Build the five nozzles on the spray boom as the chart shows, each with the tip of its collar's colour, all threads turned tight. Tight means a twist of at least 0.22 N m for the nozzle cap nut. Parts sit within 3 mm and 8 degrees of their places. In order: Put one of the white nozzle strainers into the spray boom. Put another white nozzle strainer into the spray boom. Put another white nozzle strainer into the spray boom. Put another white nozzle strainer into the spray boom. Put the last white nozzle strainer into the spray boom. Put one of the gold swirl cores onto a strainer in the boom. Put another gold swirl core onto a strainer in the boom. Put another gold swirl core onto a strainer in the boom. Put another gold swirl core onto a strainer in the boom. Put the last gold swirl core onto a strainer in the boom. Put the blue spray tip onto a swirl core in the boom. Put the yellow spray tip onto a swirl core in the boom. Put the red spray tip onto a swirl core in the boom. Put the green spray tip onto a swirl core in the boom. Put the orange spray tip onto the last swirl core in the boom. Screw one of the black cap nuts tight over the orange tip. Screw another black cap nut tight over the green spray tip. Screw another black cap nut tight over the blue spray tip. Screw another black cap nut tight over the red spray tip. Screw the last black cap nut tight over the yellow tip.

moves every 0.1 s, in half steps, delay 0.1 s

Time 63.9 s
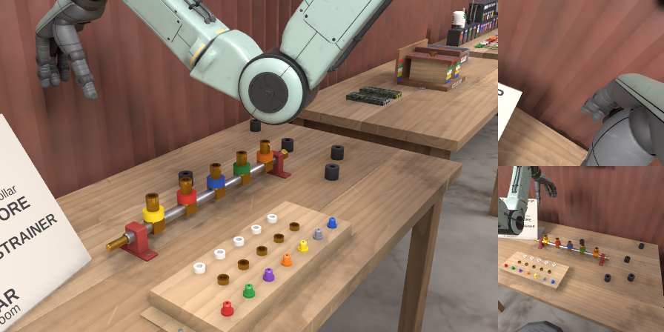C524 R414557473500600500425500566115t519487648i527625649m505626650r484626645e506547428

hold
B496500500
B486500500
B473500500
B462500500
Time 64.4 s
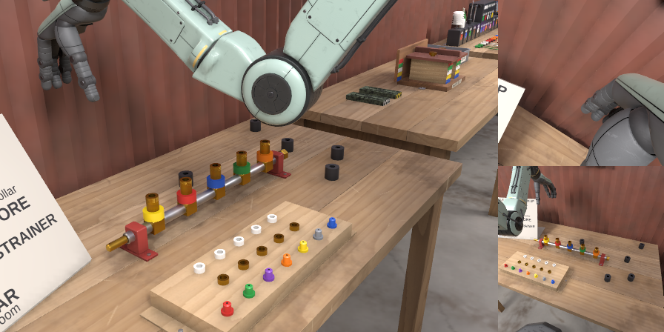C524 R416558471500600500425501566115t519487648i527625649m505626650r484626645e508547426

B454500500
B449500500
B447500500
B450500500
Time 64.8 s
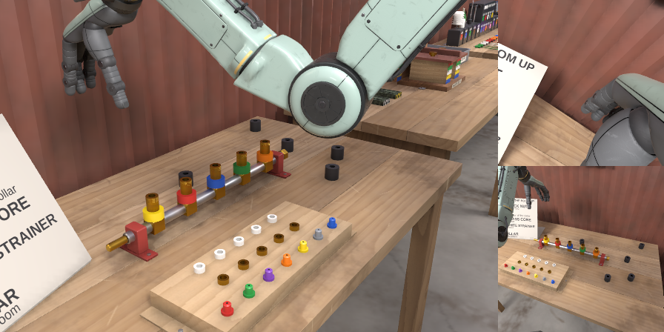C524 R433557456500600500425500566115t519487648i527625649m505626650r484626645e522547414

B458500500
B468500500
B479500500
hold
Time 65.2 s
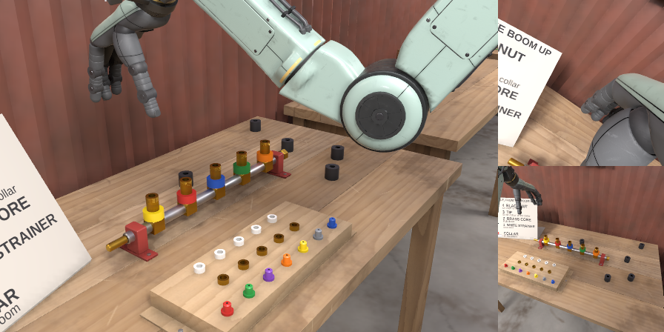C524 R446557445500600500425499566115t519487648i527625649m505626650r484626645e536547401

hold
B500500500
Rm500498500
Ri497500500m500477498r500488501
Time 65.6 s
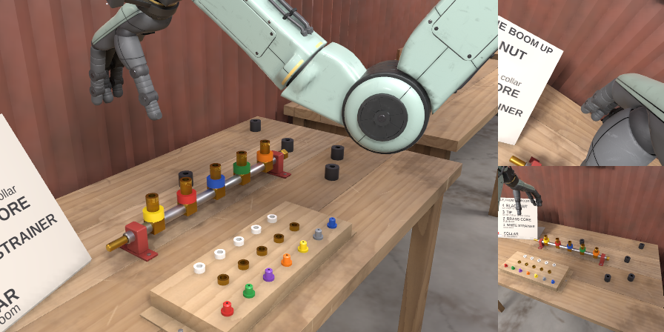C524 R445558445500600500425500566115t519487648i527625649m505626650r484626645e538547400

Ri495500500m501448482r500451492
Ri493500499m502435455r502429465
Rm502452449r503438437
Rm502478463r503470444
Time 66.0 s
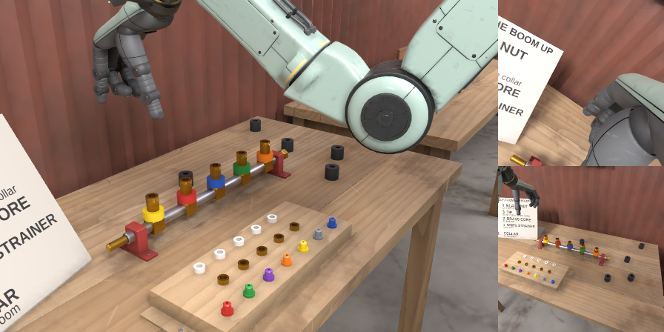C524 R446557444500600500425500566087t519487647i521623649m506564620r484564626e538547400

Rm501495485r501494468
Rm501498492
Ri499500500m500500494r500500497
R504504500t500503501i500497500
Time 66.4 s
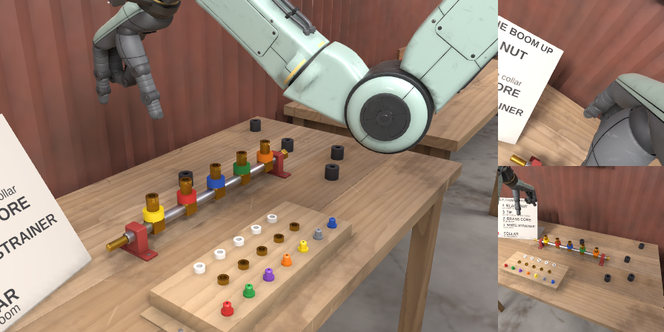C524 R446557444500600500425500566080t520487647i520621650m508552593r486548581e538547400

R510512501502498502500t500507501i500494500m500500498
R518522500502494502500t500510501i500491500
R526530499500492502500t500511501i500490500
R532536500500490502500t500511500i500490500
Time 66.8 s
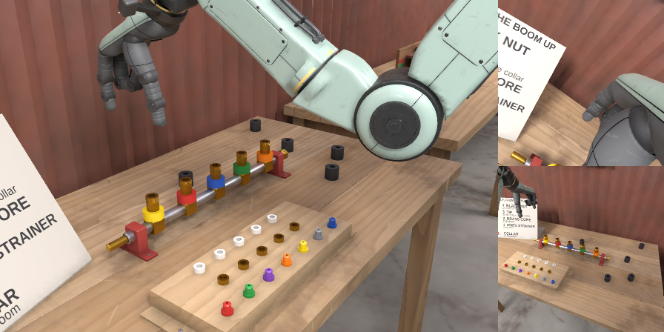C524 R449561444499600501423499564068t520496649i520612650m508553590r486548580e541549399

R534540502502490502500t500511500i500490498
R534542502502490502500t500510500i500489492
R536542500500490502500t500508497i501489486
R536540502500490502500t500509491i502490483
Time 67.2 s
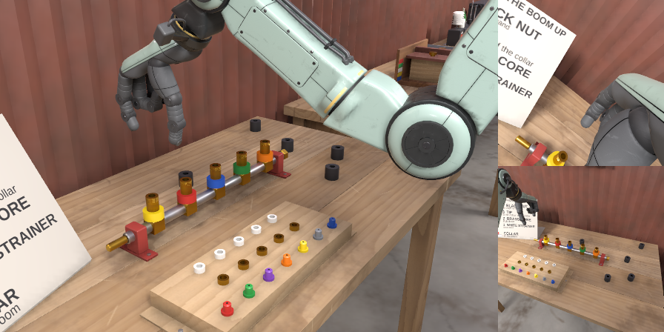C524 R456570444497600502418497557048t520508649i520597645m508552590r486548580e551554397

R536540502500490502500t501510485i502491488
R536542500500490500500t502510482i502491494
R536542500500490500500t502509488i502490499
R534542502500490500500t501509494i501495500
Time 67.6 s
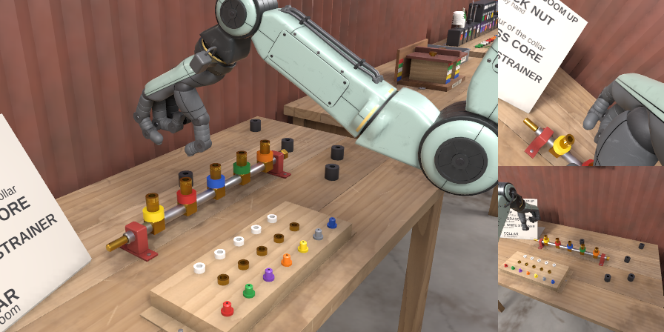C524 R464579444496600502414496551028t522521632i522585631m508552590r486548580e561559394

R534542502500488500500t500510499i500496500
R536542500500488500500
R536540502500490500500t499496502i500497499
R536540502500490500500t500501498i501492497m500500497r500501497
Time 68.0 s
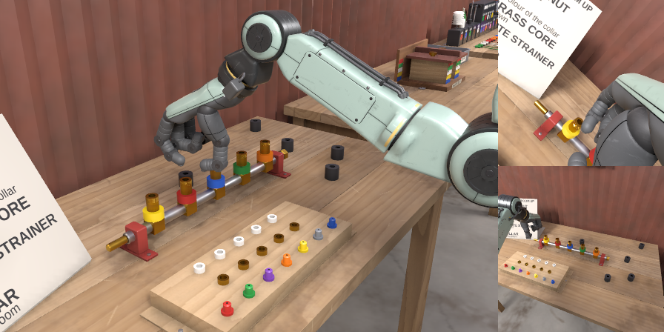C524 R472588445496600502410496543015t522532629i523580631m508552590r486548580e570561391

R536542500500490500500t500500499i500500499m499500500r501500500
R536542500500490500500t501505499i500502501m500500501r500500501
R536540500500490500500m500500502
R536540502500490500500
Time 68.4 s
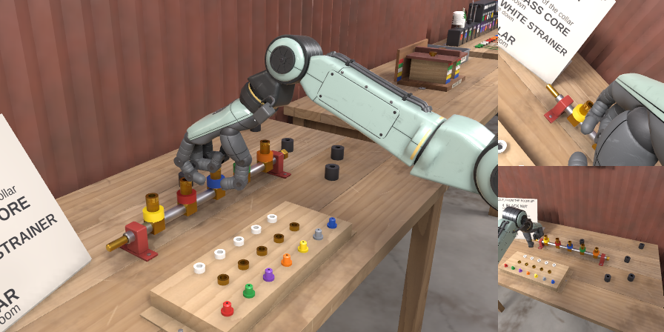C524 R480597445496600502407496536015t522532629i523579630m508552589r487548579e577563387

R534542502500490500500
R530540503500490500500
R526540499500490500500
R518538500500492500500
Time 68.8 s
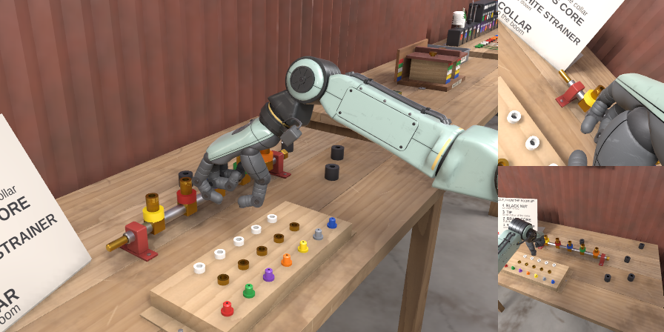C524 R487606445495600501404495529014t522533629i523579631m508552590r486548580e583564384

R514536500500494498500
R506528501500494500500
R502522500
R502512500500498500500
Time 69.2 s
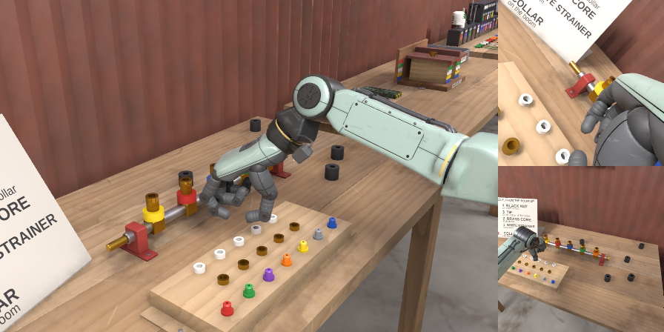C524 R490613445495600501403495524014t522533629i523579631m508552590r486548580e584564383

hold
R500500500
hold
hold
R500512502
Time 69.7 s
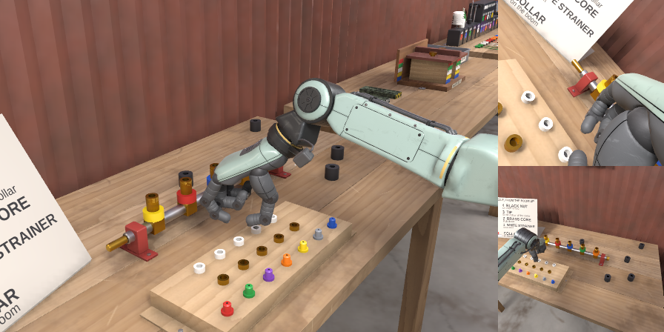C524 R490614445496600501403496523014t522533629i523579631m508552590r486548580e585564383

R500534504
R500544504
R500542502
R500532500
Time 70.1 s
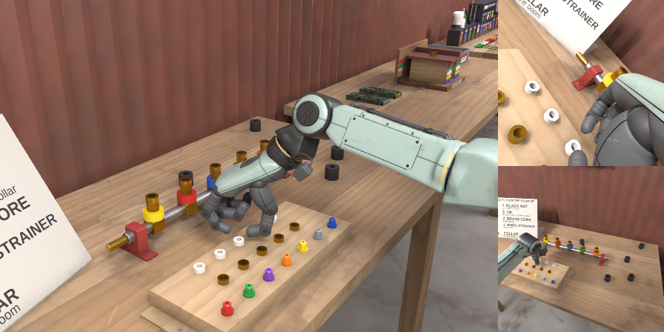C524 R490621446496600501403496523014t522533629i523579631m508552590r486548580e584564383

R500522500
R500510500
R500504500
hold
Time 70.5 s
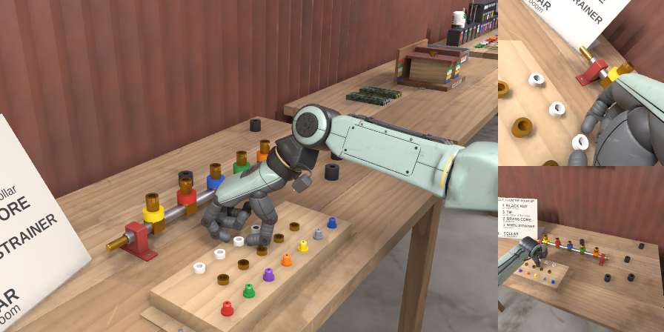C524 R490625446496600501403496523013t522533629i523579631m508552590r486548580e584564383

hold
Rt500502500i500498500
Rt500505500i500495500
hold
Ri501495500
Ri501495500
Ri501495500
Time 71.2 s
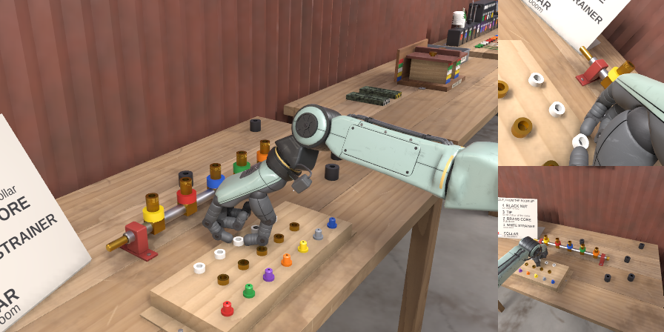C524 R490625446496600501403496523007t522538628i524575630m508552590r486548580e584564383

Rt500497500i499500500
Rt500500499i500499499m500500499r500500499
Rt500503498i500497498m500500496r500500496
Rt501505498i501495498
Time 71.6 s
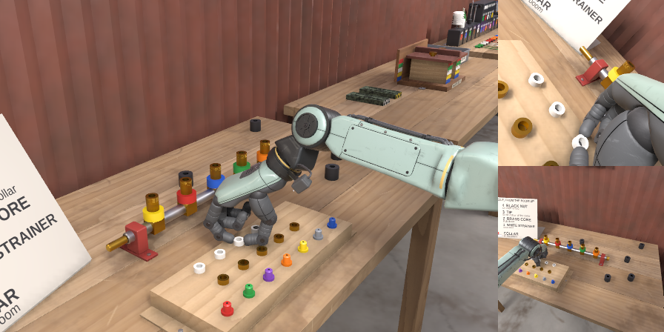C524 R490625446496600501403496523006t522537628i524572630m508552590r486548580e584564383

Rm500500496r500500496
Rt501506499i501494498m500500496r500500497
Rm500500496r500500497
Rm500500496r500501497
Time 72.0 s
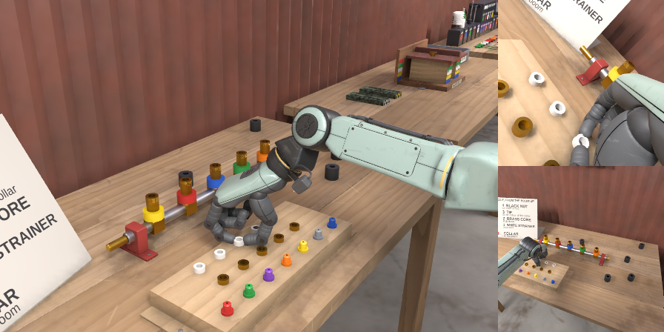C524 R490625446496600501403496523004t523539627i524571630m508553584r486548575e584564383

Ri501494498m500500496r500501497
R500498500t500505499m500500496r500501497
R500486500t500504499i501495498m500500497r500501497
R500472500t500503499i500496498m500501497r500501497
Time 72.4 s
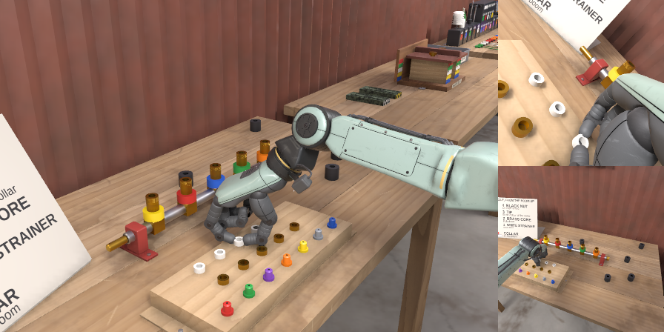C524 R490625446496600501403496523003t523539628i524571630m508553579r486550571e584564383

R500462500i500497499r500501498
R500458502t500502499r500501499
R497444510m500500501
R493432525r500500501
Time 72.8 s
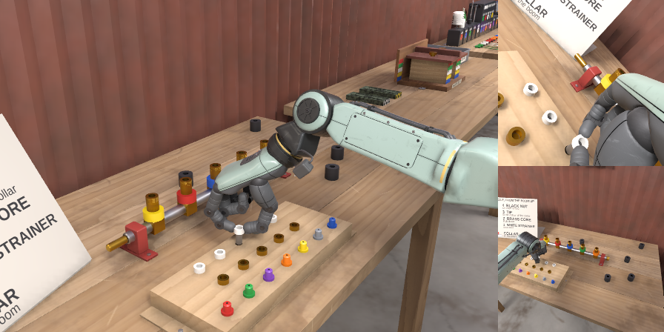C524 R490618446496600501403495523004t522539628i524571631m508554576r486551568e585564383

R484438556i501498499m500500502r500500502
R477452583m500500502r500499502
R475462597
R473466602t501502499i500498499m500500502r500499501
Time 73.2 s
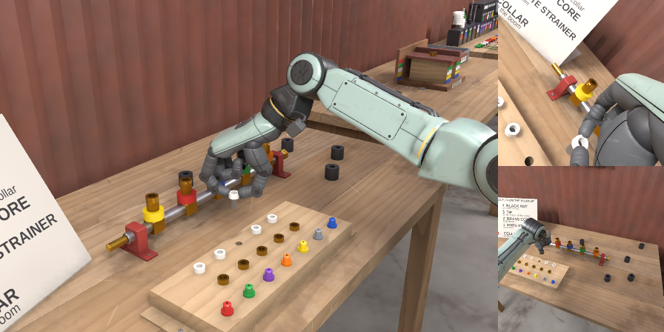C524 R487605457495600501403495523005t522538628i525571631m508553578r486551570e577562392

R473474604
R473482604r500500501
R473492604
R475498597
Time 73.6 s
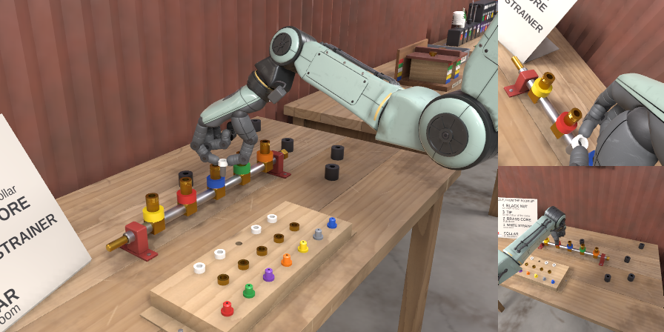C524 R481599480496600500403496523005t523538628i524571631m508553580r486550571e566556410

R480508577
R488514550
R494510521
hold
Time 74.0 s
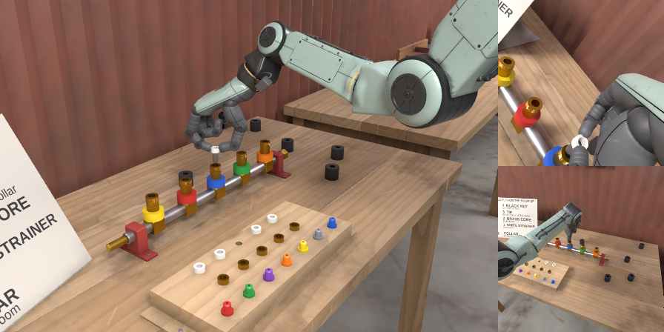C524 R477600497496600500403496523005t523538628i524571631m508553580r486550571e559547424

hold
hold
R500502500
R500504502
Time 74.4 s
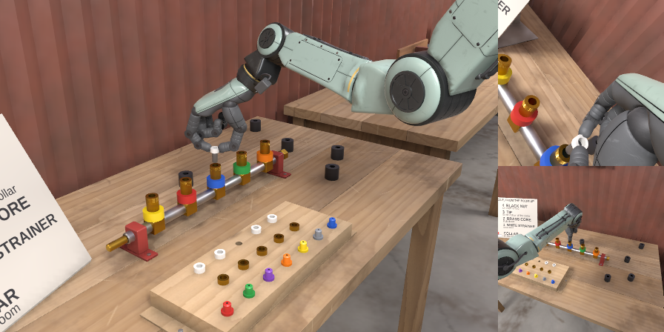C524 R477601497496600501403496523005t523538628i524571631m508553580r486550571e559547424

R500508500
R500508500
R500512500
R500518500
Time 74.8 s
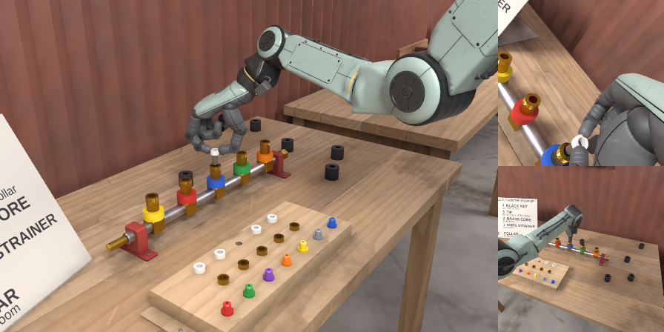C524 R477602497496600501403496523005t523538628i524571631m508553580r486550571e559547424

R500522500
R500522500
R500518500
R500514500
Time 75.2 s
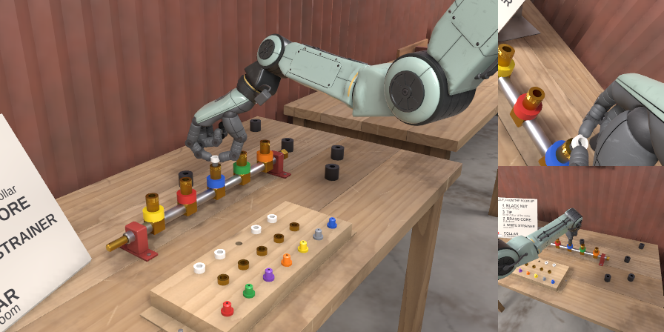C524 R477607498496600501403496523005t523538628i524571631m508553580r486550571e559547424

R500508500
hold
hold
hold
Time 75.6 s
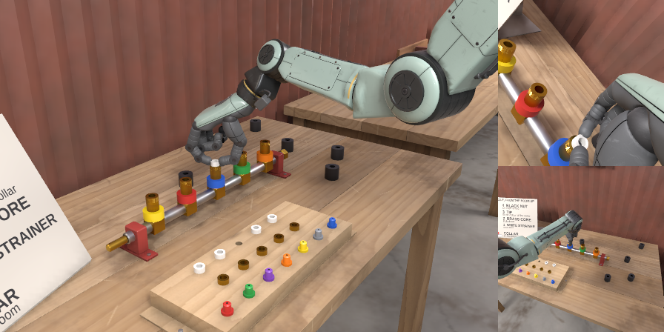C524 R477608498496600501403496523005t523538628i524571631m508553580r486550571e559547424

Rt500501500i500499500
Rt500499500i500501500
hold
Rt500499500i500501500
Rt500499500i500501500
Rt500496501i499503500
Rt500494501i499508500m500499503r500499502
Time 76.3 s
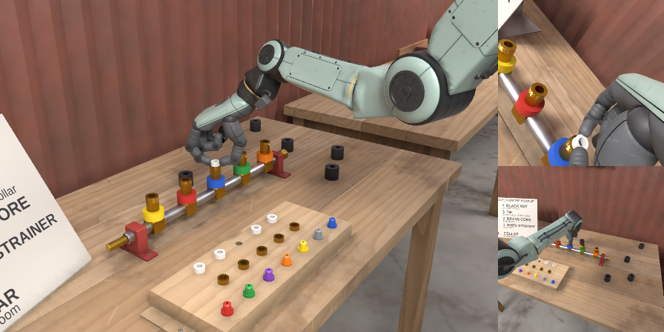C524 R477609497496600501403496523007t523537628i524572631m508553580r486550571e559547424

Rt500496500i499507500m500499506r500499505
Rt500499500m500500506r500499506
R500496498t500501500i500501500m500500506r500499506
R499478492
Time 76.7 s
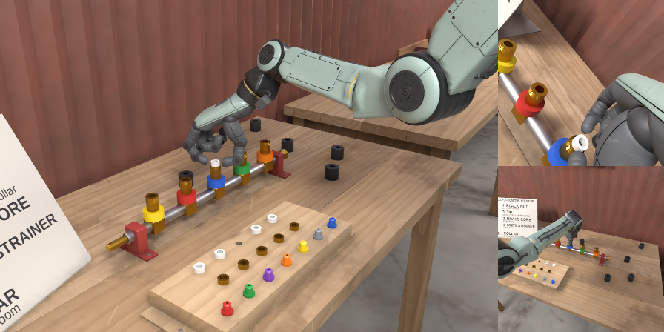C524 R477609497496600501403496523015t522532629i523580631m508552585r486549576e559547424

R498460480t500501500
R498468446m500500501
R498490410
R496502390
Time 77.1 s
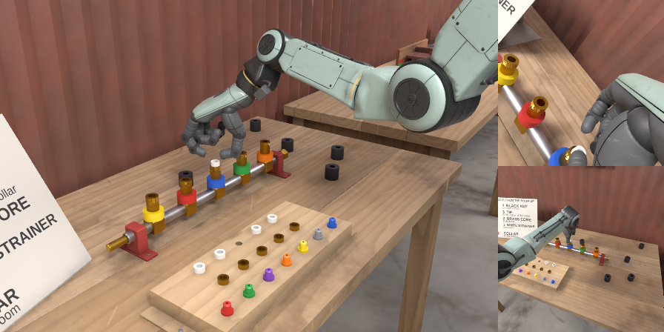C524 R477603492496600501403495523014t522533629i523580631m508552589r486548579e560550419

R495504388
R496510392
R496518394
R496524396
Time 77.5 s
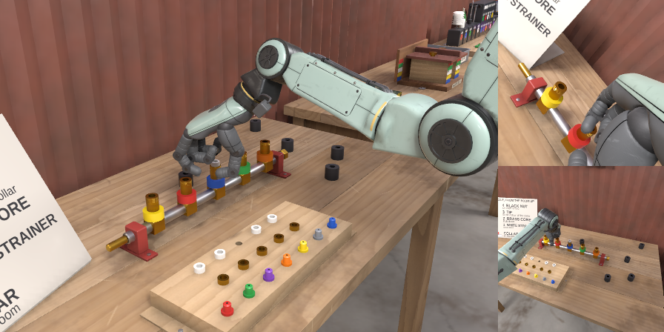C524 R475603468496600501403495523014t522533629i523580631m508552589r486548579e567558403

R496530394
R496532394
R496532396
R497534402
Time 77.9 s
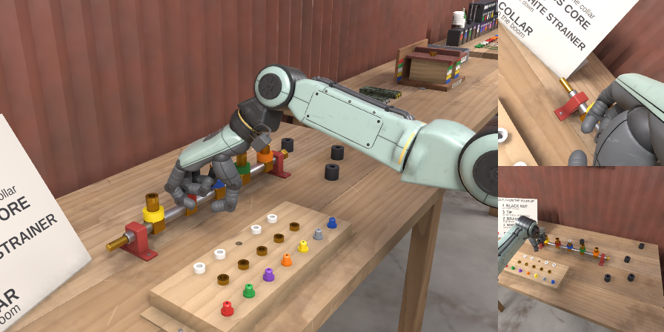C524 R474609444496600501403496523014t522533629i523580631m508552589r486548579e575562389

R496540412
R497550442
R499556474
R499546494
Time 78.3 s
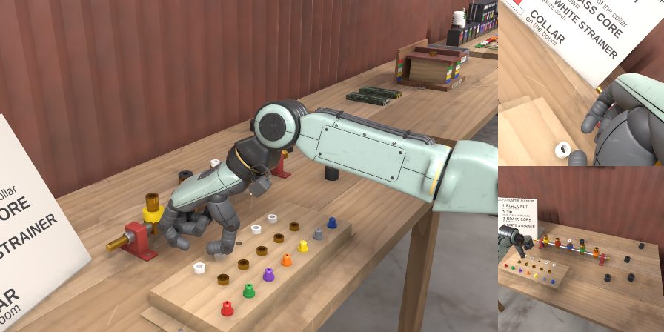C524 R473618426496600501403496523014t522533629i523580631m508552589r486548579e582564382

R500530500
R502512502
R502504500
hold
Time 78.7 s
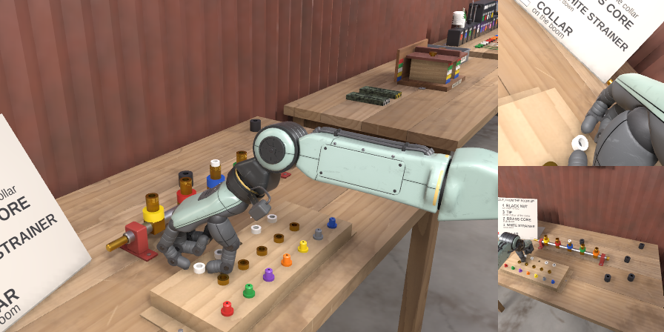C524 R473625425496600501403496523013t523534628i523580631m508552589r486548579e582564382

hold
Rt500500501i500498500
Rt500504500i501495500
hold
Ri501495500
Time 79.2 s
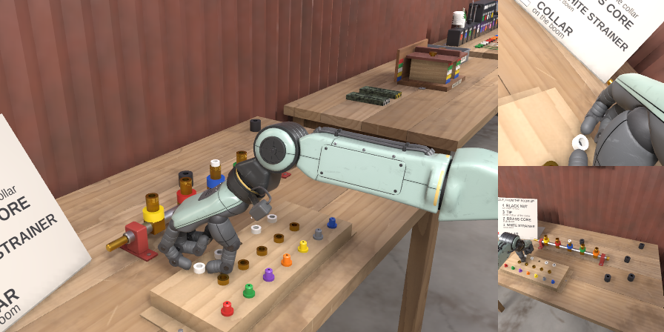C524 R473625425496600501403495523010t522535628i524577631m508552589r486548579e582564382

Rt500502500i500495500
Ri500495500
Rt500502500i500495500
Rt500499500i500499500
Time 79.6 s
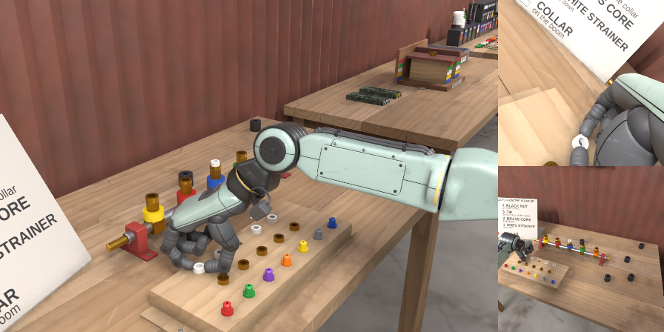C524 R473625425495600501403495523005t522537628i524572631m508552589r486548579e582564382

Rt500502499i500498498m500500498r500500498
Rt501505498i501496497m500500496r500500496
Ri501495497
Rt501506498i501494498m500500496r500500496
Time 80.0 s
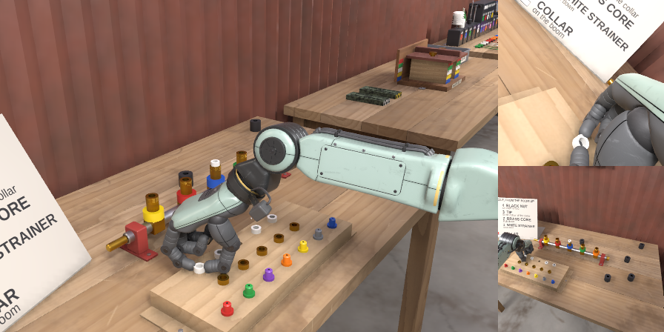C524 R473625425496600501403495523004t522538627i524571629m508553587r486548576e582564382

Rm500500496r500500497
Rm500500496r500500497
Rm500500496r500501497
R500500500i501495498m500500496r500501497
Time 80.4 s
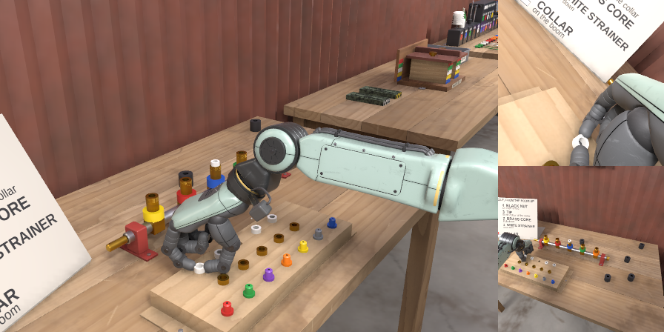C524 R473625425496600501403496523004t522538627i524570630m508553582r486548573e582564382

R500488500t500504499r500501497
R500476500t500503500i500496499m500500497r500501497
R500468500i500497499m500501497r500501498
R500464500t500503499m500501498r500502499
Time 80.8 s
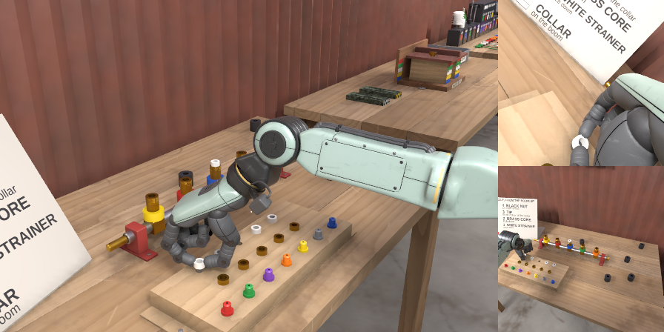C524 R473622425496600501403496523004t522538628i524570630m508553578r486550569e582564382

R498452504t501503499m500501500r500501500
R493440511m500500502r500500501
R479438531i500498499r500500502
R463442550t500502499m500499502
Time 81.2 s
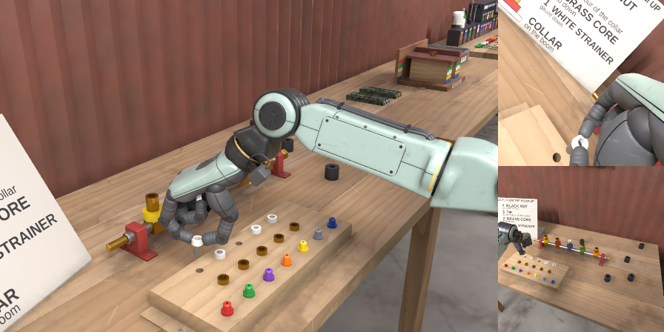C524 R472611427495600501403495523005t522538629i524570630m508554577r486551569e581564382

R453448566m500500502r500500502
R448458574m500500502r500499501
R446468579
R447476580r500499501
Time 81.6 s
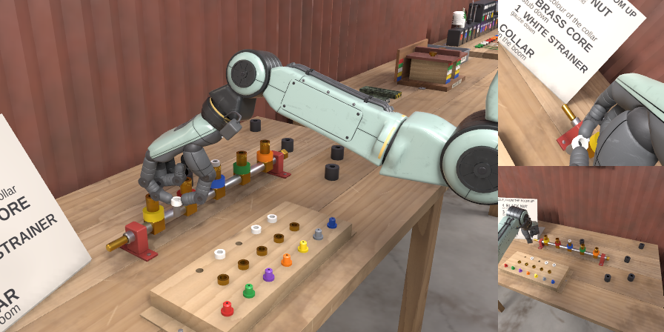C524 R462600442496600500403496523005t522538628i524570630m508553580r486550571e568561392

R447486582
R448498576
R460512559
R476518535
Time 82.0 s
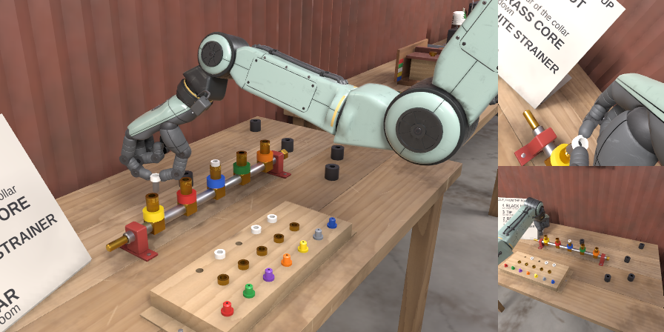C524 R451598459496600500403496523005t522538628i524570630m508553580r486550572e553553405

R490514515
hold
hold
R502504498
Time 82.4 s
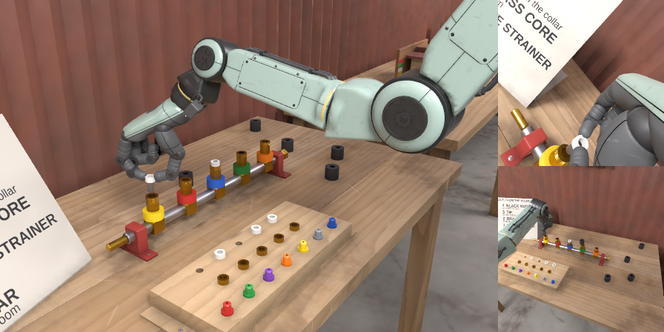C524 R449601462496600500403496523005t522538628i524570630m508553580r486550572e550551408

R502508498
R502510498
R500510500
R500516500
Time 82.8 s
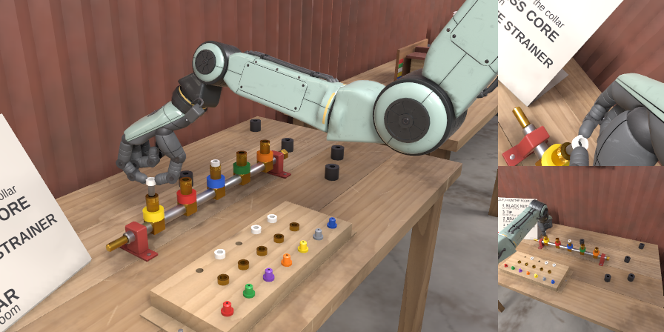C524 R449602462496600501403496523005t522538628i524570630m508553580r486550572e551551408

R500522500
R498524500
R498520500
R500512500
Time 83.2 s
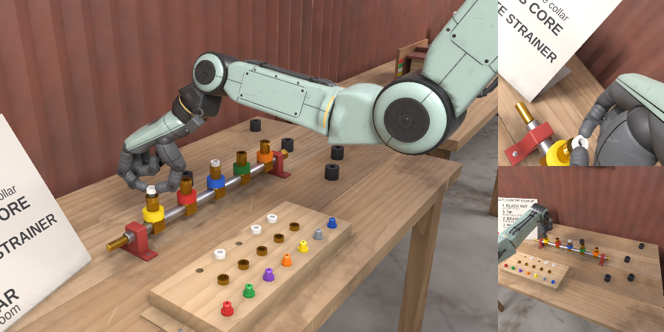C524 R449607462496600501403496523005t522538628i524570630m508553580r486550572e550551408

R500506500
hold
hold
R500500500
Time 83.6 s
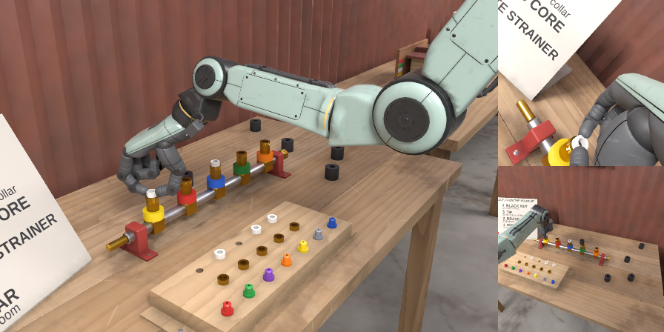C524 R449608462496600501403496523005t522538628i524570630m508553580r486550572e550551408

hold
Ri500499499m500500501
Rt500501500i500499500m500500501
Rt500499500i500501500m500500499
Rm500500499
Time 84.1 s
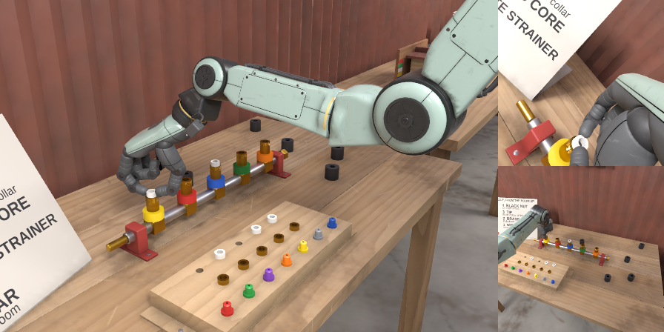C524 R449608462496600501403496523005t522538628i524571630m508553581r486550572e550551408

Rt500499500i500501500
Rt500498500i500501500
Rt500496500i499503499
Rt500494500i499507499m500500503r500499502
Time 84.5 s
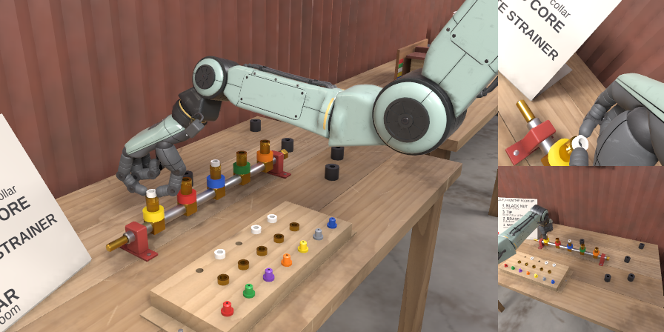C524 R449608462496600501403496523007t522536628i524572631m508553580r486550572e550551408

Rt500497500i499507500m500499506r500499505
Rt500500501m500500507r500499506
R500496500t500502500m500500506r500500505
R504478496m500500504r500500503
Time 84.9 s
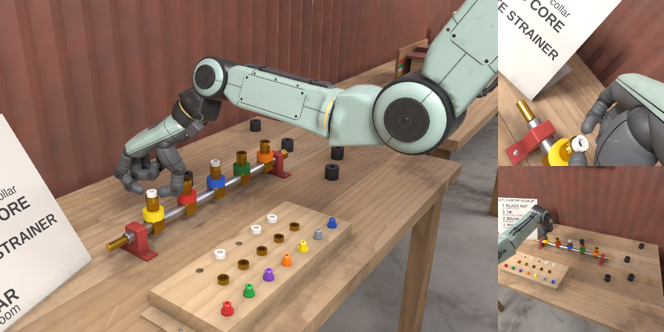C524 R449608462496600501403496523015t522532629i523579630m508552585r486548576e550551408

R513462488r500500502
R541472469
R569494448
R579512437
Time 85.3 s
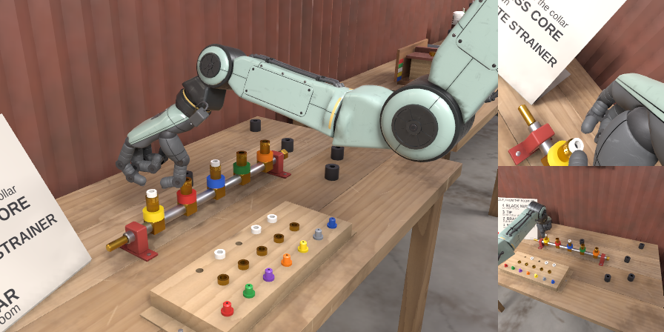C524 R451603460495600501403495523014t522533628i523580630m508552589r486548579e554554404

R579524435
R578536439m500500501
R572546444
R564554446
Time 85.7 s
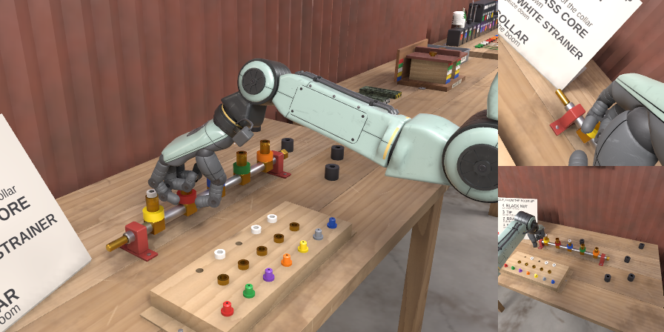C524 R470607445495600501403495523014t522533628i523580630m508552589r486548579e571562391

R555556454
R535556472
R515554488
R504542498
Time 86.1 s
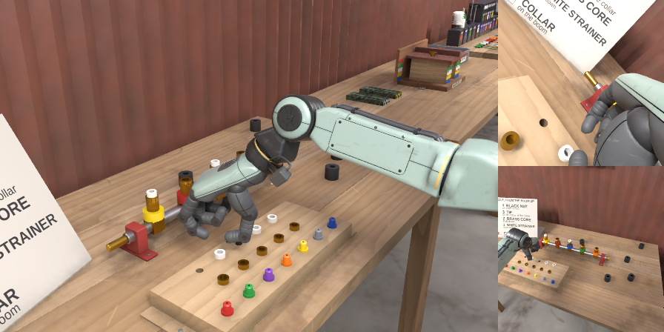C524 R481619436495600501403495523014t522533628i523580630m508552590r486548579e584564382

R500526502
R500512502
hold
hold
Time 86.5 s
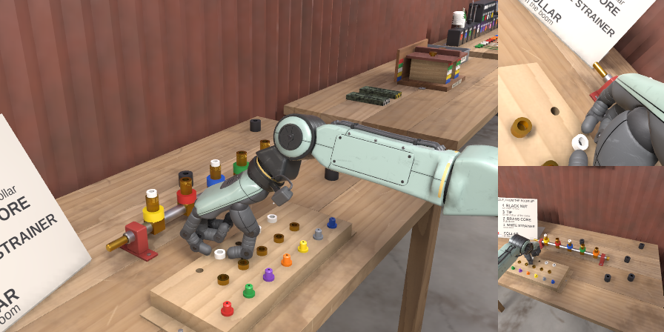C524 R482625436496600501403496523013t522533628i523580630m508552590r486548579e584564382

Rt500499501
Rt500501501i500498500
Rt500504501i500495500
hold
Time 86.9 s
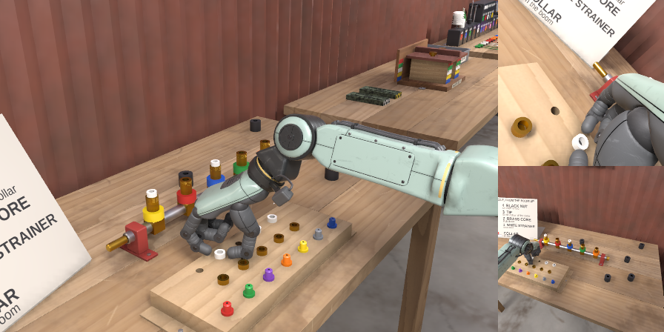C524 R482625436496600501403496523013t522534628i523580630m508552590r486548579e584564382

Ri500495500
Rt500502500i500495500
Ri500495500
Rt500502500i501495500
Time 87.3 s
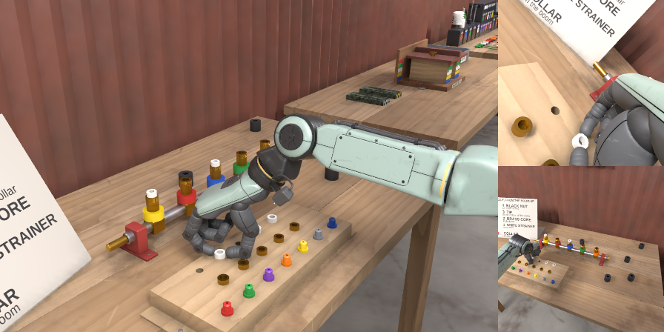C524 R482625436496600501403496523006t522537628i524574630m508552590r486548579e584564382

Rt500499500i500499500
Rt501502499i501498499m500500497r500500498
Rt501505498i501496497m500499496r500500496
Rt501505498i501495497
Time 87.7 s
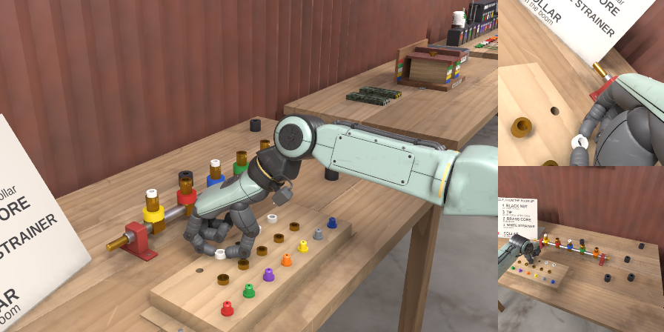C524 R482625436496600501403495523005t522537628i524571630m508552589r486548579e584564382

Rt501506498i501493498m500500496r500500496
R500502498m500500496r500500497
Rm500500496r500500497
Rm500500496r500501497
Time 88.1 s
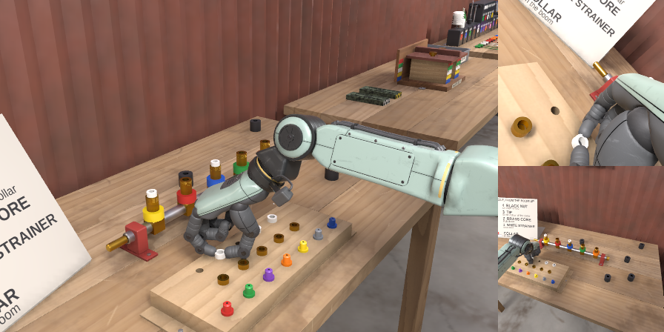C524 R481625436496600501403496523003t522539628i525570630m508552584r486549574e584564382

R500500498i501495498m500500496r500501497
R500488498t500504499i500496498m500500496r500501497
R500476500t500503499m500500497r500501497
R500466500i500497498m500501498
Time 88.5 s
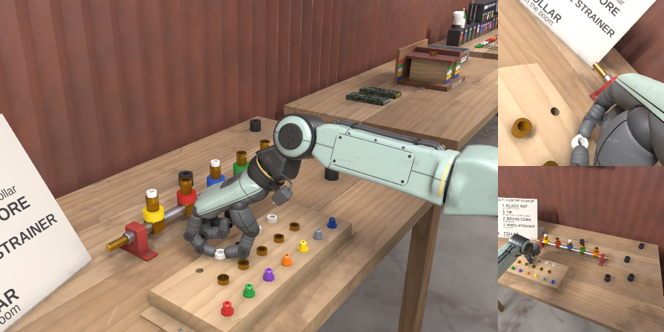C524 R481624435496600501403496523003t522539628i525570631m508552579r486550571e584564382

R500462502t501502499m500502499r500502499
R499448506r500501500
R494436515i501498499m500501501r500500501
R480436540i500498499m500500502
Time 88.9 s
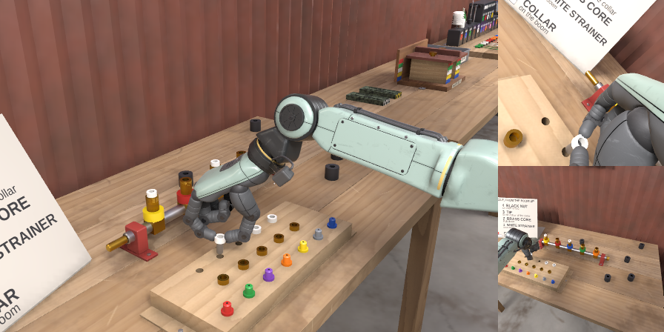C524 R482615436496600501403495523005t522538628i524570630m508554577r486551569e584564382

R469444568r500499502
R463454583m500499502
R462462589
R460470591
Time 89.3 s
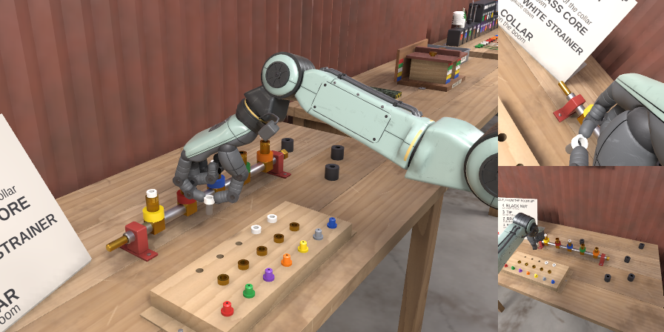C524 R476603449496600501403496523005t523538628i524570630m508553579r486550570e574562391

R460478593m500500501r500500501
R460488593i500498500
R462498591
R472510570
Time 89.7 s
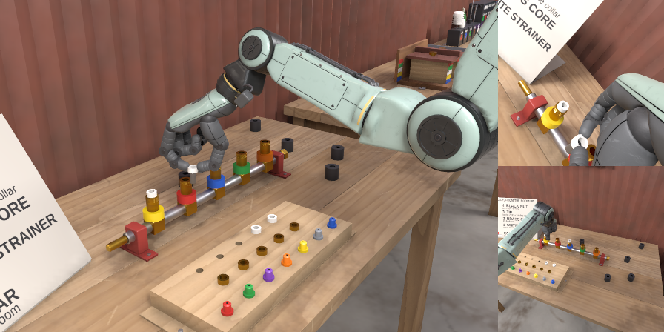C524 R467598469496600500403496523005t523538628i524571630m508553580r486550571e560555407

R483518542
R492514517
hold
hold
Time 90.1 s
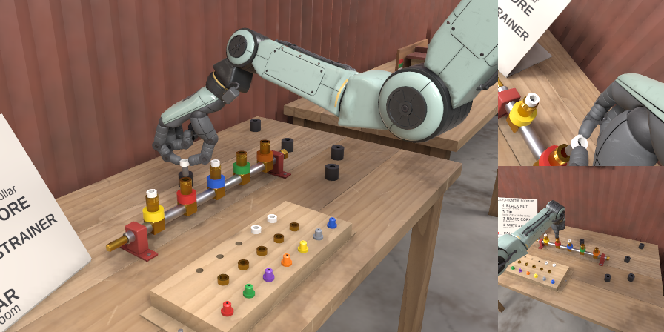C524 R463601480496600500403496523005t523538628i524571631m508553580r486550572e555550415

R502502498
hold
hold
R498504500
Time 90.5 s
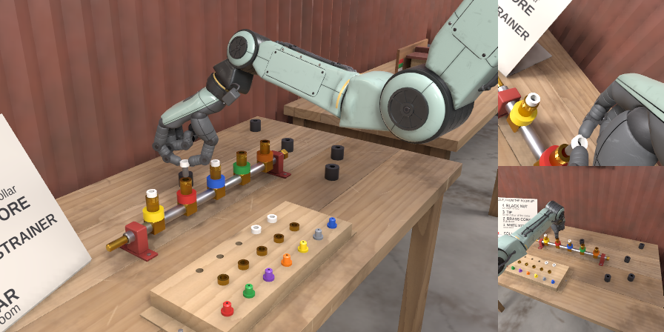C524 R463601480496600501403496523005t523538628i524571631m508553580r486550572e555550415

R498508500
R498508500
R500510500
R500518500
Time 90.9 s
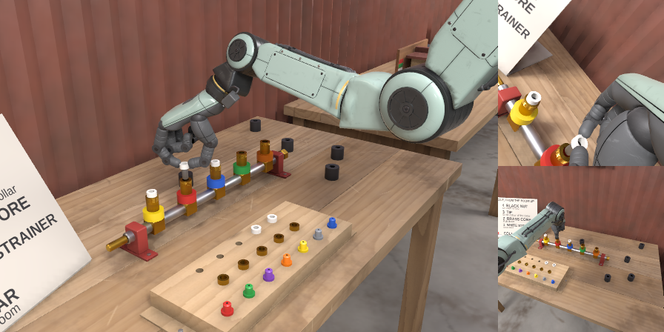C524 R463602480496600501403496523005t523538628i524571631m508553580r486550572e555550415

R502524500
R502522500
R500518500
R500514500
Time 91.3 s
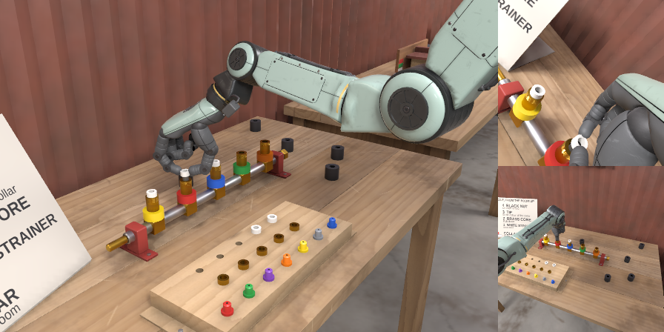C524 R463606480496600501403496523005t523538628i524571631m508553580r486550572e555550415

R500506500
hold
hold
Rt500501500
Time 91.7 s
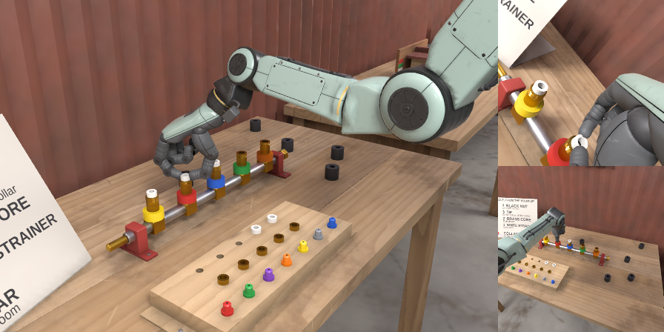C524 R463608480496600501403496523005t523538628i524571631m508553580r486550572e555550415

Ri500499500
Rt500499500i500501500
hold
Rt500499500i500501500
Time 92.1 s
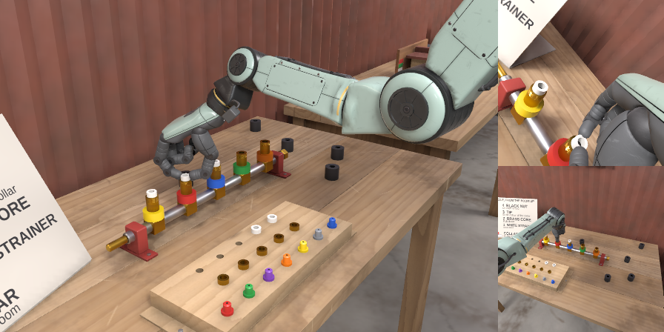C524 R463608480496600501403496523005t523537628i524571631m508553580r486550572e555550415

Rt500499500i500501500
Rt500496500i499504500
Rt500494500i499508499m500500503r500499502
Rt500496500m500499506r500499505
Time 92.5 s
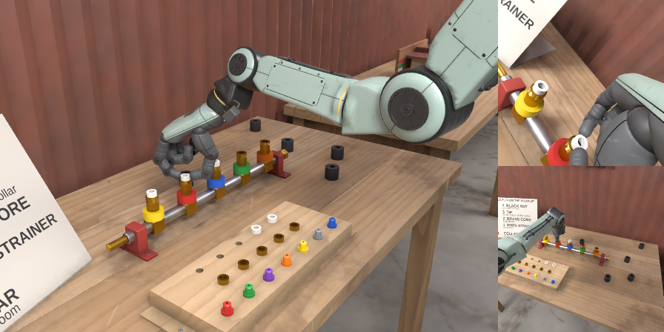C524 R463608480496600501403496523008t523535628i524573631m508553580r486550572e555550415

Rt500499500m500500507r500499506
R500498500t500502500i500501500m500500505r500499505
R504480498m500500503r500499503
R513462490m500500502r500500502
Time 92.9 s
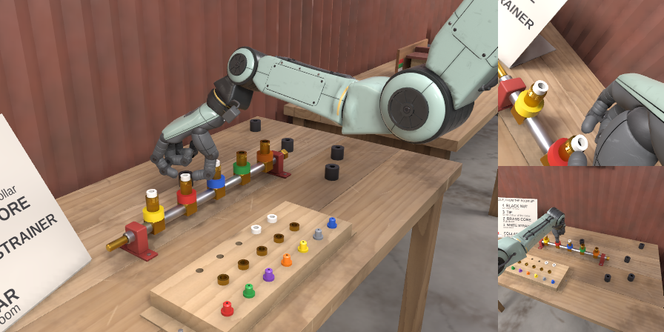C524 R463608480496600501403496523015t522532628i523580630m508552587r486549577e555550415

R541470471
R571490452r500500501
R584512444
R584524444
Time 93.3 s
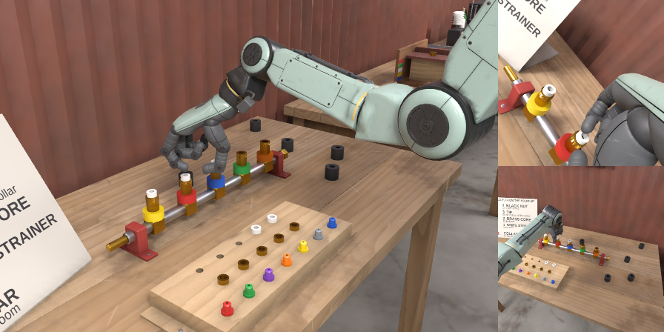C524 R471603474495600501403495523014t522533628i523580630m508552589r486549579e562555408

R582536444
R579544447
R571552454
R560556461
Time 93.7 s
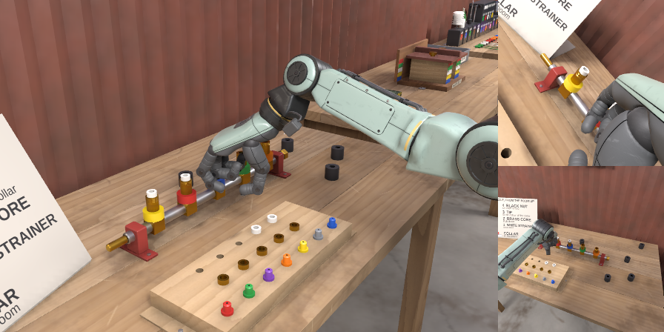C524 R489610462495600501403495523014t522533628i523580630m508552589r487548580e577562393

R537558474
R515554490
R502542500
R500528500
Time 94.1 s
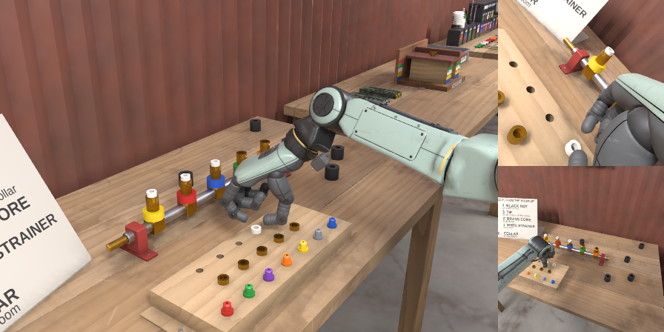C524 R498622456495600501403495523014t522533628i523580630m508552589r486548580e584564386

R500512498
hold
hold
R500504500t500499501
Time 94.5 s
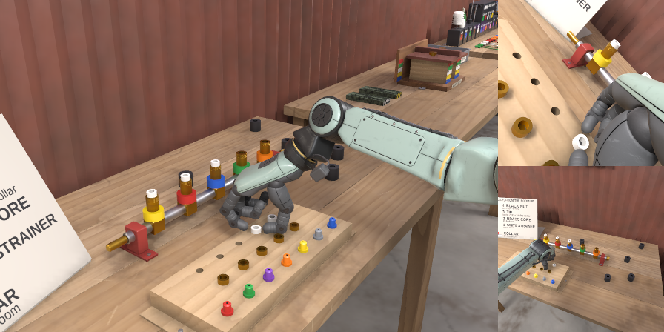C524 R498625456496600501403496523013t522534628i523580630m508552589r487548580e584564386

Rt500501501i500498500
Rt500504501i501495500
hold
Ri501495500
Ri500495500
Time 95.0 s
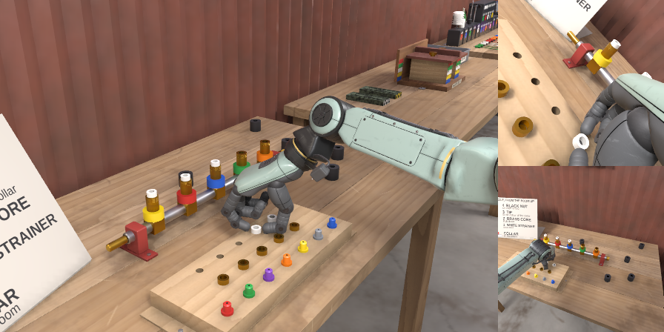C524 R498625456496600501403496523009t522536628i524576630m508552589r487548580e584564386

Rt500502500
Ri500496500
Rt500498500i500500501
Rt500501499i500498499r500500499
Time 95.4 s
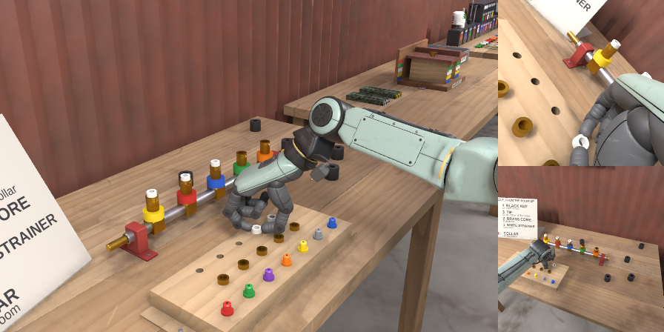C524 R498625456496600501403496523005t522538628i524572630m508552589r487548580e584564386

Rt501504499i501496498m500500496r500500497
Rt501506498i501494497r500500496
R500502500i501495498
Rt501506499i501494498m500500496r500500496
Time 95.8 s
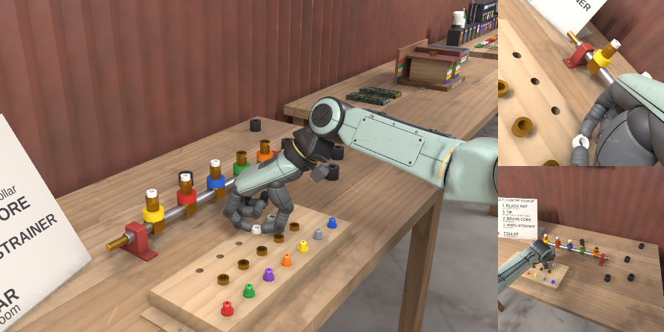C524 R498625456496600501403496523004t522538627i524571630m508553586r487548577e584564386

Rm500500496
Rr500500497
R500500500m500500496r500501497
R500488500t500504499i501495498r500501497
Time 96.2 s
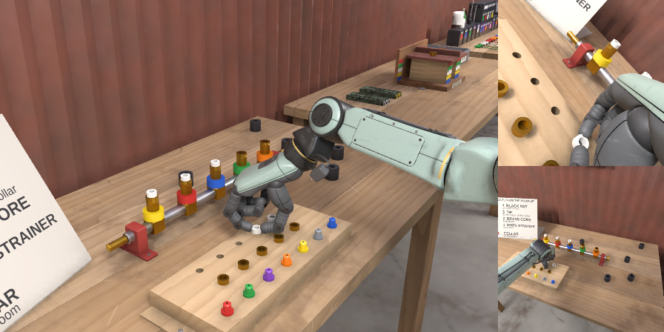C524 R498625456496600501403496523004t523539628i524570630m508553582r487548573e584564386

R500474500t500503499i500496498m500500496r500501497
R500466500i500497499m500501497r500501497
R500462500t500502499r500501498
R499450506m500501500r500501499
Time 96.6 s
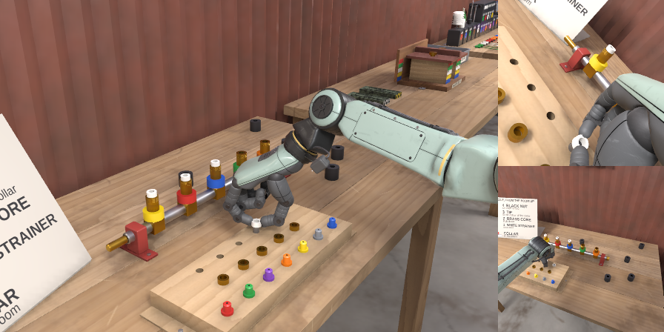C524 R498621456496600501403496523004t522538628i524571630m508553578r486550569e584564385

R498438516m500500501r500501501
R493440545m500500502
R490450574i500498499r500500502
R488458590m500500502
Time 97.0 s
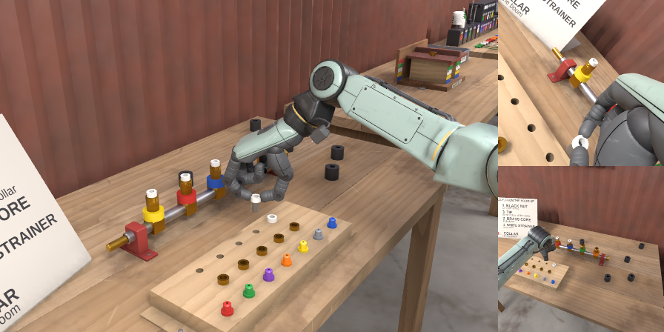C524 R497608460495600501403495523005t522538628i524570630m508553578r486551569e581563389

R487464596
R487470598
R489476600r500499501
R487482602m500499501
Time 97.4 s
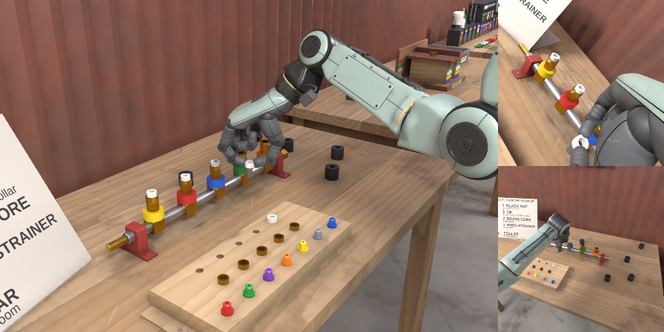C524 R495601481496600500403496523005t522538628i524571631m508553580r486551571e572558407

R487488602
R487496602
R487502596
R492510571
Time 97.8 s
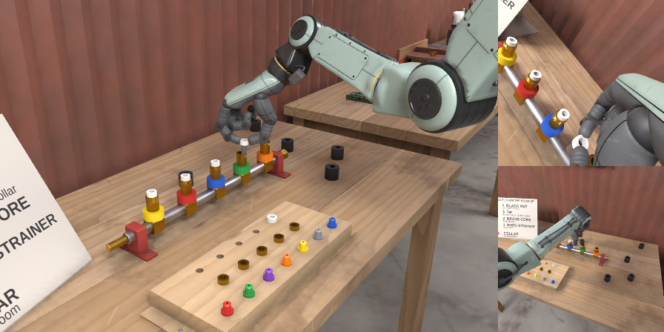C524 R492598504496600500403496523004t522538628i524571631m508553581r487550571e565548426

R495518543
R498516518
hold
R500500500
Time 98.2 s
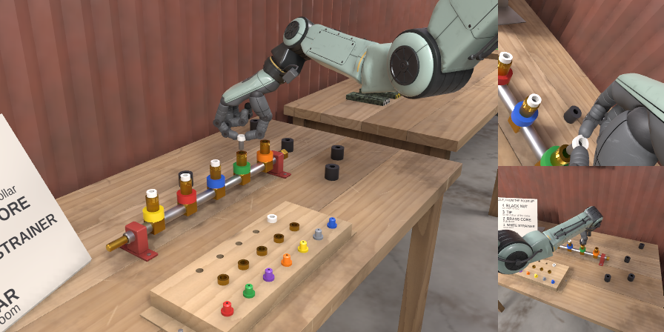C524 R491601515496600500403496523004t522538628i524571631m508552581r487550571e562541436

hold
hold
R500504498
R500508498
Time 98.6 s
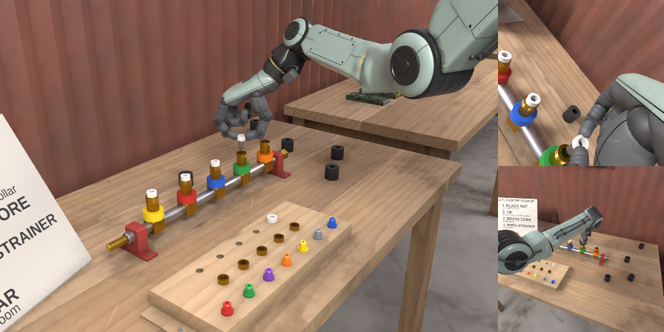C524 R491601515496600501403496523004t522538628i524571631m508552581r487550571e562541435

R502510498
R500510500
R500518500
R500522500
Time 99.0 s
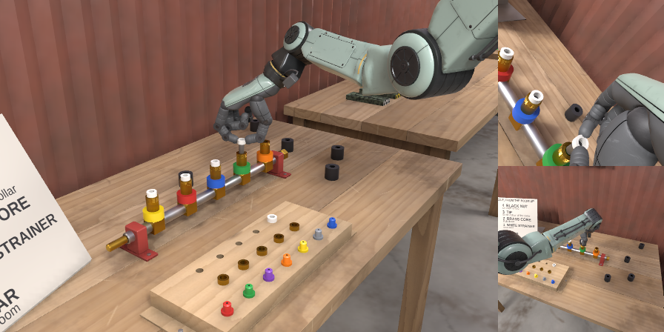C524 R491603515496600501403496523004t522538628i524571631m508552581r487550571e562541435

R500522500
R498518500
R498512500
R500508500
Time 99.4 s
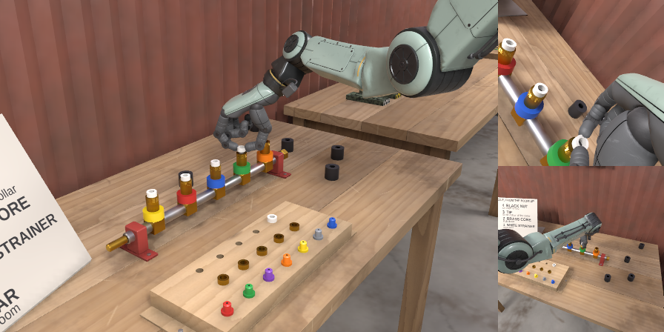C524 R491608515496600501403496523004t522538628i524571631m508552581r487550571e562541436

hold
hold
hold
Rt501501500
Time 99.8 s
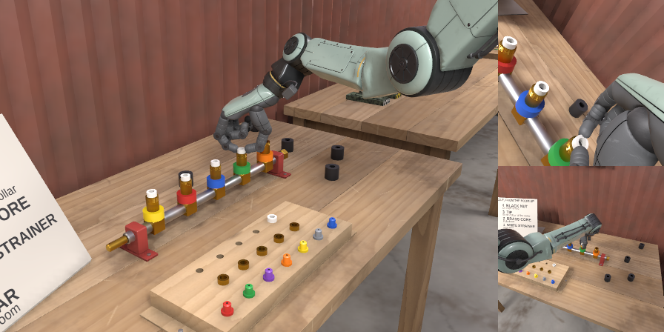C524 R491608515496600501403496523004t522538628i524571631m508552581r487550571e562541436

Rt500501500i500499500
Rt500499500i500501500
hold
Rt500499500i500501500
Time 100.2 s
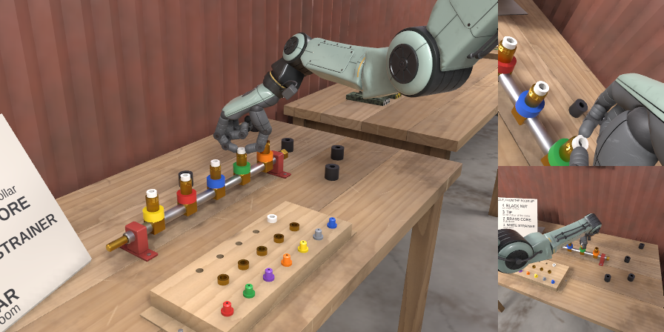C524 R491608515496600501403496523006t522537628i524572631m508552581r487550571e562541436

Rt500499500i500501500
Rt500496500i500503500
Rt500494500i499508499m500500503r500499502
Rt500496500i499507500m500500506r500499505
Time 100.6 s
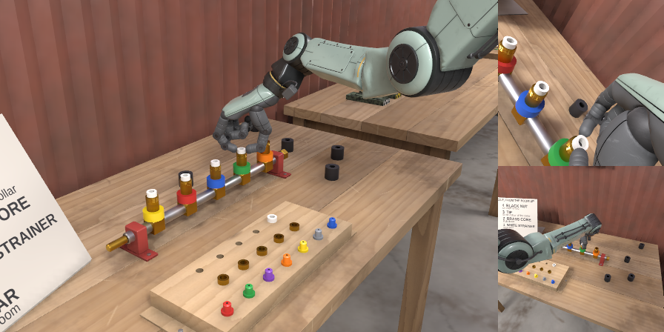C524 R491608515496600501403496523010t522534628i524574631m508552581r487550571e562541436

Rt500499500m500500507r500499506
R500496500t500502500r500500505
R502480496m500500503r500500504
R505464487
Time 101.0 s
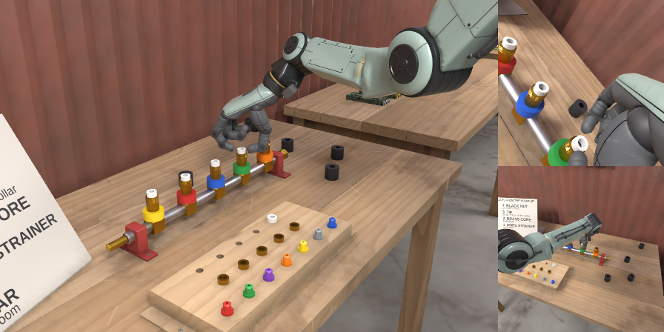C524 R491608515496600501403496523014t522532628i523580631m508552588r487549578e562541436

R513470458
R520486431m500500501
R527504414
R528510408
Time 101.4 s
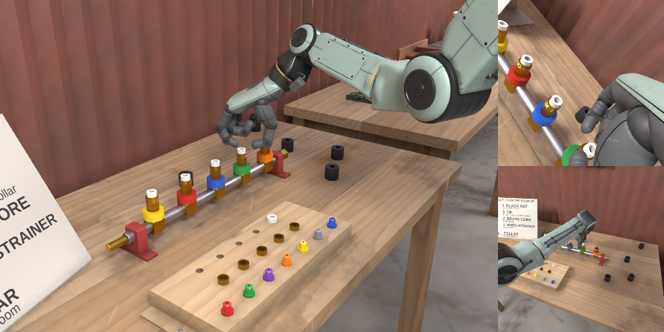C524 R494602504496600501403495523013t522533628i523580631m508552589r487548580e565548427

R530520406
R530528406
R528536408
R528540410
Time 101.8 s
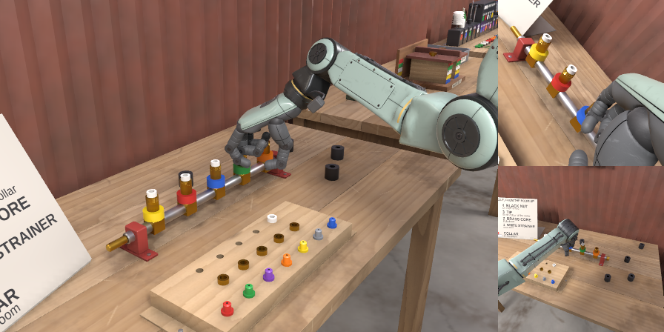C524 R500606487495600502403495523013t522534628i523580631m508552589r487548580e574558408

R525544419
R522550429
R515552454
R506552479
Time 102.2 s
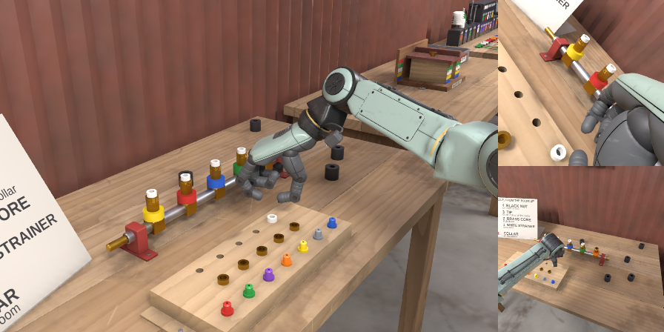C524 R506617467496600501403496523013t522533628i523580631m508552589r487548580e582563392

R501542494
R500530500
R500516502
hold
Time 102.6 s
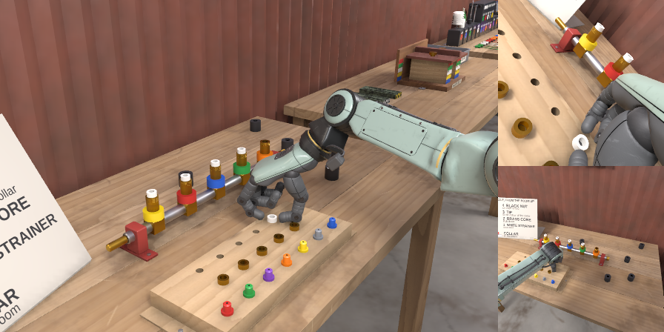C524 R506625466496600501403496523013t522533628i523580630m508552589r487548580e583563390

hold
Rt500501501i500497500
Rt500504501i501495500
hold
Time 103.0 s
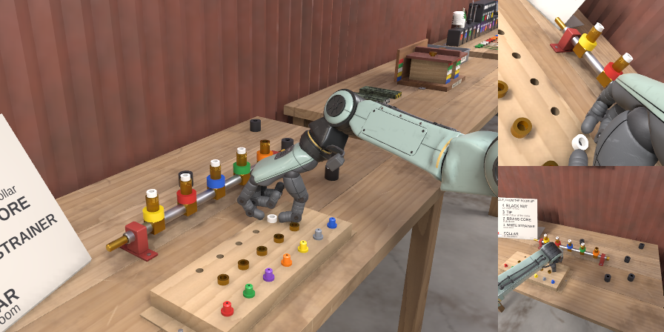C524 R506625466496600501403495523012t522534628i523579630m508552589r487548580e583563390

Ri501495500
Rt500502500i500495500
Ri500495500
Rt500502500i500495500
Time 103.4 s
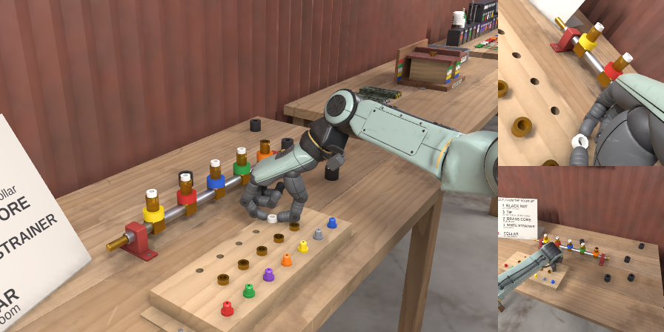C524 R506625466496600501403496523006t522538628i524572630m508552589r487548580e583563390

Rt500500499i500499499
Rt501503498i501497498m500500497r500500497
Rt501505497i501495497m500499496r500500496
hold
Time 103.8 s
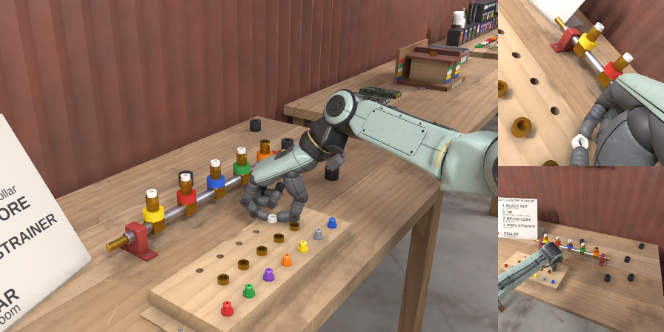C524 R506625466496600501403496523005t522538627i524571630m508552588r487549578e583563390

R500502498t501506499i501494498m500500496r500500497
Rm500500496r500500497
Rm500500496r500500497
Rm500500496r500501497
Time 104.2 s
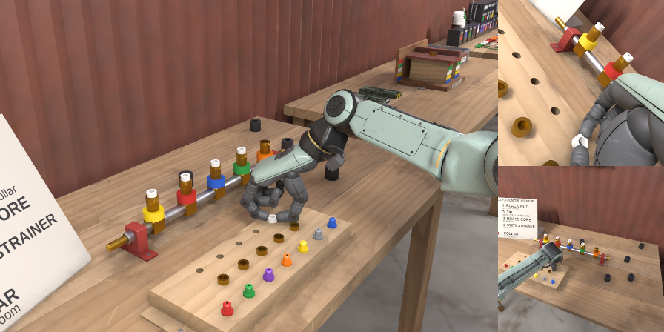C524 R506625466496600501403496523003t522539628i525570630m508552583r487549574e583563390

R500498500t500504499m500500496r500501497
R500484500t500503499i500496498m500500496r500501497
R500470500i500496499m500501497r500501497
R500462500t500502499i500497499
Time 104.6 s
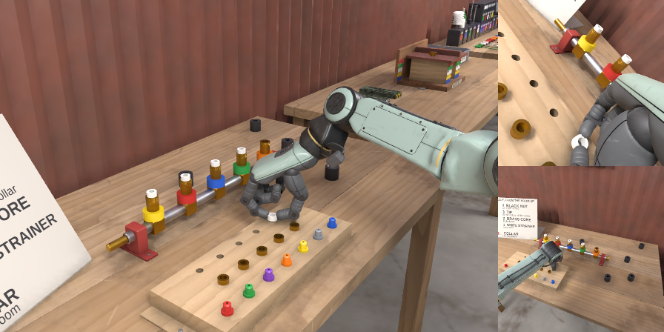C524 R506623466496600501403496523004t522538628i524570630m508552578r487550570e583563390

R500456502m500502499r500501498
R500440514m500501501r500501500
R498432534r500500501
R497442567i501498499m500500502r500500502
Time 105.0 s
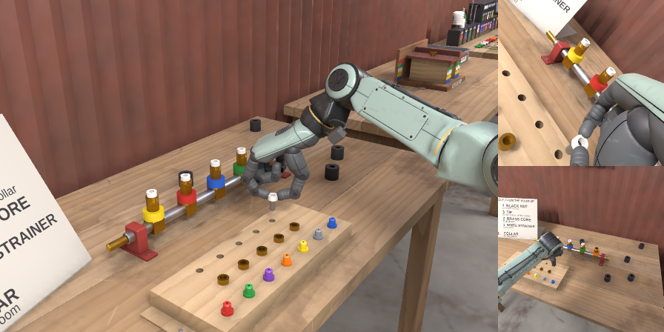C524 R506614467496600501403495523005t522538628i524570630m508554577r487551568e583563390

R498456593t501502500
R498464605m500500502
R498468607i500498499r500499501
R498472607
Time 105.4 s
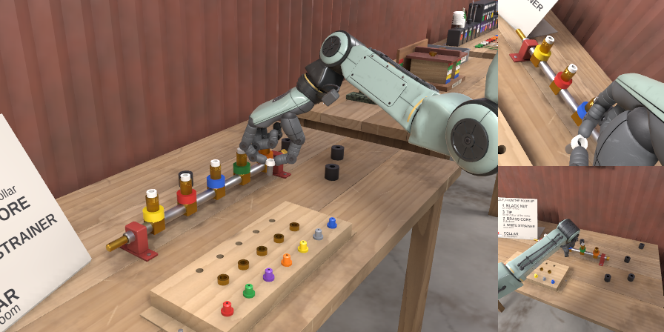C524 R506602488496600500403496523005t522538629i525570630m508554579r487551570e576559406

R496478607m500499501
R496486607r500500501
R498492603
R498496589
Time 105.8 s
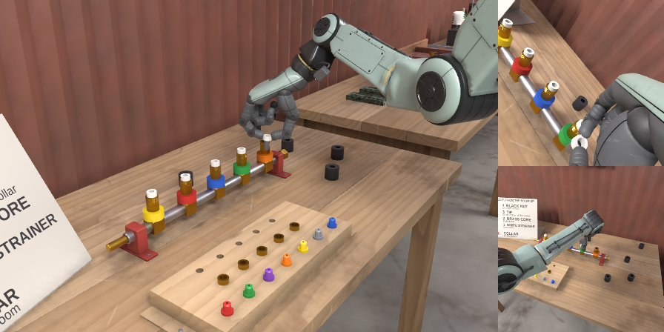C524 R505598512496600500403496523005t523538629i524570630m508553581r487550571e570549427

R499500577
R500504568
R498512557
R497520543
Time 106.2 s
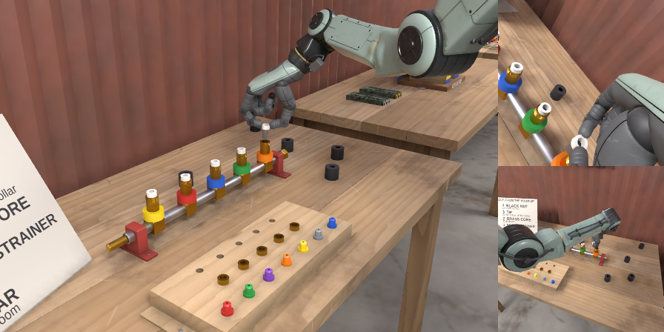C524 R505598528496600500403496523005t523538629i524570630m508553581r487550572e567536444

R498514522
R501504506
hold
hold
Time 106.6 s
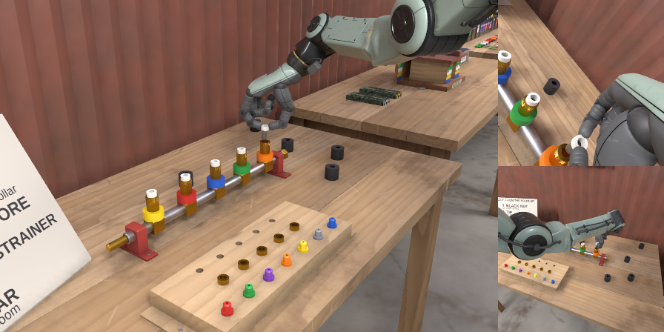C524 R505601533496600500403496523005t523538629i524570630m508553581r487550572e566529451

R500502500
R502508500
R502510500
R502510500
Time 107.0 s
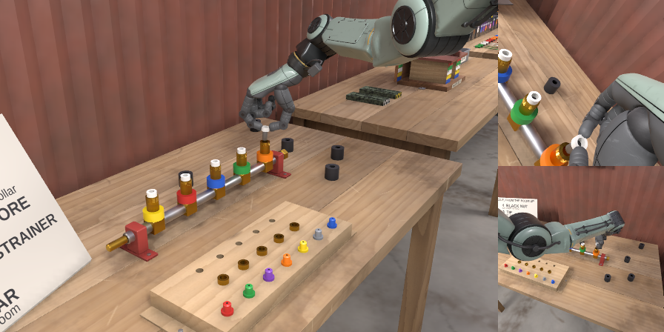C524 R506602533496600501403496523005t523538629i524570630m508553581r487550572e566529450

R500516500
R498522498
R498522500
R498520500
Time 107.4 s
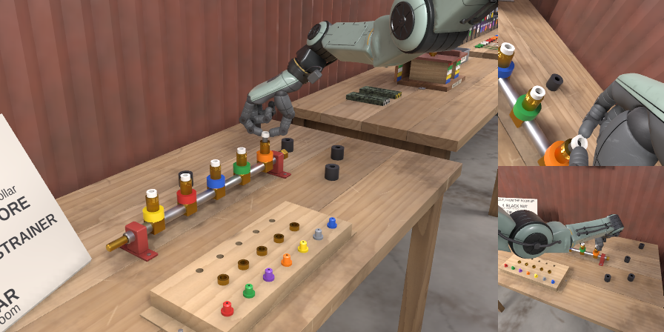C524 R505606533496600501403496523005t523538629i524570630m508553581r487550572e565528451

R498514500
R498506500
R500502500
hold
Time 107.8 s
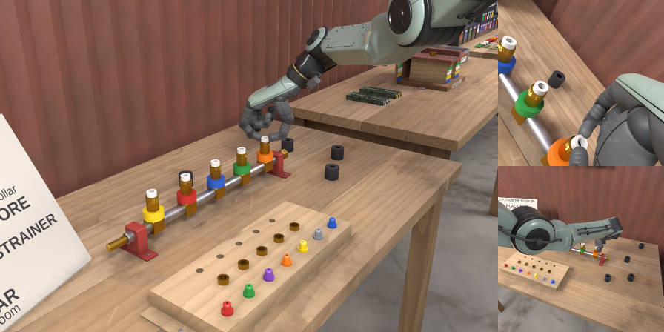C524 R505608533496600501403496523005t523538629i524570630m508553581r487550572e565526453

hold
hold
Rt500501499i500499500
Rt500500501i500499500
Rt500499500i500501500
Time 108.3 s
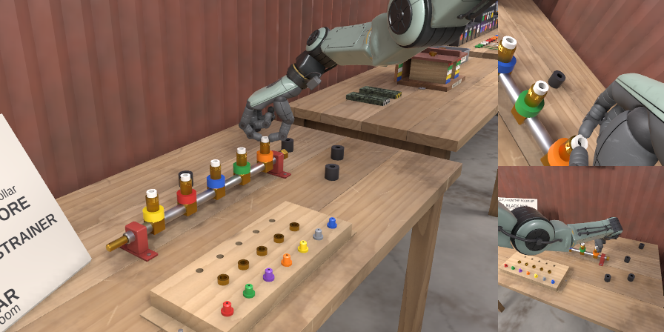C524 R505608533496600501403496523005t522537629i524571631m508553581r487550572e565526453

Rt500499500
Rt500499500i500502500
Rt500498500
Rt500495500i499506500
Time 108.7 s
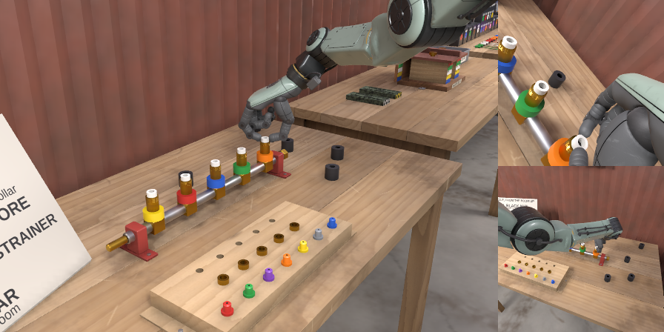C524 R505608533496600501403496523007t522536629i524572631m508553581r487550572e565526453

Rt500495500i499507500m500500504r500499504
Rt500498500m500500506r500499506
Rm500500507r500499506
R500488496r500499504
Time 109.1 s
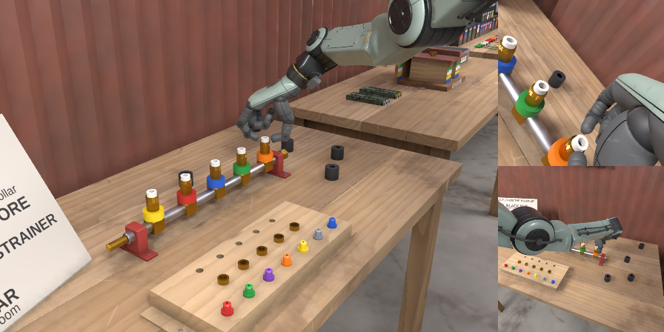C524 R505608533496600501403496523015t522532629i523579631m508552585r487549576e565526453

R499470490t500501500m499500503
R498464478
R499480458r500500501
R497494440m500500501
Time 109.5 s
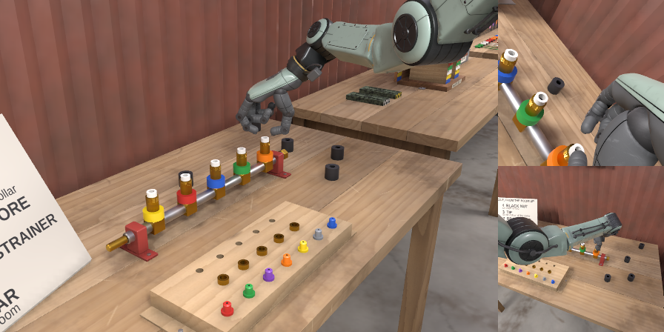C524 R505603529496600501403495523014t522533629i523580631m508552589r487548579e566532448

R496500432
R495502422
R496504410
R497508400
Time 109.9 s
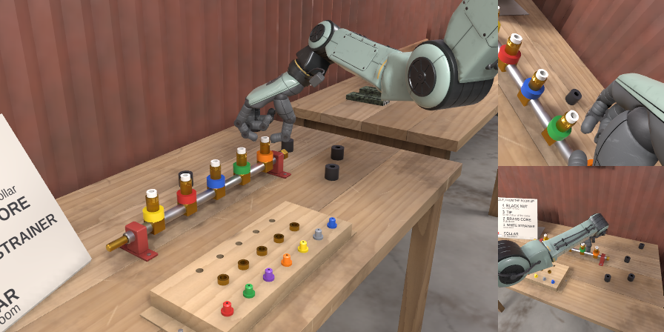C524 R504603514496600501403495523014t522533629i523580631m508552590r487548580e569545433

R494510394
R494516392
R494520394
R496522392
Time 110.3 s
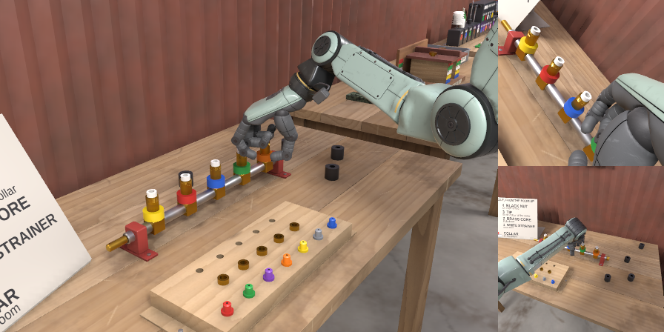C524 R503605491496600502403495523014t522533629i523580631m508552590r487548580e573556413

R496522394
R496520394
R494520394
R494522396
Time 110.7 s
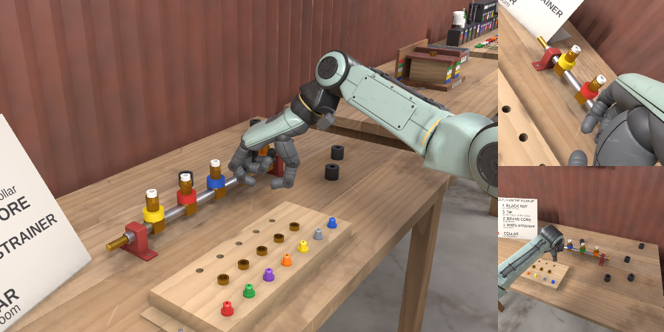C524 R502609467496600501403496523014t522533629i523580631m508552590r487548580e580562394

R496522396
R497524400
R495530406
R496542432
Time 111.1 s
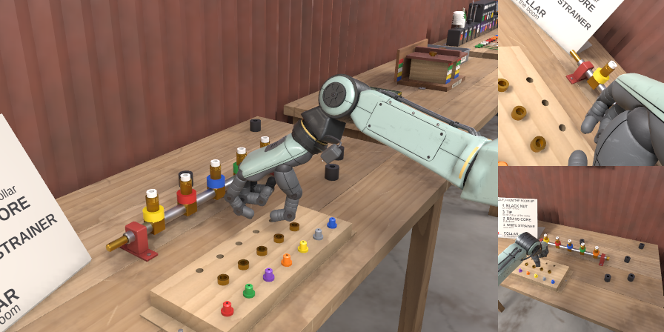C524 R500614445496600501403496523014t522533629i523580631m508552590r487548580e589564379

R498552466
R499548488
R500534498
R500516502
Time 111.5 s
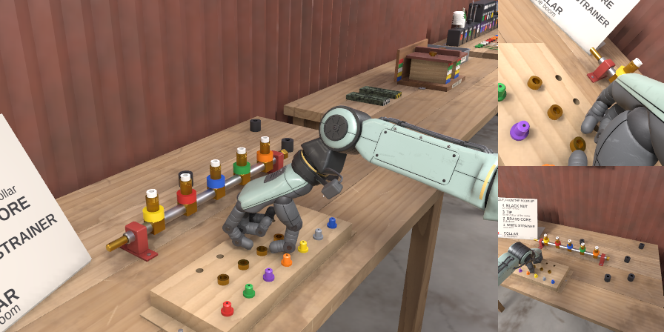C524 R500624437496600501403496523014t522533629i523580631m508552590r487548580e594564374

R502504500
hold
R500504500
Ri500499500
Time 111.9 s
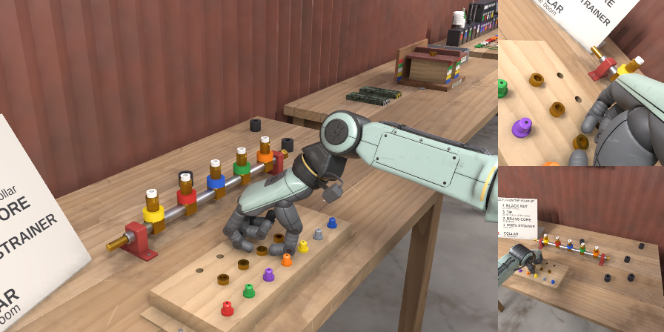C524 R500625437496600501403495523013t522534628i523580631m508552590r487548580e594564374

Rt500503501i500496500
Rt500504500i501495500
Ri501495500
Rt500503500i501495500
Ri500495500
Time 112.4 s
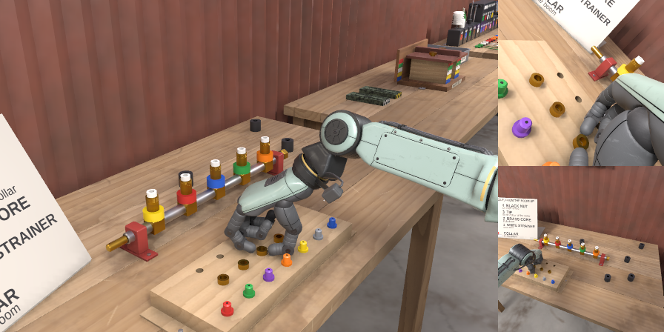C524 R500625437496600501403496523008t522536628i524575630m508552590r487548580e594564374

Rt500502501
Rt500498500i499500500
Rt500500499i500498499m500500499r500500499
Rt501503498i501496498m500500496r500500496
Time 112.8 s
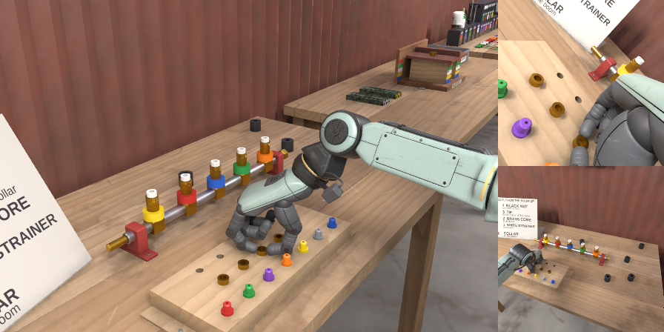C524 R500625437496600501403495523005t522538628i524572630m508552590r487548580e593564374

Rt501505498i501494497
Ri501495498m500500496r500500496
Rt501506499i501495498m500500496r500500497
Rm500500496r500500497
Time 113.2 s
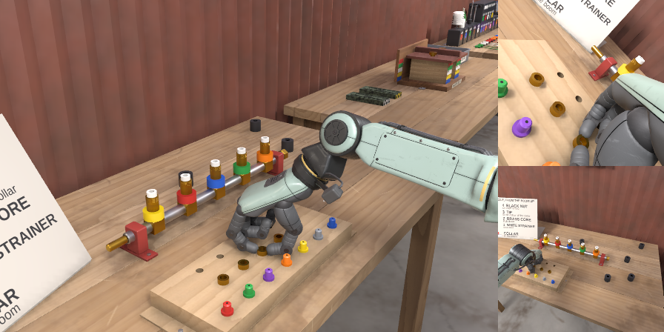C524 R500625437496600501403496523004t523538627i524571629m508552585r487548575e593564374

Ri501494498m500500496r500501497
Rt500505499m500500496r500501497
R500492500t500504499i500495499m500500496r500501497
R500476500t500503499i500496499m500500496r500501497
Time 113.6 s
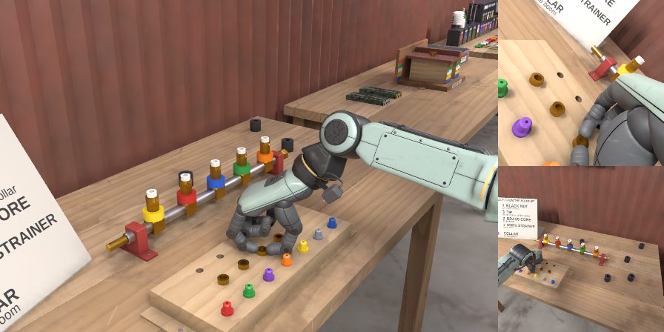C524 R500625437496600501403496523004t522539628i525570630m508552580r487549571e593564374

R497454508m500501497r500501497
R492436519i501497498r500501498
R483436544t501503499r500501499
R472450572m500500501r500501500
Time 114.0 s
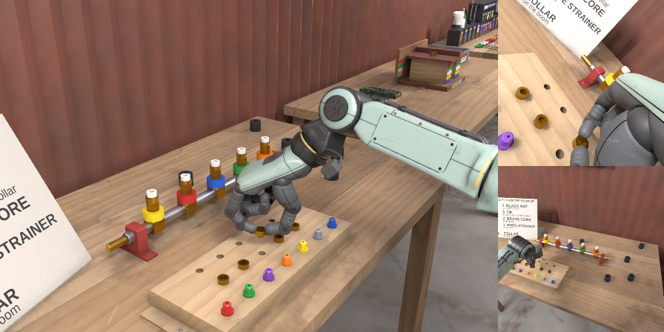C524 R499616439495600501403495523004t522538628i524570630m508553576r487550568e592564375

R464462591t500502499i500497499r500500501
R460466595m500500502
R462468595i500498499r500500502
R462470595
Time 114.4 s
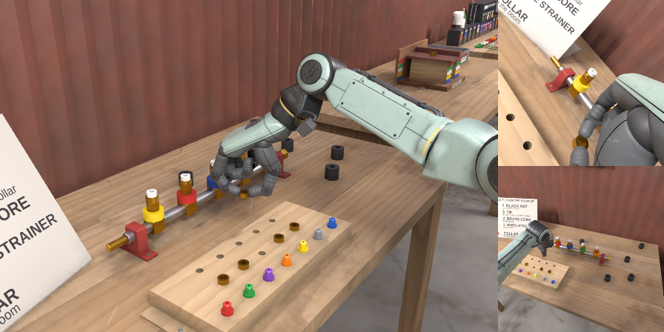C524 R491606460496600500403496523005t522538628i524570630m508553578r487551569e580563390

R462474595m500500501r500500501
R463480597
R461488597
R461496597m500500501
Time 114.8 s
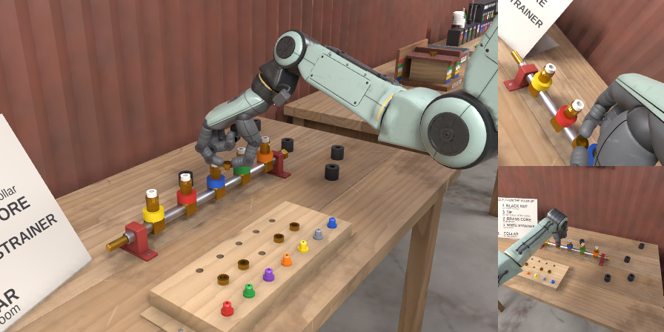C524 R483601481496600500403496523005t522538628i524571630m508553579r487551570e568557408

R469504580
R480512557
R489512527
R497506506
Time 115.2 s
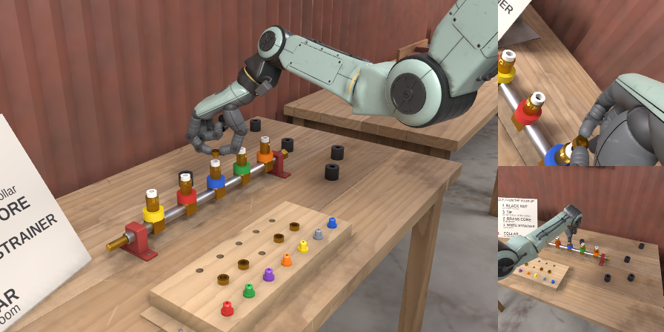C524 R477602497496600500403496523005t522538628i524571630m508553580r487551570e559548423

hold
hold
R500504500
R500508502
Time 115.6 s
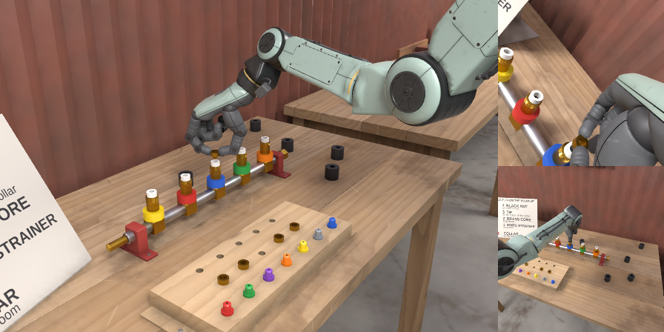C524 R477603497496600501403496523005t522538628i524571630m508553580r487551570e559547424

R500510500
R500510500
R500512498
R500510500
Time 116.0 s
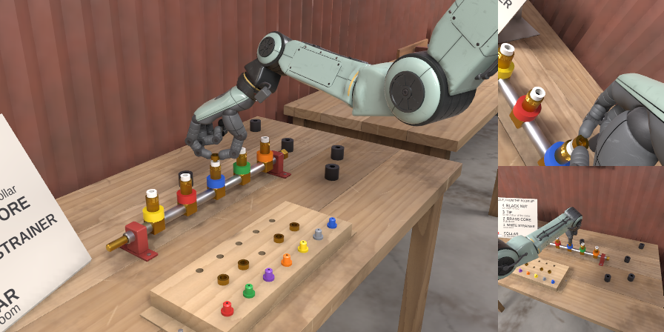C524 R477605497496600501403496523005t522538628i524571630m508553580r487551570e559547424

R500506500
hold
hold
Rr500500501
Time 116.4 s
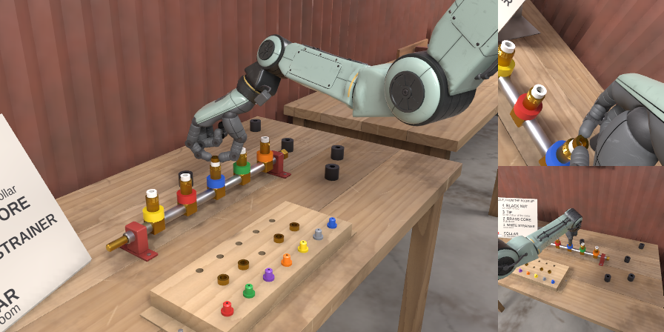C524 R477606497496600501403496523005t522538628i524571630m508553580r487551570e559547424

Rt500501500i500499500r500500501
Rt500499500i500501500r500500499
Rr500500499
Rt500499500i500501500
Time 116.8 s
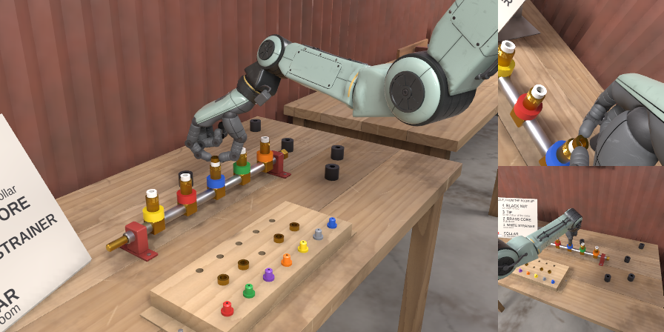C524 R477606497496600501403496523006t522537628i524572631m508553580r487551570e559547424

Rt500498500i500501500
Rt500496500i499503499
Rt500494500i499507499m500499503r500499503
Rt500497500i499506500m500499506r500499506
Rt500500501m500500507r500498507
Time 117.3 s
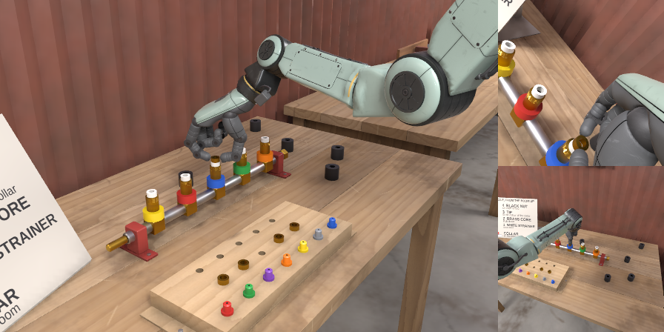C524 R477606497496600501403496523012t522533628i524575630m508553580r487550570e559547424

R500496498m500500506r500499506
R499478494i500501500m500500504r500499504
R502462482
R504470447
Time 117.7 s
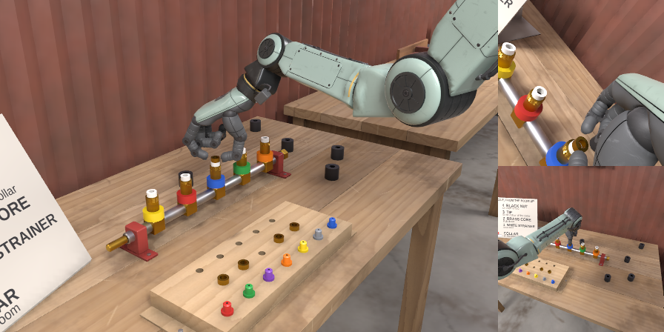C524 R477604497496600501403496523014t522533629i523579630m508552588r487549578e559548423

R508490413m500500501r500500501
R510502396
R510506392
R510514394
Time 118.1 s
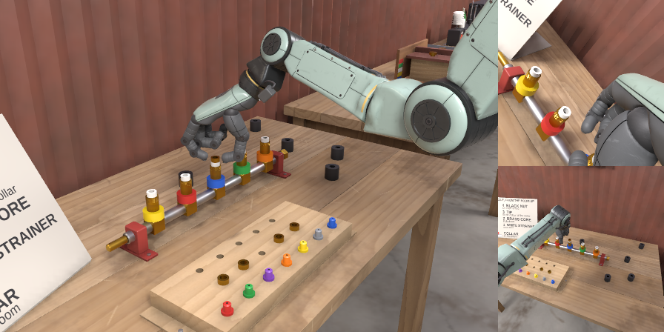C524 R478600481496600501403495523014t522533629i523580630m508552589r487548580e564555411

R510520396
R509524398
R509526398
R511528398
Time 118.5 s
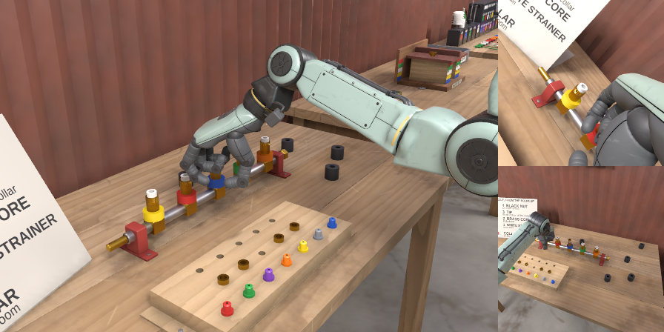C524 R480604458496600501403495523014t522533629i523580630m508552589r487548580e573561394

R511528398
R509528400
R509530400
R509534404
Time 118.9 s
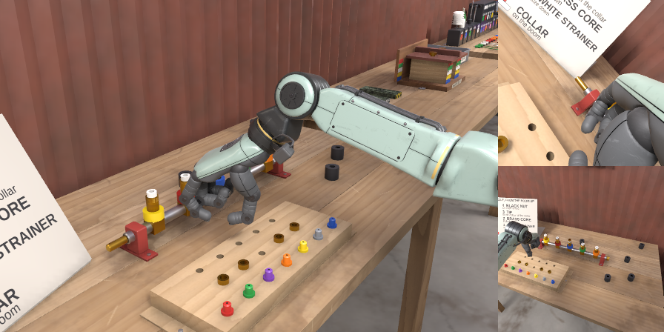C524 R482610435496600501403496523014t522533629i523580630m508552589r487548580e584564382

R509538416
R504548447
R502552478
R502542496
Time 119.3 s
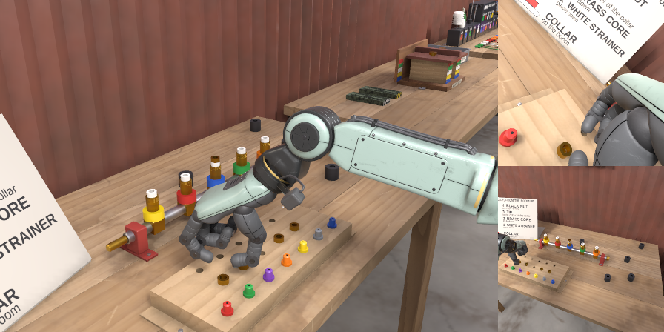C524 R483619418496600501403496523014t522533629i523580630m508552589r487548580e593564376

R500528500
R500514500
hold
hold
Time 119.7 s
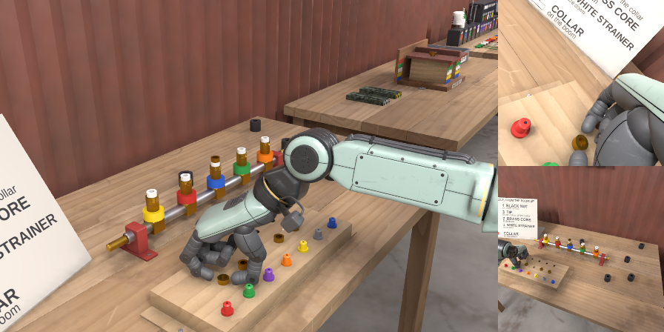C524 R483625417496600501403496523014t522533628i523580630m508552589r487548580e593564376

hold
Rt501503500i500497500
Rt500504500i500495500
hold
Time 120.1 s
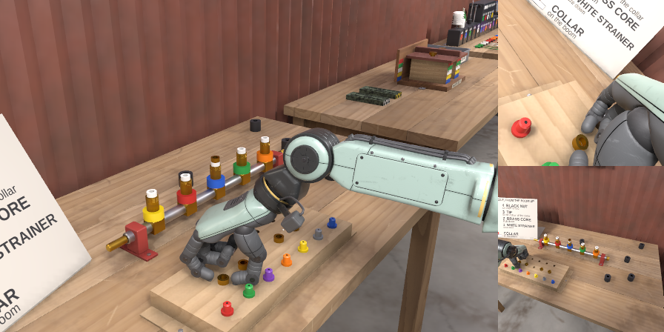C524 R484625417496600501403496523013t522533628i523579630m508552589r487548580e593564376

Ri500495500
Rt500502501i500495501
hold
Rt501502500i501495500
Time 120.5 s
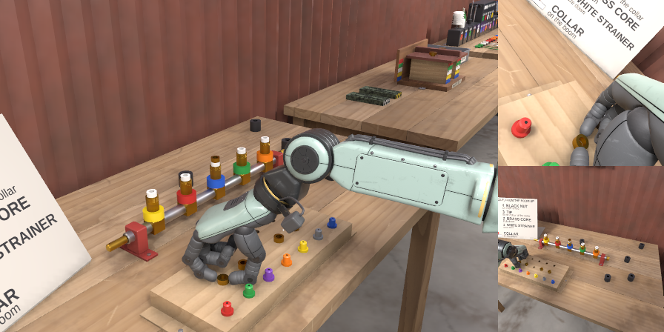C524 R483625417496600501403495523006t522537628i524573630m508552589r487548580e593564376

Rt500499499i500499499
Rt501502498i501497498m500500498r500500498
Rt501505498i501495497m500500496r500500496
hold
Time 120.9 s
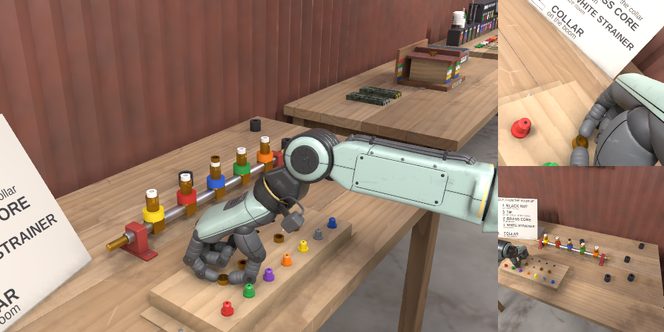C524 R483625417495600501403495523005t522537628i524571630m508552589r487548579e593564376

Rt501506499i501494498m500500496r500500496
Rm500500496r500500497
Ri501494498m500500496r500500497
Rt501506498m500500496r500501497
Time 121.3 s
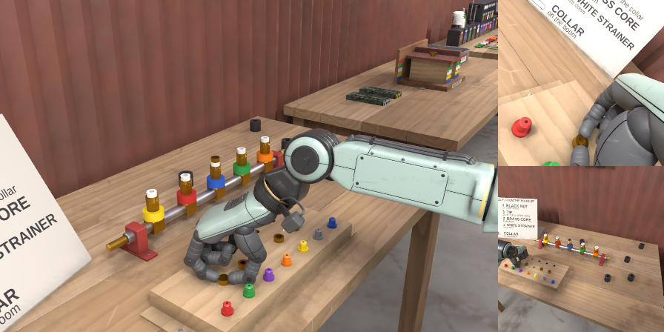C524 R484625417496600501403496523003t522539628i525570630m508552584r487548574e593564376

R500496500t501505498m500500496r500501497
R500482500t501504499i501496499m500500496r500501497
R498462502i500496498m500500497r500501497
R493442509t500503499m500501498
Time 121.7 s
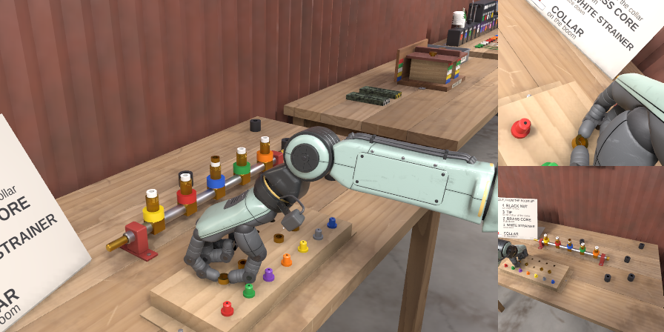C524 R484624417496600501403496523004t522539628i525570630m508552579r487549571e593564376

R481436524i500497498r500501498
R463444546
R449454564t501503499i501497499m500500501r500501500
R442462573r500500501
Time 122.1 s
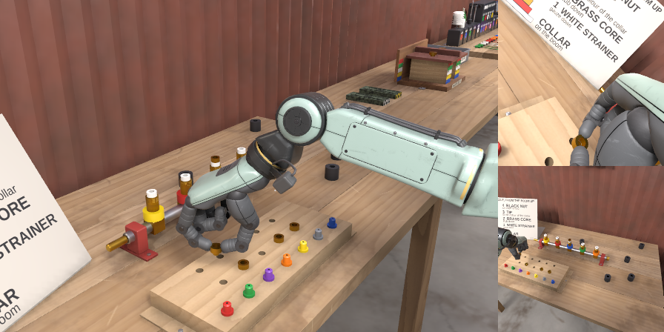C524 R479611423495600501403495523004t522538628i524571630m508553577r487551568e587564379

R442466575m500500502r500500502
R442466573i500497499
R442470575
R440476577
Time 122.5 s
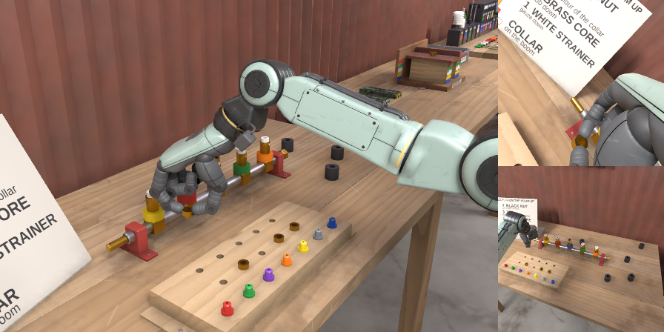C524 R467603439496600500403496523005t522538628i525570631m508553579r487551570e571562390

R438484577t500503499m500500501
R438494575r500500501
R451504564
R467516542
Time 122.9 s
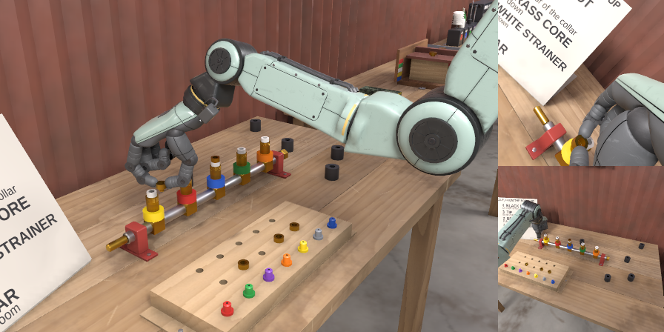C524 R454600456496600500403496523005t522538628i524571631m508553579r487551570e555554403

R482518522
hold
hold
R502500500
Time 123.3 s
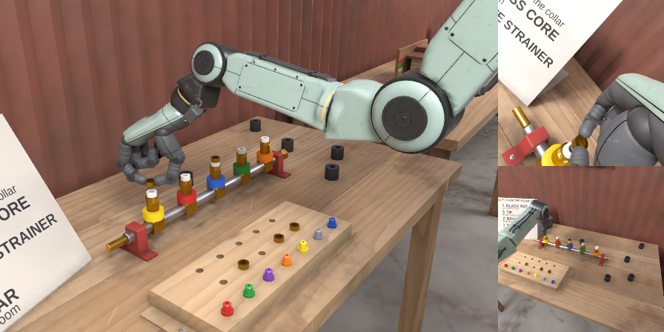C524 R449603462496600500403496523005t522538628i524571631m508553580r487551571e550551408

hold
R500502500
R500506500
R500508500
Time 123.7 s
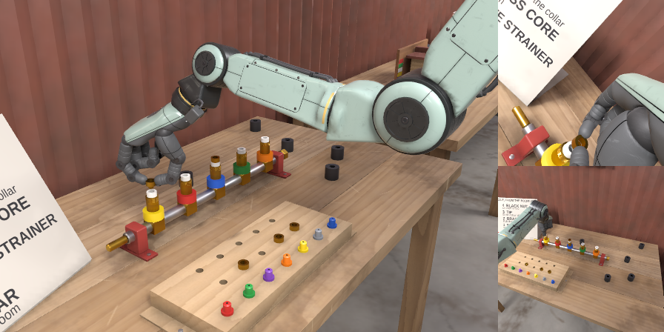C524 R449603462496600501403496523005t522538628i524571631m508553580r487551571e550551408

R500508500
R500510500
R500512500
R500510500
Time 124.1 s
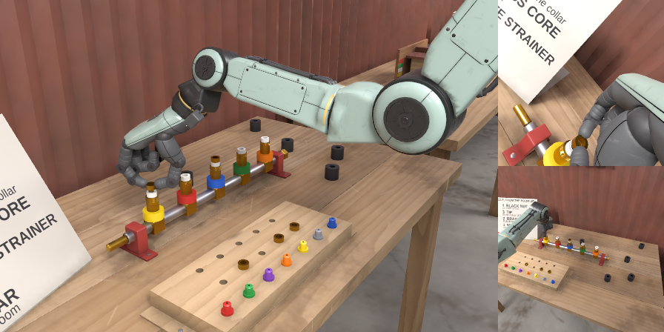C524 R449605462496600501403496523005t522538628i524571631m508553580r487551571e550551408

hold
hold
Rt500502499i500498499
Rt500501500i500499500
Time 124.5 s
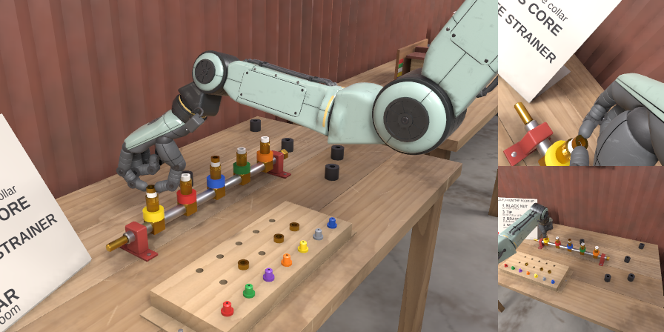C524 R449606462496600501403496523005t522538628i524571631m508553580r487551571e550551408

Rt500499500i500501500
hold
Rt500499500i500501500
Rt500499500i500501500
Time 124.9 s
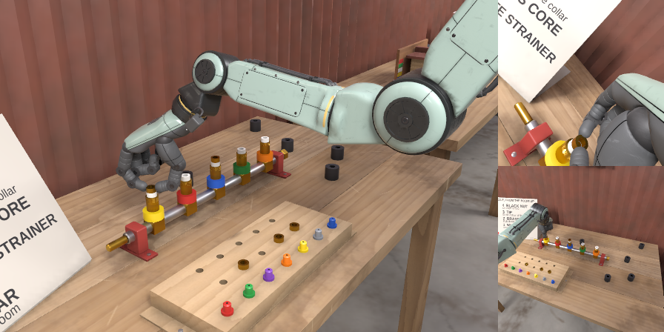C524 R449606462496600501403496523006t522537628i524572631m508553580r487551571e550551408

Rt500496500i499503499
Rt500493501i499508500m500499503r500499503
Rt500496500i499507500m500499506r500498505
Rt500499500m500500507r500499506
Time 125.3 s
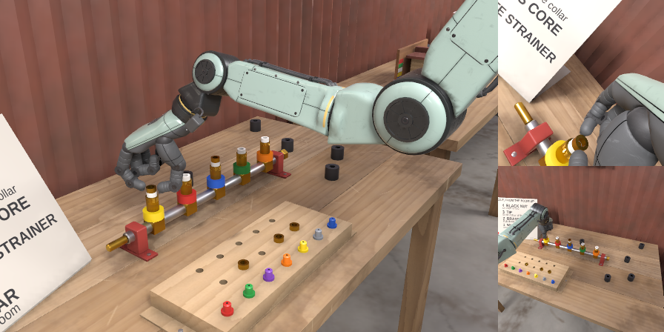C524 R449606462496600501403496523014t522532629i523577631m508553581r487550572e550551408

R502496500t501502500m500500506r500499505
R506478495m500500504r500499504
R513462488t500501500
R541472467
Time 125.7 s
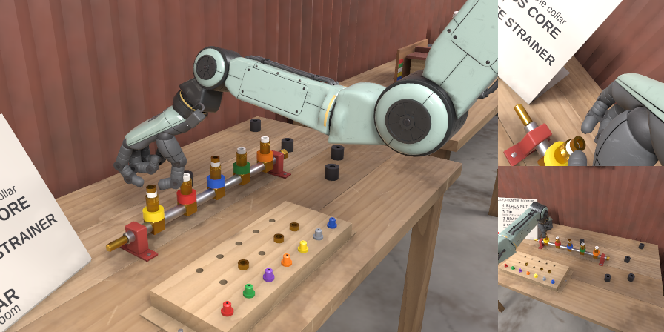C524 R449604462496600501403496523014t522532629i523580631m508552588r487549578e551551407

R568492446m500500501
R581510434
R581520434
R579532437
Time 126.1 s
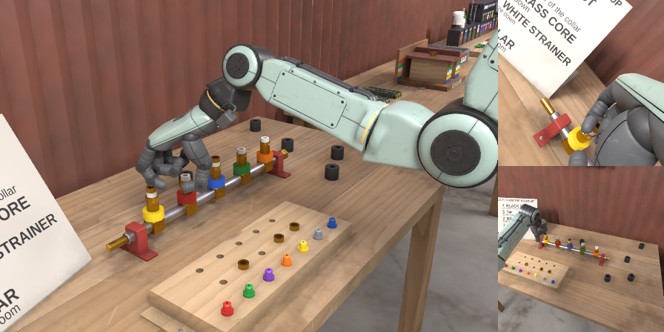C524 R464602450495600501403495523014t522533629i523580631m508552589r487548579e563558398

R577538437
R577540437
R576540439
R572544444
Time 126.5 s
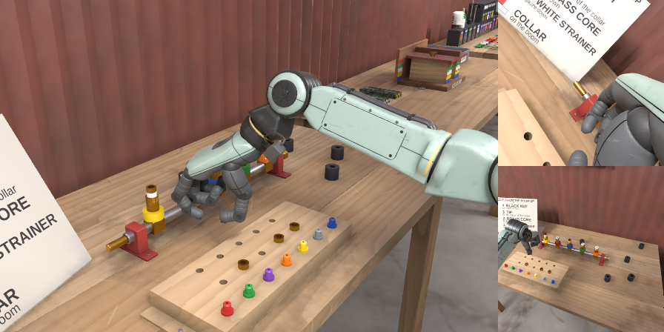C524 R481610436495600501403495523014t522533629i523580631m508552589r487548579e581564384

R561548451
R537554470
R515554488
R504544498
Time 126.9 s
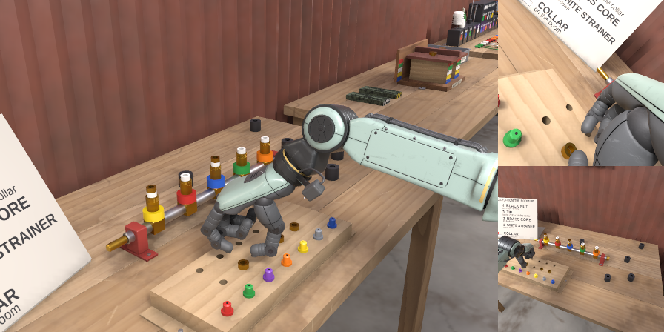C524 R492620427495600501403495523014t522533629i523580631m508552589r487548579e594564375

R500528500
R500512500
hold
hold
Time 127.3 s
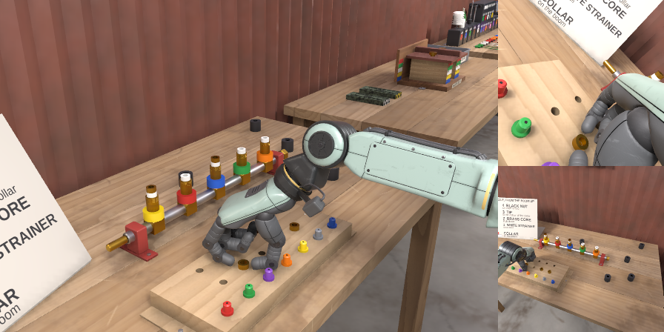C524 R492625427495600501403495523014t522533628i523580631m508552589r487548579e594564374

hold
Rt500503501i500496500
Rt500504500i500495500
hold
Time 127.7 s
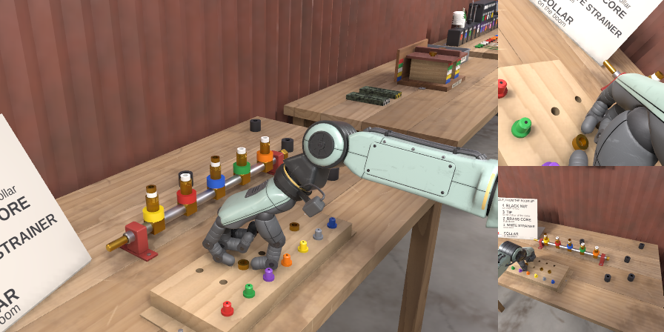C524 R492625427496600501403496523012t522534628i523578631m508552589r487548579e594564374

Ri501495500
Rt500502500i500495500
hold
Rt500502501i500495501
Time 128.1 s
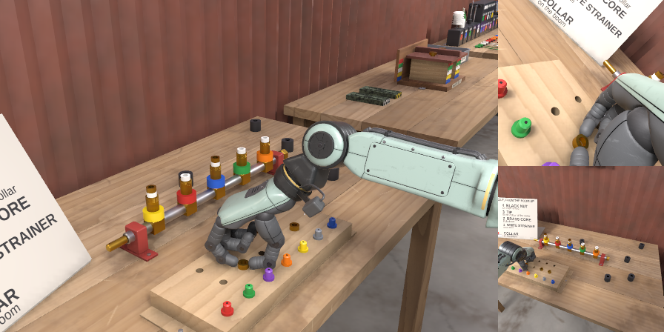C524 R492625427495600501403495523006t522537628i524573630m508552589r487548579e594564374

Rt500499500i500499500
Rt501502499i501497498m500500497r500501498
Rt501505497i501495496m500500496r500500496
Ri501495497
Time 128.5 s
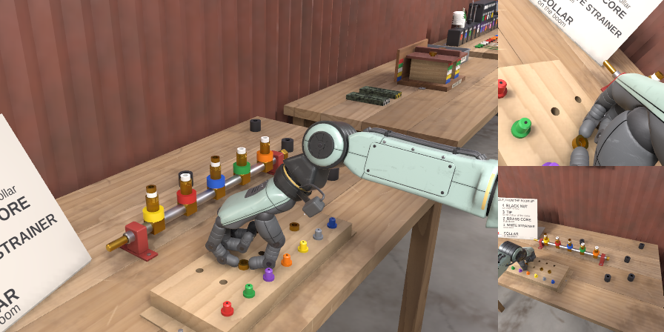C524 R492625427495600501403495523005t522538628i524571630m508552588r487549578e594564374

Rt501506498i501494498m500500496r500500497
Rm500500496r500500497
Rm500500496r500500497
Rm500500496r500501497
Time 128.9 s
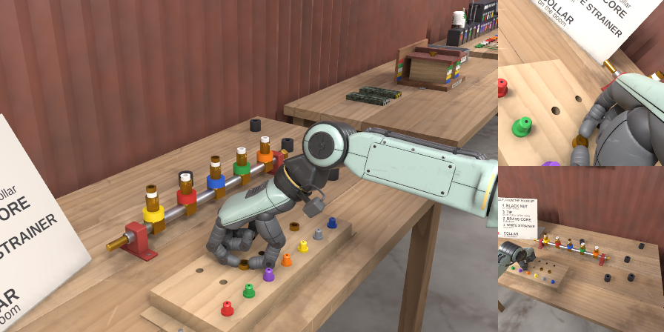C524 R492625427496600501403496523004t522539627i525570630m508552583r487549574e594564374

R500494500t501505499i501495498m500500496r500501497
R500480500t501504500i501496499r500501497
R496460504i500497499m500500497r500501497
R493440511t500503499m500501498
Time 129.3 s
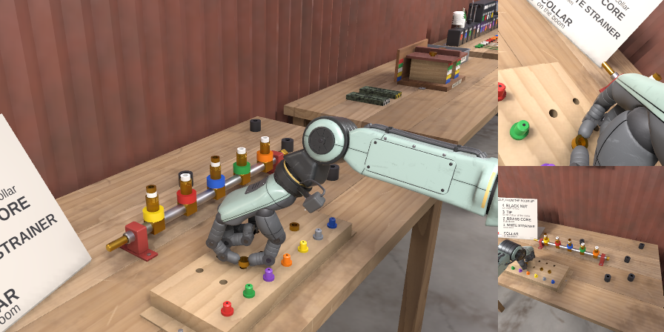C524 R492622427496600501403496523004t522538628i525570630m508552579r487550570e594564374

R483436530r500501498
R468446556r500501500
R456456575t501503499m500500501
R451462584i501498499r500500501
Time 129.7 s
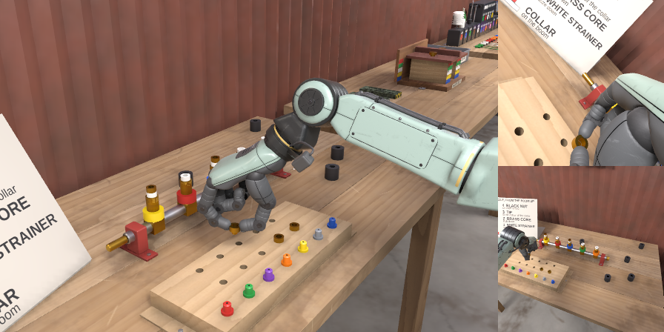C524 R488611434495600501403495523005t522538629i524570630m508553577r487551568e588564379

R451466586m500500502r500500501
R453468586i500498499
R453472586r500500501
R452478588
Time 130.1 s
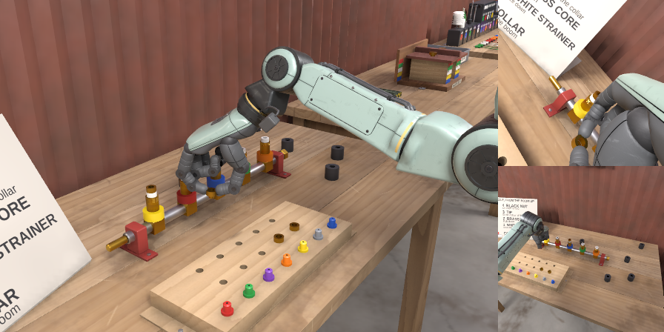C524 R476603455496600500403496523005t522538629i524571631m508553579r487551570e573562393

R450484588m500500501
R450492588
R458504575
R472516552
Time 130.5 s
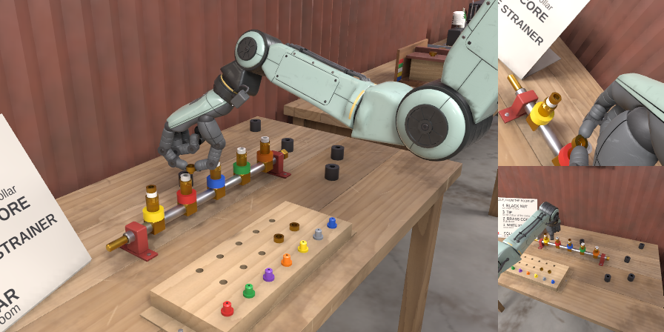C524 R466600475496600500403496523005t523538629i524571631m508553580r487551570e559554409

R487518526
R497510506
hold
R500500498
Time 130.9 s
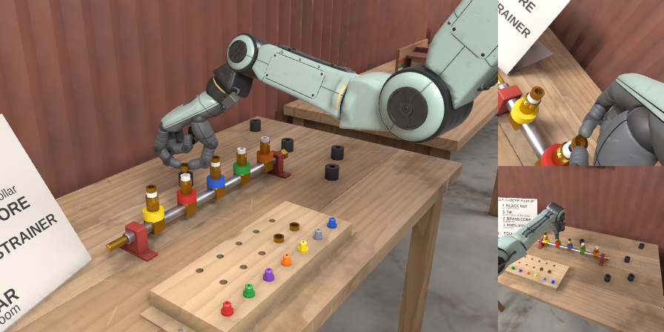C524 R463603480496600500403496523005t523538629i524571631m508553580r487551570e555550415

hold
R500502500
R500506500
R500508500
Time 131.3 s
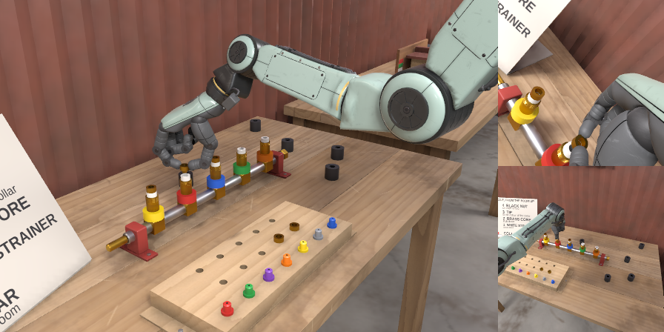C524 R463603480496600501403496523005t523538629i524571631m508553580r487551570e555550415

R500510500
R500510500
R500510500
R500508500
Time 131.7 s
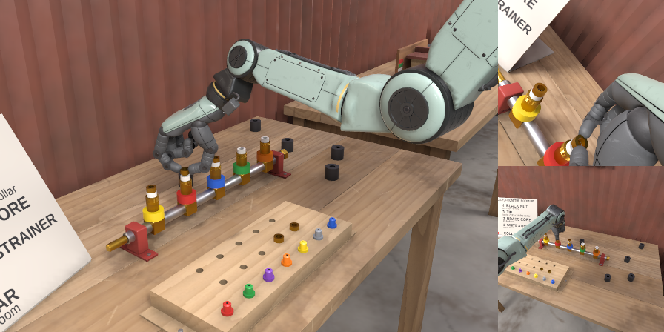C524 R463605480496600501403496523005t523538629i524571631m508553580r487551570e555550415

hold
hold
hold
hold
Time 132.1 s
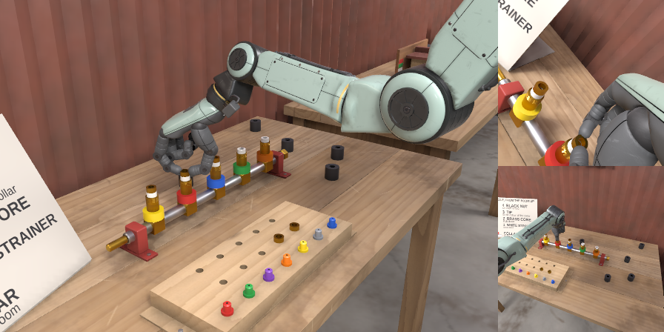C524 R463606480496600501403496523005t523538629i524571631m508553580r487551570e555550415

Rt500501499i500499499
Rt500500501i500499500
Rt500499500i500501500
Rt500499500
Ri500501500
Rt500498500i500502500
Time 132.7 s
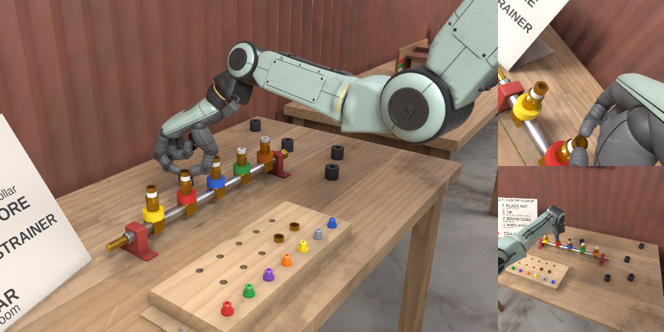C524 R463606480496600501403496523006t522537629i524572631m508553580r487551570e555550415

Rt500495500i499506499
Rt500494501i499507500m500499505r500498505
Rt500497500m500500507r500499506
Rt500501500m500500507r500498507
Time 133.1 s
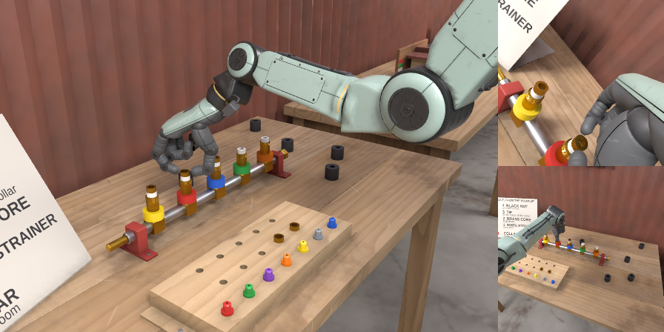C524 R463606480496600501403496523014t522532629i523578630m508552582r487550573e555550415

R504490498m500500505r500499505
R507468493t500501500
R528464481m500500502r500500502
R558480459
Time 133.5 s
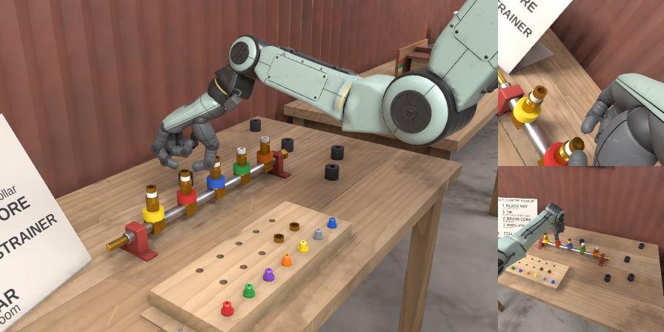C524 R464602479495600501403495523014t522533629i523580631m508552589r487548579e556551414

R580502445
R588516440
R586526440
R582534442
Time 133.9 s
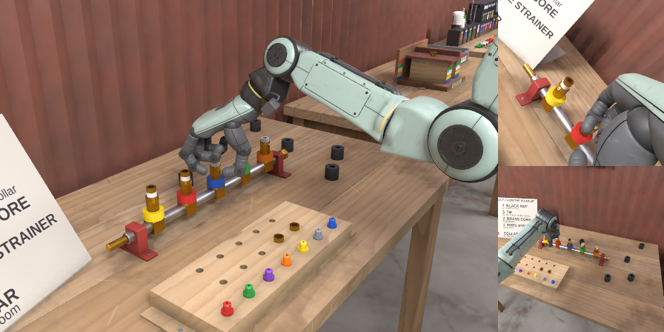C524 R481602467495600501403495523014t522533629i523580631m508553589r487549579e568559402

R580538445
R580540445
R576542445
R571548450
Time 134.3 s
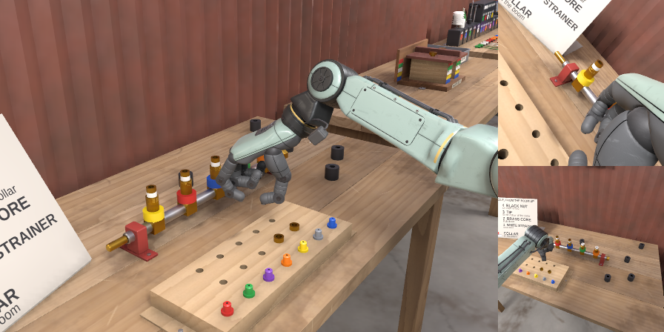C524 R498610454495600501403495523014t522533629i523580631m508553589r487549579e583564386

R552552464
R528554481
R509548495
R502536500
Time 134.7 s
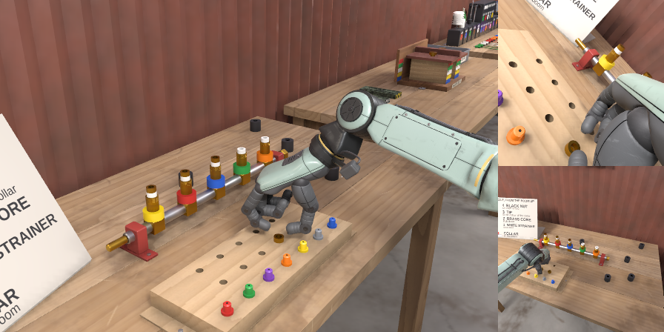C524 R508622447495600501403495523014t522533629i523580631m508553589r487549579e592564376

R500520500
hold
hold
hold
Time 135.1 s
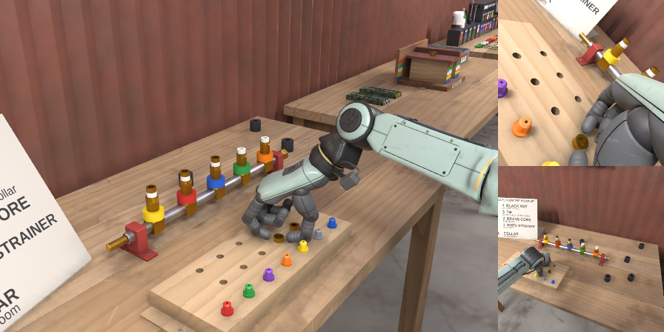C524 R508625448495600501403495523014t522533628i523580631m508553589r487549579e592564376

Rt500501501i500498500
Rt500505500i501495500
hold
Ri501495500
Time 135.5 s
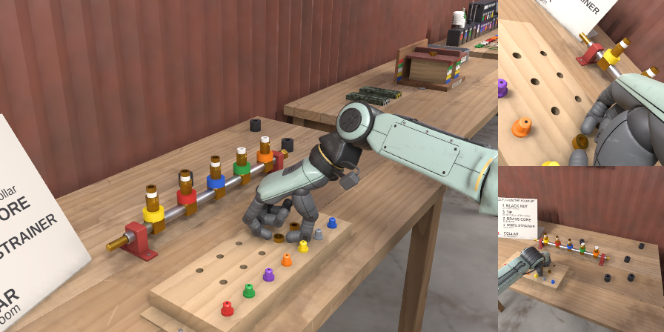C524 R508625448496600501403496523010t522535629i524577631m508553589r487549579e592564376

R498504500i500495500
Ri500495500
Rt500499500i500495500
Ri500499499
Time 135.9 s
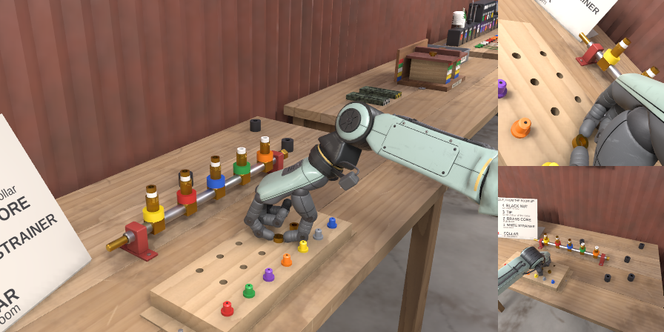C524 R508625448495600501403495523005t522538628i524572631m508553589r487549579e591564376

Rt501502499i501497498m500500497r500500497
Rt501506498i501496498m500500496r500500496
Rt501505498i501496498
Rt501506498i501494498m500500496r500500497
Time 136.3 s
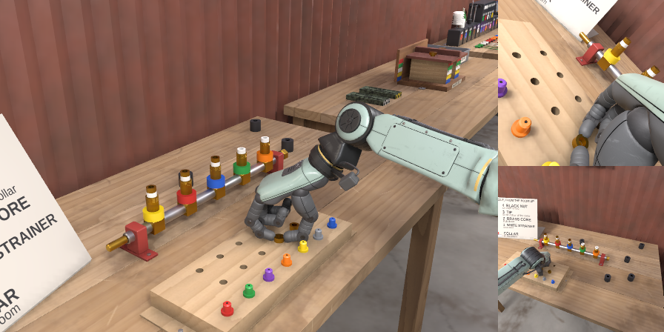C524 R508625448496600501403496523004t522538627i525571630m508553586r487549576e591564376

Rm500500496r500500497
Rr500500497
Rt501506499m500500496r500501497
R500500498t501505499m500500496r500501497
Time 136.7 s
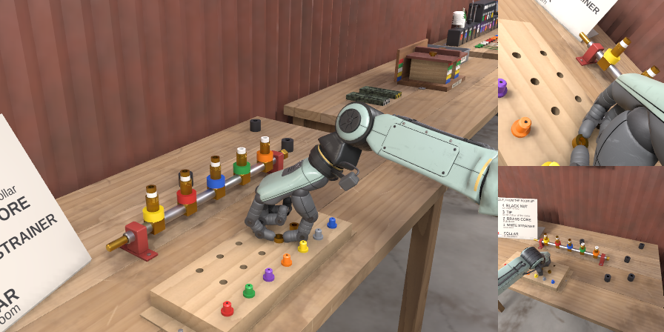C524 R508625448496600501403496523004t522539627i525570630m508553582r487549573e592564376

R500488498t500504499i500496498r500501497
R500472500t500503499i500496499m500500497r500501497
R499450508i500497499m500501497
R494438521t501503499m500501498r500501498
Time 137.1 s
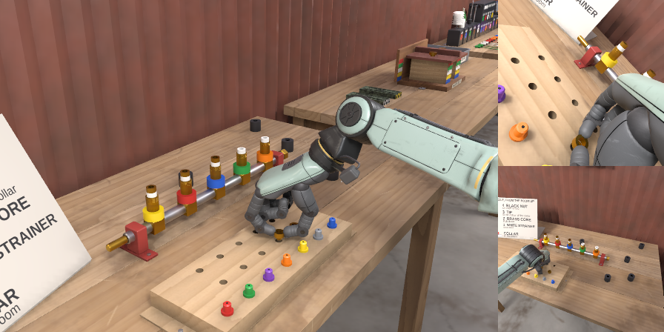C524 R508621448496600501403496523004t522538628i524571630m508553578r487550569e592564376

R487442548m500501500r500501499
R480454573t501502500m500500501r500501500
R476464589m500500502r500500501
R474470593t500503499r500500502
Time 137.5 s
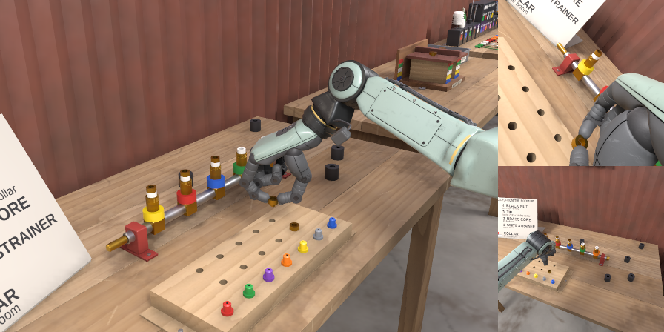C524 R505609460495600501403495523005t523538629i524571631m508554577r487551568e586564384

R476470593i500498499
R476470593m500500501
R476472593r500499501
R475476595m500499501
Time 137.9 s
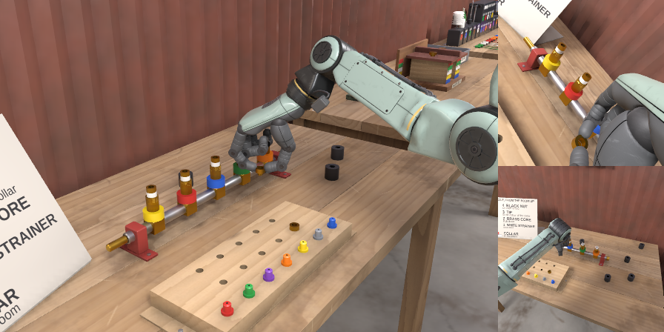C524 R500603480496600500403496523005t522538629i524571631m508554578r487551570e576560402

R475484595
R475490595
R476494593
R478498589
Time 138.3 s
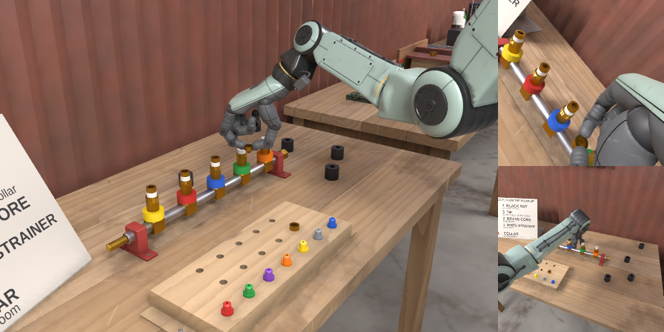C524 R494600502496600500403496523005t522538629i524571631m508553579r487550570e568552421

R481510567
R489520544
R496516519
R498504504
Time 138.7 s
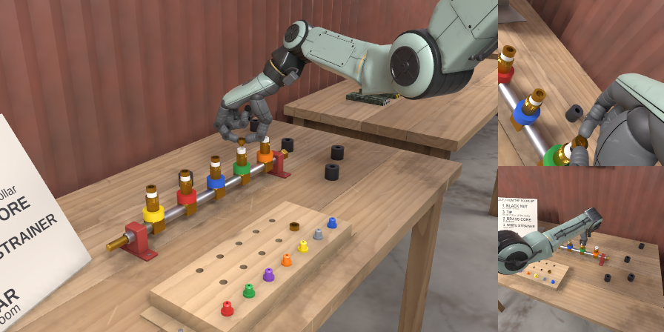C524 R491603515496600500403496523005t522538629i524571631m508553579r487550570e562541435

hold
hold
R500506500
R500510500
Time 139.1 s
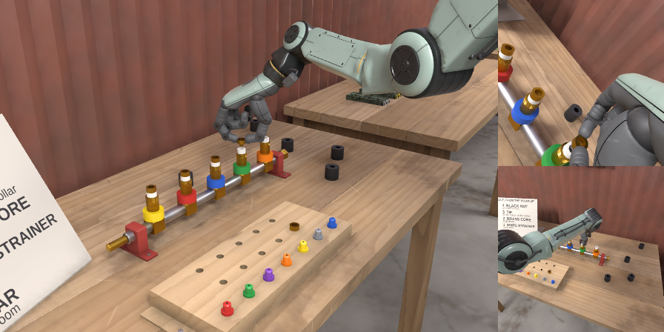C524 R491603515496600501403496523005t522538629i524571631m508553579r487550570e562541436

R500510500
R500510500
R500510500
R500510498
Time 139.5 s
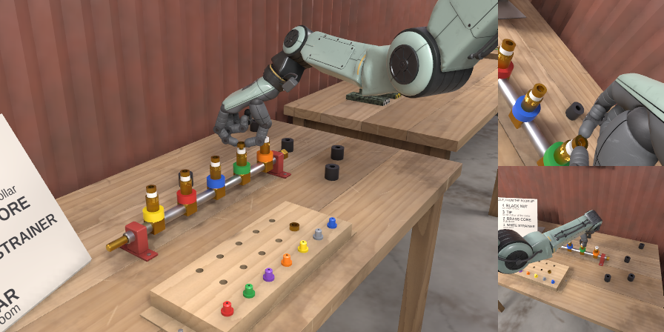C524 R491605515496600501403496523005t522538629i524571631m508553579r487550570e562541436

R500506500
hold
hold
hold
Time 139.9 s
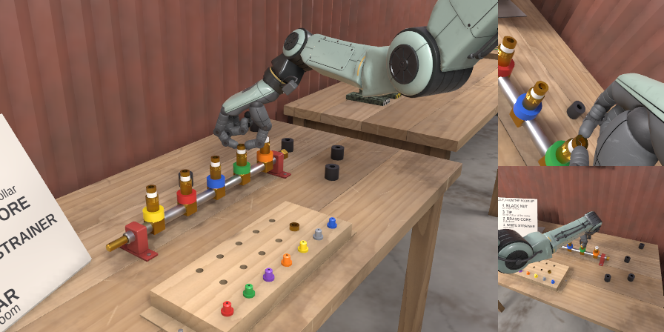C524 R491606515496600501403496523004t522538628i524571631m508553579r487550570e562541436

Rt500501500i500499500
Rt501500500i500499500
Rt500499500i500501500
Rt500499500
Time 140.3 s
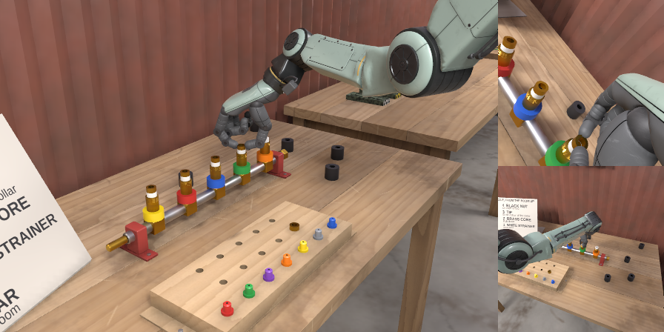C524 R491606515496600501403496523005t522538629i524571631m508553579r487550570e562541436

Rt500499500i500501500
Rt500498500i500502500
Rt500494500i499506499m500500501
Ri499507499m500499505r500499504
Rt500497500m500500507r500499506
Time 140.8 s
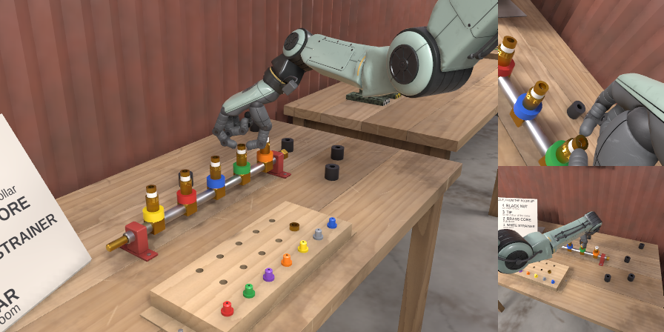C524 R491606515496600501403496523012t522533628i524576630m508553580r487550571e562541436

Rt500501500m500500507r500499507
R500488498m500500505r500499505
R501468494m500500503
R511464477m500500502r500500502
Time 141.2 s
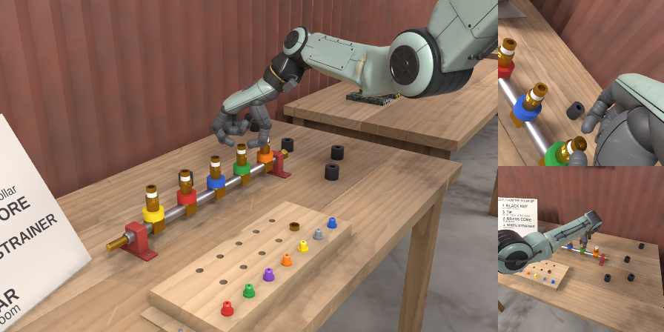C524 R491604515496600501403496523014t522533628i523579630m508552588r487548578e562541436

R524480447
R534496426
R538506413
R540514409
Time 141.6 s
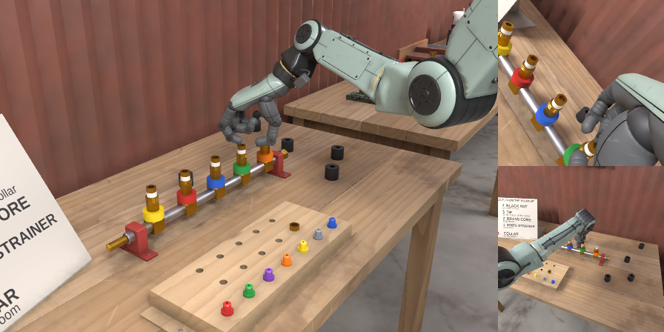C524 R497600503495600501403495523014t522533628i523580630m508552589r487549580e567549425

R540524409
R540530411
R538532413
R538534413
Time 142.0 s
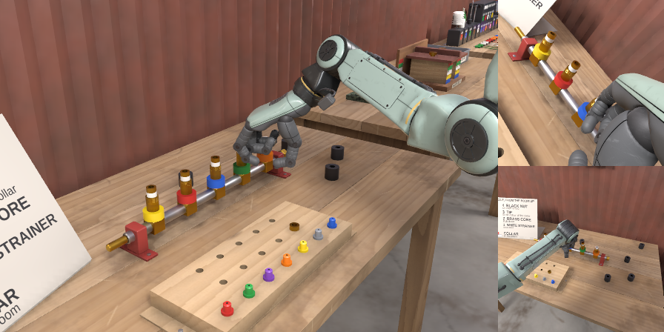C524 R504605485495600502403495523014t522533628i523580630m508552589r487549580e576559406

R538534413
R537536415
R534542426
R527548441
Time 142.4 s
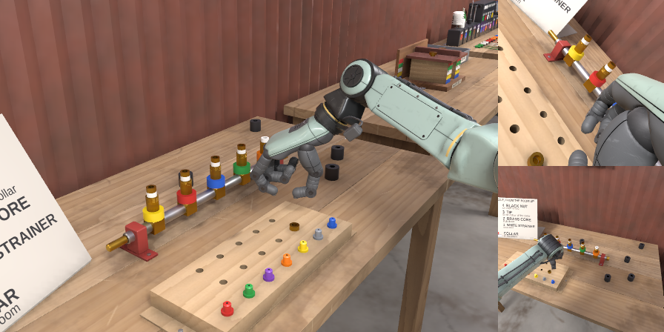C524 R513613464495600501403495523014t522533628i523580630m508552589r487549580e585564388

R516550466
R507548487
R500536498
R500522500
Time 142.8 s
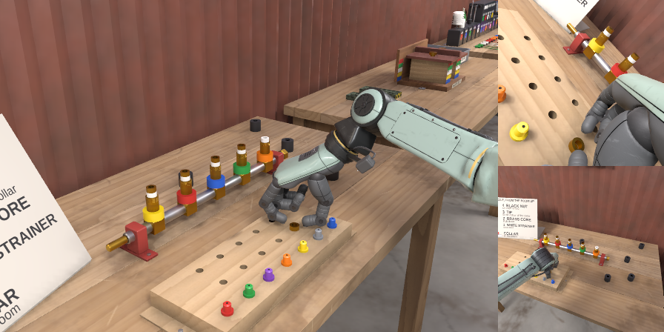C524 R516624458496600501403496523014t522533628i523580630m508552589r487549580e589564379

R500510502
hold
hold
Rt499502501i500498501
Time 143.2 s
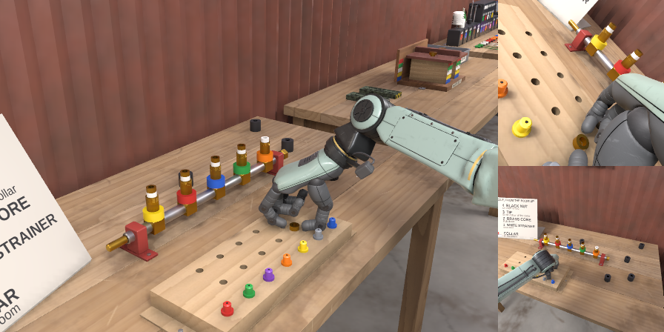C524 R516625458496600501403496523013t523533628i523580630m508552589r487549580e589564379

Rt500504501i501496501
hold
Rt500503500i501495500
Rt500502500i500495500
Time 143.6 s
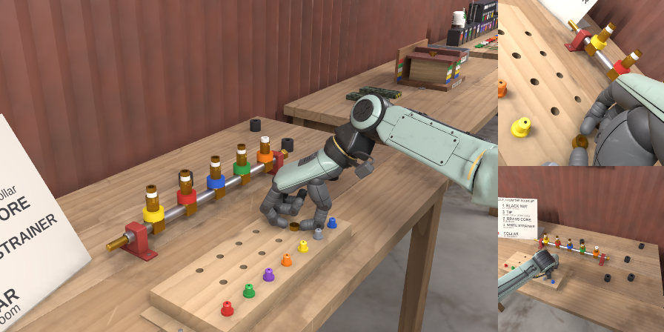C524 R516625458496600501403496523009t522536628i524576631m508552589r487549580e589564380

Ri500495500
Rt500502500i500495500
Rt500499500i500499500
Rt500501499i500498499m500500499r500500498
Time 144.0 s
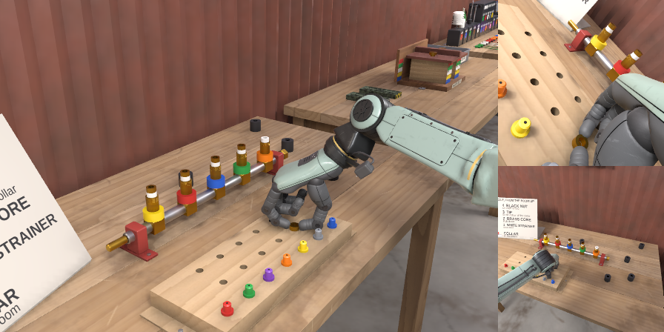C524 R516625458496600501403495523005t522538628i524572631m508552589r487549580e589564380

Rt501504498i501496497m500500496r500500496
Rt501505498i501495497
Rt501506498i501494498m500500496r500500496
Rm500500496r500500497
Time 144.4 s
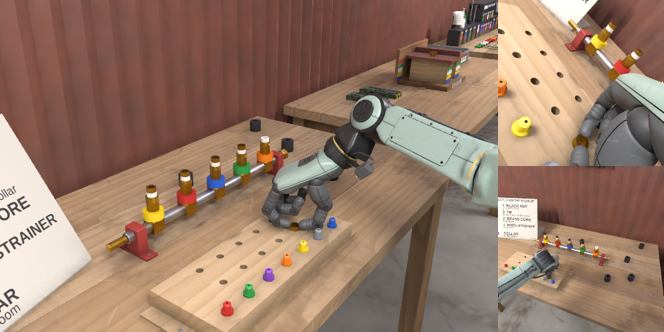C524 R516625458496600501403496523004t522538627i524571629m508552585r487549576e589564379

Rm500500496r500500497
Rt501506498i501494498m500500496r500501497
R500498498t501505499i501495498m500500496r500501497
R500484498t500504499m500500496r500501497
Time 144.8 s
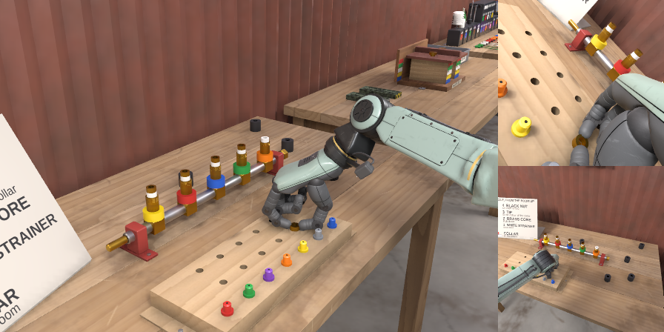C524 R516625458496600501403496523004t522539628i524570630m508552581r487549572e589564380

R498464504i500496498m500500497r500501497
R498442514t500503499i500497499m500501498
R495434531r500501498
R491446561r500501500
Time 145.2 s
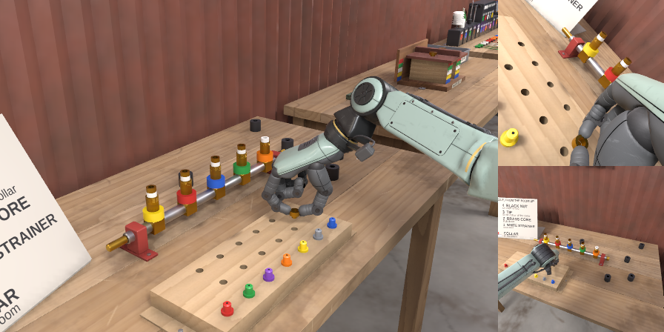C524 R516616460496600501403495523004t522538628i524570630m508553577r487551569e589564380

R484460590m500500501
R483468603r500500501
R483470603m500500502
R483470601r500499501
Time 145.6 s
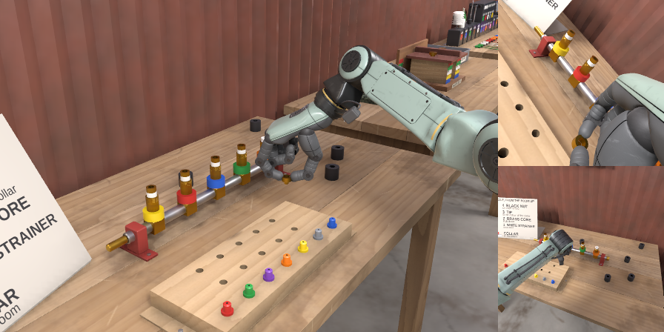C524 R513607479496600500403496523004t522538628i524570631m508553578r487551569e582562396

R485470600
R483474603m500500501r500500501
R483480603i501498499r500500501
R483486601
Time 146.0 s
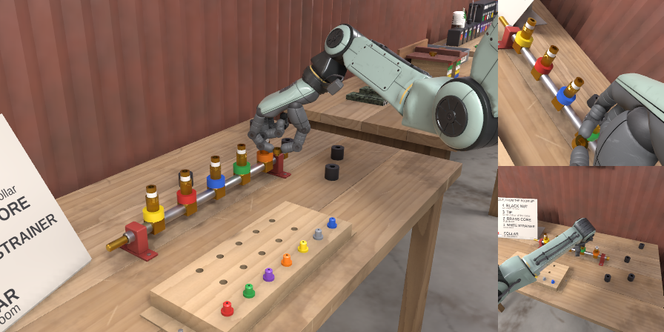C524 R510602502496600500403496523005t522538628i524570631m508553579r487551570e575555417

R485490596
R487494584
R490498572
R489502564
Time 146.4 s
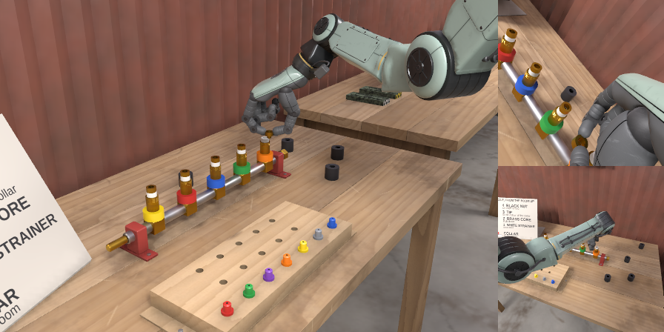C524 R507600522496600500403496523005t522538628i525571631m508553579r487550570e569542437

R490512553
R493520541
R496516521
hold
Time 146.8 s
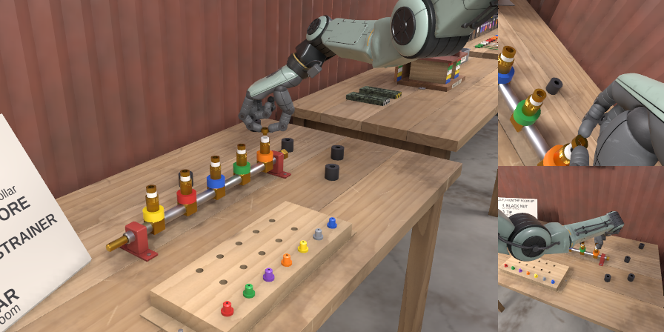C524 R505603532496600500403496523005t522538628i525571631m508553579r487550570e566529450

hold
hold
R500502502
R500506502
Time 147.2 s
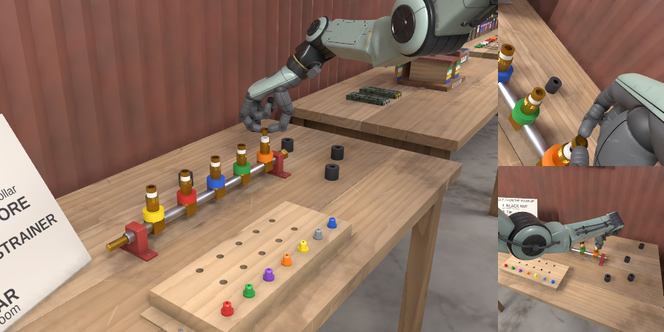C524 R505603532496600501403496523005t522538628i525571631m508553579r487550570e565529450

R502508502
R502510500
R500510500
R500510498
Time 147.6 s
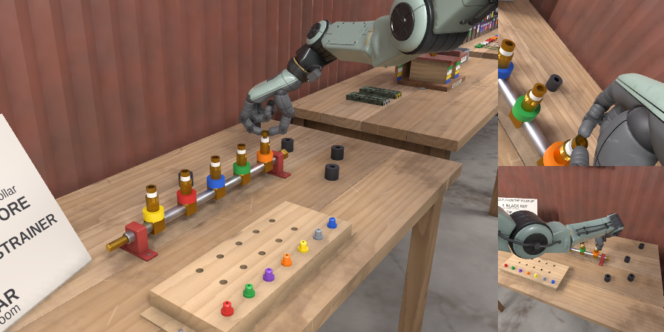C524 R505605533496600501403496523005t522538628i525571631m508553579r487550570e565528451

R500508498
R500504500t502503500i500497499
hold
hold
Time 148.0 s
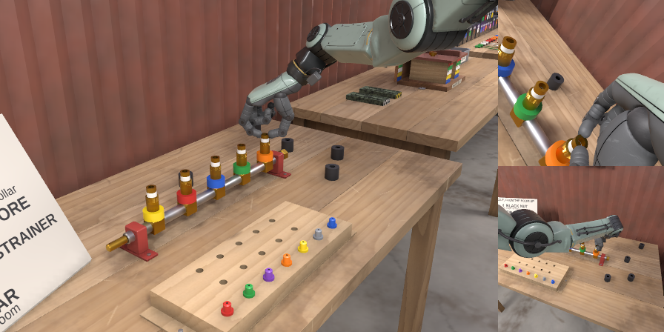C524 R505606533496600501403496523005t523538629i525571631m508553579r487550570e565527452

hold
hold
Rt500502499i500498499
Rt500501500i500499500
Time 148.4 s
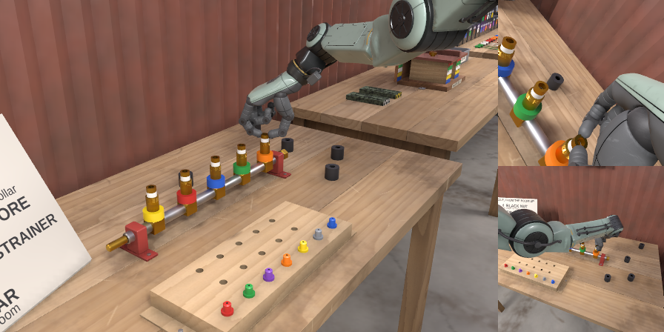C524 R505606533496600501403496523005t523538629i524571631m508553579r487550570e565527452

Rt500499500i500501500
hold
Rt500498500i500501500
Ri500501500
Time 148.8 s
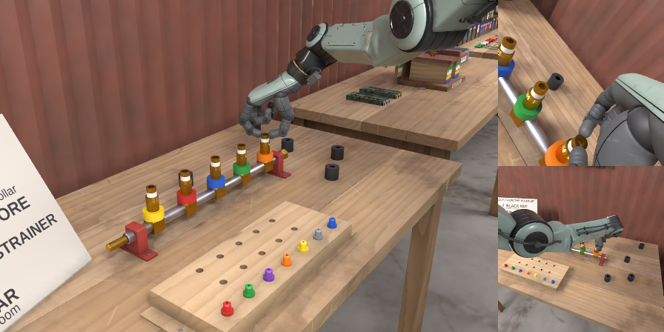C524 R505606533496600501403496523006t523537629i524572631m508553579r487550570e565527452

Rt500494502i499505500
Rt500494500i499508500m500499505r500499504
Rt499497499i499506499m500500507r500499506
Rm500500507r500499506
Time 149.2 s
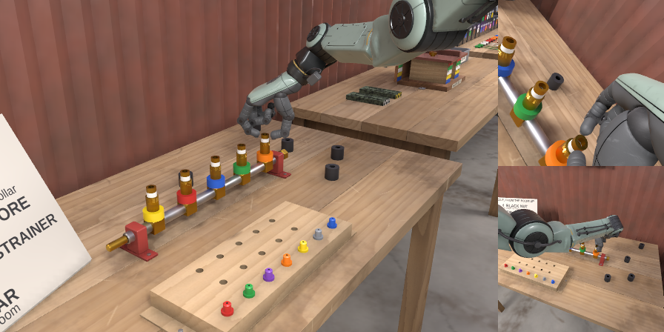C524 R505606533496600501403496523015t523532630i523578631m508553582r487550572e565527452

R500488498t499502499m500500505r500499505
R503466492m500500503
R508454481m500500502r500499502
R514462464r500500501
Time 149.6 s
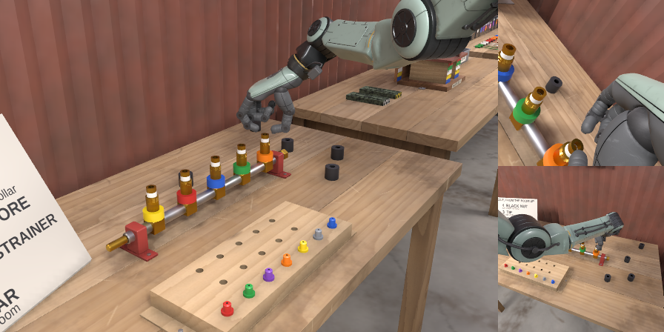C524 R506601531496600501403496523014t522533628i523580630m508553588r487549579e566530449

R519476454r500500501
R520482449
R520482447m500500501
R519486454
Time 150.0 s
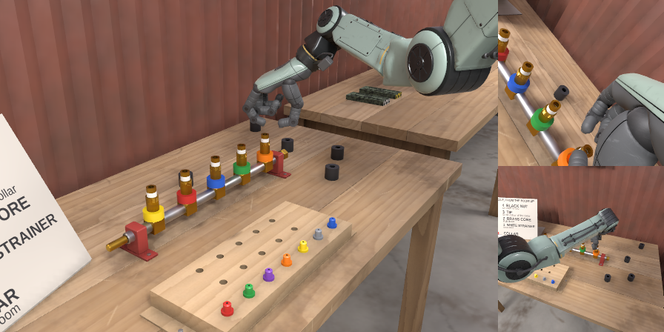C524 R510595522496600502403495523014t522533628i523580630m508553589r487548580e570541439

R511492473
R503498492
hold
hold
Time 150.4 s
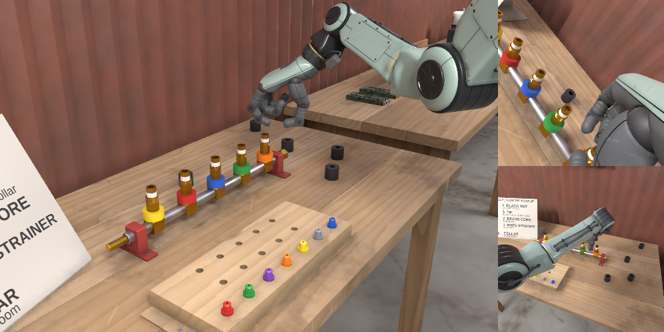C524 R512594516496600501403495523014t522533628i523580630m508553590r487548580e572546433

hold
hold
Rt500498503i499503504
Rt500489512i497513514
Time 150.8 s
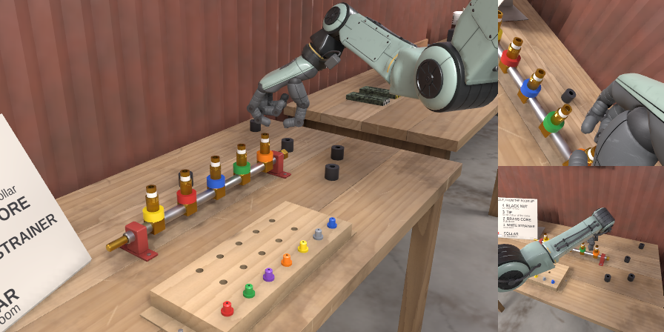C524 R511594517496600501403496523014t522533628i523580630m508553590r487548580e572546433

Rt500476519i496530519
Rt500465517i498535514
Rt501465508i500528505
Rt498477501
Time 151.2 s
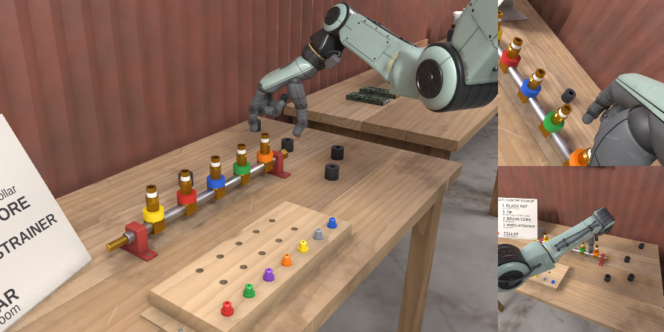C524 R511594517496600501403496523060t522504649i519614650m508553590r487548580e572546433

Ri500507498
Rt497496499
hold
hold
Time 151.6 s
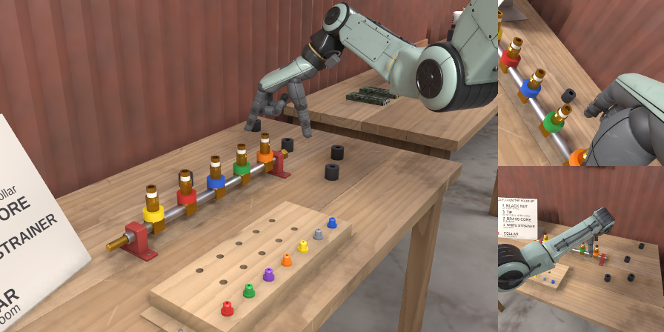C524 R511594517496600501403496523081t520487648i520622649m508553590r487548580e572546433

Ri500503499
R502500496t500505502i500496501
R505500487500500498500t500508502i500493501
R509502477t500511501i500490500
R514504464500500498500t500510500i500493499
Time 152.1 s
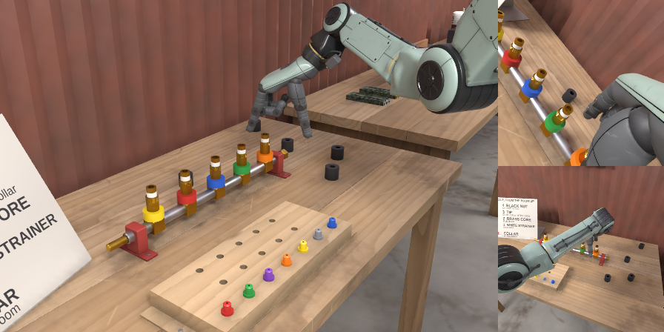C524 R512594515496600501403496523075t519490648i520616651m508553590r487548580e572547432

R517506456500500498500t500509500
R519508452i500496499
R520510449500500496500t500503498i500493500
R520512449t500506499i500491500
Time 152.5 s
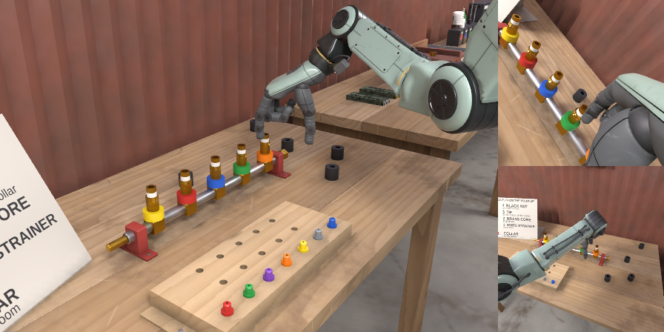C524 R515595506497600501403497523059t519502649i520608650m508553590r487548580e575552423

R520514449498500496500t500509500i500489500
R521514451t500510500i500489500
R519514452t500511500i500489500
R520516449t500510500i500489500
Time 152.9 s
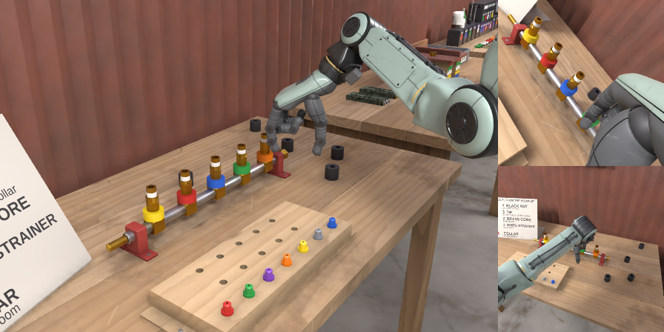C524 R520598495500600501403500524045t519511649i520596650m508553590r487548580e578557413

R520516449t500510500i500489500
R521516451t500510500i501489500
R519516452t500510500i500495500
R519514452t500510500i501494500
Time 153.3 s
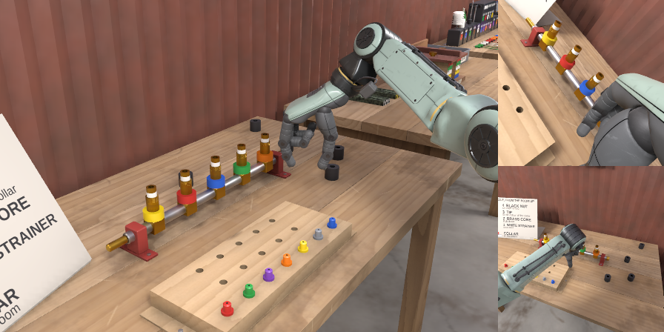C524 R524601484500600500403500523026t519523649i520583650m508553590r487548580e582561402

R521514451i500499500
R521516451t500502499i501494499m500500498r500500499
R520516449t500500499i500498500m499500500r500500501
R520516449t500503500r500500501
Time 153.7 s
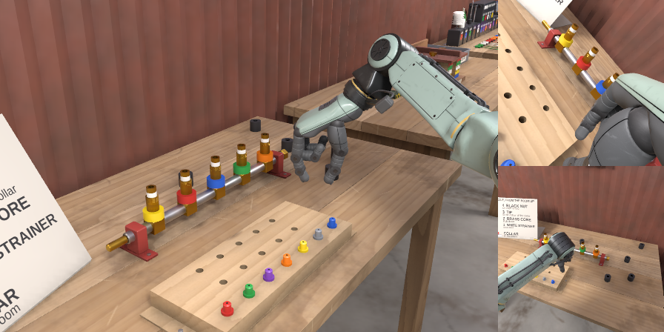C524 R529605473500600500403500523014t520532649i521578650m508553589r487548579e586563391

R519518452t500501500m500500501r500500501
R517520456t500505500i500496499m500500497r500500497
R514526464t500501500i499500500m501500500r500500499
R509532477i500499500m500500501
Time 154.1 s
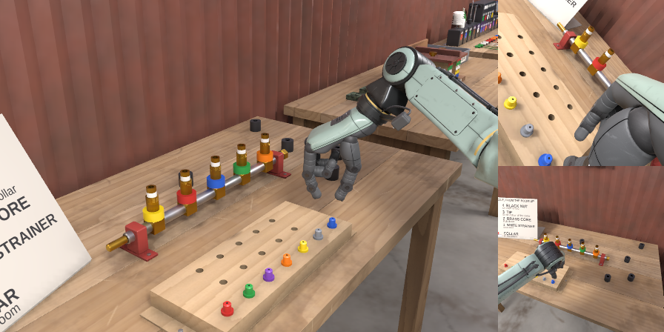C524 R533608463500600500403500523012t520534648i521576650m508553589r487548580e590564380

R507534487t500503499i500497499m500499500r500500499
R503532494t500501500i500501500m500500501r500500501
R500524498
R500518500
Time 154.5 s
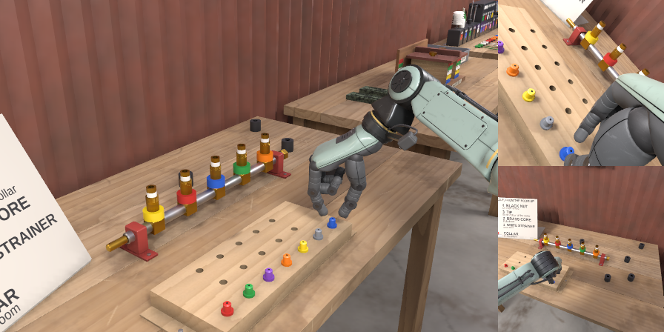C524 R534616459500600500403500523007t520536648i521573649m508552589r487548578e591564375

R500514500
R500512502
R500508500
R500504500
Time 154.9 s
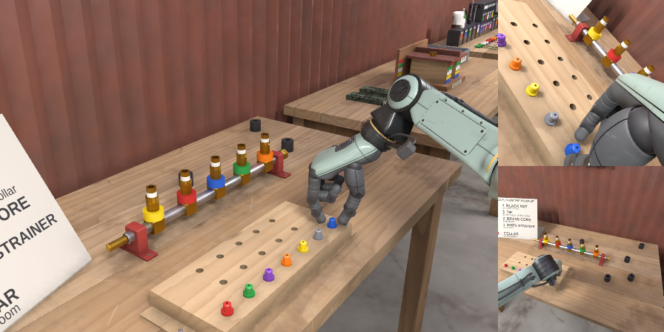C524 R534619459500600500403500523009t520536648i521576650m508553590r487548580e591564375

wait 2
Ri500499500
Rt500504500i501496500
hold
Ri501495500
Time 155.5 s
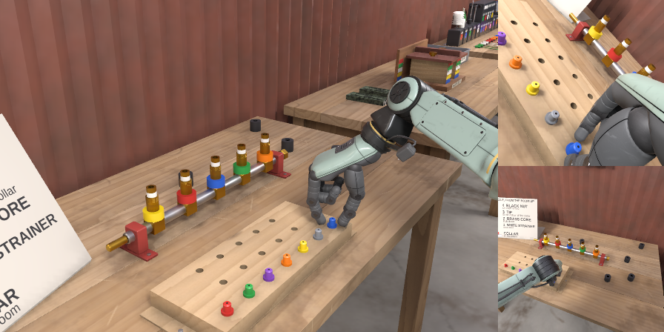C524 R534620459500600500403500523008t520536648i521575650m508553590r487548580e591564375

R500500500t500503500i500495500
Rt500503500
Ri500495500
Rt499500500i500498499
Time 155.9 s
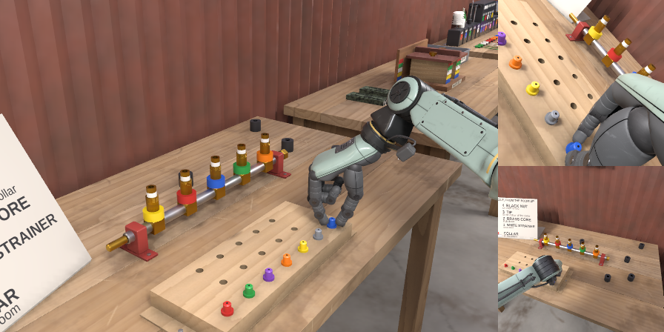C524 R534620459500600500403500523002t520540648i521570650m508553590r487548580e591564375

Rm500500498r500500499
Rt500501499m500500497r500500498
R500498500t500503500i500498500r500500497
R500484500
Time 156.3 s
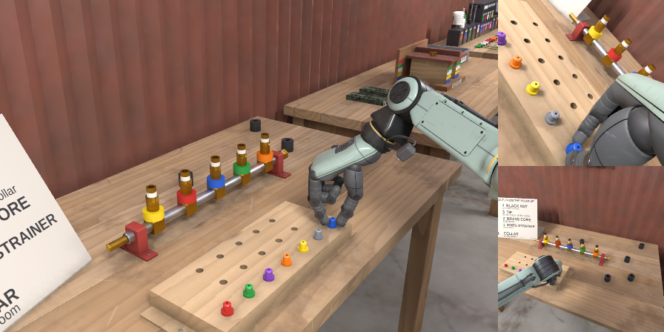C524 R534620459500600500403500523002t519540649i522569650m508553588r487548579e591564375

R498466500m500500499
R487446508t501502499
R474434517
R447440534
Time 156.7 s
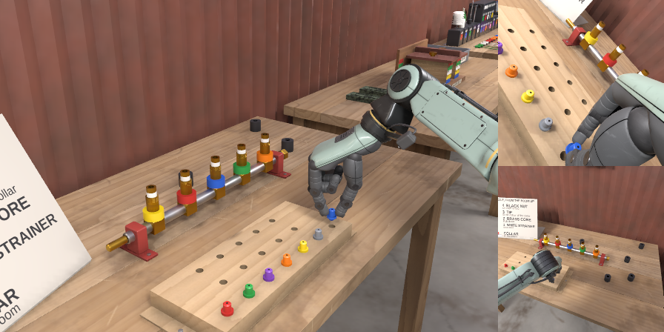C524 R533613460500600500403500523001t519541649i521569651m508553586r487548577e591564376

R423456549
R412466558
R410468558
R410468556500500500500
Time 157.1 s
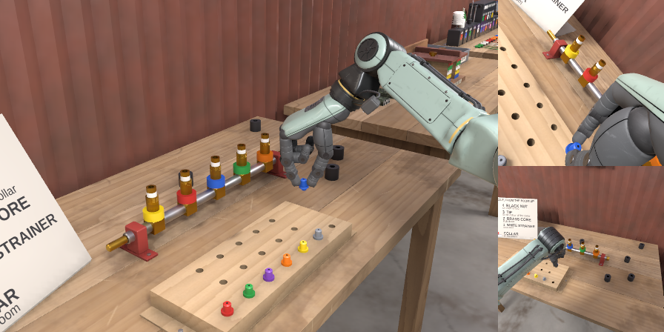C524 R518602469500600500403500523001t520541648i521569651m508553586r487548577e584563391

R410468556
R410472558
R410478558
R408486559
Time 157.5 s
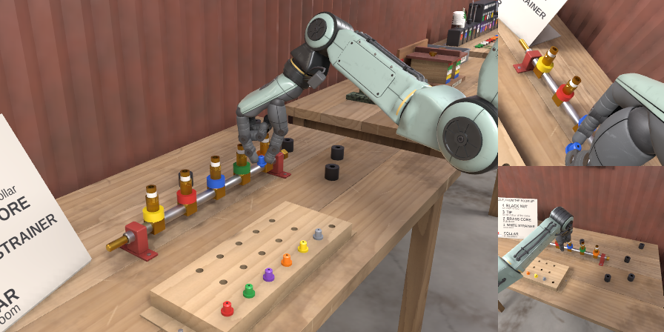C524 R499595482501600499403501523001t520541648i521569651m508553586r487548577e572557409

R410494558
R429506546
R451514532
R478512517
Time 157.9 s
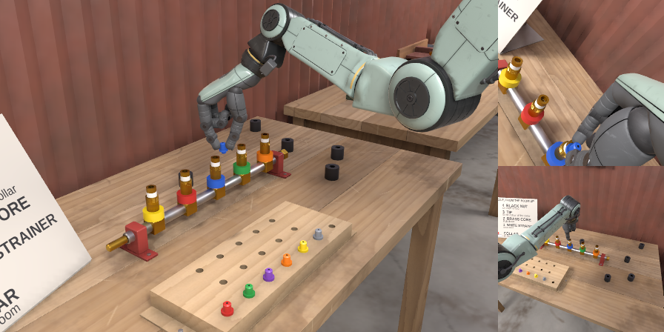C524 R482593493501600499403501523001t520541648i521569651m508553586r487548577e559548423

hold
R502502500
hold
hold
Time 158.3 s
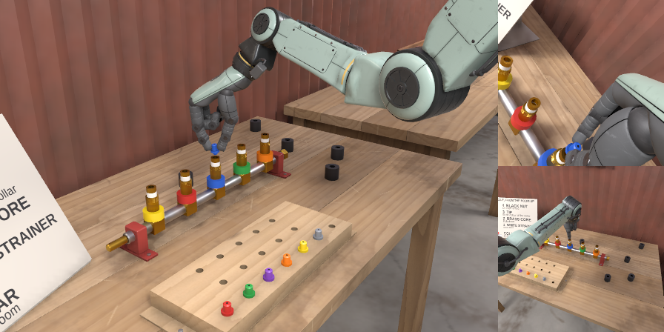C524 R477595496501600500403501523001t520541648i521569651m508553586r487548577e557546425

hold
hold
R500502502
hold
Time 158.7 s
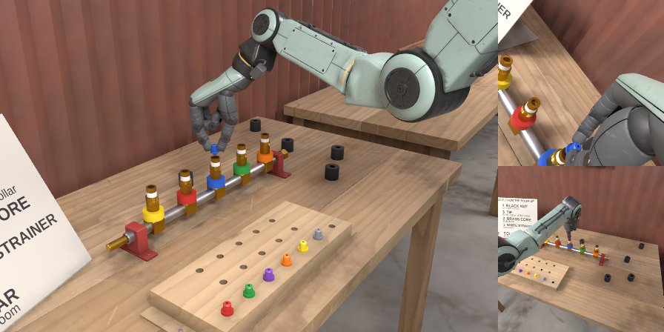C524 R477595496500600500403501523001t520541648i521569651m508553586r487548577e557546425

hold
hold
R500502500
R500504500
R500506500
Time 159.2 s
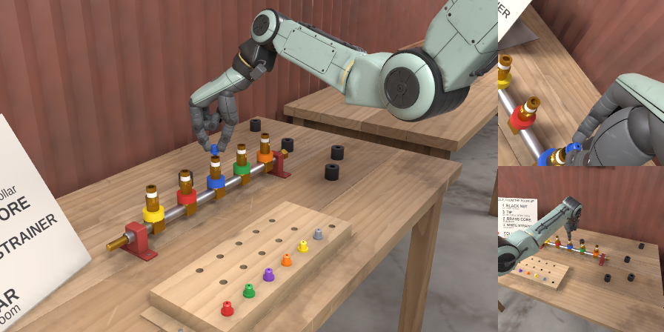C524 R477596497500600500403500523001t520541648i521569651m508553586r487548577e557546425

R500508500
R500510500t499501500
R500510500
R500506498
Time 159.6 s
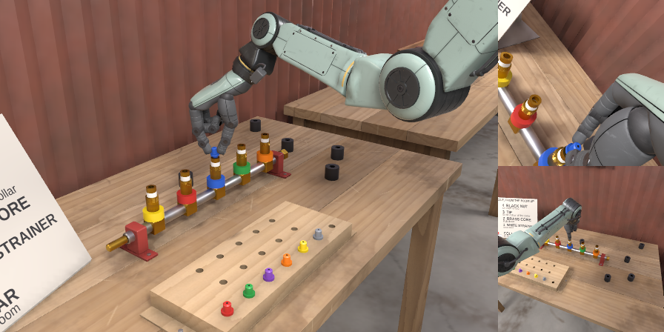C524 R477598497500600500403500523001t520541648i521569651m508553586r487548577e557546425

hold
R500500500
hold
hold
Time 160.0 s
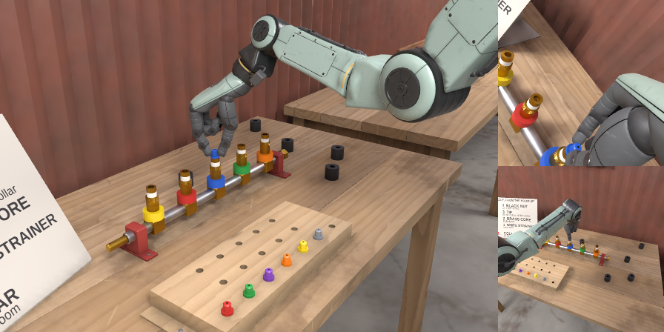C524 R477598497500600500403500523002t519540649i521569651m508553586r487548577e557546425

Rt500501500i500499500
Rt500499500i500501500
hold
Rt500499500i500502500
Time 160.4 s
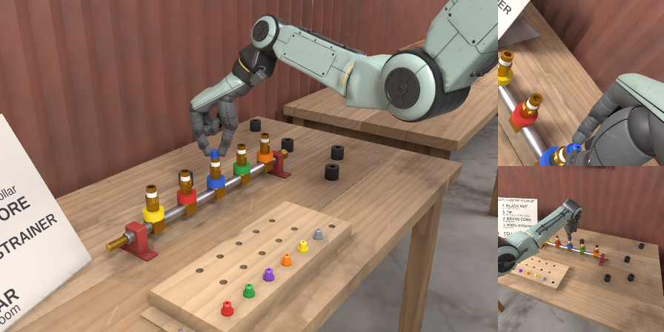C524 R477598497500600500403500523002t519540649i521569651m508553586r487548577e557546425

Rt500498500
Rt500497500i499504500
Rt500495500i499506500m500500502r500500502
Rt500497500
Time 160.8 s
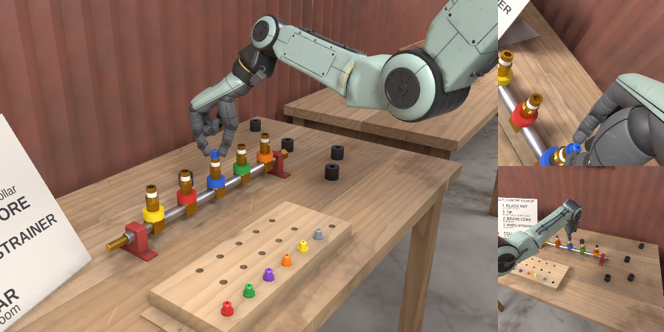C524 R477598497500600500403500523005t519538649i521571651m508553586r487548577e557546425

Rt501499500m500500502r500500502
Rm500500502
Rr500500501
R500496500
R502476498
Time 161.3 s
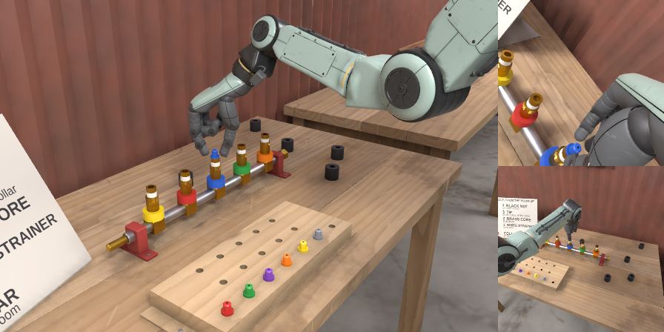C524 R477598497500600500403500523010t520535649i521576651m508553589r487548579e557546425

R505458491
R526464465
R549482434
R561502417
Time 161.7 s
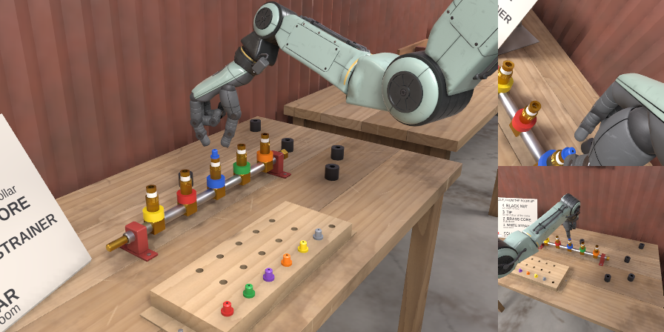C524 R479592494500600500403500523010t520535649i521577651m508553590r487548579e559548422

R564514410
R564526410
R565534412
R563538412
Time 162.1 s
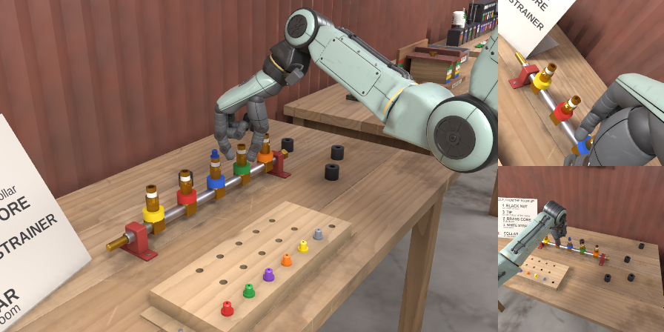C524 R493594475500600501403500524010t520535649i521577651m508553590r487548579e571559404

R565538412
R563538412
R563538414
R559540417
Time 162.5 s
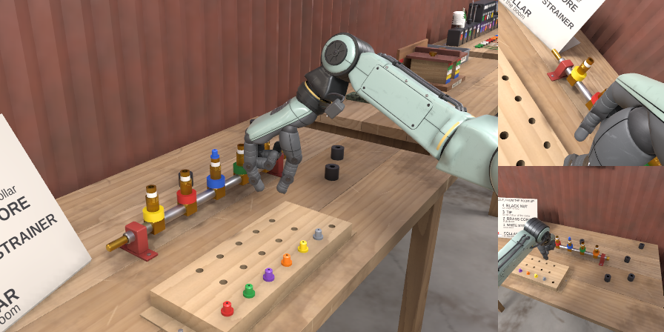C524 R506602456500600500403500524010t520535649i521577651m508553590r487548579e585564385

R556544423
R538552447
R519558476
R505550493
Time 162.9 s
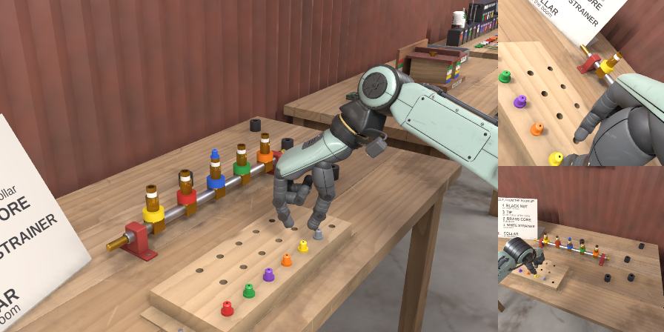C524 R517612440500600500403500523010t520535649i521577651m508553590r487548579e597564368

R500534500
R500516500
hold
hold
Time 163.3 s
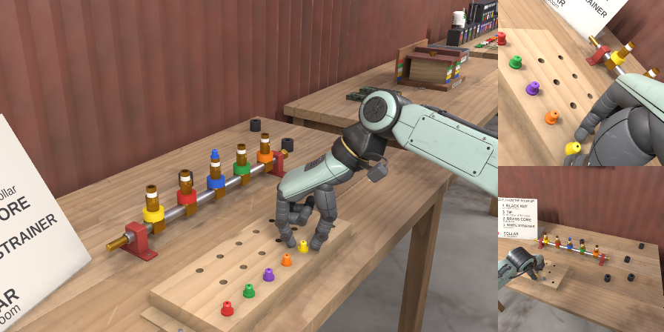C524 R518619439500600500403501523010t520535649i521577651m508553590r487548579e598564366

hold
hold
hold
hold
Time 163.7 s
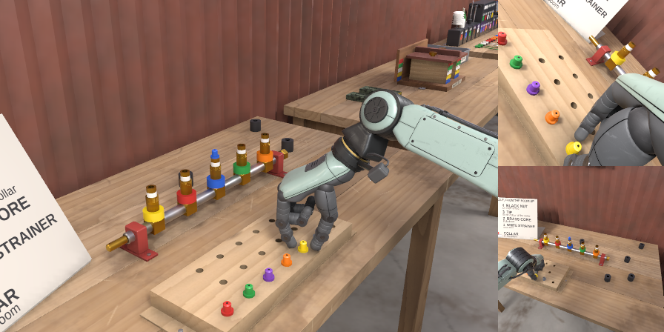C524 R518619439500600500403500523010t520535649i521577651m508553590r487548579e598564366

R498498500
hold
hold
hold
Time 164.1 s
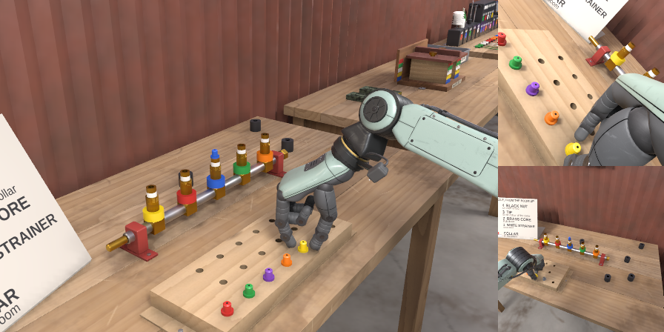C524 R518619439500600500403500523010t520535649i521577651m508553590r487548579e598564367

R500502500
hold
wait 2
Rt500504500i501494500
Rt500505500i501493500
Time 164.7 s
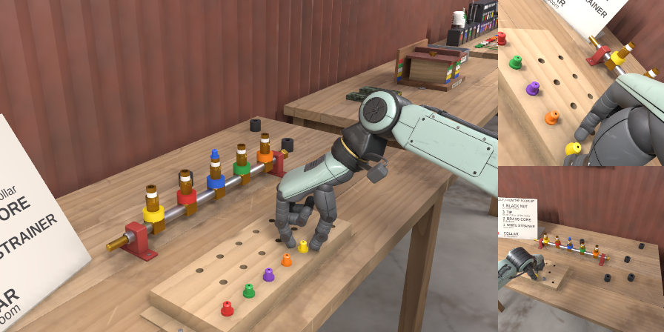C524 R518619439500600500403500523010t520535649i521577651m508553590r487548579e598564367

Rt500505500i501493500
Rt500505500i501493500
Rt500505500i501493500
Rt500501500i501496499
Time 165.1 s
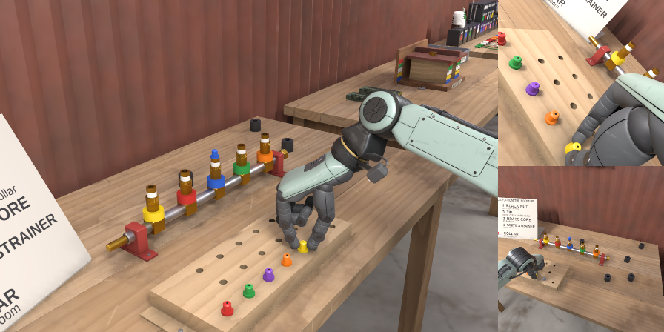C524 R518619439500600500403500523001t520540649i522569651m508553590r487548579e598564367

Rt500501499i500497498m500500498r500500499
Rm500500497r500500498
hold
Rr500500498
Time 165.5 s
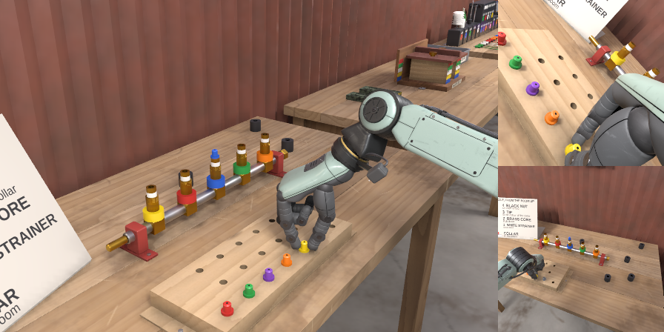C524 R518619439500600500403500523002t520539649i522568651m508553588r487548578e598564367

R500492500
R500476500
R494456503
R483438506
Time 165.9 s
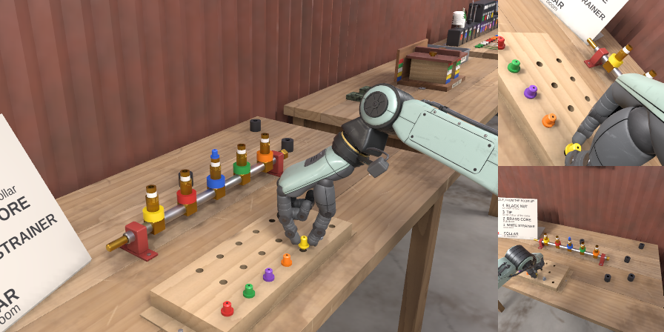C524 R518616439500600500403500523002t520540649i522568650m508553587r487548577e598564367

R459436513
R430448522
R411458528
R403462531
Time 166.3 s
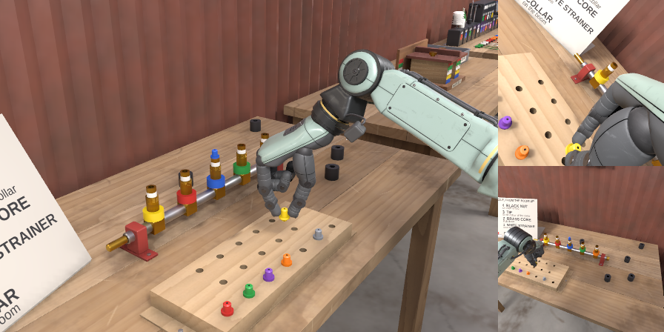C524 R507603443501600500403501523002t520540649i522568650m508553587r487548577e593564374

R403464531
R403464529
R405466529
R405468531
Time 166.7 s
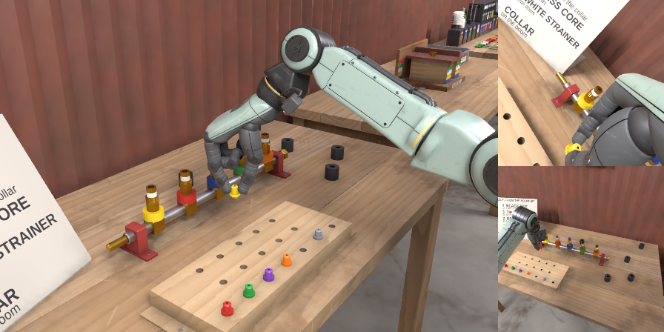C524 R485596449501600500403501523002t520540649i522568650m508553587r487548577e578563390

R403472533
R401478531
R399488532
R401498531
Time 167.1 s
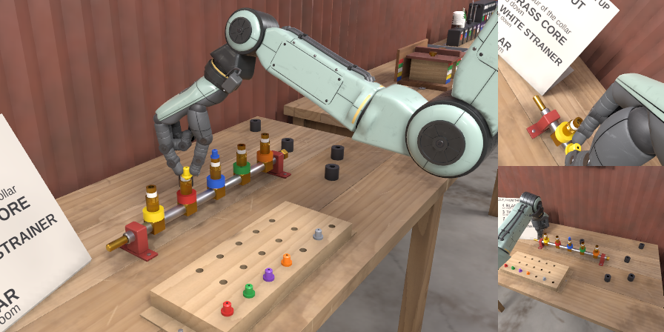C524 R464590457501600499403501523002t520540649i522568650m508553587r487548577e560557402

R420510525
R455528515
R485530506
R498516502
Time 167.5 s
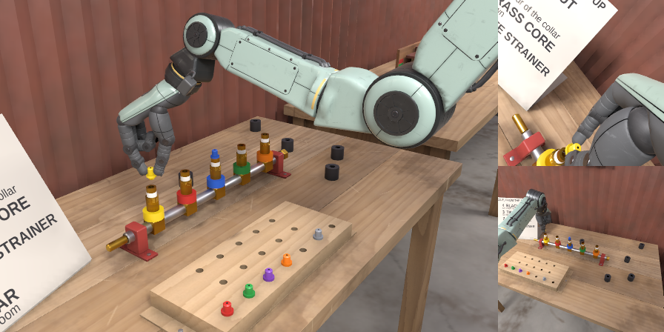C524 R449594461502600499403502523002t520540649i522568650m508553587r487548577e547549409

hold
hold
hold
hold
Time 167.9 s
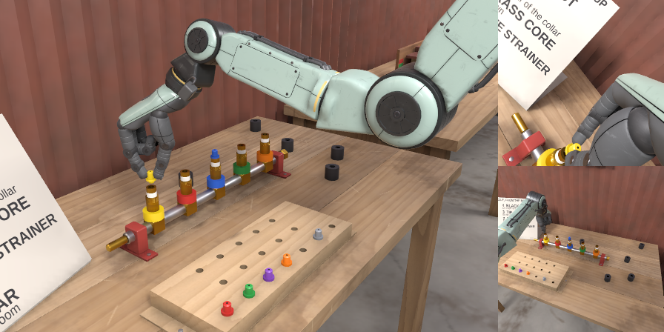C524 R449595461501600500403501523002t520540649i522568650m508553587r487548577e548549409

R500504500
R498508500
R498510500
R498510500
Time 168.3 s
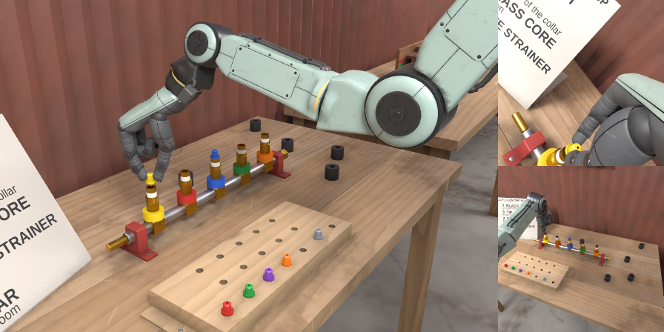C524 R449596462501600500403501523002t520540649i522568650m508553587r487548577e548549409

R500510500
R502510500
hold
hold
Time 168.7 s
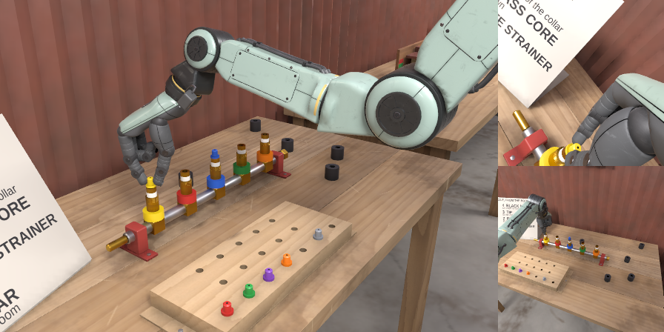C524 R449598462501600500403501523002t520540649i522568650m508553587r487548577e548550409

hold
Rt500501500i500499500
Rt500501500i500499500
Rt500499500i500501500
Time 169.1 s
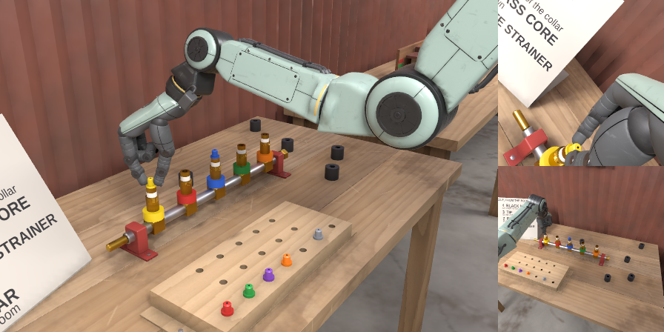C524 R449598462500600500403500523002t520539649i521569651m508553587r487548577e548550409

hold
Rt500498500i500501500
Rt500498500i500502500
Rt500495500i499506500
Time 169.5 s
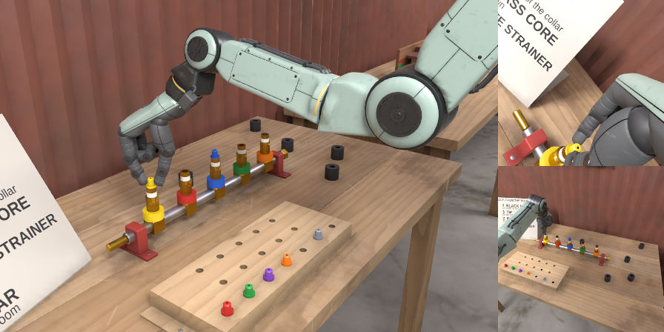C524 R449598462500600500403500523004t519538649i521570651m508553587r487548577e548550409

Rt500496500i499507500m500500501r500500502
Rt500498500m500500502
Rt500501500r500500502
hold
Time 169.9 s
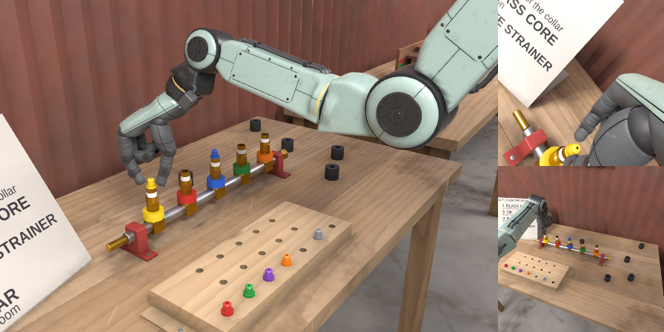C524 R449598462500600500403500523011t519534649i521576651m508553588r487548578e548550409

Rm499500501r500500501
R500488498
R500468498
R510462483
R529470452
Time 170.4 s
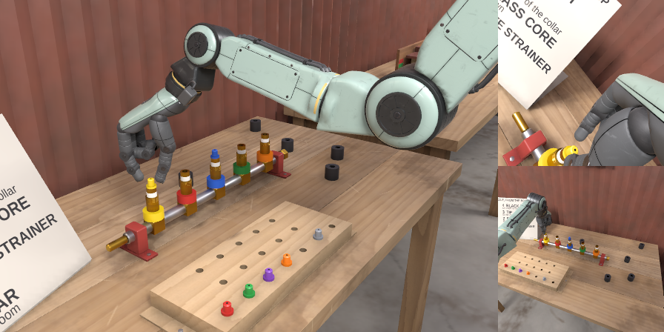C524 R449595461500600500403500523010t519536649i521577651m508553589r487548579e548549409

R544488427
R551502416
R552514412
R553524414
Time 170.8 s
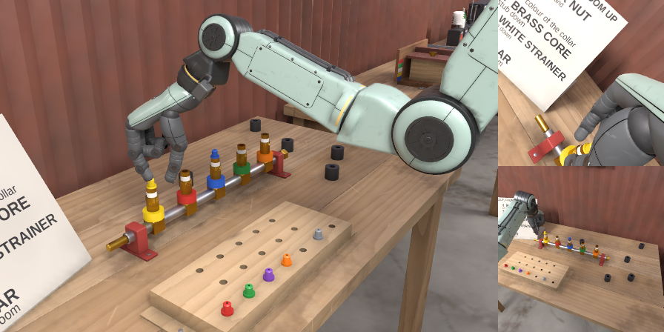C524 R457591448500600500403500523010t519536649i521577651m508553589r487548579e557556399

R553530414
R551532416
R551532416
R551532416
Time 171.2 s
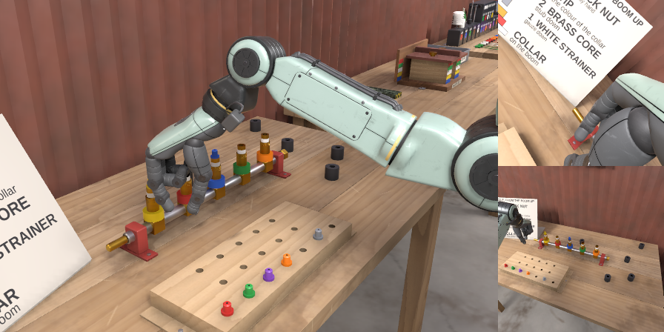C524 R466596431500600500403500523010t519536649i521577651m508553589r487548579e572562387

R549534418
R549534418
R547536420
R542542427
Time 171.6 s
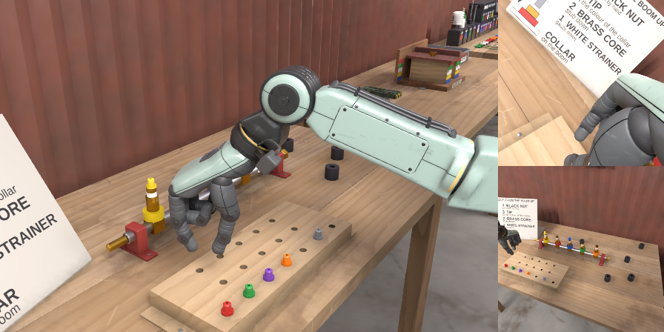C524 R479604410500600500403500523010t519536649i521577651m508553589r487548579e588564378

R532548446
R517552474
R505546493
R500534498
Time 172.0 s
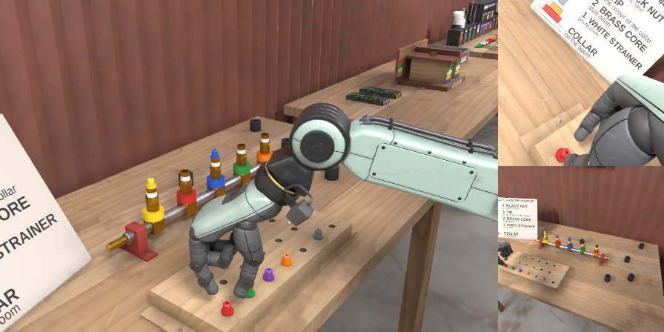C524 R486614398500600500403500523010t519536649i521577651m508553589r487548579e599564375

R500520500
hold
hold
hold
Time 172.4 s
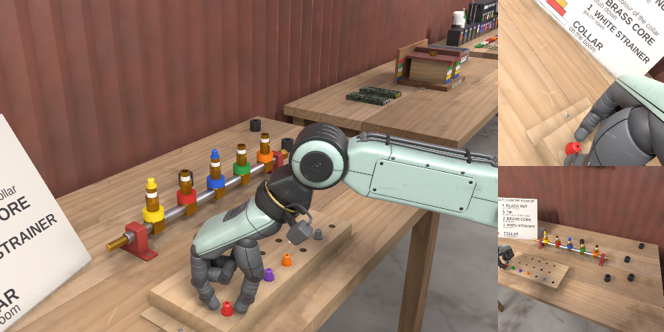C524 R486619398501600500403501523010t519536649i521577651m508553589r487548579e599564375

hold
Rt500504500i501495500
Rt500506500i501493500
Ri501493500
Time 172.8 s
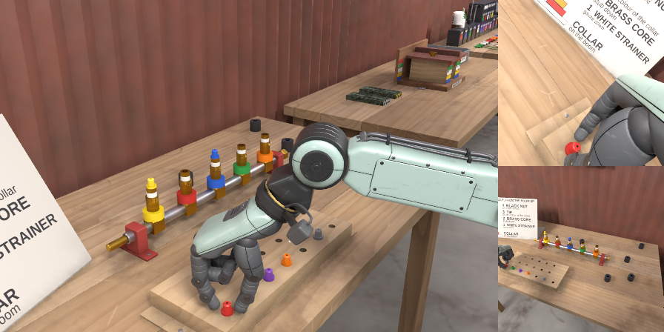C524 R486619398500600500403500523007t519537649i521575651m508553589r487548579e599564375

Rt500505500i501493500
Rt500505500i501493500
Rt500502499i500496499m500500499
Rm500500498r500500499
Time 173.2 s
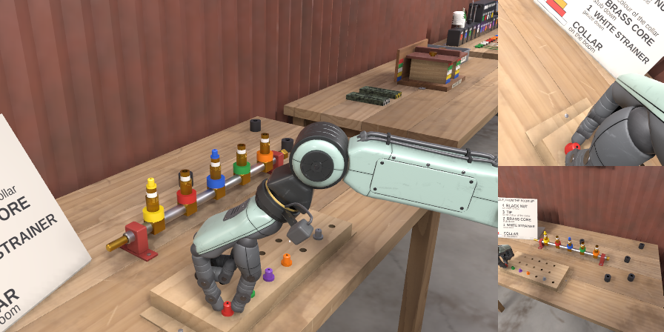C524 R486619398500600500403500523001t519541649i522569652m507553589r487548579e599564375

Ri500498498r500500498
R500492500m500500498
R500476500
R499458506
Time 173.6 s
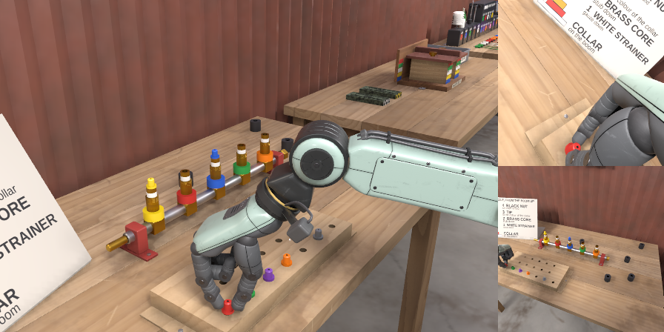C524 R486618398500600500403500523001t519540649i522569650m507553587r487548578e599564375

R494440517
R487436542
R478450571
R474464589
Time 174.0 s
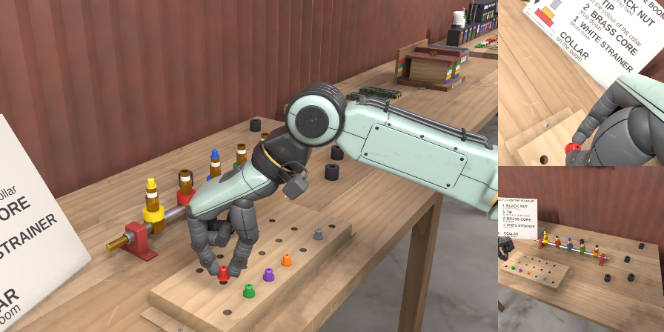C524 R484606405500600500403500523001t519540649i522569650m508553587r487548578e596564376

R473468598
R471468600
R471468598
R473468596
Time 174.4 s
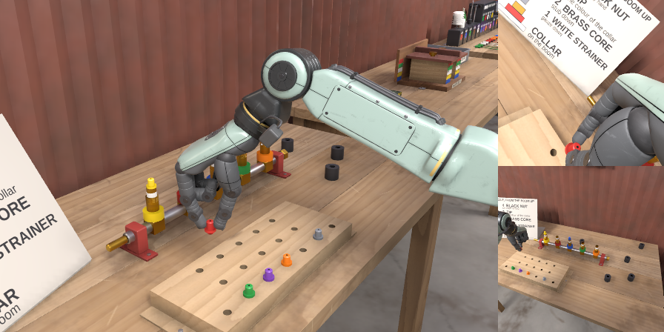C524 R478598426500600499403500523001t519541649i522569650m508553587r487548578e582564382

R473470598
R471472598
R471474598
R471480600
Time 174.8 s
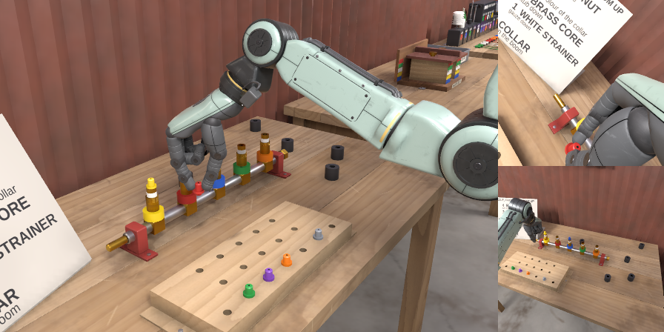C524 R472592448501600499403501523001t519541649i522569650m508553587r487548578e569561394

R471486602
R471492600
R471500598
R477512579
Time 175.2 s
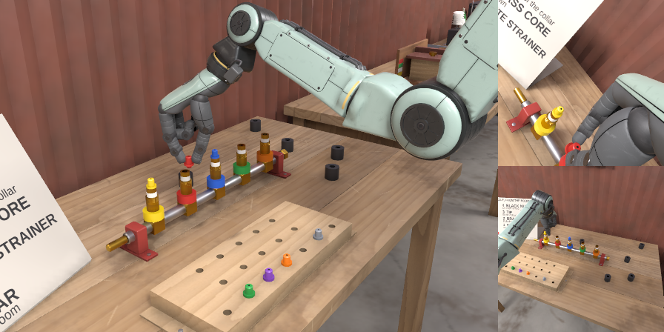C524 R466590470501600499403501523001t519541649i522569650m508553587r487548578e557554409

R489528546
R496528517
R500514502
hold
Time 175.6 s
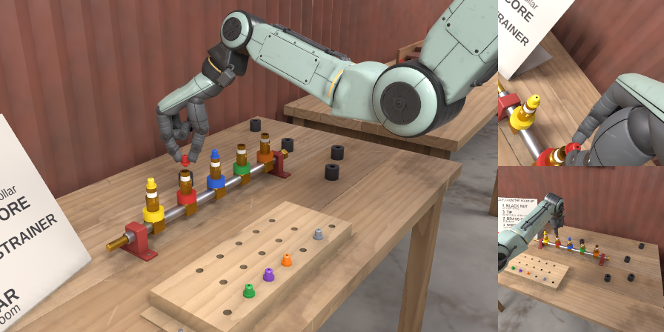C524 R463594479501600499403501523001t519541649i522569650m508553587r487548578e553549416

R500502498
hold
R498504498
R498508498
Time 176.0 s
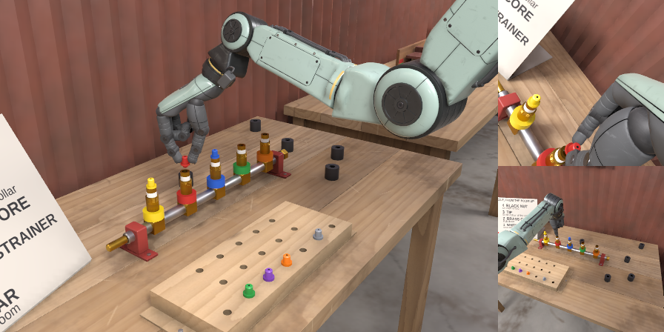C524 R463595479500600500403500523001t519541649i522569650m508553587r487548578e553549416

R498510500
R498510500
R498510500
R500510500
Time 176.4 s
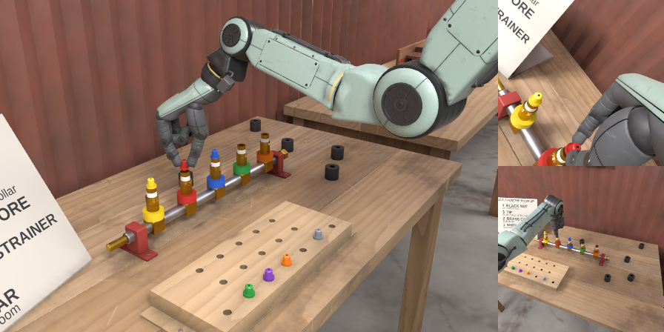C524 R463597479500600500403501523001t519541649i522569650m508553587r487548578e553549416

R502508498
hold
R500500500
hold
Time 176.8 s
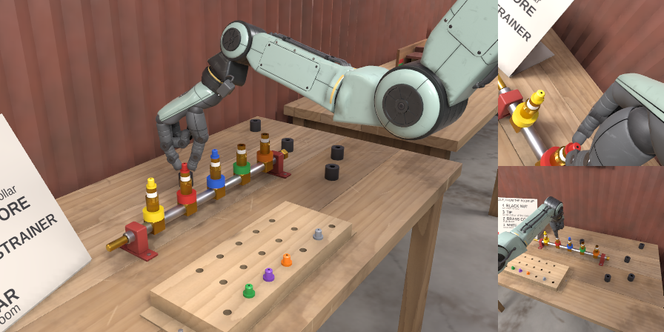C524 R463598479500600500403500523001t519541649i522569650m508553587r487548578e553549416

hold
Rt500501500i500499500
Rt500499500i500500501
Ri500501500
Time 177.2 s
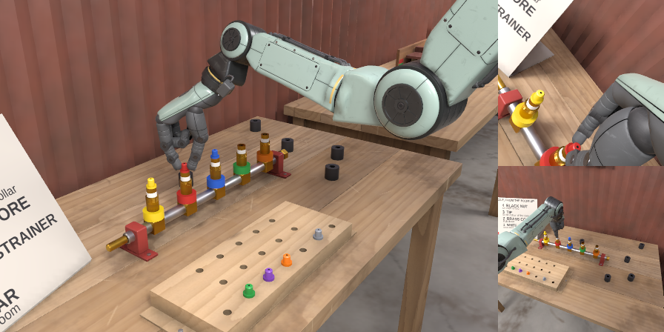C524 R463598479500600500403500523002t519540649i521569651m508553587r487548578e553549416

Rt500499500
Rt500499500i500501499
Rt500499500i500502500
Rt500495500i499506500
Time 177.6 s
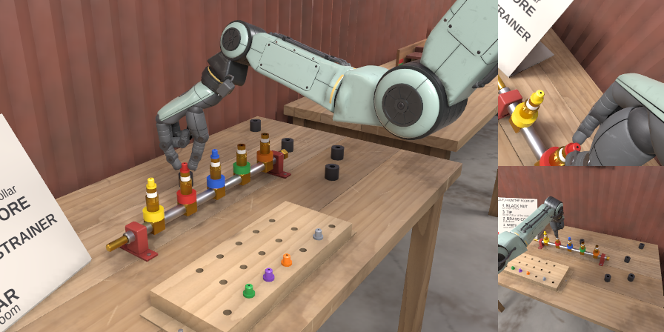C524 R463598479500600500403500523003t519539649i522570650m508553587r487548578e553549416

Ri499507500m500500501r500500501
Rt500497500i499505500m500500502r500500502
Rt501500500
Rm500500502
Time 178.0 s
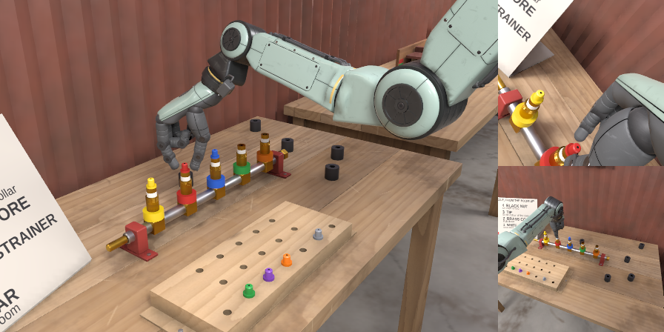C524 R463598479500600500403500523010t519535649i521576650m508553589r487548579e553549416

hold
R500488498
R502466498
R509460477
R526474443
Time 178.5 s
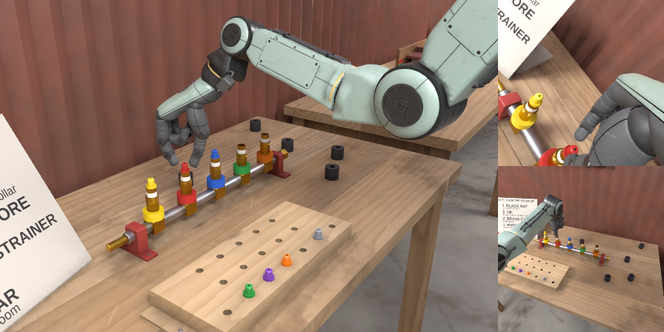C524 R463595479500600500403500523010t520536649i521576650m508553590r487548579e553549416

R539492415
R542504405
R543516403
R544524405
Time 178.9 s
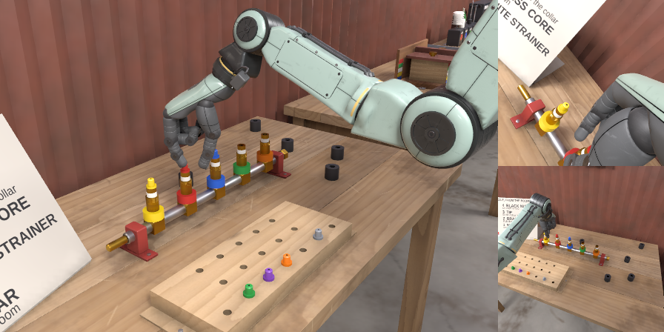C524 R470592463500600500403500523010t520536649i521576650m508553590r487548579e561556404

R542530407
R540532407
R542532407
R542532409
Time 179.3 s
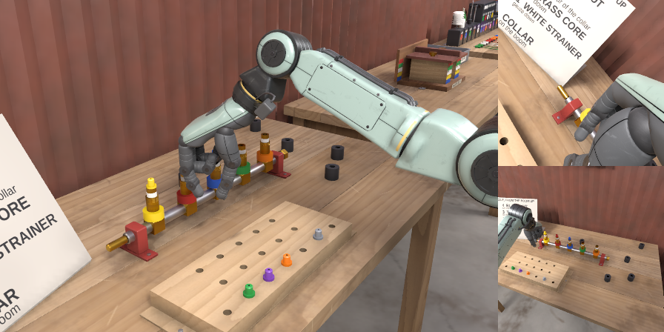C524 R479597442500600500403500524010t520536649i521576650m508553590r487548579e575562389

R542534409
R540532409
R538534413
R537540417
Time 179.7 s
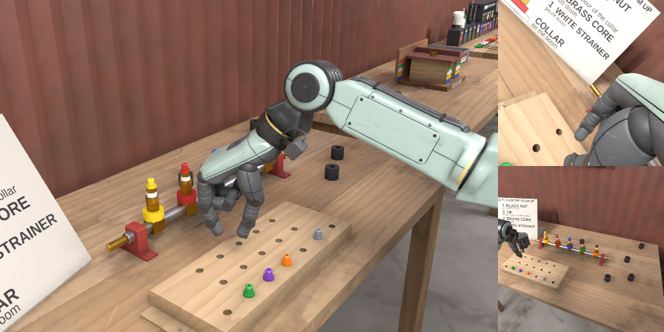C524 R488604422500600500403500523010t520536649i521576650m508553590r487548579e591564377

R529548438
R515554468
R505548489
R500536498
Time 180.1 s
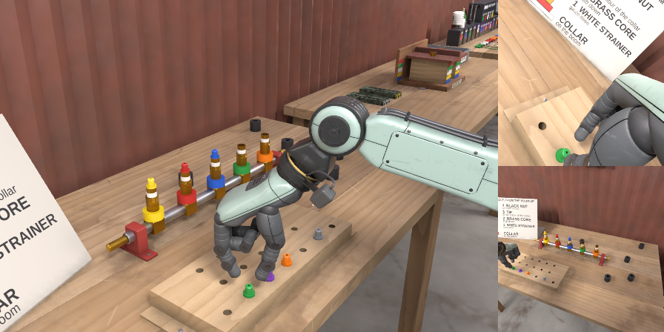C524 R493614409500600500403500523010t520536649i521576650m508553590r487548579e602564372

R500520500
R500508500
hold
hold
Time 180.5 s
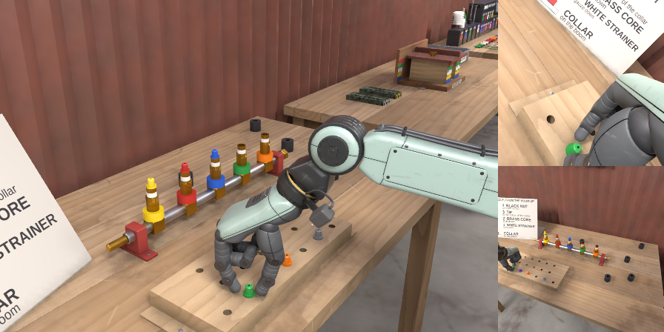C524 R493619408500600500403500523010t520536649i521576650m508553590r487548579e603564372

Rt500504500i501495500
Rt500505500i501494500
Ri501493500
Rt500505500i501493500
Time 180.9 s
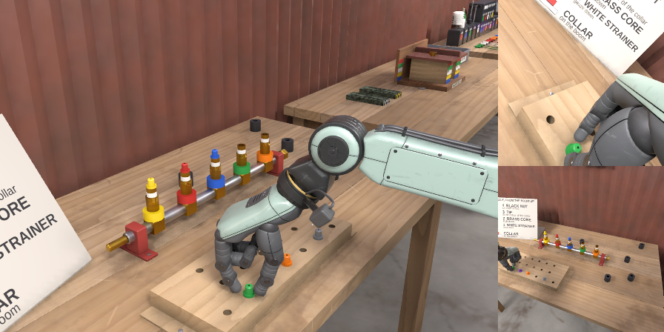C524 R493619408500600500403500523006t520538649i521574651m508553590r487548579e603564372

Rt500504500i501493500
Rt500504500
Rt500501499i501495498m500500499r500500499
Ri500496498m500500498r500500498
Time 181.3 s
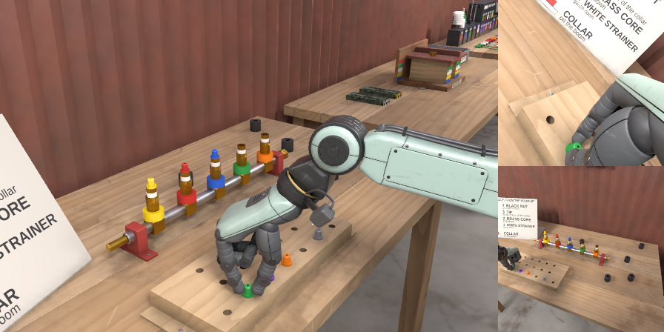C524 R493619408500600500403500523001t520541649i522570652m508553590r487548579e603564372

Rm500500497
Ri500497499
R502494500
R502478500
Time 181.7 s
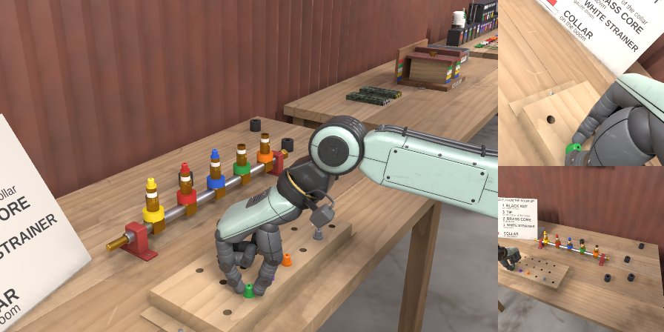C524 R493619408500600500403500523002t520540649i522568651m508553587r487548578e603564372

R499458506
R498440518
R497438543
R496454573
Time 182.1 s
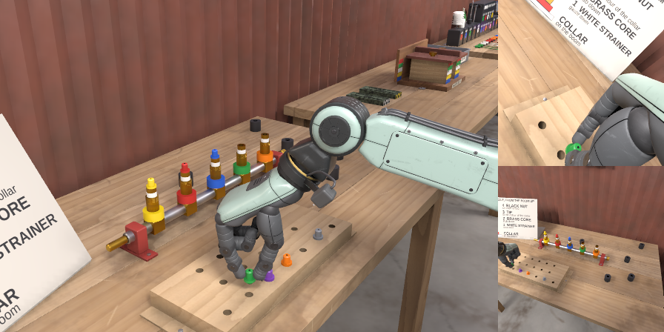C524 R494611410500600500403500523002t520540649i522568651m508553587r487548578e602564372

R497468595
R496474603
R496476603
R497476601
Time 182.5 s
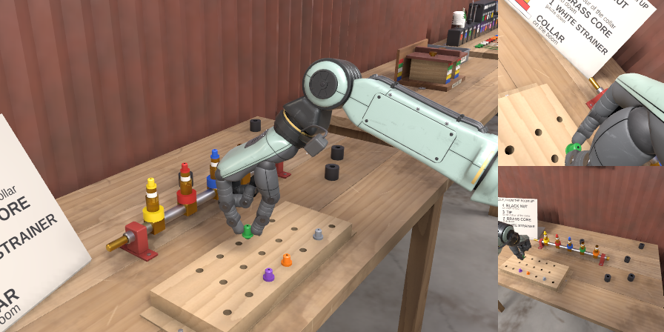C524 R493603429500600499403500523002t520540649i522568651m508553587r487548578e591564377

R497476601
R495476601
R495476601
R495476601
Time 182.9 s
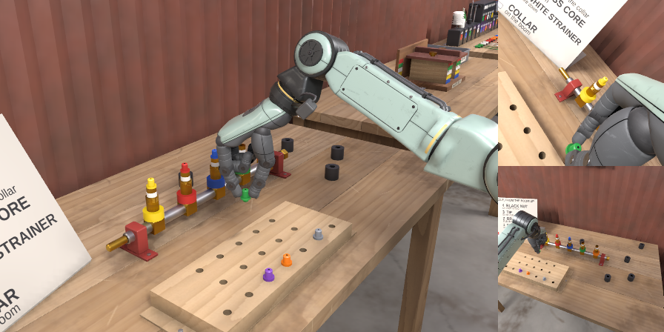C524 R492598451500600499403500523002t520540649i522568651m508553587r487548578e580563389

R497476601
R497478601
R496482603
R496486603
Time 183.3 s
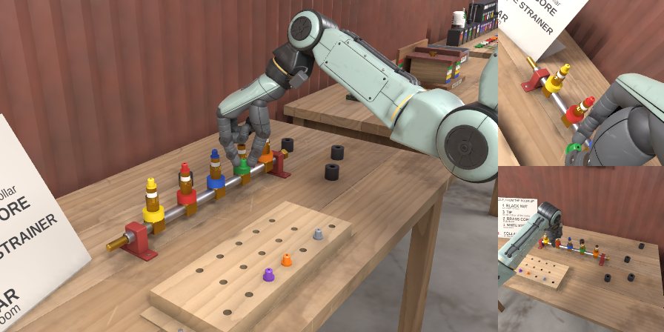C524 R492593474500600499403501523001t520540649i522568651m508553587r487548578e571559405

R498490603
R498494603
R495498601
R495502599
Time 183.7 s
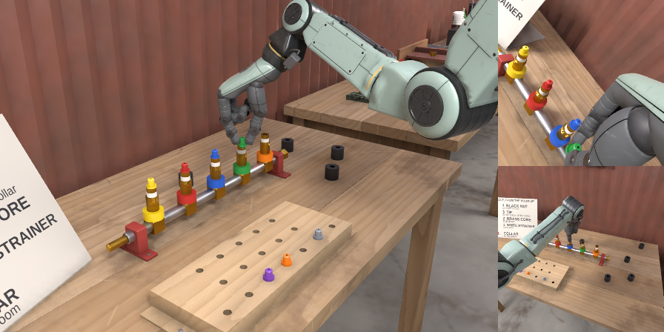C524 R492591496501600499403501523001t520540649i522568651m508553587r487548578e564550422

R497512581
R499526544
R500528516
R498516502
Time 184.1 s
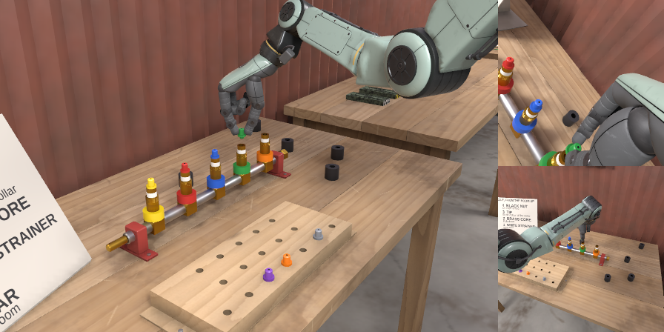C524 R491593514501600499403501523001t520540649i522568651m508553587r487548578e561541436

hold
R500500498
hold
R500502500
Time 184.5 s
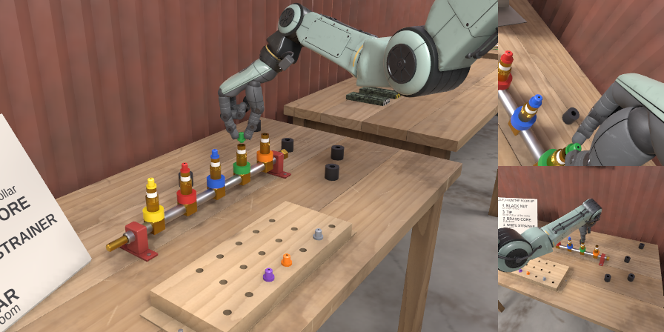C524 R491595514500600500403501523001t520540649i522568651m508553587r487548578e561541436

R498506500
R496508500
R498508500
R500510500
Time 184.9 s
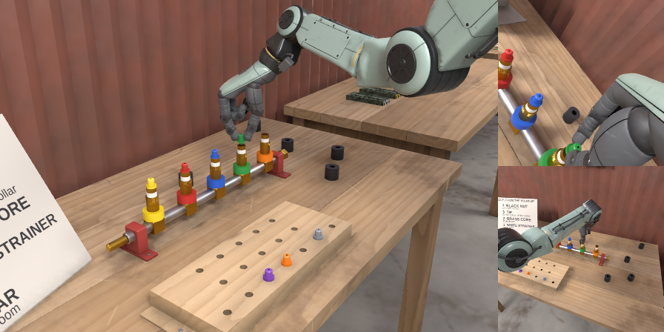C524 R491596514500600500403501523001t520540649i522568651m508553587r487548578e560540436

R502512500
R500508500
R500502500
hold
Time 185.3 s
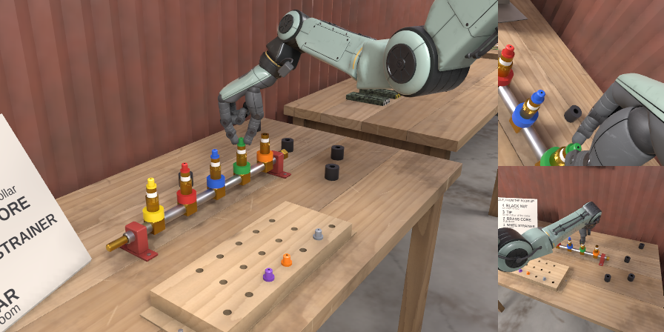C524 R491599514500600500403501523002t520540649i522568651m508553587r487548578e561540436

hold
Rt500501500i500499500
Rt500501500i500500501
Rt500499500i500501500
Rt500499500
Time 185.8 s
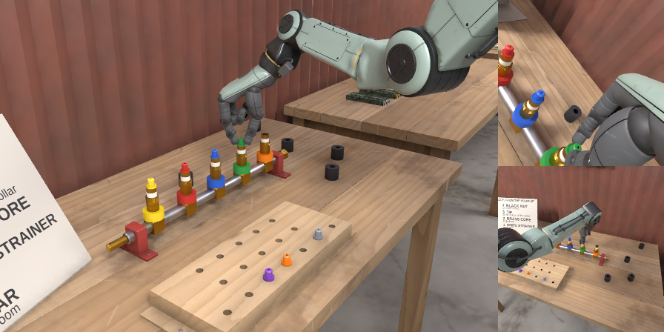C524 R491598514500600500403500523002t520540649i521569651m508553587r487548578e561540436

Rt500498500i500501499
Rt500498500i500502500
Rt500495500i499506500
Ri499508500m500500501r500500501
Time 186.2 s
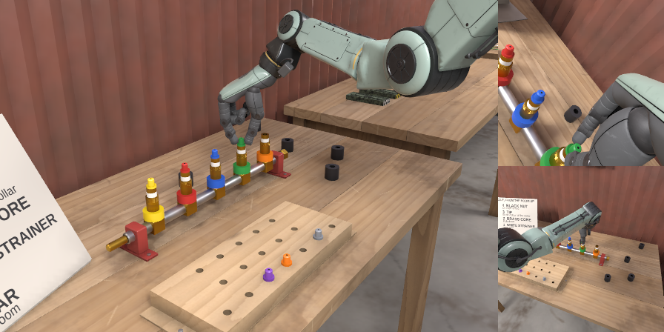C524 R491599514500600500403501523004t520538649i522570651m508553587r487548578e561540436

Rt500498500i499506500m500500502r500500502
hold
Rt500502500i500501500m500500502
hold
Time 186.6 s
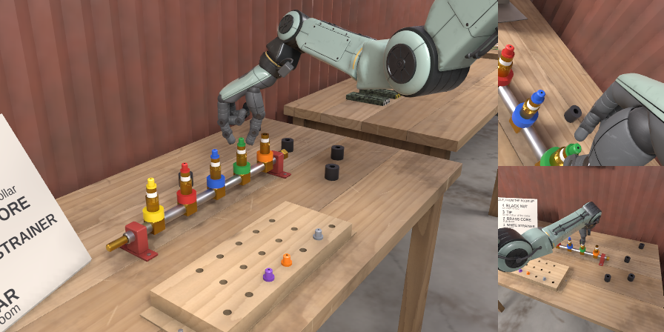C524 R491599514500600500403500523011t519534649i521577651m508553589r487548579e561540436

R500488498t500501500
R500466498
R506462479
R512474446
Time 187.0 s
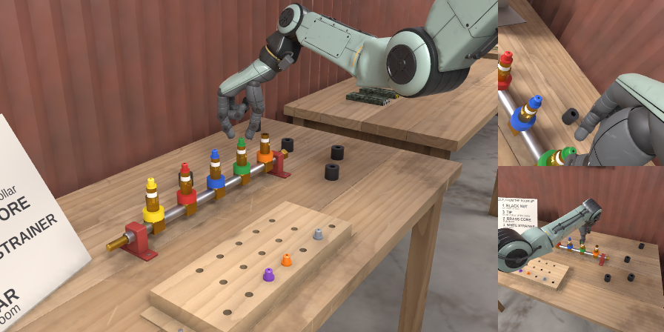C524 R491594514500600500403500523010t519536649i521577651m508553590r487548579e561541435

R519488419
R521498405
R523508399
R525516399
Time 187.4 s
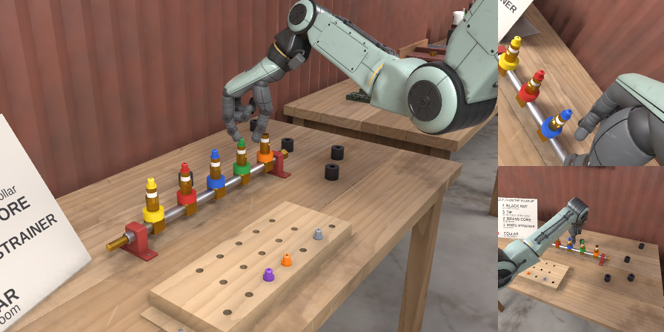C524 R495592496500600501403500523010t520536649i521577651m508553590r487548579e566550422

R525522401
R523528399
R523530399
R523528401
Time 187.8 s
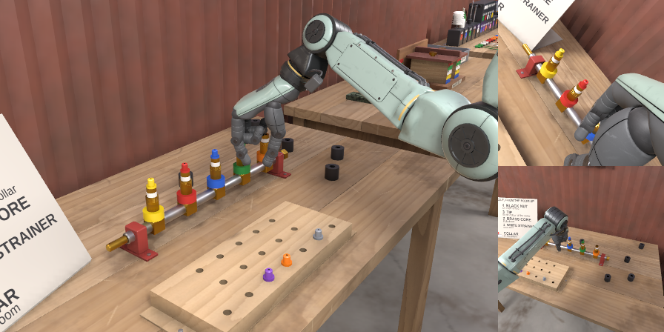C524 R500596474500600501403500524010t520536649i521577651m508553590r487548579e574559404

R523528403
R523530403
R523528403
R523528403
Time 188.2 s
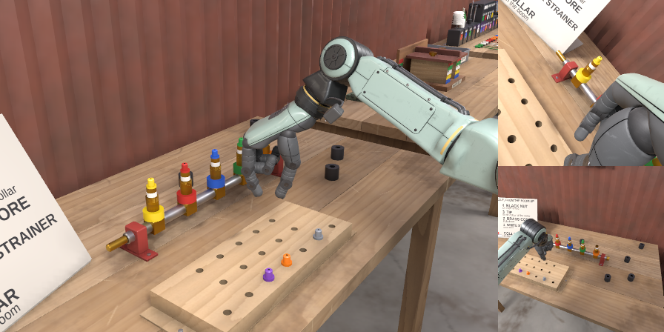C524 R504603452500600500403500523010t520536649i521577651m508553590r487548579e584564385

R523530405
R522536411
R516544430
R510550461
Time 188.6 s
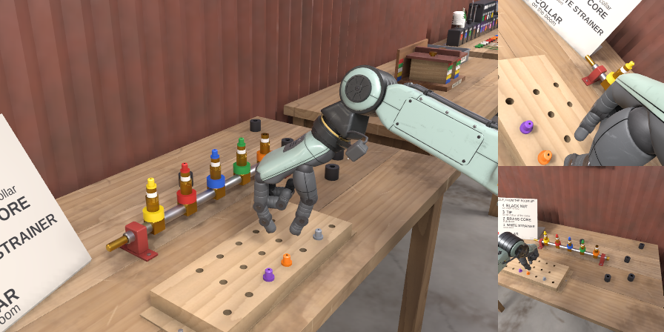C524 R509610432501600500403500523010t520536649i521577651m508553590r487548579e597564370

R504550485
R500538498
R500524500
hold
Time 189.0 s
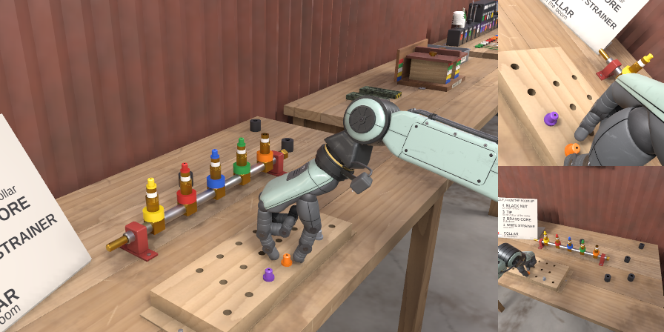C524 R510619429501600500403501523010t520536649i521577651m508553590r487548579e602563366

hold
hold
Ri500499499
Rt500503500i500495500
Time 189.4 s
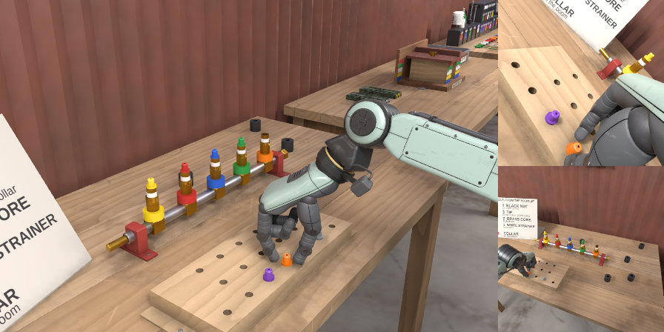C524 R510619429500600500403500523010t520536649i521577651m508553590r487548579e602563366

Rt500505500i500494500
Rt500505500
Rt500505500i501493500
Rt500505500i501493500
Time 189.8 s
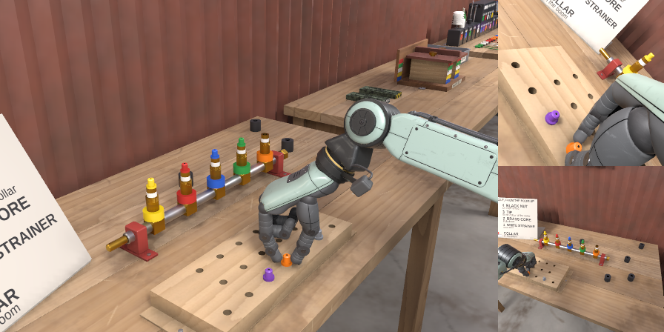C524 R510619429500600500403500523003t520540649i521572651m508553590r487548579e602563366

Rt500505500i501493500
Rt500502499i501496498m500499499
Rm500499498r500500498
Rm500500497
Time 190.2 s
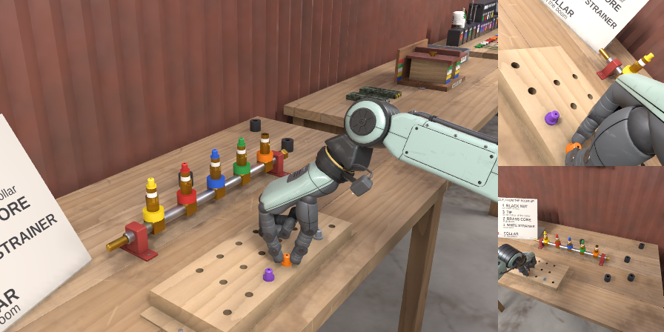C524 R510619429500600500403500523001t520541649i522569651m508553589r487548579e602563366

hold
R498496500
R500482500
R498462504
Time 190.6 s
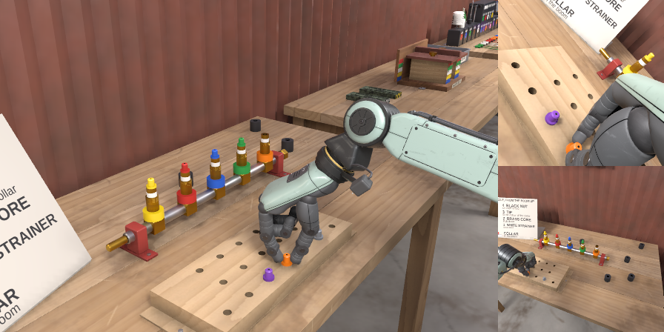C524 R510619428501600500403501523001t520541649i522569650m508553587r487548578e602563366

R498444514
R498438534
R495450565
R494466587
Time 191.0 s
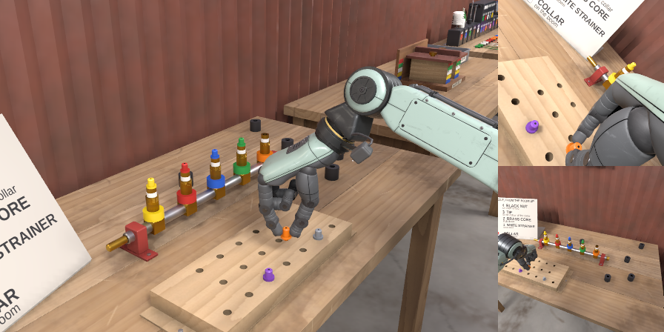C524 R510607434500600500403500523001t520541649i522569650m508553587r487548578e599564368

R493474599
R493476601
R495474599
R495474597
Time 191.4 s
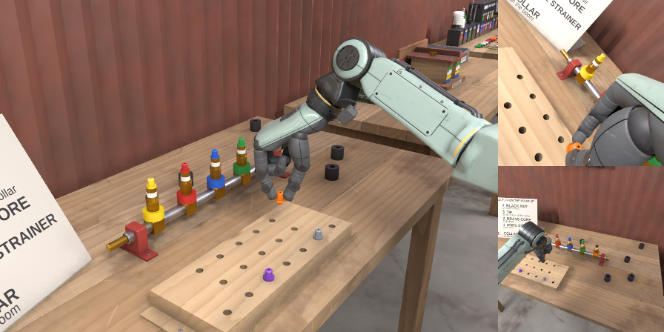C524 R508601455500600499403500523001t520541649i522569650m508553587r487548578e587564382

R495476597
R495476599
R495476599
R493476599
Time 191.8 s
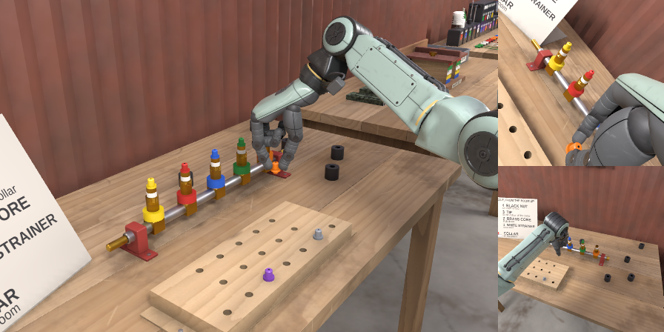C524 R508596477500600499403501523001t520541649i522569650m508553587r487548578e578561400

R493478599
R495480599
R495484601
R493488601
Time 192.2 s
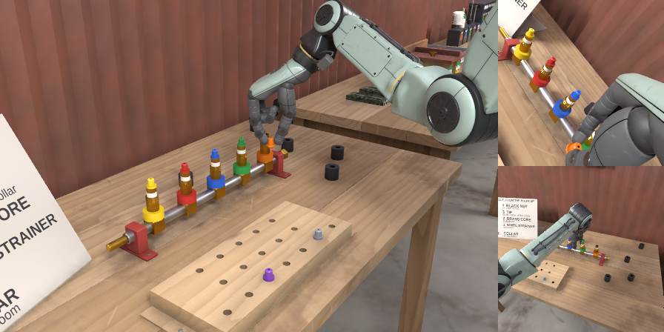C524 R507592499501600499403501523001t520541649i522569650m508553587r487548578e572554419

R493494597
R494498593
R496500585
R497502577
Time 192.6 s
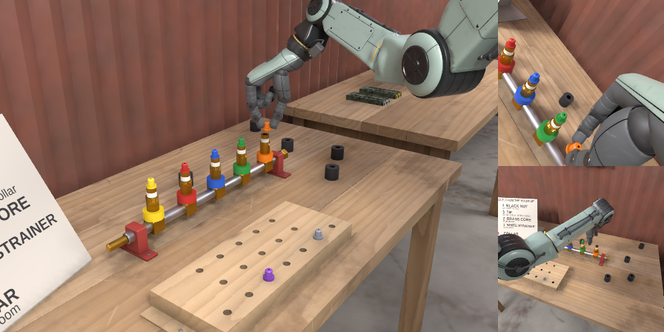C524 R506591521501600499403501523001t519541649i522569650m508553587r487548578e567542437

R496514557
R498528532
R499528512
hold
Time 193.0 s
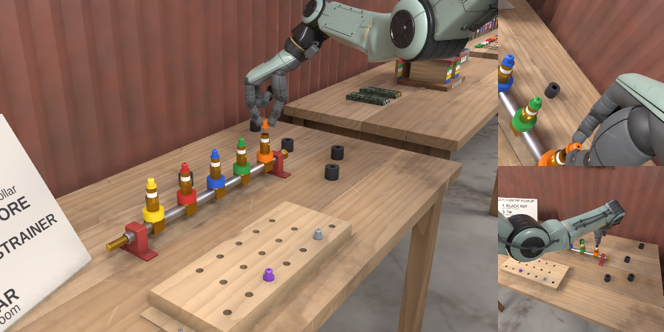C524 R505594531501600499403501523001t519541649i522569650m508553587r487548578e565530449

hold
hold
R498502500
hold
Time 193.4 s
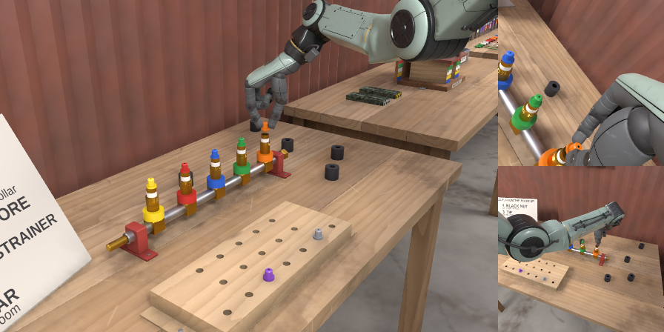C524 R505595531500600500403501523001t519541649i522569650m508553587r487548578e565530449

R498504500
R500506500
R500508500
R500510500
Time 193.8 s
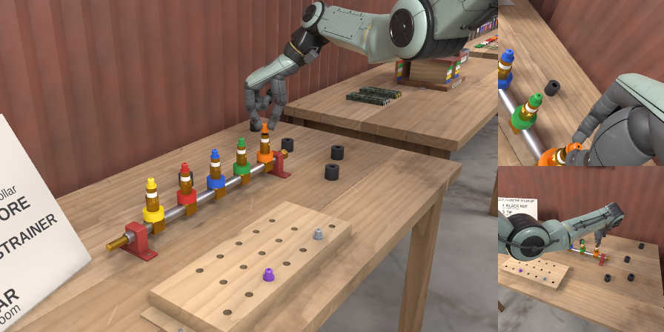C524 R505596532500600500403500523001t519541649i522569650m508553587r487548578e565530449

R500512500
R500510500
hold
hold
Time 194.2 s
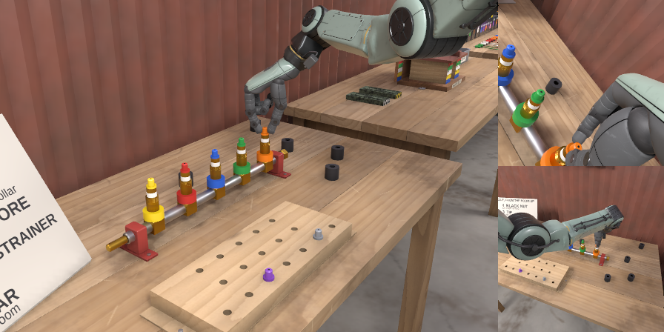C524 R505599532500600500403501523001t519541649i522569650m508553587r487548578e565530449

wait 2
Ri500498500r500501499
Rt500501500i500499500r500500499
Rt500499500i500500499r500499500
Ri500500499r500499501
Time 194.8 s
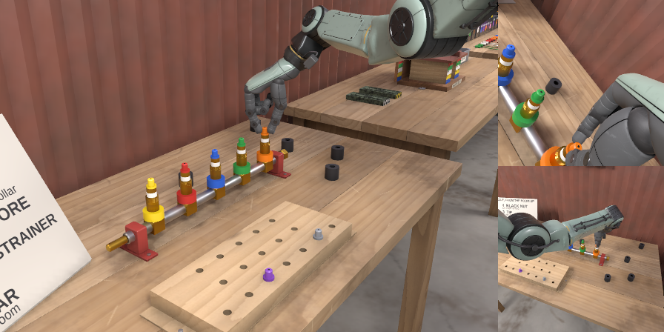C524 R505598532500600500403500523001t519541649i522570651m508553587r487549577e565530449

Rt500499500i500501500
Rt500499500i500502501
Rt500498500i500502500
Rt500495500i499506500
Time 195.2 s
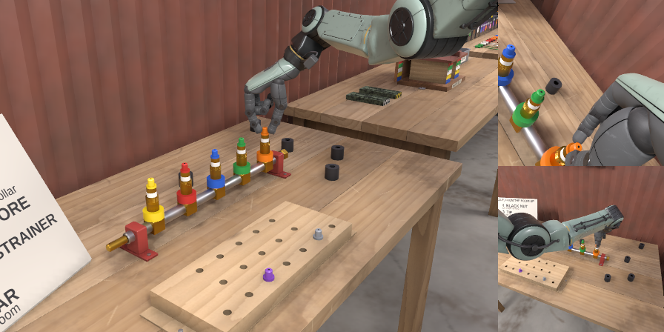C524 R505599532500600500403500523003t519540649i522571650m508553587r487548578e565530449

Rt500493500i499508500m500500502r500500501
Rt500495500
Ri499504500m500500502r500500502
hold
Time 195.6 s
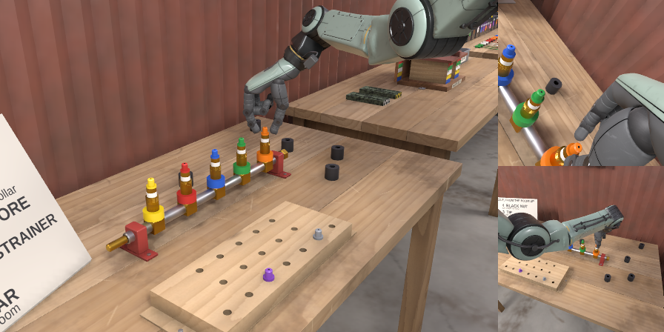C524 R505599532500600500403500523011t519534649i521577650m508553588r487548578e565530449

hold
R500482500m500500501
R500454500
R500440500
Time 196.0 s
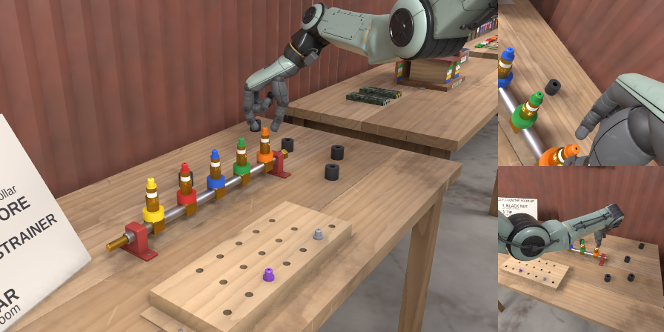C524 R505596532500600500403500523014t519533649i520579650m508553589r487548580e565530449

R500440500
R500456500
R500480500
hold
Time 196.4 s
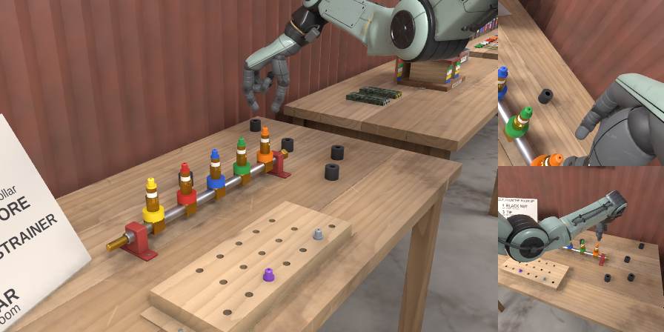C524 R505585532500600500403500523014t519533649i520579650m508553590r487548580e565531449

hold
hold
Rt500494501i500508502m500500505
Rt500480502i501522502m499503525
Rt501469502i504531502m498529551
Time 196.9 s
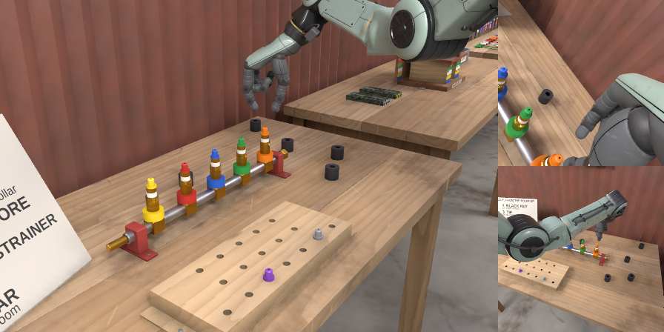C524 R505585532500600500403500523019t519530649i520584651m508553593r487548580e565530449

Rt501466499i507531499m497564553
Rt501474497i507525496m501567533
Rt500483496i507515496
Ri504508498m503519500
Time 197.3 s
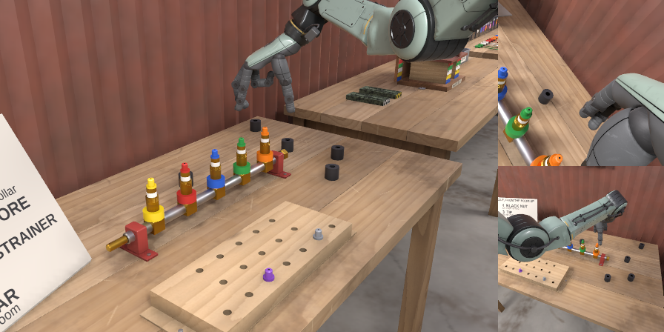C524 R505585532500600500403500523105t520493649i527619651m506615650r487548580e565530449

hold
hold
hold
B504500500
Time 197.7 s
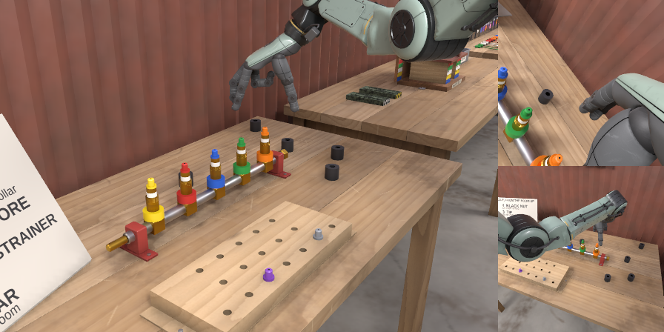C524 R505585532500600500403500523115t520487647i530624650m508625650r487548580e565530449

B514500500
B528500500
B540500500
B547500500
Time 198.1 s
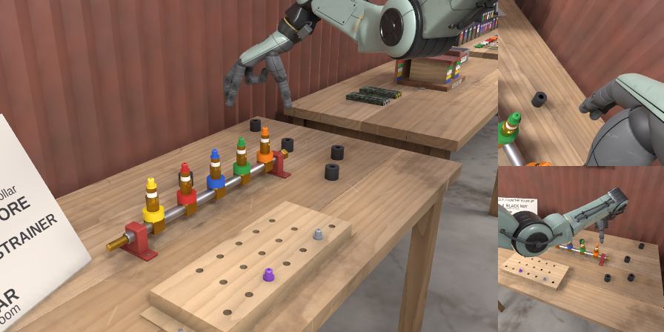C524 R500584536500600500403500523115t520487647i530624650m508625650r487548580e560531453

B550500500
B549500500
B544500500
B534500500
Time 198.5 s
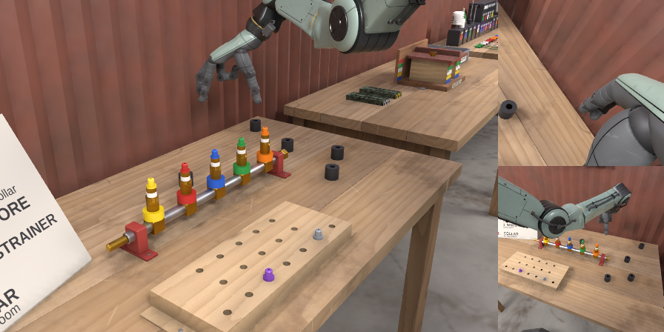C524 R483585552501600500403501523115t520487647i530624650m508626650r487548580e544530467

B522500500
hold
hold
hold
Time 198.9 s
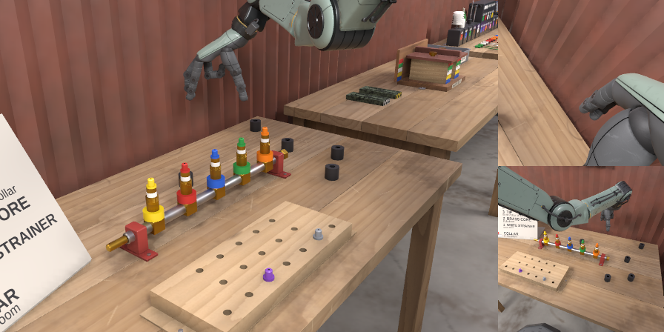C524 R476585557501600499403501523115t520487647i530624650m508626650r487548580e536530474

hold
hold
hold
hold
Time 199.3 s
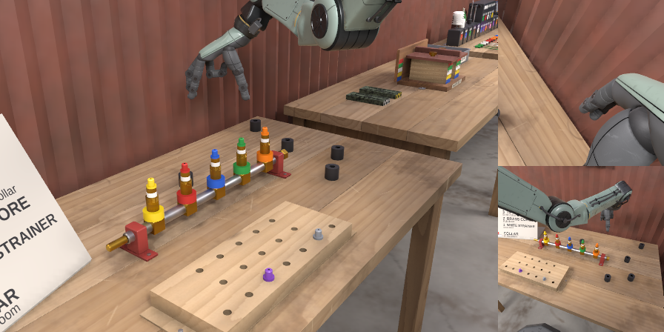C524 R477585556500600500403501523115t520487647i530624650m508626650r487548580e537530473

hold
hold
hold
hold
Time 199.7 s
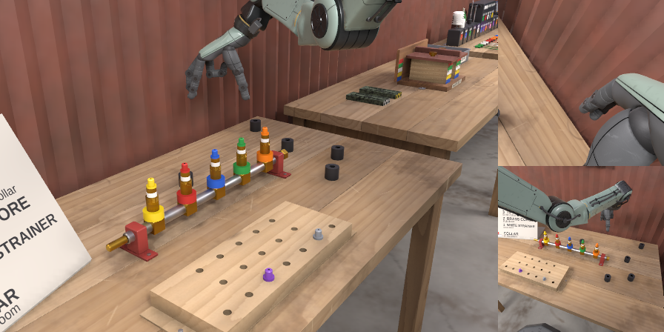C524 R477585556500600500403500523115t520487647i530624650m508626650r487548580e537530473

hold
hold
hold
hold
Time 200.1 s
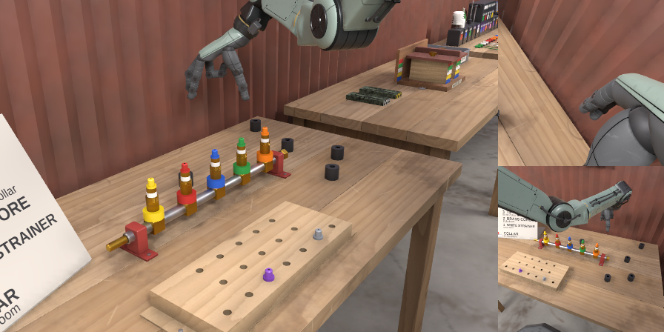C524 R477585556500600500403501523115t520487647i530624650m508626650r487548580e537530473

hold
hold
hold
hold
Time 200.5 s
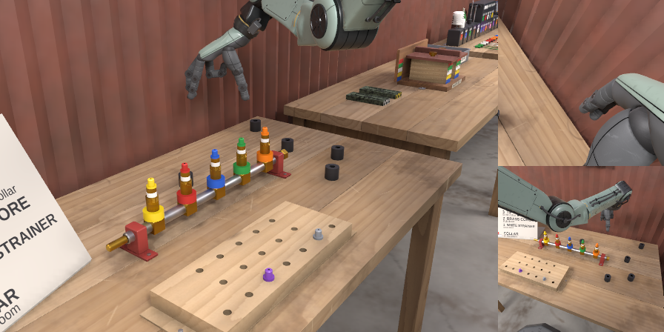C524 R477585556500600500403501523115t520487647i530624650m508626650r487548580e537530473

hold
hold
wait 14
R528510503500504500500t500509502i500497501m500497500
R559520505500508500500t500512501i500493500m500493499
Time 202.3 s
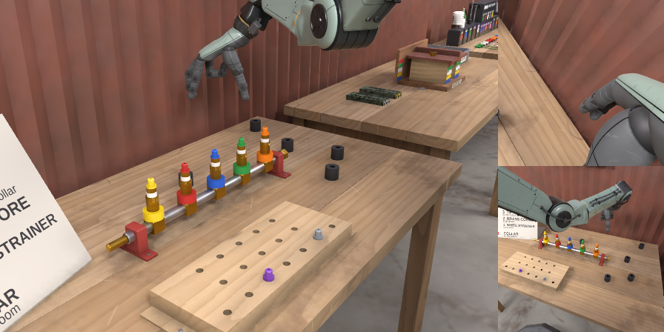C524 R477585556500600500403500523115t520487647i530624650m508626650r487548580e537530473

R584530509500514500500t500515501i500490500m500490500
R598536511500516500500t500512500i500490499m500489500
R604540510500516500500t500511500i500491499m500489500
R602540511500516500500t500510500i500491500m500489500
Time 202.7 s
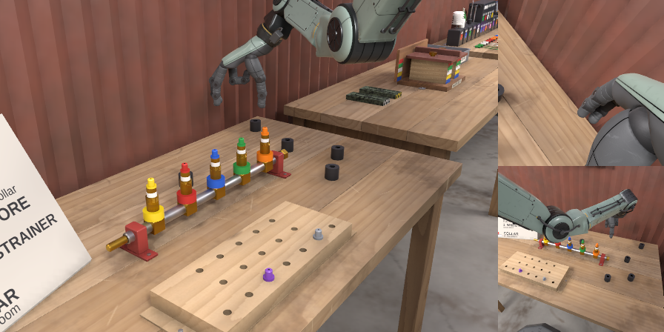C524 R494591558500600500405500532093t520502649i530613650m508616650r487548580e545537470

R602540513500518500500t500511500i500490500m500489500
R604540512500518498500t500511500i500490500m500489500
R604538510500516498500t500510500i500489500m500489500
R604540510500516500500t500503500i501494500m500489500
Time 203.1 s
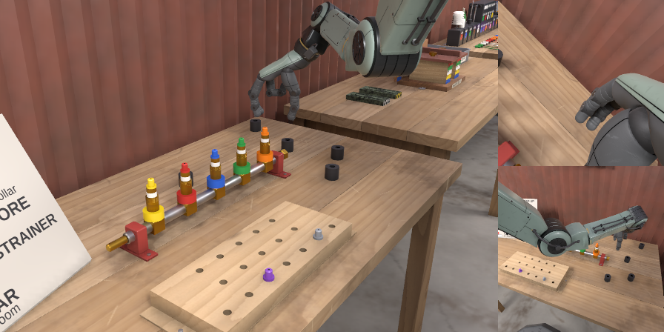C524 R517600560500600500410500544067t520515649i530601650m508602650r487548580e555541466

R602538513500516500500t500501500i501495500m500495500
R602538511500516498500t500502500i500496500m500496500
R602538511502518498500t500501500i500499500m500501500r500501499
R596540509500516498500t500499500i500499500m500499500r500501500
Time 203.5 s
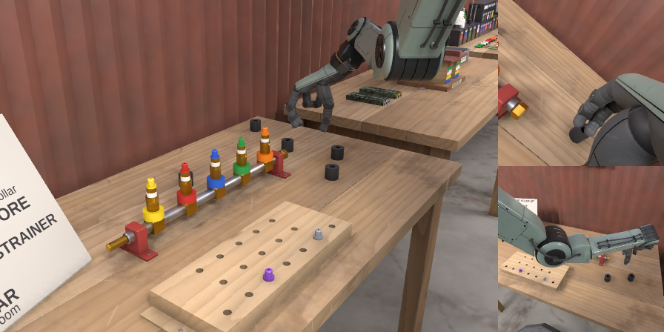C524 R537607562499600499416500554055t520519649i531594650m508593650r487548580e565543465

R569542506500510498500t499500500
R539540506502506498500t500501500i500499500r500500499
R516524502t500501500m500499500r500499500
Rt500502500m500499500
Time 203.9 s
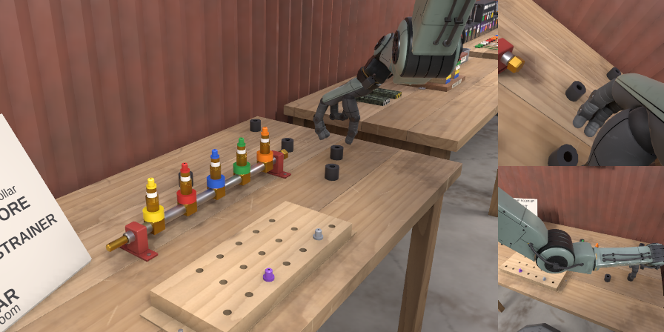C524 R555617564500600500422500562053t519520649i531592650m508592650r487549579e571541466

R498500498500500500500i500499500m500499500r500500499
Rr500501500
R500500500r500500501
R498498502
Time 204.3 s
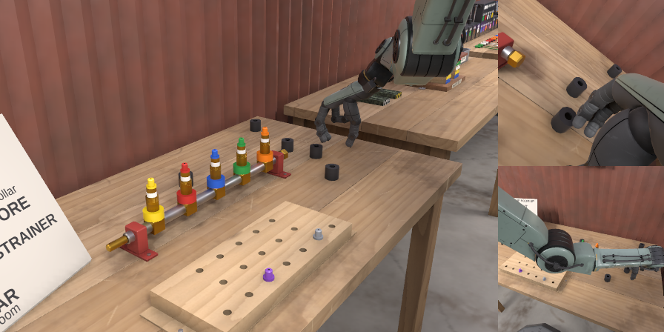C524 R556618564500600500422500562051t520521649i531591650m508591650r487548579e571541466

R484492504
R466486506
R447482508
R439486511
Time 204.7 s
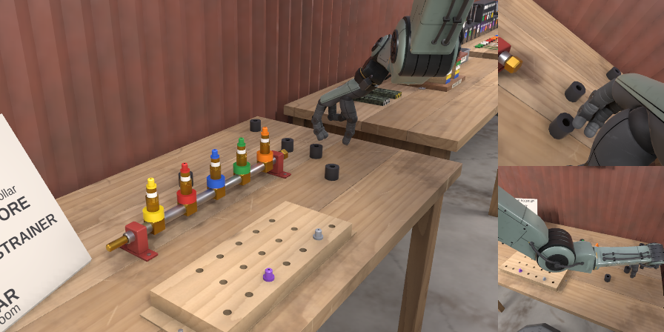C524 R552617565500600500422500562050t520521649i531591650m508591650r487548580e570541466

R453502509
R476518505
R492514501
hold
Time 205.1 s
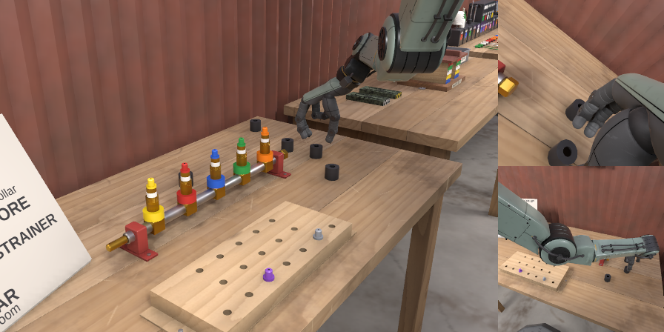C524 R542617567501600499422501562050t520522649i531591650m508591650r487548580e565540468

hold
R500500500
hold
R500502502
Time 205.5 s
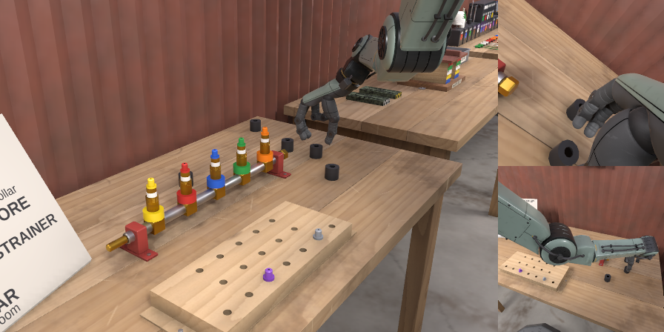C524 R542618567500600500422500562050t520522649i531591650m508591650r487548580e565540468

R502516500
R502530500
R500536498
R500532500
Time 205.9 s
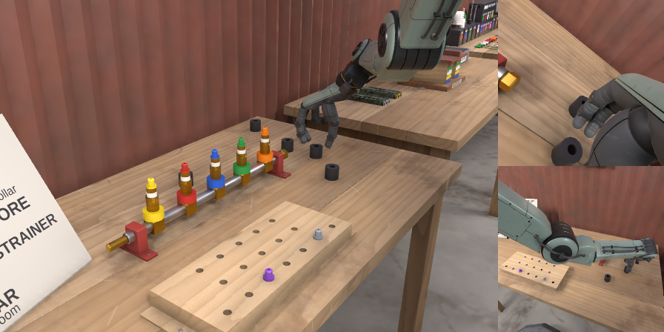C524 R542621567500600500422500562050t520522649i531591650m508591650r487548580e566538470

R500520500
hold
hold
hold
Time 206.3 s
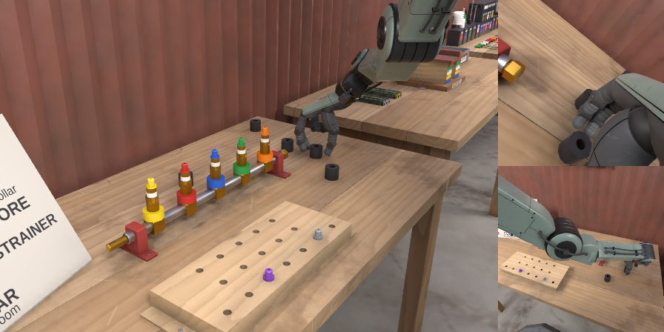C524 R542626567500600500422500562050t520522649i531591650m508591650r487548580e566536472

hold
hold
Rt500503500i500497500m500497500
Rt500505500i500495500m500495500
Rm500495500
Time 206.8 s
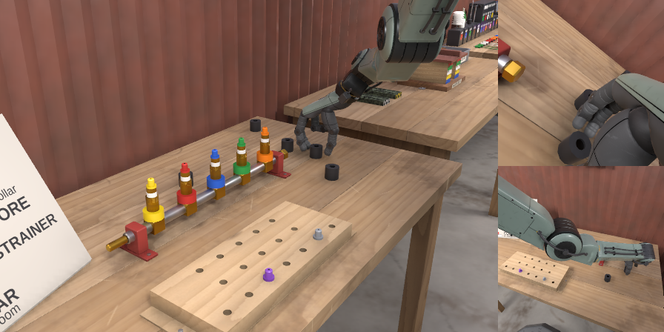C524 R542626567500600500422500562048t520523649i531590650m508589650r487548580e566536472

Rt500504500i500495500m500495500
Rt500504500i500496500m500495500
Rt500504500i500496500m500495500
Rt500504500i500496500m500495500
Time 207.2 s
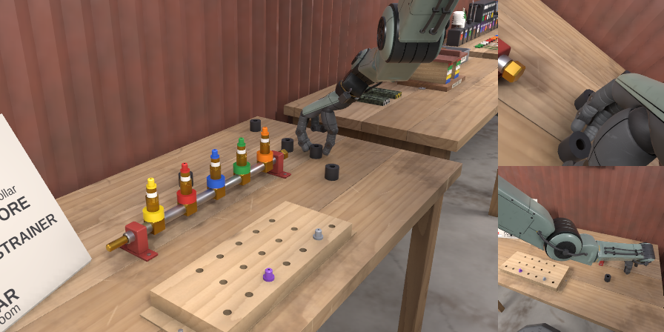C524 R542626567500600500422500562036t520528649i531584650m508583650r487548580e566536472

Rt500504500i500496500m500495500
Rt500505500i500496500m500495500
Rt499500500i500495500m501500500
Rt500501500i499500500m500499500
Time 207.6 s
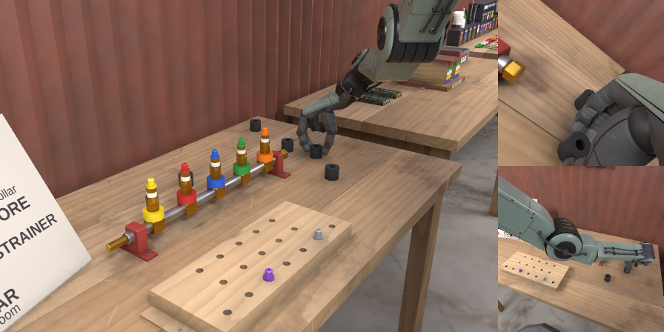C524 R542626567500600500422500562029t520531649i531580650m508578650r487548580e566536472

Rt500507499i499499500m500497499r500500499
Rt501512497i499498499m499494498r500500496
Ri500496499m500495498
Ri500495499m500494498r500500496
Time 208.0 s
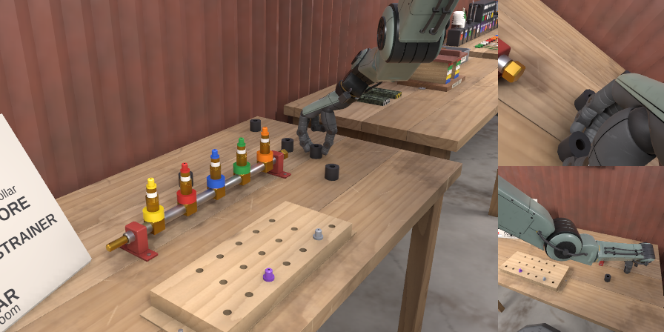C524 R542626567500600500422500562028t520532649i530580650m508578650r487548578e566536472

Ri500494499r500500496
R498486498t501510498m500493498
R496460496r500500497
R484444486500496500500t501511498r500501497
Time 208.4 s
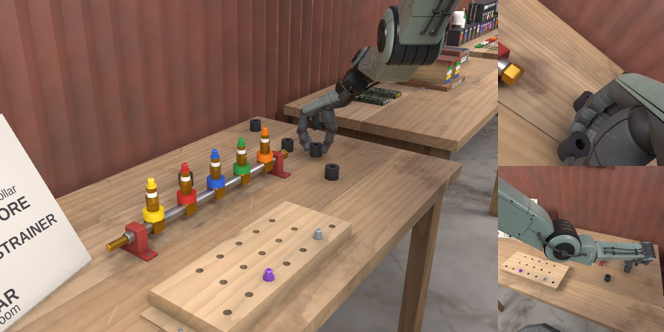C524 R542623567500600500422500562027t520532649i531579650m508578650r487548573e566537471

R466442468500490500500t501512498r500501497
R455444455500484500500t501514497i499494498r500501497
R444442446500478500500m499493497r500501497
R437438441498476500500
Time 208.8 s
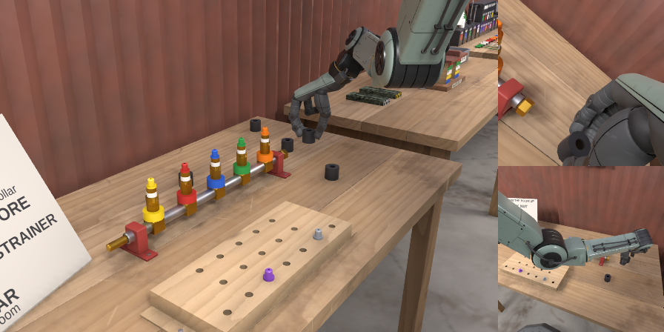C524 R536612561500600501418500557027t520532649i531579650m508578650r487549570e563545462

R435438439498476500500r500502499
R437440439498476500500
R436440437498476500500
R435440437498476500500
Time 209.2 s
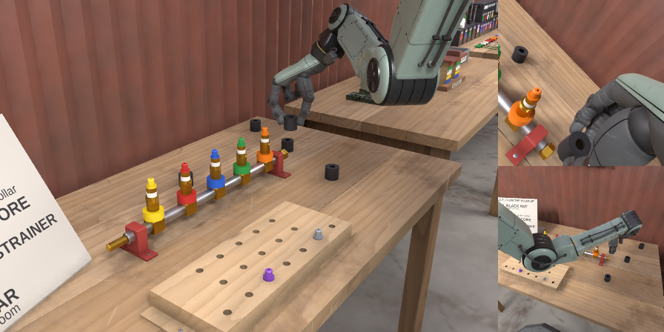C524 R521597546501600501408500540027t520532649i531579650m508577650r487551568e558550454

R435444437496476500500
R439458442496478500500
R457494461
R478524480498496502500
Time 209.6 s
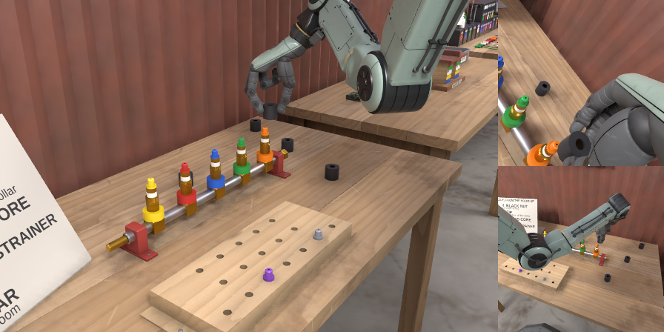C524 R507587533501600501403501524027t520532649i531579650m508577650r487551568e554552450

R491522493
hold
R500500500
hold
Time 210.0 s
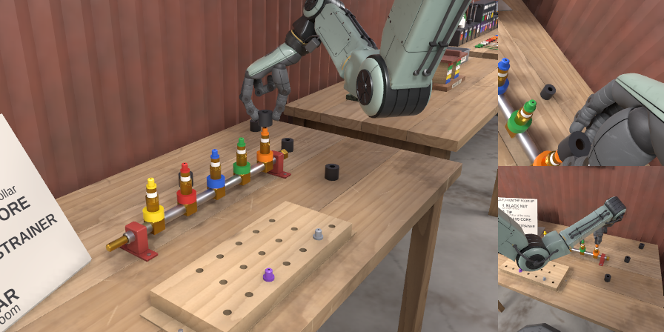C524 R506590532500600500403500524027t520532649i531579650m508577650r487551568e553553448

hold
hold
R500504500
R500510500
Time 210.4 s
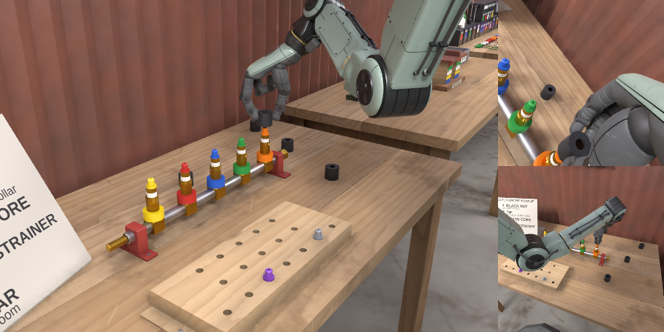C524 R506590532500600500403500524027t520532649i531579650m508577650r487551568e553553448

R500522500
R500532500
R500532500
R500528500
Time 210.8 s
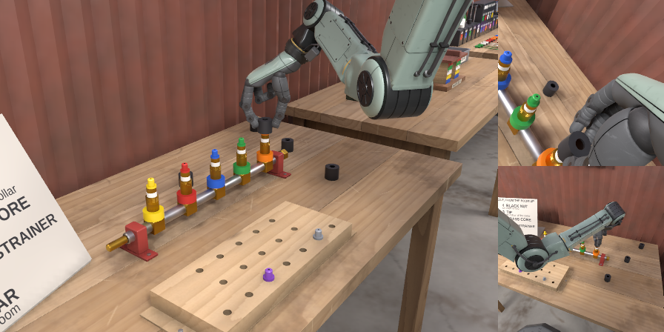C524 R506596532500600500403500524027t520532649i531579650m508577650r487551568e553553447

R500522500
R500518500
R500514498
R500510500
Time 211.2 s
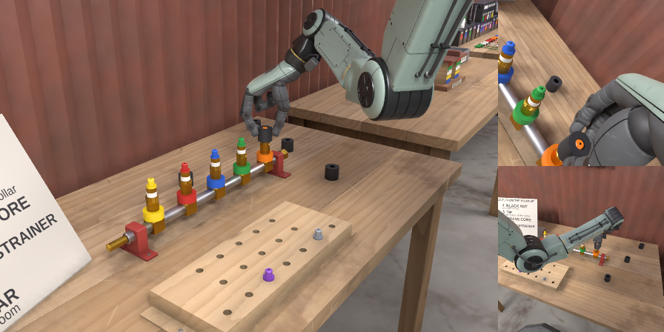C524 R506600532500600500403500524027t520532649i531579650m508577650r487551568e553554446

R500506500
Rm500495499r500500499
hold
hold
R500502500500532500500
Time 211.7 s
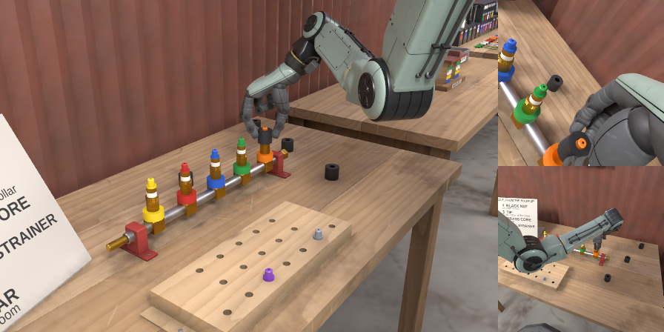C524 R506601532500600500403500524026t520532649i531579650m508577650r487551567e553554446

R500502500500564500500
R500502500500572500500
R500502500500570500500
R500502500502568500500
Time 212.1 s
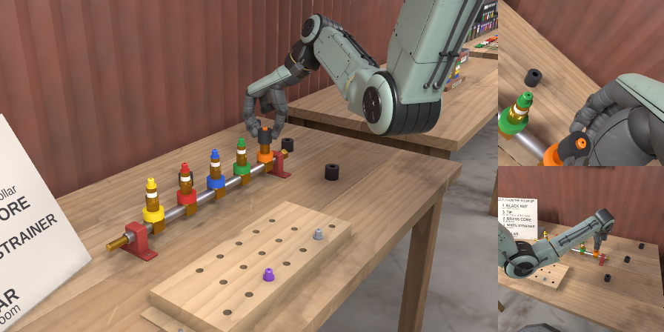C524 R506601532500600499418500557026t519532649i531579650m508577650r487551567e554558437

R500502500502566498500
R500502500500564498500
R498498500502546500500
R498494500502520500500
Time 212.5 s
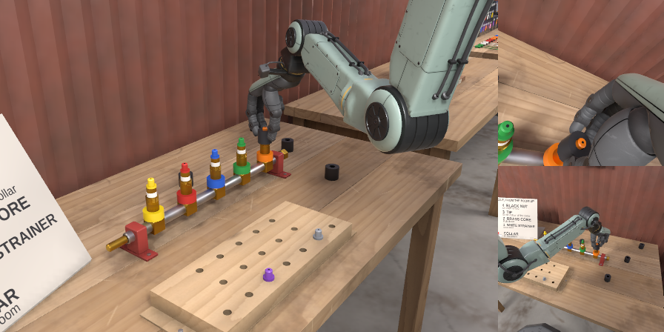C524 R506601531500600499456501590026t519532649i531579650m508577650r487551567e553560428

R500492502
hold
hold
R500496498t502510498i499495499m500496499
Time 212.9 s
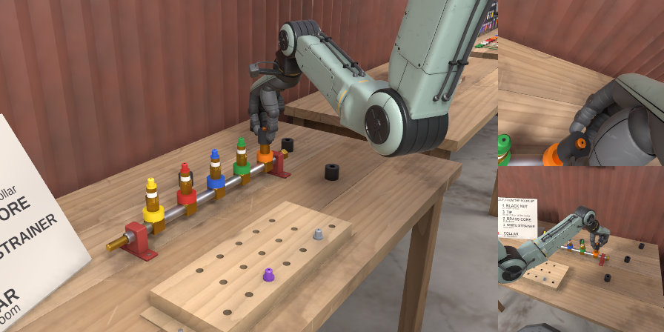C524 R506601531500600499464501593026t519532649i531579650m508577650r487551567e552561427

R501500494t501503500i500499500m500499500
R506500481500496500500t500499500i500501500m500500499
R515500474498492500500m500500499
R545502493498490500500t500497500i499498499m500498499
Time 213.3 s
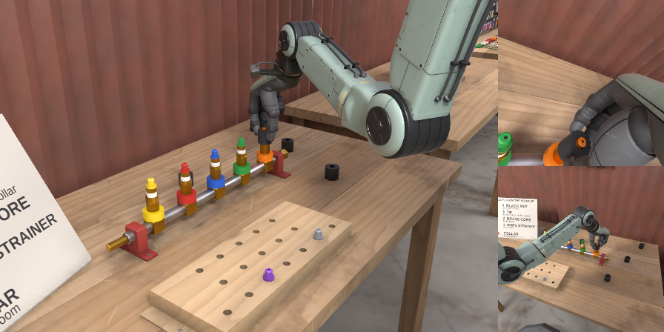C524 R506601531500600500463500593028t519533649i532580650m508579651r487551567e553561425

R565504519498488498500i499495499m500496499
R523504542498490498500t500496500i498492498m500501499
R459502551498490500500t500495500i498496499m500507500r500499504
R417502517500490500500t500496500i499502500r500499506
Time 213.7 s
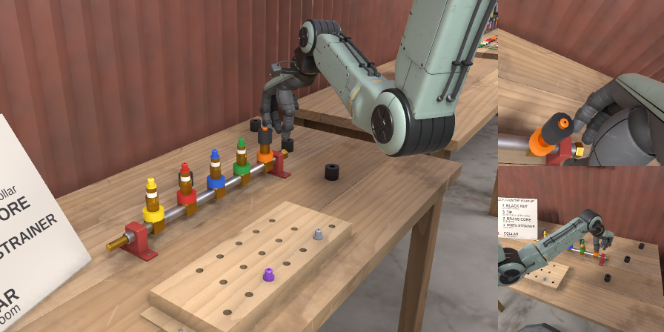C524 R513601534500600500456500590032t519530649i532583650m508580650r487551567e555561429

R412502468500490500500t500498500m500504500r500499506
R445502422500490500500t508504500r500499507
R485500407502490502500t516514501r500499506
R535502458500490500500t507508500r500499505
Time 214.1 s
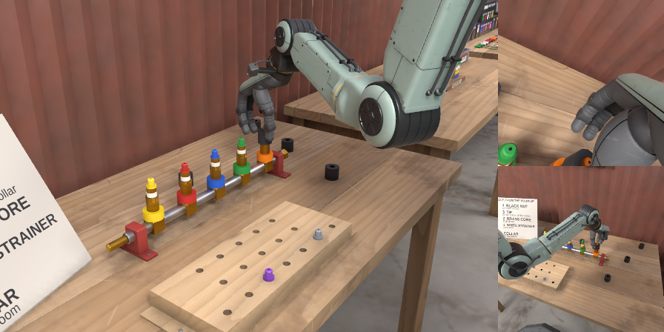C524 R499601530500600499449501586045t515521649i531585650m508586650r487550574e551560429

R569502520498490502500t501502500r500499503
R585502557498490500500t499499500
R579506561498492498500m499490498
R520504554500492498500
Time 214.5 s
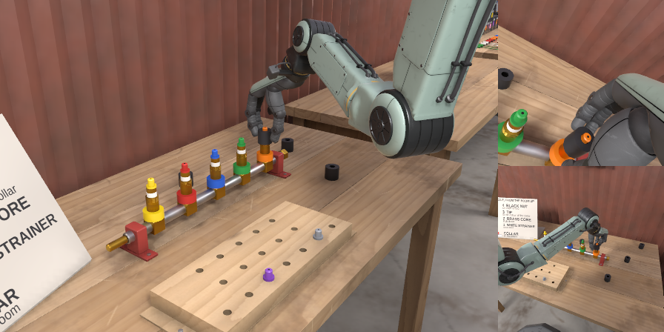C524 R507601528500600500442500581043t521528649i531587650m509593652r487549579e555561427

R450500538500492500500
R413498494500490500500m500501500
R418502449502490500500m500501500
R460502416500490502500t508504500
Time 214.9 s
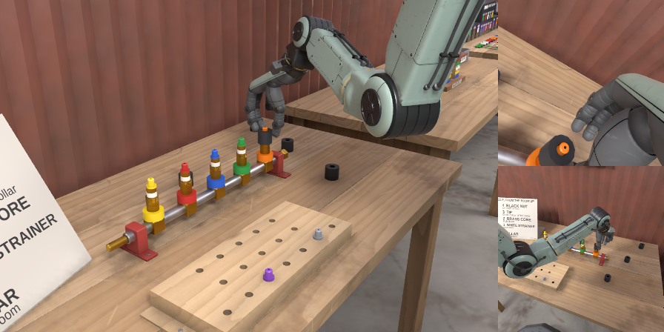C524 R505601537501600499436501577042t512523649i531585650m508585650r487548580e552558436

R506500411500490502500t515515500
R545502467500490500500t505507500
R564502533500490500500t500501500
R572502570498492500500
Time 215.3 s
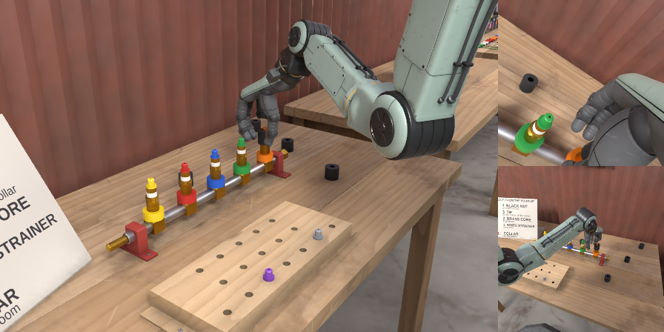C524 R503601523500600500430500571039t521528649i531585650m509587650r487548580e554561426

R565504575498492500500m498490498
R510504557500492498500m499493499
R445498528500492498500i499496499m500498500
R415498477500490498500i500499500m500501500
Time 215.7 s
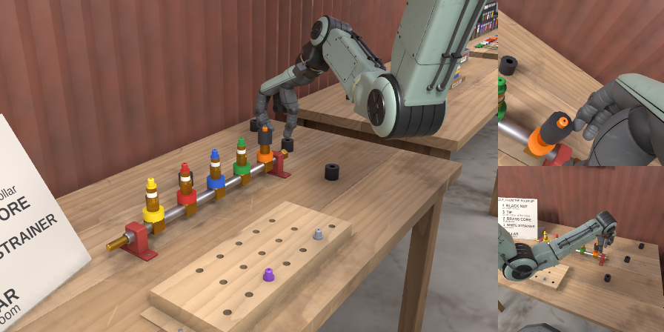C524 R512602538500600499425500566039t520527649i531586650m508585650r487548580e555557438

R428500434502490500500
R478502410500490502500m500501500
R523502415500490502500t514514500
R550502476500490500500t505506500
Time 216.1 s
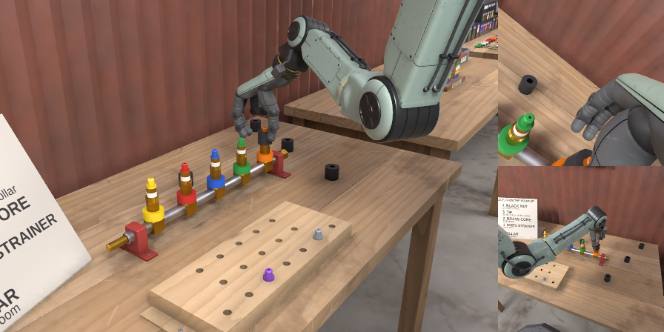C524 R500601530501600500420501560048t513518649i531585650m508585650r487548580e553559433

R555502544498490502500t501501500
R558502584498492500500t499499500i500501500
R552504587498492498500m498491498
R501502558500492498500i498493499m499494499
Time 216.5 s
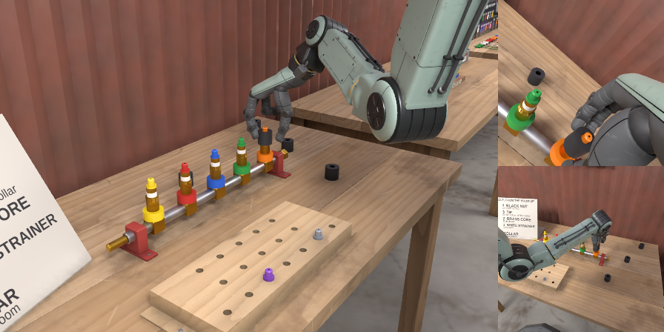C524 R509602531500600500415500553044t521528649i532591651m509589651r487548580e555558437

R440496517502492500500t499500500m500499500
R421496461502492500500i500499500
R443500420502490500500
R496502408500490502500t507504500
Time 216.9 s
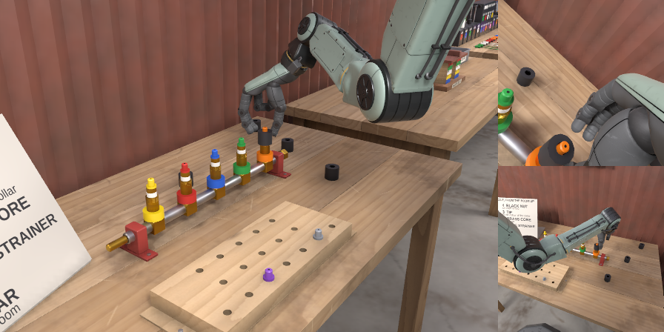C524 R503601536501600500412501547042t513523648i530585650m508585650r487548580e552555444

R538502423498490502500t513514500
R553502488498490500500t504506500
R546502555498490500500t501501500
R541502592500492500500t499499500
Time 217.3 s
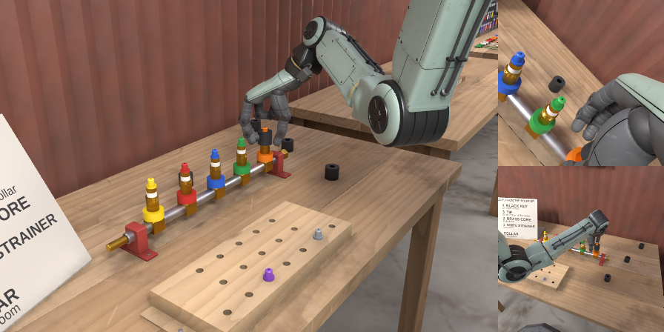C524 R506602523500600500408500539038t521528649i531585650m509587650r487548580e555559434

R535502595500492498500m498491498
R490502555500492498500m499495499
R438498505500492500500i499496499m500499500
R430498448502490500500
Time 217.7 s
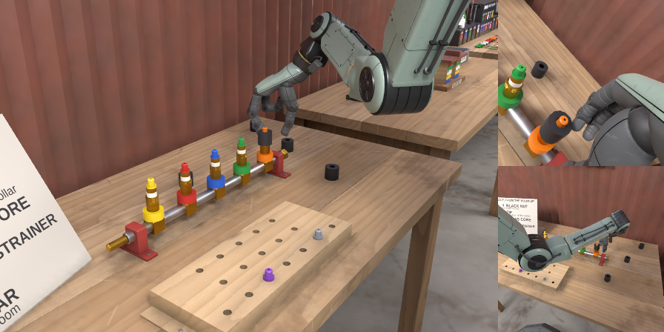C524 R509602540500600499405500532039t520527649i531586650m508585650r487548580e554552450

R458498412502490500500m500501500
R512502406500490500500
R552500430500490502500t512513500i500501500
R554500500498490502500
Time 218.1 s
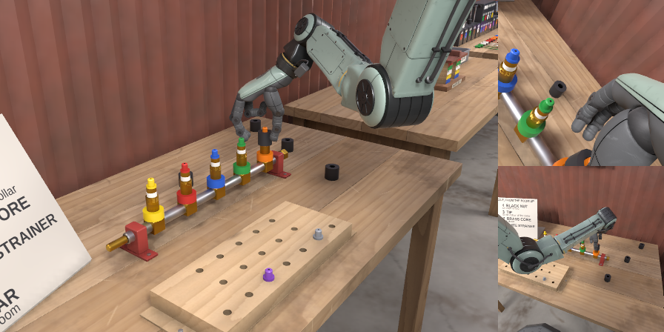C524 R502602526501600500403501525043t517523649i530584650m508585650r487548580e553556440

R535502564498490500500t501501500
R523502600498492498500t499500500
R515502599500490498500m498490498
R478498555502482500500i498494500
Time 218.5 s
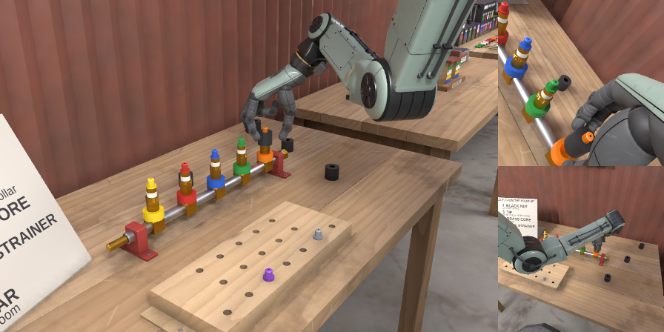C524 R509602532500600499401500516044t521528649i532591650m509590651r487548580e554553449

R437498491500472500500i499495500m500499500
R447498444502466500500i500499500
R484500427502464500500
R518508460500462500500
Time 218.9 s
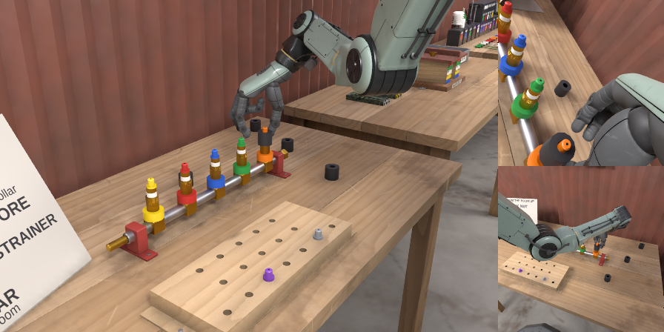C524 R501602535501600500400501497040t515526648i530585650m508585650r487548580e550547457

R536514496496466500500t513505501
R527510505496480500500t515507501
R509502505t507504500
R502500502t502500500
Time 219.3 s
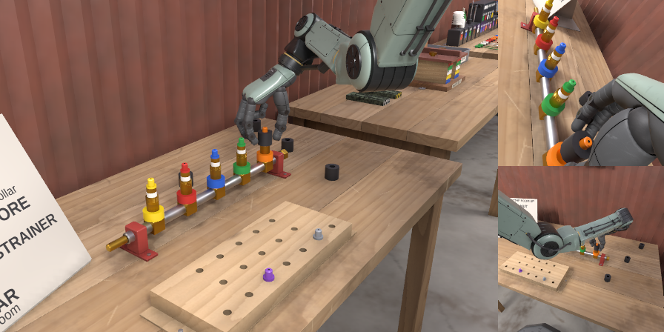C524 R505604531500600500404500473039t519527649i531585650m508585650r487548580e550545460

Rt498499500
hold
hold
R502500500
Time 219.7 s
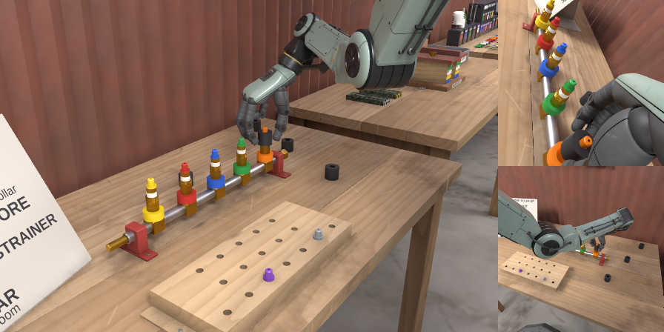C524 R506604531501600500404501473038t520528649i531585650m508585650r487548580e550545461

R502500500
hold
hold
Rt500504500i500497500m500496500
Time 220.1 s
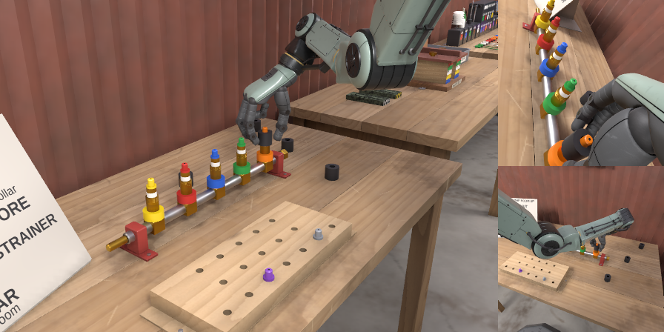C524 R506604532501600500404501473038t520528649i531585650m508585650r487548580e551545461

Rt500505500i500496500m500495500
Rt500505500i500496500m500495500
Rt500504500i500495500m500500499
Rt500504500i500501500m500501500
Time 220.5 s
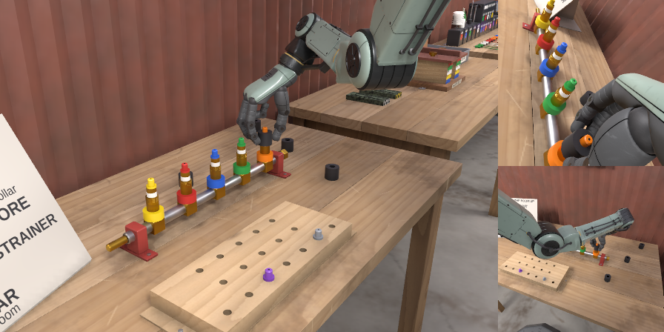C524 R506604532501600500404500473030t520532649i531582650m508581650r487548580e551545461

Rt500505499i500498500m500496499
Rt501515496i499493498m500491498r500500497
Ri499491498r500500496
Rt501516495i499491497m500491496
Rt501517495i499491498m499490497r500500496
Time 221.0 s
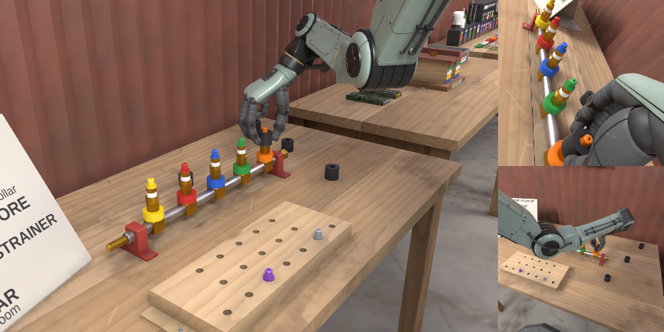C524 R506604532501600500404500473027t520534649i531581650m508580650r487548577e551545461

R502500500500516500500t501519494i499490497m499489496
R502498500500544500500r500500497
R500498500502562500500m500490497r500501497
R500498500502568500500t504521494i498489497m500489496r500501497
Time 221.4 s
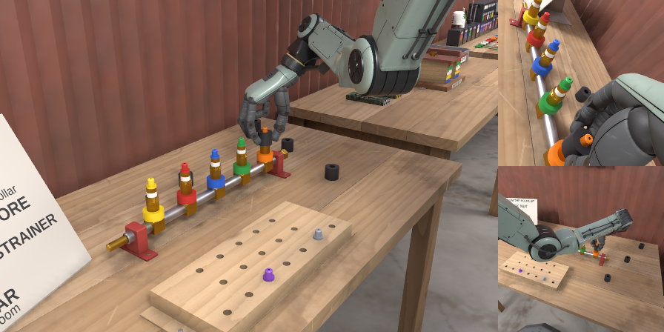C524 R506604531501600499401501488025t518535648i532580649m508580649r487548573e552548456

R500498500502570500500t507523493i497488497m500487496r500501497
R500498502502570500500t509525492i497487497m499485495r500501497
R500498504502570500500t510526492i497488497
R500498504502570500500t511526492r499501498
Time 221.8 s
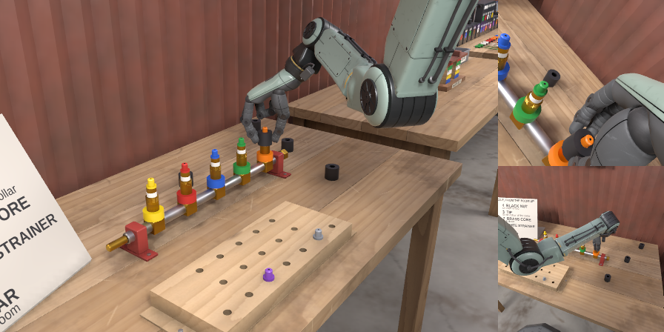C524 R506604531501600499408501539024t514536648i532578649m508580650r487550569e554556441

R502498504500568500500t512526491r499502499
R502500504500566500500t514526491
R502498504502556500500
R498498498502532500500t515526492i497486496m500491496
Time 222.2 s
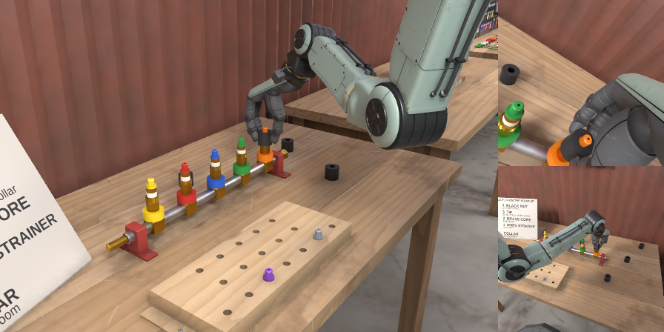C524 R506604532500600499438501579022t513536647i532579650m507576649r486552568e554560430

hold
Rt517526491
hold
R498498498500506498500t518526491i496485495
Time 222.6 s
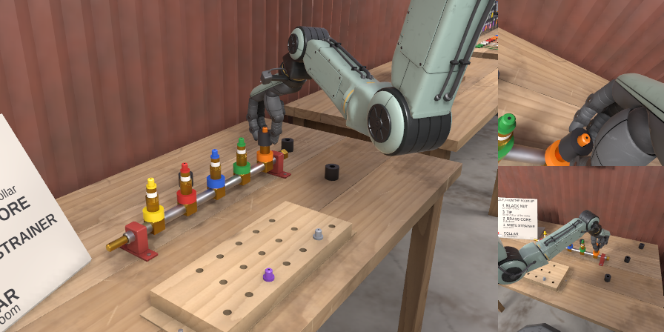C524 R506604532499600500449499586021t512537647i532579650m507575649r486552568e554561427

R498498498498520498500
R496498498498532500500t519526491
R494498497500536500500t519526491m500494498
R492498497500532500500i497484495m500498499
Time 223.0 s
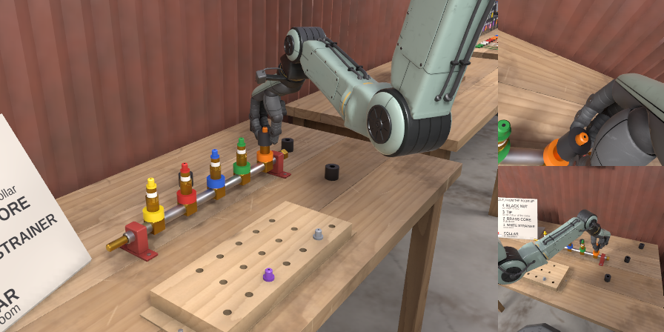C524 R507604532500600500461500592019t514537647i531580650m507571647r486552568e553561426

R490498497500518500500
hold
hold
R490498497
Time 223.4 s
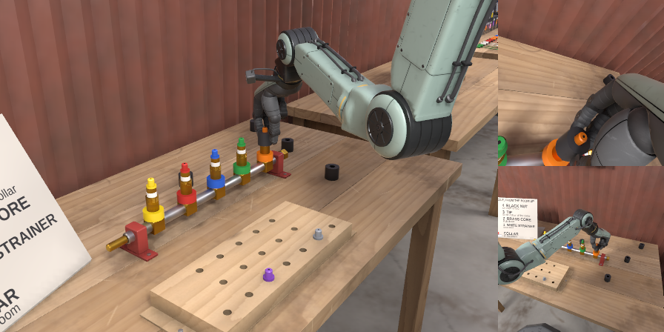C524 R507604532500600501474499597018t513538647i530579650m507571647r486552568e553561425

hold
Rt520525491i497483494m500499500
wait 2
Rt512517495i498489497m500499500
R488496497498502498500t503504500i500497500m500500499
Rt500499500i500501500m500501500
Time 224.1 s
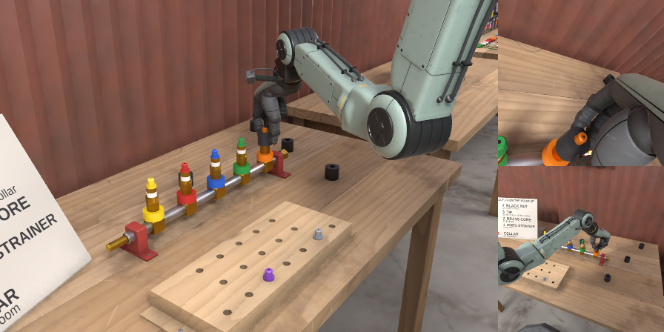C524 R507604532500600501474499596018t513538647i530580650m507571647r486552568e553561425

R490496497498496500500
R493498495498474500500t503500500i500502500m500501500
R496502496498450500500t504500500m500501500
R496504496498440500500t503498500i500504500m500503500
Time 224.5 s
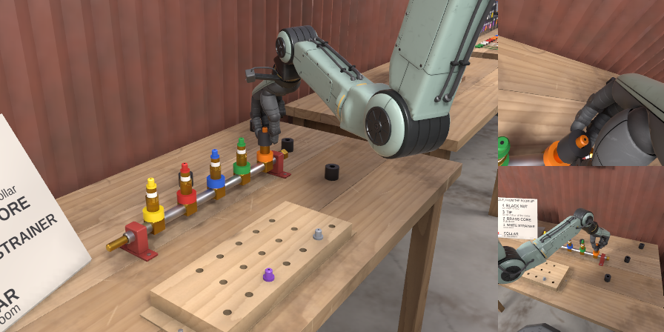C524 R507604532500600500467500594023t510535647i530581650m507573648r486552568e553561426

R496504496498438500500t505492500i500507500m501510501r500498504
R496502496498436500500t507487501i500511500m501518502r501497508
R498502498500432500500t506488501m502520501r501497508
R500500500500432500500t503493501i500505500m501510501r500499507
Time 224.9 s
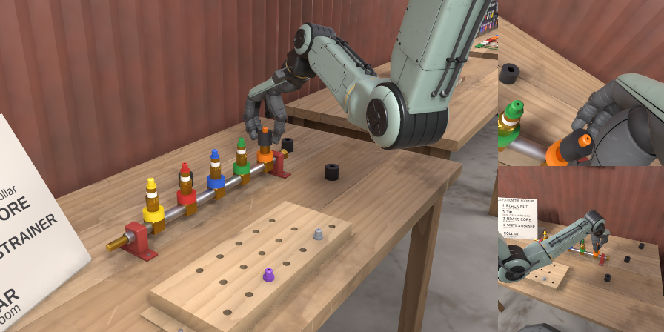C524 R506604531500600500429500570039t516528648i530588650m508583648r486550571e554559432

R502500500498430500500t501498500i501500500m500501501r500499505
R502500502498440500500i500498500
R500500500498466500500
hold
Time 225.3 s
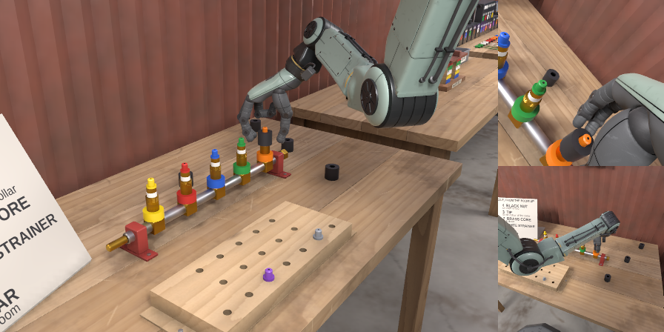C524 R506604532500600501404500528052t519521648i531592650m508592650r487548579e554555444

hold
hold
hold
hold
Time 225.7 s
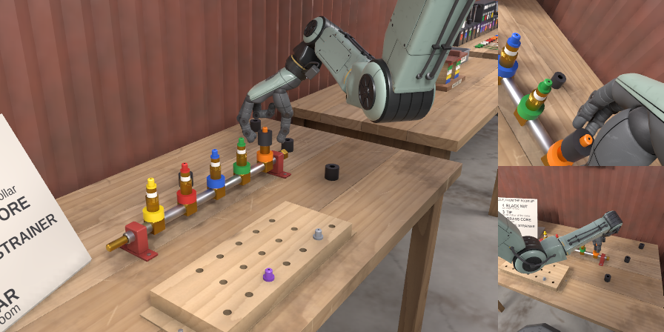C524 R506604531500600500403500523051t519521648i531591650m508591650r487548579e554554445

R498502500
R496502500
hold
hold
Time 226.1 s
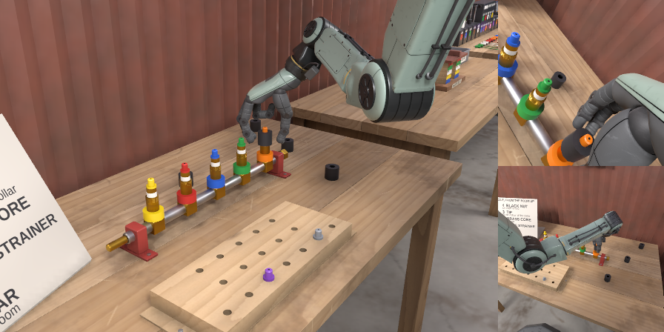C524 R506604532501600500403501524051t519521648i531591650m508591650r487548579e553554446

Ri500499500m500499500
Rt500504500i500495500m500495500
Rm500495500
Ri500495500m500495500
Rt500504500i500495500m500495500
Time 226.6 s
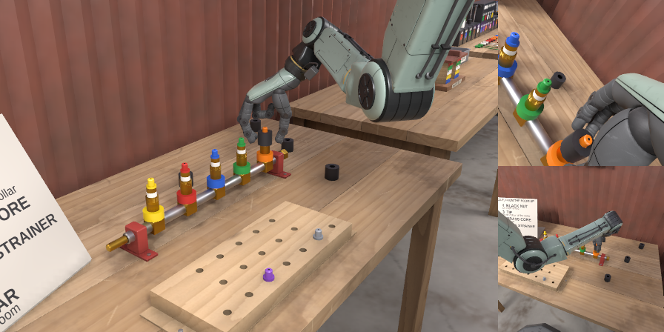C524 R506604532501600500403501524043t519524648i531587650m508586650r487548579e553554446

Ri500495500m500495500
Rt500503500i500495500m500495500
Rt500503500i500495500m500495500
Rt500504500i500495500m500495500
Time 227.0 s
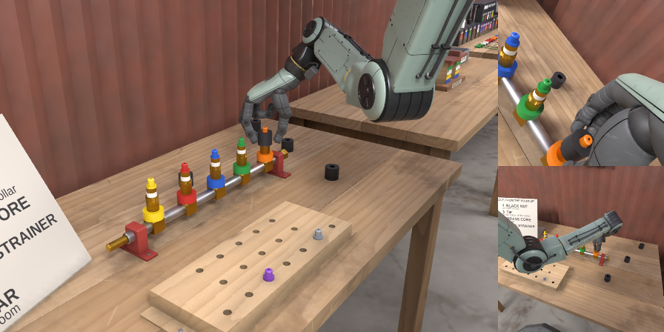C524 R506604532501600500403501524035t520527648i531582650m508581650r487548579e553554446

Ri500499500m500494500
Rt500504500m500500499
Rt500502500i500497499m500498499
Rt501512497i499491498m500493497r500501498
Rt501520495i499487497m500488496r500500496
Rt502523493i498485496m499486495
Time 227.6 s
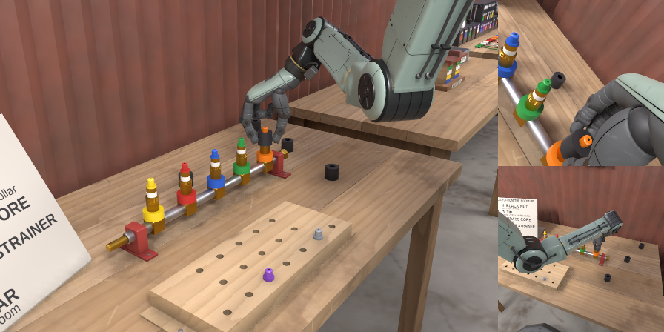C524 R506604532500600500403500524028t520531648i531579650m508578650r487548579e553554446

Rt502525492i498485495m499486494r500500496
Rm499487495r500500497
R502498498500512500500m500488495r500500497
R502498498500528500500r500501497
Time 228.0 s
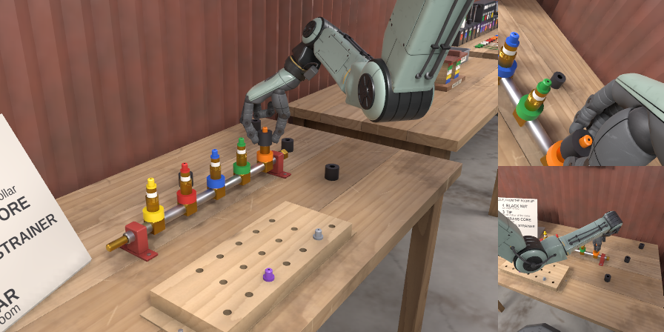C524 R506604532500600500403500524025t519533648i531578650m507576650r487548574e553554446

R500498498500536500500
R500498498500538500500t505525493r500501497
R500498498502536500500
R500498500502536500500t509524492i497487496m499486494r500501497
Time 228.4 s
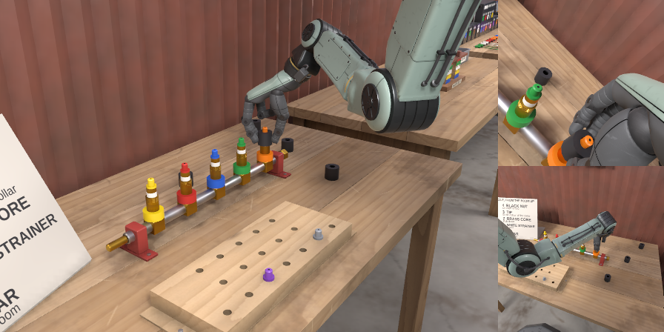C524 R505604531500600499411501546025t515533648i532577649m508577650r487549571e554557439

R500498500500538500500
R500498500500538500500t513525492m499485494r500502498
R500498500500526500500
Rt517525493i497490497
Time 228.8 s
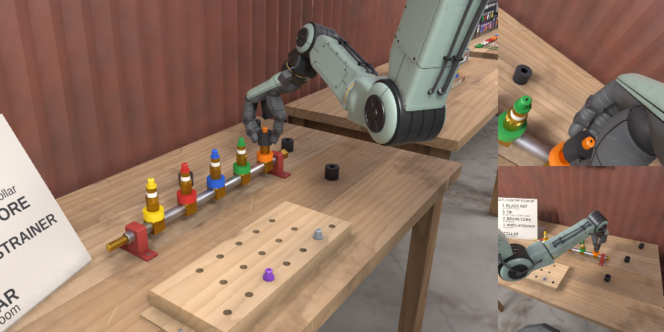C524 R505604531500600499427500568023t511534647i531575649m508578650r487551568e554559432

hold
Rt518525493
Rt514522494i498491497m499486495
R502496502t507509498i499496499m500494498
Rt499500500i500501500m500499500
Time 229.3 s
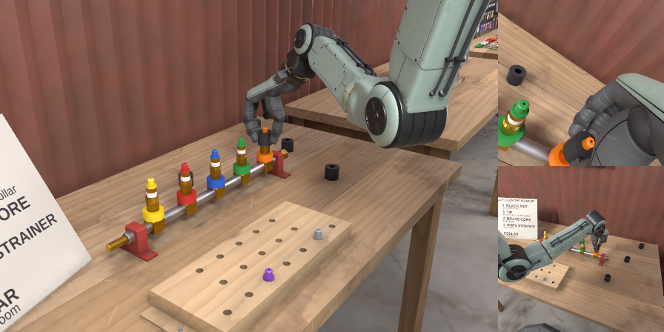C524 R505604531500600499429500570024t512533647i531574649m508578650r487552567e554560432

Rt500499500m500501500
R502494500
R502474500t500500499i499500500m500501500
R502452500t500498499i500501499m500502499
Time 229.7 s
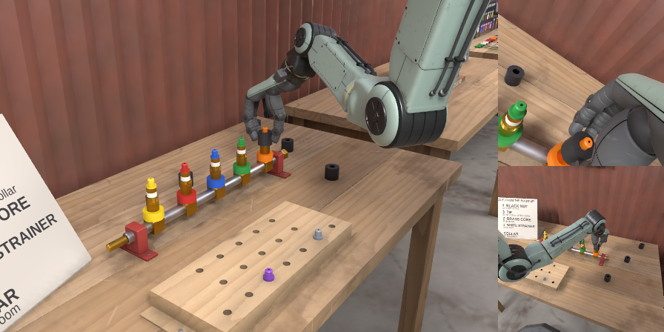C524 R505603531500600499430500571028t511531647i532578650m508580651r487552567e554560432

R518434500t502494500i499506499m500506499r500499502
R542432499500498500500t505491501i500511500m500508499r500499506
R573460502500494500500t506491502i499512501m500509500r500499506
R597498503498492500500t505495501r500499506
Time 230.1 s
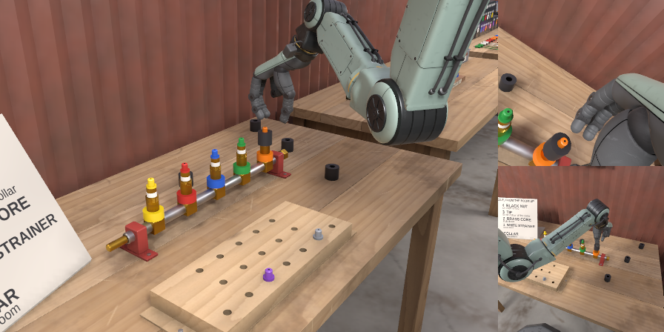C524 R510591531500600500430500571038t513526647i531583649m508585650r487551569e555559433

R607522504498490498500t504498501r500499506
R607530504500488498500i500501500r500499505
R597542503500490500500r500499504
R585556502498492500500
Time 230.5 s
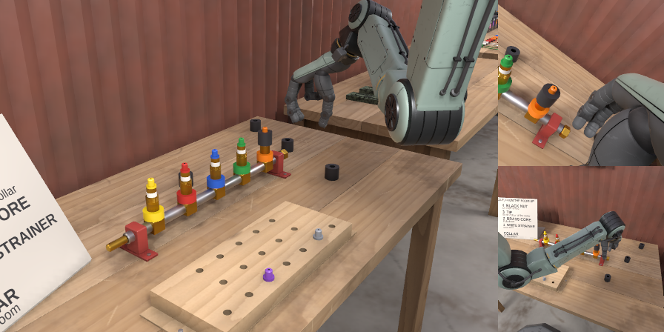C524 R535594532500600500424500565050t519521649i531591650m508591650r487549578e561560433

R564574501
R542584501500498498500
R520580500
R506564501
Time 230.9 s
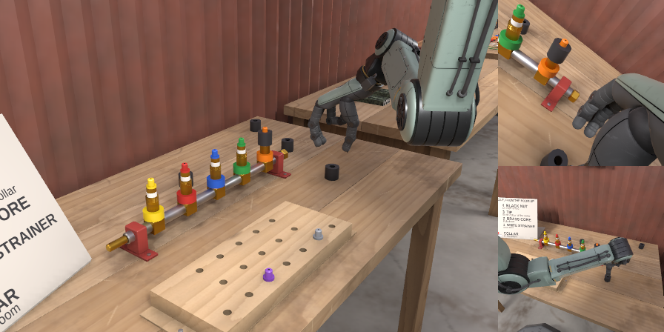C524 R547611532500600499422500562050t519521649i531591650m508591650r487549579e565560432

R500538500
hold
hold
hold
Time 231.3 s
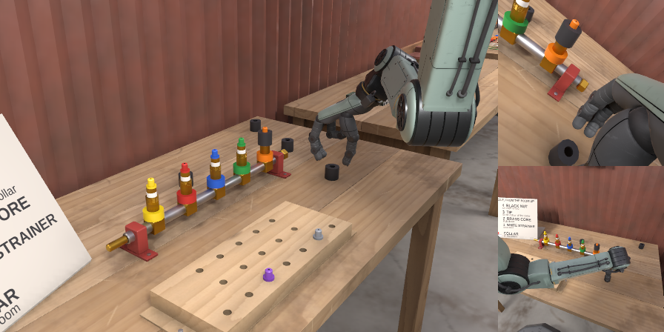C524 R547618532500600499422500562050t519521649i531591650m508591650r487549579e565560432

hold
R500500500
R500506500
R500520500
R500532498
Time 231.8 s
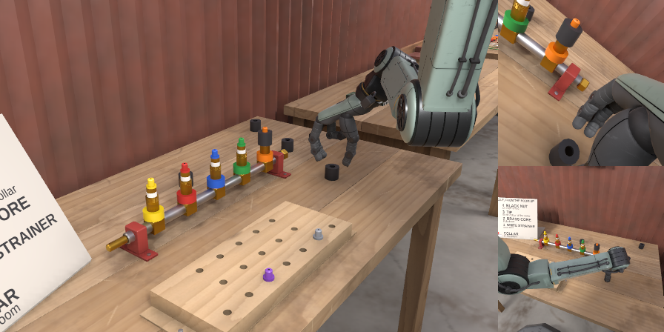C524 R547619532500600499422501562050t519521649i531591650m508591650r487549579e565560432

R500536500
R500530500
R500514500
hold
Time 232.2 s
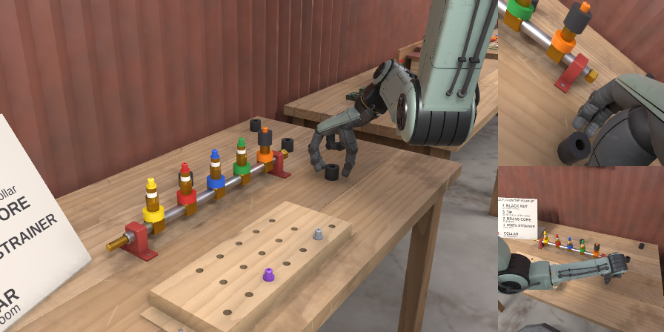C524 R547626532500600499422501562050t519521649i531591650m508591650r487549579e566560432

hold
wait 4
Rt500503500i500497500m500497500
Rt500506500i500495500m500495500
Ri500495500
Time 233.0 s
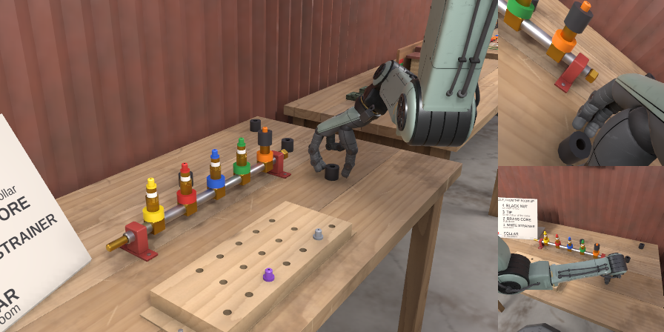C524 R547626532500600499422500562049t519522649i531590650m508590650r487549579e565560432

Rt500505500i500495500m500495500
Rt500504500i500495500m500495500
Rt500504500i500495500m500495500
Rt500504500i500495500m500495500
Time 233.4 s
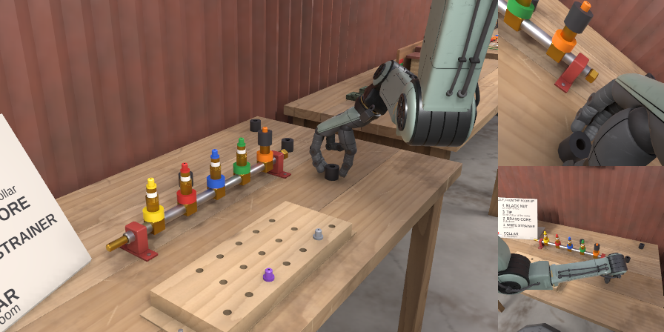C524 R547626532500600499422501562035t519529649i531583650m508583650r487549579e565560432

Rt500505500i500495500m500495500
Rt500505500i500495500m500495500
Rt500500499i500500499m500498500
Rt501506498i500498499m500499499
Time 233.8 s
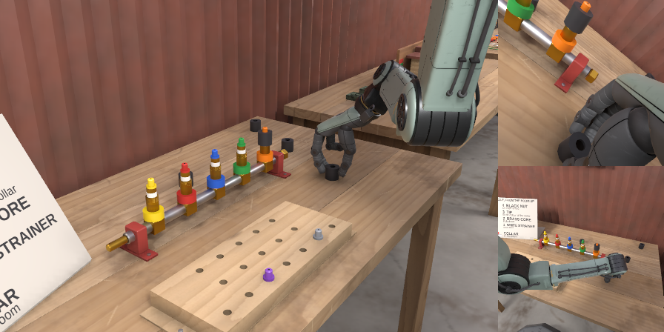C524 R547626532500600499422500562029t519531649i531579650m508578650r487549579e565560432

Rt501511497i499496498m500497498r500500497
Rt501515497i499493499m500495498
Rt501513497r500500496
Rr500500497
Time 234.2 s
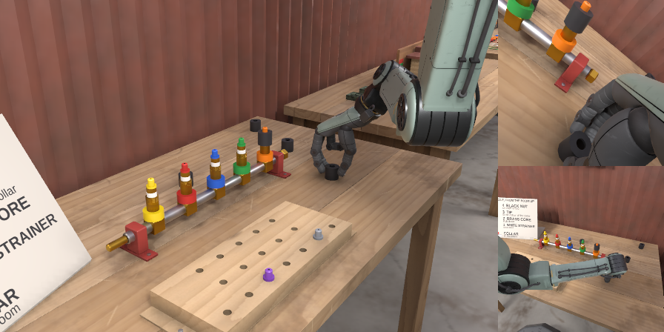C524 R547626532500600499422501562027t520533648i531580650m508579650r487549577e565560432

Ri499492498r500500497
R500490498r500500497
R500466498r500501497
R500440500
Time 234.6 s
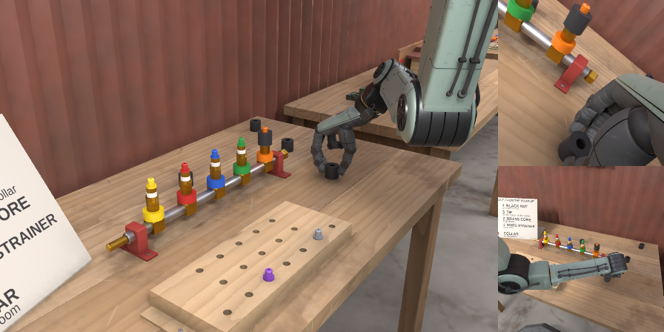C524 R547624532500600499422500562027t520533648i531579650m508578650r487549573e565560432

R500418500r500501497
R496406500
R490402497r500501497
R475408493500498500500
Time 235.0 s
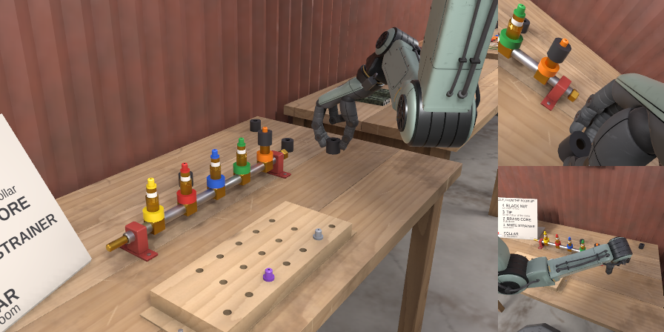C524 R547606532500600500422500563027t520533648i531579650m508578650r487550570e565560432

R450424484500492500500
R429444476498486500500r500501499
R414468471498480500500
R406484470498478500500
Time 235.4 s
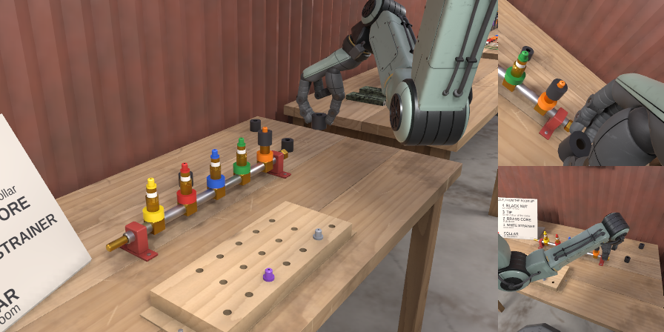C524 R535590528501600500417500556027t520533648i531579650m508578650r487551568e563560433

R406494470498476500500
R406496470500476502500
R404498469500476502500
R406496468500478502500
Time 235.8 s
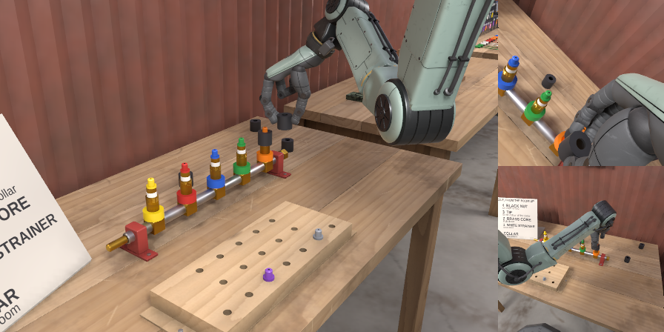C524 R516589522501600500410501543027t520533648i531579650m508578650r487552567e558559433

R406496468500478502500
R416500471498480502500
R441508480498486502500
R467512490500492502500
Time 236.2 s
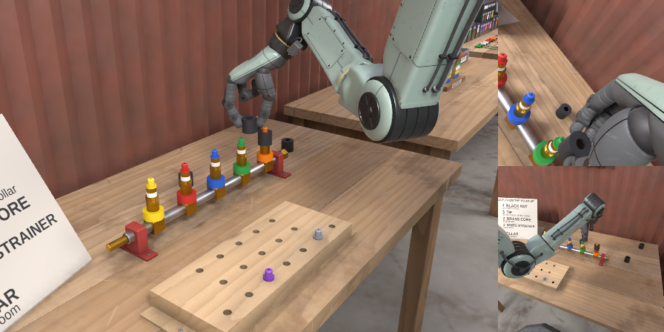C524 R495589515501600500403501526027t520533648i531579650m508578650r487552567e552558435

R487508495
hold
hold
R500500500
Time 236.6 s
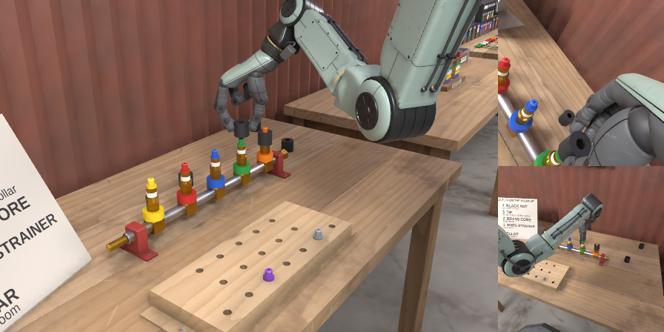C524 R492590514500600500403500524027t520533648i531579650m508578650r487552567e550558435

hold
R500506500
R500514500
R500524500
R500530500
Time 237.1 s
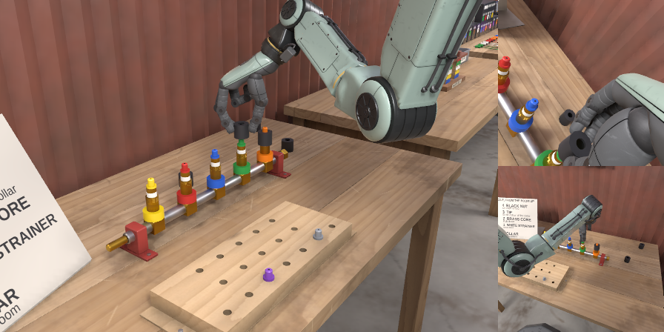C524 R492592514500600500403500524027t520533648i531579650m508578650r487552567e551558434

R500532500
R500528500
R500520500
R500514500
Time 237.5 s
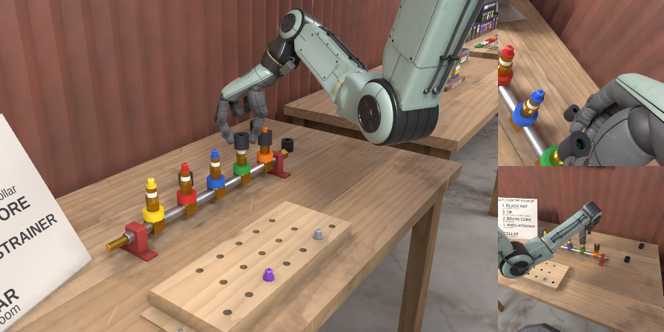C524 R492599514500600500403500524027t520533648i531579650m508578650r487552567e551559433

R500512500
R500510500
hold
hold
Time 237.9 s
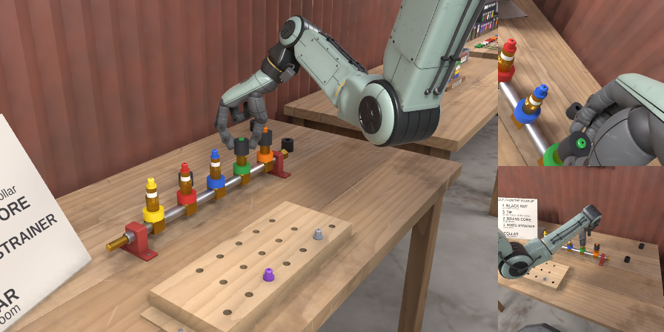C524 R492601514500600500403500524027t520533648i531579650m508578650r487552567e551559432

hold
R502502500500530500500
R502502500500562500500
R502502498500570500500
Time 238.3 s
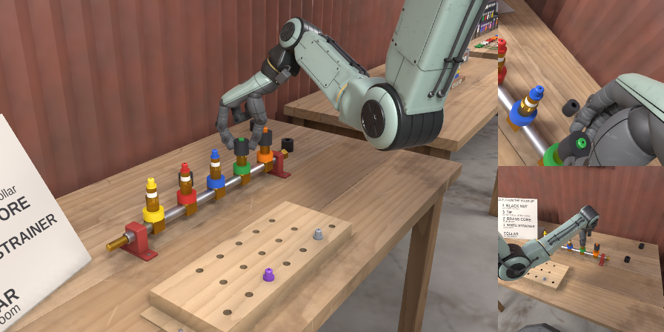C524 R492601514500600500408500538027t519533648i531579650m508578650r487552567e552560430

R500502500500566500500
R500502500500564498500
R502502500502562498500
R502502500502560500500
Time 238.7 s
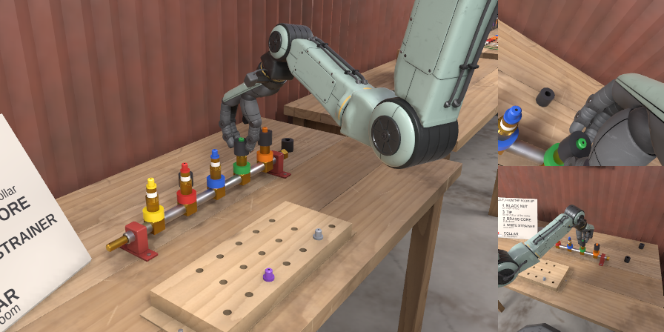C524 R492601514500600499437501578027t519533648i531579650m508578650r487552567e553562420

R500500500500552500500
R500494500500530500500
R500492500
R500492500
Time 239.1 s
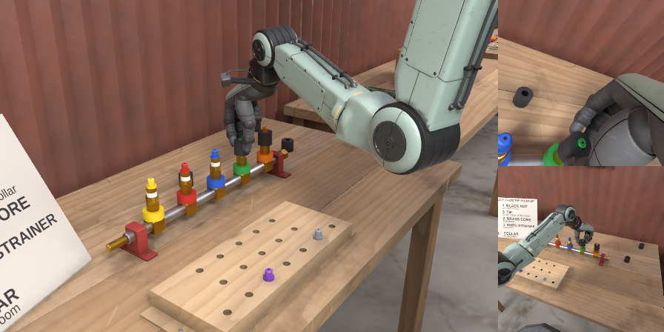C524 R492601514499600500464500593027t519533648i531579650m508578650r487552567e553563417

hold
Rt503512498m500495498
hold
Rt502508499i499495499m500496499
R500496496t500502500i500499500m500499500
R503500490t500500499i500501500m500501500
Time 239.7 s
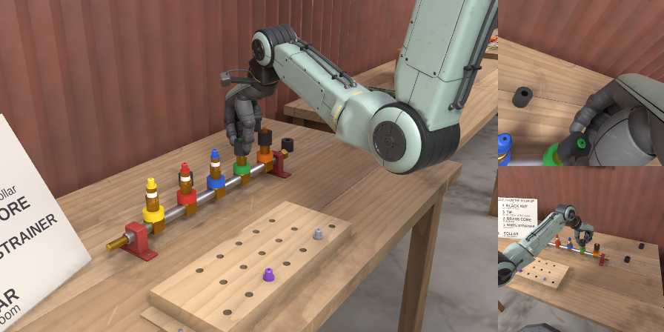C524 R492601514500600500463500593027t519532649i531579650m508578650r487552567e553563417

R507500477500496500500t500499500
R522502477500490498500t500498499i500500499m500500499
R552504498498488498500i499497499m500498499
R559504524498490498500t500496500i498496499m500498498
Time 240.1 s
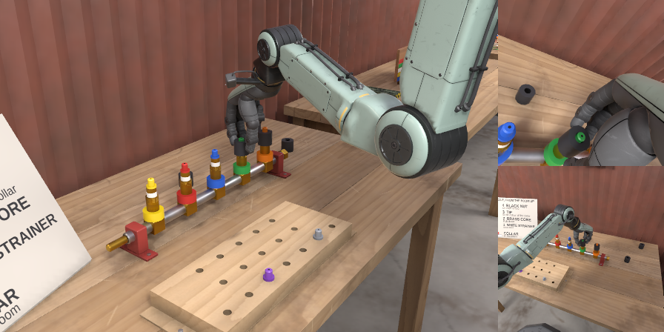C524 R494601512500600501459499591037t519531648i533591651m508584651r487552567e555563414

R511504545498490500500i497491498m500502499
R449502546498490500500i499495499
R412504508500490498500i500501499m500503500r500498505
R417504457500490498500i500502500r500499506
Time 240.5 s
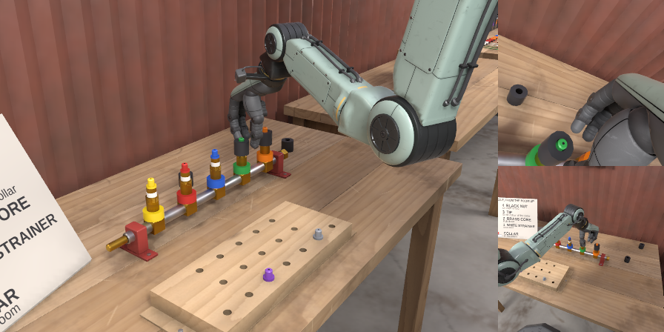C524 R493601520500600499453501588039t516525649i531583650m508584649r487552568e552562421

R454502417500490502500t511505500r500499506
R499500418502492502500t516514500r500499505
R547502473500490500500t505505500r500498504
R574502530498490502500t501501500r500499504
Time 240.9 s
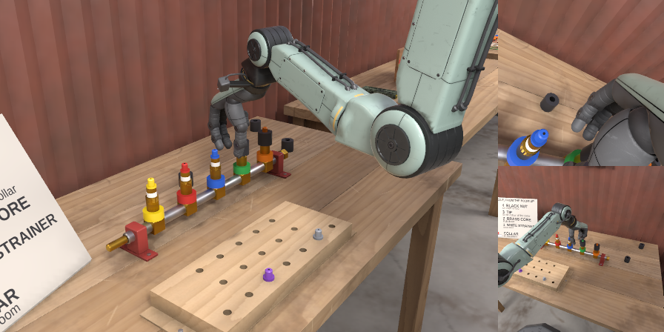C524 R487601506501600500446500584039t520527648i531585650m508585649r487549575e553563415

R587504559498492500500t498499501
R569506559498492498500t498499500m497489498r500500502
R506504552500492498500i498492499
R441500533500492500500m500499500
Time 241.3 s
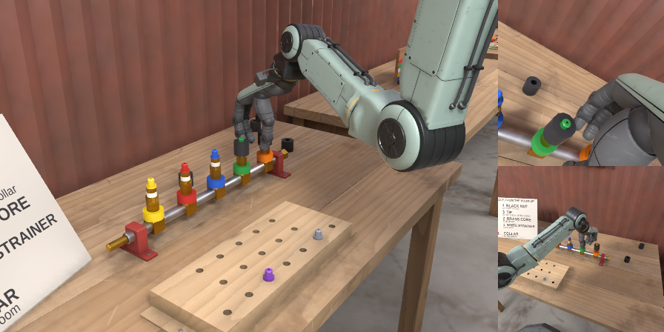C524 R500602518500600499439500579039t519527649i531586650m508585649r487549578e555563418

R412500486500490498500i500499500
R427502442500490498500r500500501
R470500411500490502500t510506500m500501500
R515500420502490502500t513514500
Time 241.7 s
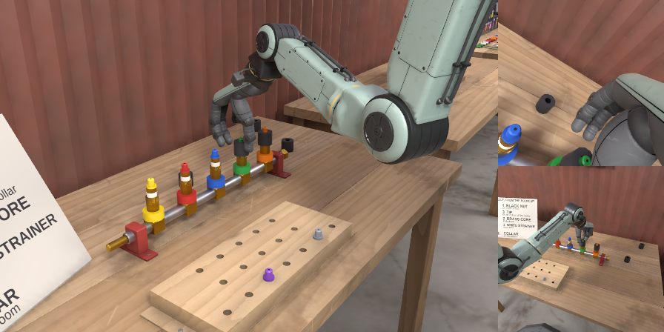C524 R486601513501600499433501574045t515520649i531585650m508585650r487549579e551562423

R550502480500490502500t504505500
R567502543498490502500t500501500
R575502576498492500500
R556506572498492498500m498488498
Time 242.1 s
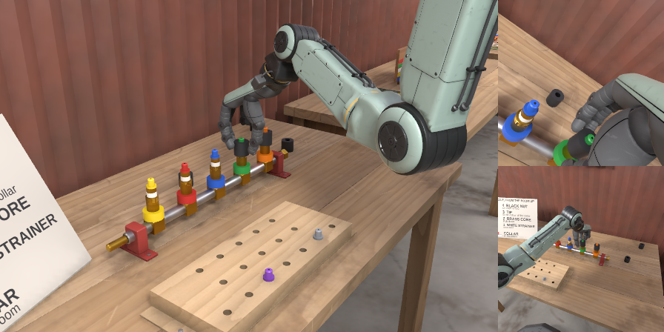C524 R494601511499600500427499568044t521528648i532590650m509593651r487549580e555563417

R496504553500492498500t499499500i498491499
R436498521500492498500m500499500
R416498467500492498500i500499500
R438500429502490500500i500501500
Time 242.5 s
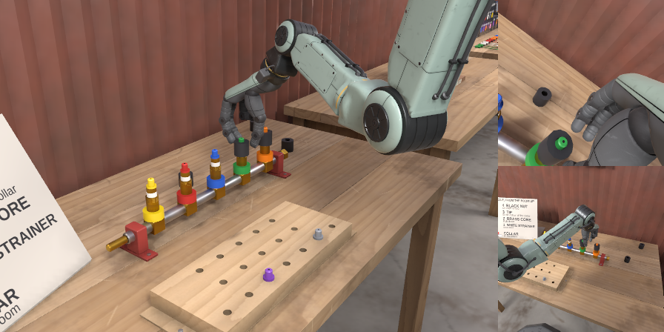C524 R491601520501600499423501564040t517525648i531584650m508584650r487549580e551560428

R487502407500490502500t510506500
R530500426500490502500t512514500
R553502492500490500500t503505500
R558502554498490500500t500501500
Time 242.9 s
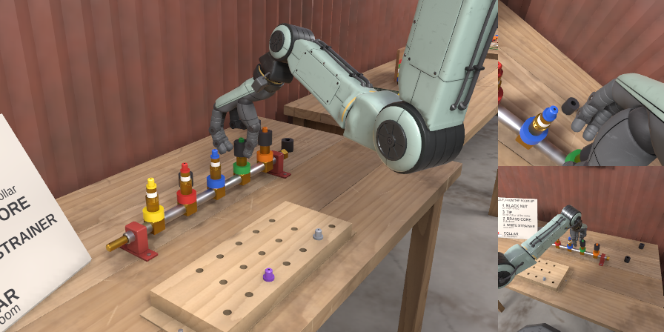C524 R490601505500600500418500557038t521528648i531585650m508585650r487549580e554563417

R560504586498492500500
R541506582498492500500m498488498
R486502552500492498500t499499500i498491499
R434496507502492498500m500499500
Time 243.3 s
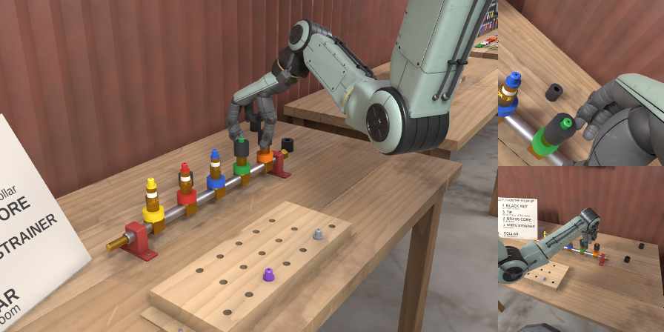C524 R498602521500600499413500550039t520528648i531587650m508585650r487549580e554561428

R424498452502492498500i500499500m500501500
R452502417502490500500
R506502407500490502500t509506500
R543500433500490502500t511513500
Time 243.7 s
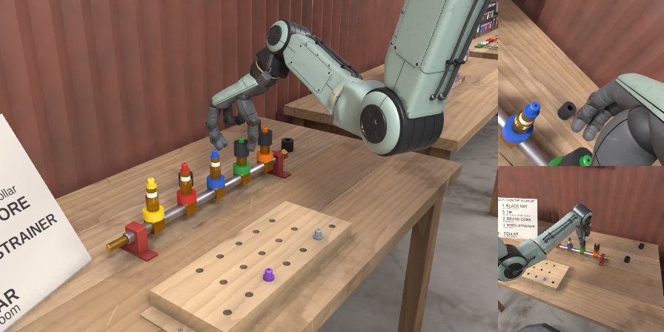C524 R486602510501600500410501544045t515521649i531585650m508585650r487549580e551560427

R553500502498490500500t503504500
R546502565498490500500
R541502598500492500500t499499500
R526504588498492498500m498489498
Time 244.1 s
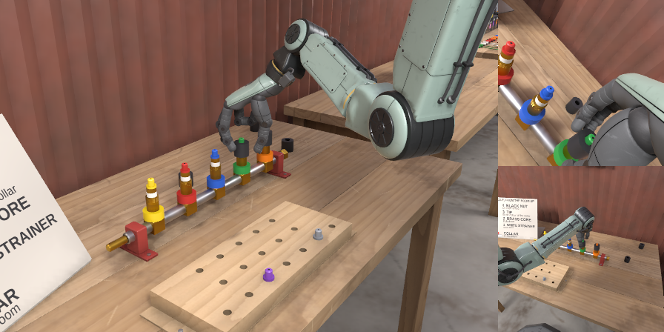C524 R494601510500600501407500536043t521528648i531585650m510595652r487549580e554561425

R477502547500492498500i498491499
R433498495500492500500m500499500
R433498439502492500500i500499500
R468500409502490500500m500501500
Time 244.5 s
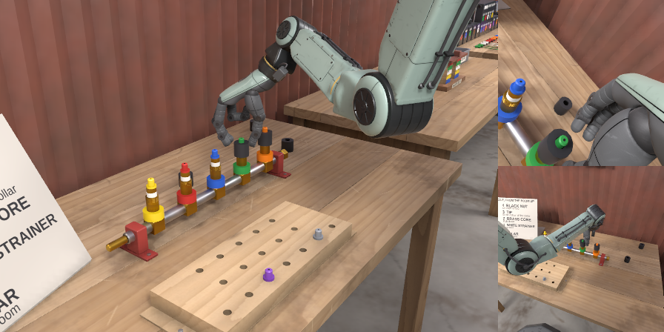C524 R488602519501600499404501529040t517525648i531584650m508585650r487549580e549557437

R524502409500490502500i500501500
R556500443500490502500t510513500
R552500512498490500500t502504500
R532502573498490500500t500501500
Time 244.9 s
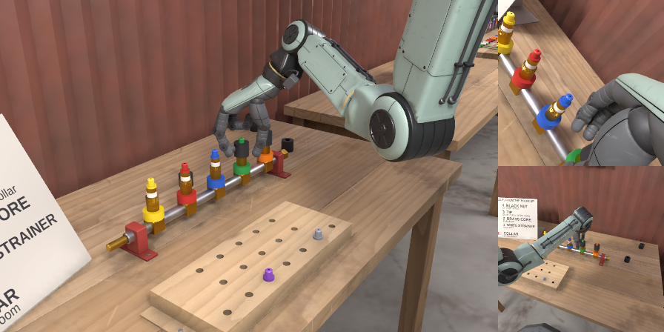C524 R494602505500600501402500521039t520527649i531585650m508585650r487549580e554562424

R522502604500492500500t499499500
R507502598500490498500m497489498
R467500548502480498500i497493499
R436498485500470500500i499495500m500499500
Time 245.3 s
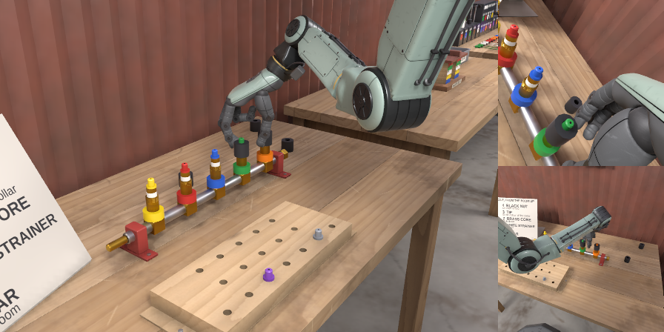C524 R494602522500600499401500511040t520527649i531587650m508585650r487549580e551556440

R455496437502466500500i500499500
R490500431502464500500
R522510467500464500500
R532514502498470500500t513509500
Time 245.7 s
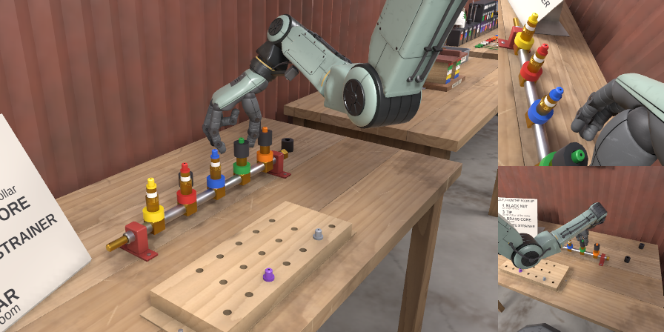C524 R488602513501600501401501484047t509519648i531585650m508585650r487549580e547555442

R521508512498484502500t510509500
Rt502503500
R502500502t499500500
R502500500
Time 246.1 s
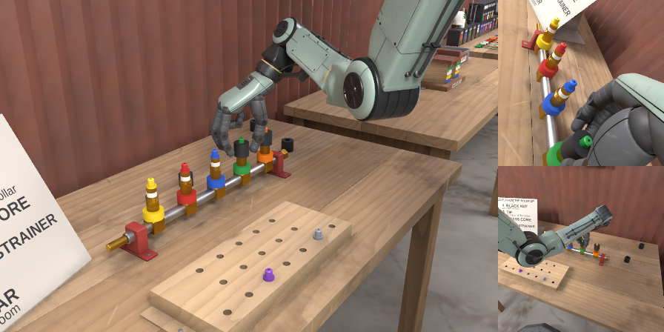C524 R491604514500600500404500473037t522529649i531585650m508585650r487549580e547553446

hold
Rt499499500
R502500502
hold
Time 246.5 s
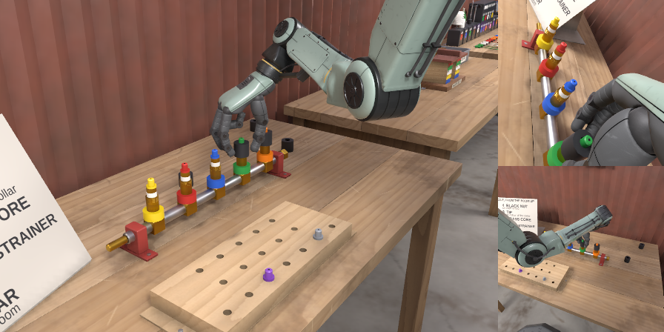C524 R492604514500600500404500474038t520528648i531585650m508585650r487549580e547553446

hold
Rm500499500
Rt500504500i500496500m500496500
Rm500495500
Rt500504500i500496500m500495500
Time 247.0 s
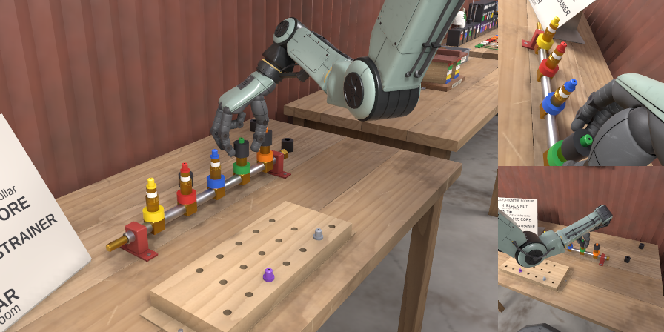C524 R492604514500600500403500474037t520528648i531584650m508584650r487549580e548553446

Rt500504500i500495500m500495500
Ri499500500m500500499
Rt500504500i500501500m500501500
Rt500506499i499496499m500496499r500500499
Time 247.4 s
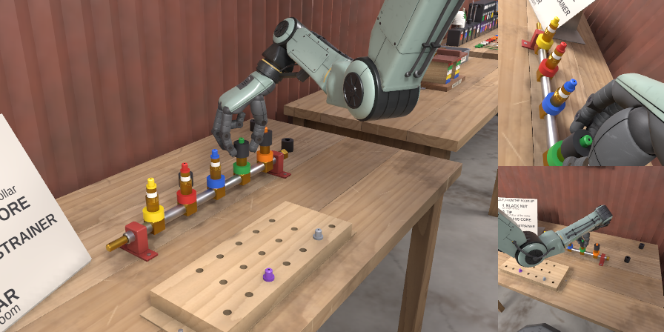C524 R492604514500600500403500474029t520532649i531580650m508580650r487549580e547553446

Rt501515496i499490498m500490497r500500497
Rt502524492i498485496m499485495r500500496
Rt502525492i498485496
Rt502526492i498485496m499485495r500500497
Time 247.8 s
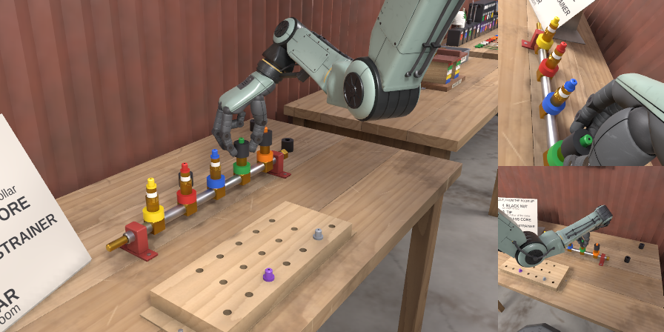C524 R492604514500600500403500474026t520535648i531579650m508579650r487549577e548553446

Rr500500497
R502500500500520500500r500500497
R502500498500548498500t502526491r500501497
R502500498500566498500t504526491r500501497
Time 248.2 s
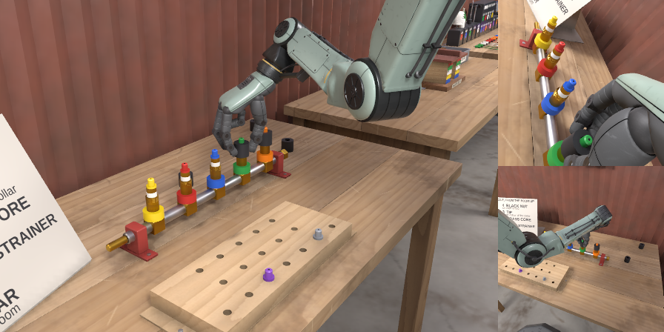C524 R492604514500600500402500479025t519535648i531579650m508578650r487549573e548554444

R500500500500570500500
R500500502502570500500t510526491i498488496m499484493r500501497
R500500502502572500500t512526491r500501497
R500500502502570500500t514526491m499483493
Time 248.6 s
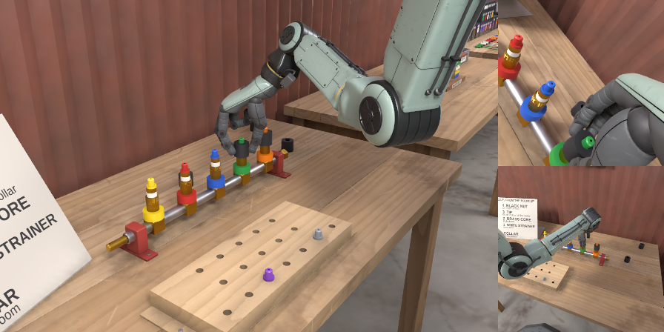C524 R492604513501600499404501528024t512535648i531576650m508580650r487550570e552560430

R500500502502568500500t516526492i497490497r500501498
R500500500500566500500
R498498498500564500500t518526492i496487496m500486495
R498498498502556500500
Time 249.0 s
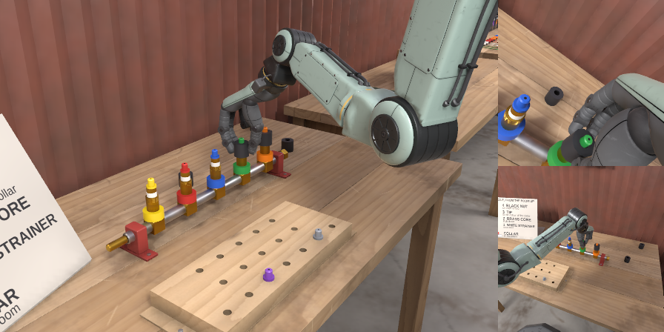C524 R492604514500600499429501570023t510536647i532577650m508578649r487551567e553562420

R498498498502534500500t521526492
hold
Rt522526491i497485495m499490496
hold
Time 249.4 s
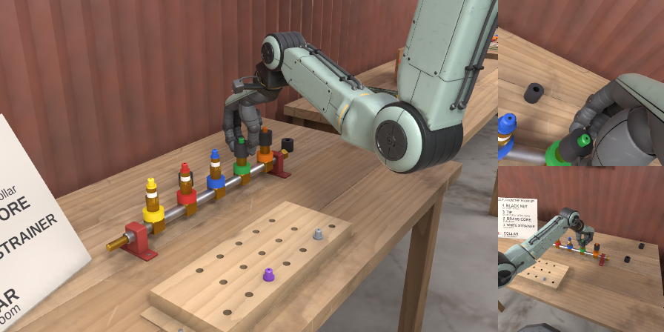C524 R492604514500600500449500586021t511536647i531578650m508574649r487551567e554563417

R493498495500506500500
R493498495500520500500
R494500497500532500500
R494500497500536500500
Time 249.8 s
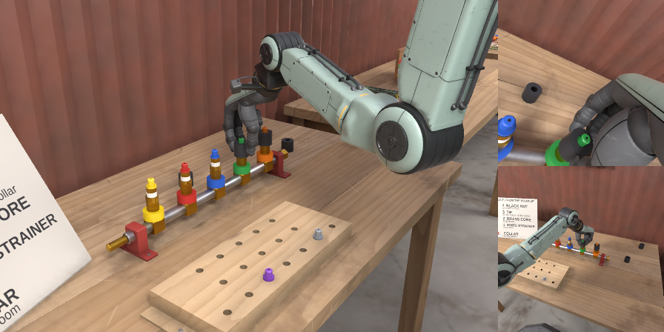C524 R492604514500600500452500588021t513536647i532579650m507574649r487551567e554563417

R492498497500534500500
Rt521526491i496483495m500491496
R492498497500508500500
hold
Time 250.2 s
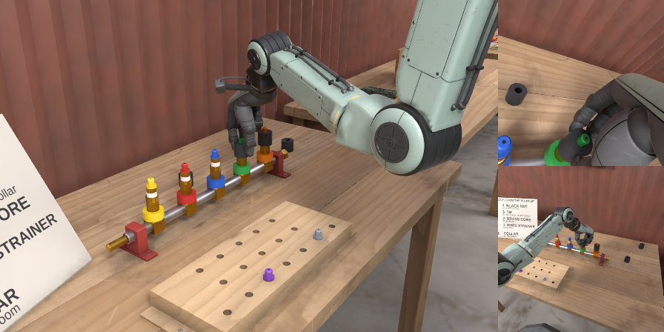C524 R493604514500600500473500596020t512537647i532579650m507573648r487551567e553563416

Ri497482494m500496498
Rt512517495i498488496m500497499
Rt503504500i499497500m500499500
R487496495498502500500t500499500i500501500m500501500
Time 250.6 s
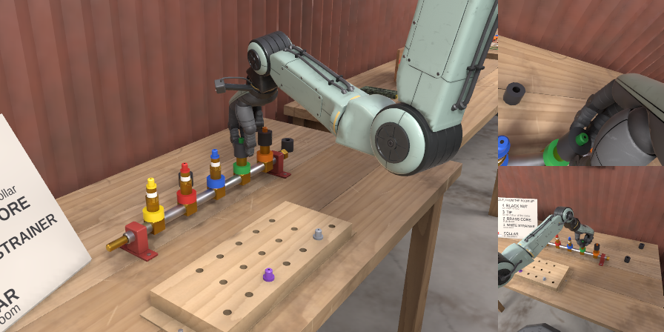C524 R493604514500600500474500597019t513537647i531579650m507571648r487551567e553563416

hold
R490498497500492500500t502499500i500501500
R492498497500468500500m500501500
R492500497498448500500t502497500i500503500m500503500
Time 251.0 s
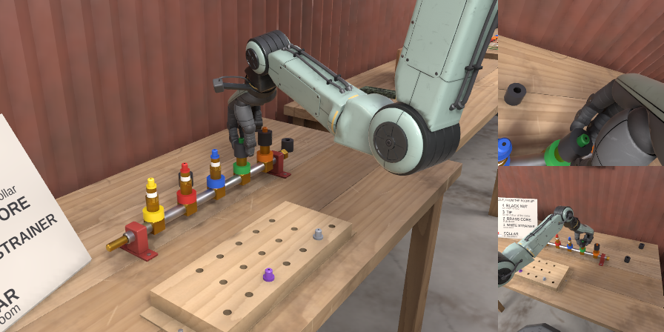C524 R492604514501600500473500596023t511535647i531581650m507573648r487551567e552563416

R491502495498440502500t505492500i500507499m501511500r500498505
R493502495500438502500t507487501i500510499m502516501r500498506
R498500498500438500500t506488501m502518501r500499506
R502498500500436500500t503494501i500504500m501511501r500499507
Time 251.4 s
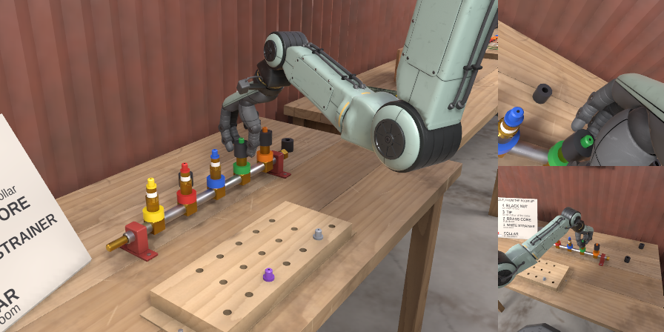C524 R491604513500600500436500577039t516527648i531588650m507584649r487550571e554563418

R502498502498436502500i500499500m500502500r500499506
R502500502498452502500i500499500m500497500r500499505
R500500502500478500500
R500500498
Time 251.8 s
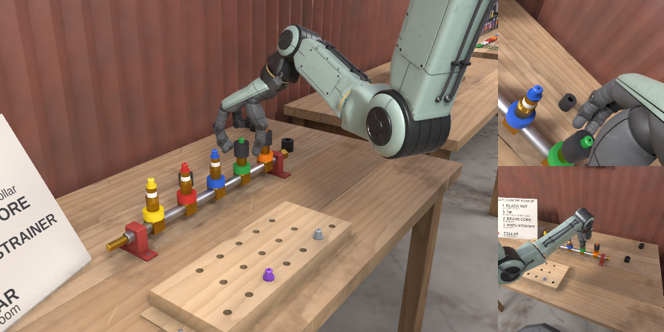C524 R492604514500600500409500542051t519521649i531591650m508593649r487548578e553561426

Rr500500501
hold
hold
hold
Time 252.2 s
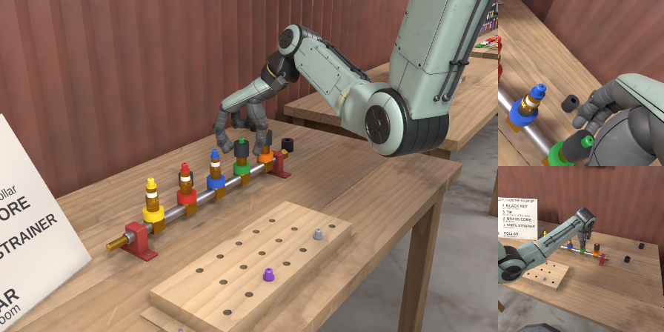C524 R492604513500600500408500540051t519521649i531591650m508591649r487548580e553561427

R498502500
R498500500
hold
hold
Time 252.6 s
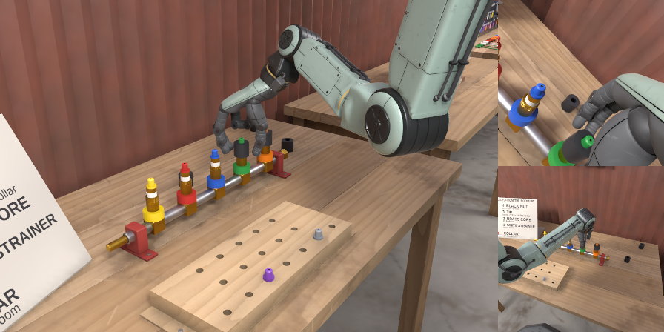C524 R492604513500600500408500540051t519521649i531591650m508591649r487548580e552561427

hold
Rt500504500i500497500m500497500
Rt500505500i500496500m500496500
Ri500496500m500496500
Rt500504500i500496500m500496500
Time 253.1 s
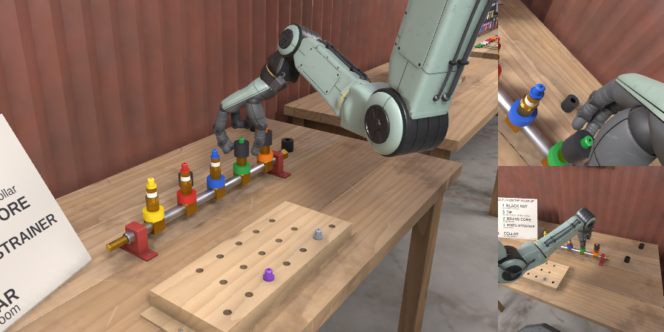C524 R492604513500600500408500540044t519525649i531588650m508588649r487548580e552561427

Rt500504500i500496500m500496500
Rt500504500i500496500m500496500
Rt500504500i500496500m500496500
Rt500504500i500496500m500496500
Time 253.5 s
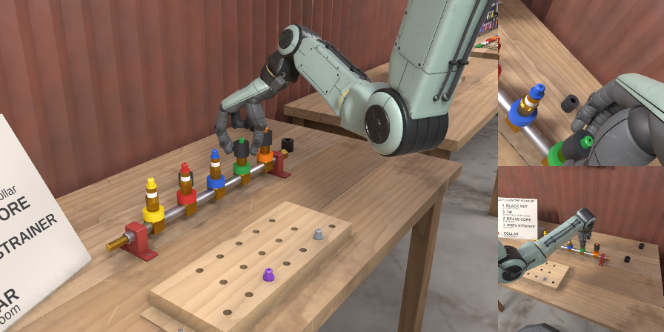C524 R492604513500600500408500540035t519529649i531583650m508583649r487548580e552561427

Rt500504500i500496500m500496500
Rt500504500i500496500m500496500
Rt500499500i500496500m500501500
Rt500507498i499498499m500497499r500500499
Rt501517495i499494498m499493497r500500497
Rt502525493i498490497m499488496r500500496
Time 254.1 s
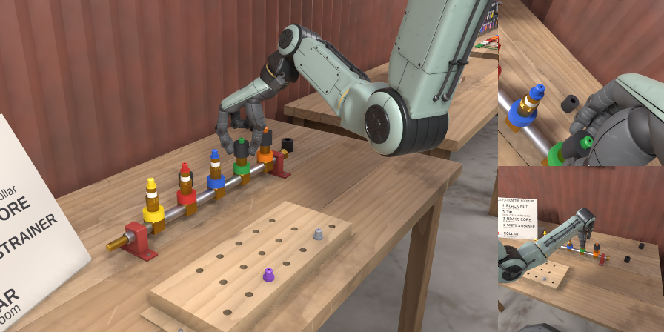C524 R491604513500600500408500540030t519531649i531579650m508581650r487548580e552561427

R500500500t502519495i499492498m499491497
Ri499492498r500500496
R498500500500510500500
R498500500500524500500t501518495r500500497
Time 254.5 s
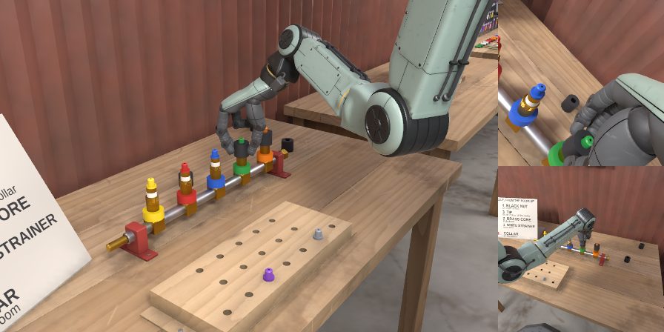C524 R492604513500600500408500540026t520534648i531579649m508580649r487548575e552561427

R498500500500534500500t502520495i499491498m500491497r500501497
R498500500500536500500t503523493i498490497m500489496r500501497
R498500502500538500500t506525492i498490497m500488495r500501497
R500500502500538500500t508526491i498490497m500487495r500501497
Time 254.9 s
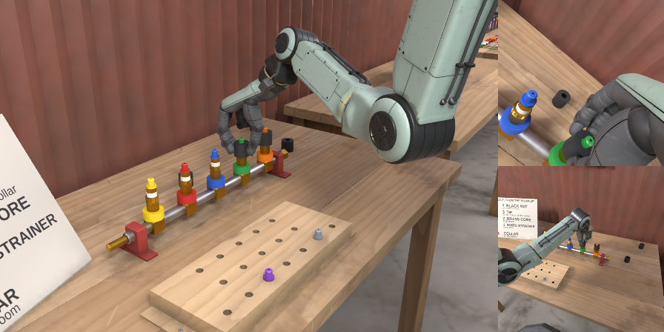C524 R491604513500600500419500559025t516534648i531577649m508580649r487549571e553562422

R500498502502538500500
R500498504502538500500t511526492r500501498
R500498504500528500500
Rt515526492r500502499
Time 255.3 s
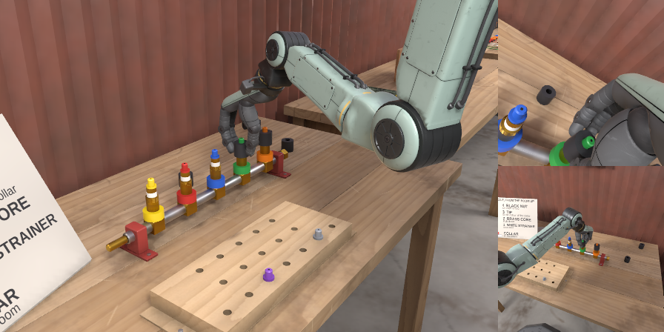C524 R491604513500600500436500577024t512535647i531576649m509580649r487550568e554563418

hold
Rt518527492m498486495
R500498502t514525492m498487495
Rt509512498i499496499m499494498
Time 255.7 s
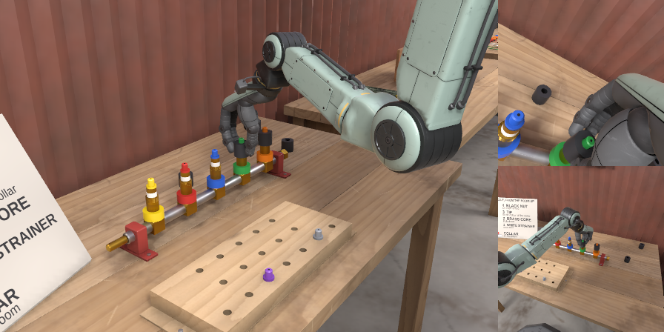C524 R491604513500600499442500582024t511535647i532575649m509580649r487552567e554563418

Rt499500500i499500500m501500500
R500496504t500499500i500501500m501501500
R500496502
R502482500t501500500i500501500m500501500
R502458500t501500500i500501500m500502500
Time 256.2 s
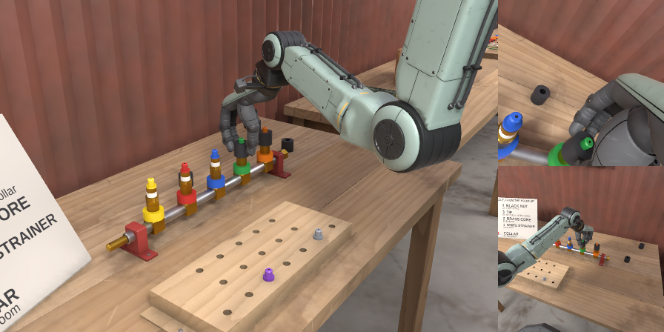C524 R491604514500600500443500582028t510532648i532577649m509581649r487552567e553563418

R505436509500502500500t502495500i500505500m500505500r500499501
R511424523t505491500i499511500m500509500r500498506
R523440546500508498500t506490500i499512500m500510500
R537472574500518498500t506493501m500506501r500499506
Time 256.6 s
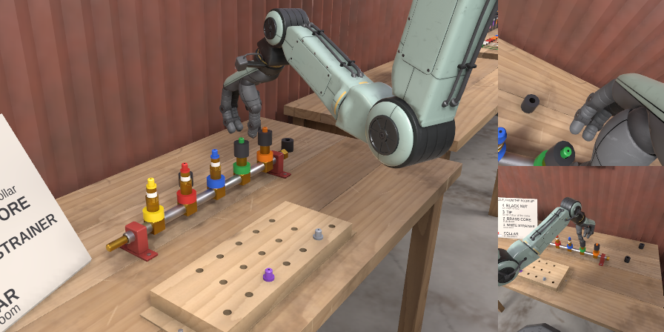C524 R492591516500600500444500583037t512528648i532583649m509586649r487551569e552562422

R543498592498522500500t504497501m499502501r500499506
R545512596500524500500m499499500r500499506
R547516593502526500500r500499505
R547516593502526500500t501500500i500500501
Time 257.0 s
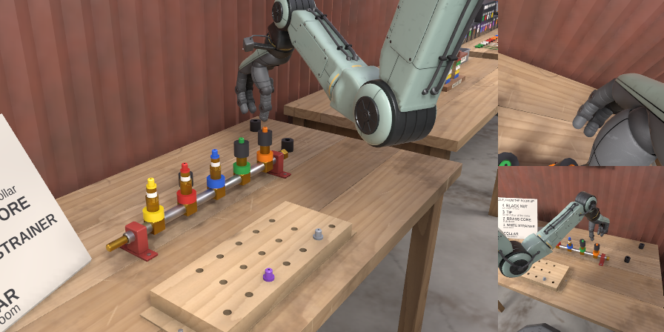C524 R501589534500600499457501590051t518521649i531591649m508591650r487549577e549558434

R545516594502524500500
R545518596502524498500
R547518595502524498500
R545520594502524500500
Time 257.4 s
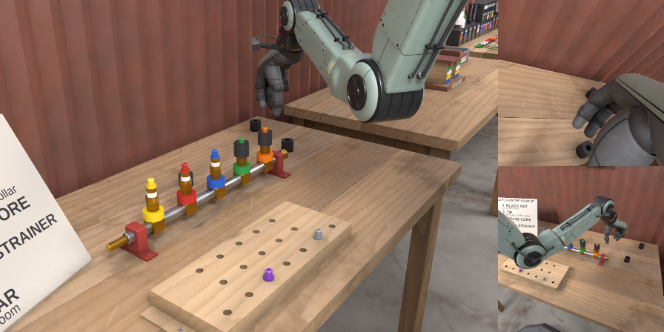C524 R510592552500600499473501596051t519521649i531591650m508591650r487549580e549553447

R542532586502522500500
R537546574502520500500
R527564557502514500500
R518580538
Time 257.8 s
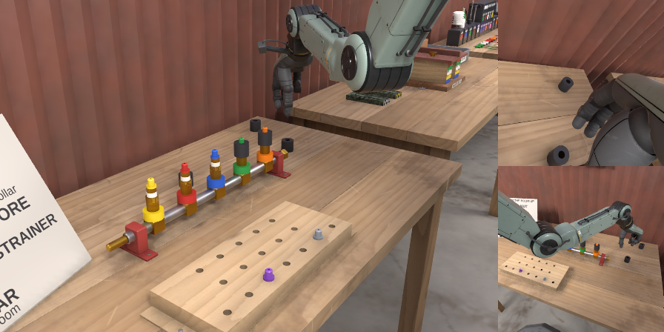C524 R521599573500600498491502600051t519521649i531591650m508591650r487549580e548544461

R510580519504502500500
R503566506
R500544498
R498520498
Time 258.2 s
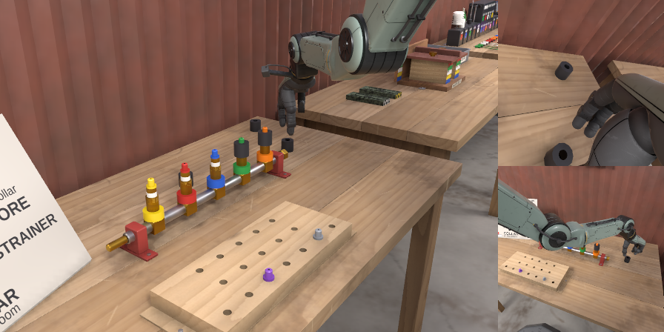C524 R524615579500600499494501600051t519521649i531591650m508591650r487549580e548539467

R498506498
hold
hold
hold
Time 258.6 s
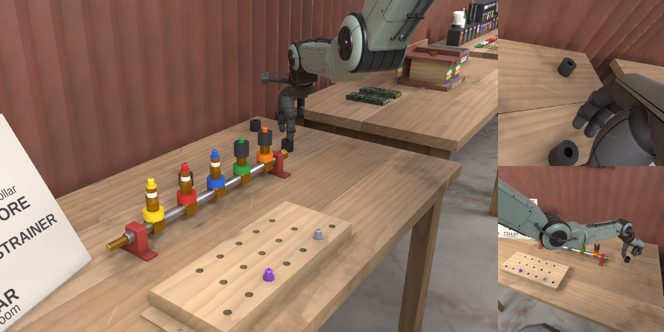C524 R524618579500600500494500600051t519521649i531591650m508591650r487549580e548539468

R500516500
R500532500
R500536500
R500532500
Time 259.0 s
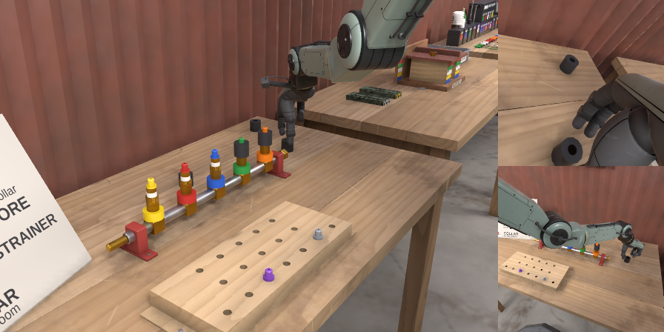C524 R524621579500600500494500600051t519521649i531591650m508591650r487549580e548538469

R500518500
R500506498
hold
hold
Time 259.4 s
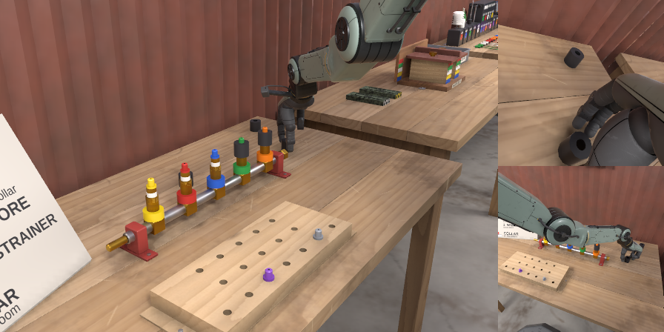C524 R524626579500600500494500600051t519521649i531591650m508591650r487549580e547536471

Rt500502500i500497500m500499500
Rt500505500i500494500m500495500
Ri500494500
Rt500505500i500494500m500495500
Rt500504500i500494500m500495500
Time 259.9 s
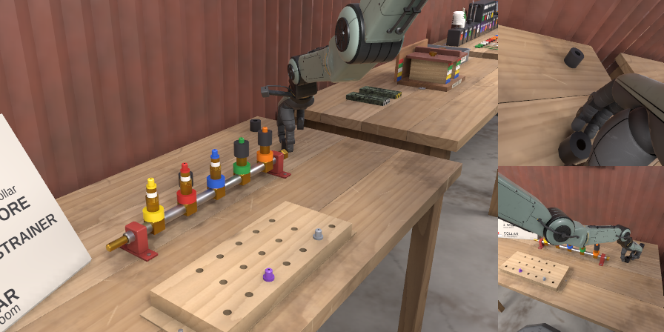C524 R524626579500600500494500600043t519525649i531586650m508587650r487549580e547536471

Rt500504500i500494500m500495500
Rt500504500i500494500m500495500
Rt500505500i500493500m500495500
Rt500505500i500493500m500495500
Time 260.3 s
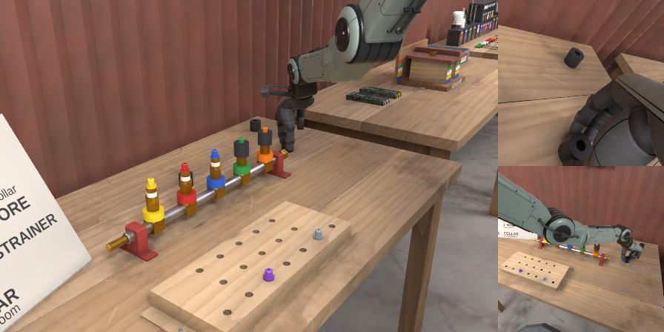C524 R524626579500600500494500600032t519529649i531579650m508581650r487549580e547536471

Rt500500499i500499499m500495500
Rt500500499m500495500
Rt501505499i499495499m500500499
Rt501511499i499492499m500499499r500500498
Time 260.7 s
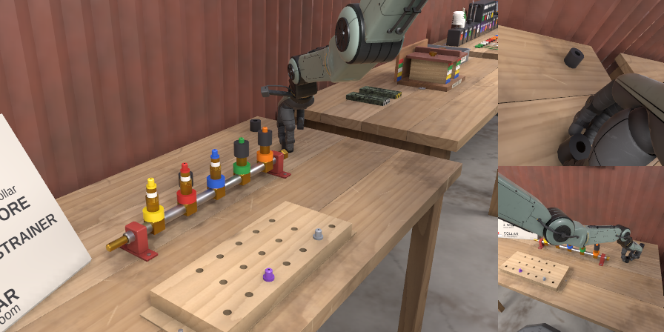C524 R524626579500600500494500600029t519528649i531577650m508576650r487549580e547536471

Rt501512498r500500496
Rt501512498i499493498m500497499
Rt501512498i499492498r500500496
R500496500500498500500m500496499r500500497
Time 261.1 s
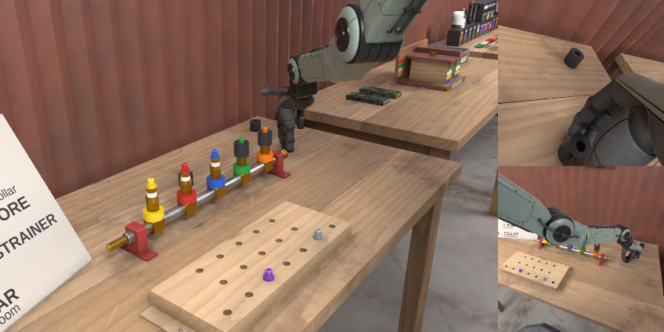C524 R524626579500600500494500600027t519530649i531576651m508577650r487549576e547536471

R500474500500492500500r500500497
R500446502500484500500r500500497
R500422500500476500500t502512497i498491497r500501497
R502406498500472500500t502514497m500495498r500501497
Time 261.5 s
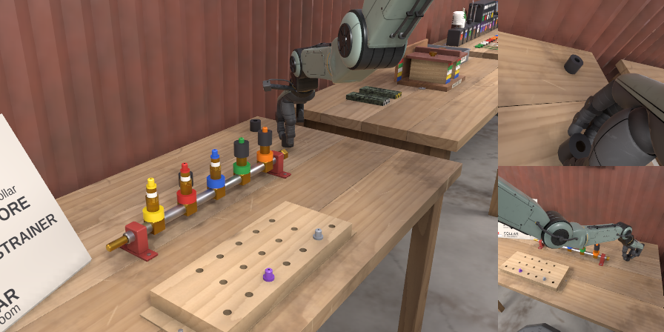C524 R524620579500600500488500599026t519531649i532576651m508577650r487549573e549539468

R497402490498470500500t502515496i498490497r500501497
R488402479498468500500r500501497
R475418457498468500500
R465436436498468500500
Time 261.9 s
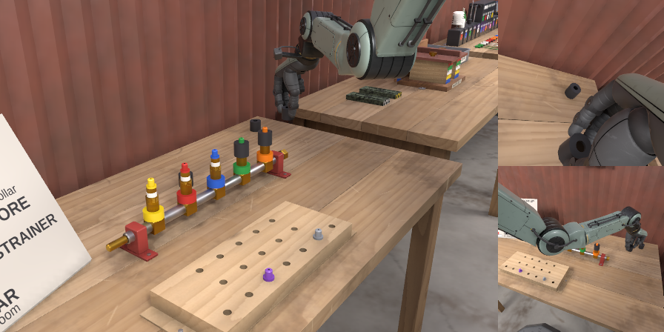C524 R522599577500600500466500594026t519531649i532575651m508576650r487550569e552542465

R457462418498468500500
R452480411498468500500
R449492409498468500500
R449494409498468500500
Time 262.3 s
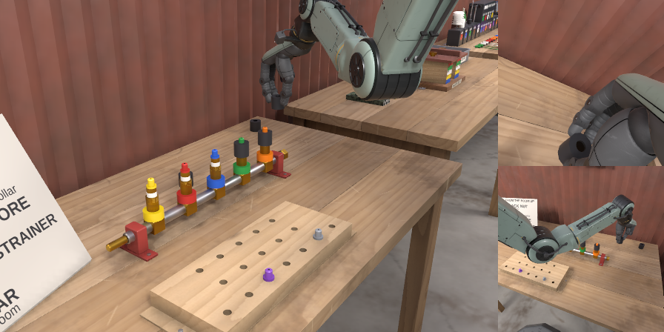C524 R513589560500600501445500583026t519531649i532575651m508576650r487551568e551549455

R449496407496468500500
R449496407496468500500
R447496407498468500500
R447496407498470500500
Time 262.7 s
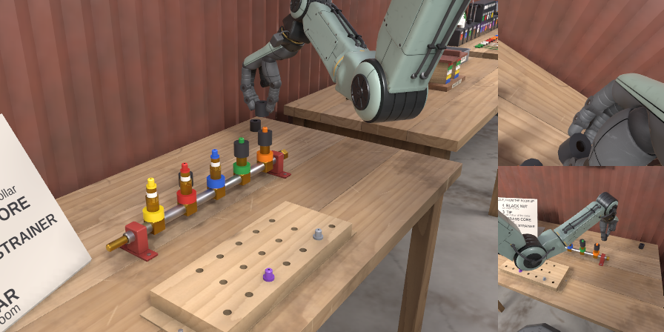C524 R502588540500600501426500568026t519531649i532575651m508576650r487551568e550555444

R449496407498470500500
R449494407498468500500
R449494407496468500500
R449496407496468500500
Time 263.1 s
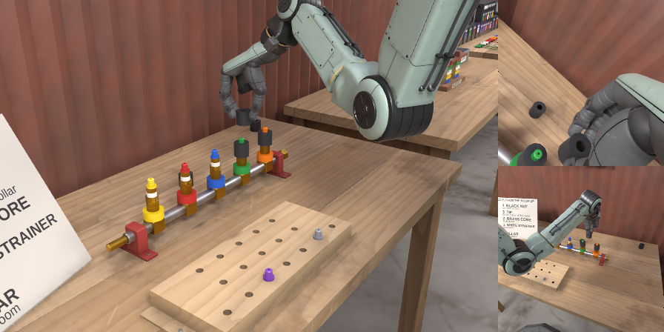C524 R491586520501600501413500549026t519531649i532575651m508576650r487551568e550558434

R449500409498468500500
R452504415498470500500t503515497i498489497r499501499
R467518439498480500500
R482532468
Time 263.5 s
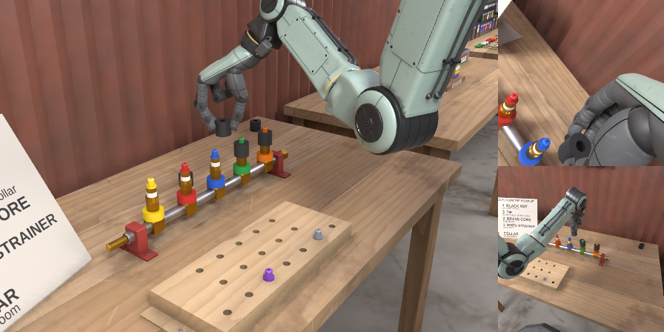C524 R480586501501600501404501527026t519531649i532575651m508576650r487551568e549560427

R493528489
hold
hold
hold
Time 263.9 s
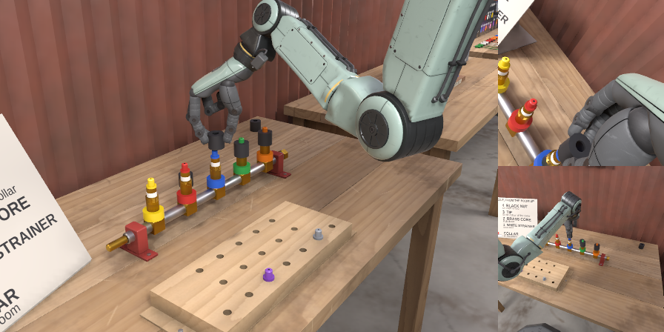C524 R478591497501600500403501524026t519531649i532575651m508576649r486552567e549561424

hold
hold
hold
R500498498
hold
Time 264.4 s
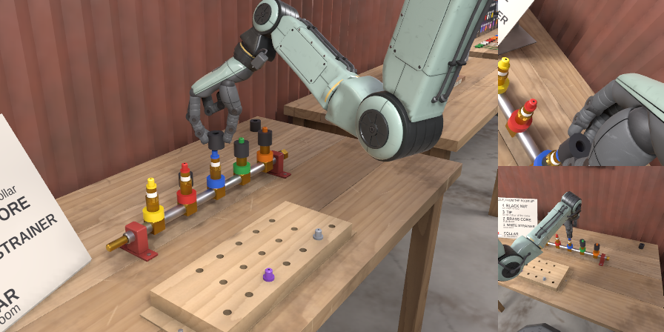C524 R478590497500600500403500524026t519531649i532575651m508576649r486552567e549561424

hold
hold
R498504500
R496510500
R496522500
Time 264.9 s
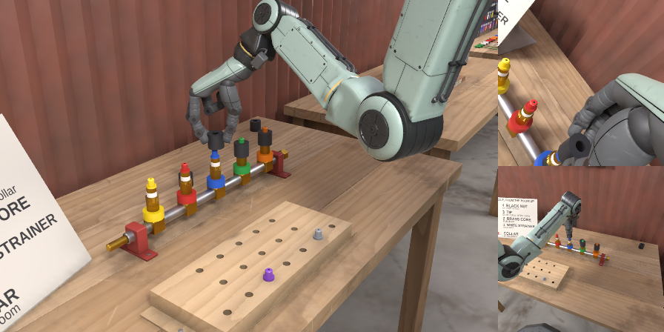C524 R478591496500600500403500524026t519531649i532575651m508576649r486552567e549561424

R498530500
R500532500
R500528500
R500524500
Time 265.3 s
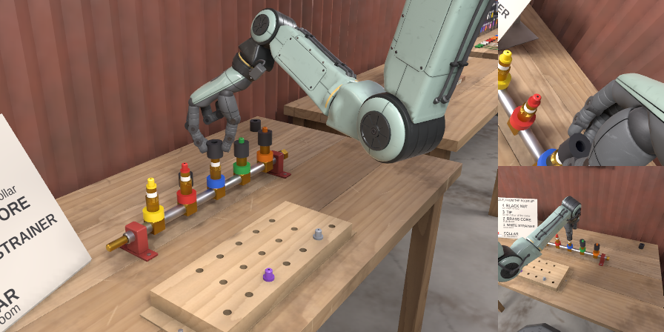C524 R477596497501600500403501524026t519531649i532575651m508576649r486552567e550561423

R500518500
R500514500
R500510500
hold
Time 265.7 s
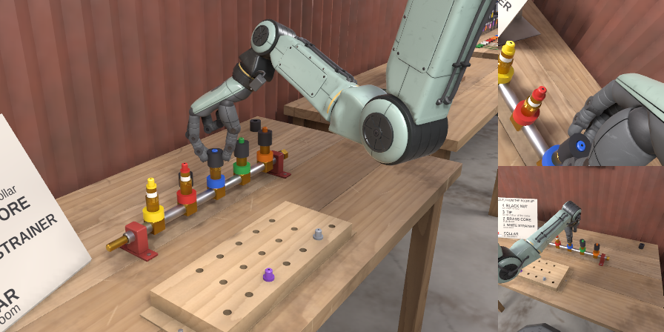C524 R477601497500600500403500524026t520531649i532575651m508576649r486552567e550562422

hold
R502502502500528500500
R502502502500556500500t501515497m500497499
R502502500500566500500
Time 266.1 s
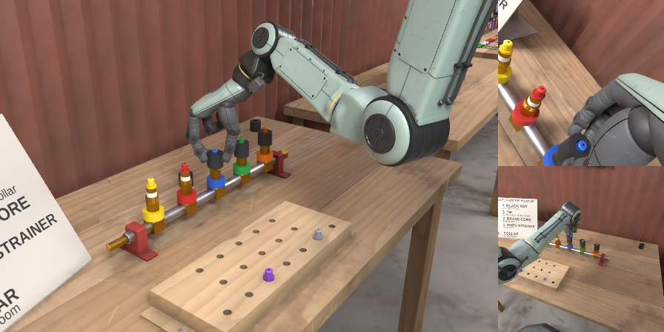C524 R477601497500600500405500532026t520530649i532575651m508576649r486552567e551562420

R502502500500564500500
R502502502502560500500
R502502502502560500500
R502502502500560498500
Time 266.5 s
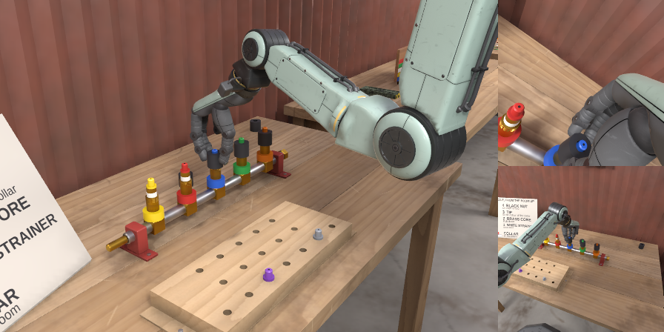C524 R477601497500600499430500572026t519531649i532575651m508576649r486552567e554563413

R502502502500558498500
R502498502502538500500
R502492500
R502492500500502498500
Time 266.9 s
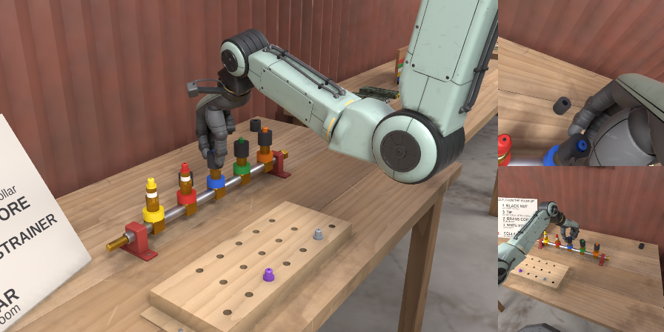C524 R477601497500600500463500593026t519530649i532575651m508576649r486552567e553563411

hold
hold
R504496496t502511498i498491497m500497499
R505500489t501504499i499496499m500499500
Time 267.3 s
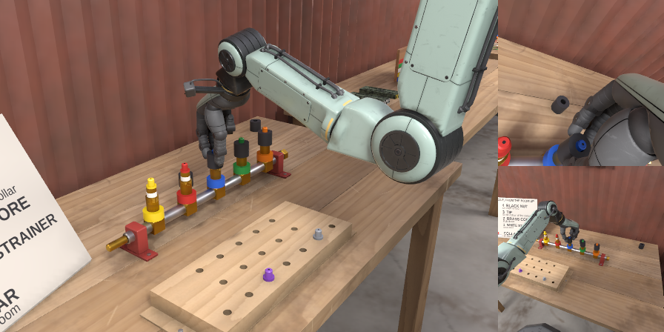C524 R477601497500600500464500593026t519531649i532576651m508577650r486552567e552563412

R510500479500494500500t500499500i500499500m500499500
R519500474498490500500t500498500i500499500m500499500
R547502491498490500500t500496500i499497499m500497498
R566504517498490498500t500497500i498493498m500495498
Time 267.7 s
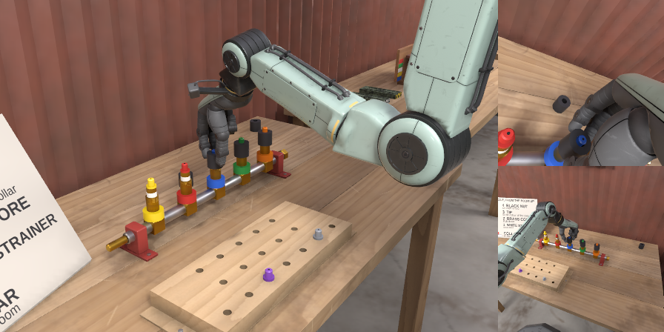C524 R479600495500600501461499592034t519532649i534585653m509584652r486552567e555564409

R525506539498488498500t500496500i497489498m500500499
R457502549498488500500t500494500i497495497m500506500r500499503
R415500518500488500500t500496500i499506499r500499506
R410502470500488498500t500499500m500504500r501499506
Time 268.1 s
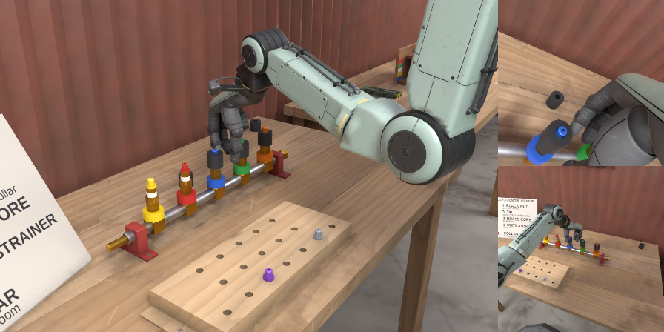C524 R482601501500600500454500589034t519527649i532579651m509581650r486551567e553563413

R447500425500490500500t507506500r501499507
R490496413502490502500t512515500i500501500r500499506
R540500459500490502500t504507500r500499505
R571500522500490502500t500501500r500499504
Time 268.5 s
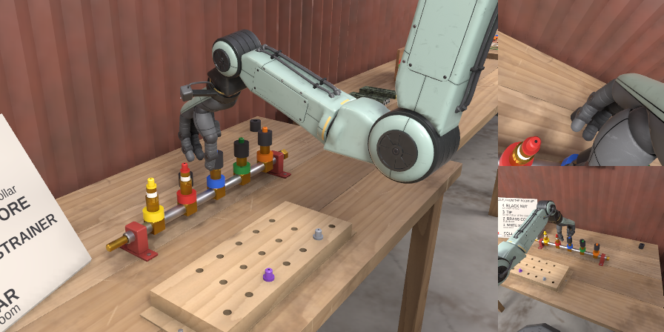C524 R471601490501600500447501585040t519526649i531586650m509585650r487550576e553564410

R583502555498490500500
R577506560498492498500m497489498
R520504552500492498500i497491499m498493498
R450498540500490500500m499499499
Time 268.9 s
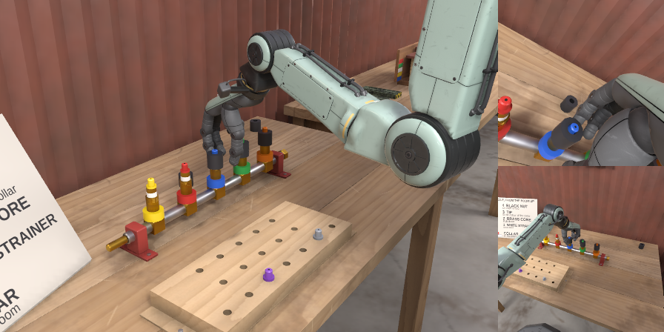C524 R485602498500600500440500580042t520527649i532590651m509586650r487549580e557564409

R415498498500490498500i500498500m500501500
R418502451500490500500
R461500418500490502500i500501500
R508500413502490502500t515514500
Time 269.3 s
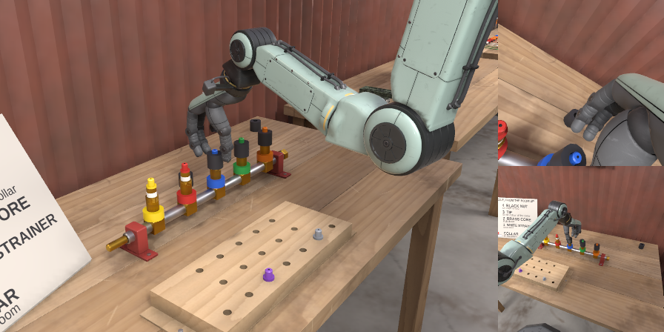C524 R473602498501600499434502575051t507515648i531584650m508585650r487549580e551563416

R547502467500490500500t505506500
R564500535500490502500t501502500
R571500573500492500500t498500500
R565504575498492498500t498499500m498488498
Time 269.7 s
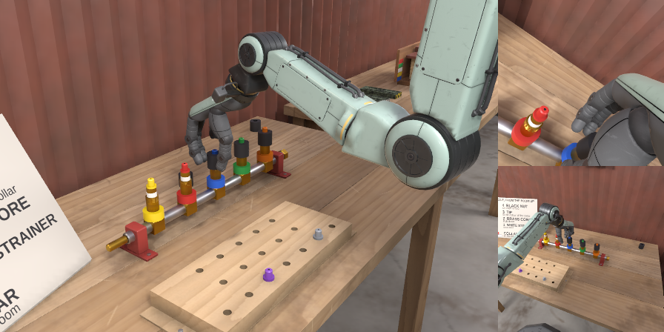C524 R478601491500600501428499569043t521528649i530585650m510596652r487549580e556564409

R510504557498492498500i498492499m499492498
R445498530500492500500i499494499m500498499
R417498481502490500500i500499500m500501500
R429500438502490500500
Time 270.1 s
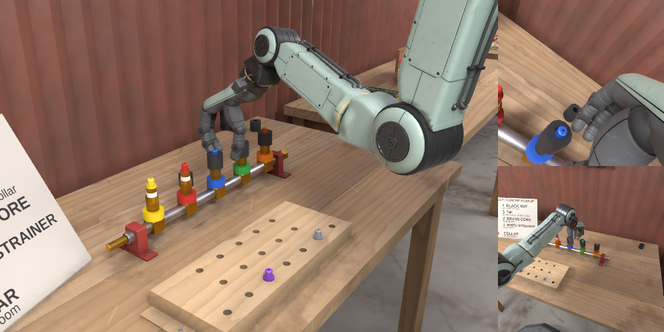C524 R480601503500600499424501564038t519527649i530585650m508583649r487549580e552563418

R478500412500490502500t508504500
R525500417500490502500t514514500
R550502476500490500500t504506500
R556500546498490500500t500501500
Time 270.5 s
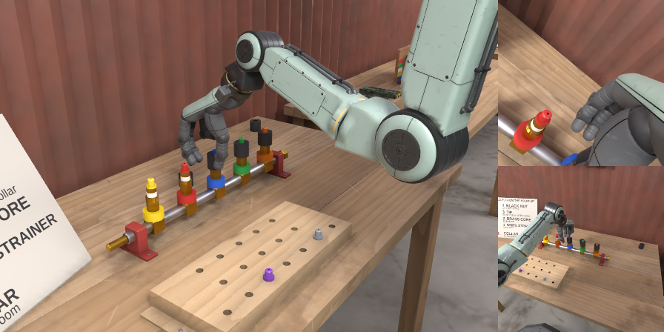C524 R474602488501600500419500558040t520526649i530585650m508585650r487549580e555564410

R556502584498492500500
R550506587498492498500m498489498
R501504560500492498500i498492499m499492498
R442498521502492500500i499493499m500498500
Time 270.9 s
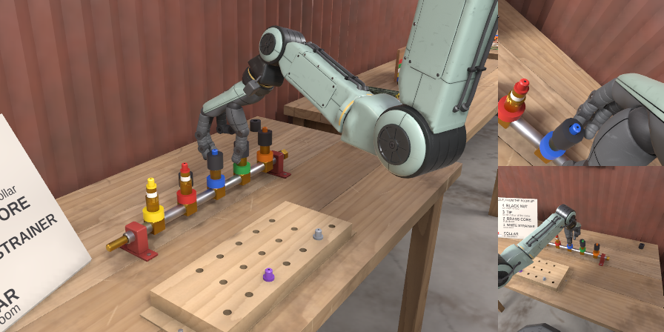C524 R484602500500600499414501551042t520527649i531590651m508586650r487549580e554563416

R421498463502492500500i500499500m500501500
R441500422500490500500
R496500408500490500500m500501500
R538500423500490502500t513514500
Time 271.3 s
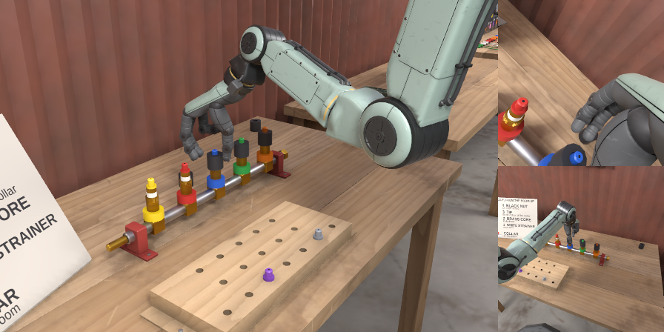C524 R473602496501600500411501545050t509515648i531585650m508585650r487549580e550562419

R553500488500490502500t504505500
R549500557498490500500t500501500
R541502594498492500500
R531504595500492498500m498489498
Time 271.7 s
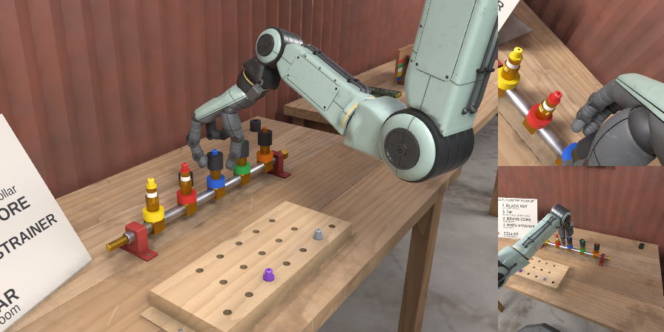C524 R480601491500600500407500537043t521528649i531585650m510595652r487549580e554563414

R488502558500492498500i498492499m499492498
R438498507500492500500i499494499m500498500
R430498448502492500500i500499500m500501500
R458500412502490500500
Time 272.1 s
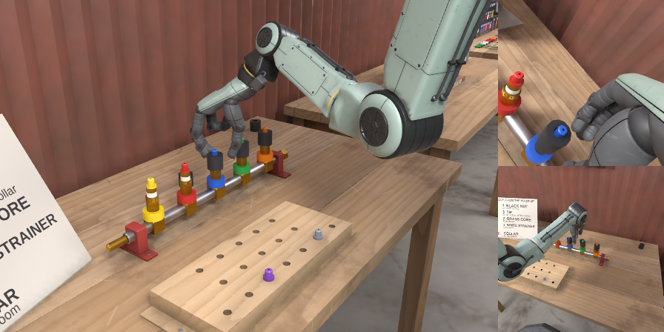C524 R477602504500600499405500531038t520527649i531585650m508584649r487549580e549561426

R514500408500490500500t508504500m500501500
R553500432500490502500t513514500
R554502498498490502500t504505500
R535502564498490500500t500501500
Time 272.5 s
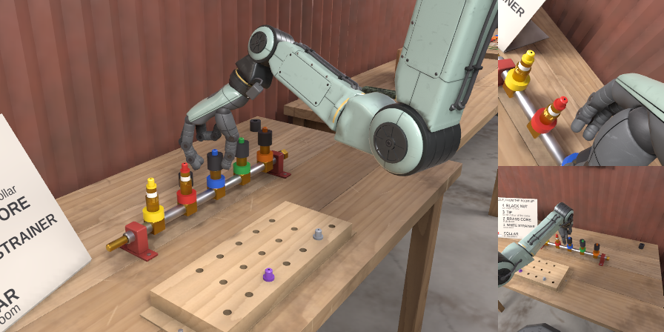C524 R477602487501600501403501523040t520526649i531585650m508585650r487549580e554563415

R521500600500490498500
R514502605500492498500m497490498
R477500561500484500500m498490498
R437498497500472500500i498493499m500498500
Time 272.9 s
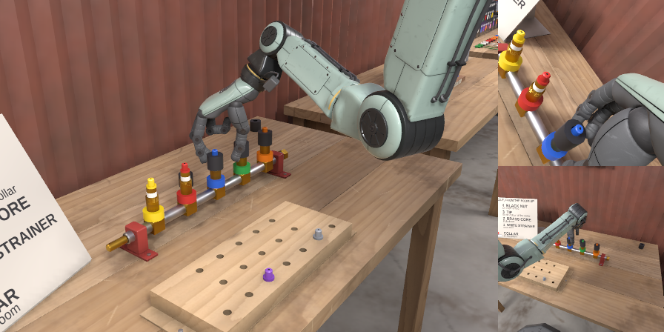C524 R481602502501600500401501514042t520528649i532591651m508586650r487549580e550560428

R447496444502466500500i500499499m500501500
R484500425502464500500
R517508458500464500500i500501500
R534514496498466502500t513508500
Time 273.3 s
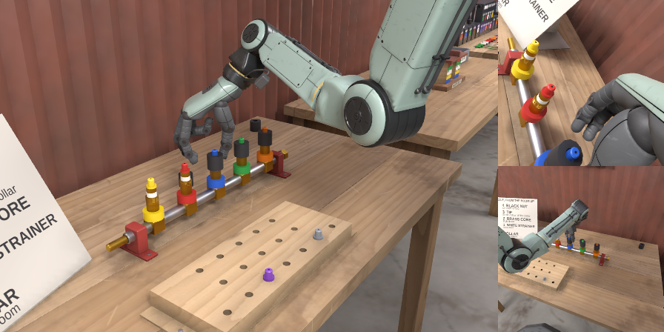C524 R473602496501600501401501490045t508520648i531585649m508585650r487549580e545559431

R525510509498480502500t512510500
R509504507t504504500
R500500504t499500500
hold
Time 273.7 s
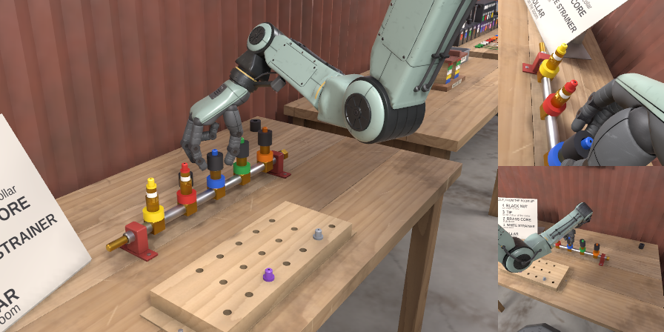C524 R477604496500600500404500474037t522529649i531585650m508585650r487549580e545558434

R502498500500500500500
Rt499499500
Rt499503500i500497500m500497500
Rt500504500i500495500m500496500
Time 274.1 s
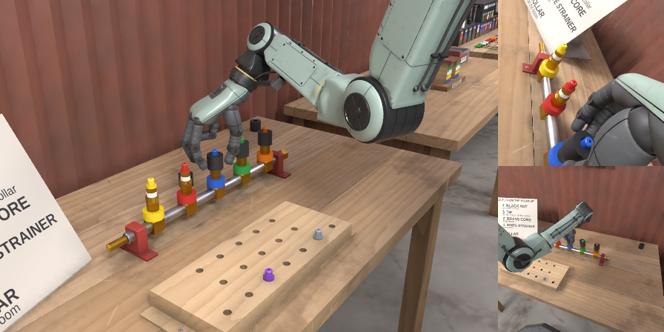C524 R478604496500600500404500474039t520527649i531585650m508585650r487549580e545558434

Rt500504500m500496500
Rt500504500i500495500m500496500
Rt500504500i500495500m500496500
Rt500499500i500495500m500496500
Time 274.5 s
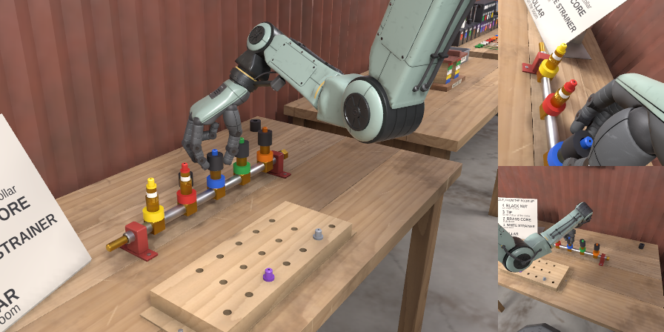C524 R478604496500600500404500474030t520531649i531580650m508581650r487549580e545558434

Rt500504499i500498499m500498499
Rt501515496i499494498m500494498r500500497
Rt502526492i498490496m500490495r500500496
Rt503528491i498488496m500489495
Ri498487496m499488495r500500497
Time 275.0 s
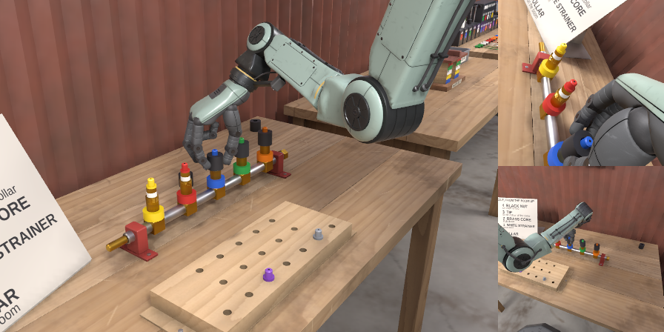C524 R477604496500600500404500474026t520533648i531578650m508579649r487549578e545558434

Rr500500497
R500498500500514500500r500500497
R500498500500538500500m500488496r500500497
R500500498500554500500r500501497
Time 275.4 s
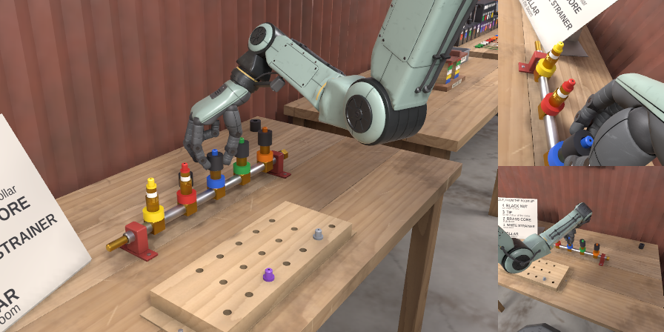C524 R478604496500600500402500482025t518534648i531578649m507579649r487549573e546558433

R498500498502558500500
R498500500502560500500t508526492r500501497
R498500500500562500500
R498500500500562500500t512526492m499486495r500501497
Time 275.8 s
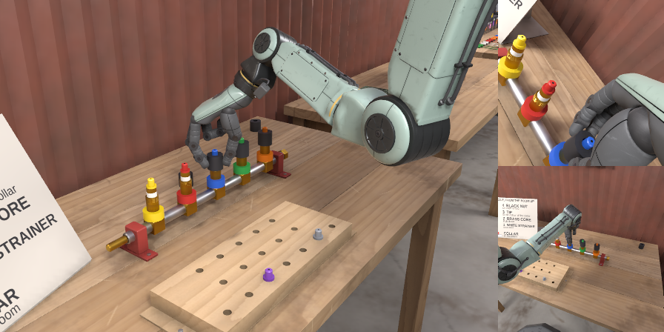C524 R477604495500600500403500525024t513534648i531576649m508580650r487550570e551562422

R498500502502560500500
R500498502502548500500t516527492r500502499
hold
R500498504500508500500t518527492m499485494
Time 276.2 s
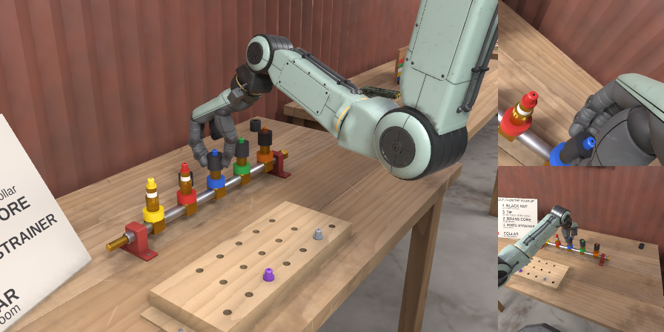C524 R477604495500600500419500558024t511535647i531575649m508580650r487551568e554563414

hold
Rt519527491
Rt510514497i498495498m499492497
Rt499500500i500499500m500499500
R500496502i500501500m500501500
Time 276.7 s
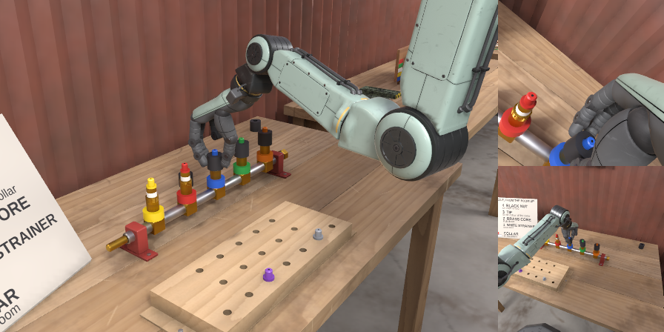C524 R477604495500600500419500558024t511534647i531575649m508580650r487552568e554563413

Rt500499500
R502484502i500501500m500501500
R502462500t501500500i500501500m500501500
R496442504t502495500i500504500m500505500
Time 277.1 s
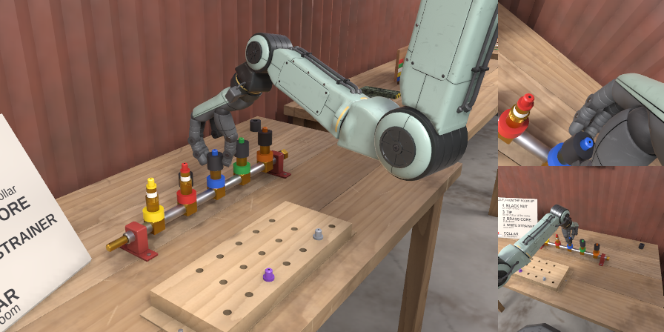C524 R477602496500600500420500560029t510532648i532578649m508582650r487552568e554563414

R486428518t505492501i499510500m500508500r500498505
R472444537498502498500t506490501i499512501m500510500r500499506
R455480563t506493501m500506500r500499506
R446514577500502500500t504496500m500502500r500499506
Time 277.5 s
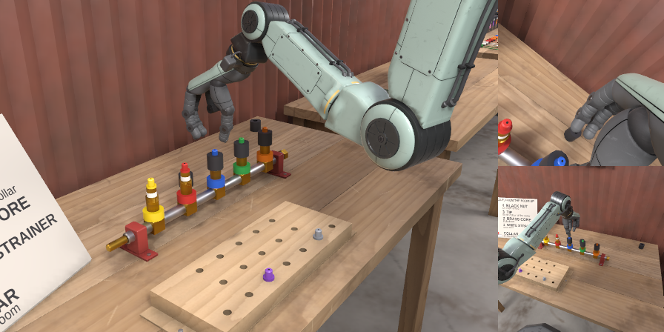C524 R474589500500600500420500560044t514525648i531587650m508589650r487551572e549562421

R444532579500504500500t503499500i500501500r500498505
R452548570r500498505
R460562559502502502500
R471574544502502502500
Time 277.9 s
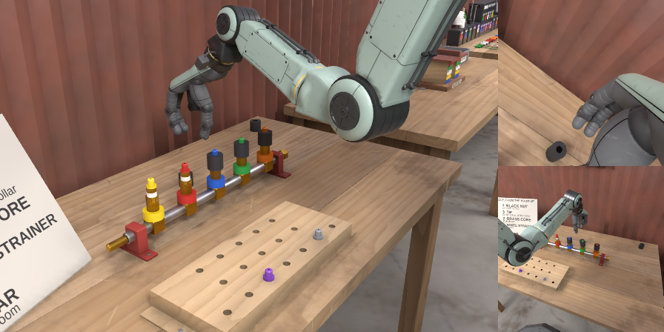C524 R463595516501600499421502562050t519521649i531590650m508591650r487549578e539556435

R481582528
R490580515
R496566504
R500544498
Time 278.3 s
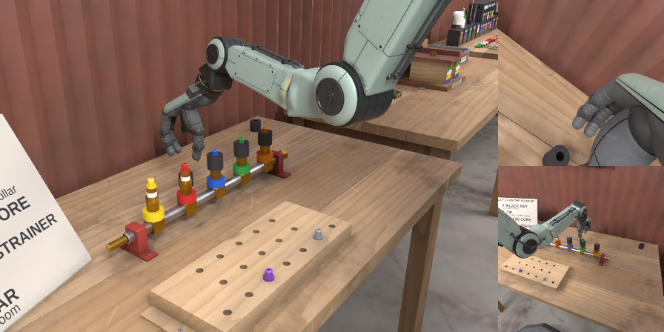C524 R458612524501600499422502562050t519522649i531590650m508591650r487548580e535553440

R502520498
hold
hold
hold
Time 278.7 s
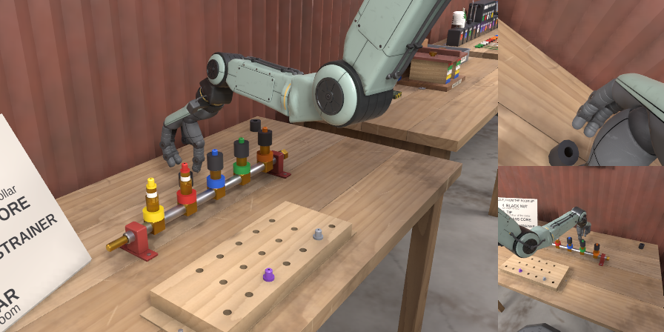C524 R458617524500600499422501562050t519522649i531590650m508591650r487548580e535553440

R500518500
R500532500
R500536500
R500532500
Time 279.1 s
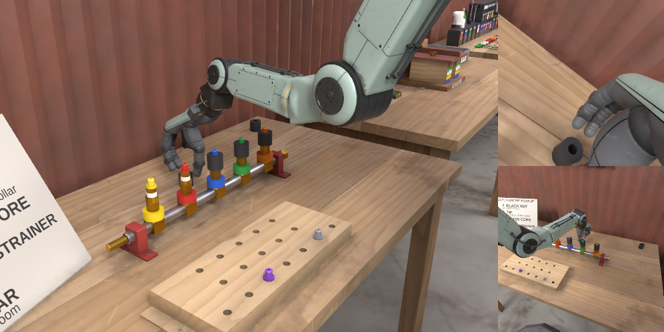C524 R458620524500600499422501562050t519522649i531590650m508591650r487548580e535553440

R500520500
R500506500
hold
hold
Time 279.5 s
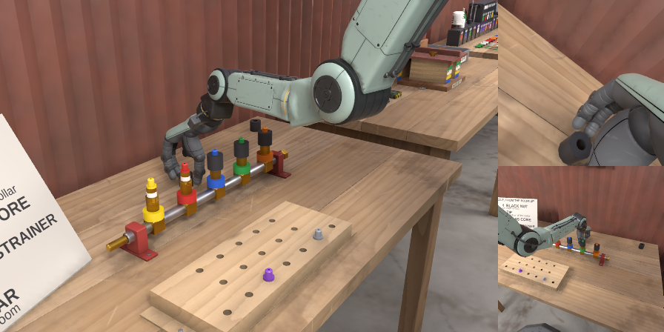C524 R458626524500600499422501562050t519522649i531590650m508591650r487548580e534552441

Rt500504500i500495500m500496500
Rt500505500i500494500m500495500
Ri500494500m500495500
Rt500504500i500494500m500495500
Rt500504500i500494500m500495500
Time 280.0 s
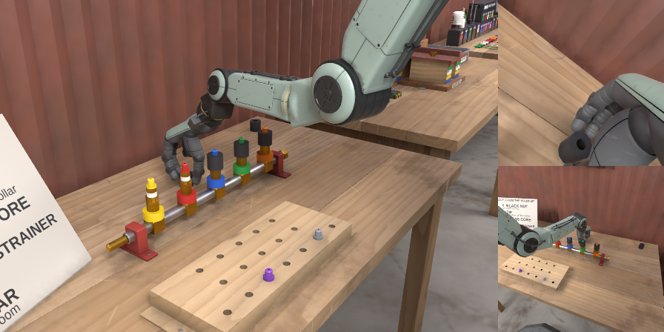C524 R458626524500600499422501562041t519526649i531585650m508587650r487548580e534552441

Rt500504500i500494500m500495500
Rt500504500i500494500m500495500
Rt500504500i500494500m500495500
Rt501500500i500498500m500495500
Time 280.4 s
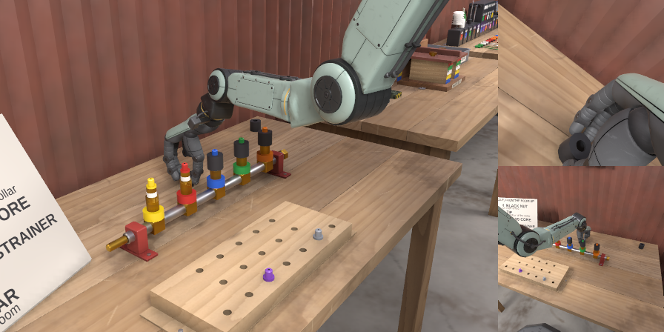C524 R458626524500600500422501562031t519529649i531578650m508581650r487548580e534552441

Rm500494500
Rt500502500i499497499m500499500
Rt500508499i499494499m500499499r500500499
Rt500513497i499493498m500498498r500500496
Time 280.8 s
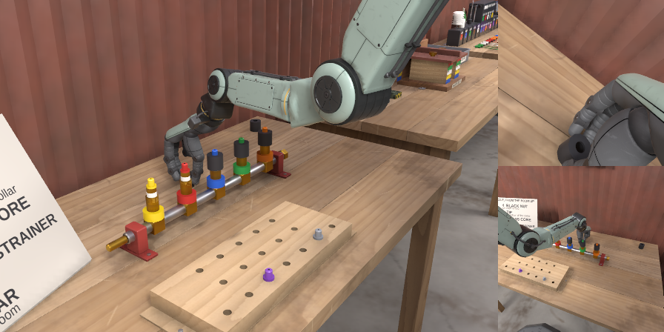C524 R458626524500600500422500562029t520528649i531577651m508576650r487548580e534552441

hold
Rt501512497i499493498m500495498r500500496
Ri499492498r500500497
R500484500r500500497
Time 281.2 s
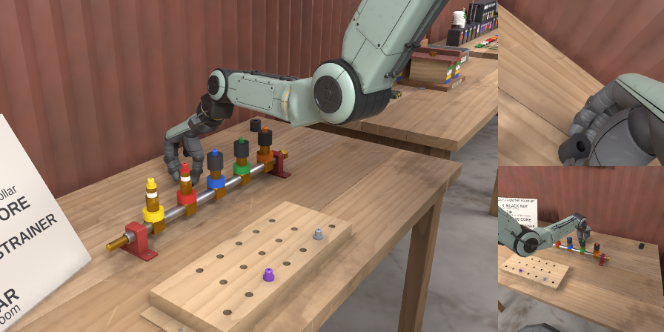C524 R458626524500600499422501562027t519531649i531576650m508577650r487548576e534552441

R500454500t501512498r500500497
R500424500r500501497
R500404498t501513497r500501497
R501394490t502515497i498491498m499494498r500501497
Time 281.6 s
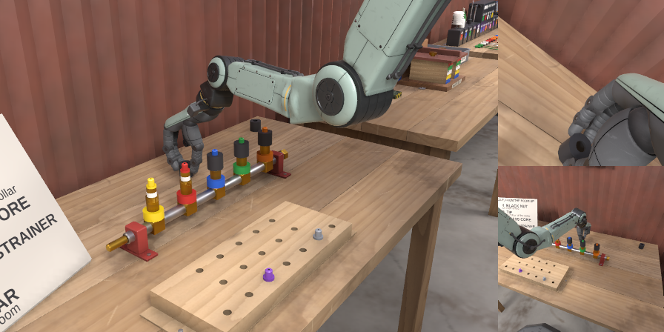C524 R458616524500600500422500562026t519530649i532576650m509577650r487549572e535553439

R503394473r500501497
R508412449500492498500
R511436420500478498500r500502498
R513462400498470500500
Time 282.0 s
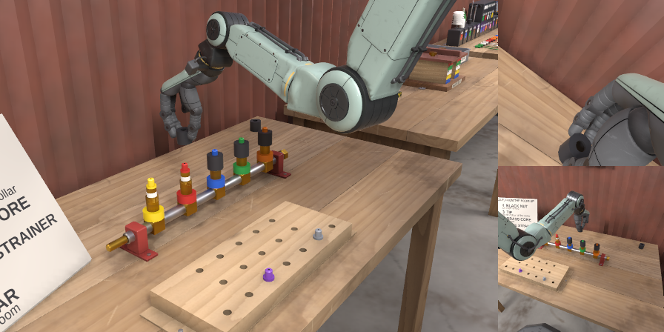C524 R459594518500600501421500561026t519531649i531576651m508576650r487550568e536555436

R514482392498466500500
R515494388498464498500
R515498388498464498500
R513502404498470498500
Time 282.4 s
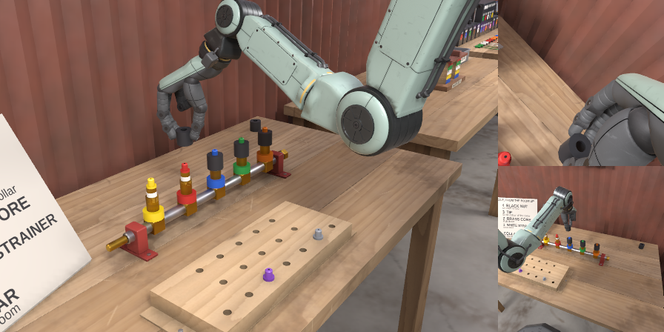C524 R462589495500600501408500540026t519531649i531576651m508576650r487552567e543560425

R510510428496480498500
R505512457496488500500
R502508484498494500500
hold
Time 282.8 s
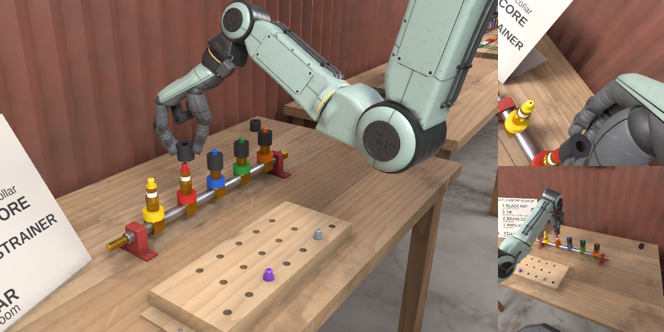C524 R464590479500600501403500524026t519531649i531576651m508576650r487552567e549562417

hold
hold
R498504500
R496510498
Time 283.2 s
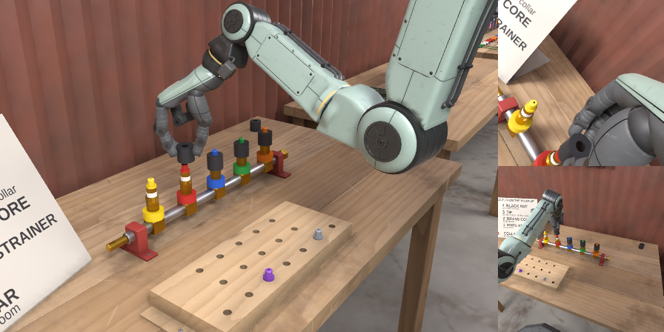C524 R464590479500600500403500524026t519531649i531576651m508576650r487552567e549562417

R496520500t500515496
R498530500
R500532500
R500528498
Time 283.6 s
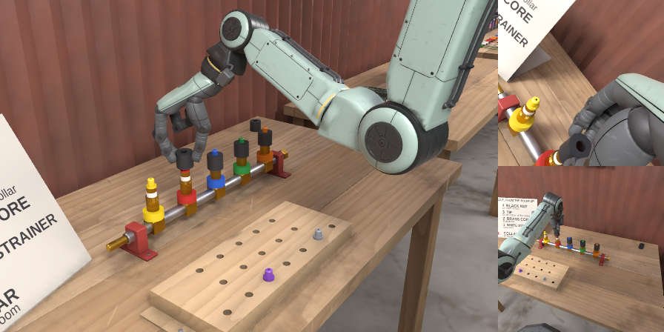C524 R463595479501600500403501524026t518531649i531576651m508576650r487552567e549562416

R502524498
R500518500
R500514500
R500510500
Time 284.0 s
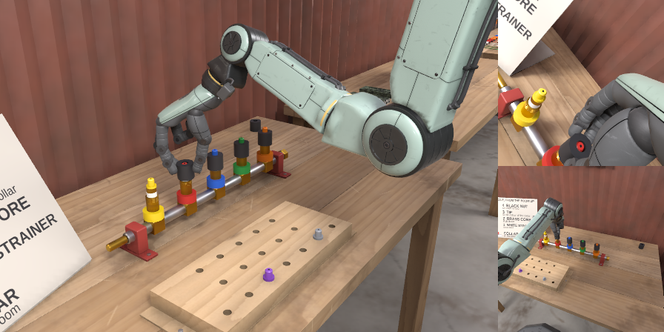C524 R463600479500600500403501524026t518531649i531576651m508576650r487552567e550563415

R500506500
hold
hold
R500502502500526500500
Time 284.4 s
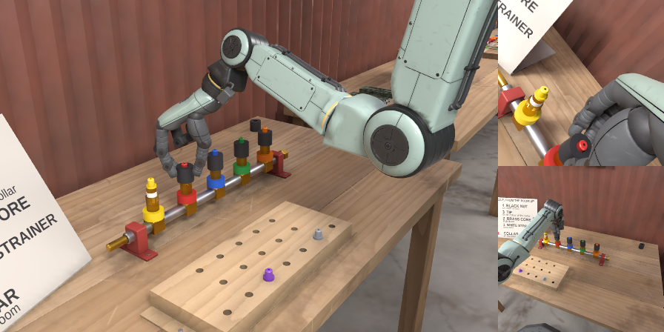C524 R463601479500600500403500524026t518531649i531575651m508576650r487552567e550563415

R500502502500552500500
R500502502500562500500
R502502502500562500500t502515497
R502502502502562500500
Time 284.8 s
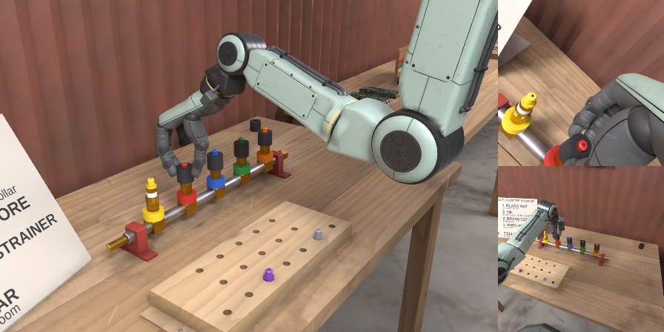C524 R463601479500600499412500547026t518531649i531575651m508576650r487552567e553564411

R502502502502562498500
R502502502500560498500
R502500502500560500500
R502496502500542500500
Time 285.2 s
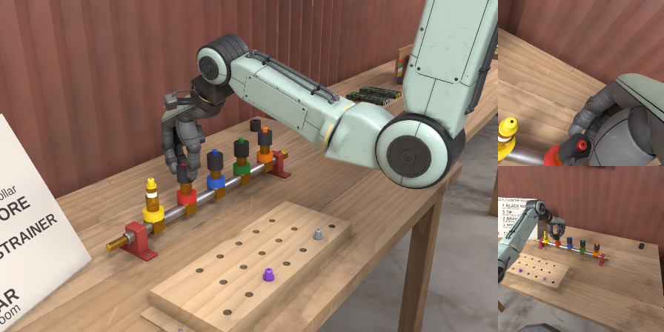C524 R463601479500600499447500585026t519531649i531575651m508576650r487552567e552564409

R500492502
hold
hold
R504496496t501513497i499492497m500496498
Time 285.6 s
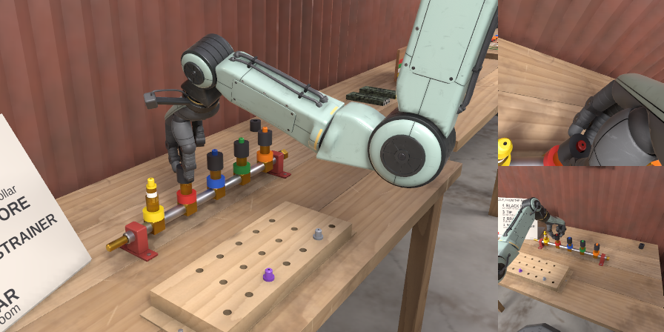C524 R463601479500600499464500593026t519530649i531575651m508576650r487552567e550563409

R505500489t500505499i499497499m500498499
R510500479500496500500t500499500i500499500m500499500
R521500473500490498500t500498500i499499500m500499500
R549502490498488498500t500496500i499497499m500497499
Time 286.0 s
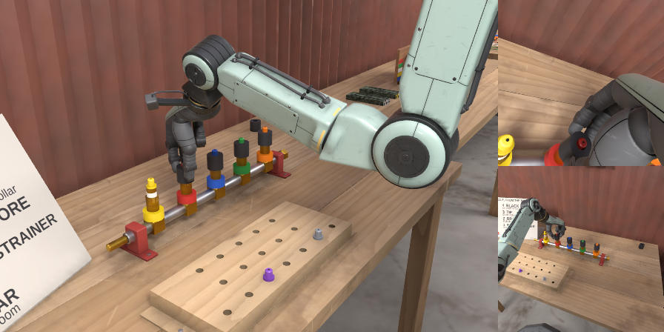C524 R464601478499600500463499593028t519533648i532580652m508581651r487552567e552564408

R566504517498488498500t500497500i498493498m500495498
R525504541498488498500t500496500m500500499
R457502549498488500500t500494500i498494497m500506499r500499502
R413500518500490500500t500495500i499506499m500507500r500499506
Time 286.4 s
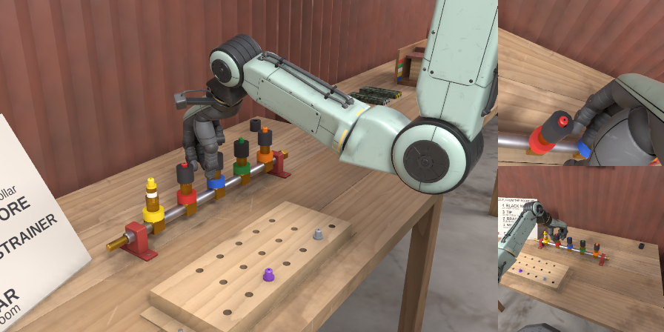C524 R472601481500600500456500590031t519529648i531580651m508578650r487552567e556564407

R410502470500490500500t501498500r500499507
R445498424500488502500t507505500i500505500r500499506
R490496413502490502500t513515501r500499506
R542500459500490500500t504507500r500498505
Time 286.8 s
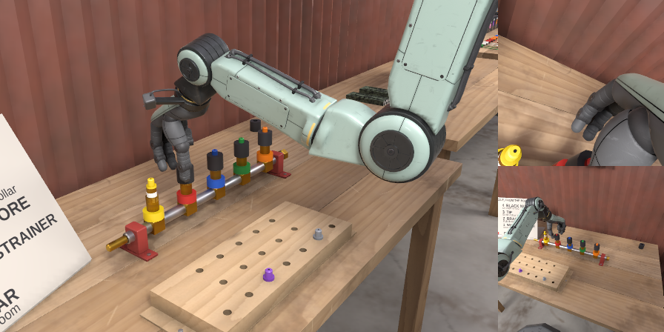C524 R456601477500600499448501586045t517521649i530585650m508585650r487550574e548563411

R571502520500490502500t501502500
R583502555498490500500t499500500r500499502
R577504560498492498500m498488498
R520504554500492498500i498491499m499493498
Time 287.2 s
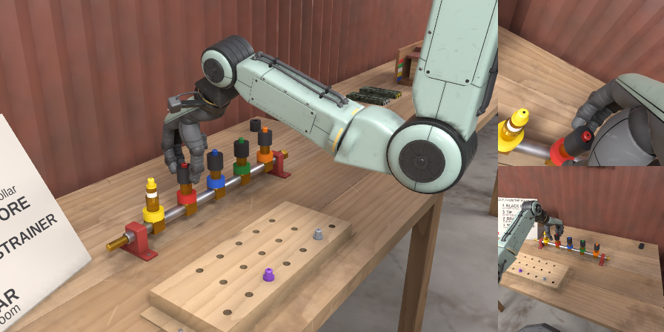C524 R467601477499600500441500581045t520527649i532593651m508590651r487548579e557564406

R448500540500490500500i499494500m500498500
R413500500500490500500i500498500m500501500
R420502453500490500500i500501500
R463500418500490502500i500501500
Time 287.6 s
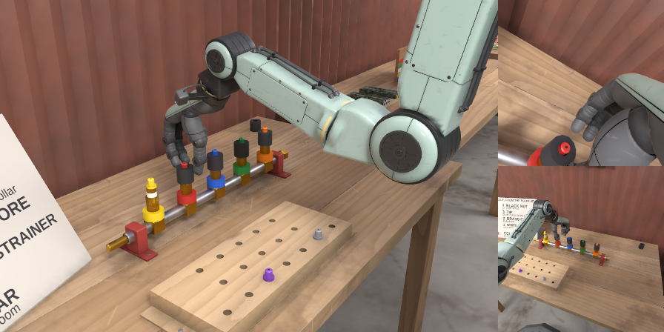C524 R462601484501600499436501577043t512522649i530584650m508584650r487548579e550563412

R506498415502492502500t514514500
R547500469500492500500
R564500533498490502500t501501500
R572502570500490500500t499499500
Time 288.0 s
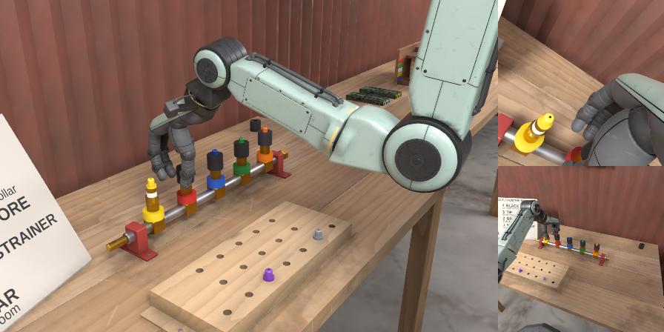C524 R461601470500600500430500572040t521528648i531585650m509588650r487548579e555564406

R565506575498492498500t498499500m498488498
R508504555498492498500i498492499
R443498529500490500500i499494499m500499500
R417500481502490498500i500499500
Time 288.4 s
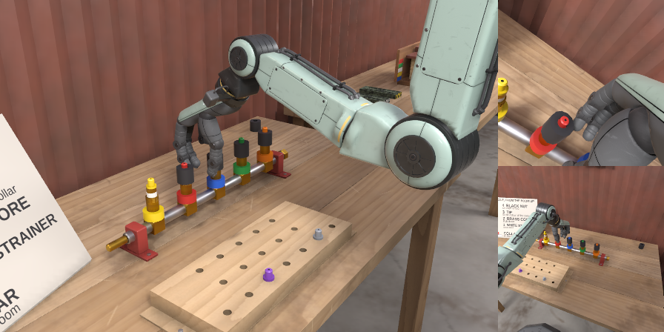C524 R470602484500600499425500566039t520527648i531586650m508584650r487548579e555564409

R431502437502490498500
R478500412500490502500t508505500
R525500419500492504500t514514501
R552502476500492502500t505506500
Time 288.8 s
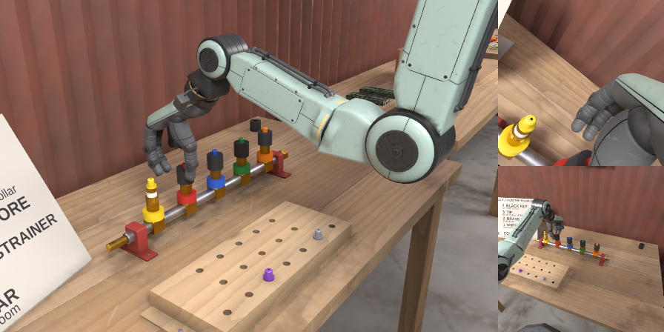C524 R458601475501600500420501559043t517523649i531585650m508585650r487548579e551563410

R557500544500490500500t501501500
R556502584498490500500t499499500
R550506587498492498500t498499500m497488497
R501504560500492498500i498492499m499492498
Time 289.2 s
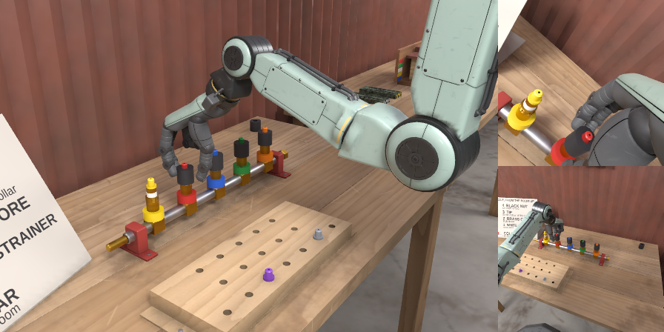C524 R466601476500600500415499553044t521528649i532588650m510596652r487548579e556564408

R440498521500492500500i499493499m500499500
R422498465502490498500i500499500
R443500422502490498500
R496500408500490502500
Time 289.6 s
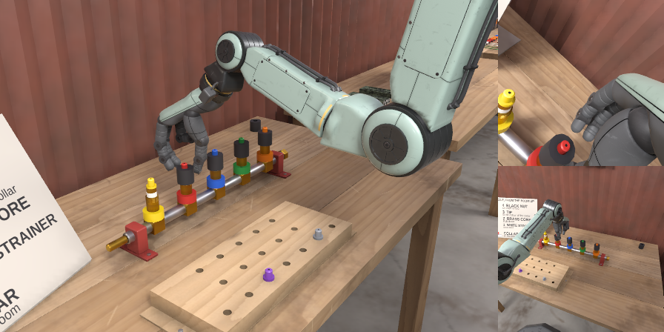C524 R461602484501600500412501547042t512524649i531584650m508584650r487548579e549563415

R538500423500492504500t513513500
R555502488500492502500t504505500
R548500555498490500500t501501500
R539500594498490498500
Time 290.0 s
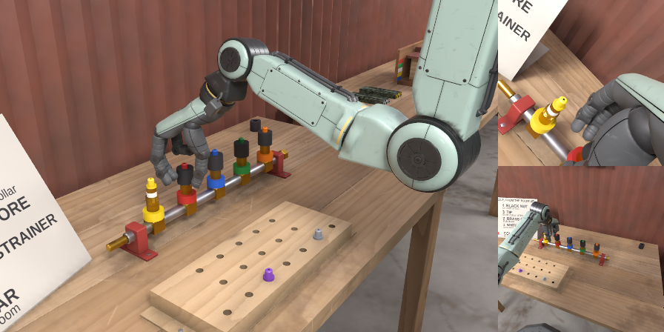C524 R464602470500600501408500540039t521528649i531585650m509587651r487548579e557564407

R531504597500492498500t499499500m497488497
R488504558500492498500m499492498
R438498507500492500500i499494499m500499500
R430498450502492500500i500499500
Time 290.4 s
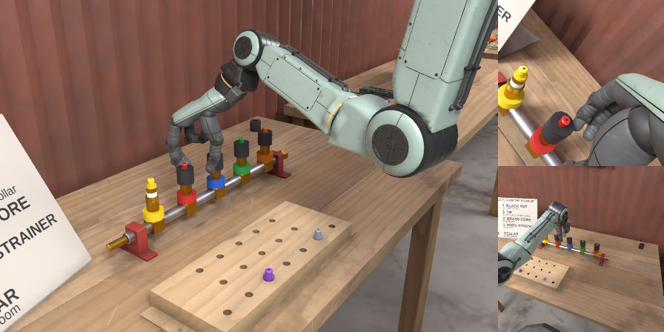C524 R467602487500600499405500532039t520527649i531586650m508584649r487548579e551563416

R458500414502490500500
R514502408500490500500t507504500
R553500432500490502500t513514500
R554500498498490502500t504506500
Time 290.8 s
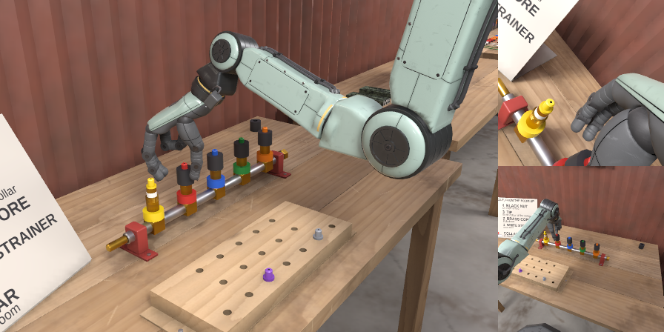C524 R459602475501600500403501526048t514518649i531585650m508585650r487548579e551563412

R535500564498490500500t501501500
R521502598498492498500t499499500
R514504603500492498500m497489498
R477502561502482500500i497495499m498489497
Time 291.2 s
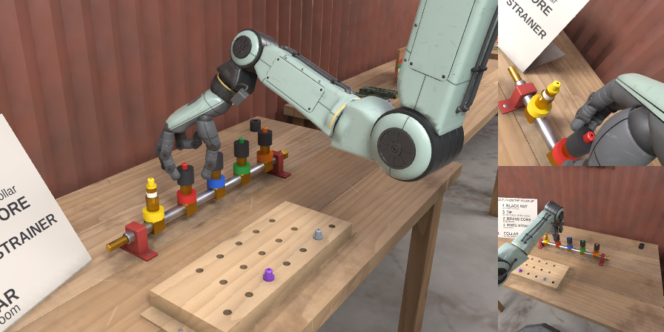C524 R467602478500600499401500516045t520528649i534590651m509593652r487548579e551563415

R437500497500472500500i497492498m500498499
R446496446502466500500i499499499m500501500
R484498425502464500500
R519508458500464500500
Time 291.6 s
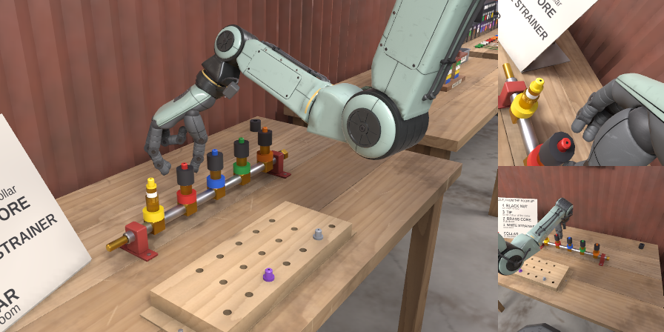C524 R459602482500600500400500497040t516525649i530584649m508584649r487548579e544560424

R534514496498466500500t513508500
R523508511498480502500t512510500
R509502507t504504500
R502502504t499500500
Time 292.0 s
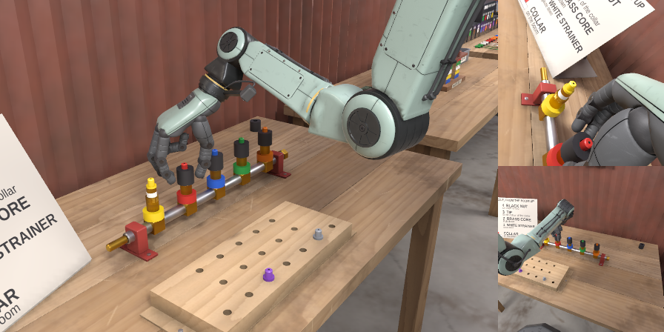C524 R463604478500600500404500474038t521527648i530585649m508585650r487548579e544560425

hold
hold
Rt499499500
R502500502
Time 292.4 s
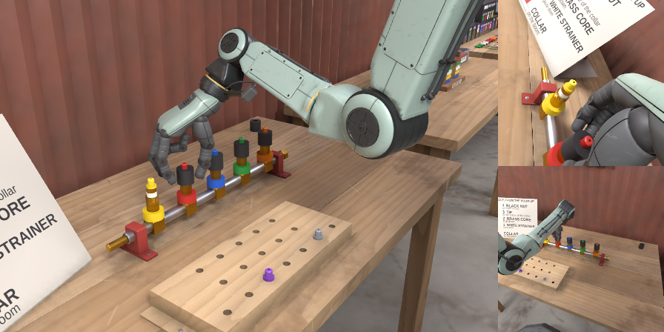C524 R463604479500600500404500474038t520528648i530585649m508585650r487548579e544560425

R502500502500500498500
hold
R500500500
hold
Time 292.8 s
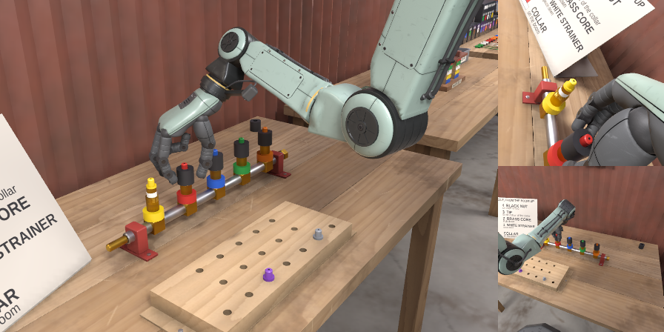C524 R464604479501600500403501474038t520527648i530585649m508585650r487548579e544560425

hold
Rt500503500i501499500m500497500
Rt500504500i501497500m500495500
Rt500504500
Rt500504500i500497500m500495500
Rt500503500i500497501m501500500
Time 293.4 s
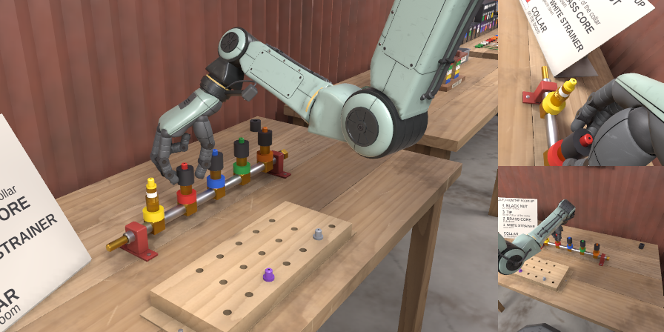C524 R464604479501600500403501474032t520531648i531583649m508581650r487548579e544560425

Rt500503501i500497501m500501500
Rt499500500i500501500
Rt500508498i499497499m499493498r500500499
Rt501517495i498492498m499489497r500500496
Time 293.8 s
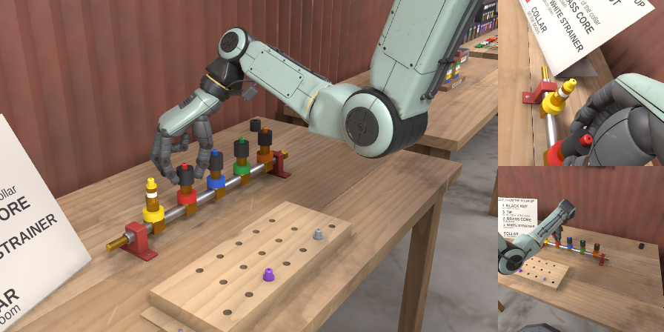C524 R464604479501600500403501474030t520533649i531582650m508582650r487548579e544560425

Rt502515496m500490497
Rt502517495i499491498m500490497r500500496
Rt502518494i499491497r500500497
R500500500500514500500t502517495r500500497
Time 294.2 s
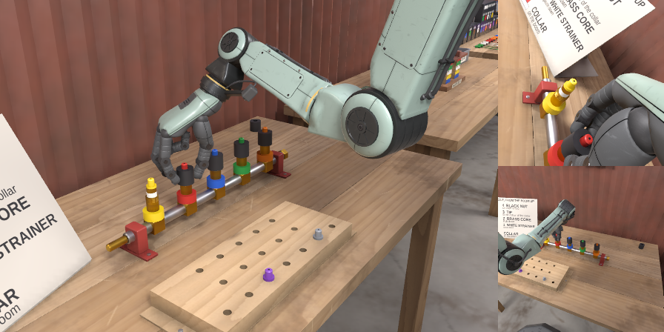C524 R464604479501600500404500474026t520535648i531580650m508579650r487548575e544560425

R500500498500538500500i499492498r500500497
R500500498500554500500t502519494i499491497m500490496r500501497
R500500498502558500500t505522493i498490497m499488495r500501497
R500500498502560500500t508525492i498490497m499486494r500501497
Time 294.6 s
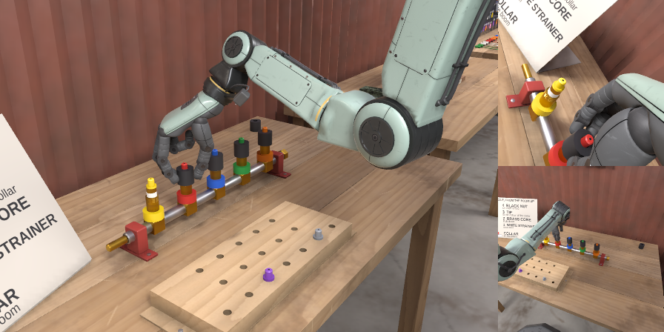C524 R464604478501600499400501503025t515535648i532579649m509580650r487549571e548562420

R498498500500562500500t510525492m499485494
R498498500500562500500t512525492r500501498
R498498502502562500500r500502499
R500498502502548502500
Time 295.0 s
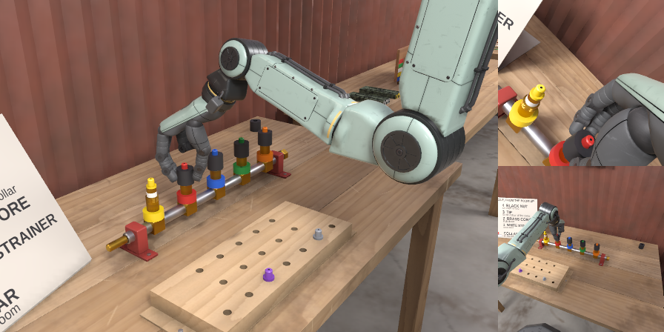C524 R463604478501600500411501546024t512535647i532578649m509580650r487550568e553563411

R498498498500524502500t515525492i497490497m499488496r500501499
hold
Rt517525492
hold
R498498496500508500500t518526492
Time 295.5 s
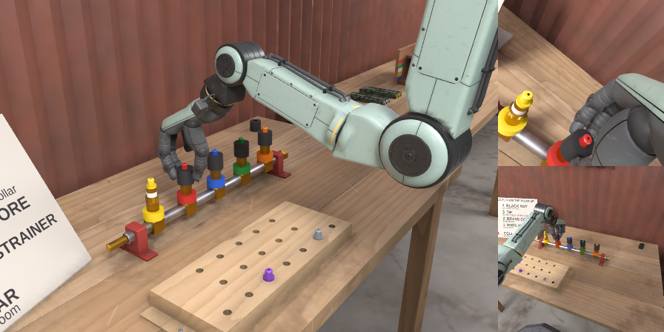C524 R464604479500600500420500559023t512535647i531578649m508577649r487551567e554564409

R498498496500524500500
R498500498500534500500t520526491i497489497
R496500498500538500500
R496498498500530498500
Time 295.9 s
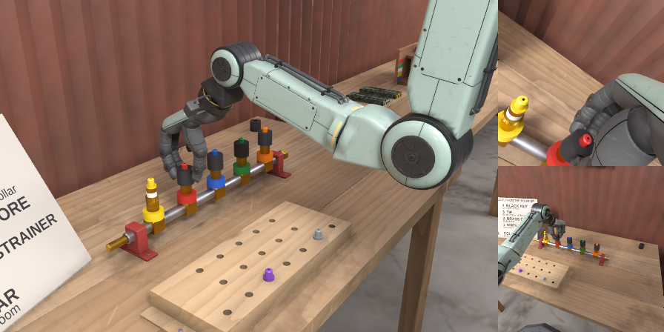C524 R464604479500600500428500570024t512535647i531578649m508577649r487551567e555564408

R496498496498516498500t521527491
R493500495498506500500t520526491i498487496m499493497
hold
R491498493
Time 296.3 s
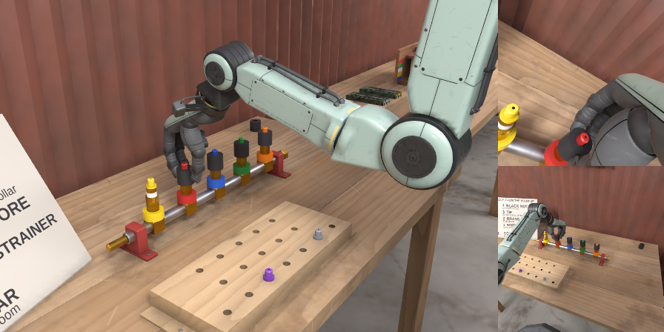C524 R464604479500600500438500579022t514536648i531580649m508573648r487551567e554564408

Rt510513497i499493498m500498499
Rt500499500i500499500m501500500
R491496493i499500500m501501500
Rt501499500i500501500
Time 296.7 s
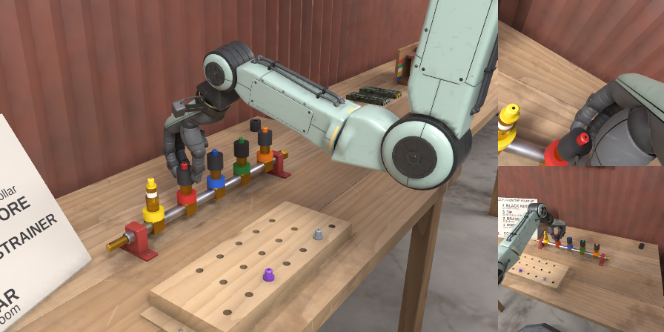C524 R464604479500600500439500579023t513535648i531580649m507574648r487551567e554564408

R493498495500486500500i500501500m500501500
R495500494498462500500t501500500i500502500
R497504494498444500500t502497500i500505500m500504500r500500501
R500504496500438500500t504491500i500509500m501510500r500498506
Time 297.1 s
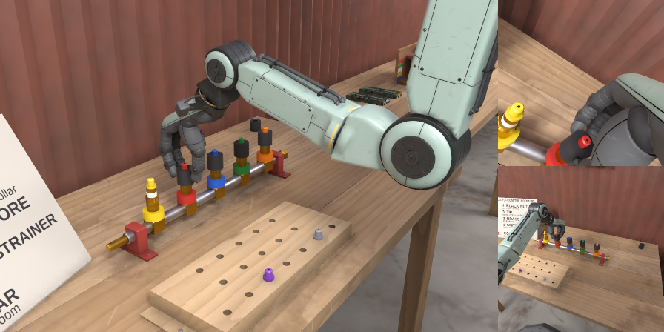C524 R463604479500600500429500571029t513532648i531581650m507577649r487551567e554564408

R502502498500438500500t506487500i500510500m501516500
R502500500498450500500t504491500m501515500r500499506
R500500500498474500500t502497500i500503500m500506500r500499507
R500500500i500499500m500499500r500499506
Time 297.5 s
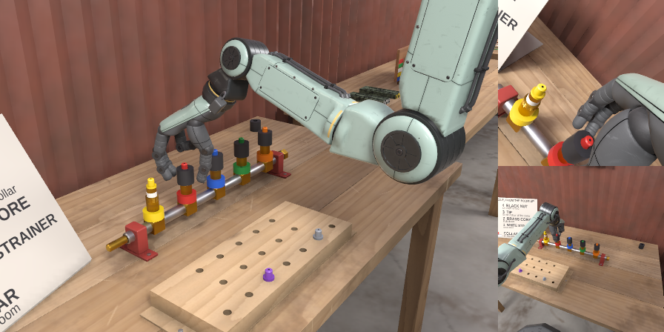C524 R463604478500600500406500534052t519521648i531592650m508592649r487549573e552563412

Rt500501501m500497501
Rm500498501r500500502
hold
hold
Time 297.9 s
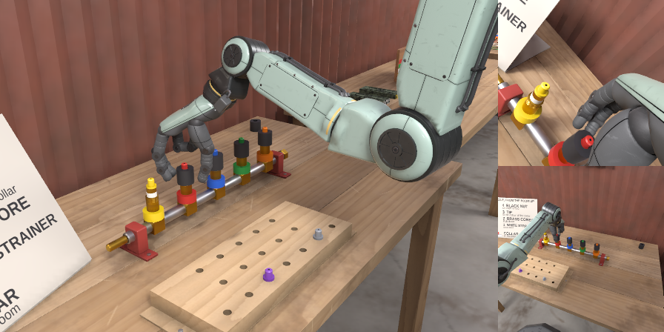C524 R463604478500600500405500531051t519521649i531591650m508591650r487549580e552563413

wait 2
Rt500503500i500498500m500497500
Rt500505500i500496500m500495500
Ri500496500m500495500
Rt500505500i500496500m500495500
Rt500505500i500496500m500495500
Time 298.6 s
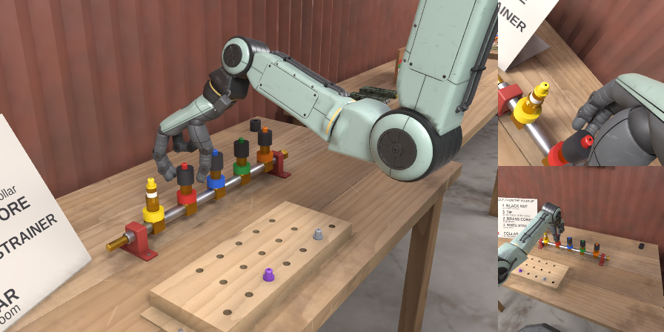C524 R463604478500600500405500531043t519525649i531588650m508587650r487549580e552563413

Rt500505500i500496500m500495500
Rt500505500i500496500m500495500
Rt500505500i500496500m500495500
Rt500505500i500496501m500499500
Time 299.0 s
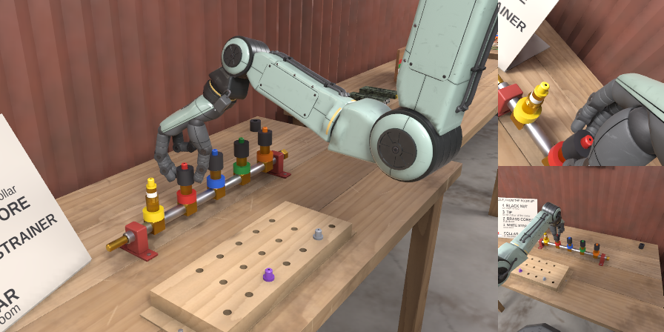C524 R463604478500600500405500531033t519530649i531583650m508581650r487549580e552563413

Rt500500499i500496500
Ri500495500
Rt501509498i500496499m500494498r500500499
Rt502519496i499493498m500490497r500500496
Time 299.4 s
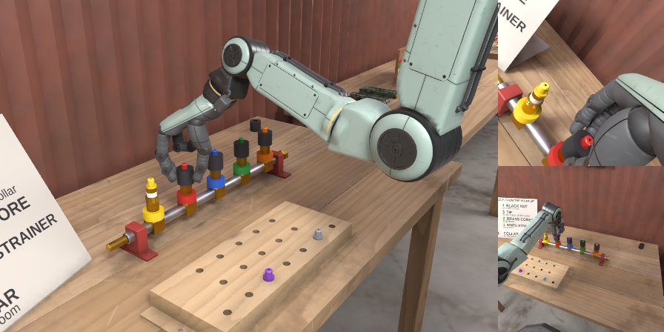C524 R463604478500600500405500531030t519531648i531579650m508581650r487549580e552563413

Rt502520496i499493498
R500500498t502521494i499491497m499490496r500500496
Rt502522494m499489496r500500497
R498500500500506500500t502523493i498490497m499488495r500500497
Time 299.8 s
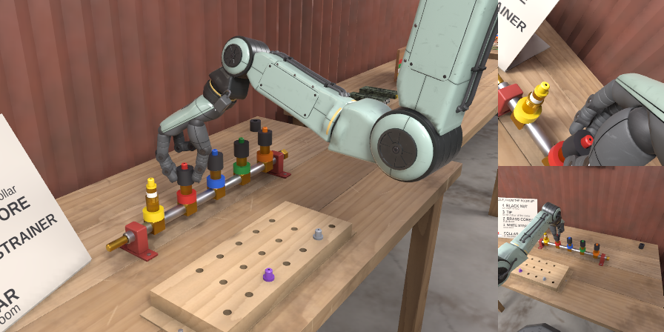C524 R464604478500600500405500531026t519534649i531578650m508580650r487549575e552563413

R498500500500520500500t503524492i498489497m500487495r500500497
R498500500500532500500t504527491i498488497m500486495r500501497
R498500502500536500500t505528490i498488496r500501497
R500500502502538500500t507529491r500501497
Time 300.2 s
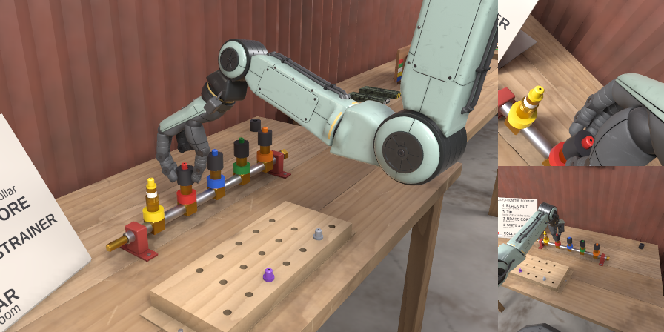C524 R463604478500600499412501547025t516534648i531577650m509580650r487549571e553564411

R500500502502538500500m499484494r500501497
R500500504500538500500
R501500506500538500500t512529491r499501498
R500500504500532500500
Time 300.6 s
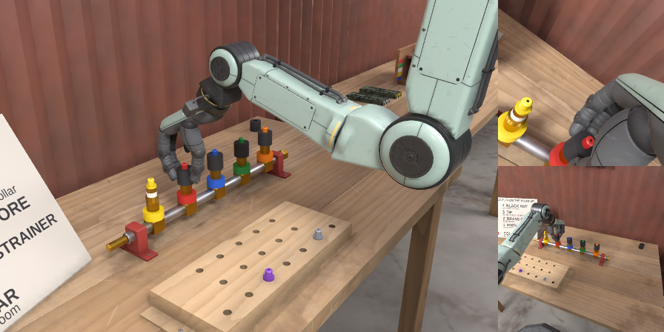C524 R463604478500600499427500569024t513534648i531576649m509580650r487550568e554564409

R500500502500518500500t514529491r500501499
Rt516529491m498485494r500501500
hold
Rt518529490
Rt511518496i498494499m500491497
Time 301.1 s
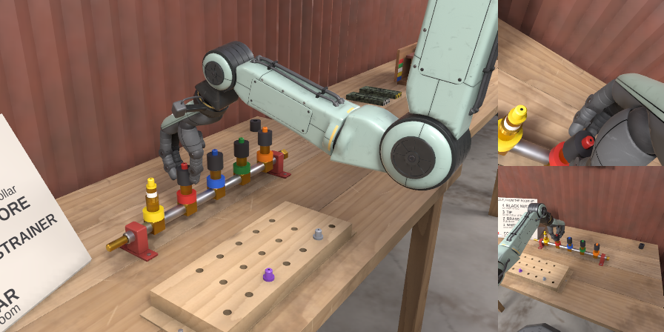C524 R463604478500600499435500576024t512535648i532576649m508579650r486552567e554564408

R500498502t501503500i500499500m501498500
Rt499499500i500500499m501500500
R500498502i500500499m500501500
R502490502t500500499i500501500
R502472500t500500499m500501499
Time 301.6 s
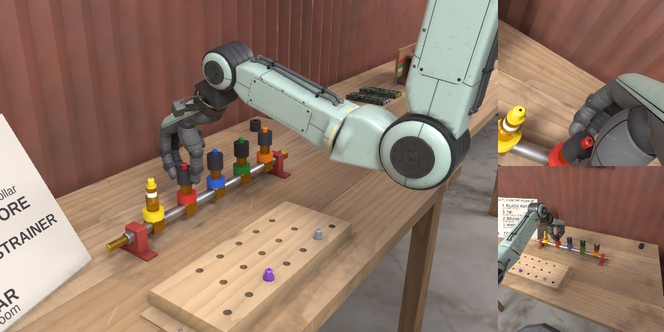C524 R463604478500600499435500576028t512532648i532577649m509581651r486552567e554564408

R500450500t500497499i500504500m500504499
R500432500t504492500i499509500m500507499r500498505
R500428500t505490501i499513500m500510500r500499506
R500440500t506492501i499510501m500507500r500499506
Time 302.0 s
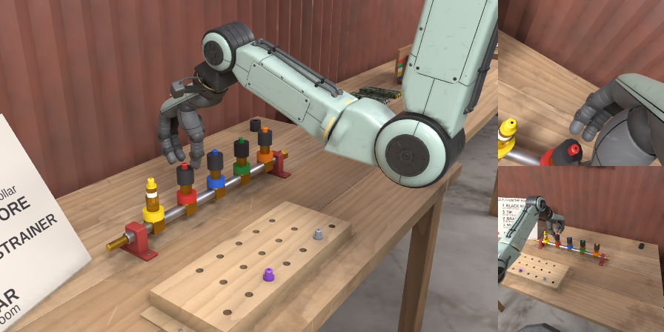C524 R463594478499600500436500577035t512529648i532582649m509584650r486551568e552564410

R500460500i499504501r500499506
R500482500t503498500r500499506
R500496500r500498505
Rt501500500
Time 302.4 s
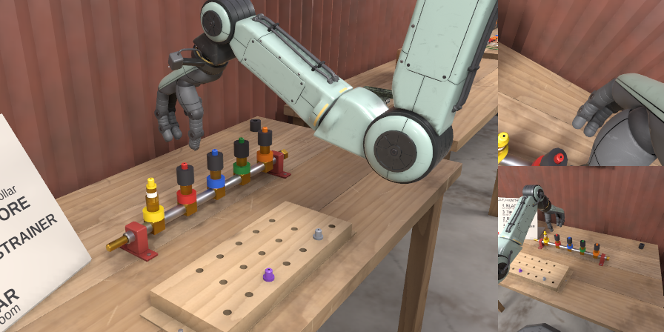C524 R463585478500600500436500577050t518522648i531591650m509591650r486549577e549563412

hold
B501500498
B506500490
B515500478
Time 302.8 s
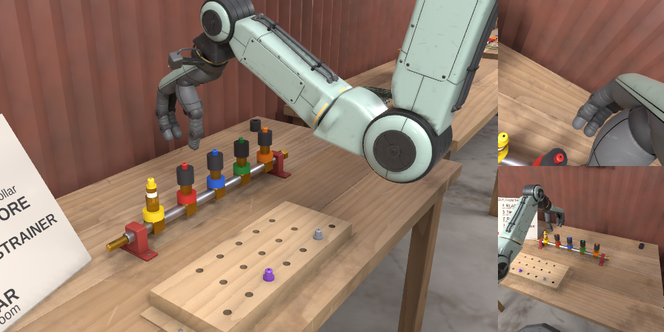C524 R463585478500600500436500577050t519521648i531590650m509591650r486548579e549563412

B524499465
R497504506 B531499455
B536498448
R500500504 B539498444
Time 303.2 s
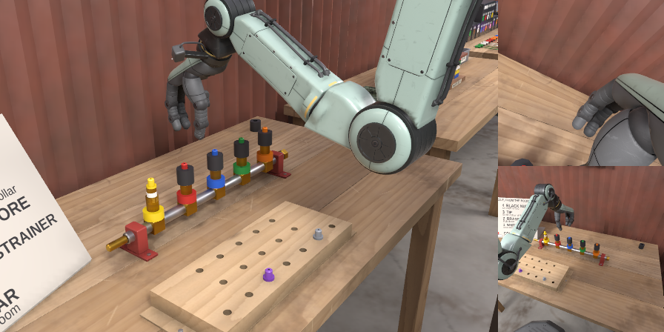C524 R465584492500600500442500582050t519521648i531590650m509591650r486548579e545563421

B540498442
B538498444
B535498448
B530499457
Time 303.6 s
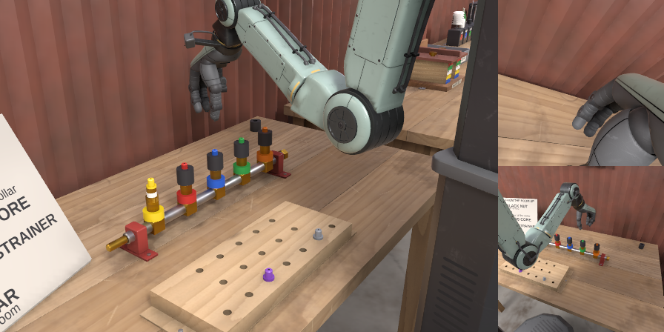C524 R474585526500600500459500591050t519521648i531590650m509591650r486548579e539563439

B523499468
B514499479
R499498494 B506500491
hold
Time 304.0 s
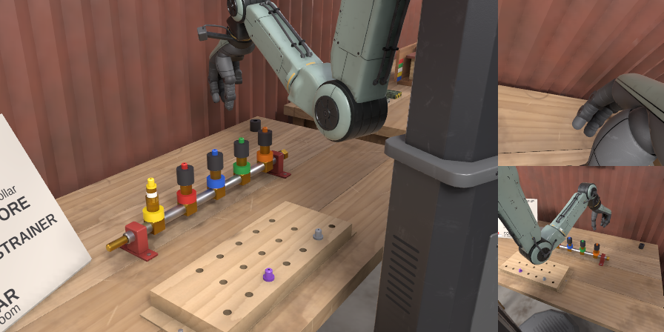C524 R482585544500600499469501595050t519521648i531590650m509591650r486548579e537563450

hold
hold
hold
hold
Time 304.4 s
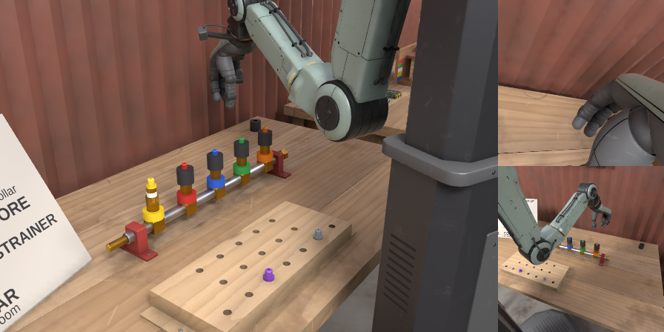C524 R482584544500600500469500595050t519521648i531590650m509591650r486548579e537563450

hold
hold
R507502525
R514506555500502500500
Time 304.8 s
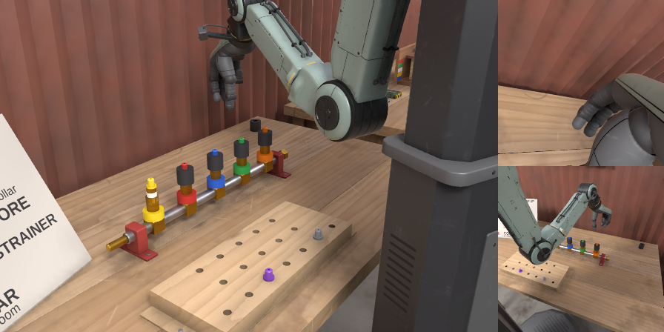C524 R482585544500600500469500595050t519521648i531590650m509591650r486548579e537563450

R519510580
R523512594500504500500
R525512600
R525512600502502500500
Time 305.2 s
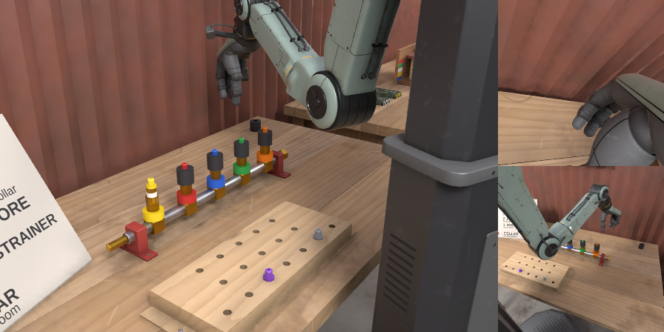C524 R486587560500600499471501596050t519521648i531590650m509591650r486548579e534561460

R525512600502504500500
R526512602
R526514602504504500500
R526514602
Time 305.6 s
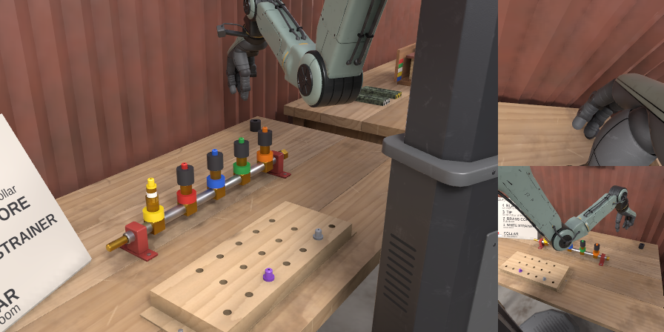C524 R492589582500600499472501596050t519522648i531590650m509591650r486548579e532555476

R525512600502504500500
R525510600502504500500
R522512592
R520512584502502500500
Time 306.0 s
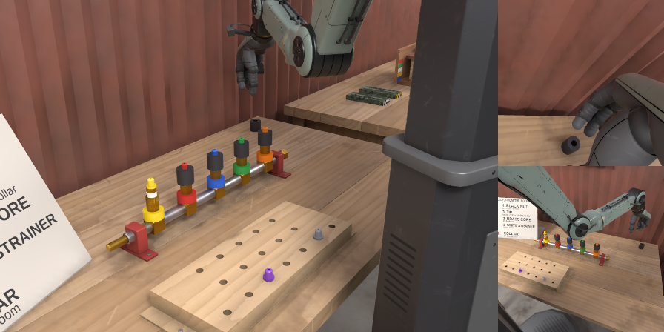C524 R498592604500600499475501597050t519522648i531590650m509591650r486548579e531545494

R518508572502504500500
R515506559
R508506535
R502502514
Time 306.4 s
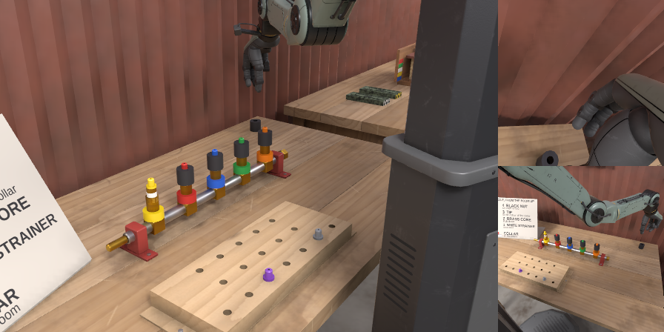C524 R502595620500600499477501597050t519522648i531590650m509591650r486548579e531533508

hold
hold
hold
hold
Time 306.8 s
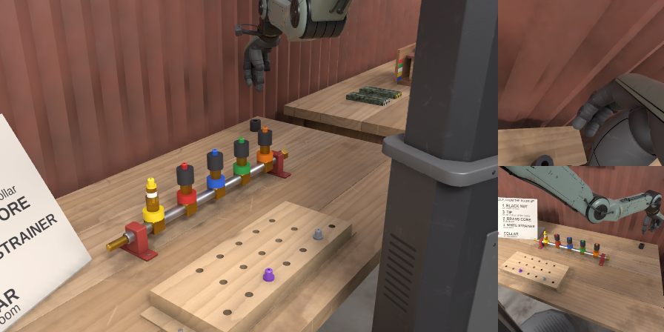C524 R502595622500600499477501597050t519522648i531590650m509591650r486548579e531531510

hold
R498500500
hold
hold
hold
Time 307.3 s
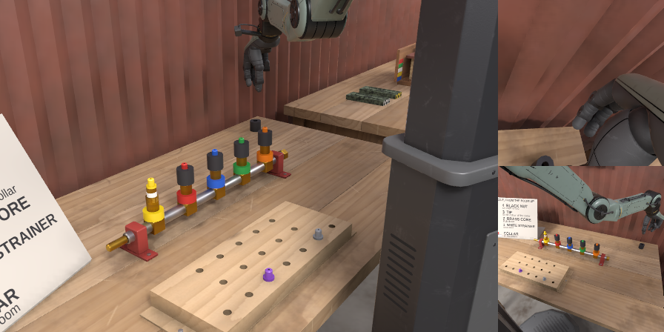C524 R502595622500600500477500597050t519522648i531590650m509591650r486548579e531531510

R500504500
R500518500e500518498
R500534500e500538498
R500546500e500548498
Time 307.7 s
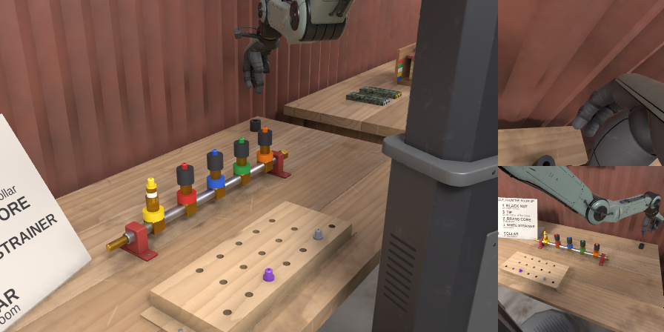C524 R502598622500600500477500597050t519522648i531590650m509591650r486548579e531533510

R500552502e500546500
R500556500e500544500
R500548500e500544498
R500540500e500544498
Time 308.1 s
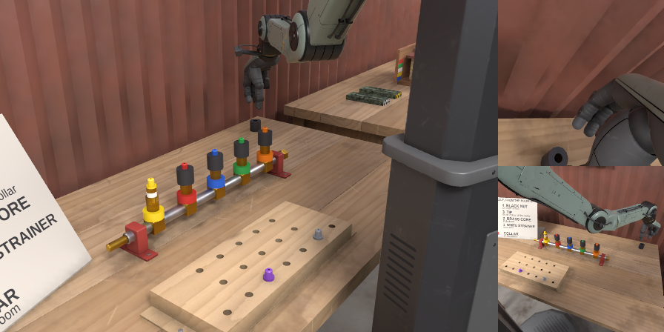C524 R502610622500600499477501597050t519522648i531590650m509591650r486548579e531543510

R500540500e500544498
R500534500e502546498
R500518500e502532498
hold
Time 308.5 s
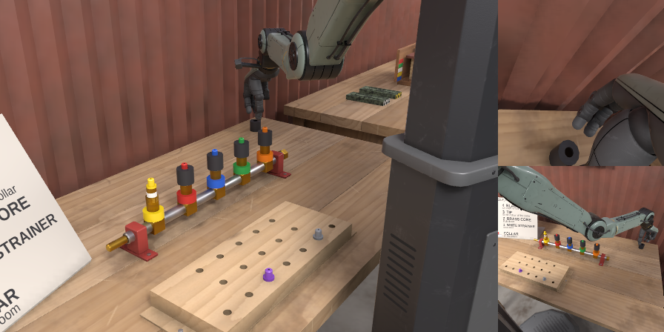C524 R502618622500600500477500597050t519522648i531590650m509591650r486548579e531553510

hold
hold
hold
R500504502
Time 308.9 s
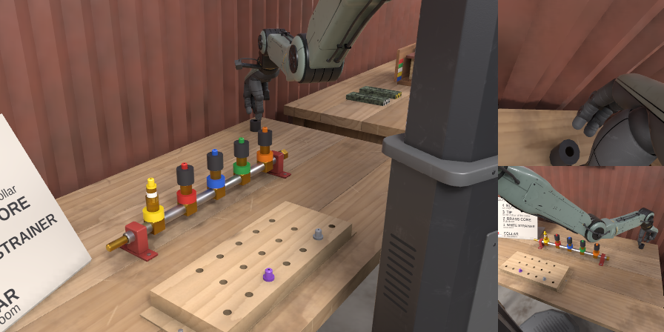C524 R502617622500600500477500597050t519522648i531590650m509591650r486548579e531554510

R500518502
R500530502
R500536500502500502500
R500534500
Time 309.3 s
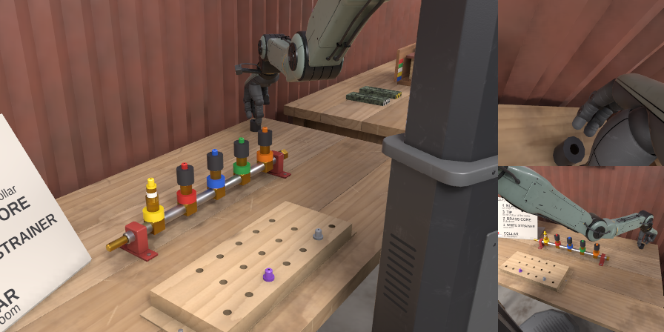C524 R502622622500600500477500597050t519522648i531590650m509591650r486548579e531553510

R502524498
hold
R500500500
hold
Rt500501500i500497499m499499500
Rt500505500i500494499m499495500
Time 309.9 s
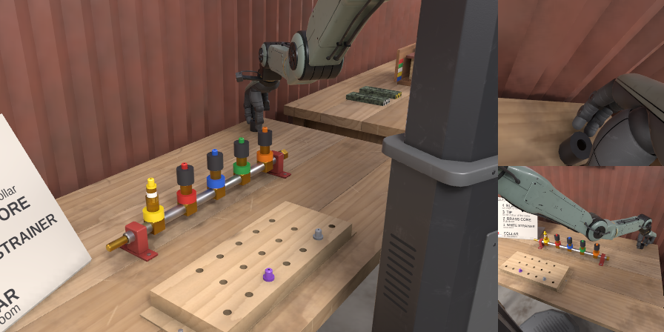C524 R502626622499600501477499597050t519522648i531590650m509591650r486548579e531553511

Ri500494500
Rm500495500
Rt500503500i500496500m500495500
Rt500503500i500495500
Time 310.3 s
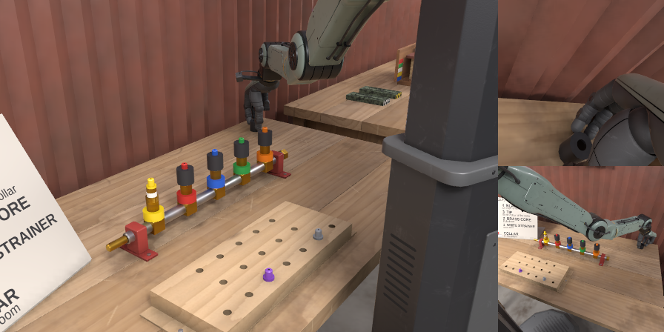C524 R502626622499600501477499597040t519526648i531584650m508586650r486548579e531553511

Rt500503500i500495500m500495500
Rt500504500i500496500m500495500
Rt500504500i500495500
Rt500504500i500495500m500495500
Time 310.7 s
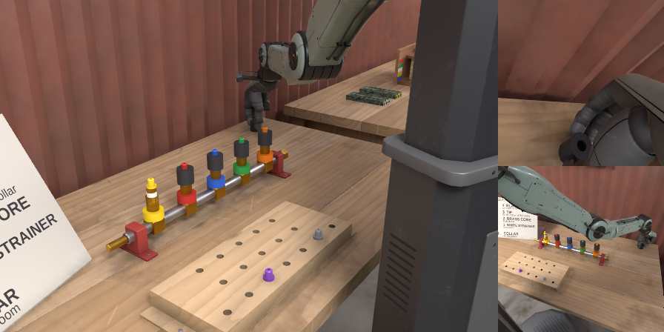C524 R502626622499600501477499597031t519529649i531579650m508580650r486548579e531553511

Rt500499500i500500499m500495500
Rt500501500i500498500m501500500
Rt501507499i500497499m500499499
Rt501513497i499494499m500498498r501500497
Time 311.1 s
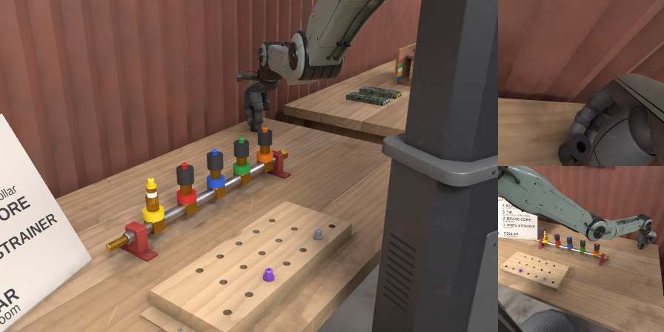C524 R502626622499600501477499597030t519528649i531578650m508578650r486548579e531553511

Rt501511498
Rt501511498i499494499m500496499r500500496
R500496498r500500496
R496482486500498500500i499493498
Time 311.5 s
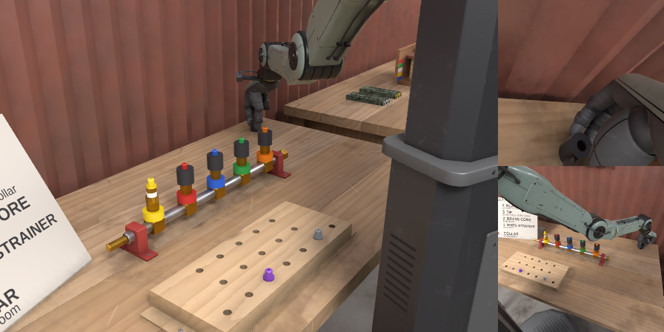C524 R502626622499600501477499597028t519531649i531577650m508578650r487548576e531553511

R491468471500494500500m500495498r500500497
R484468449500490500500t501511498r500501497
R478474434500488500500t501513497i499493498m500495498r500501497
R475480424498486500500t501514497r500501497
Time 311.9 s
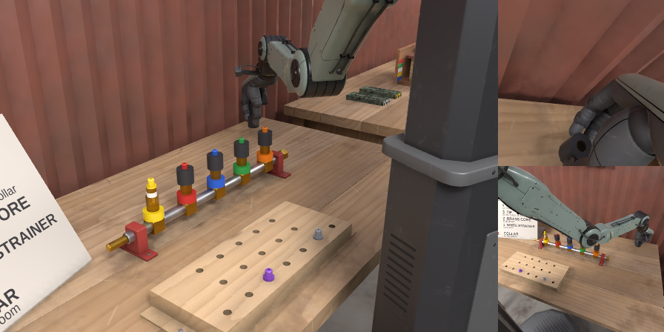C524 R500620616499600501473499596027t519531649i531577650m508578649r487548572e531560504

R472478413498482498500r500501497
R469476405498480498500i499493498
R469474401498480500500t502514497r500502498
R467474401498480500500
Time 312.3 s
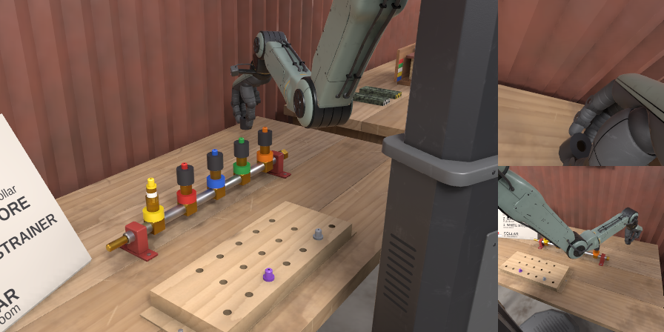C524 R493614595500600501459499591027t519531649i531577650m508578649r487550568e532571489

R469476401498480500500
R467476403498480500500
R467476401496480500500
R469474401496480500500
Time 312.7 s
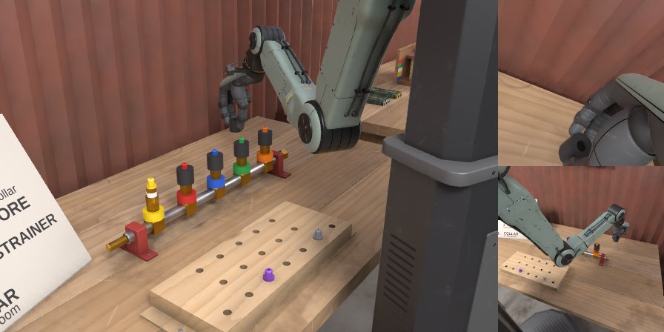C524 R486609574500600502446499584027t519531649i531577650m508578649r487552567e533579474

R469474401498480500500
R467474403498480500500
R467474401498478500500
R469474401498478500500
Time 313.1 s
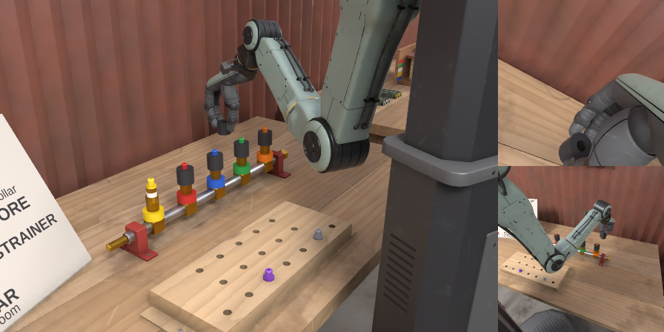C524 R479603552500600502435499576027t519531649i531577650m508578649r487552567e534583462

R469476403496480500500
R467476403496480500500
R467474401498480500500
R469474401498480500500
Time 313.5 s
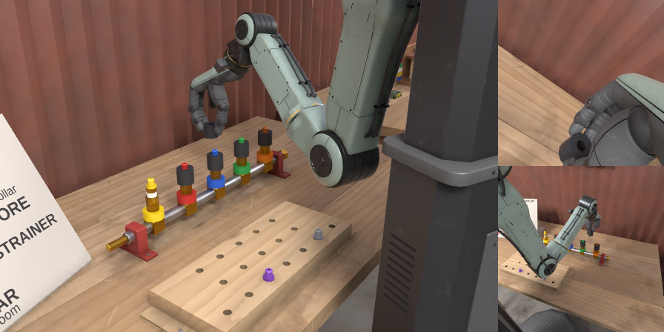C524 R472597531499600501424499565027t519531649i531577650m508578649r487552567e536585452

R469474401498480500500
R467474401498480500500
R467474403498480500500
R469476403496480500500
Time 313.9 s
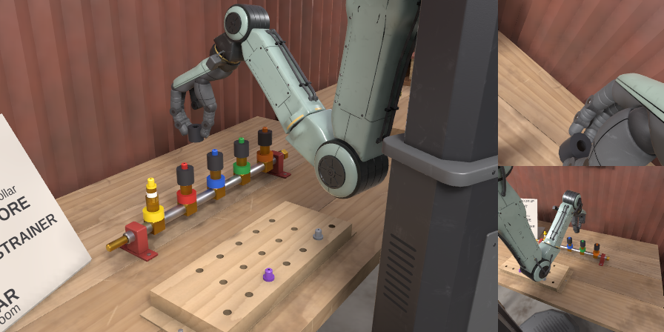C524 R465591509500600502415499553027t519531649i531577650m508578649r487552567e538586445

R467474401496480500500
R467474401498480500500
R469474401498480500500
R469476401498480500500
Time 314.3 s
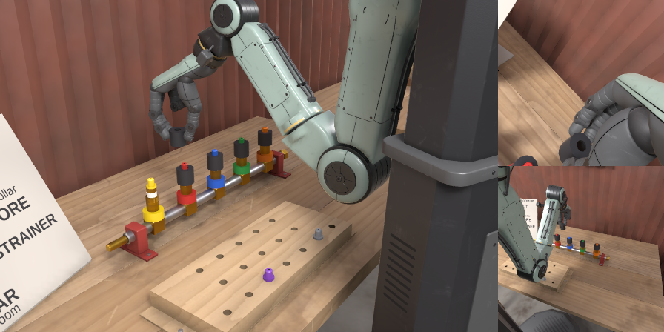C524 R458586488499600501408499540027t519531649i531577650m508578649r487552567e539587441

R467476403498480500500
R467486407498482500500
R473512421498486500500
R481534442498490500500
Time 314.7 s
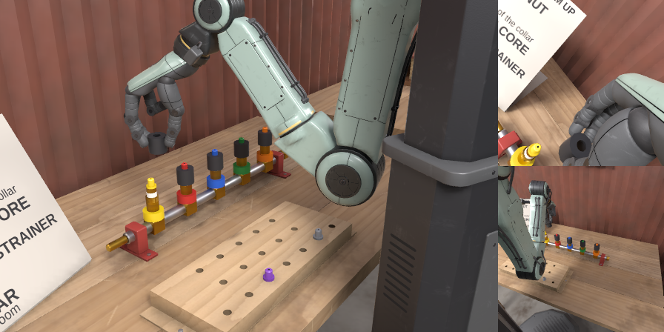C524 R451582467499600501404499527027t519531649i531577650m508578649r487552567e537586440

R490544469
R495540489
R498522498
R500508500498500500500
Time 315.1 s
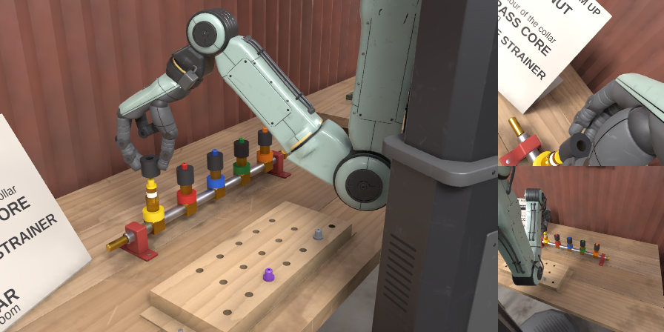C524 R449590461500600501403500524027t519531649i531577650m508578649r487552567e543587437

hold
Rt503514497i499492498
R498500500
R498504498
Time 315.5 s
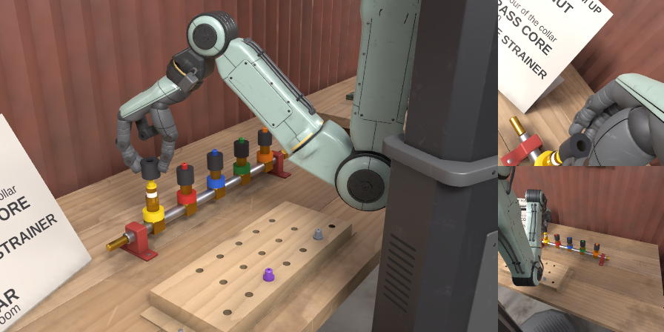C524 R449591461500600500403500524027t520531649i531577650m508578649r487552567e544587436

R496512498
R498524500
R500530500
R502530500
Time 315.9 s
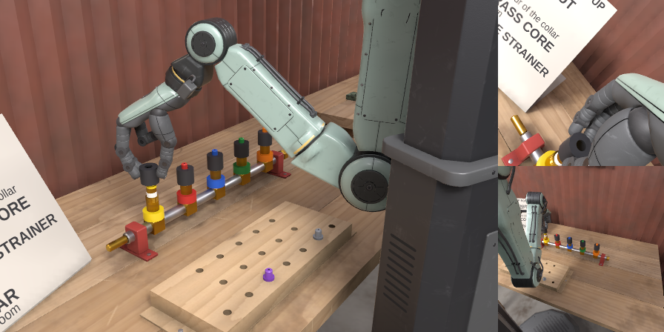C524 R449595461500600500403500524027t520531649i532577650m508578649r487552567e545587436

R502526500
R500520500
R500516500
R500514500
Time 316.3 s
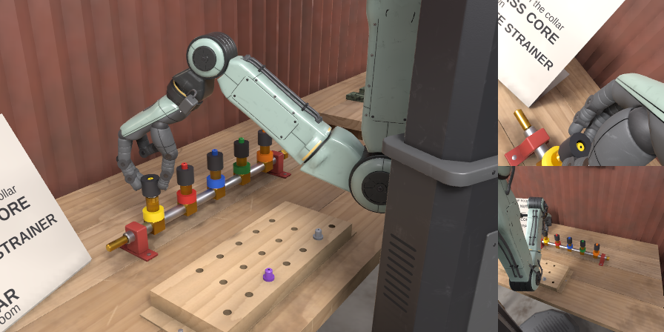C524 R449600461500600500403500524027t520531649i532577650m508578649r487552567e549587435

R500510500
hold
hold
R498502500500528500500
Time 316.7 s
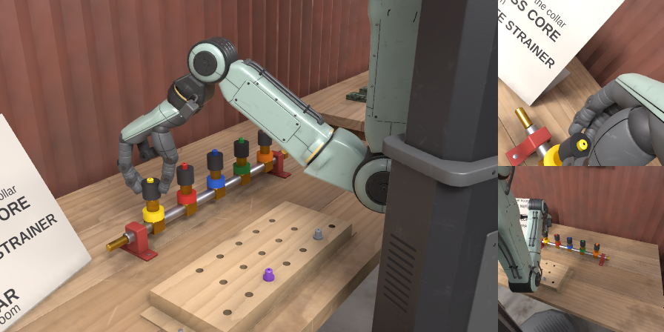C524 R449601461499600500403499524027t520531649i532577650m508578649r487552567e550587434

R500502500500556500500
R500502500500568500500
R500502500500570500500
R500502500502572500500
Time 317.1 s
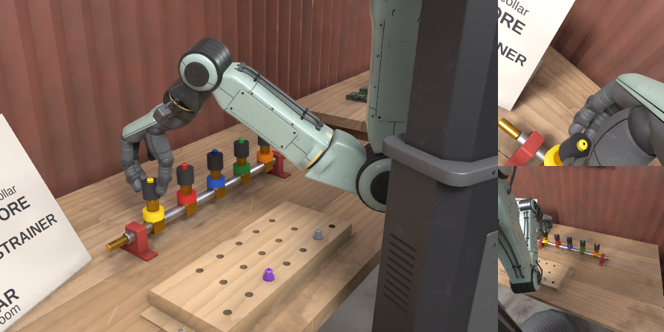C524 R449601461499600500420500560027t520531649i532576650m508578649r487552567e550587435

R500502502502578498500
R500500502500574498500
R498496500500546500500
R498492500
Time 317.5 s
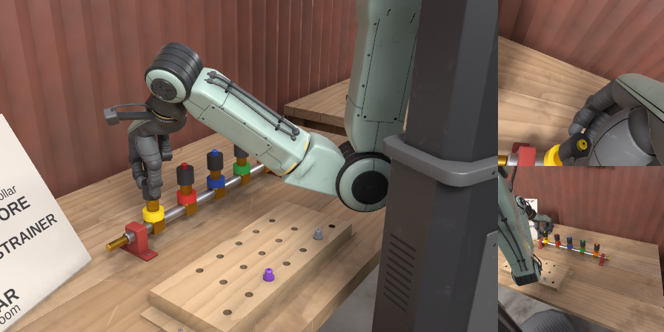C524 R449601461499600500461500592027t520531649i532576650m508578649r487552567e541587436

hold
hold
R500494500t503513497m499496499
R502498496t501506499i499496499m500498500
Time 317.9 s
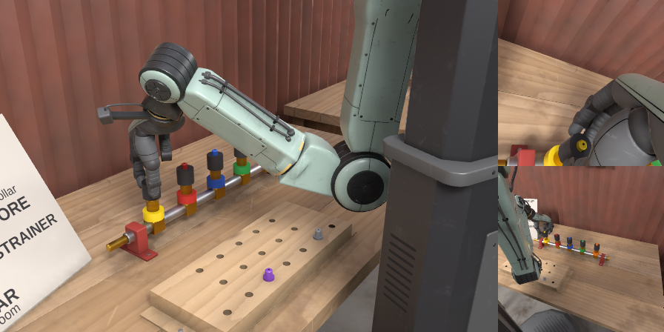C524 R449601461499600500464500593027t520531649i532576650m508578650r487552567e539587436

R505500491t500499500i500500499m501500500
R510500481500496498500i500501500m500500499
R519502474500492498500t500498500m500500499
R547502493500490500500t500498500i499497499
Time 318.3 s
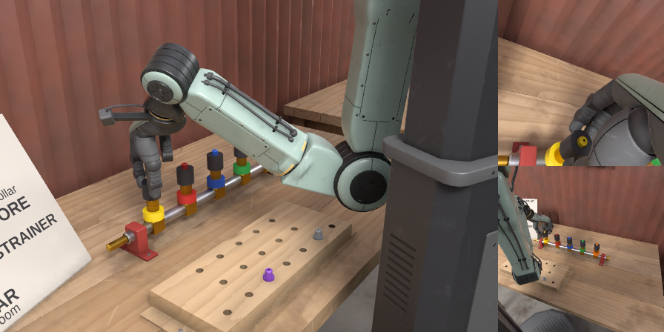C524 R450601459499600501462499593034t520530649i533584651m509585651r487552567e540587436

R567504521498490498500t500497500m500494498
R525504543498490498500t500495500i497491498m500500499r500499501
R461502551500490498500t500496500i497495498m500504500r500498506
R417502515500490498500t500499500i499503499
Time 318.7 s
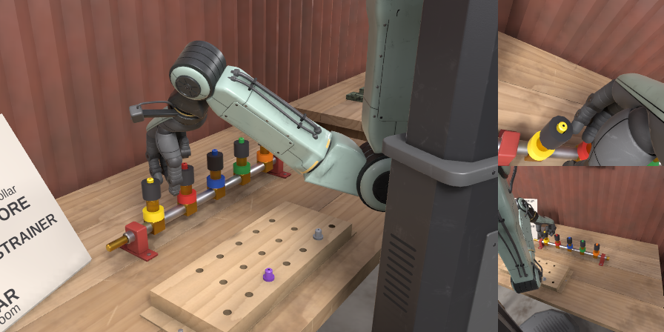C524 R456601465499600500455499589036t519527649i532581650m509582650r487551568e549587436

R408504468500490500500i499504500r500500508
R445500426500490502500t508506500m500501500r500499507
R492500414502490502500t512516500
R542502463500490500500t503506500r500499503
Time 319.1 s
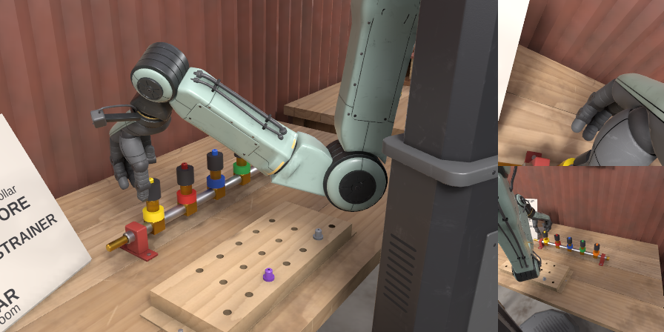C524 R442601457500600500448500585041t519525649i530585650m509585650r487549577e536587436

R573500522498490500500t500501500
R584500553498490500500m499499500r500500501
R577504558500492500500m497489498
R518504554500492498500i498491499m499493498
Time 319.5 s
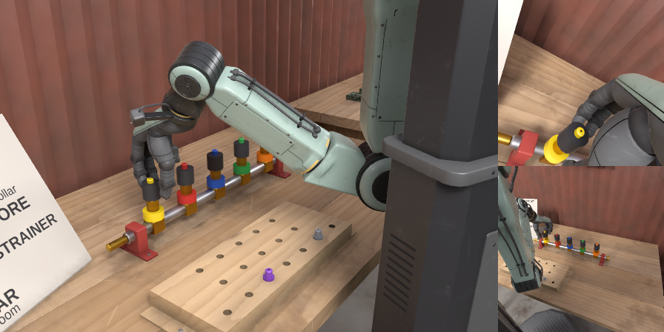C524 R453601459499600500442499581045t520528649i532593651m509590651r487549579e550587436

R448500540500490498500m500499500
R413502498502490498500i500499500
R418504453502490500500
R463500418500490502500
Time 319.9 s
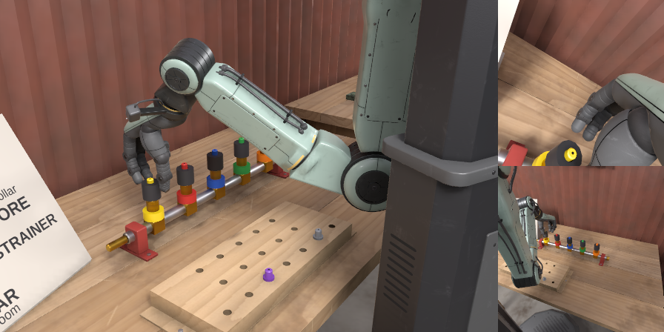C524 R446602465501600500435501576048t506518648i530585650m508585650r487549580e544587436

R508498413500492504500t515516500
R547502469500492502500t505507500
R564502535498490500500t501501500
R572502570498490498500t498499500
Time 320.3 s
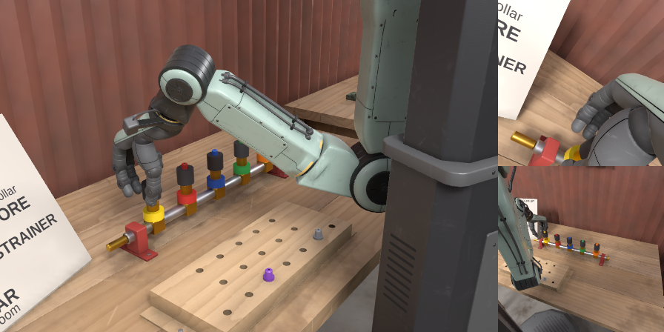C524 R448601454499600501429498571040t521529649i530585650m510591651r487549580e547587436

R567504573498492498500m498490498
R508504555500492498500m499494498
R441500529502492500500i499494499m500499499
R415500481502490500500i500499500
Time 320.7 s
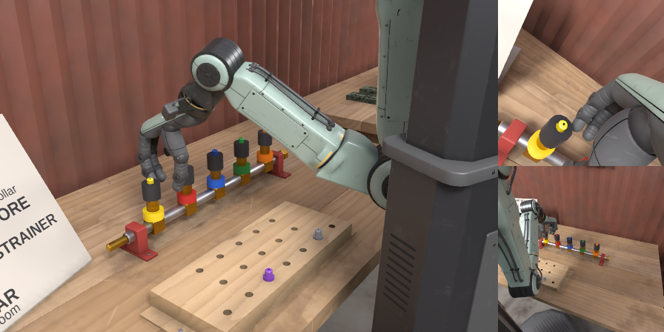C524 R454602468499600500424499565038t519528649i530585650m508584649r487549580e555587434

R431502437500490500500
R480500412500490502500t510505500
R525500419500492502500t515516500
R552502480500492500500t505506500
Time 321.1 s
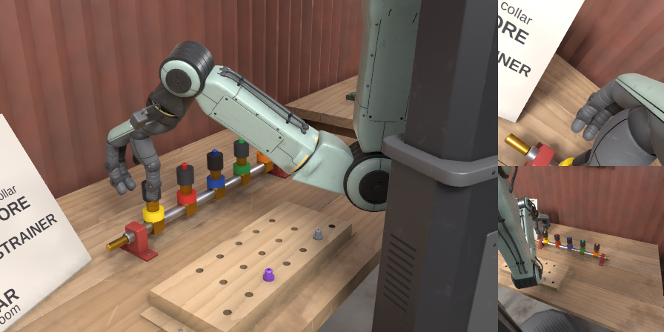C524 R444602454500600501419499559041t518525649i531585650m508585649r487549580e545587436

R558500546498490500500t500501500
R555502576498490500500m499499500
R553504579498492498500m497489498
R512504557500494498500m499493499
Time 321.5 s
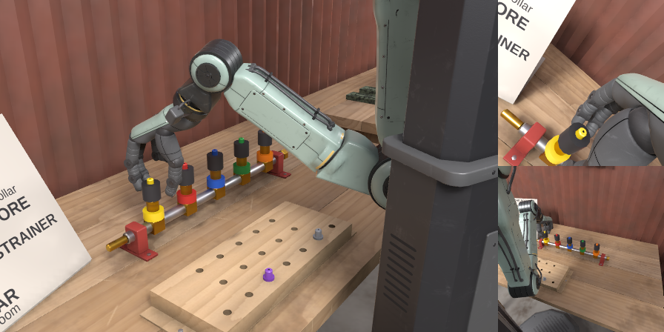C524 R454602463499600500415499552044t520528648i532593651m508587650r487549580e556586434

R449500528502492500500i499492499m500499500
R419500481502490500500i500498499
R432502435500490500500i500500499
R482500411500490500500i500501500
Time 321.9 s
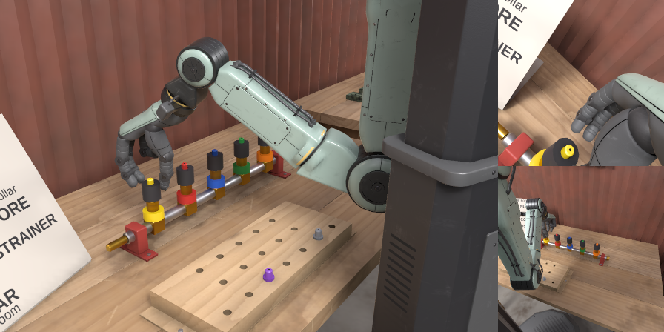C524 R445602465500600500411500546046t509519648i531584650m508585650r487549580e547587435

R530500412500492502500t515515501
R552502464500492502500
R548500535498492502500t501502500
R539500576498492500500
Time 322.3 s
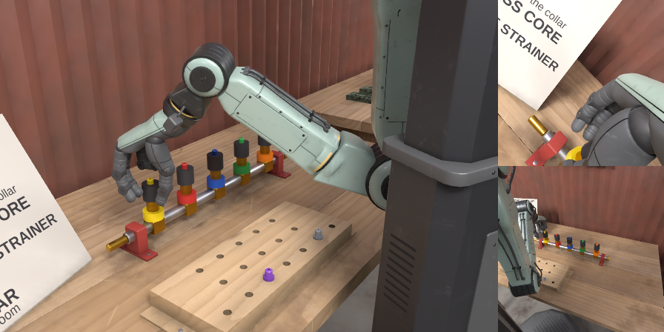C524 R450602453499600501408499539039t521529649i531585650m509588650r487549580e554587435

R538504588500492498500
R522504574500492498500t499499500m499489498
R472502535500492498500i498490499m500497499
R429500492500492498500m500499500
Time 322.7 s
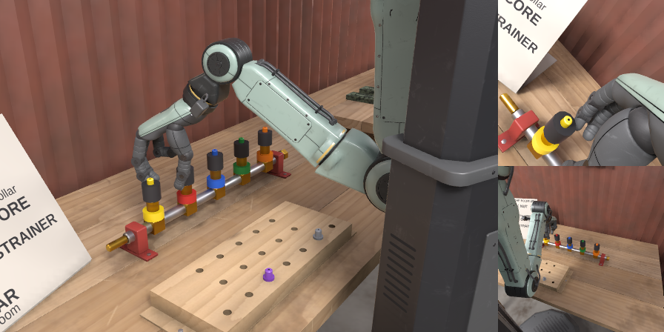C524 R454602469499600500406499533039t520528649i531586650m508584650r487549580e555586432

R431500443502492500500i500499500m500501500
R470500415502490500500i500501500
R524500413498490502500t511509500
R556500443498492502500t511515499
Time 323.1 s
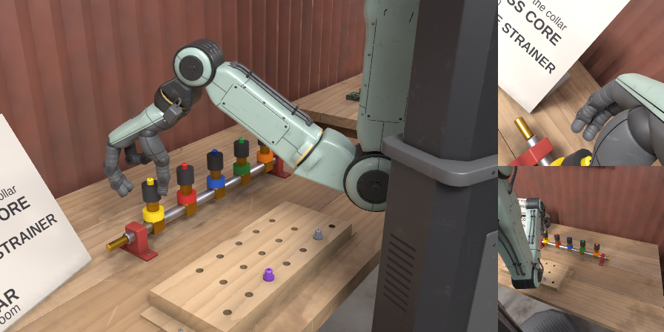C524 R445602456500600500403500526045t516520649i531585650m508585650r487549580e547587436

R551500508500492502500t503504500
R531500563500490500500t500501500
R520502588498492498500t498499500
R517504599500494498500m497489498
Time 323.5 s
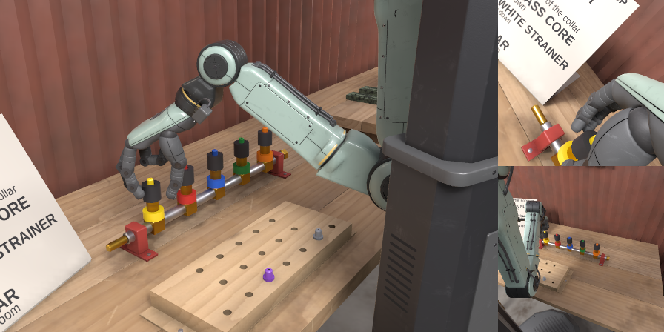C524 R453602459499600500402499517044t521528649i531586650m511596652r487549580e555586433

R488504568502488498500t499499500m498488497
R441500511500474500500i498490499m499498500
R437498459502466500500i500498500
R472500429502464500500m500502501
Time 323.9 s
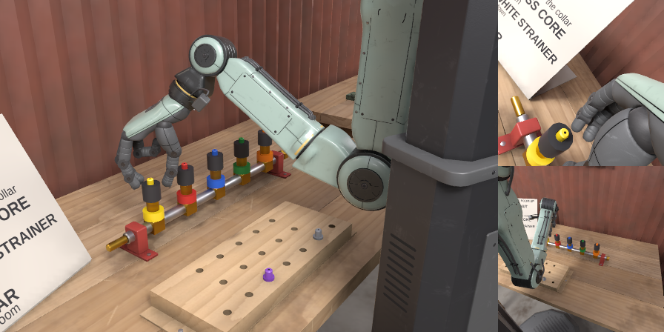C524 R446602467499600499400499502038t519527648i531585650m508584649r487549580e545587436

R512506448500464500500i500501500
R535512488498464500500t513508501
R529512509498476500500t515511501
Rt507507500
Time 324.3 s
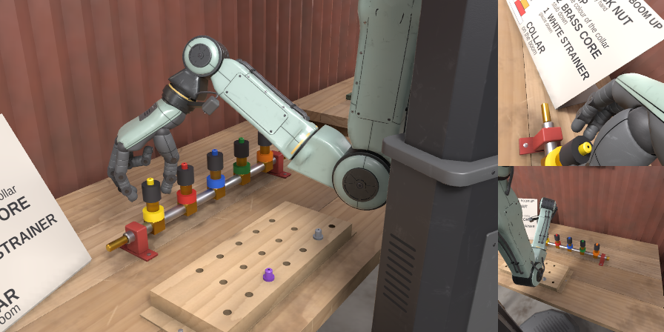C524 R449604461500600500403500475040t518525649i531585650m508585650r487549580e543587437

R502502504t501501500
R502500502t498498500
Rt497498500
hold
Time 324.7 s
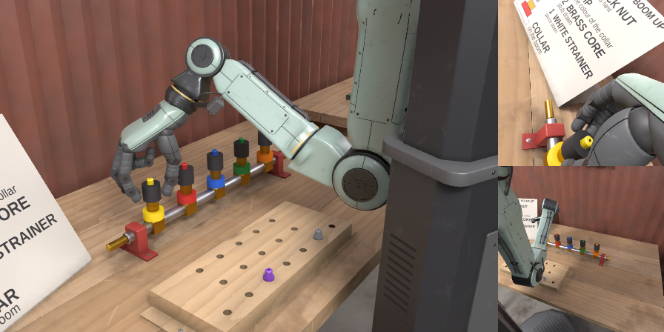C524 R449604461500600500403500474038t521528649i531585650m508585650r487549580e544587437

hold
R500500500
hold
hold
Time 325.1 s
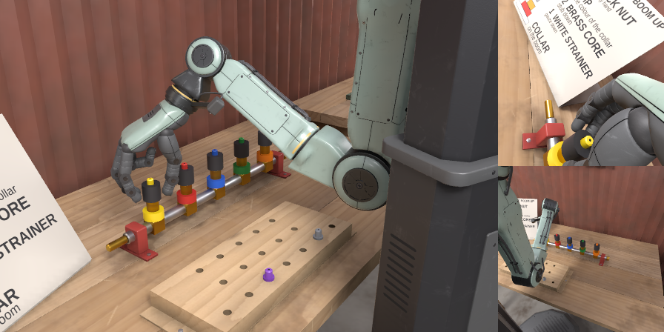C524 R449604461500600500403500474038t519527649i531585650m508585650r487549580e544587437

Rt500503500i500498500m500497500
Rt500506500i500495500m500495500
hold
Rt500505500i500495500m500495500
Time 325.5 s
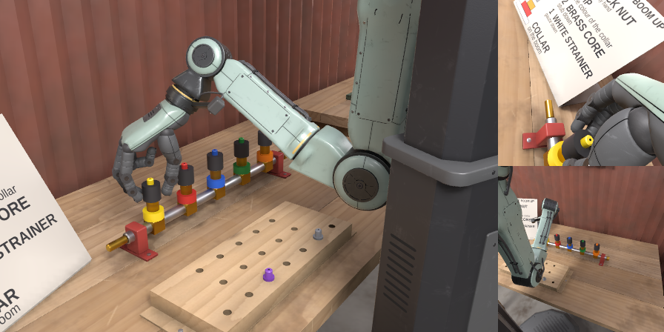C524 R449604461500600500403500474032t520531649i531582650m508582650r487549580e544587437

Rt500500499i500495500m500495500
Ri500495500m500499500
Rt500508498i500497499m500497498r500500499
Rt502520495i499494497m500493496r500500497
Rt503530491i498489496m500488495r500500496
hold
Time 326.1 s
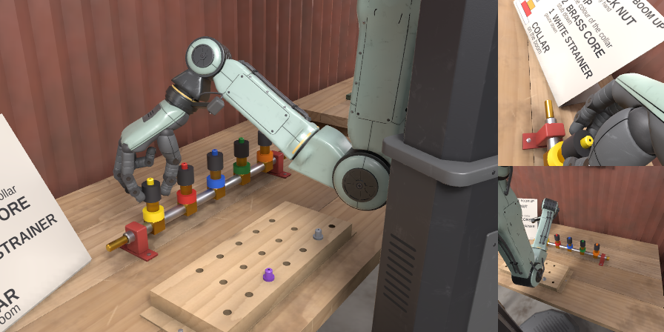C524 R449604461500600500403500474027t519533648i531578650m508579649r487549579e544587437

R500498500i498488497r500500497
Rm499487495r500500497
R498498500500508500500r500500497
R500498498500530500500r500500497
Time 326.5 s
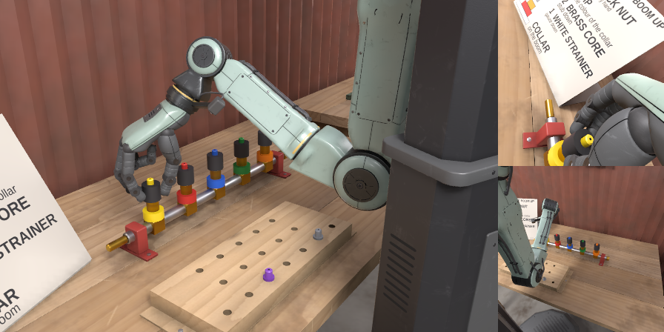C524 R450604461500600500403500474025t520535648i531579650m508579649r487549574e544587437

R500498498500550502500r500501497
R498498498500560502500
R498498498500560500500t508526492r500501497
R498498500502560500500t512526492r500501497
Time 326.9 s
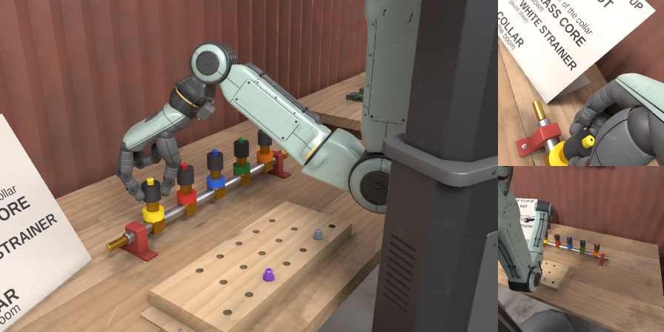C524 R450604460500600499400500500024t514535648i531577649m507580650r487549571e550587434

R498498500502562500500
R498498500500562500500t514527492r500502498
R498498502500554500500t516527491m500485494
R498498502500532500500
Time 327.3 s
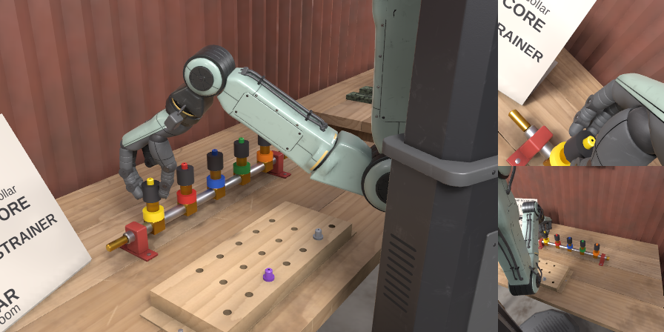C524 R449604460500600500412500548024t510535647i531576649m508581650r487551568e553587434

R498498500500512500500t519527492
R498498498
Rt520528491i497489496
R498498498500506500500
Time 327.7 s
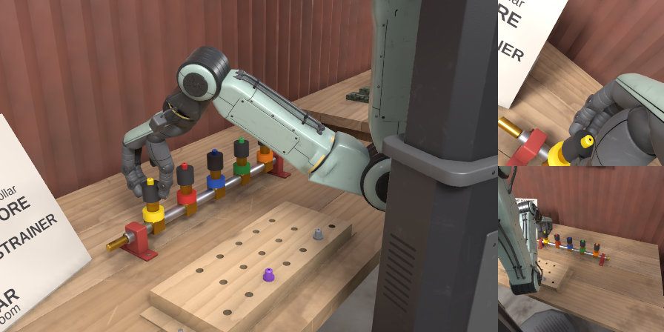C524 R449604461499600500420499559024t511535648i531577649m509579649r487552567e552587435

R498498498500520500500t521528491
R496498498500532500500
R496498496500536500500t522529490m498487495
R498498498500534500500t515529490
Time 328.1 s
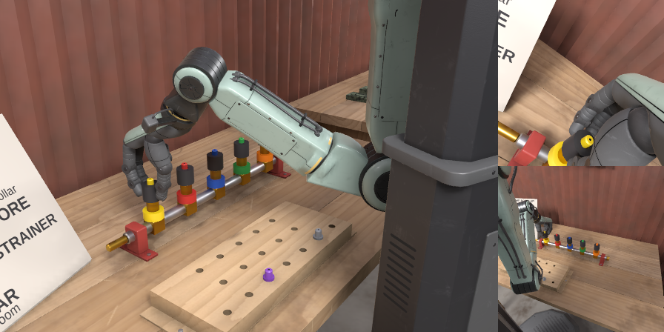C524 R449604461499600500427499569025t517534648i531577649m509579649r487552567e551587435

R498498500500520500500
R500500502500508498500t506525491m500485494
Rt496518494m500484494
hold
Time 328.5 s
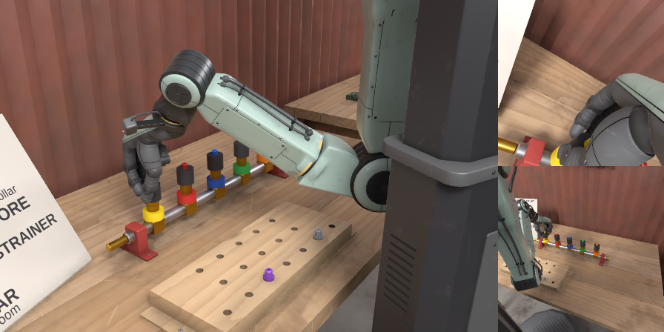C524 R448604460499600501438499579015t533542647i530574648m507579649r487552567e547587436

Rt496511496i499495498m500490496
R506498503t499503499i500499500m500498499
R506496503t501500500i500501500m500501500
Ri500501500
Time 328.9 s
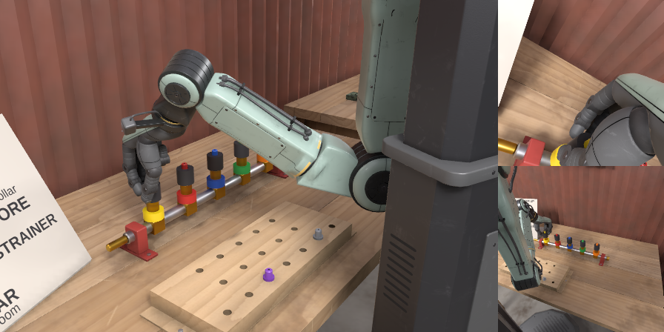C524 R448604460499600501439499579017t532540647i530574648m507579650r487552567e547587436

R504498502500492500500t500500499i500501500m500501500
R506500503500466500500
R506502503500442498500t499497500i500503500m500504500
R506504503500432498500t492489501i500510500m500507500r500498504
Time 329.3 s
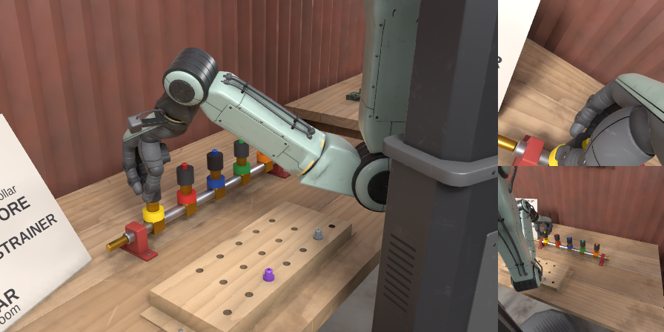C524 R448604460499600501431499572020t535539647i530576649m507581650r487552567e549587436

R504504504498430500500t488481502i500516500m501510500r500497507
R504500502498442500500t486480501i500512501r500497509
R502500500500468502500t490489501i500505501m501504500r500498508
Rt495498500
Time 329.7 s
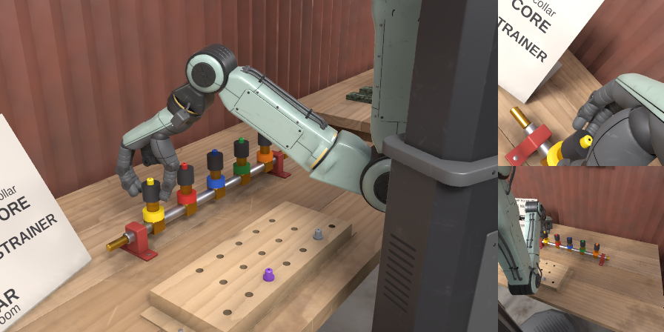C524 R449604461500600500405500532049t524523648i530591649m508590650r487549574e552587434

R500500500t499503500r500500503
hold
Rt500504500i500498500m500497500r500500501
Rt500505500i500495500m500495500r500500501
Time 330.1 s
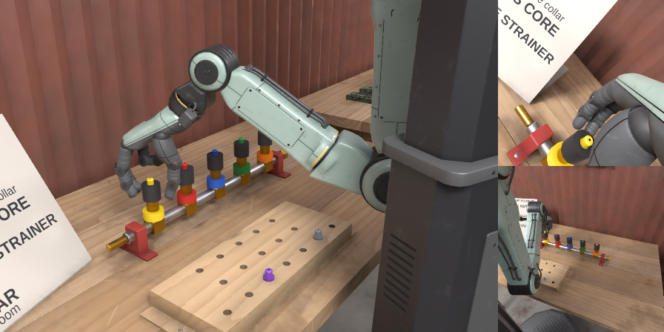C524 R449604461499600500404499528051t520521648i530590650m508591650r487548579e553587433

Rm500495500
Rt500504500i500495500m500495500
Rt500503500i500495500m500495500
Rt500503500i500495500m500495500
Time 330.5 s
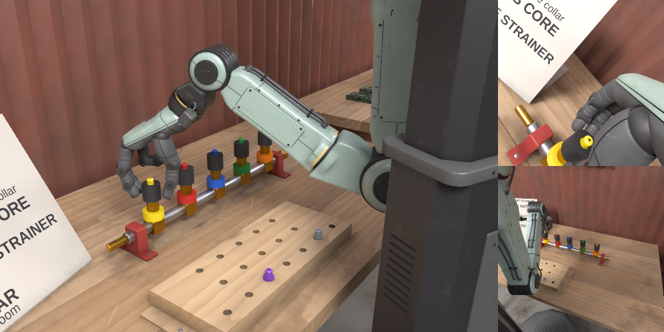C524 R449604461499600500404499528041t520526648i530585650m508586650r487548580e553587433

Rt500503500i500495500m500495500
Rt500503500i500495500m500495500
Rt500504500i500495500m500495500
Ri501500500m500499500
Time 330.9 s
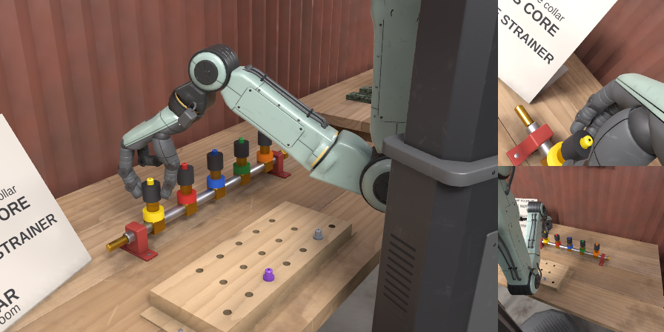C524 R449604461499600500404499528032t520529648i530580650m508580650r487548580e553587433

Rt500499500i500499500m500499500
Rt500508498i499495498m500495498r500500499
Rt501518495i498489497m500490496r500500496
Rt502527492i498485495m499486494
Rr500500496
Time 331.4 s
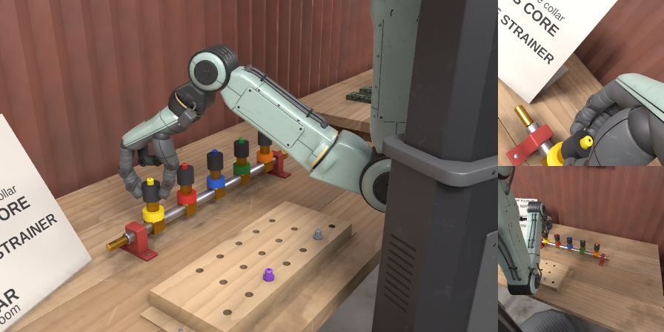C524 R449604461499600500404499528027t520532648i530578650m508578650r487548577e553587434

Rm499487495r500500497
R502500500500506500500r500500497
R500500500500520500500r500500497
R500500500500532498500i498486496r500501497
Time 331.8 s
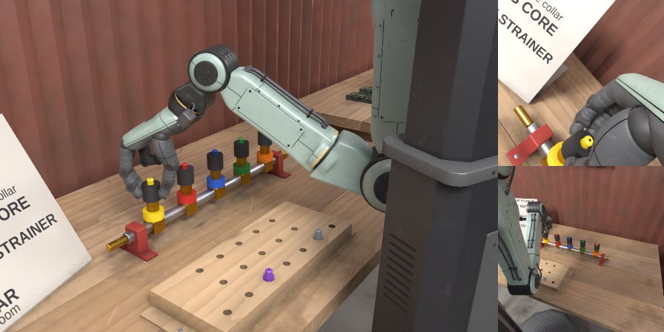C524 R449604461499600500405499532026t519532648i531577649m508578650r487548573e553587433

R500500498500536500500
R500500500500538500500t506525492r500501497
R502500500500538500500
R500500500500538500500
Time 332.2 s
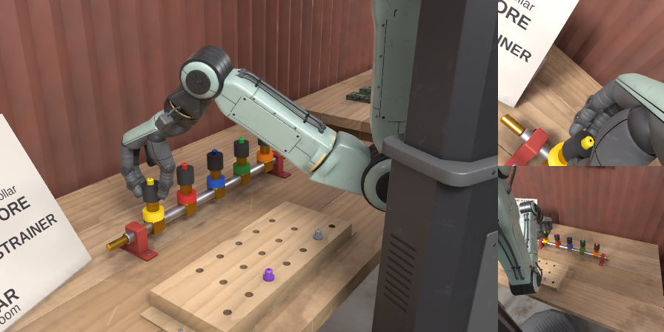C524 R449604461499600500417499556025t514533648i531575649m508578650r487549570e553587435

R500498500500538500500t511525493i498489497m499485495r500501498
R500498500500532498500
Rt515525493m499485494r500502499
R502500502500506500500
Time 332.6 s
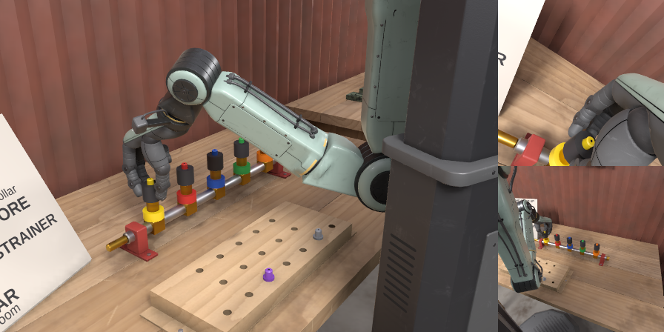C524 R449604460499600500433499574023t512534647i532574649m508579650r487550568e549587436

Rt516525492m500484493
hold
Rt511515496i498494498m500490496
R502498500t501503500i499499500m499498500
Rt499500500i500501500m499500500
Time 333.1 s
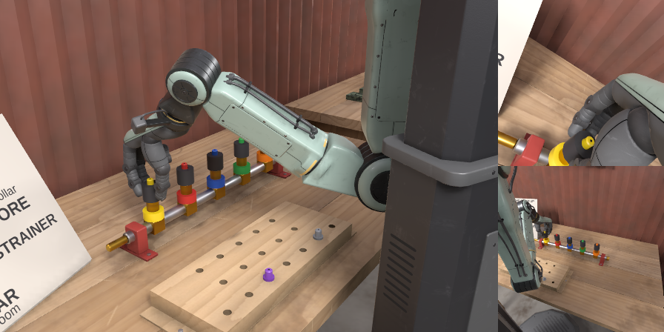C524 R449604461499600500433499574024t513533647i532574649m508579650r487552568e549587436

R500496500t500499500m499500500
R502488502i500501500m500501500
R502466500t501499500
R500442500500496500500t500496499i500503499m500504499
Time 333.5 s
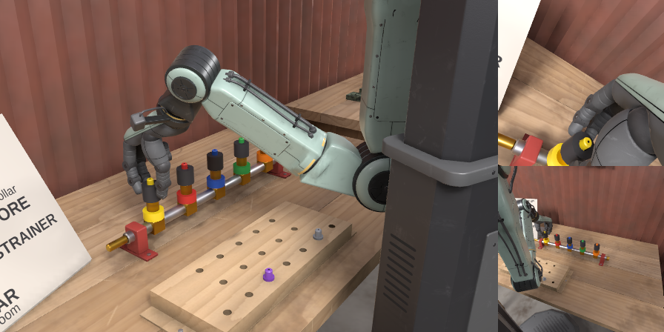C524 R449602461499600500434499575028t512531647i533577650m508581651r487552568e548587436

R498422500500484498500t503492500i499509499m500507499r500498505
R500416500500474498500t505490501i499513500m500510499r500497508
R500428500500474500500t506493502i499511501r500497508
R500448500500480500500r500499506
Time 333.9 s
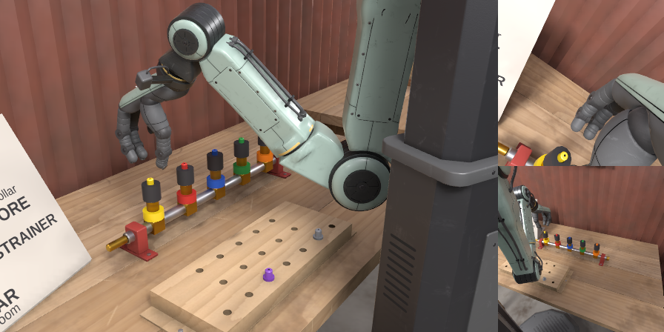C524 R449586461499600500424499565046t516523648i531587649m508589650r487549574e539587437

R500474500t503499500r500500504
R500494500r500500503
Rt501500500
hold
hold
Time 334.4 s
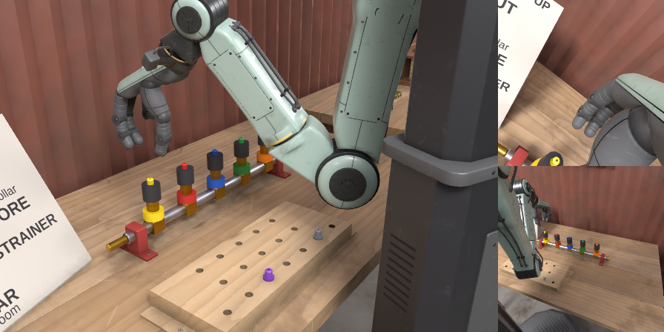C524 R449581461499600500420499560051t519521649i531591650m508591650r487548579e534586437

hold
hold
R500500500500498500500
hold
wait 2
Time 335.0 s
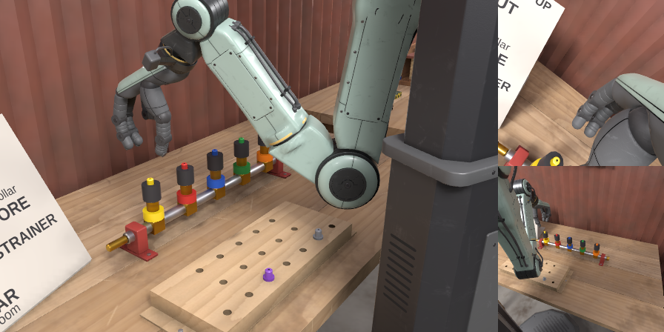C524 R449581461499600500420499560051t519521649i531591650m508591650r487548579e534586437

hold
hold
hold
hold
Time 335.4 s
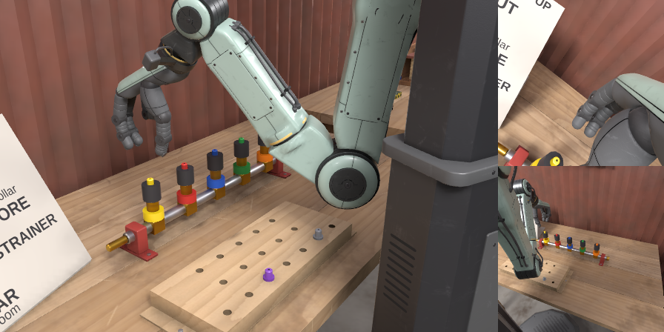C524 R449581461499600500420499560051t519521649i531591650m508591650r487548579e535586437

hold
hold
hold
hold
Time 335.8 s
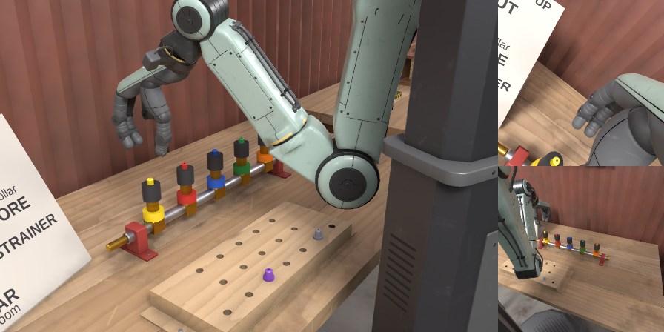C524 R449581461499600500420499560051t519521649i531591650m508591650r487548579e535586437

done
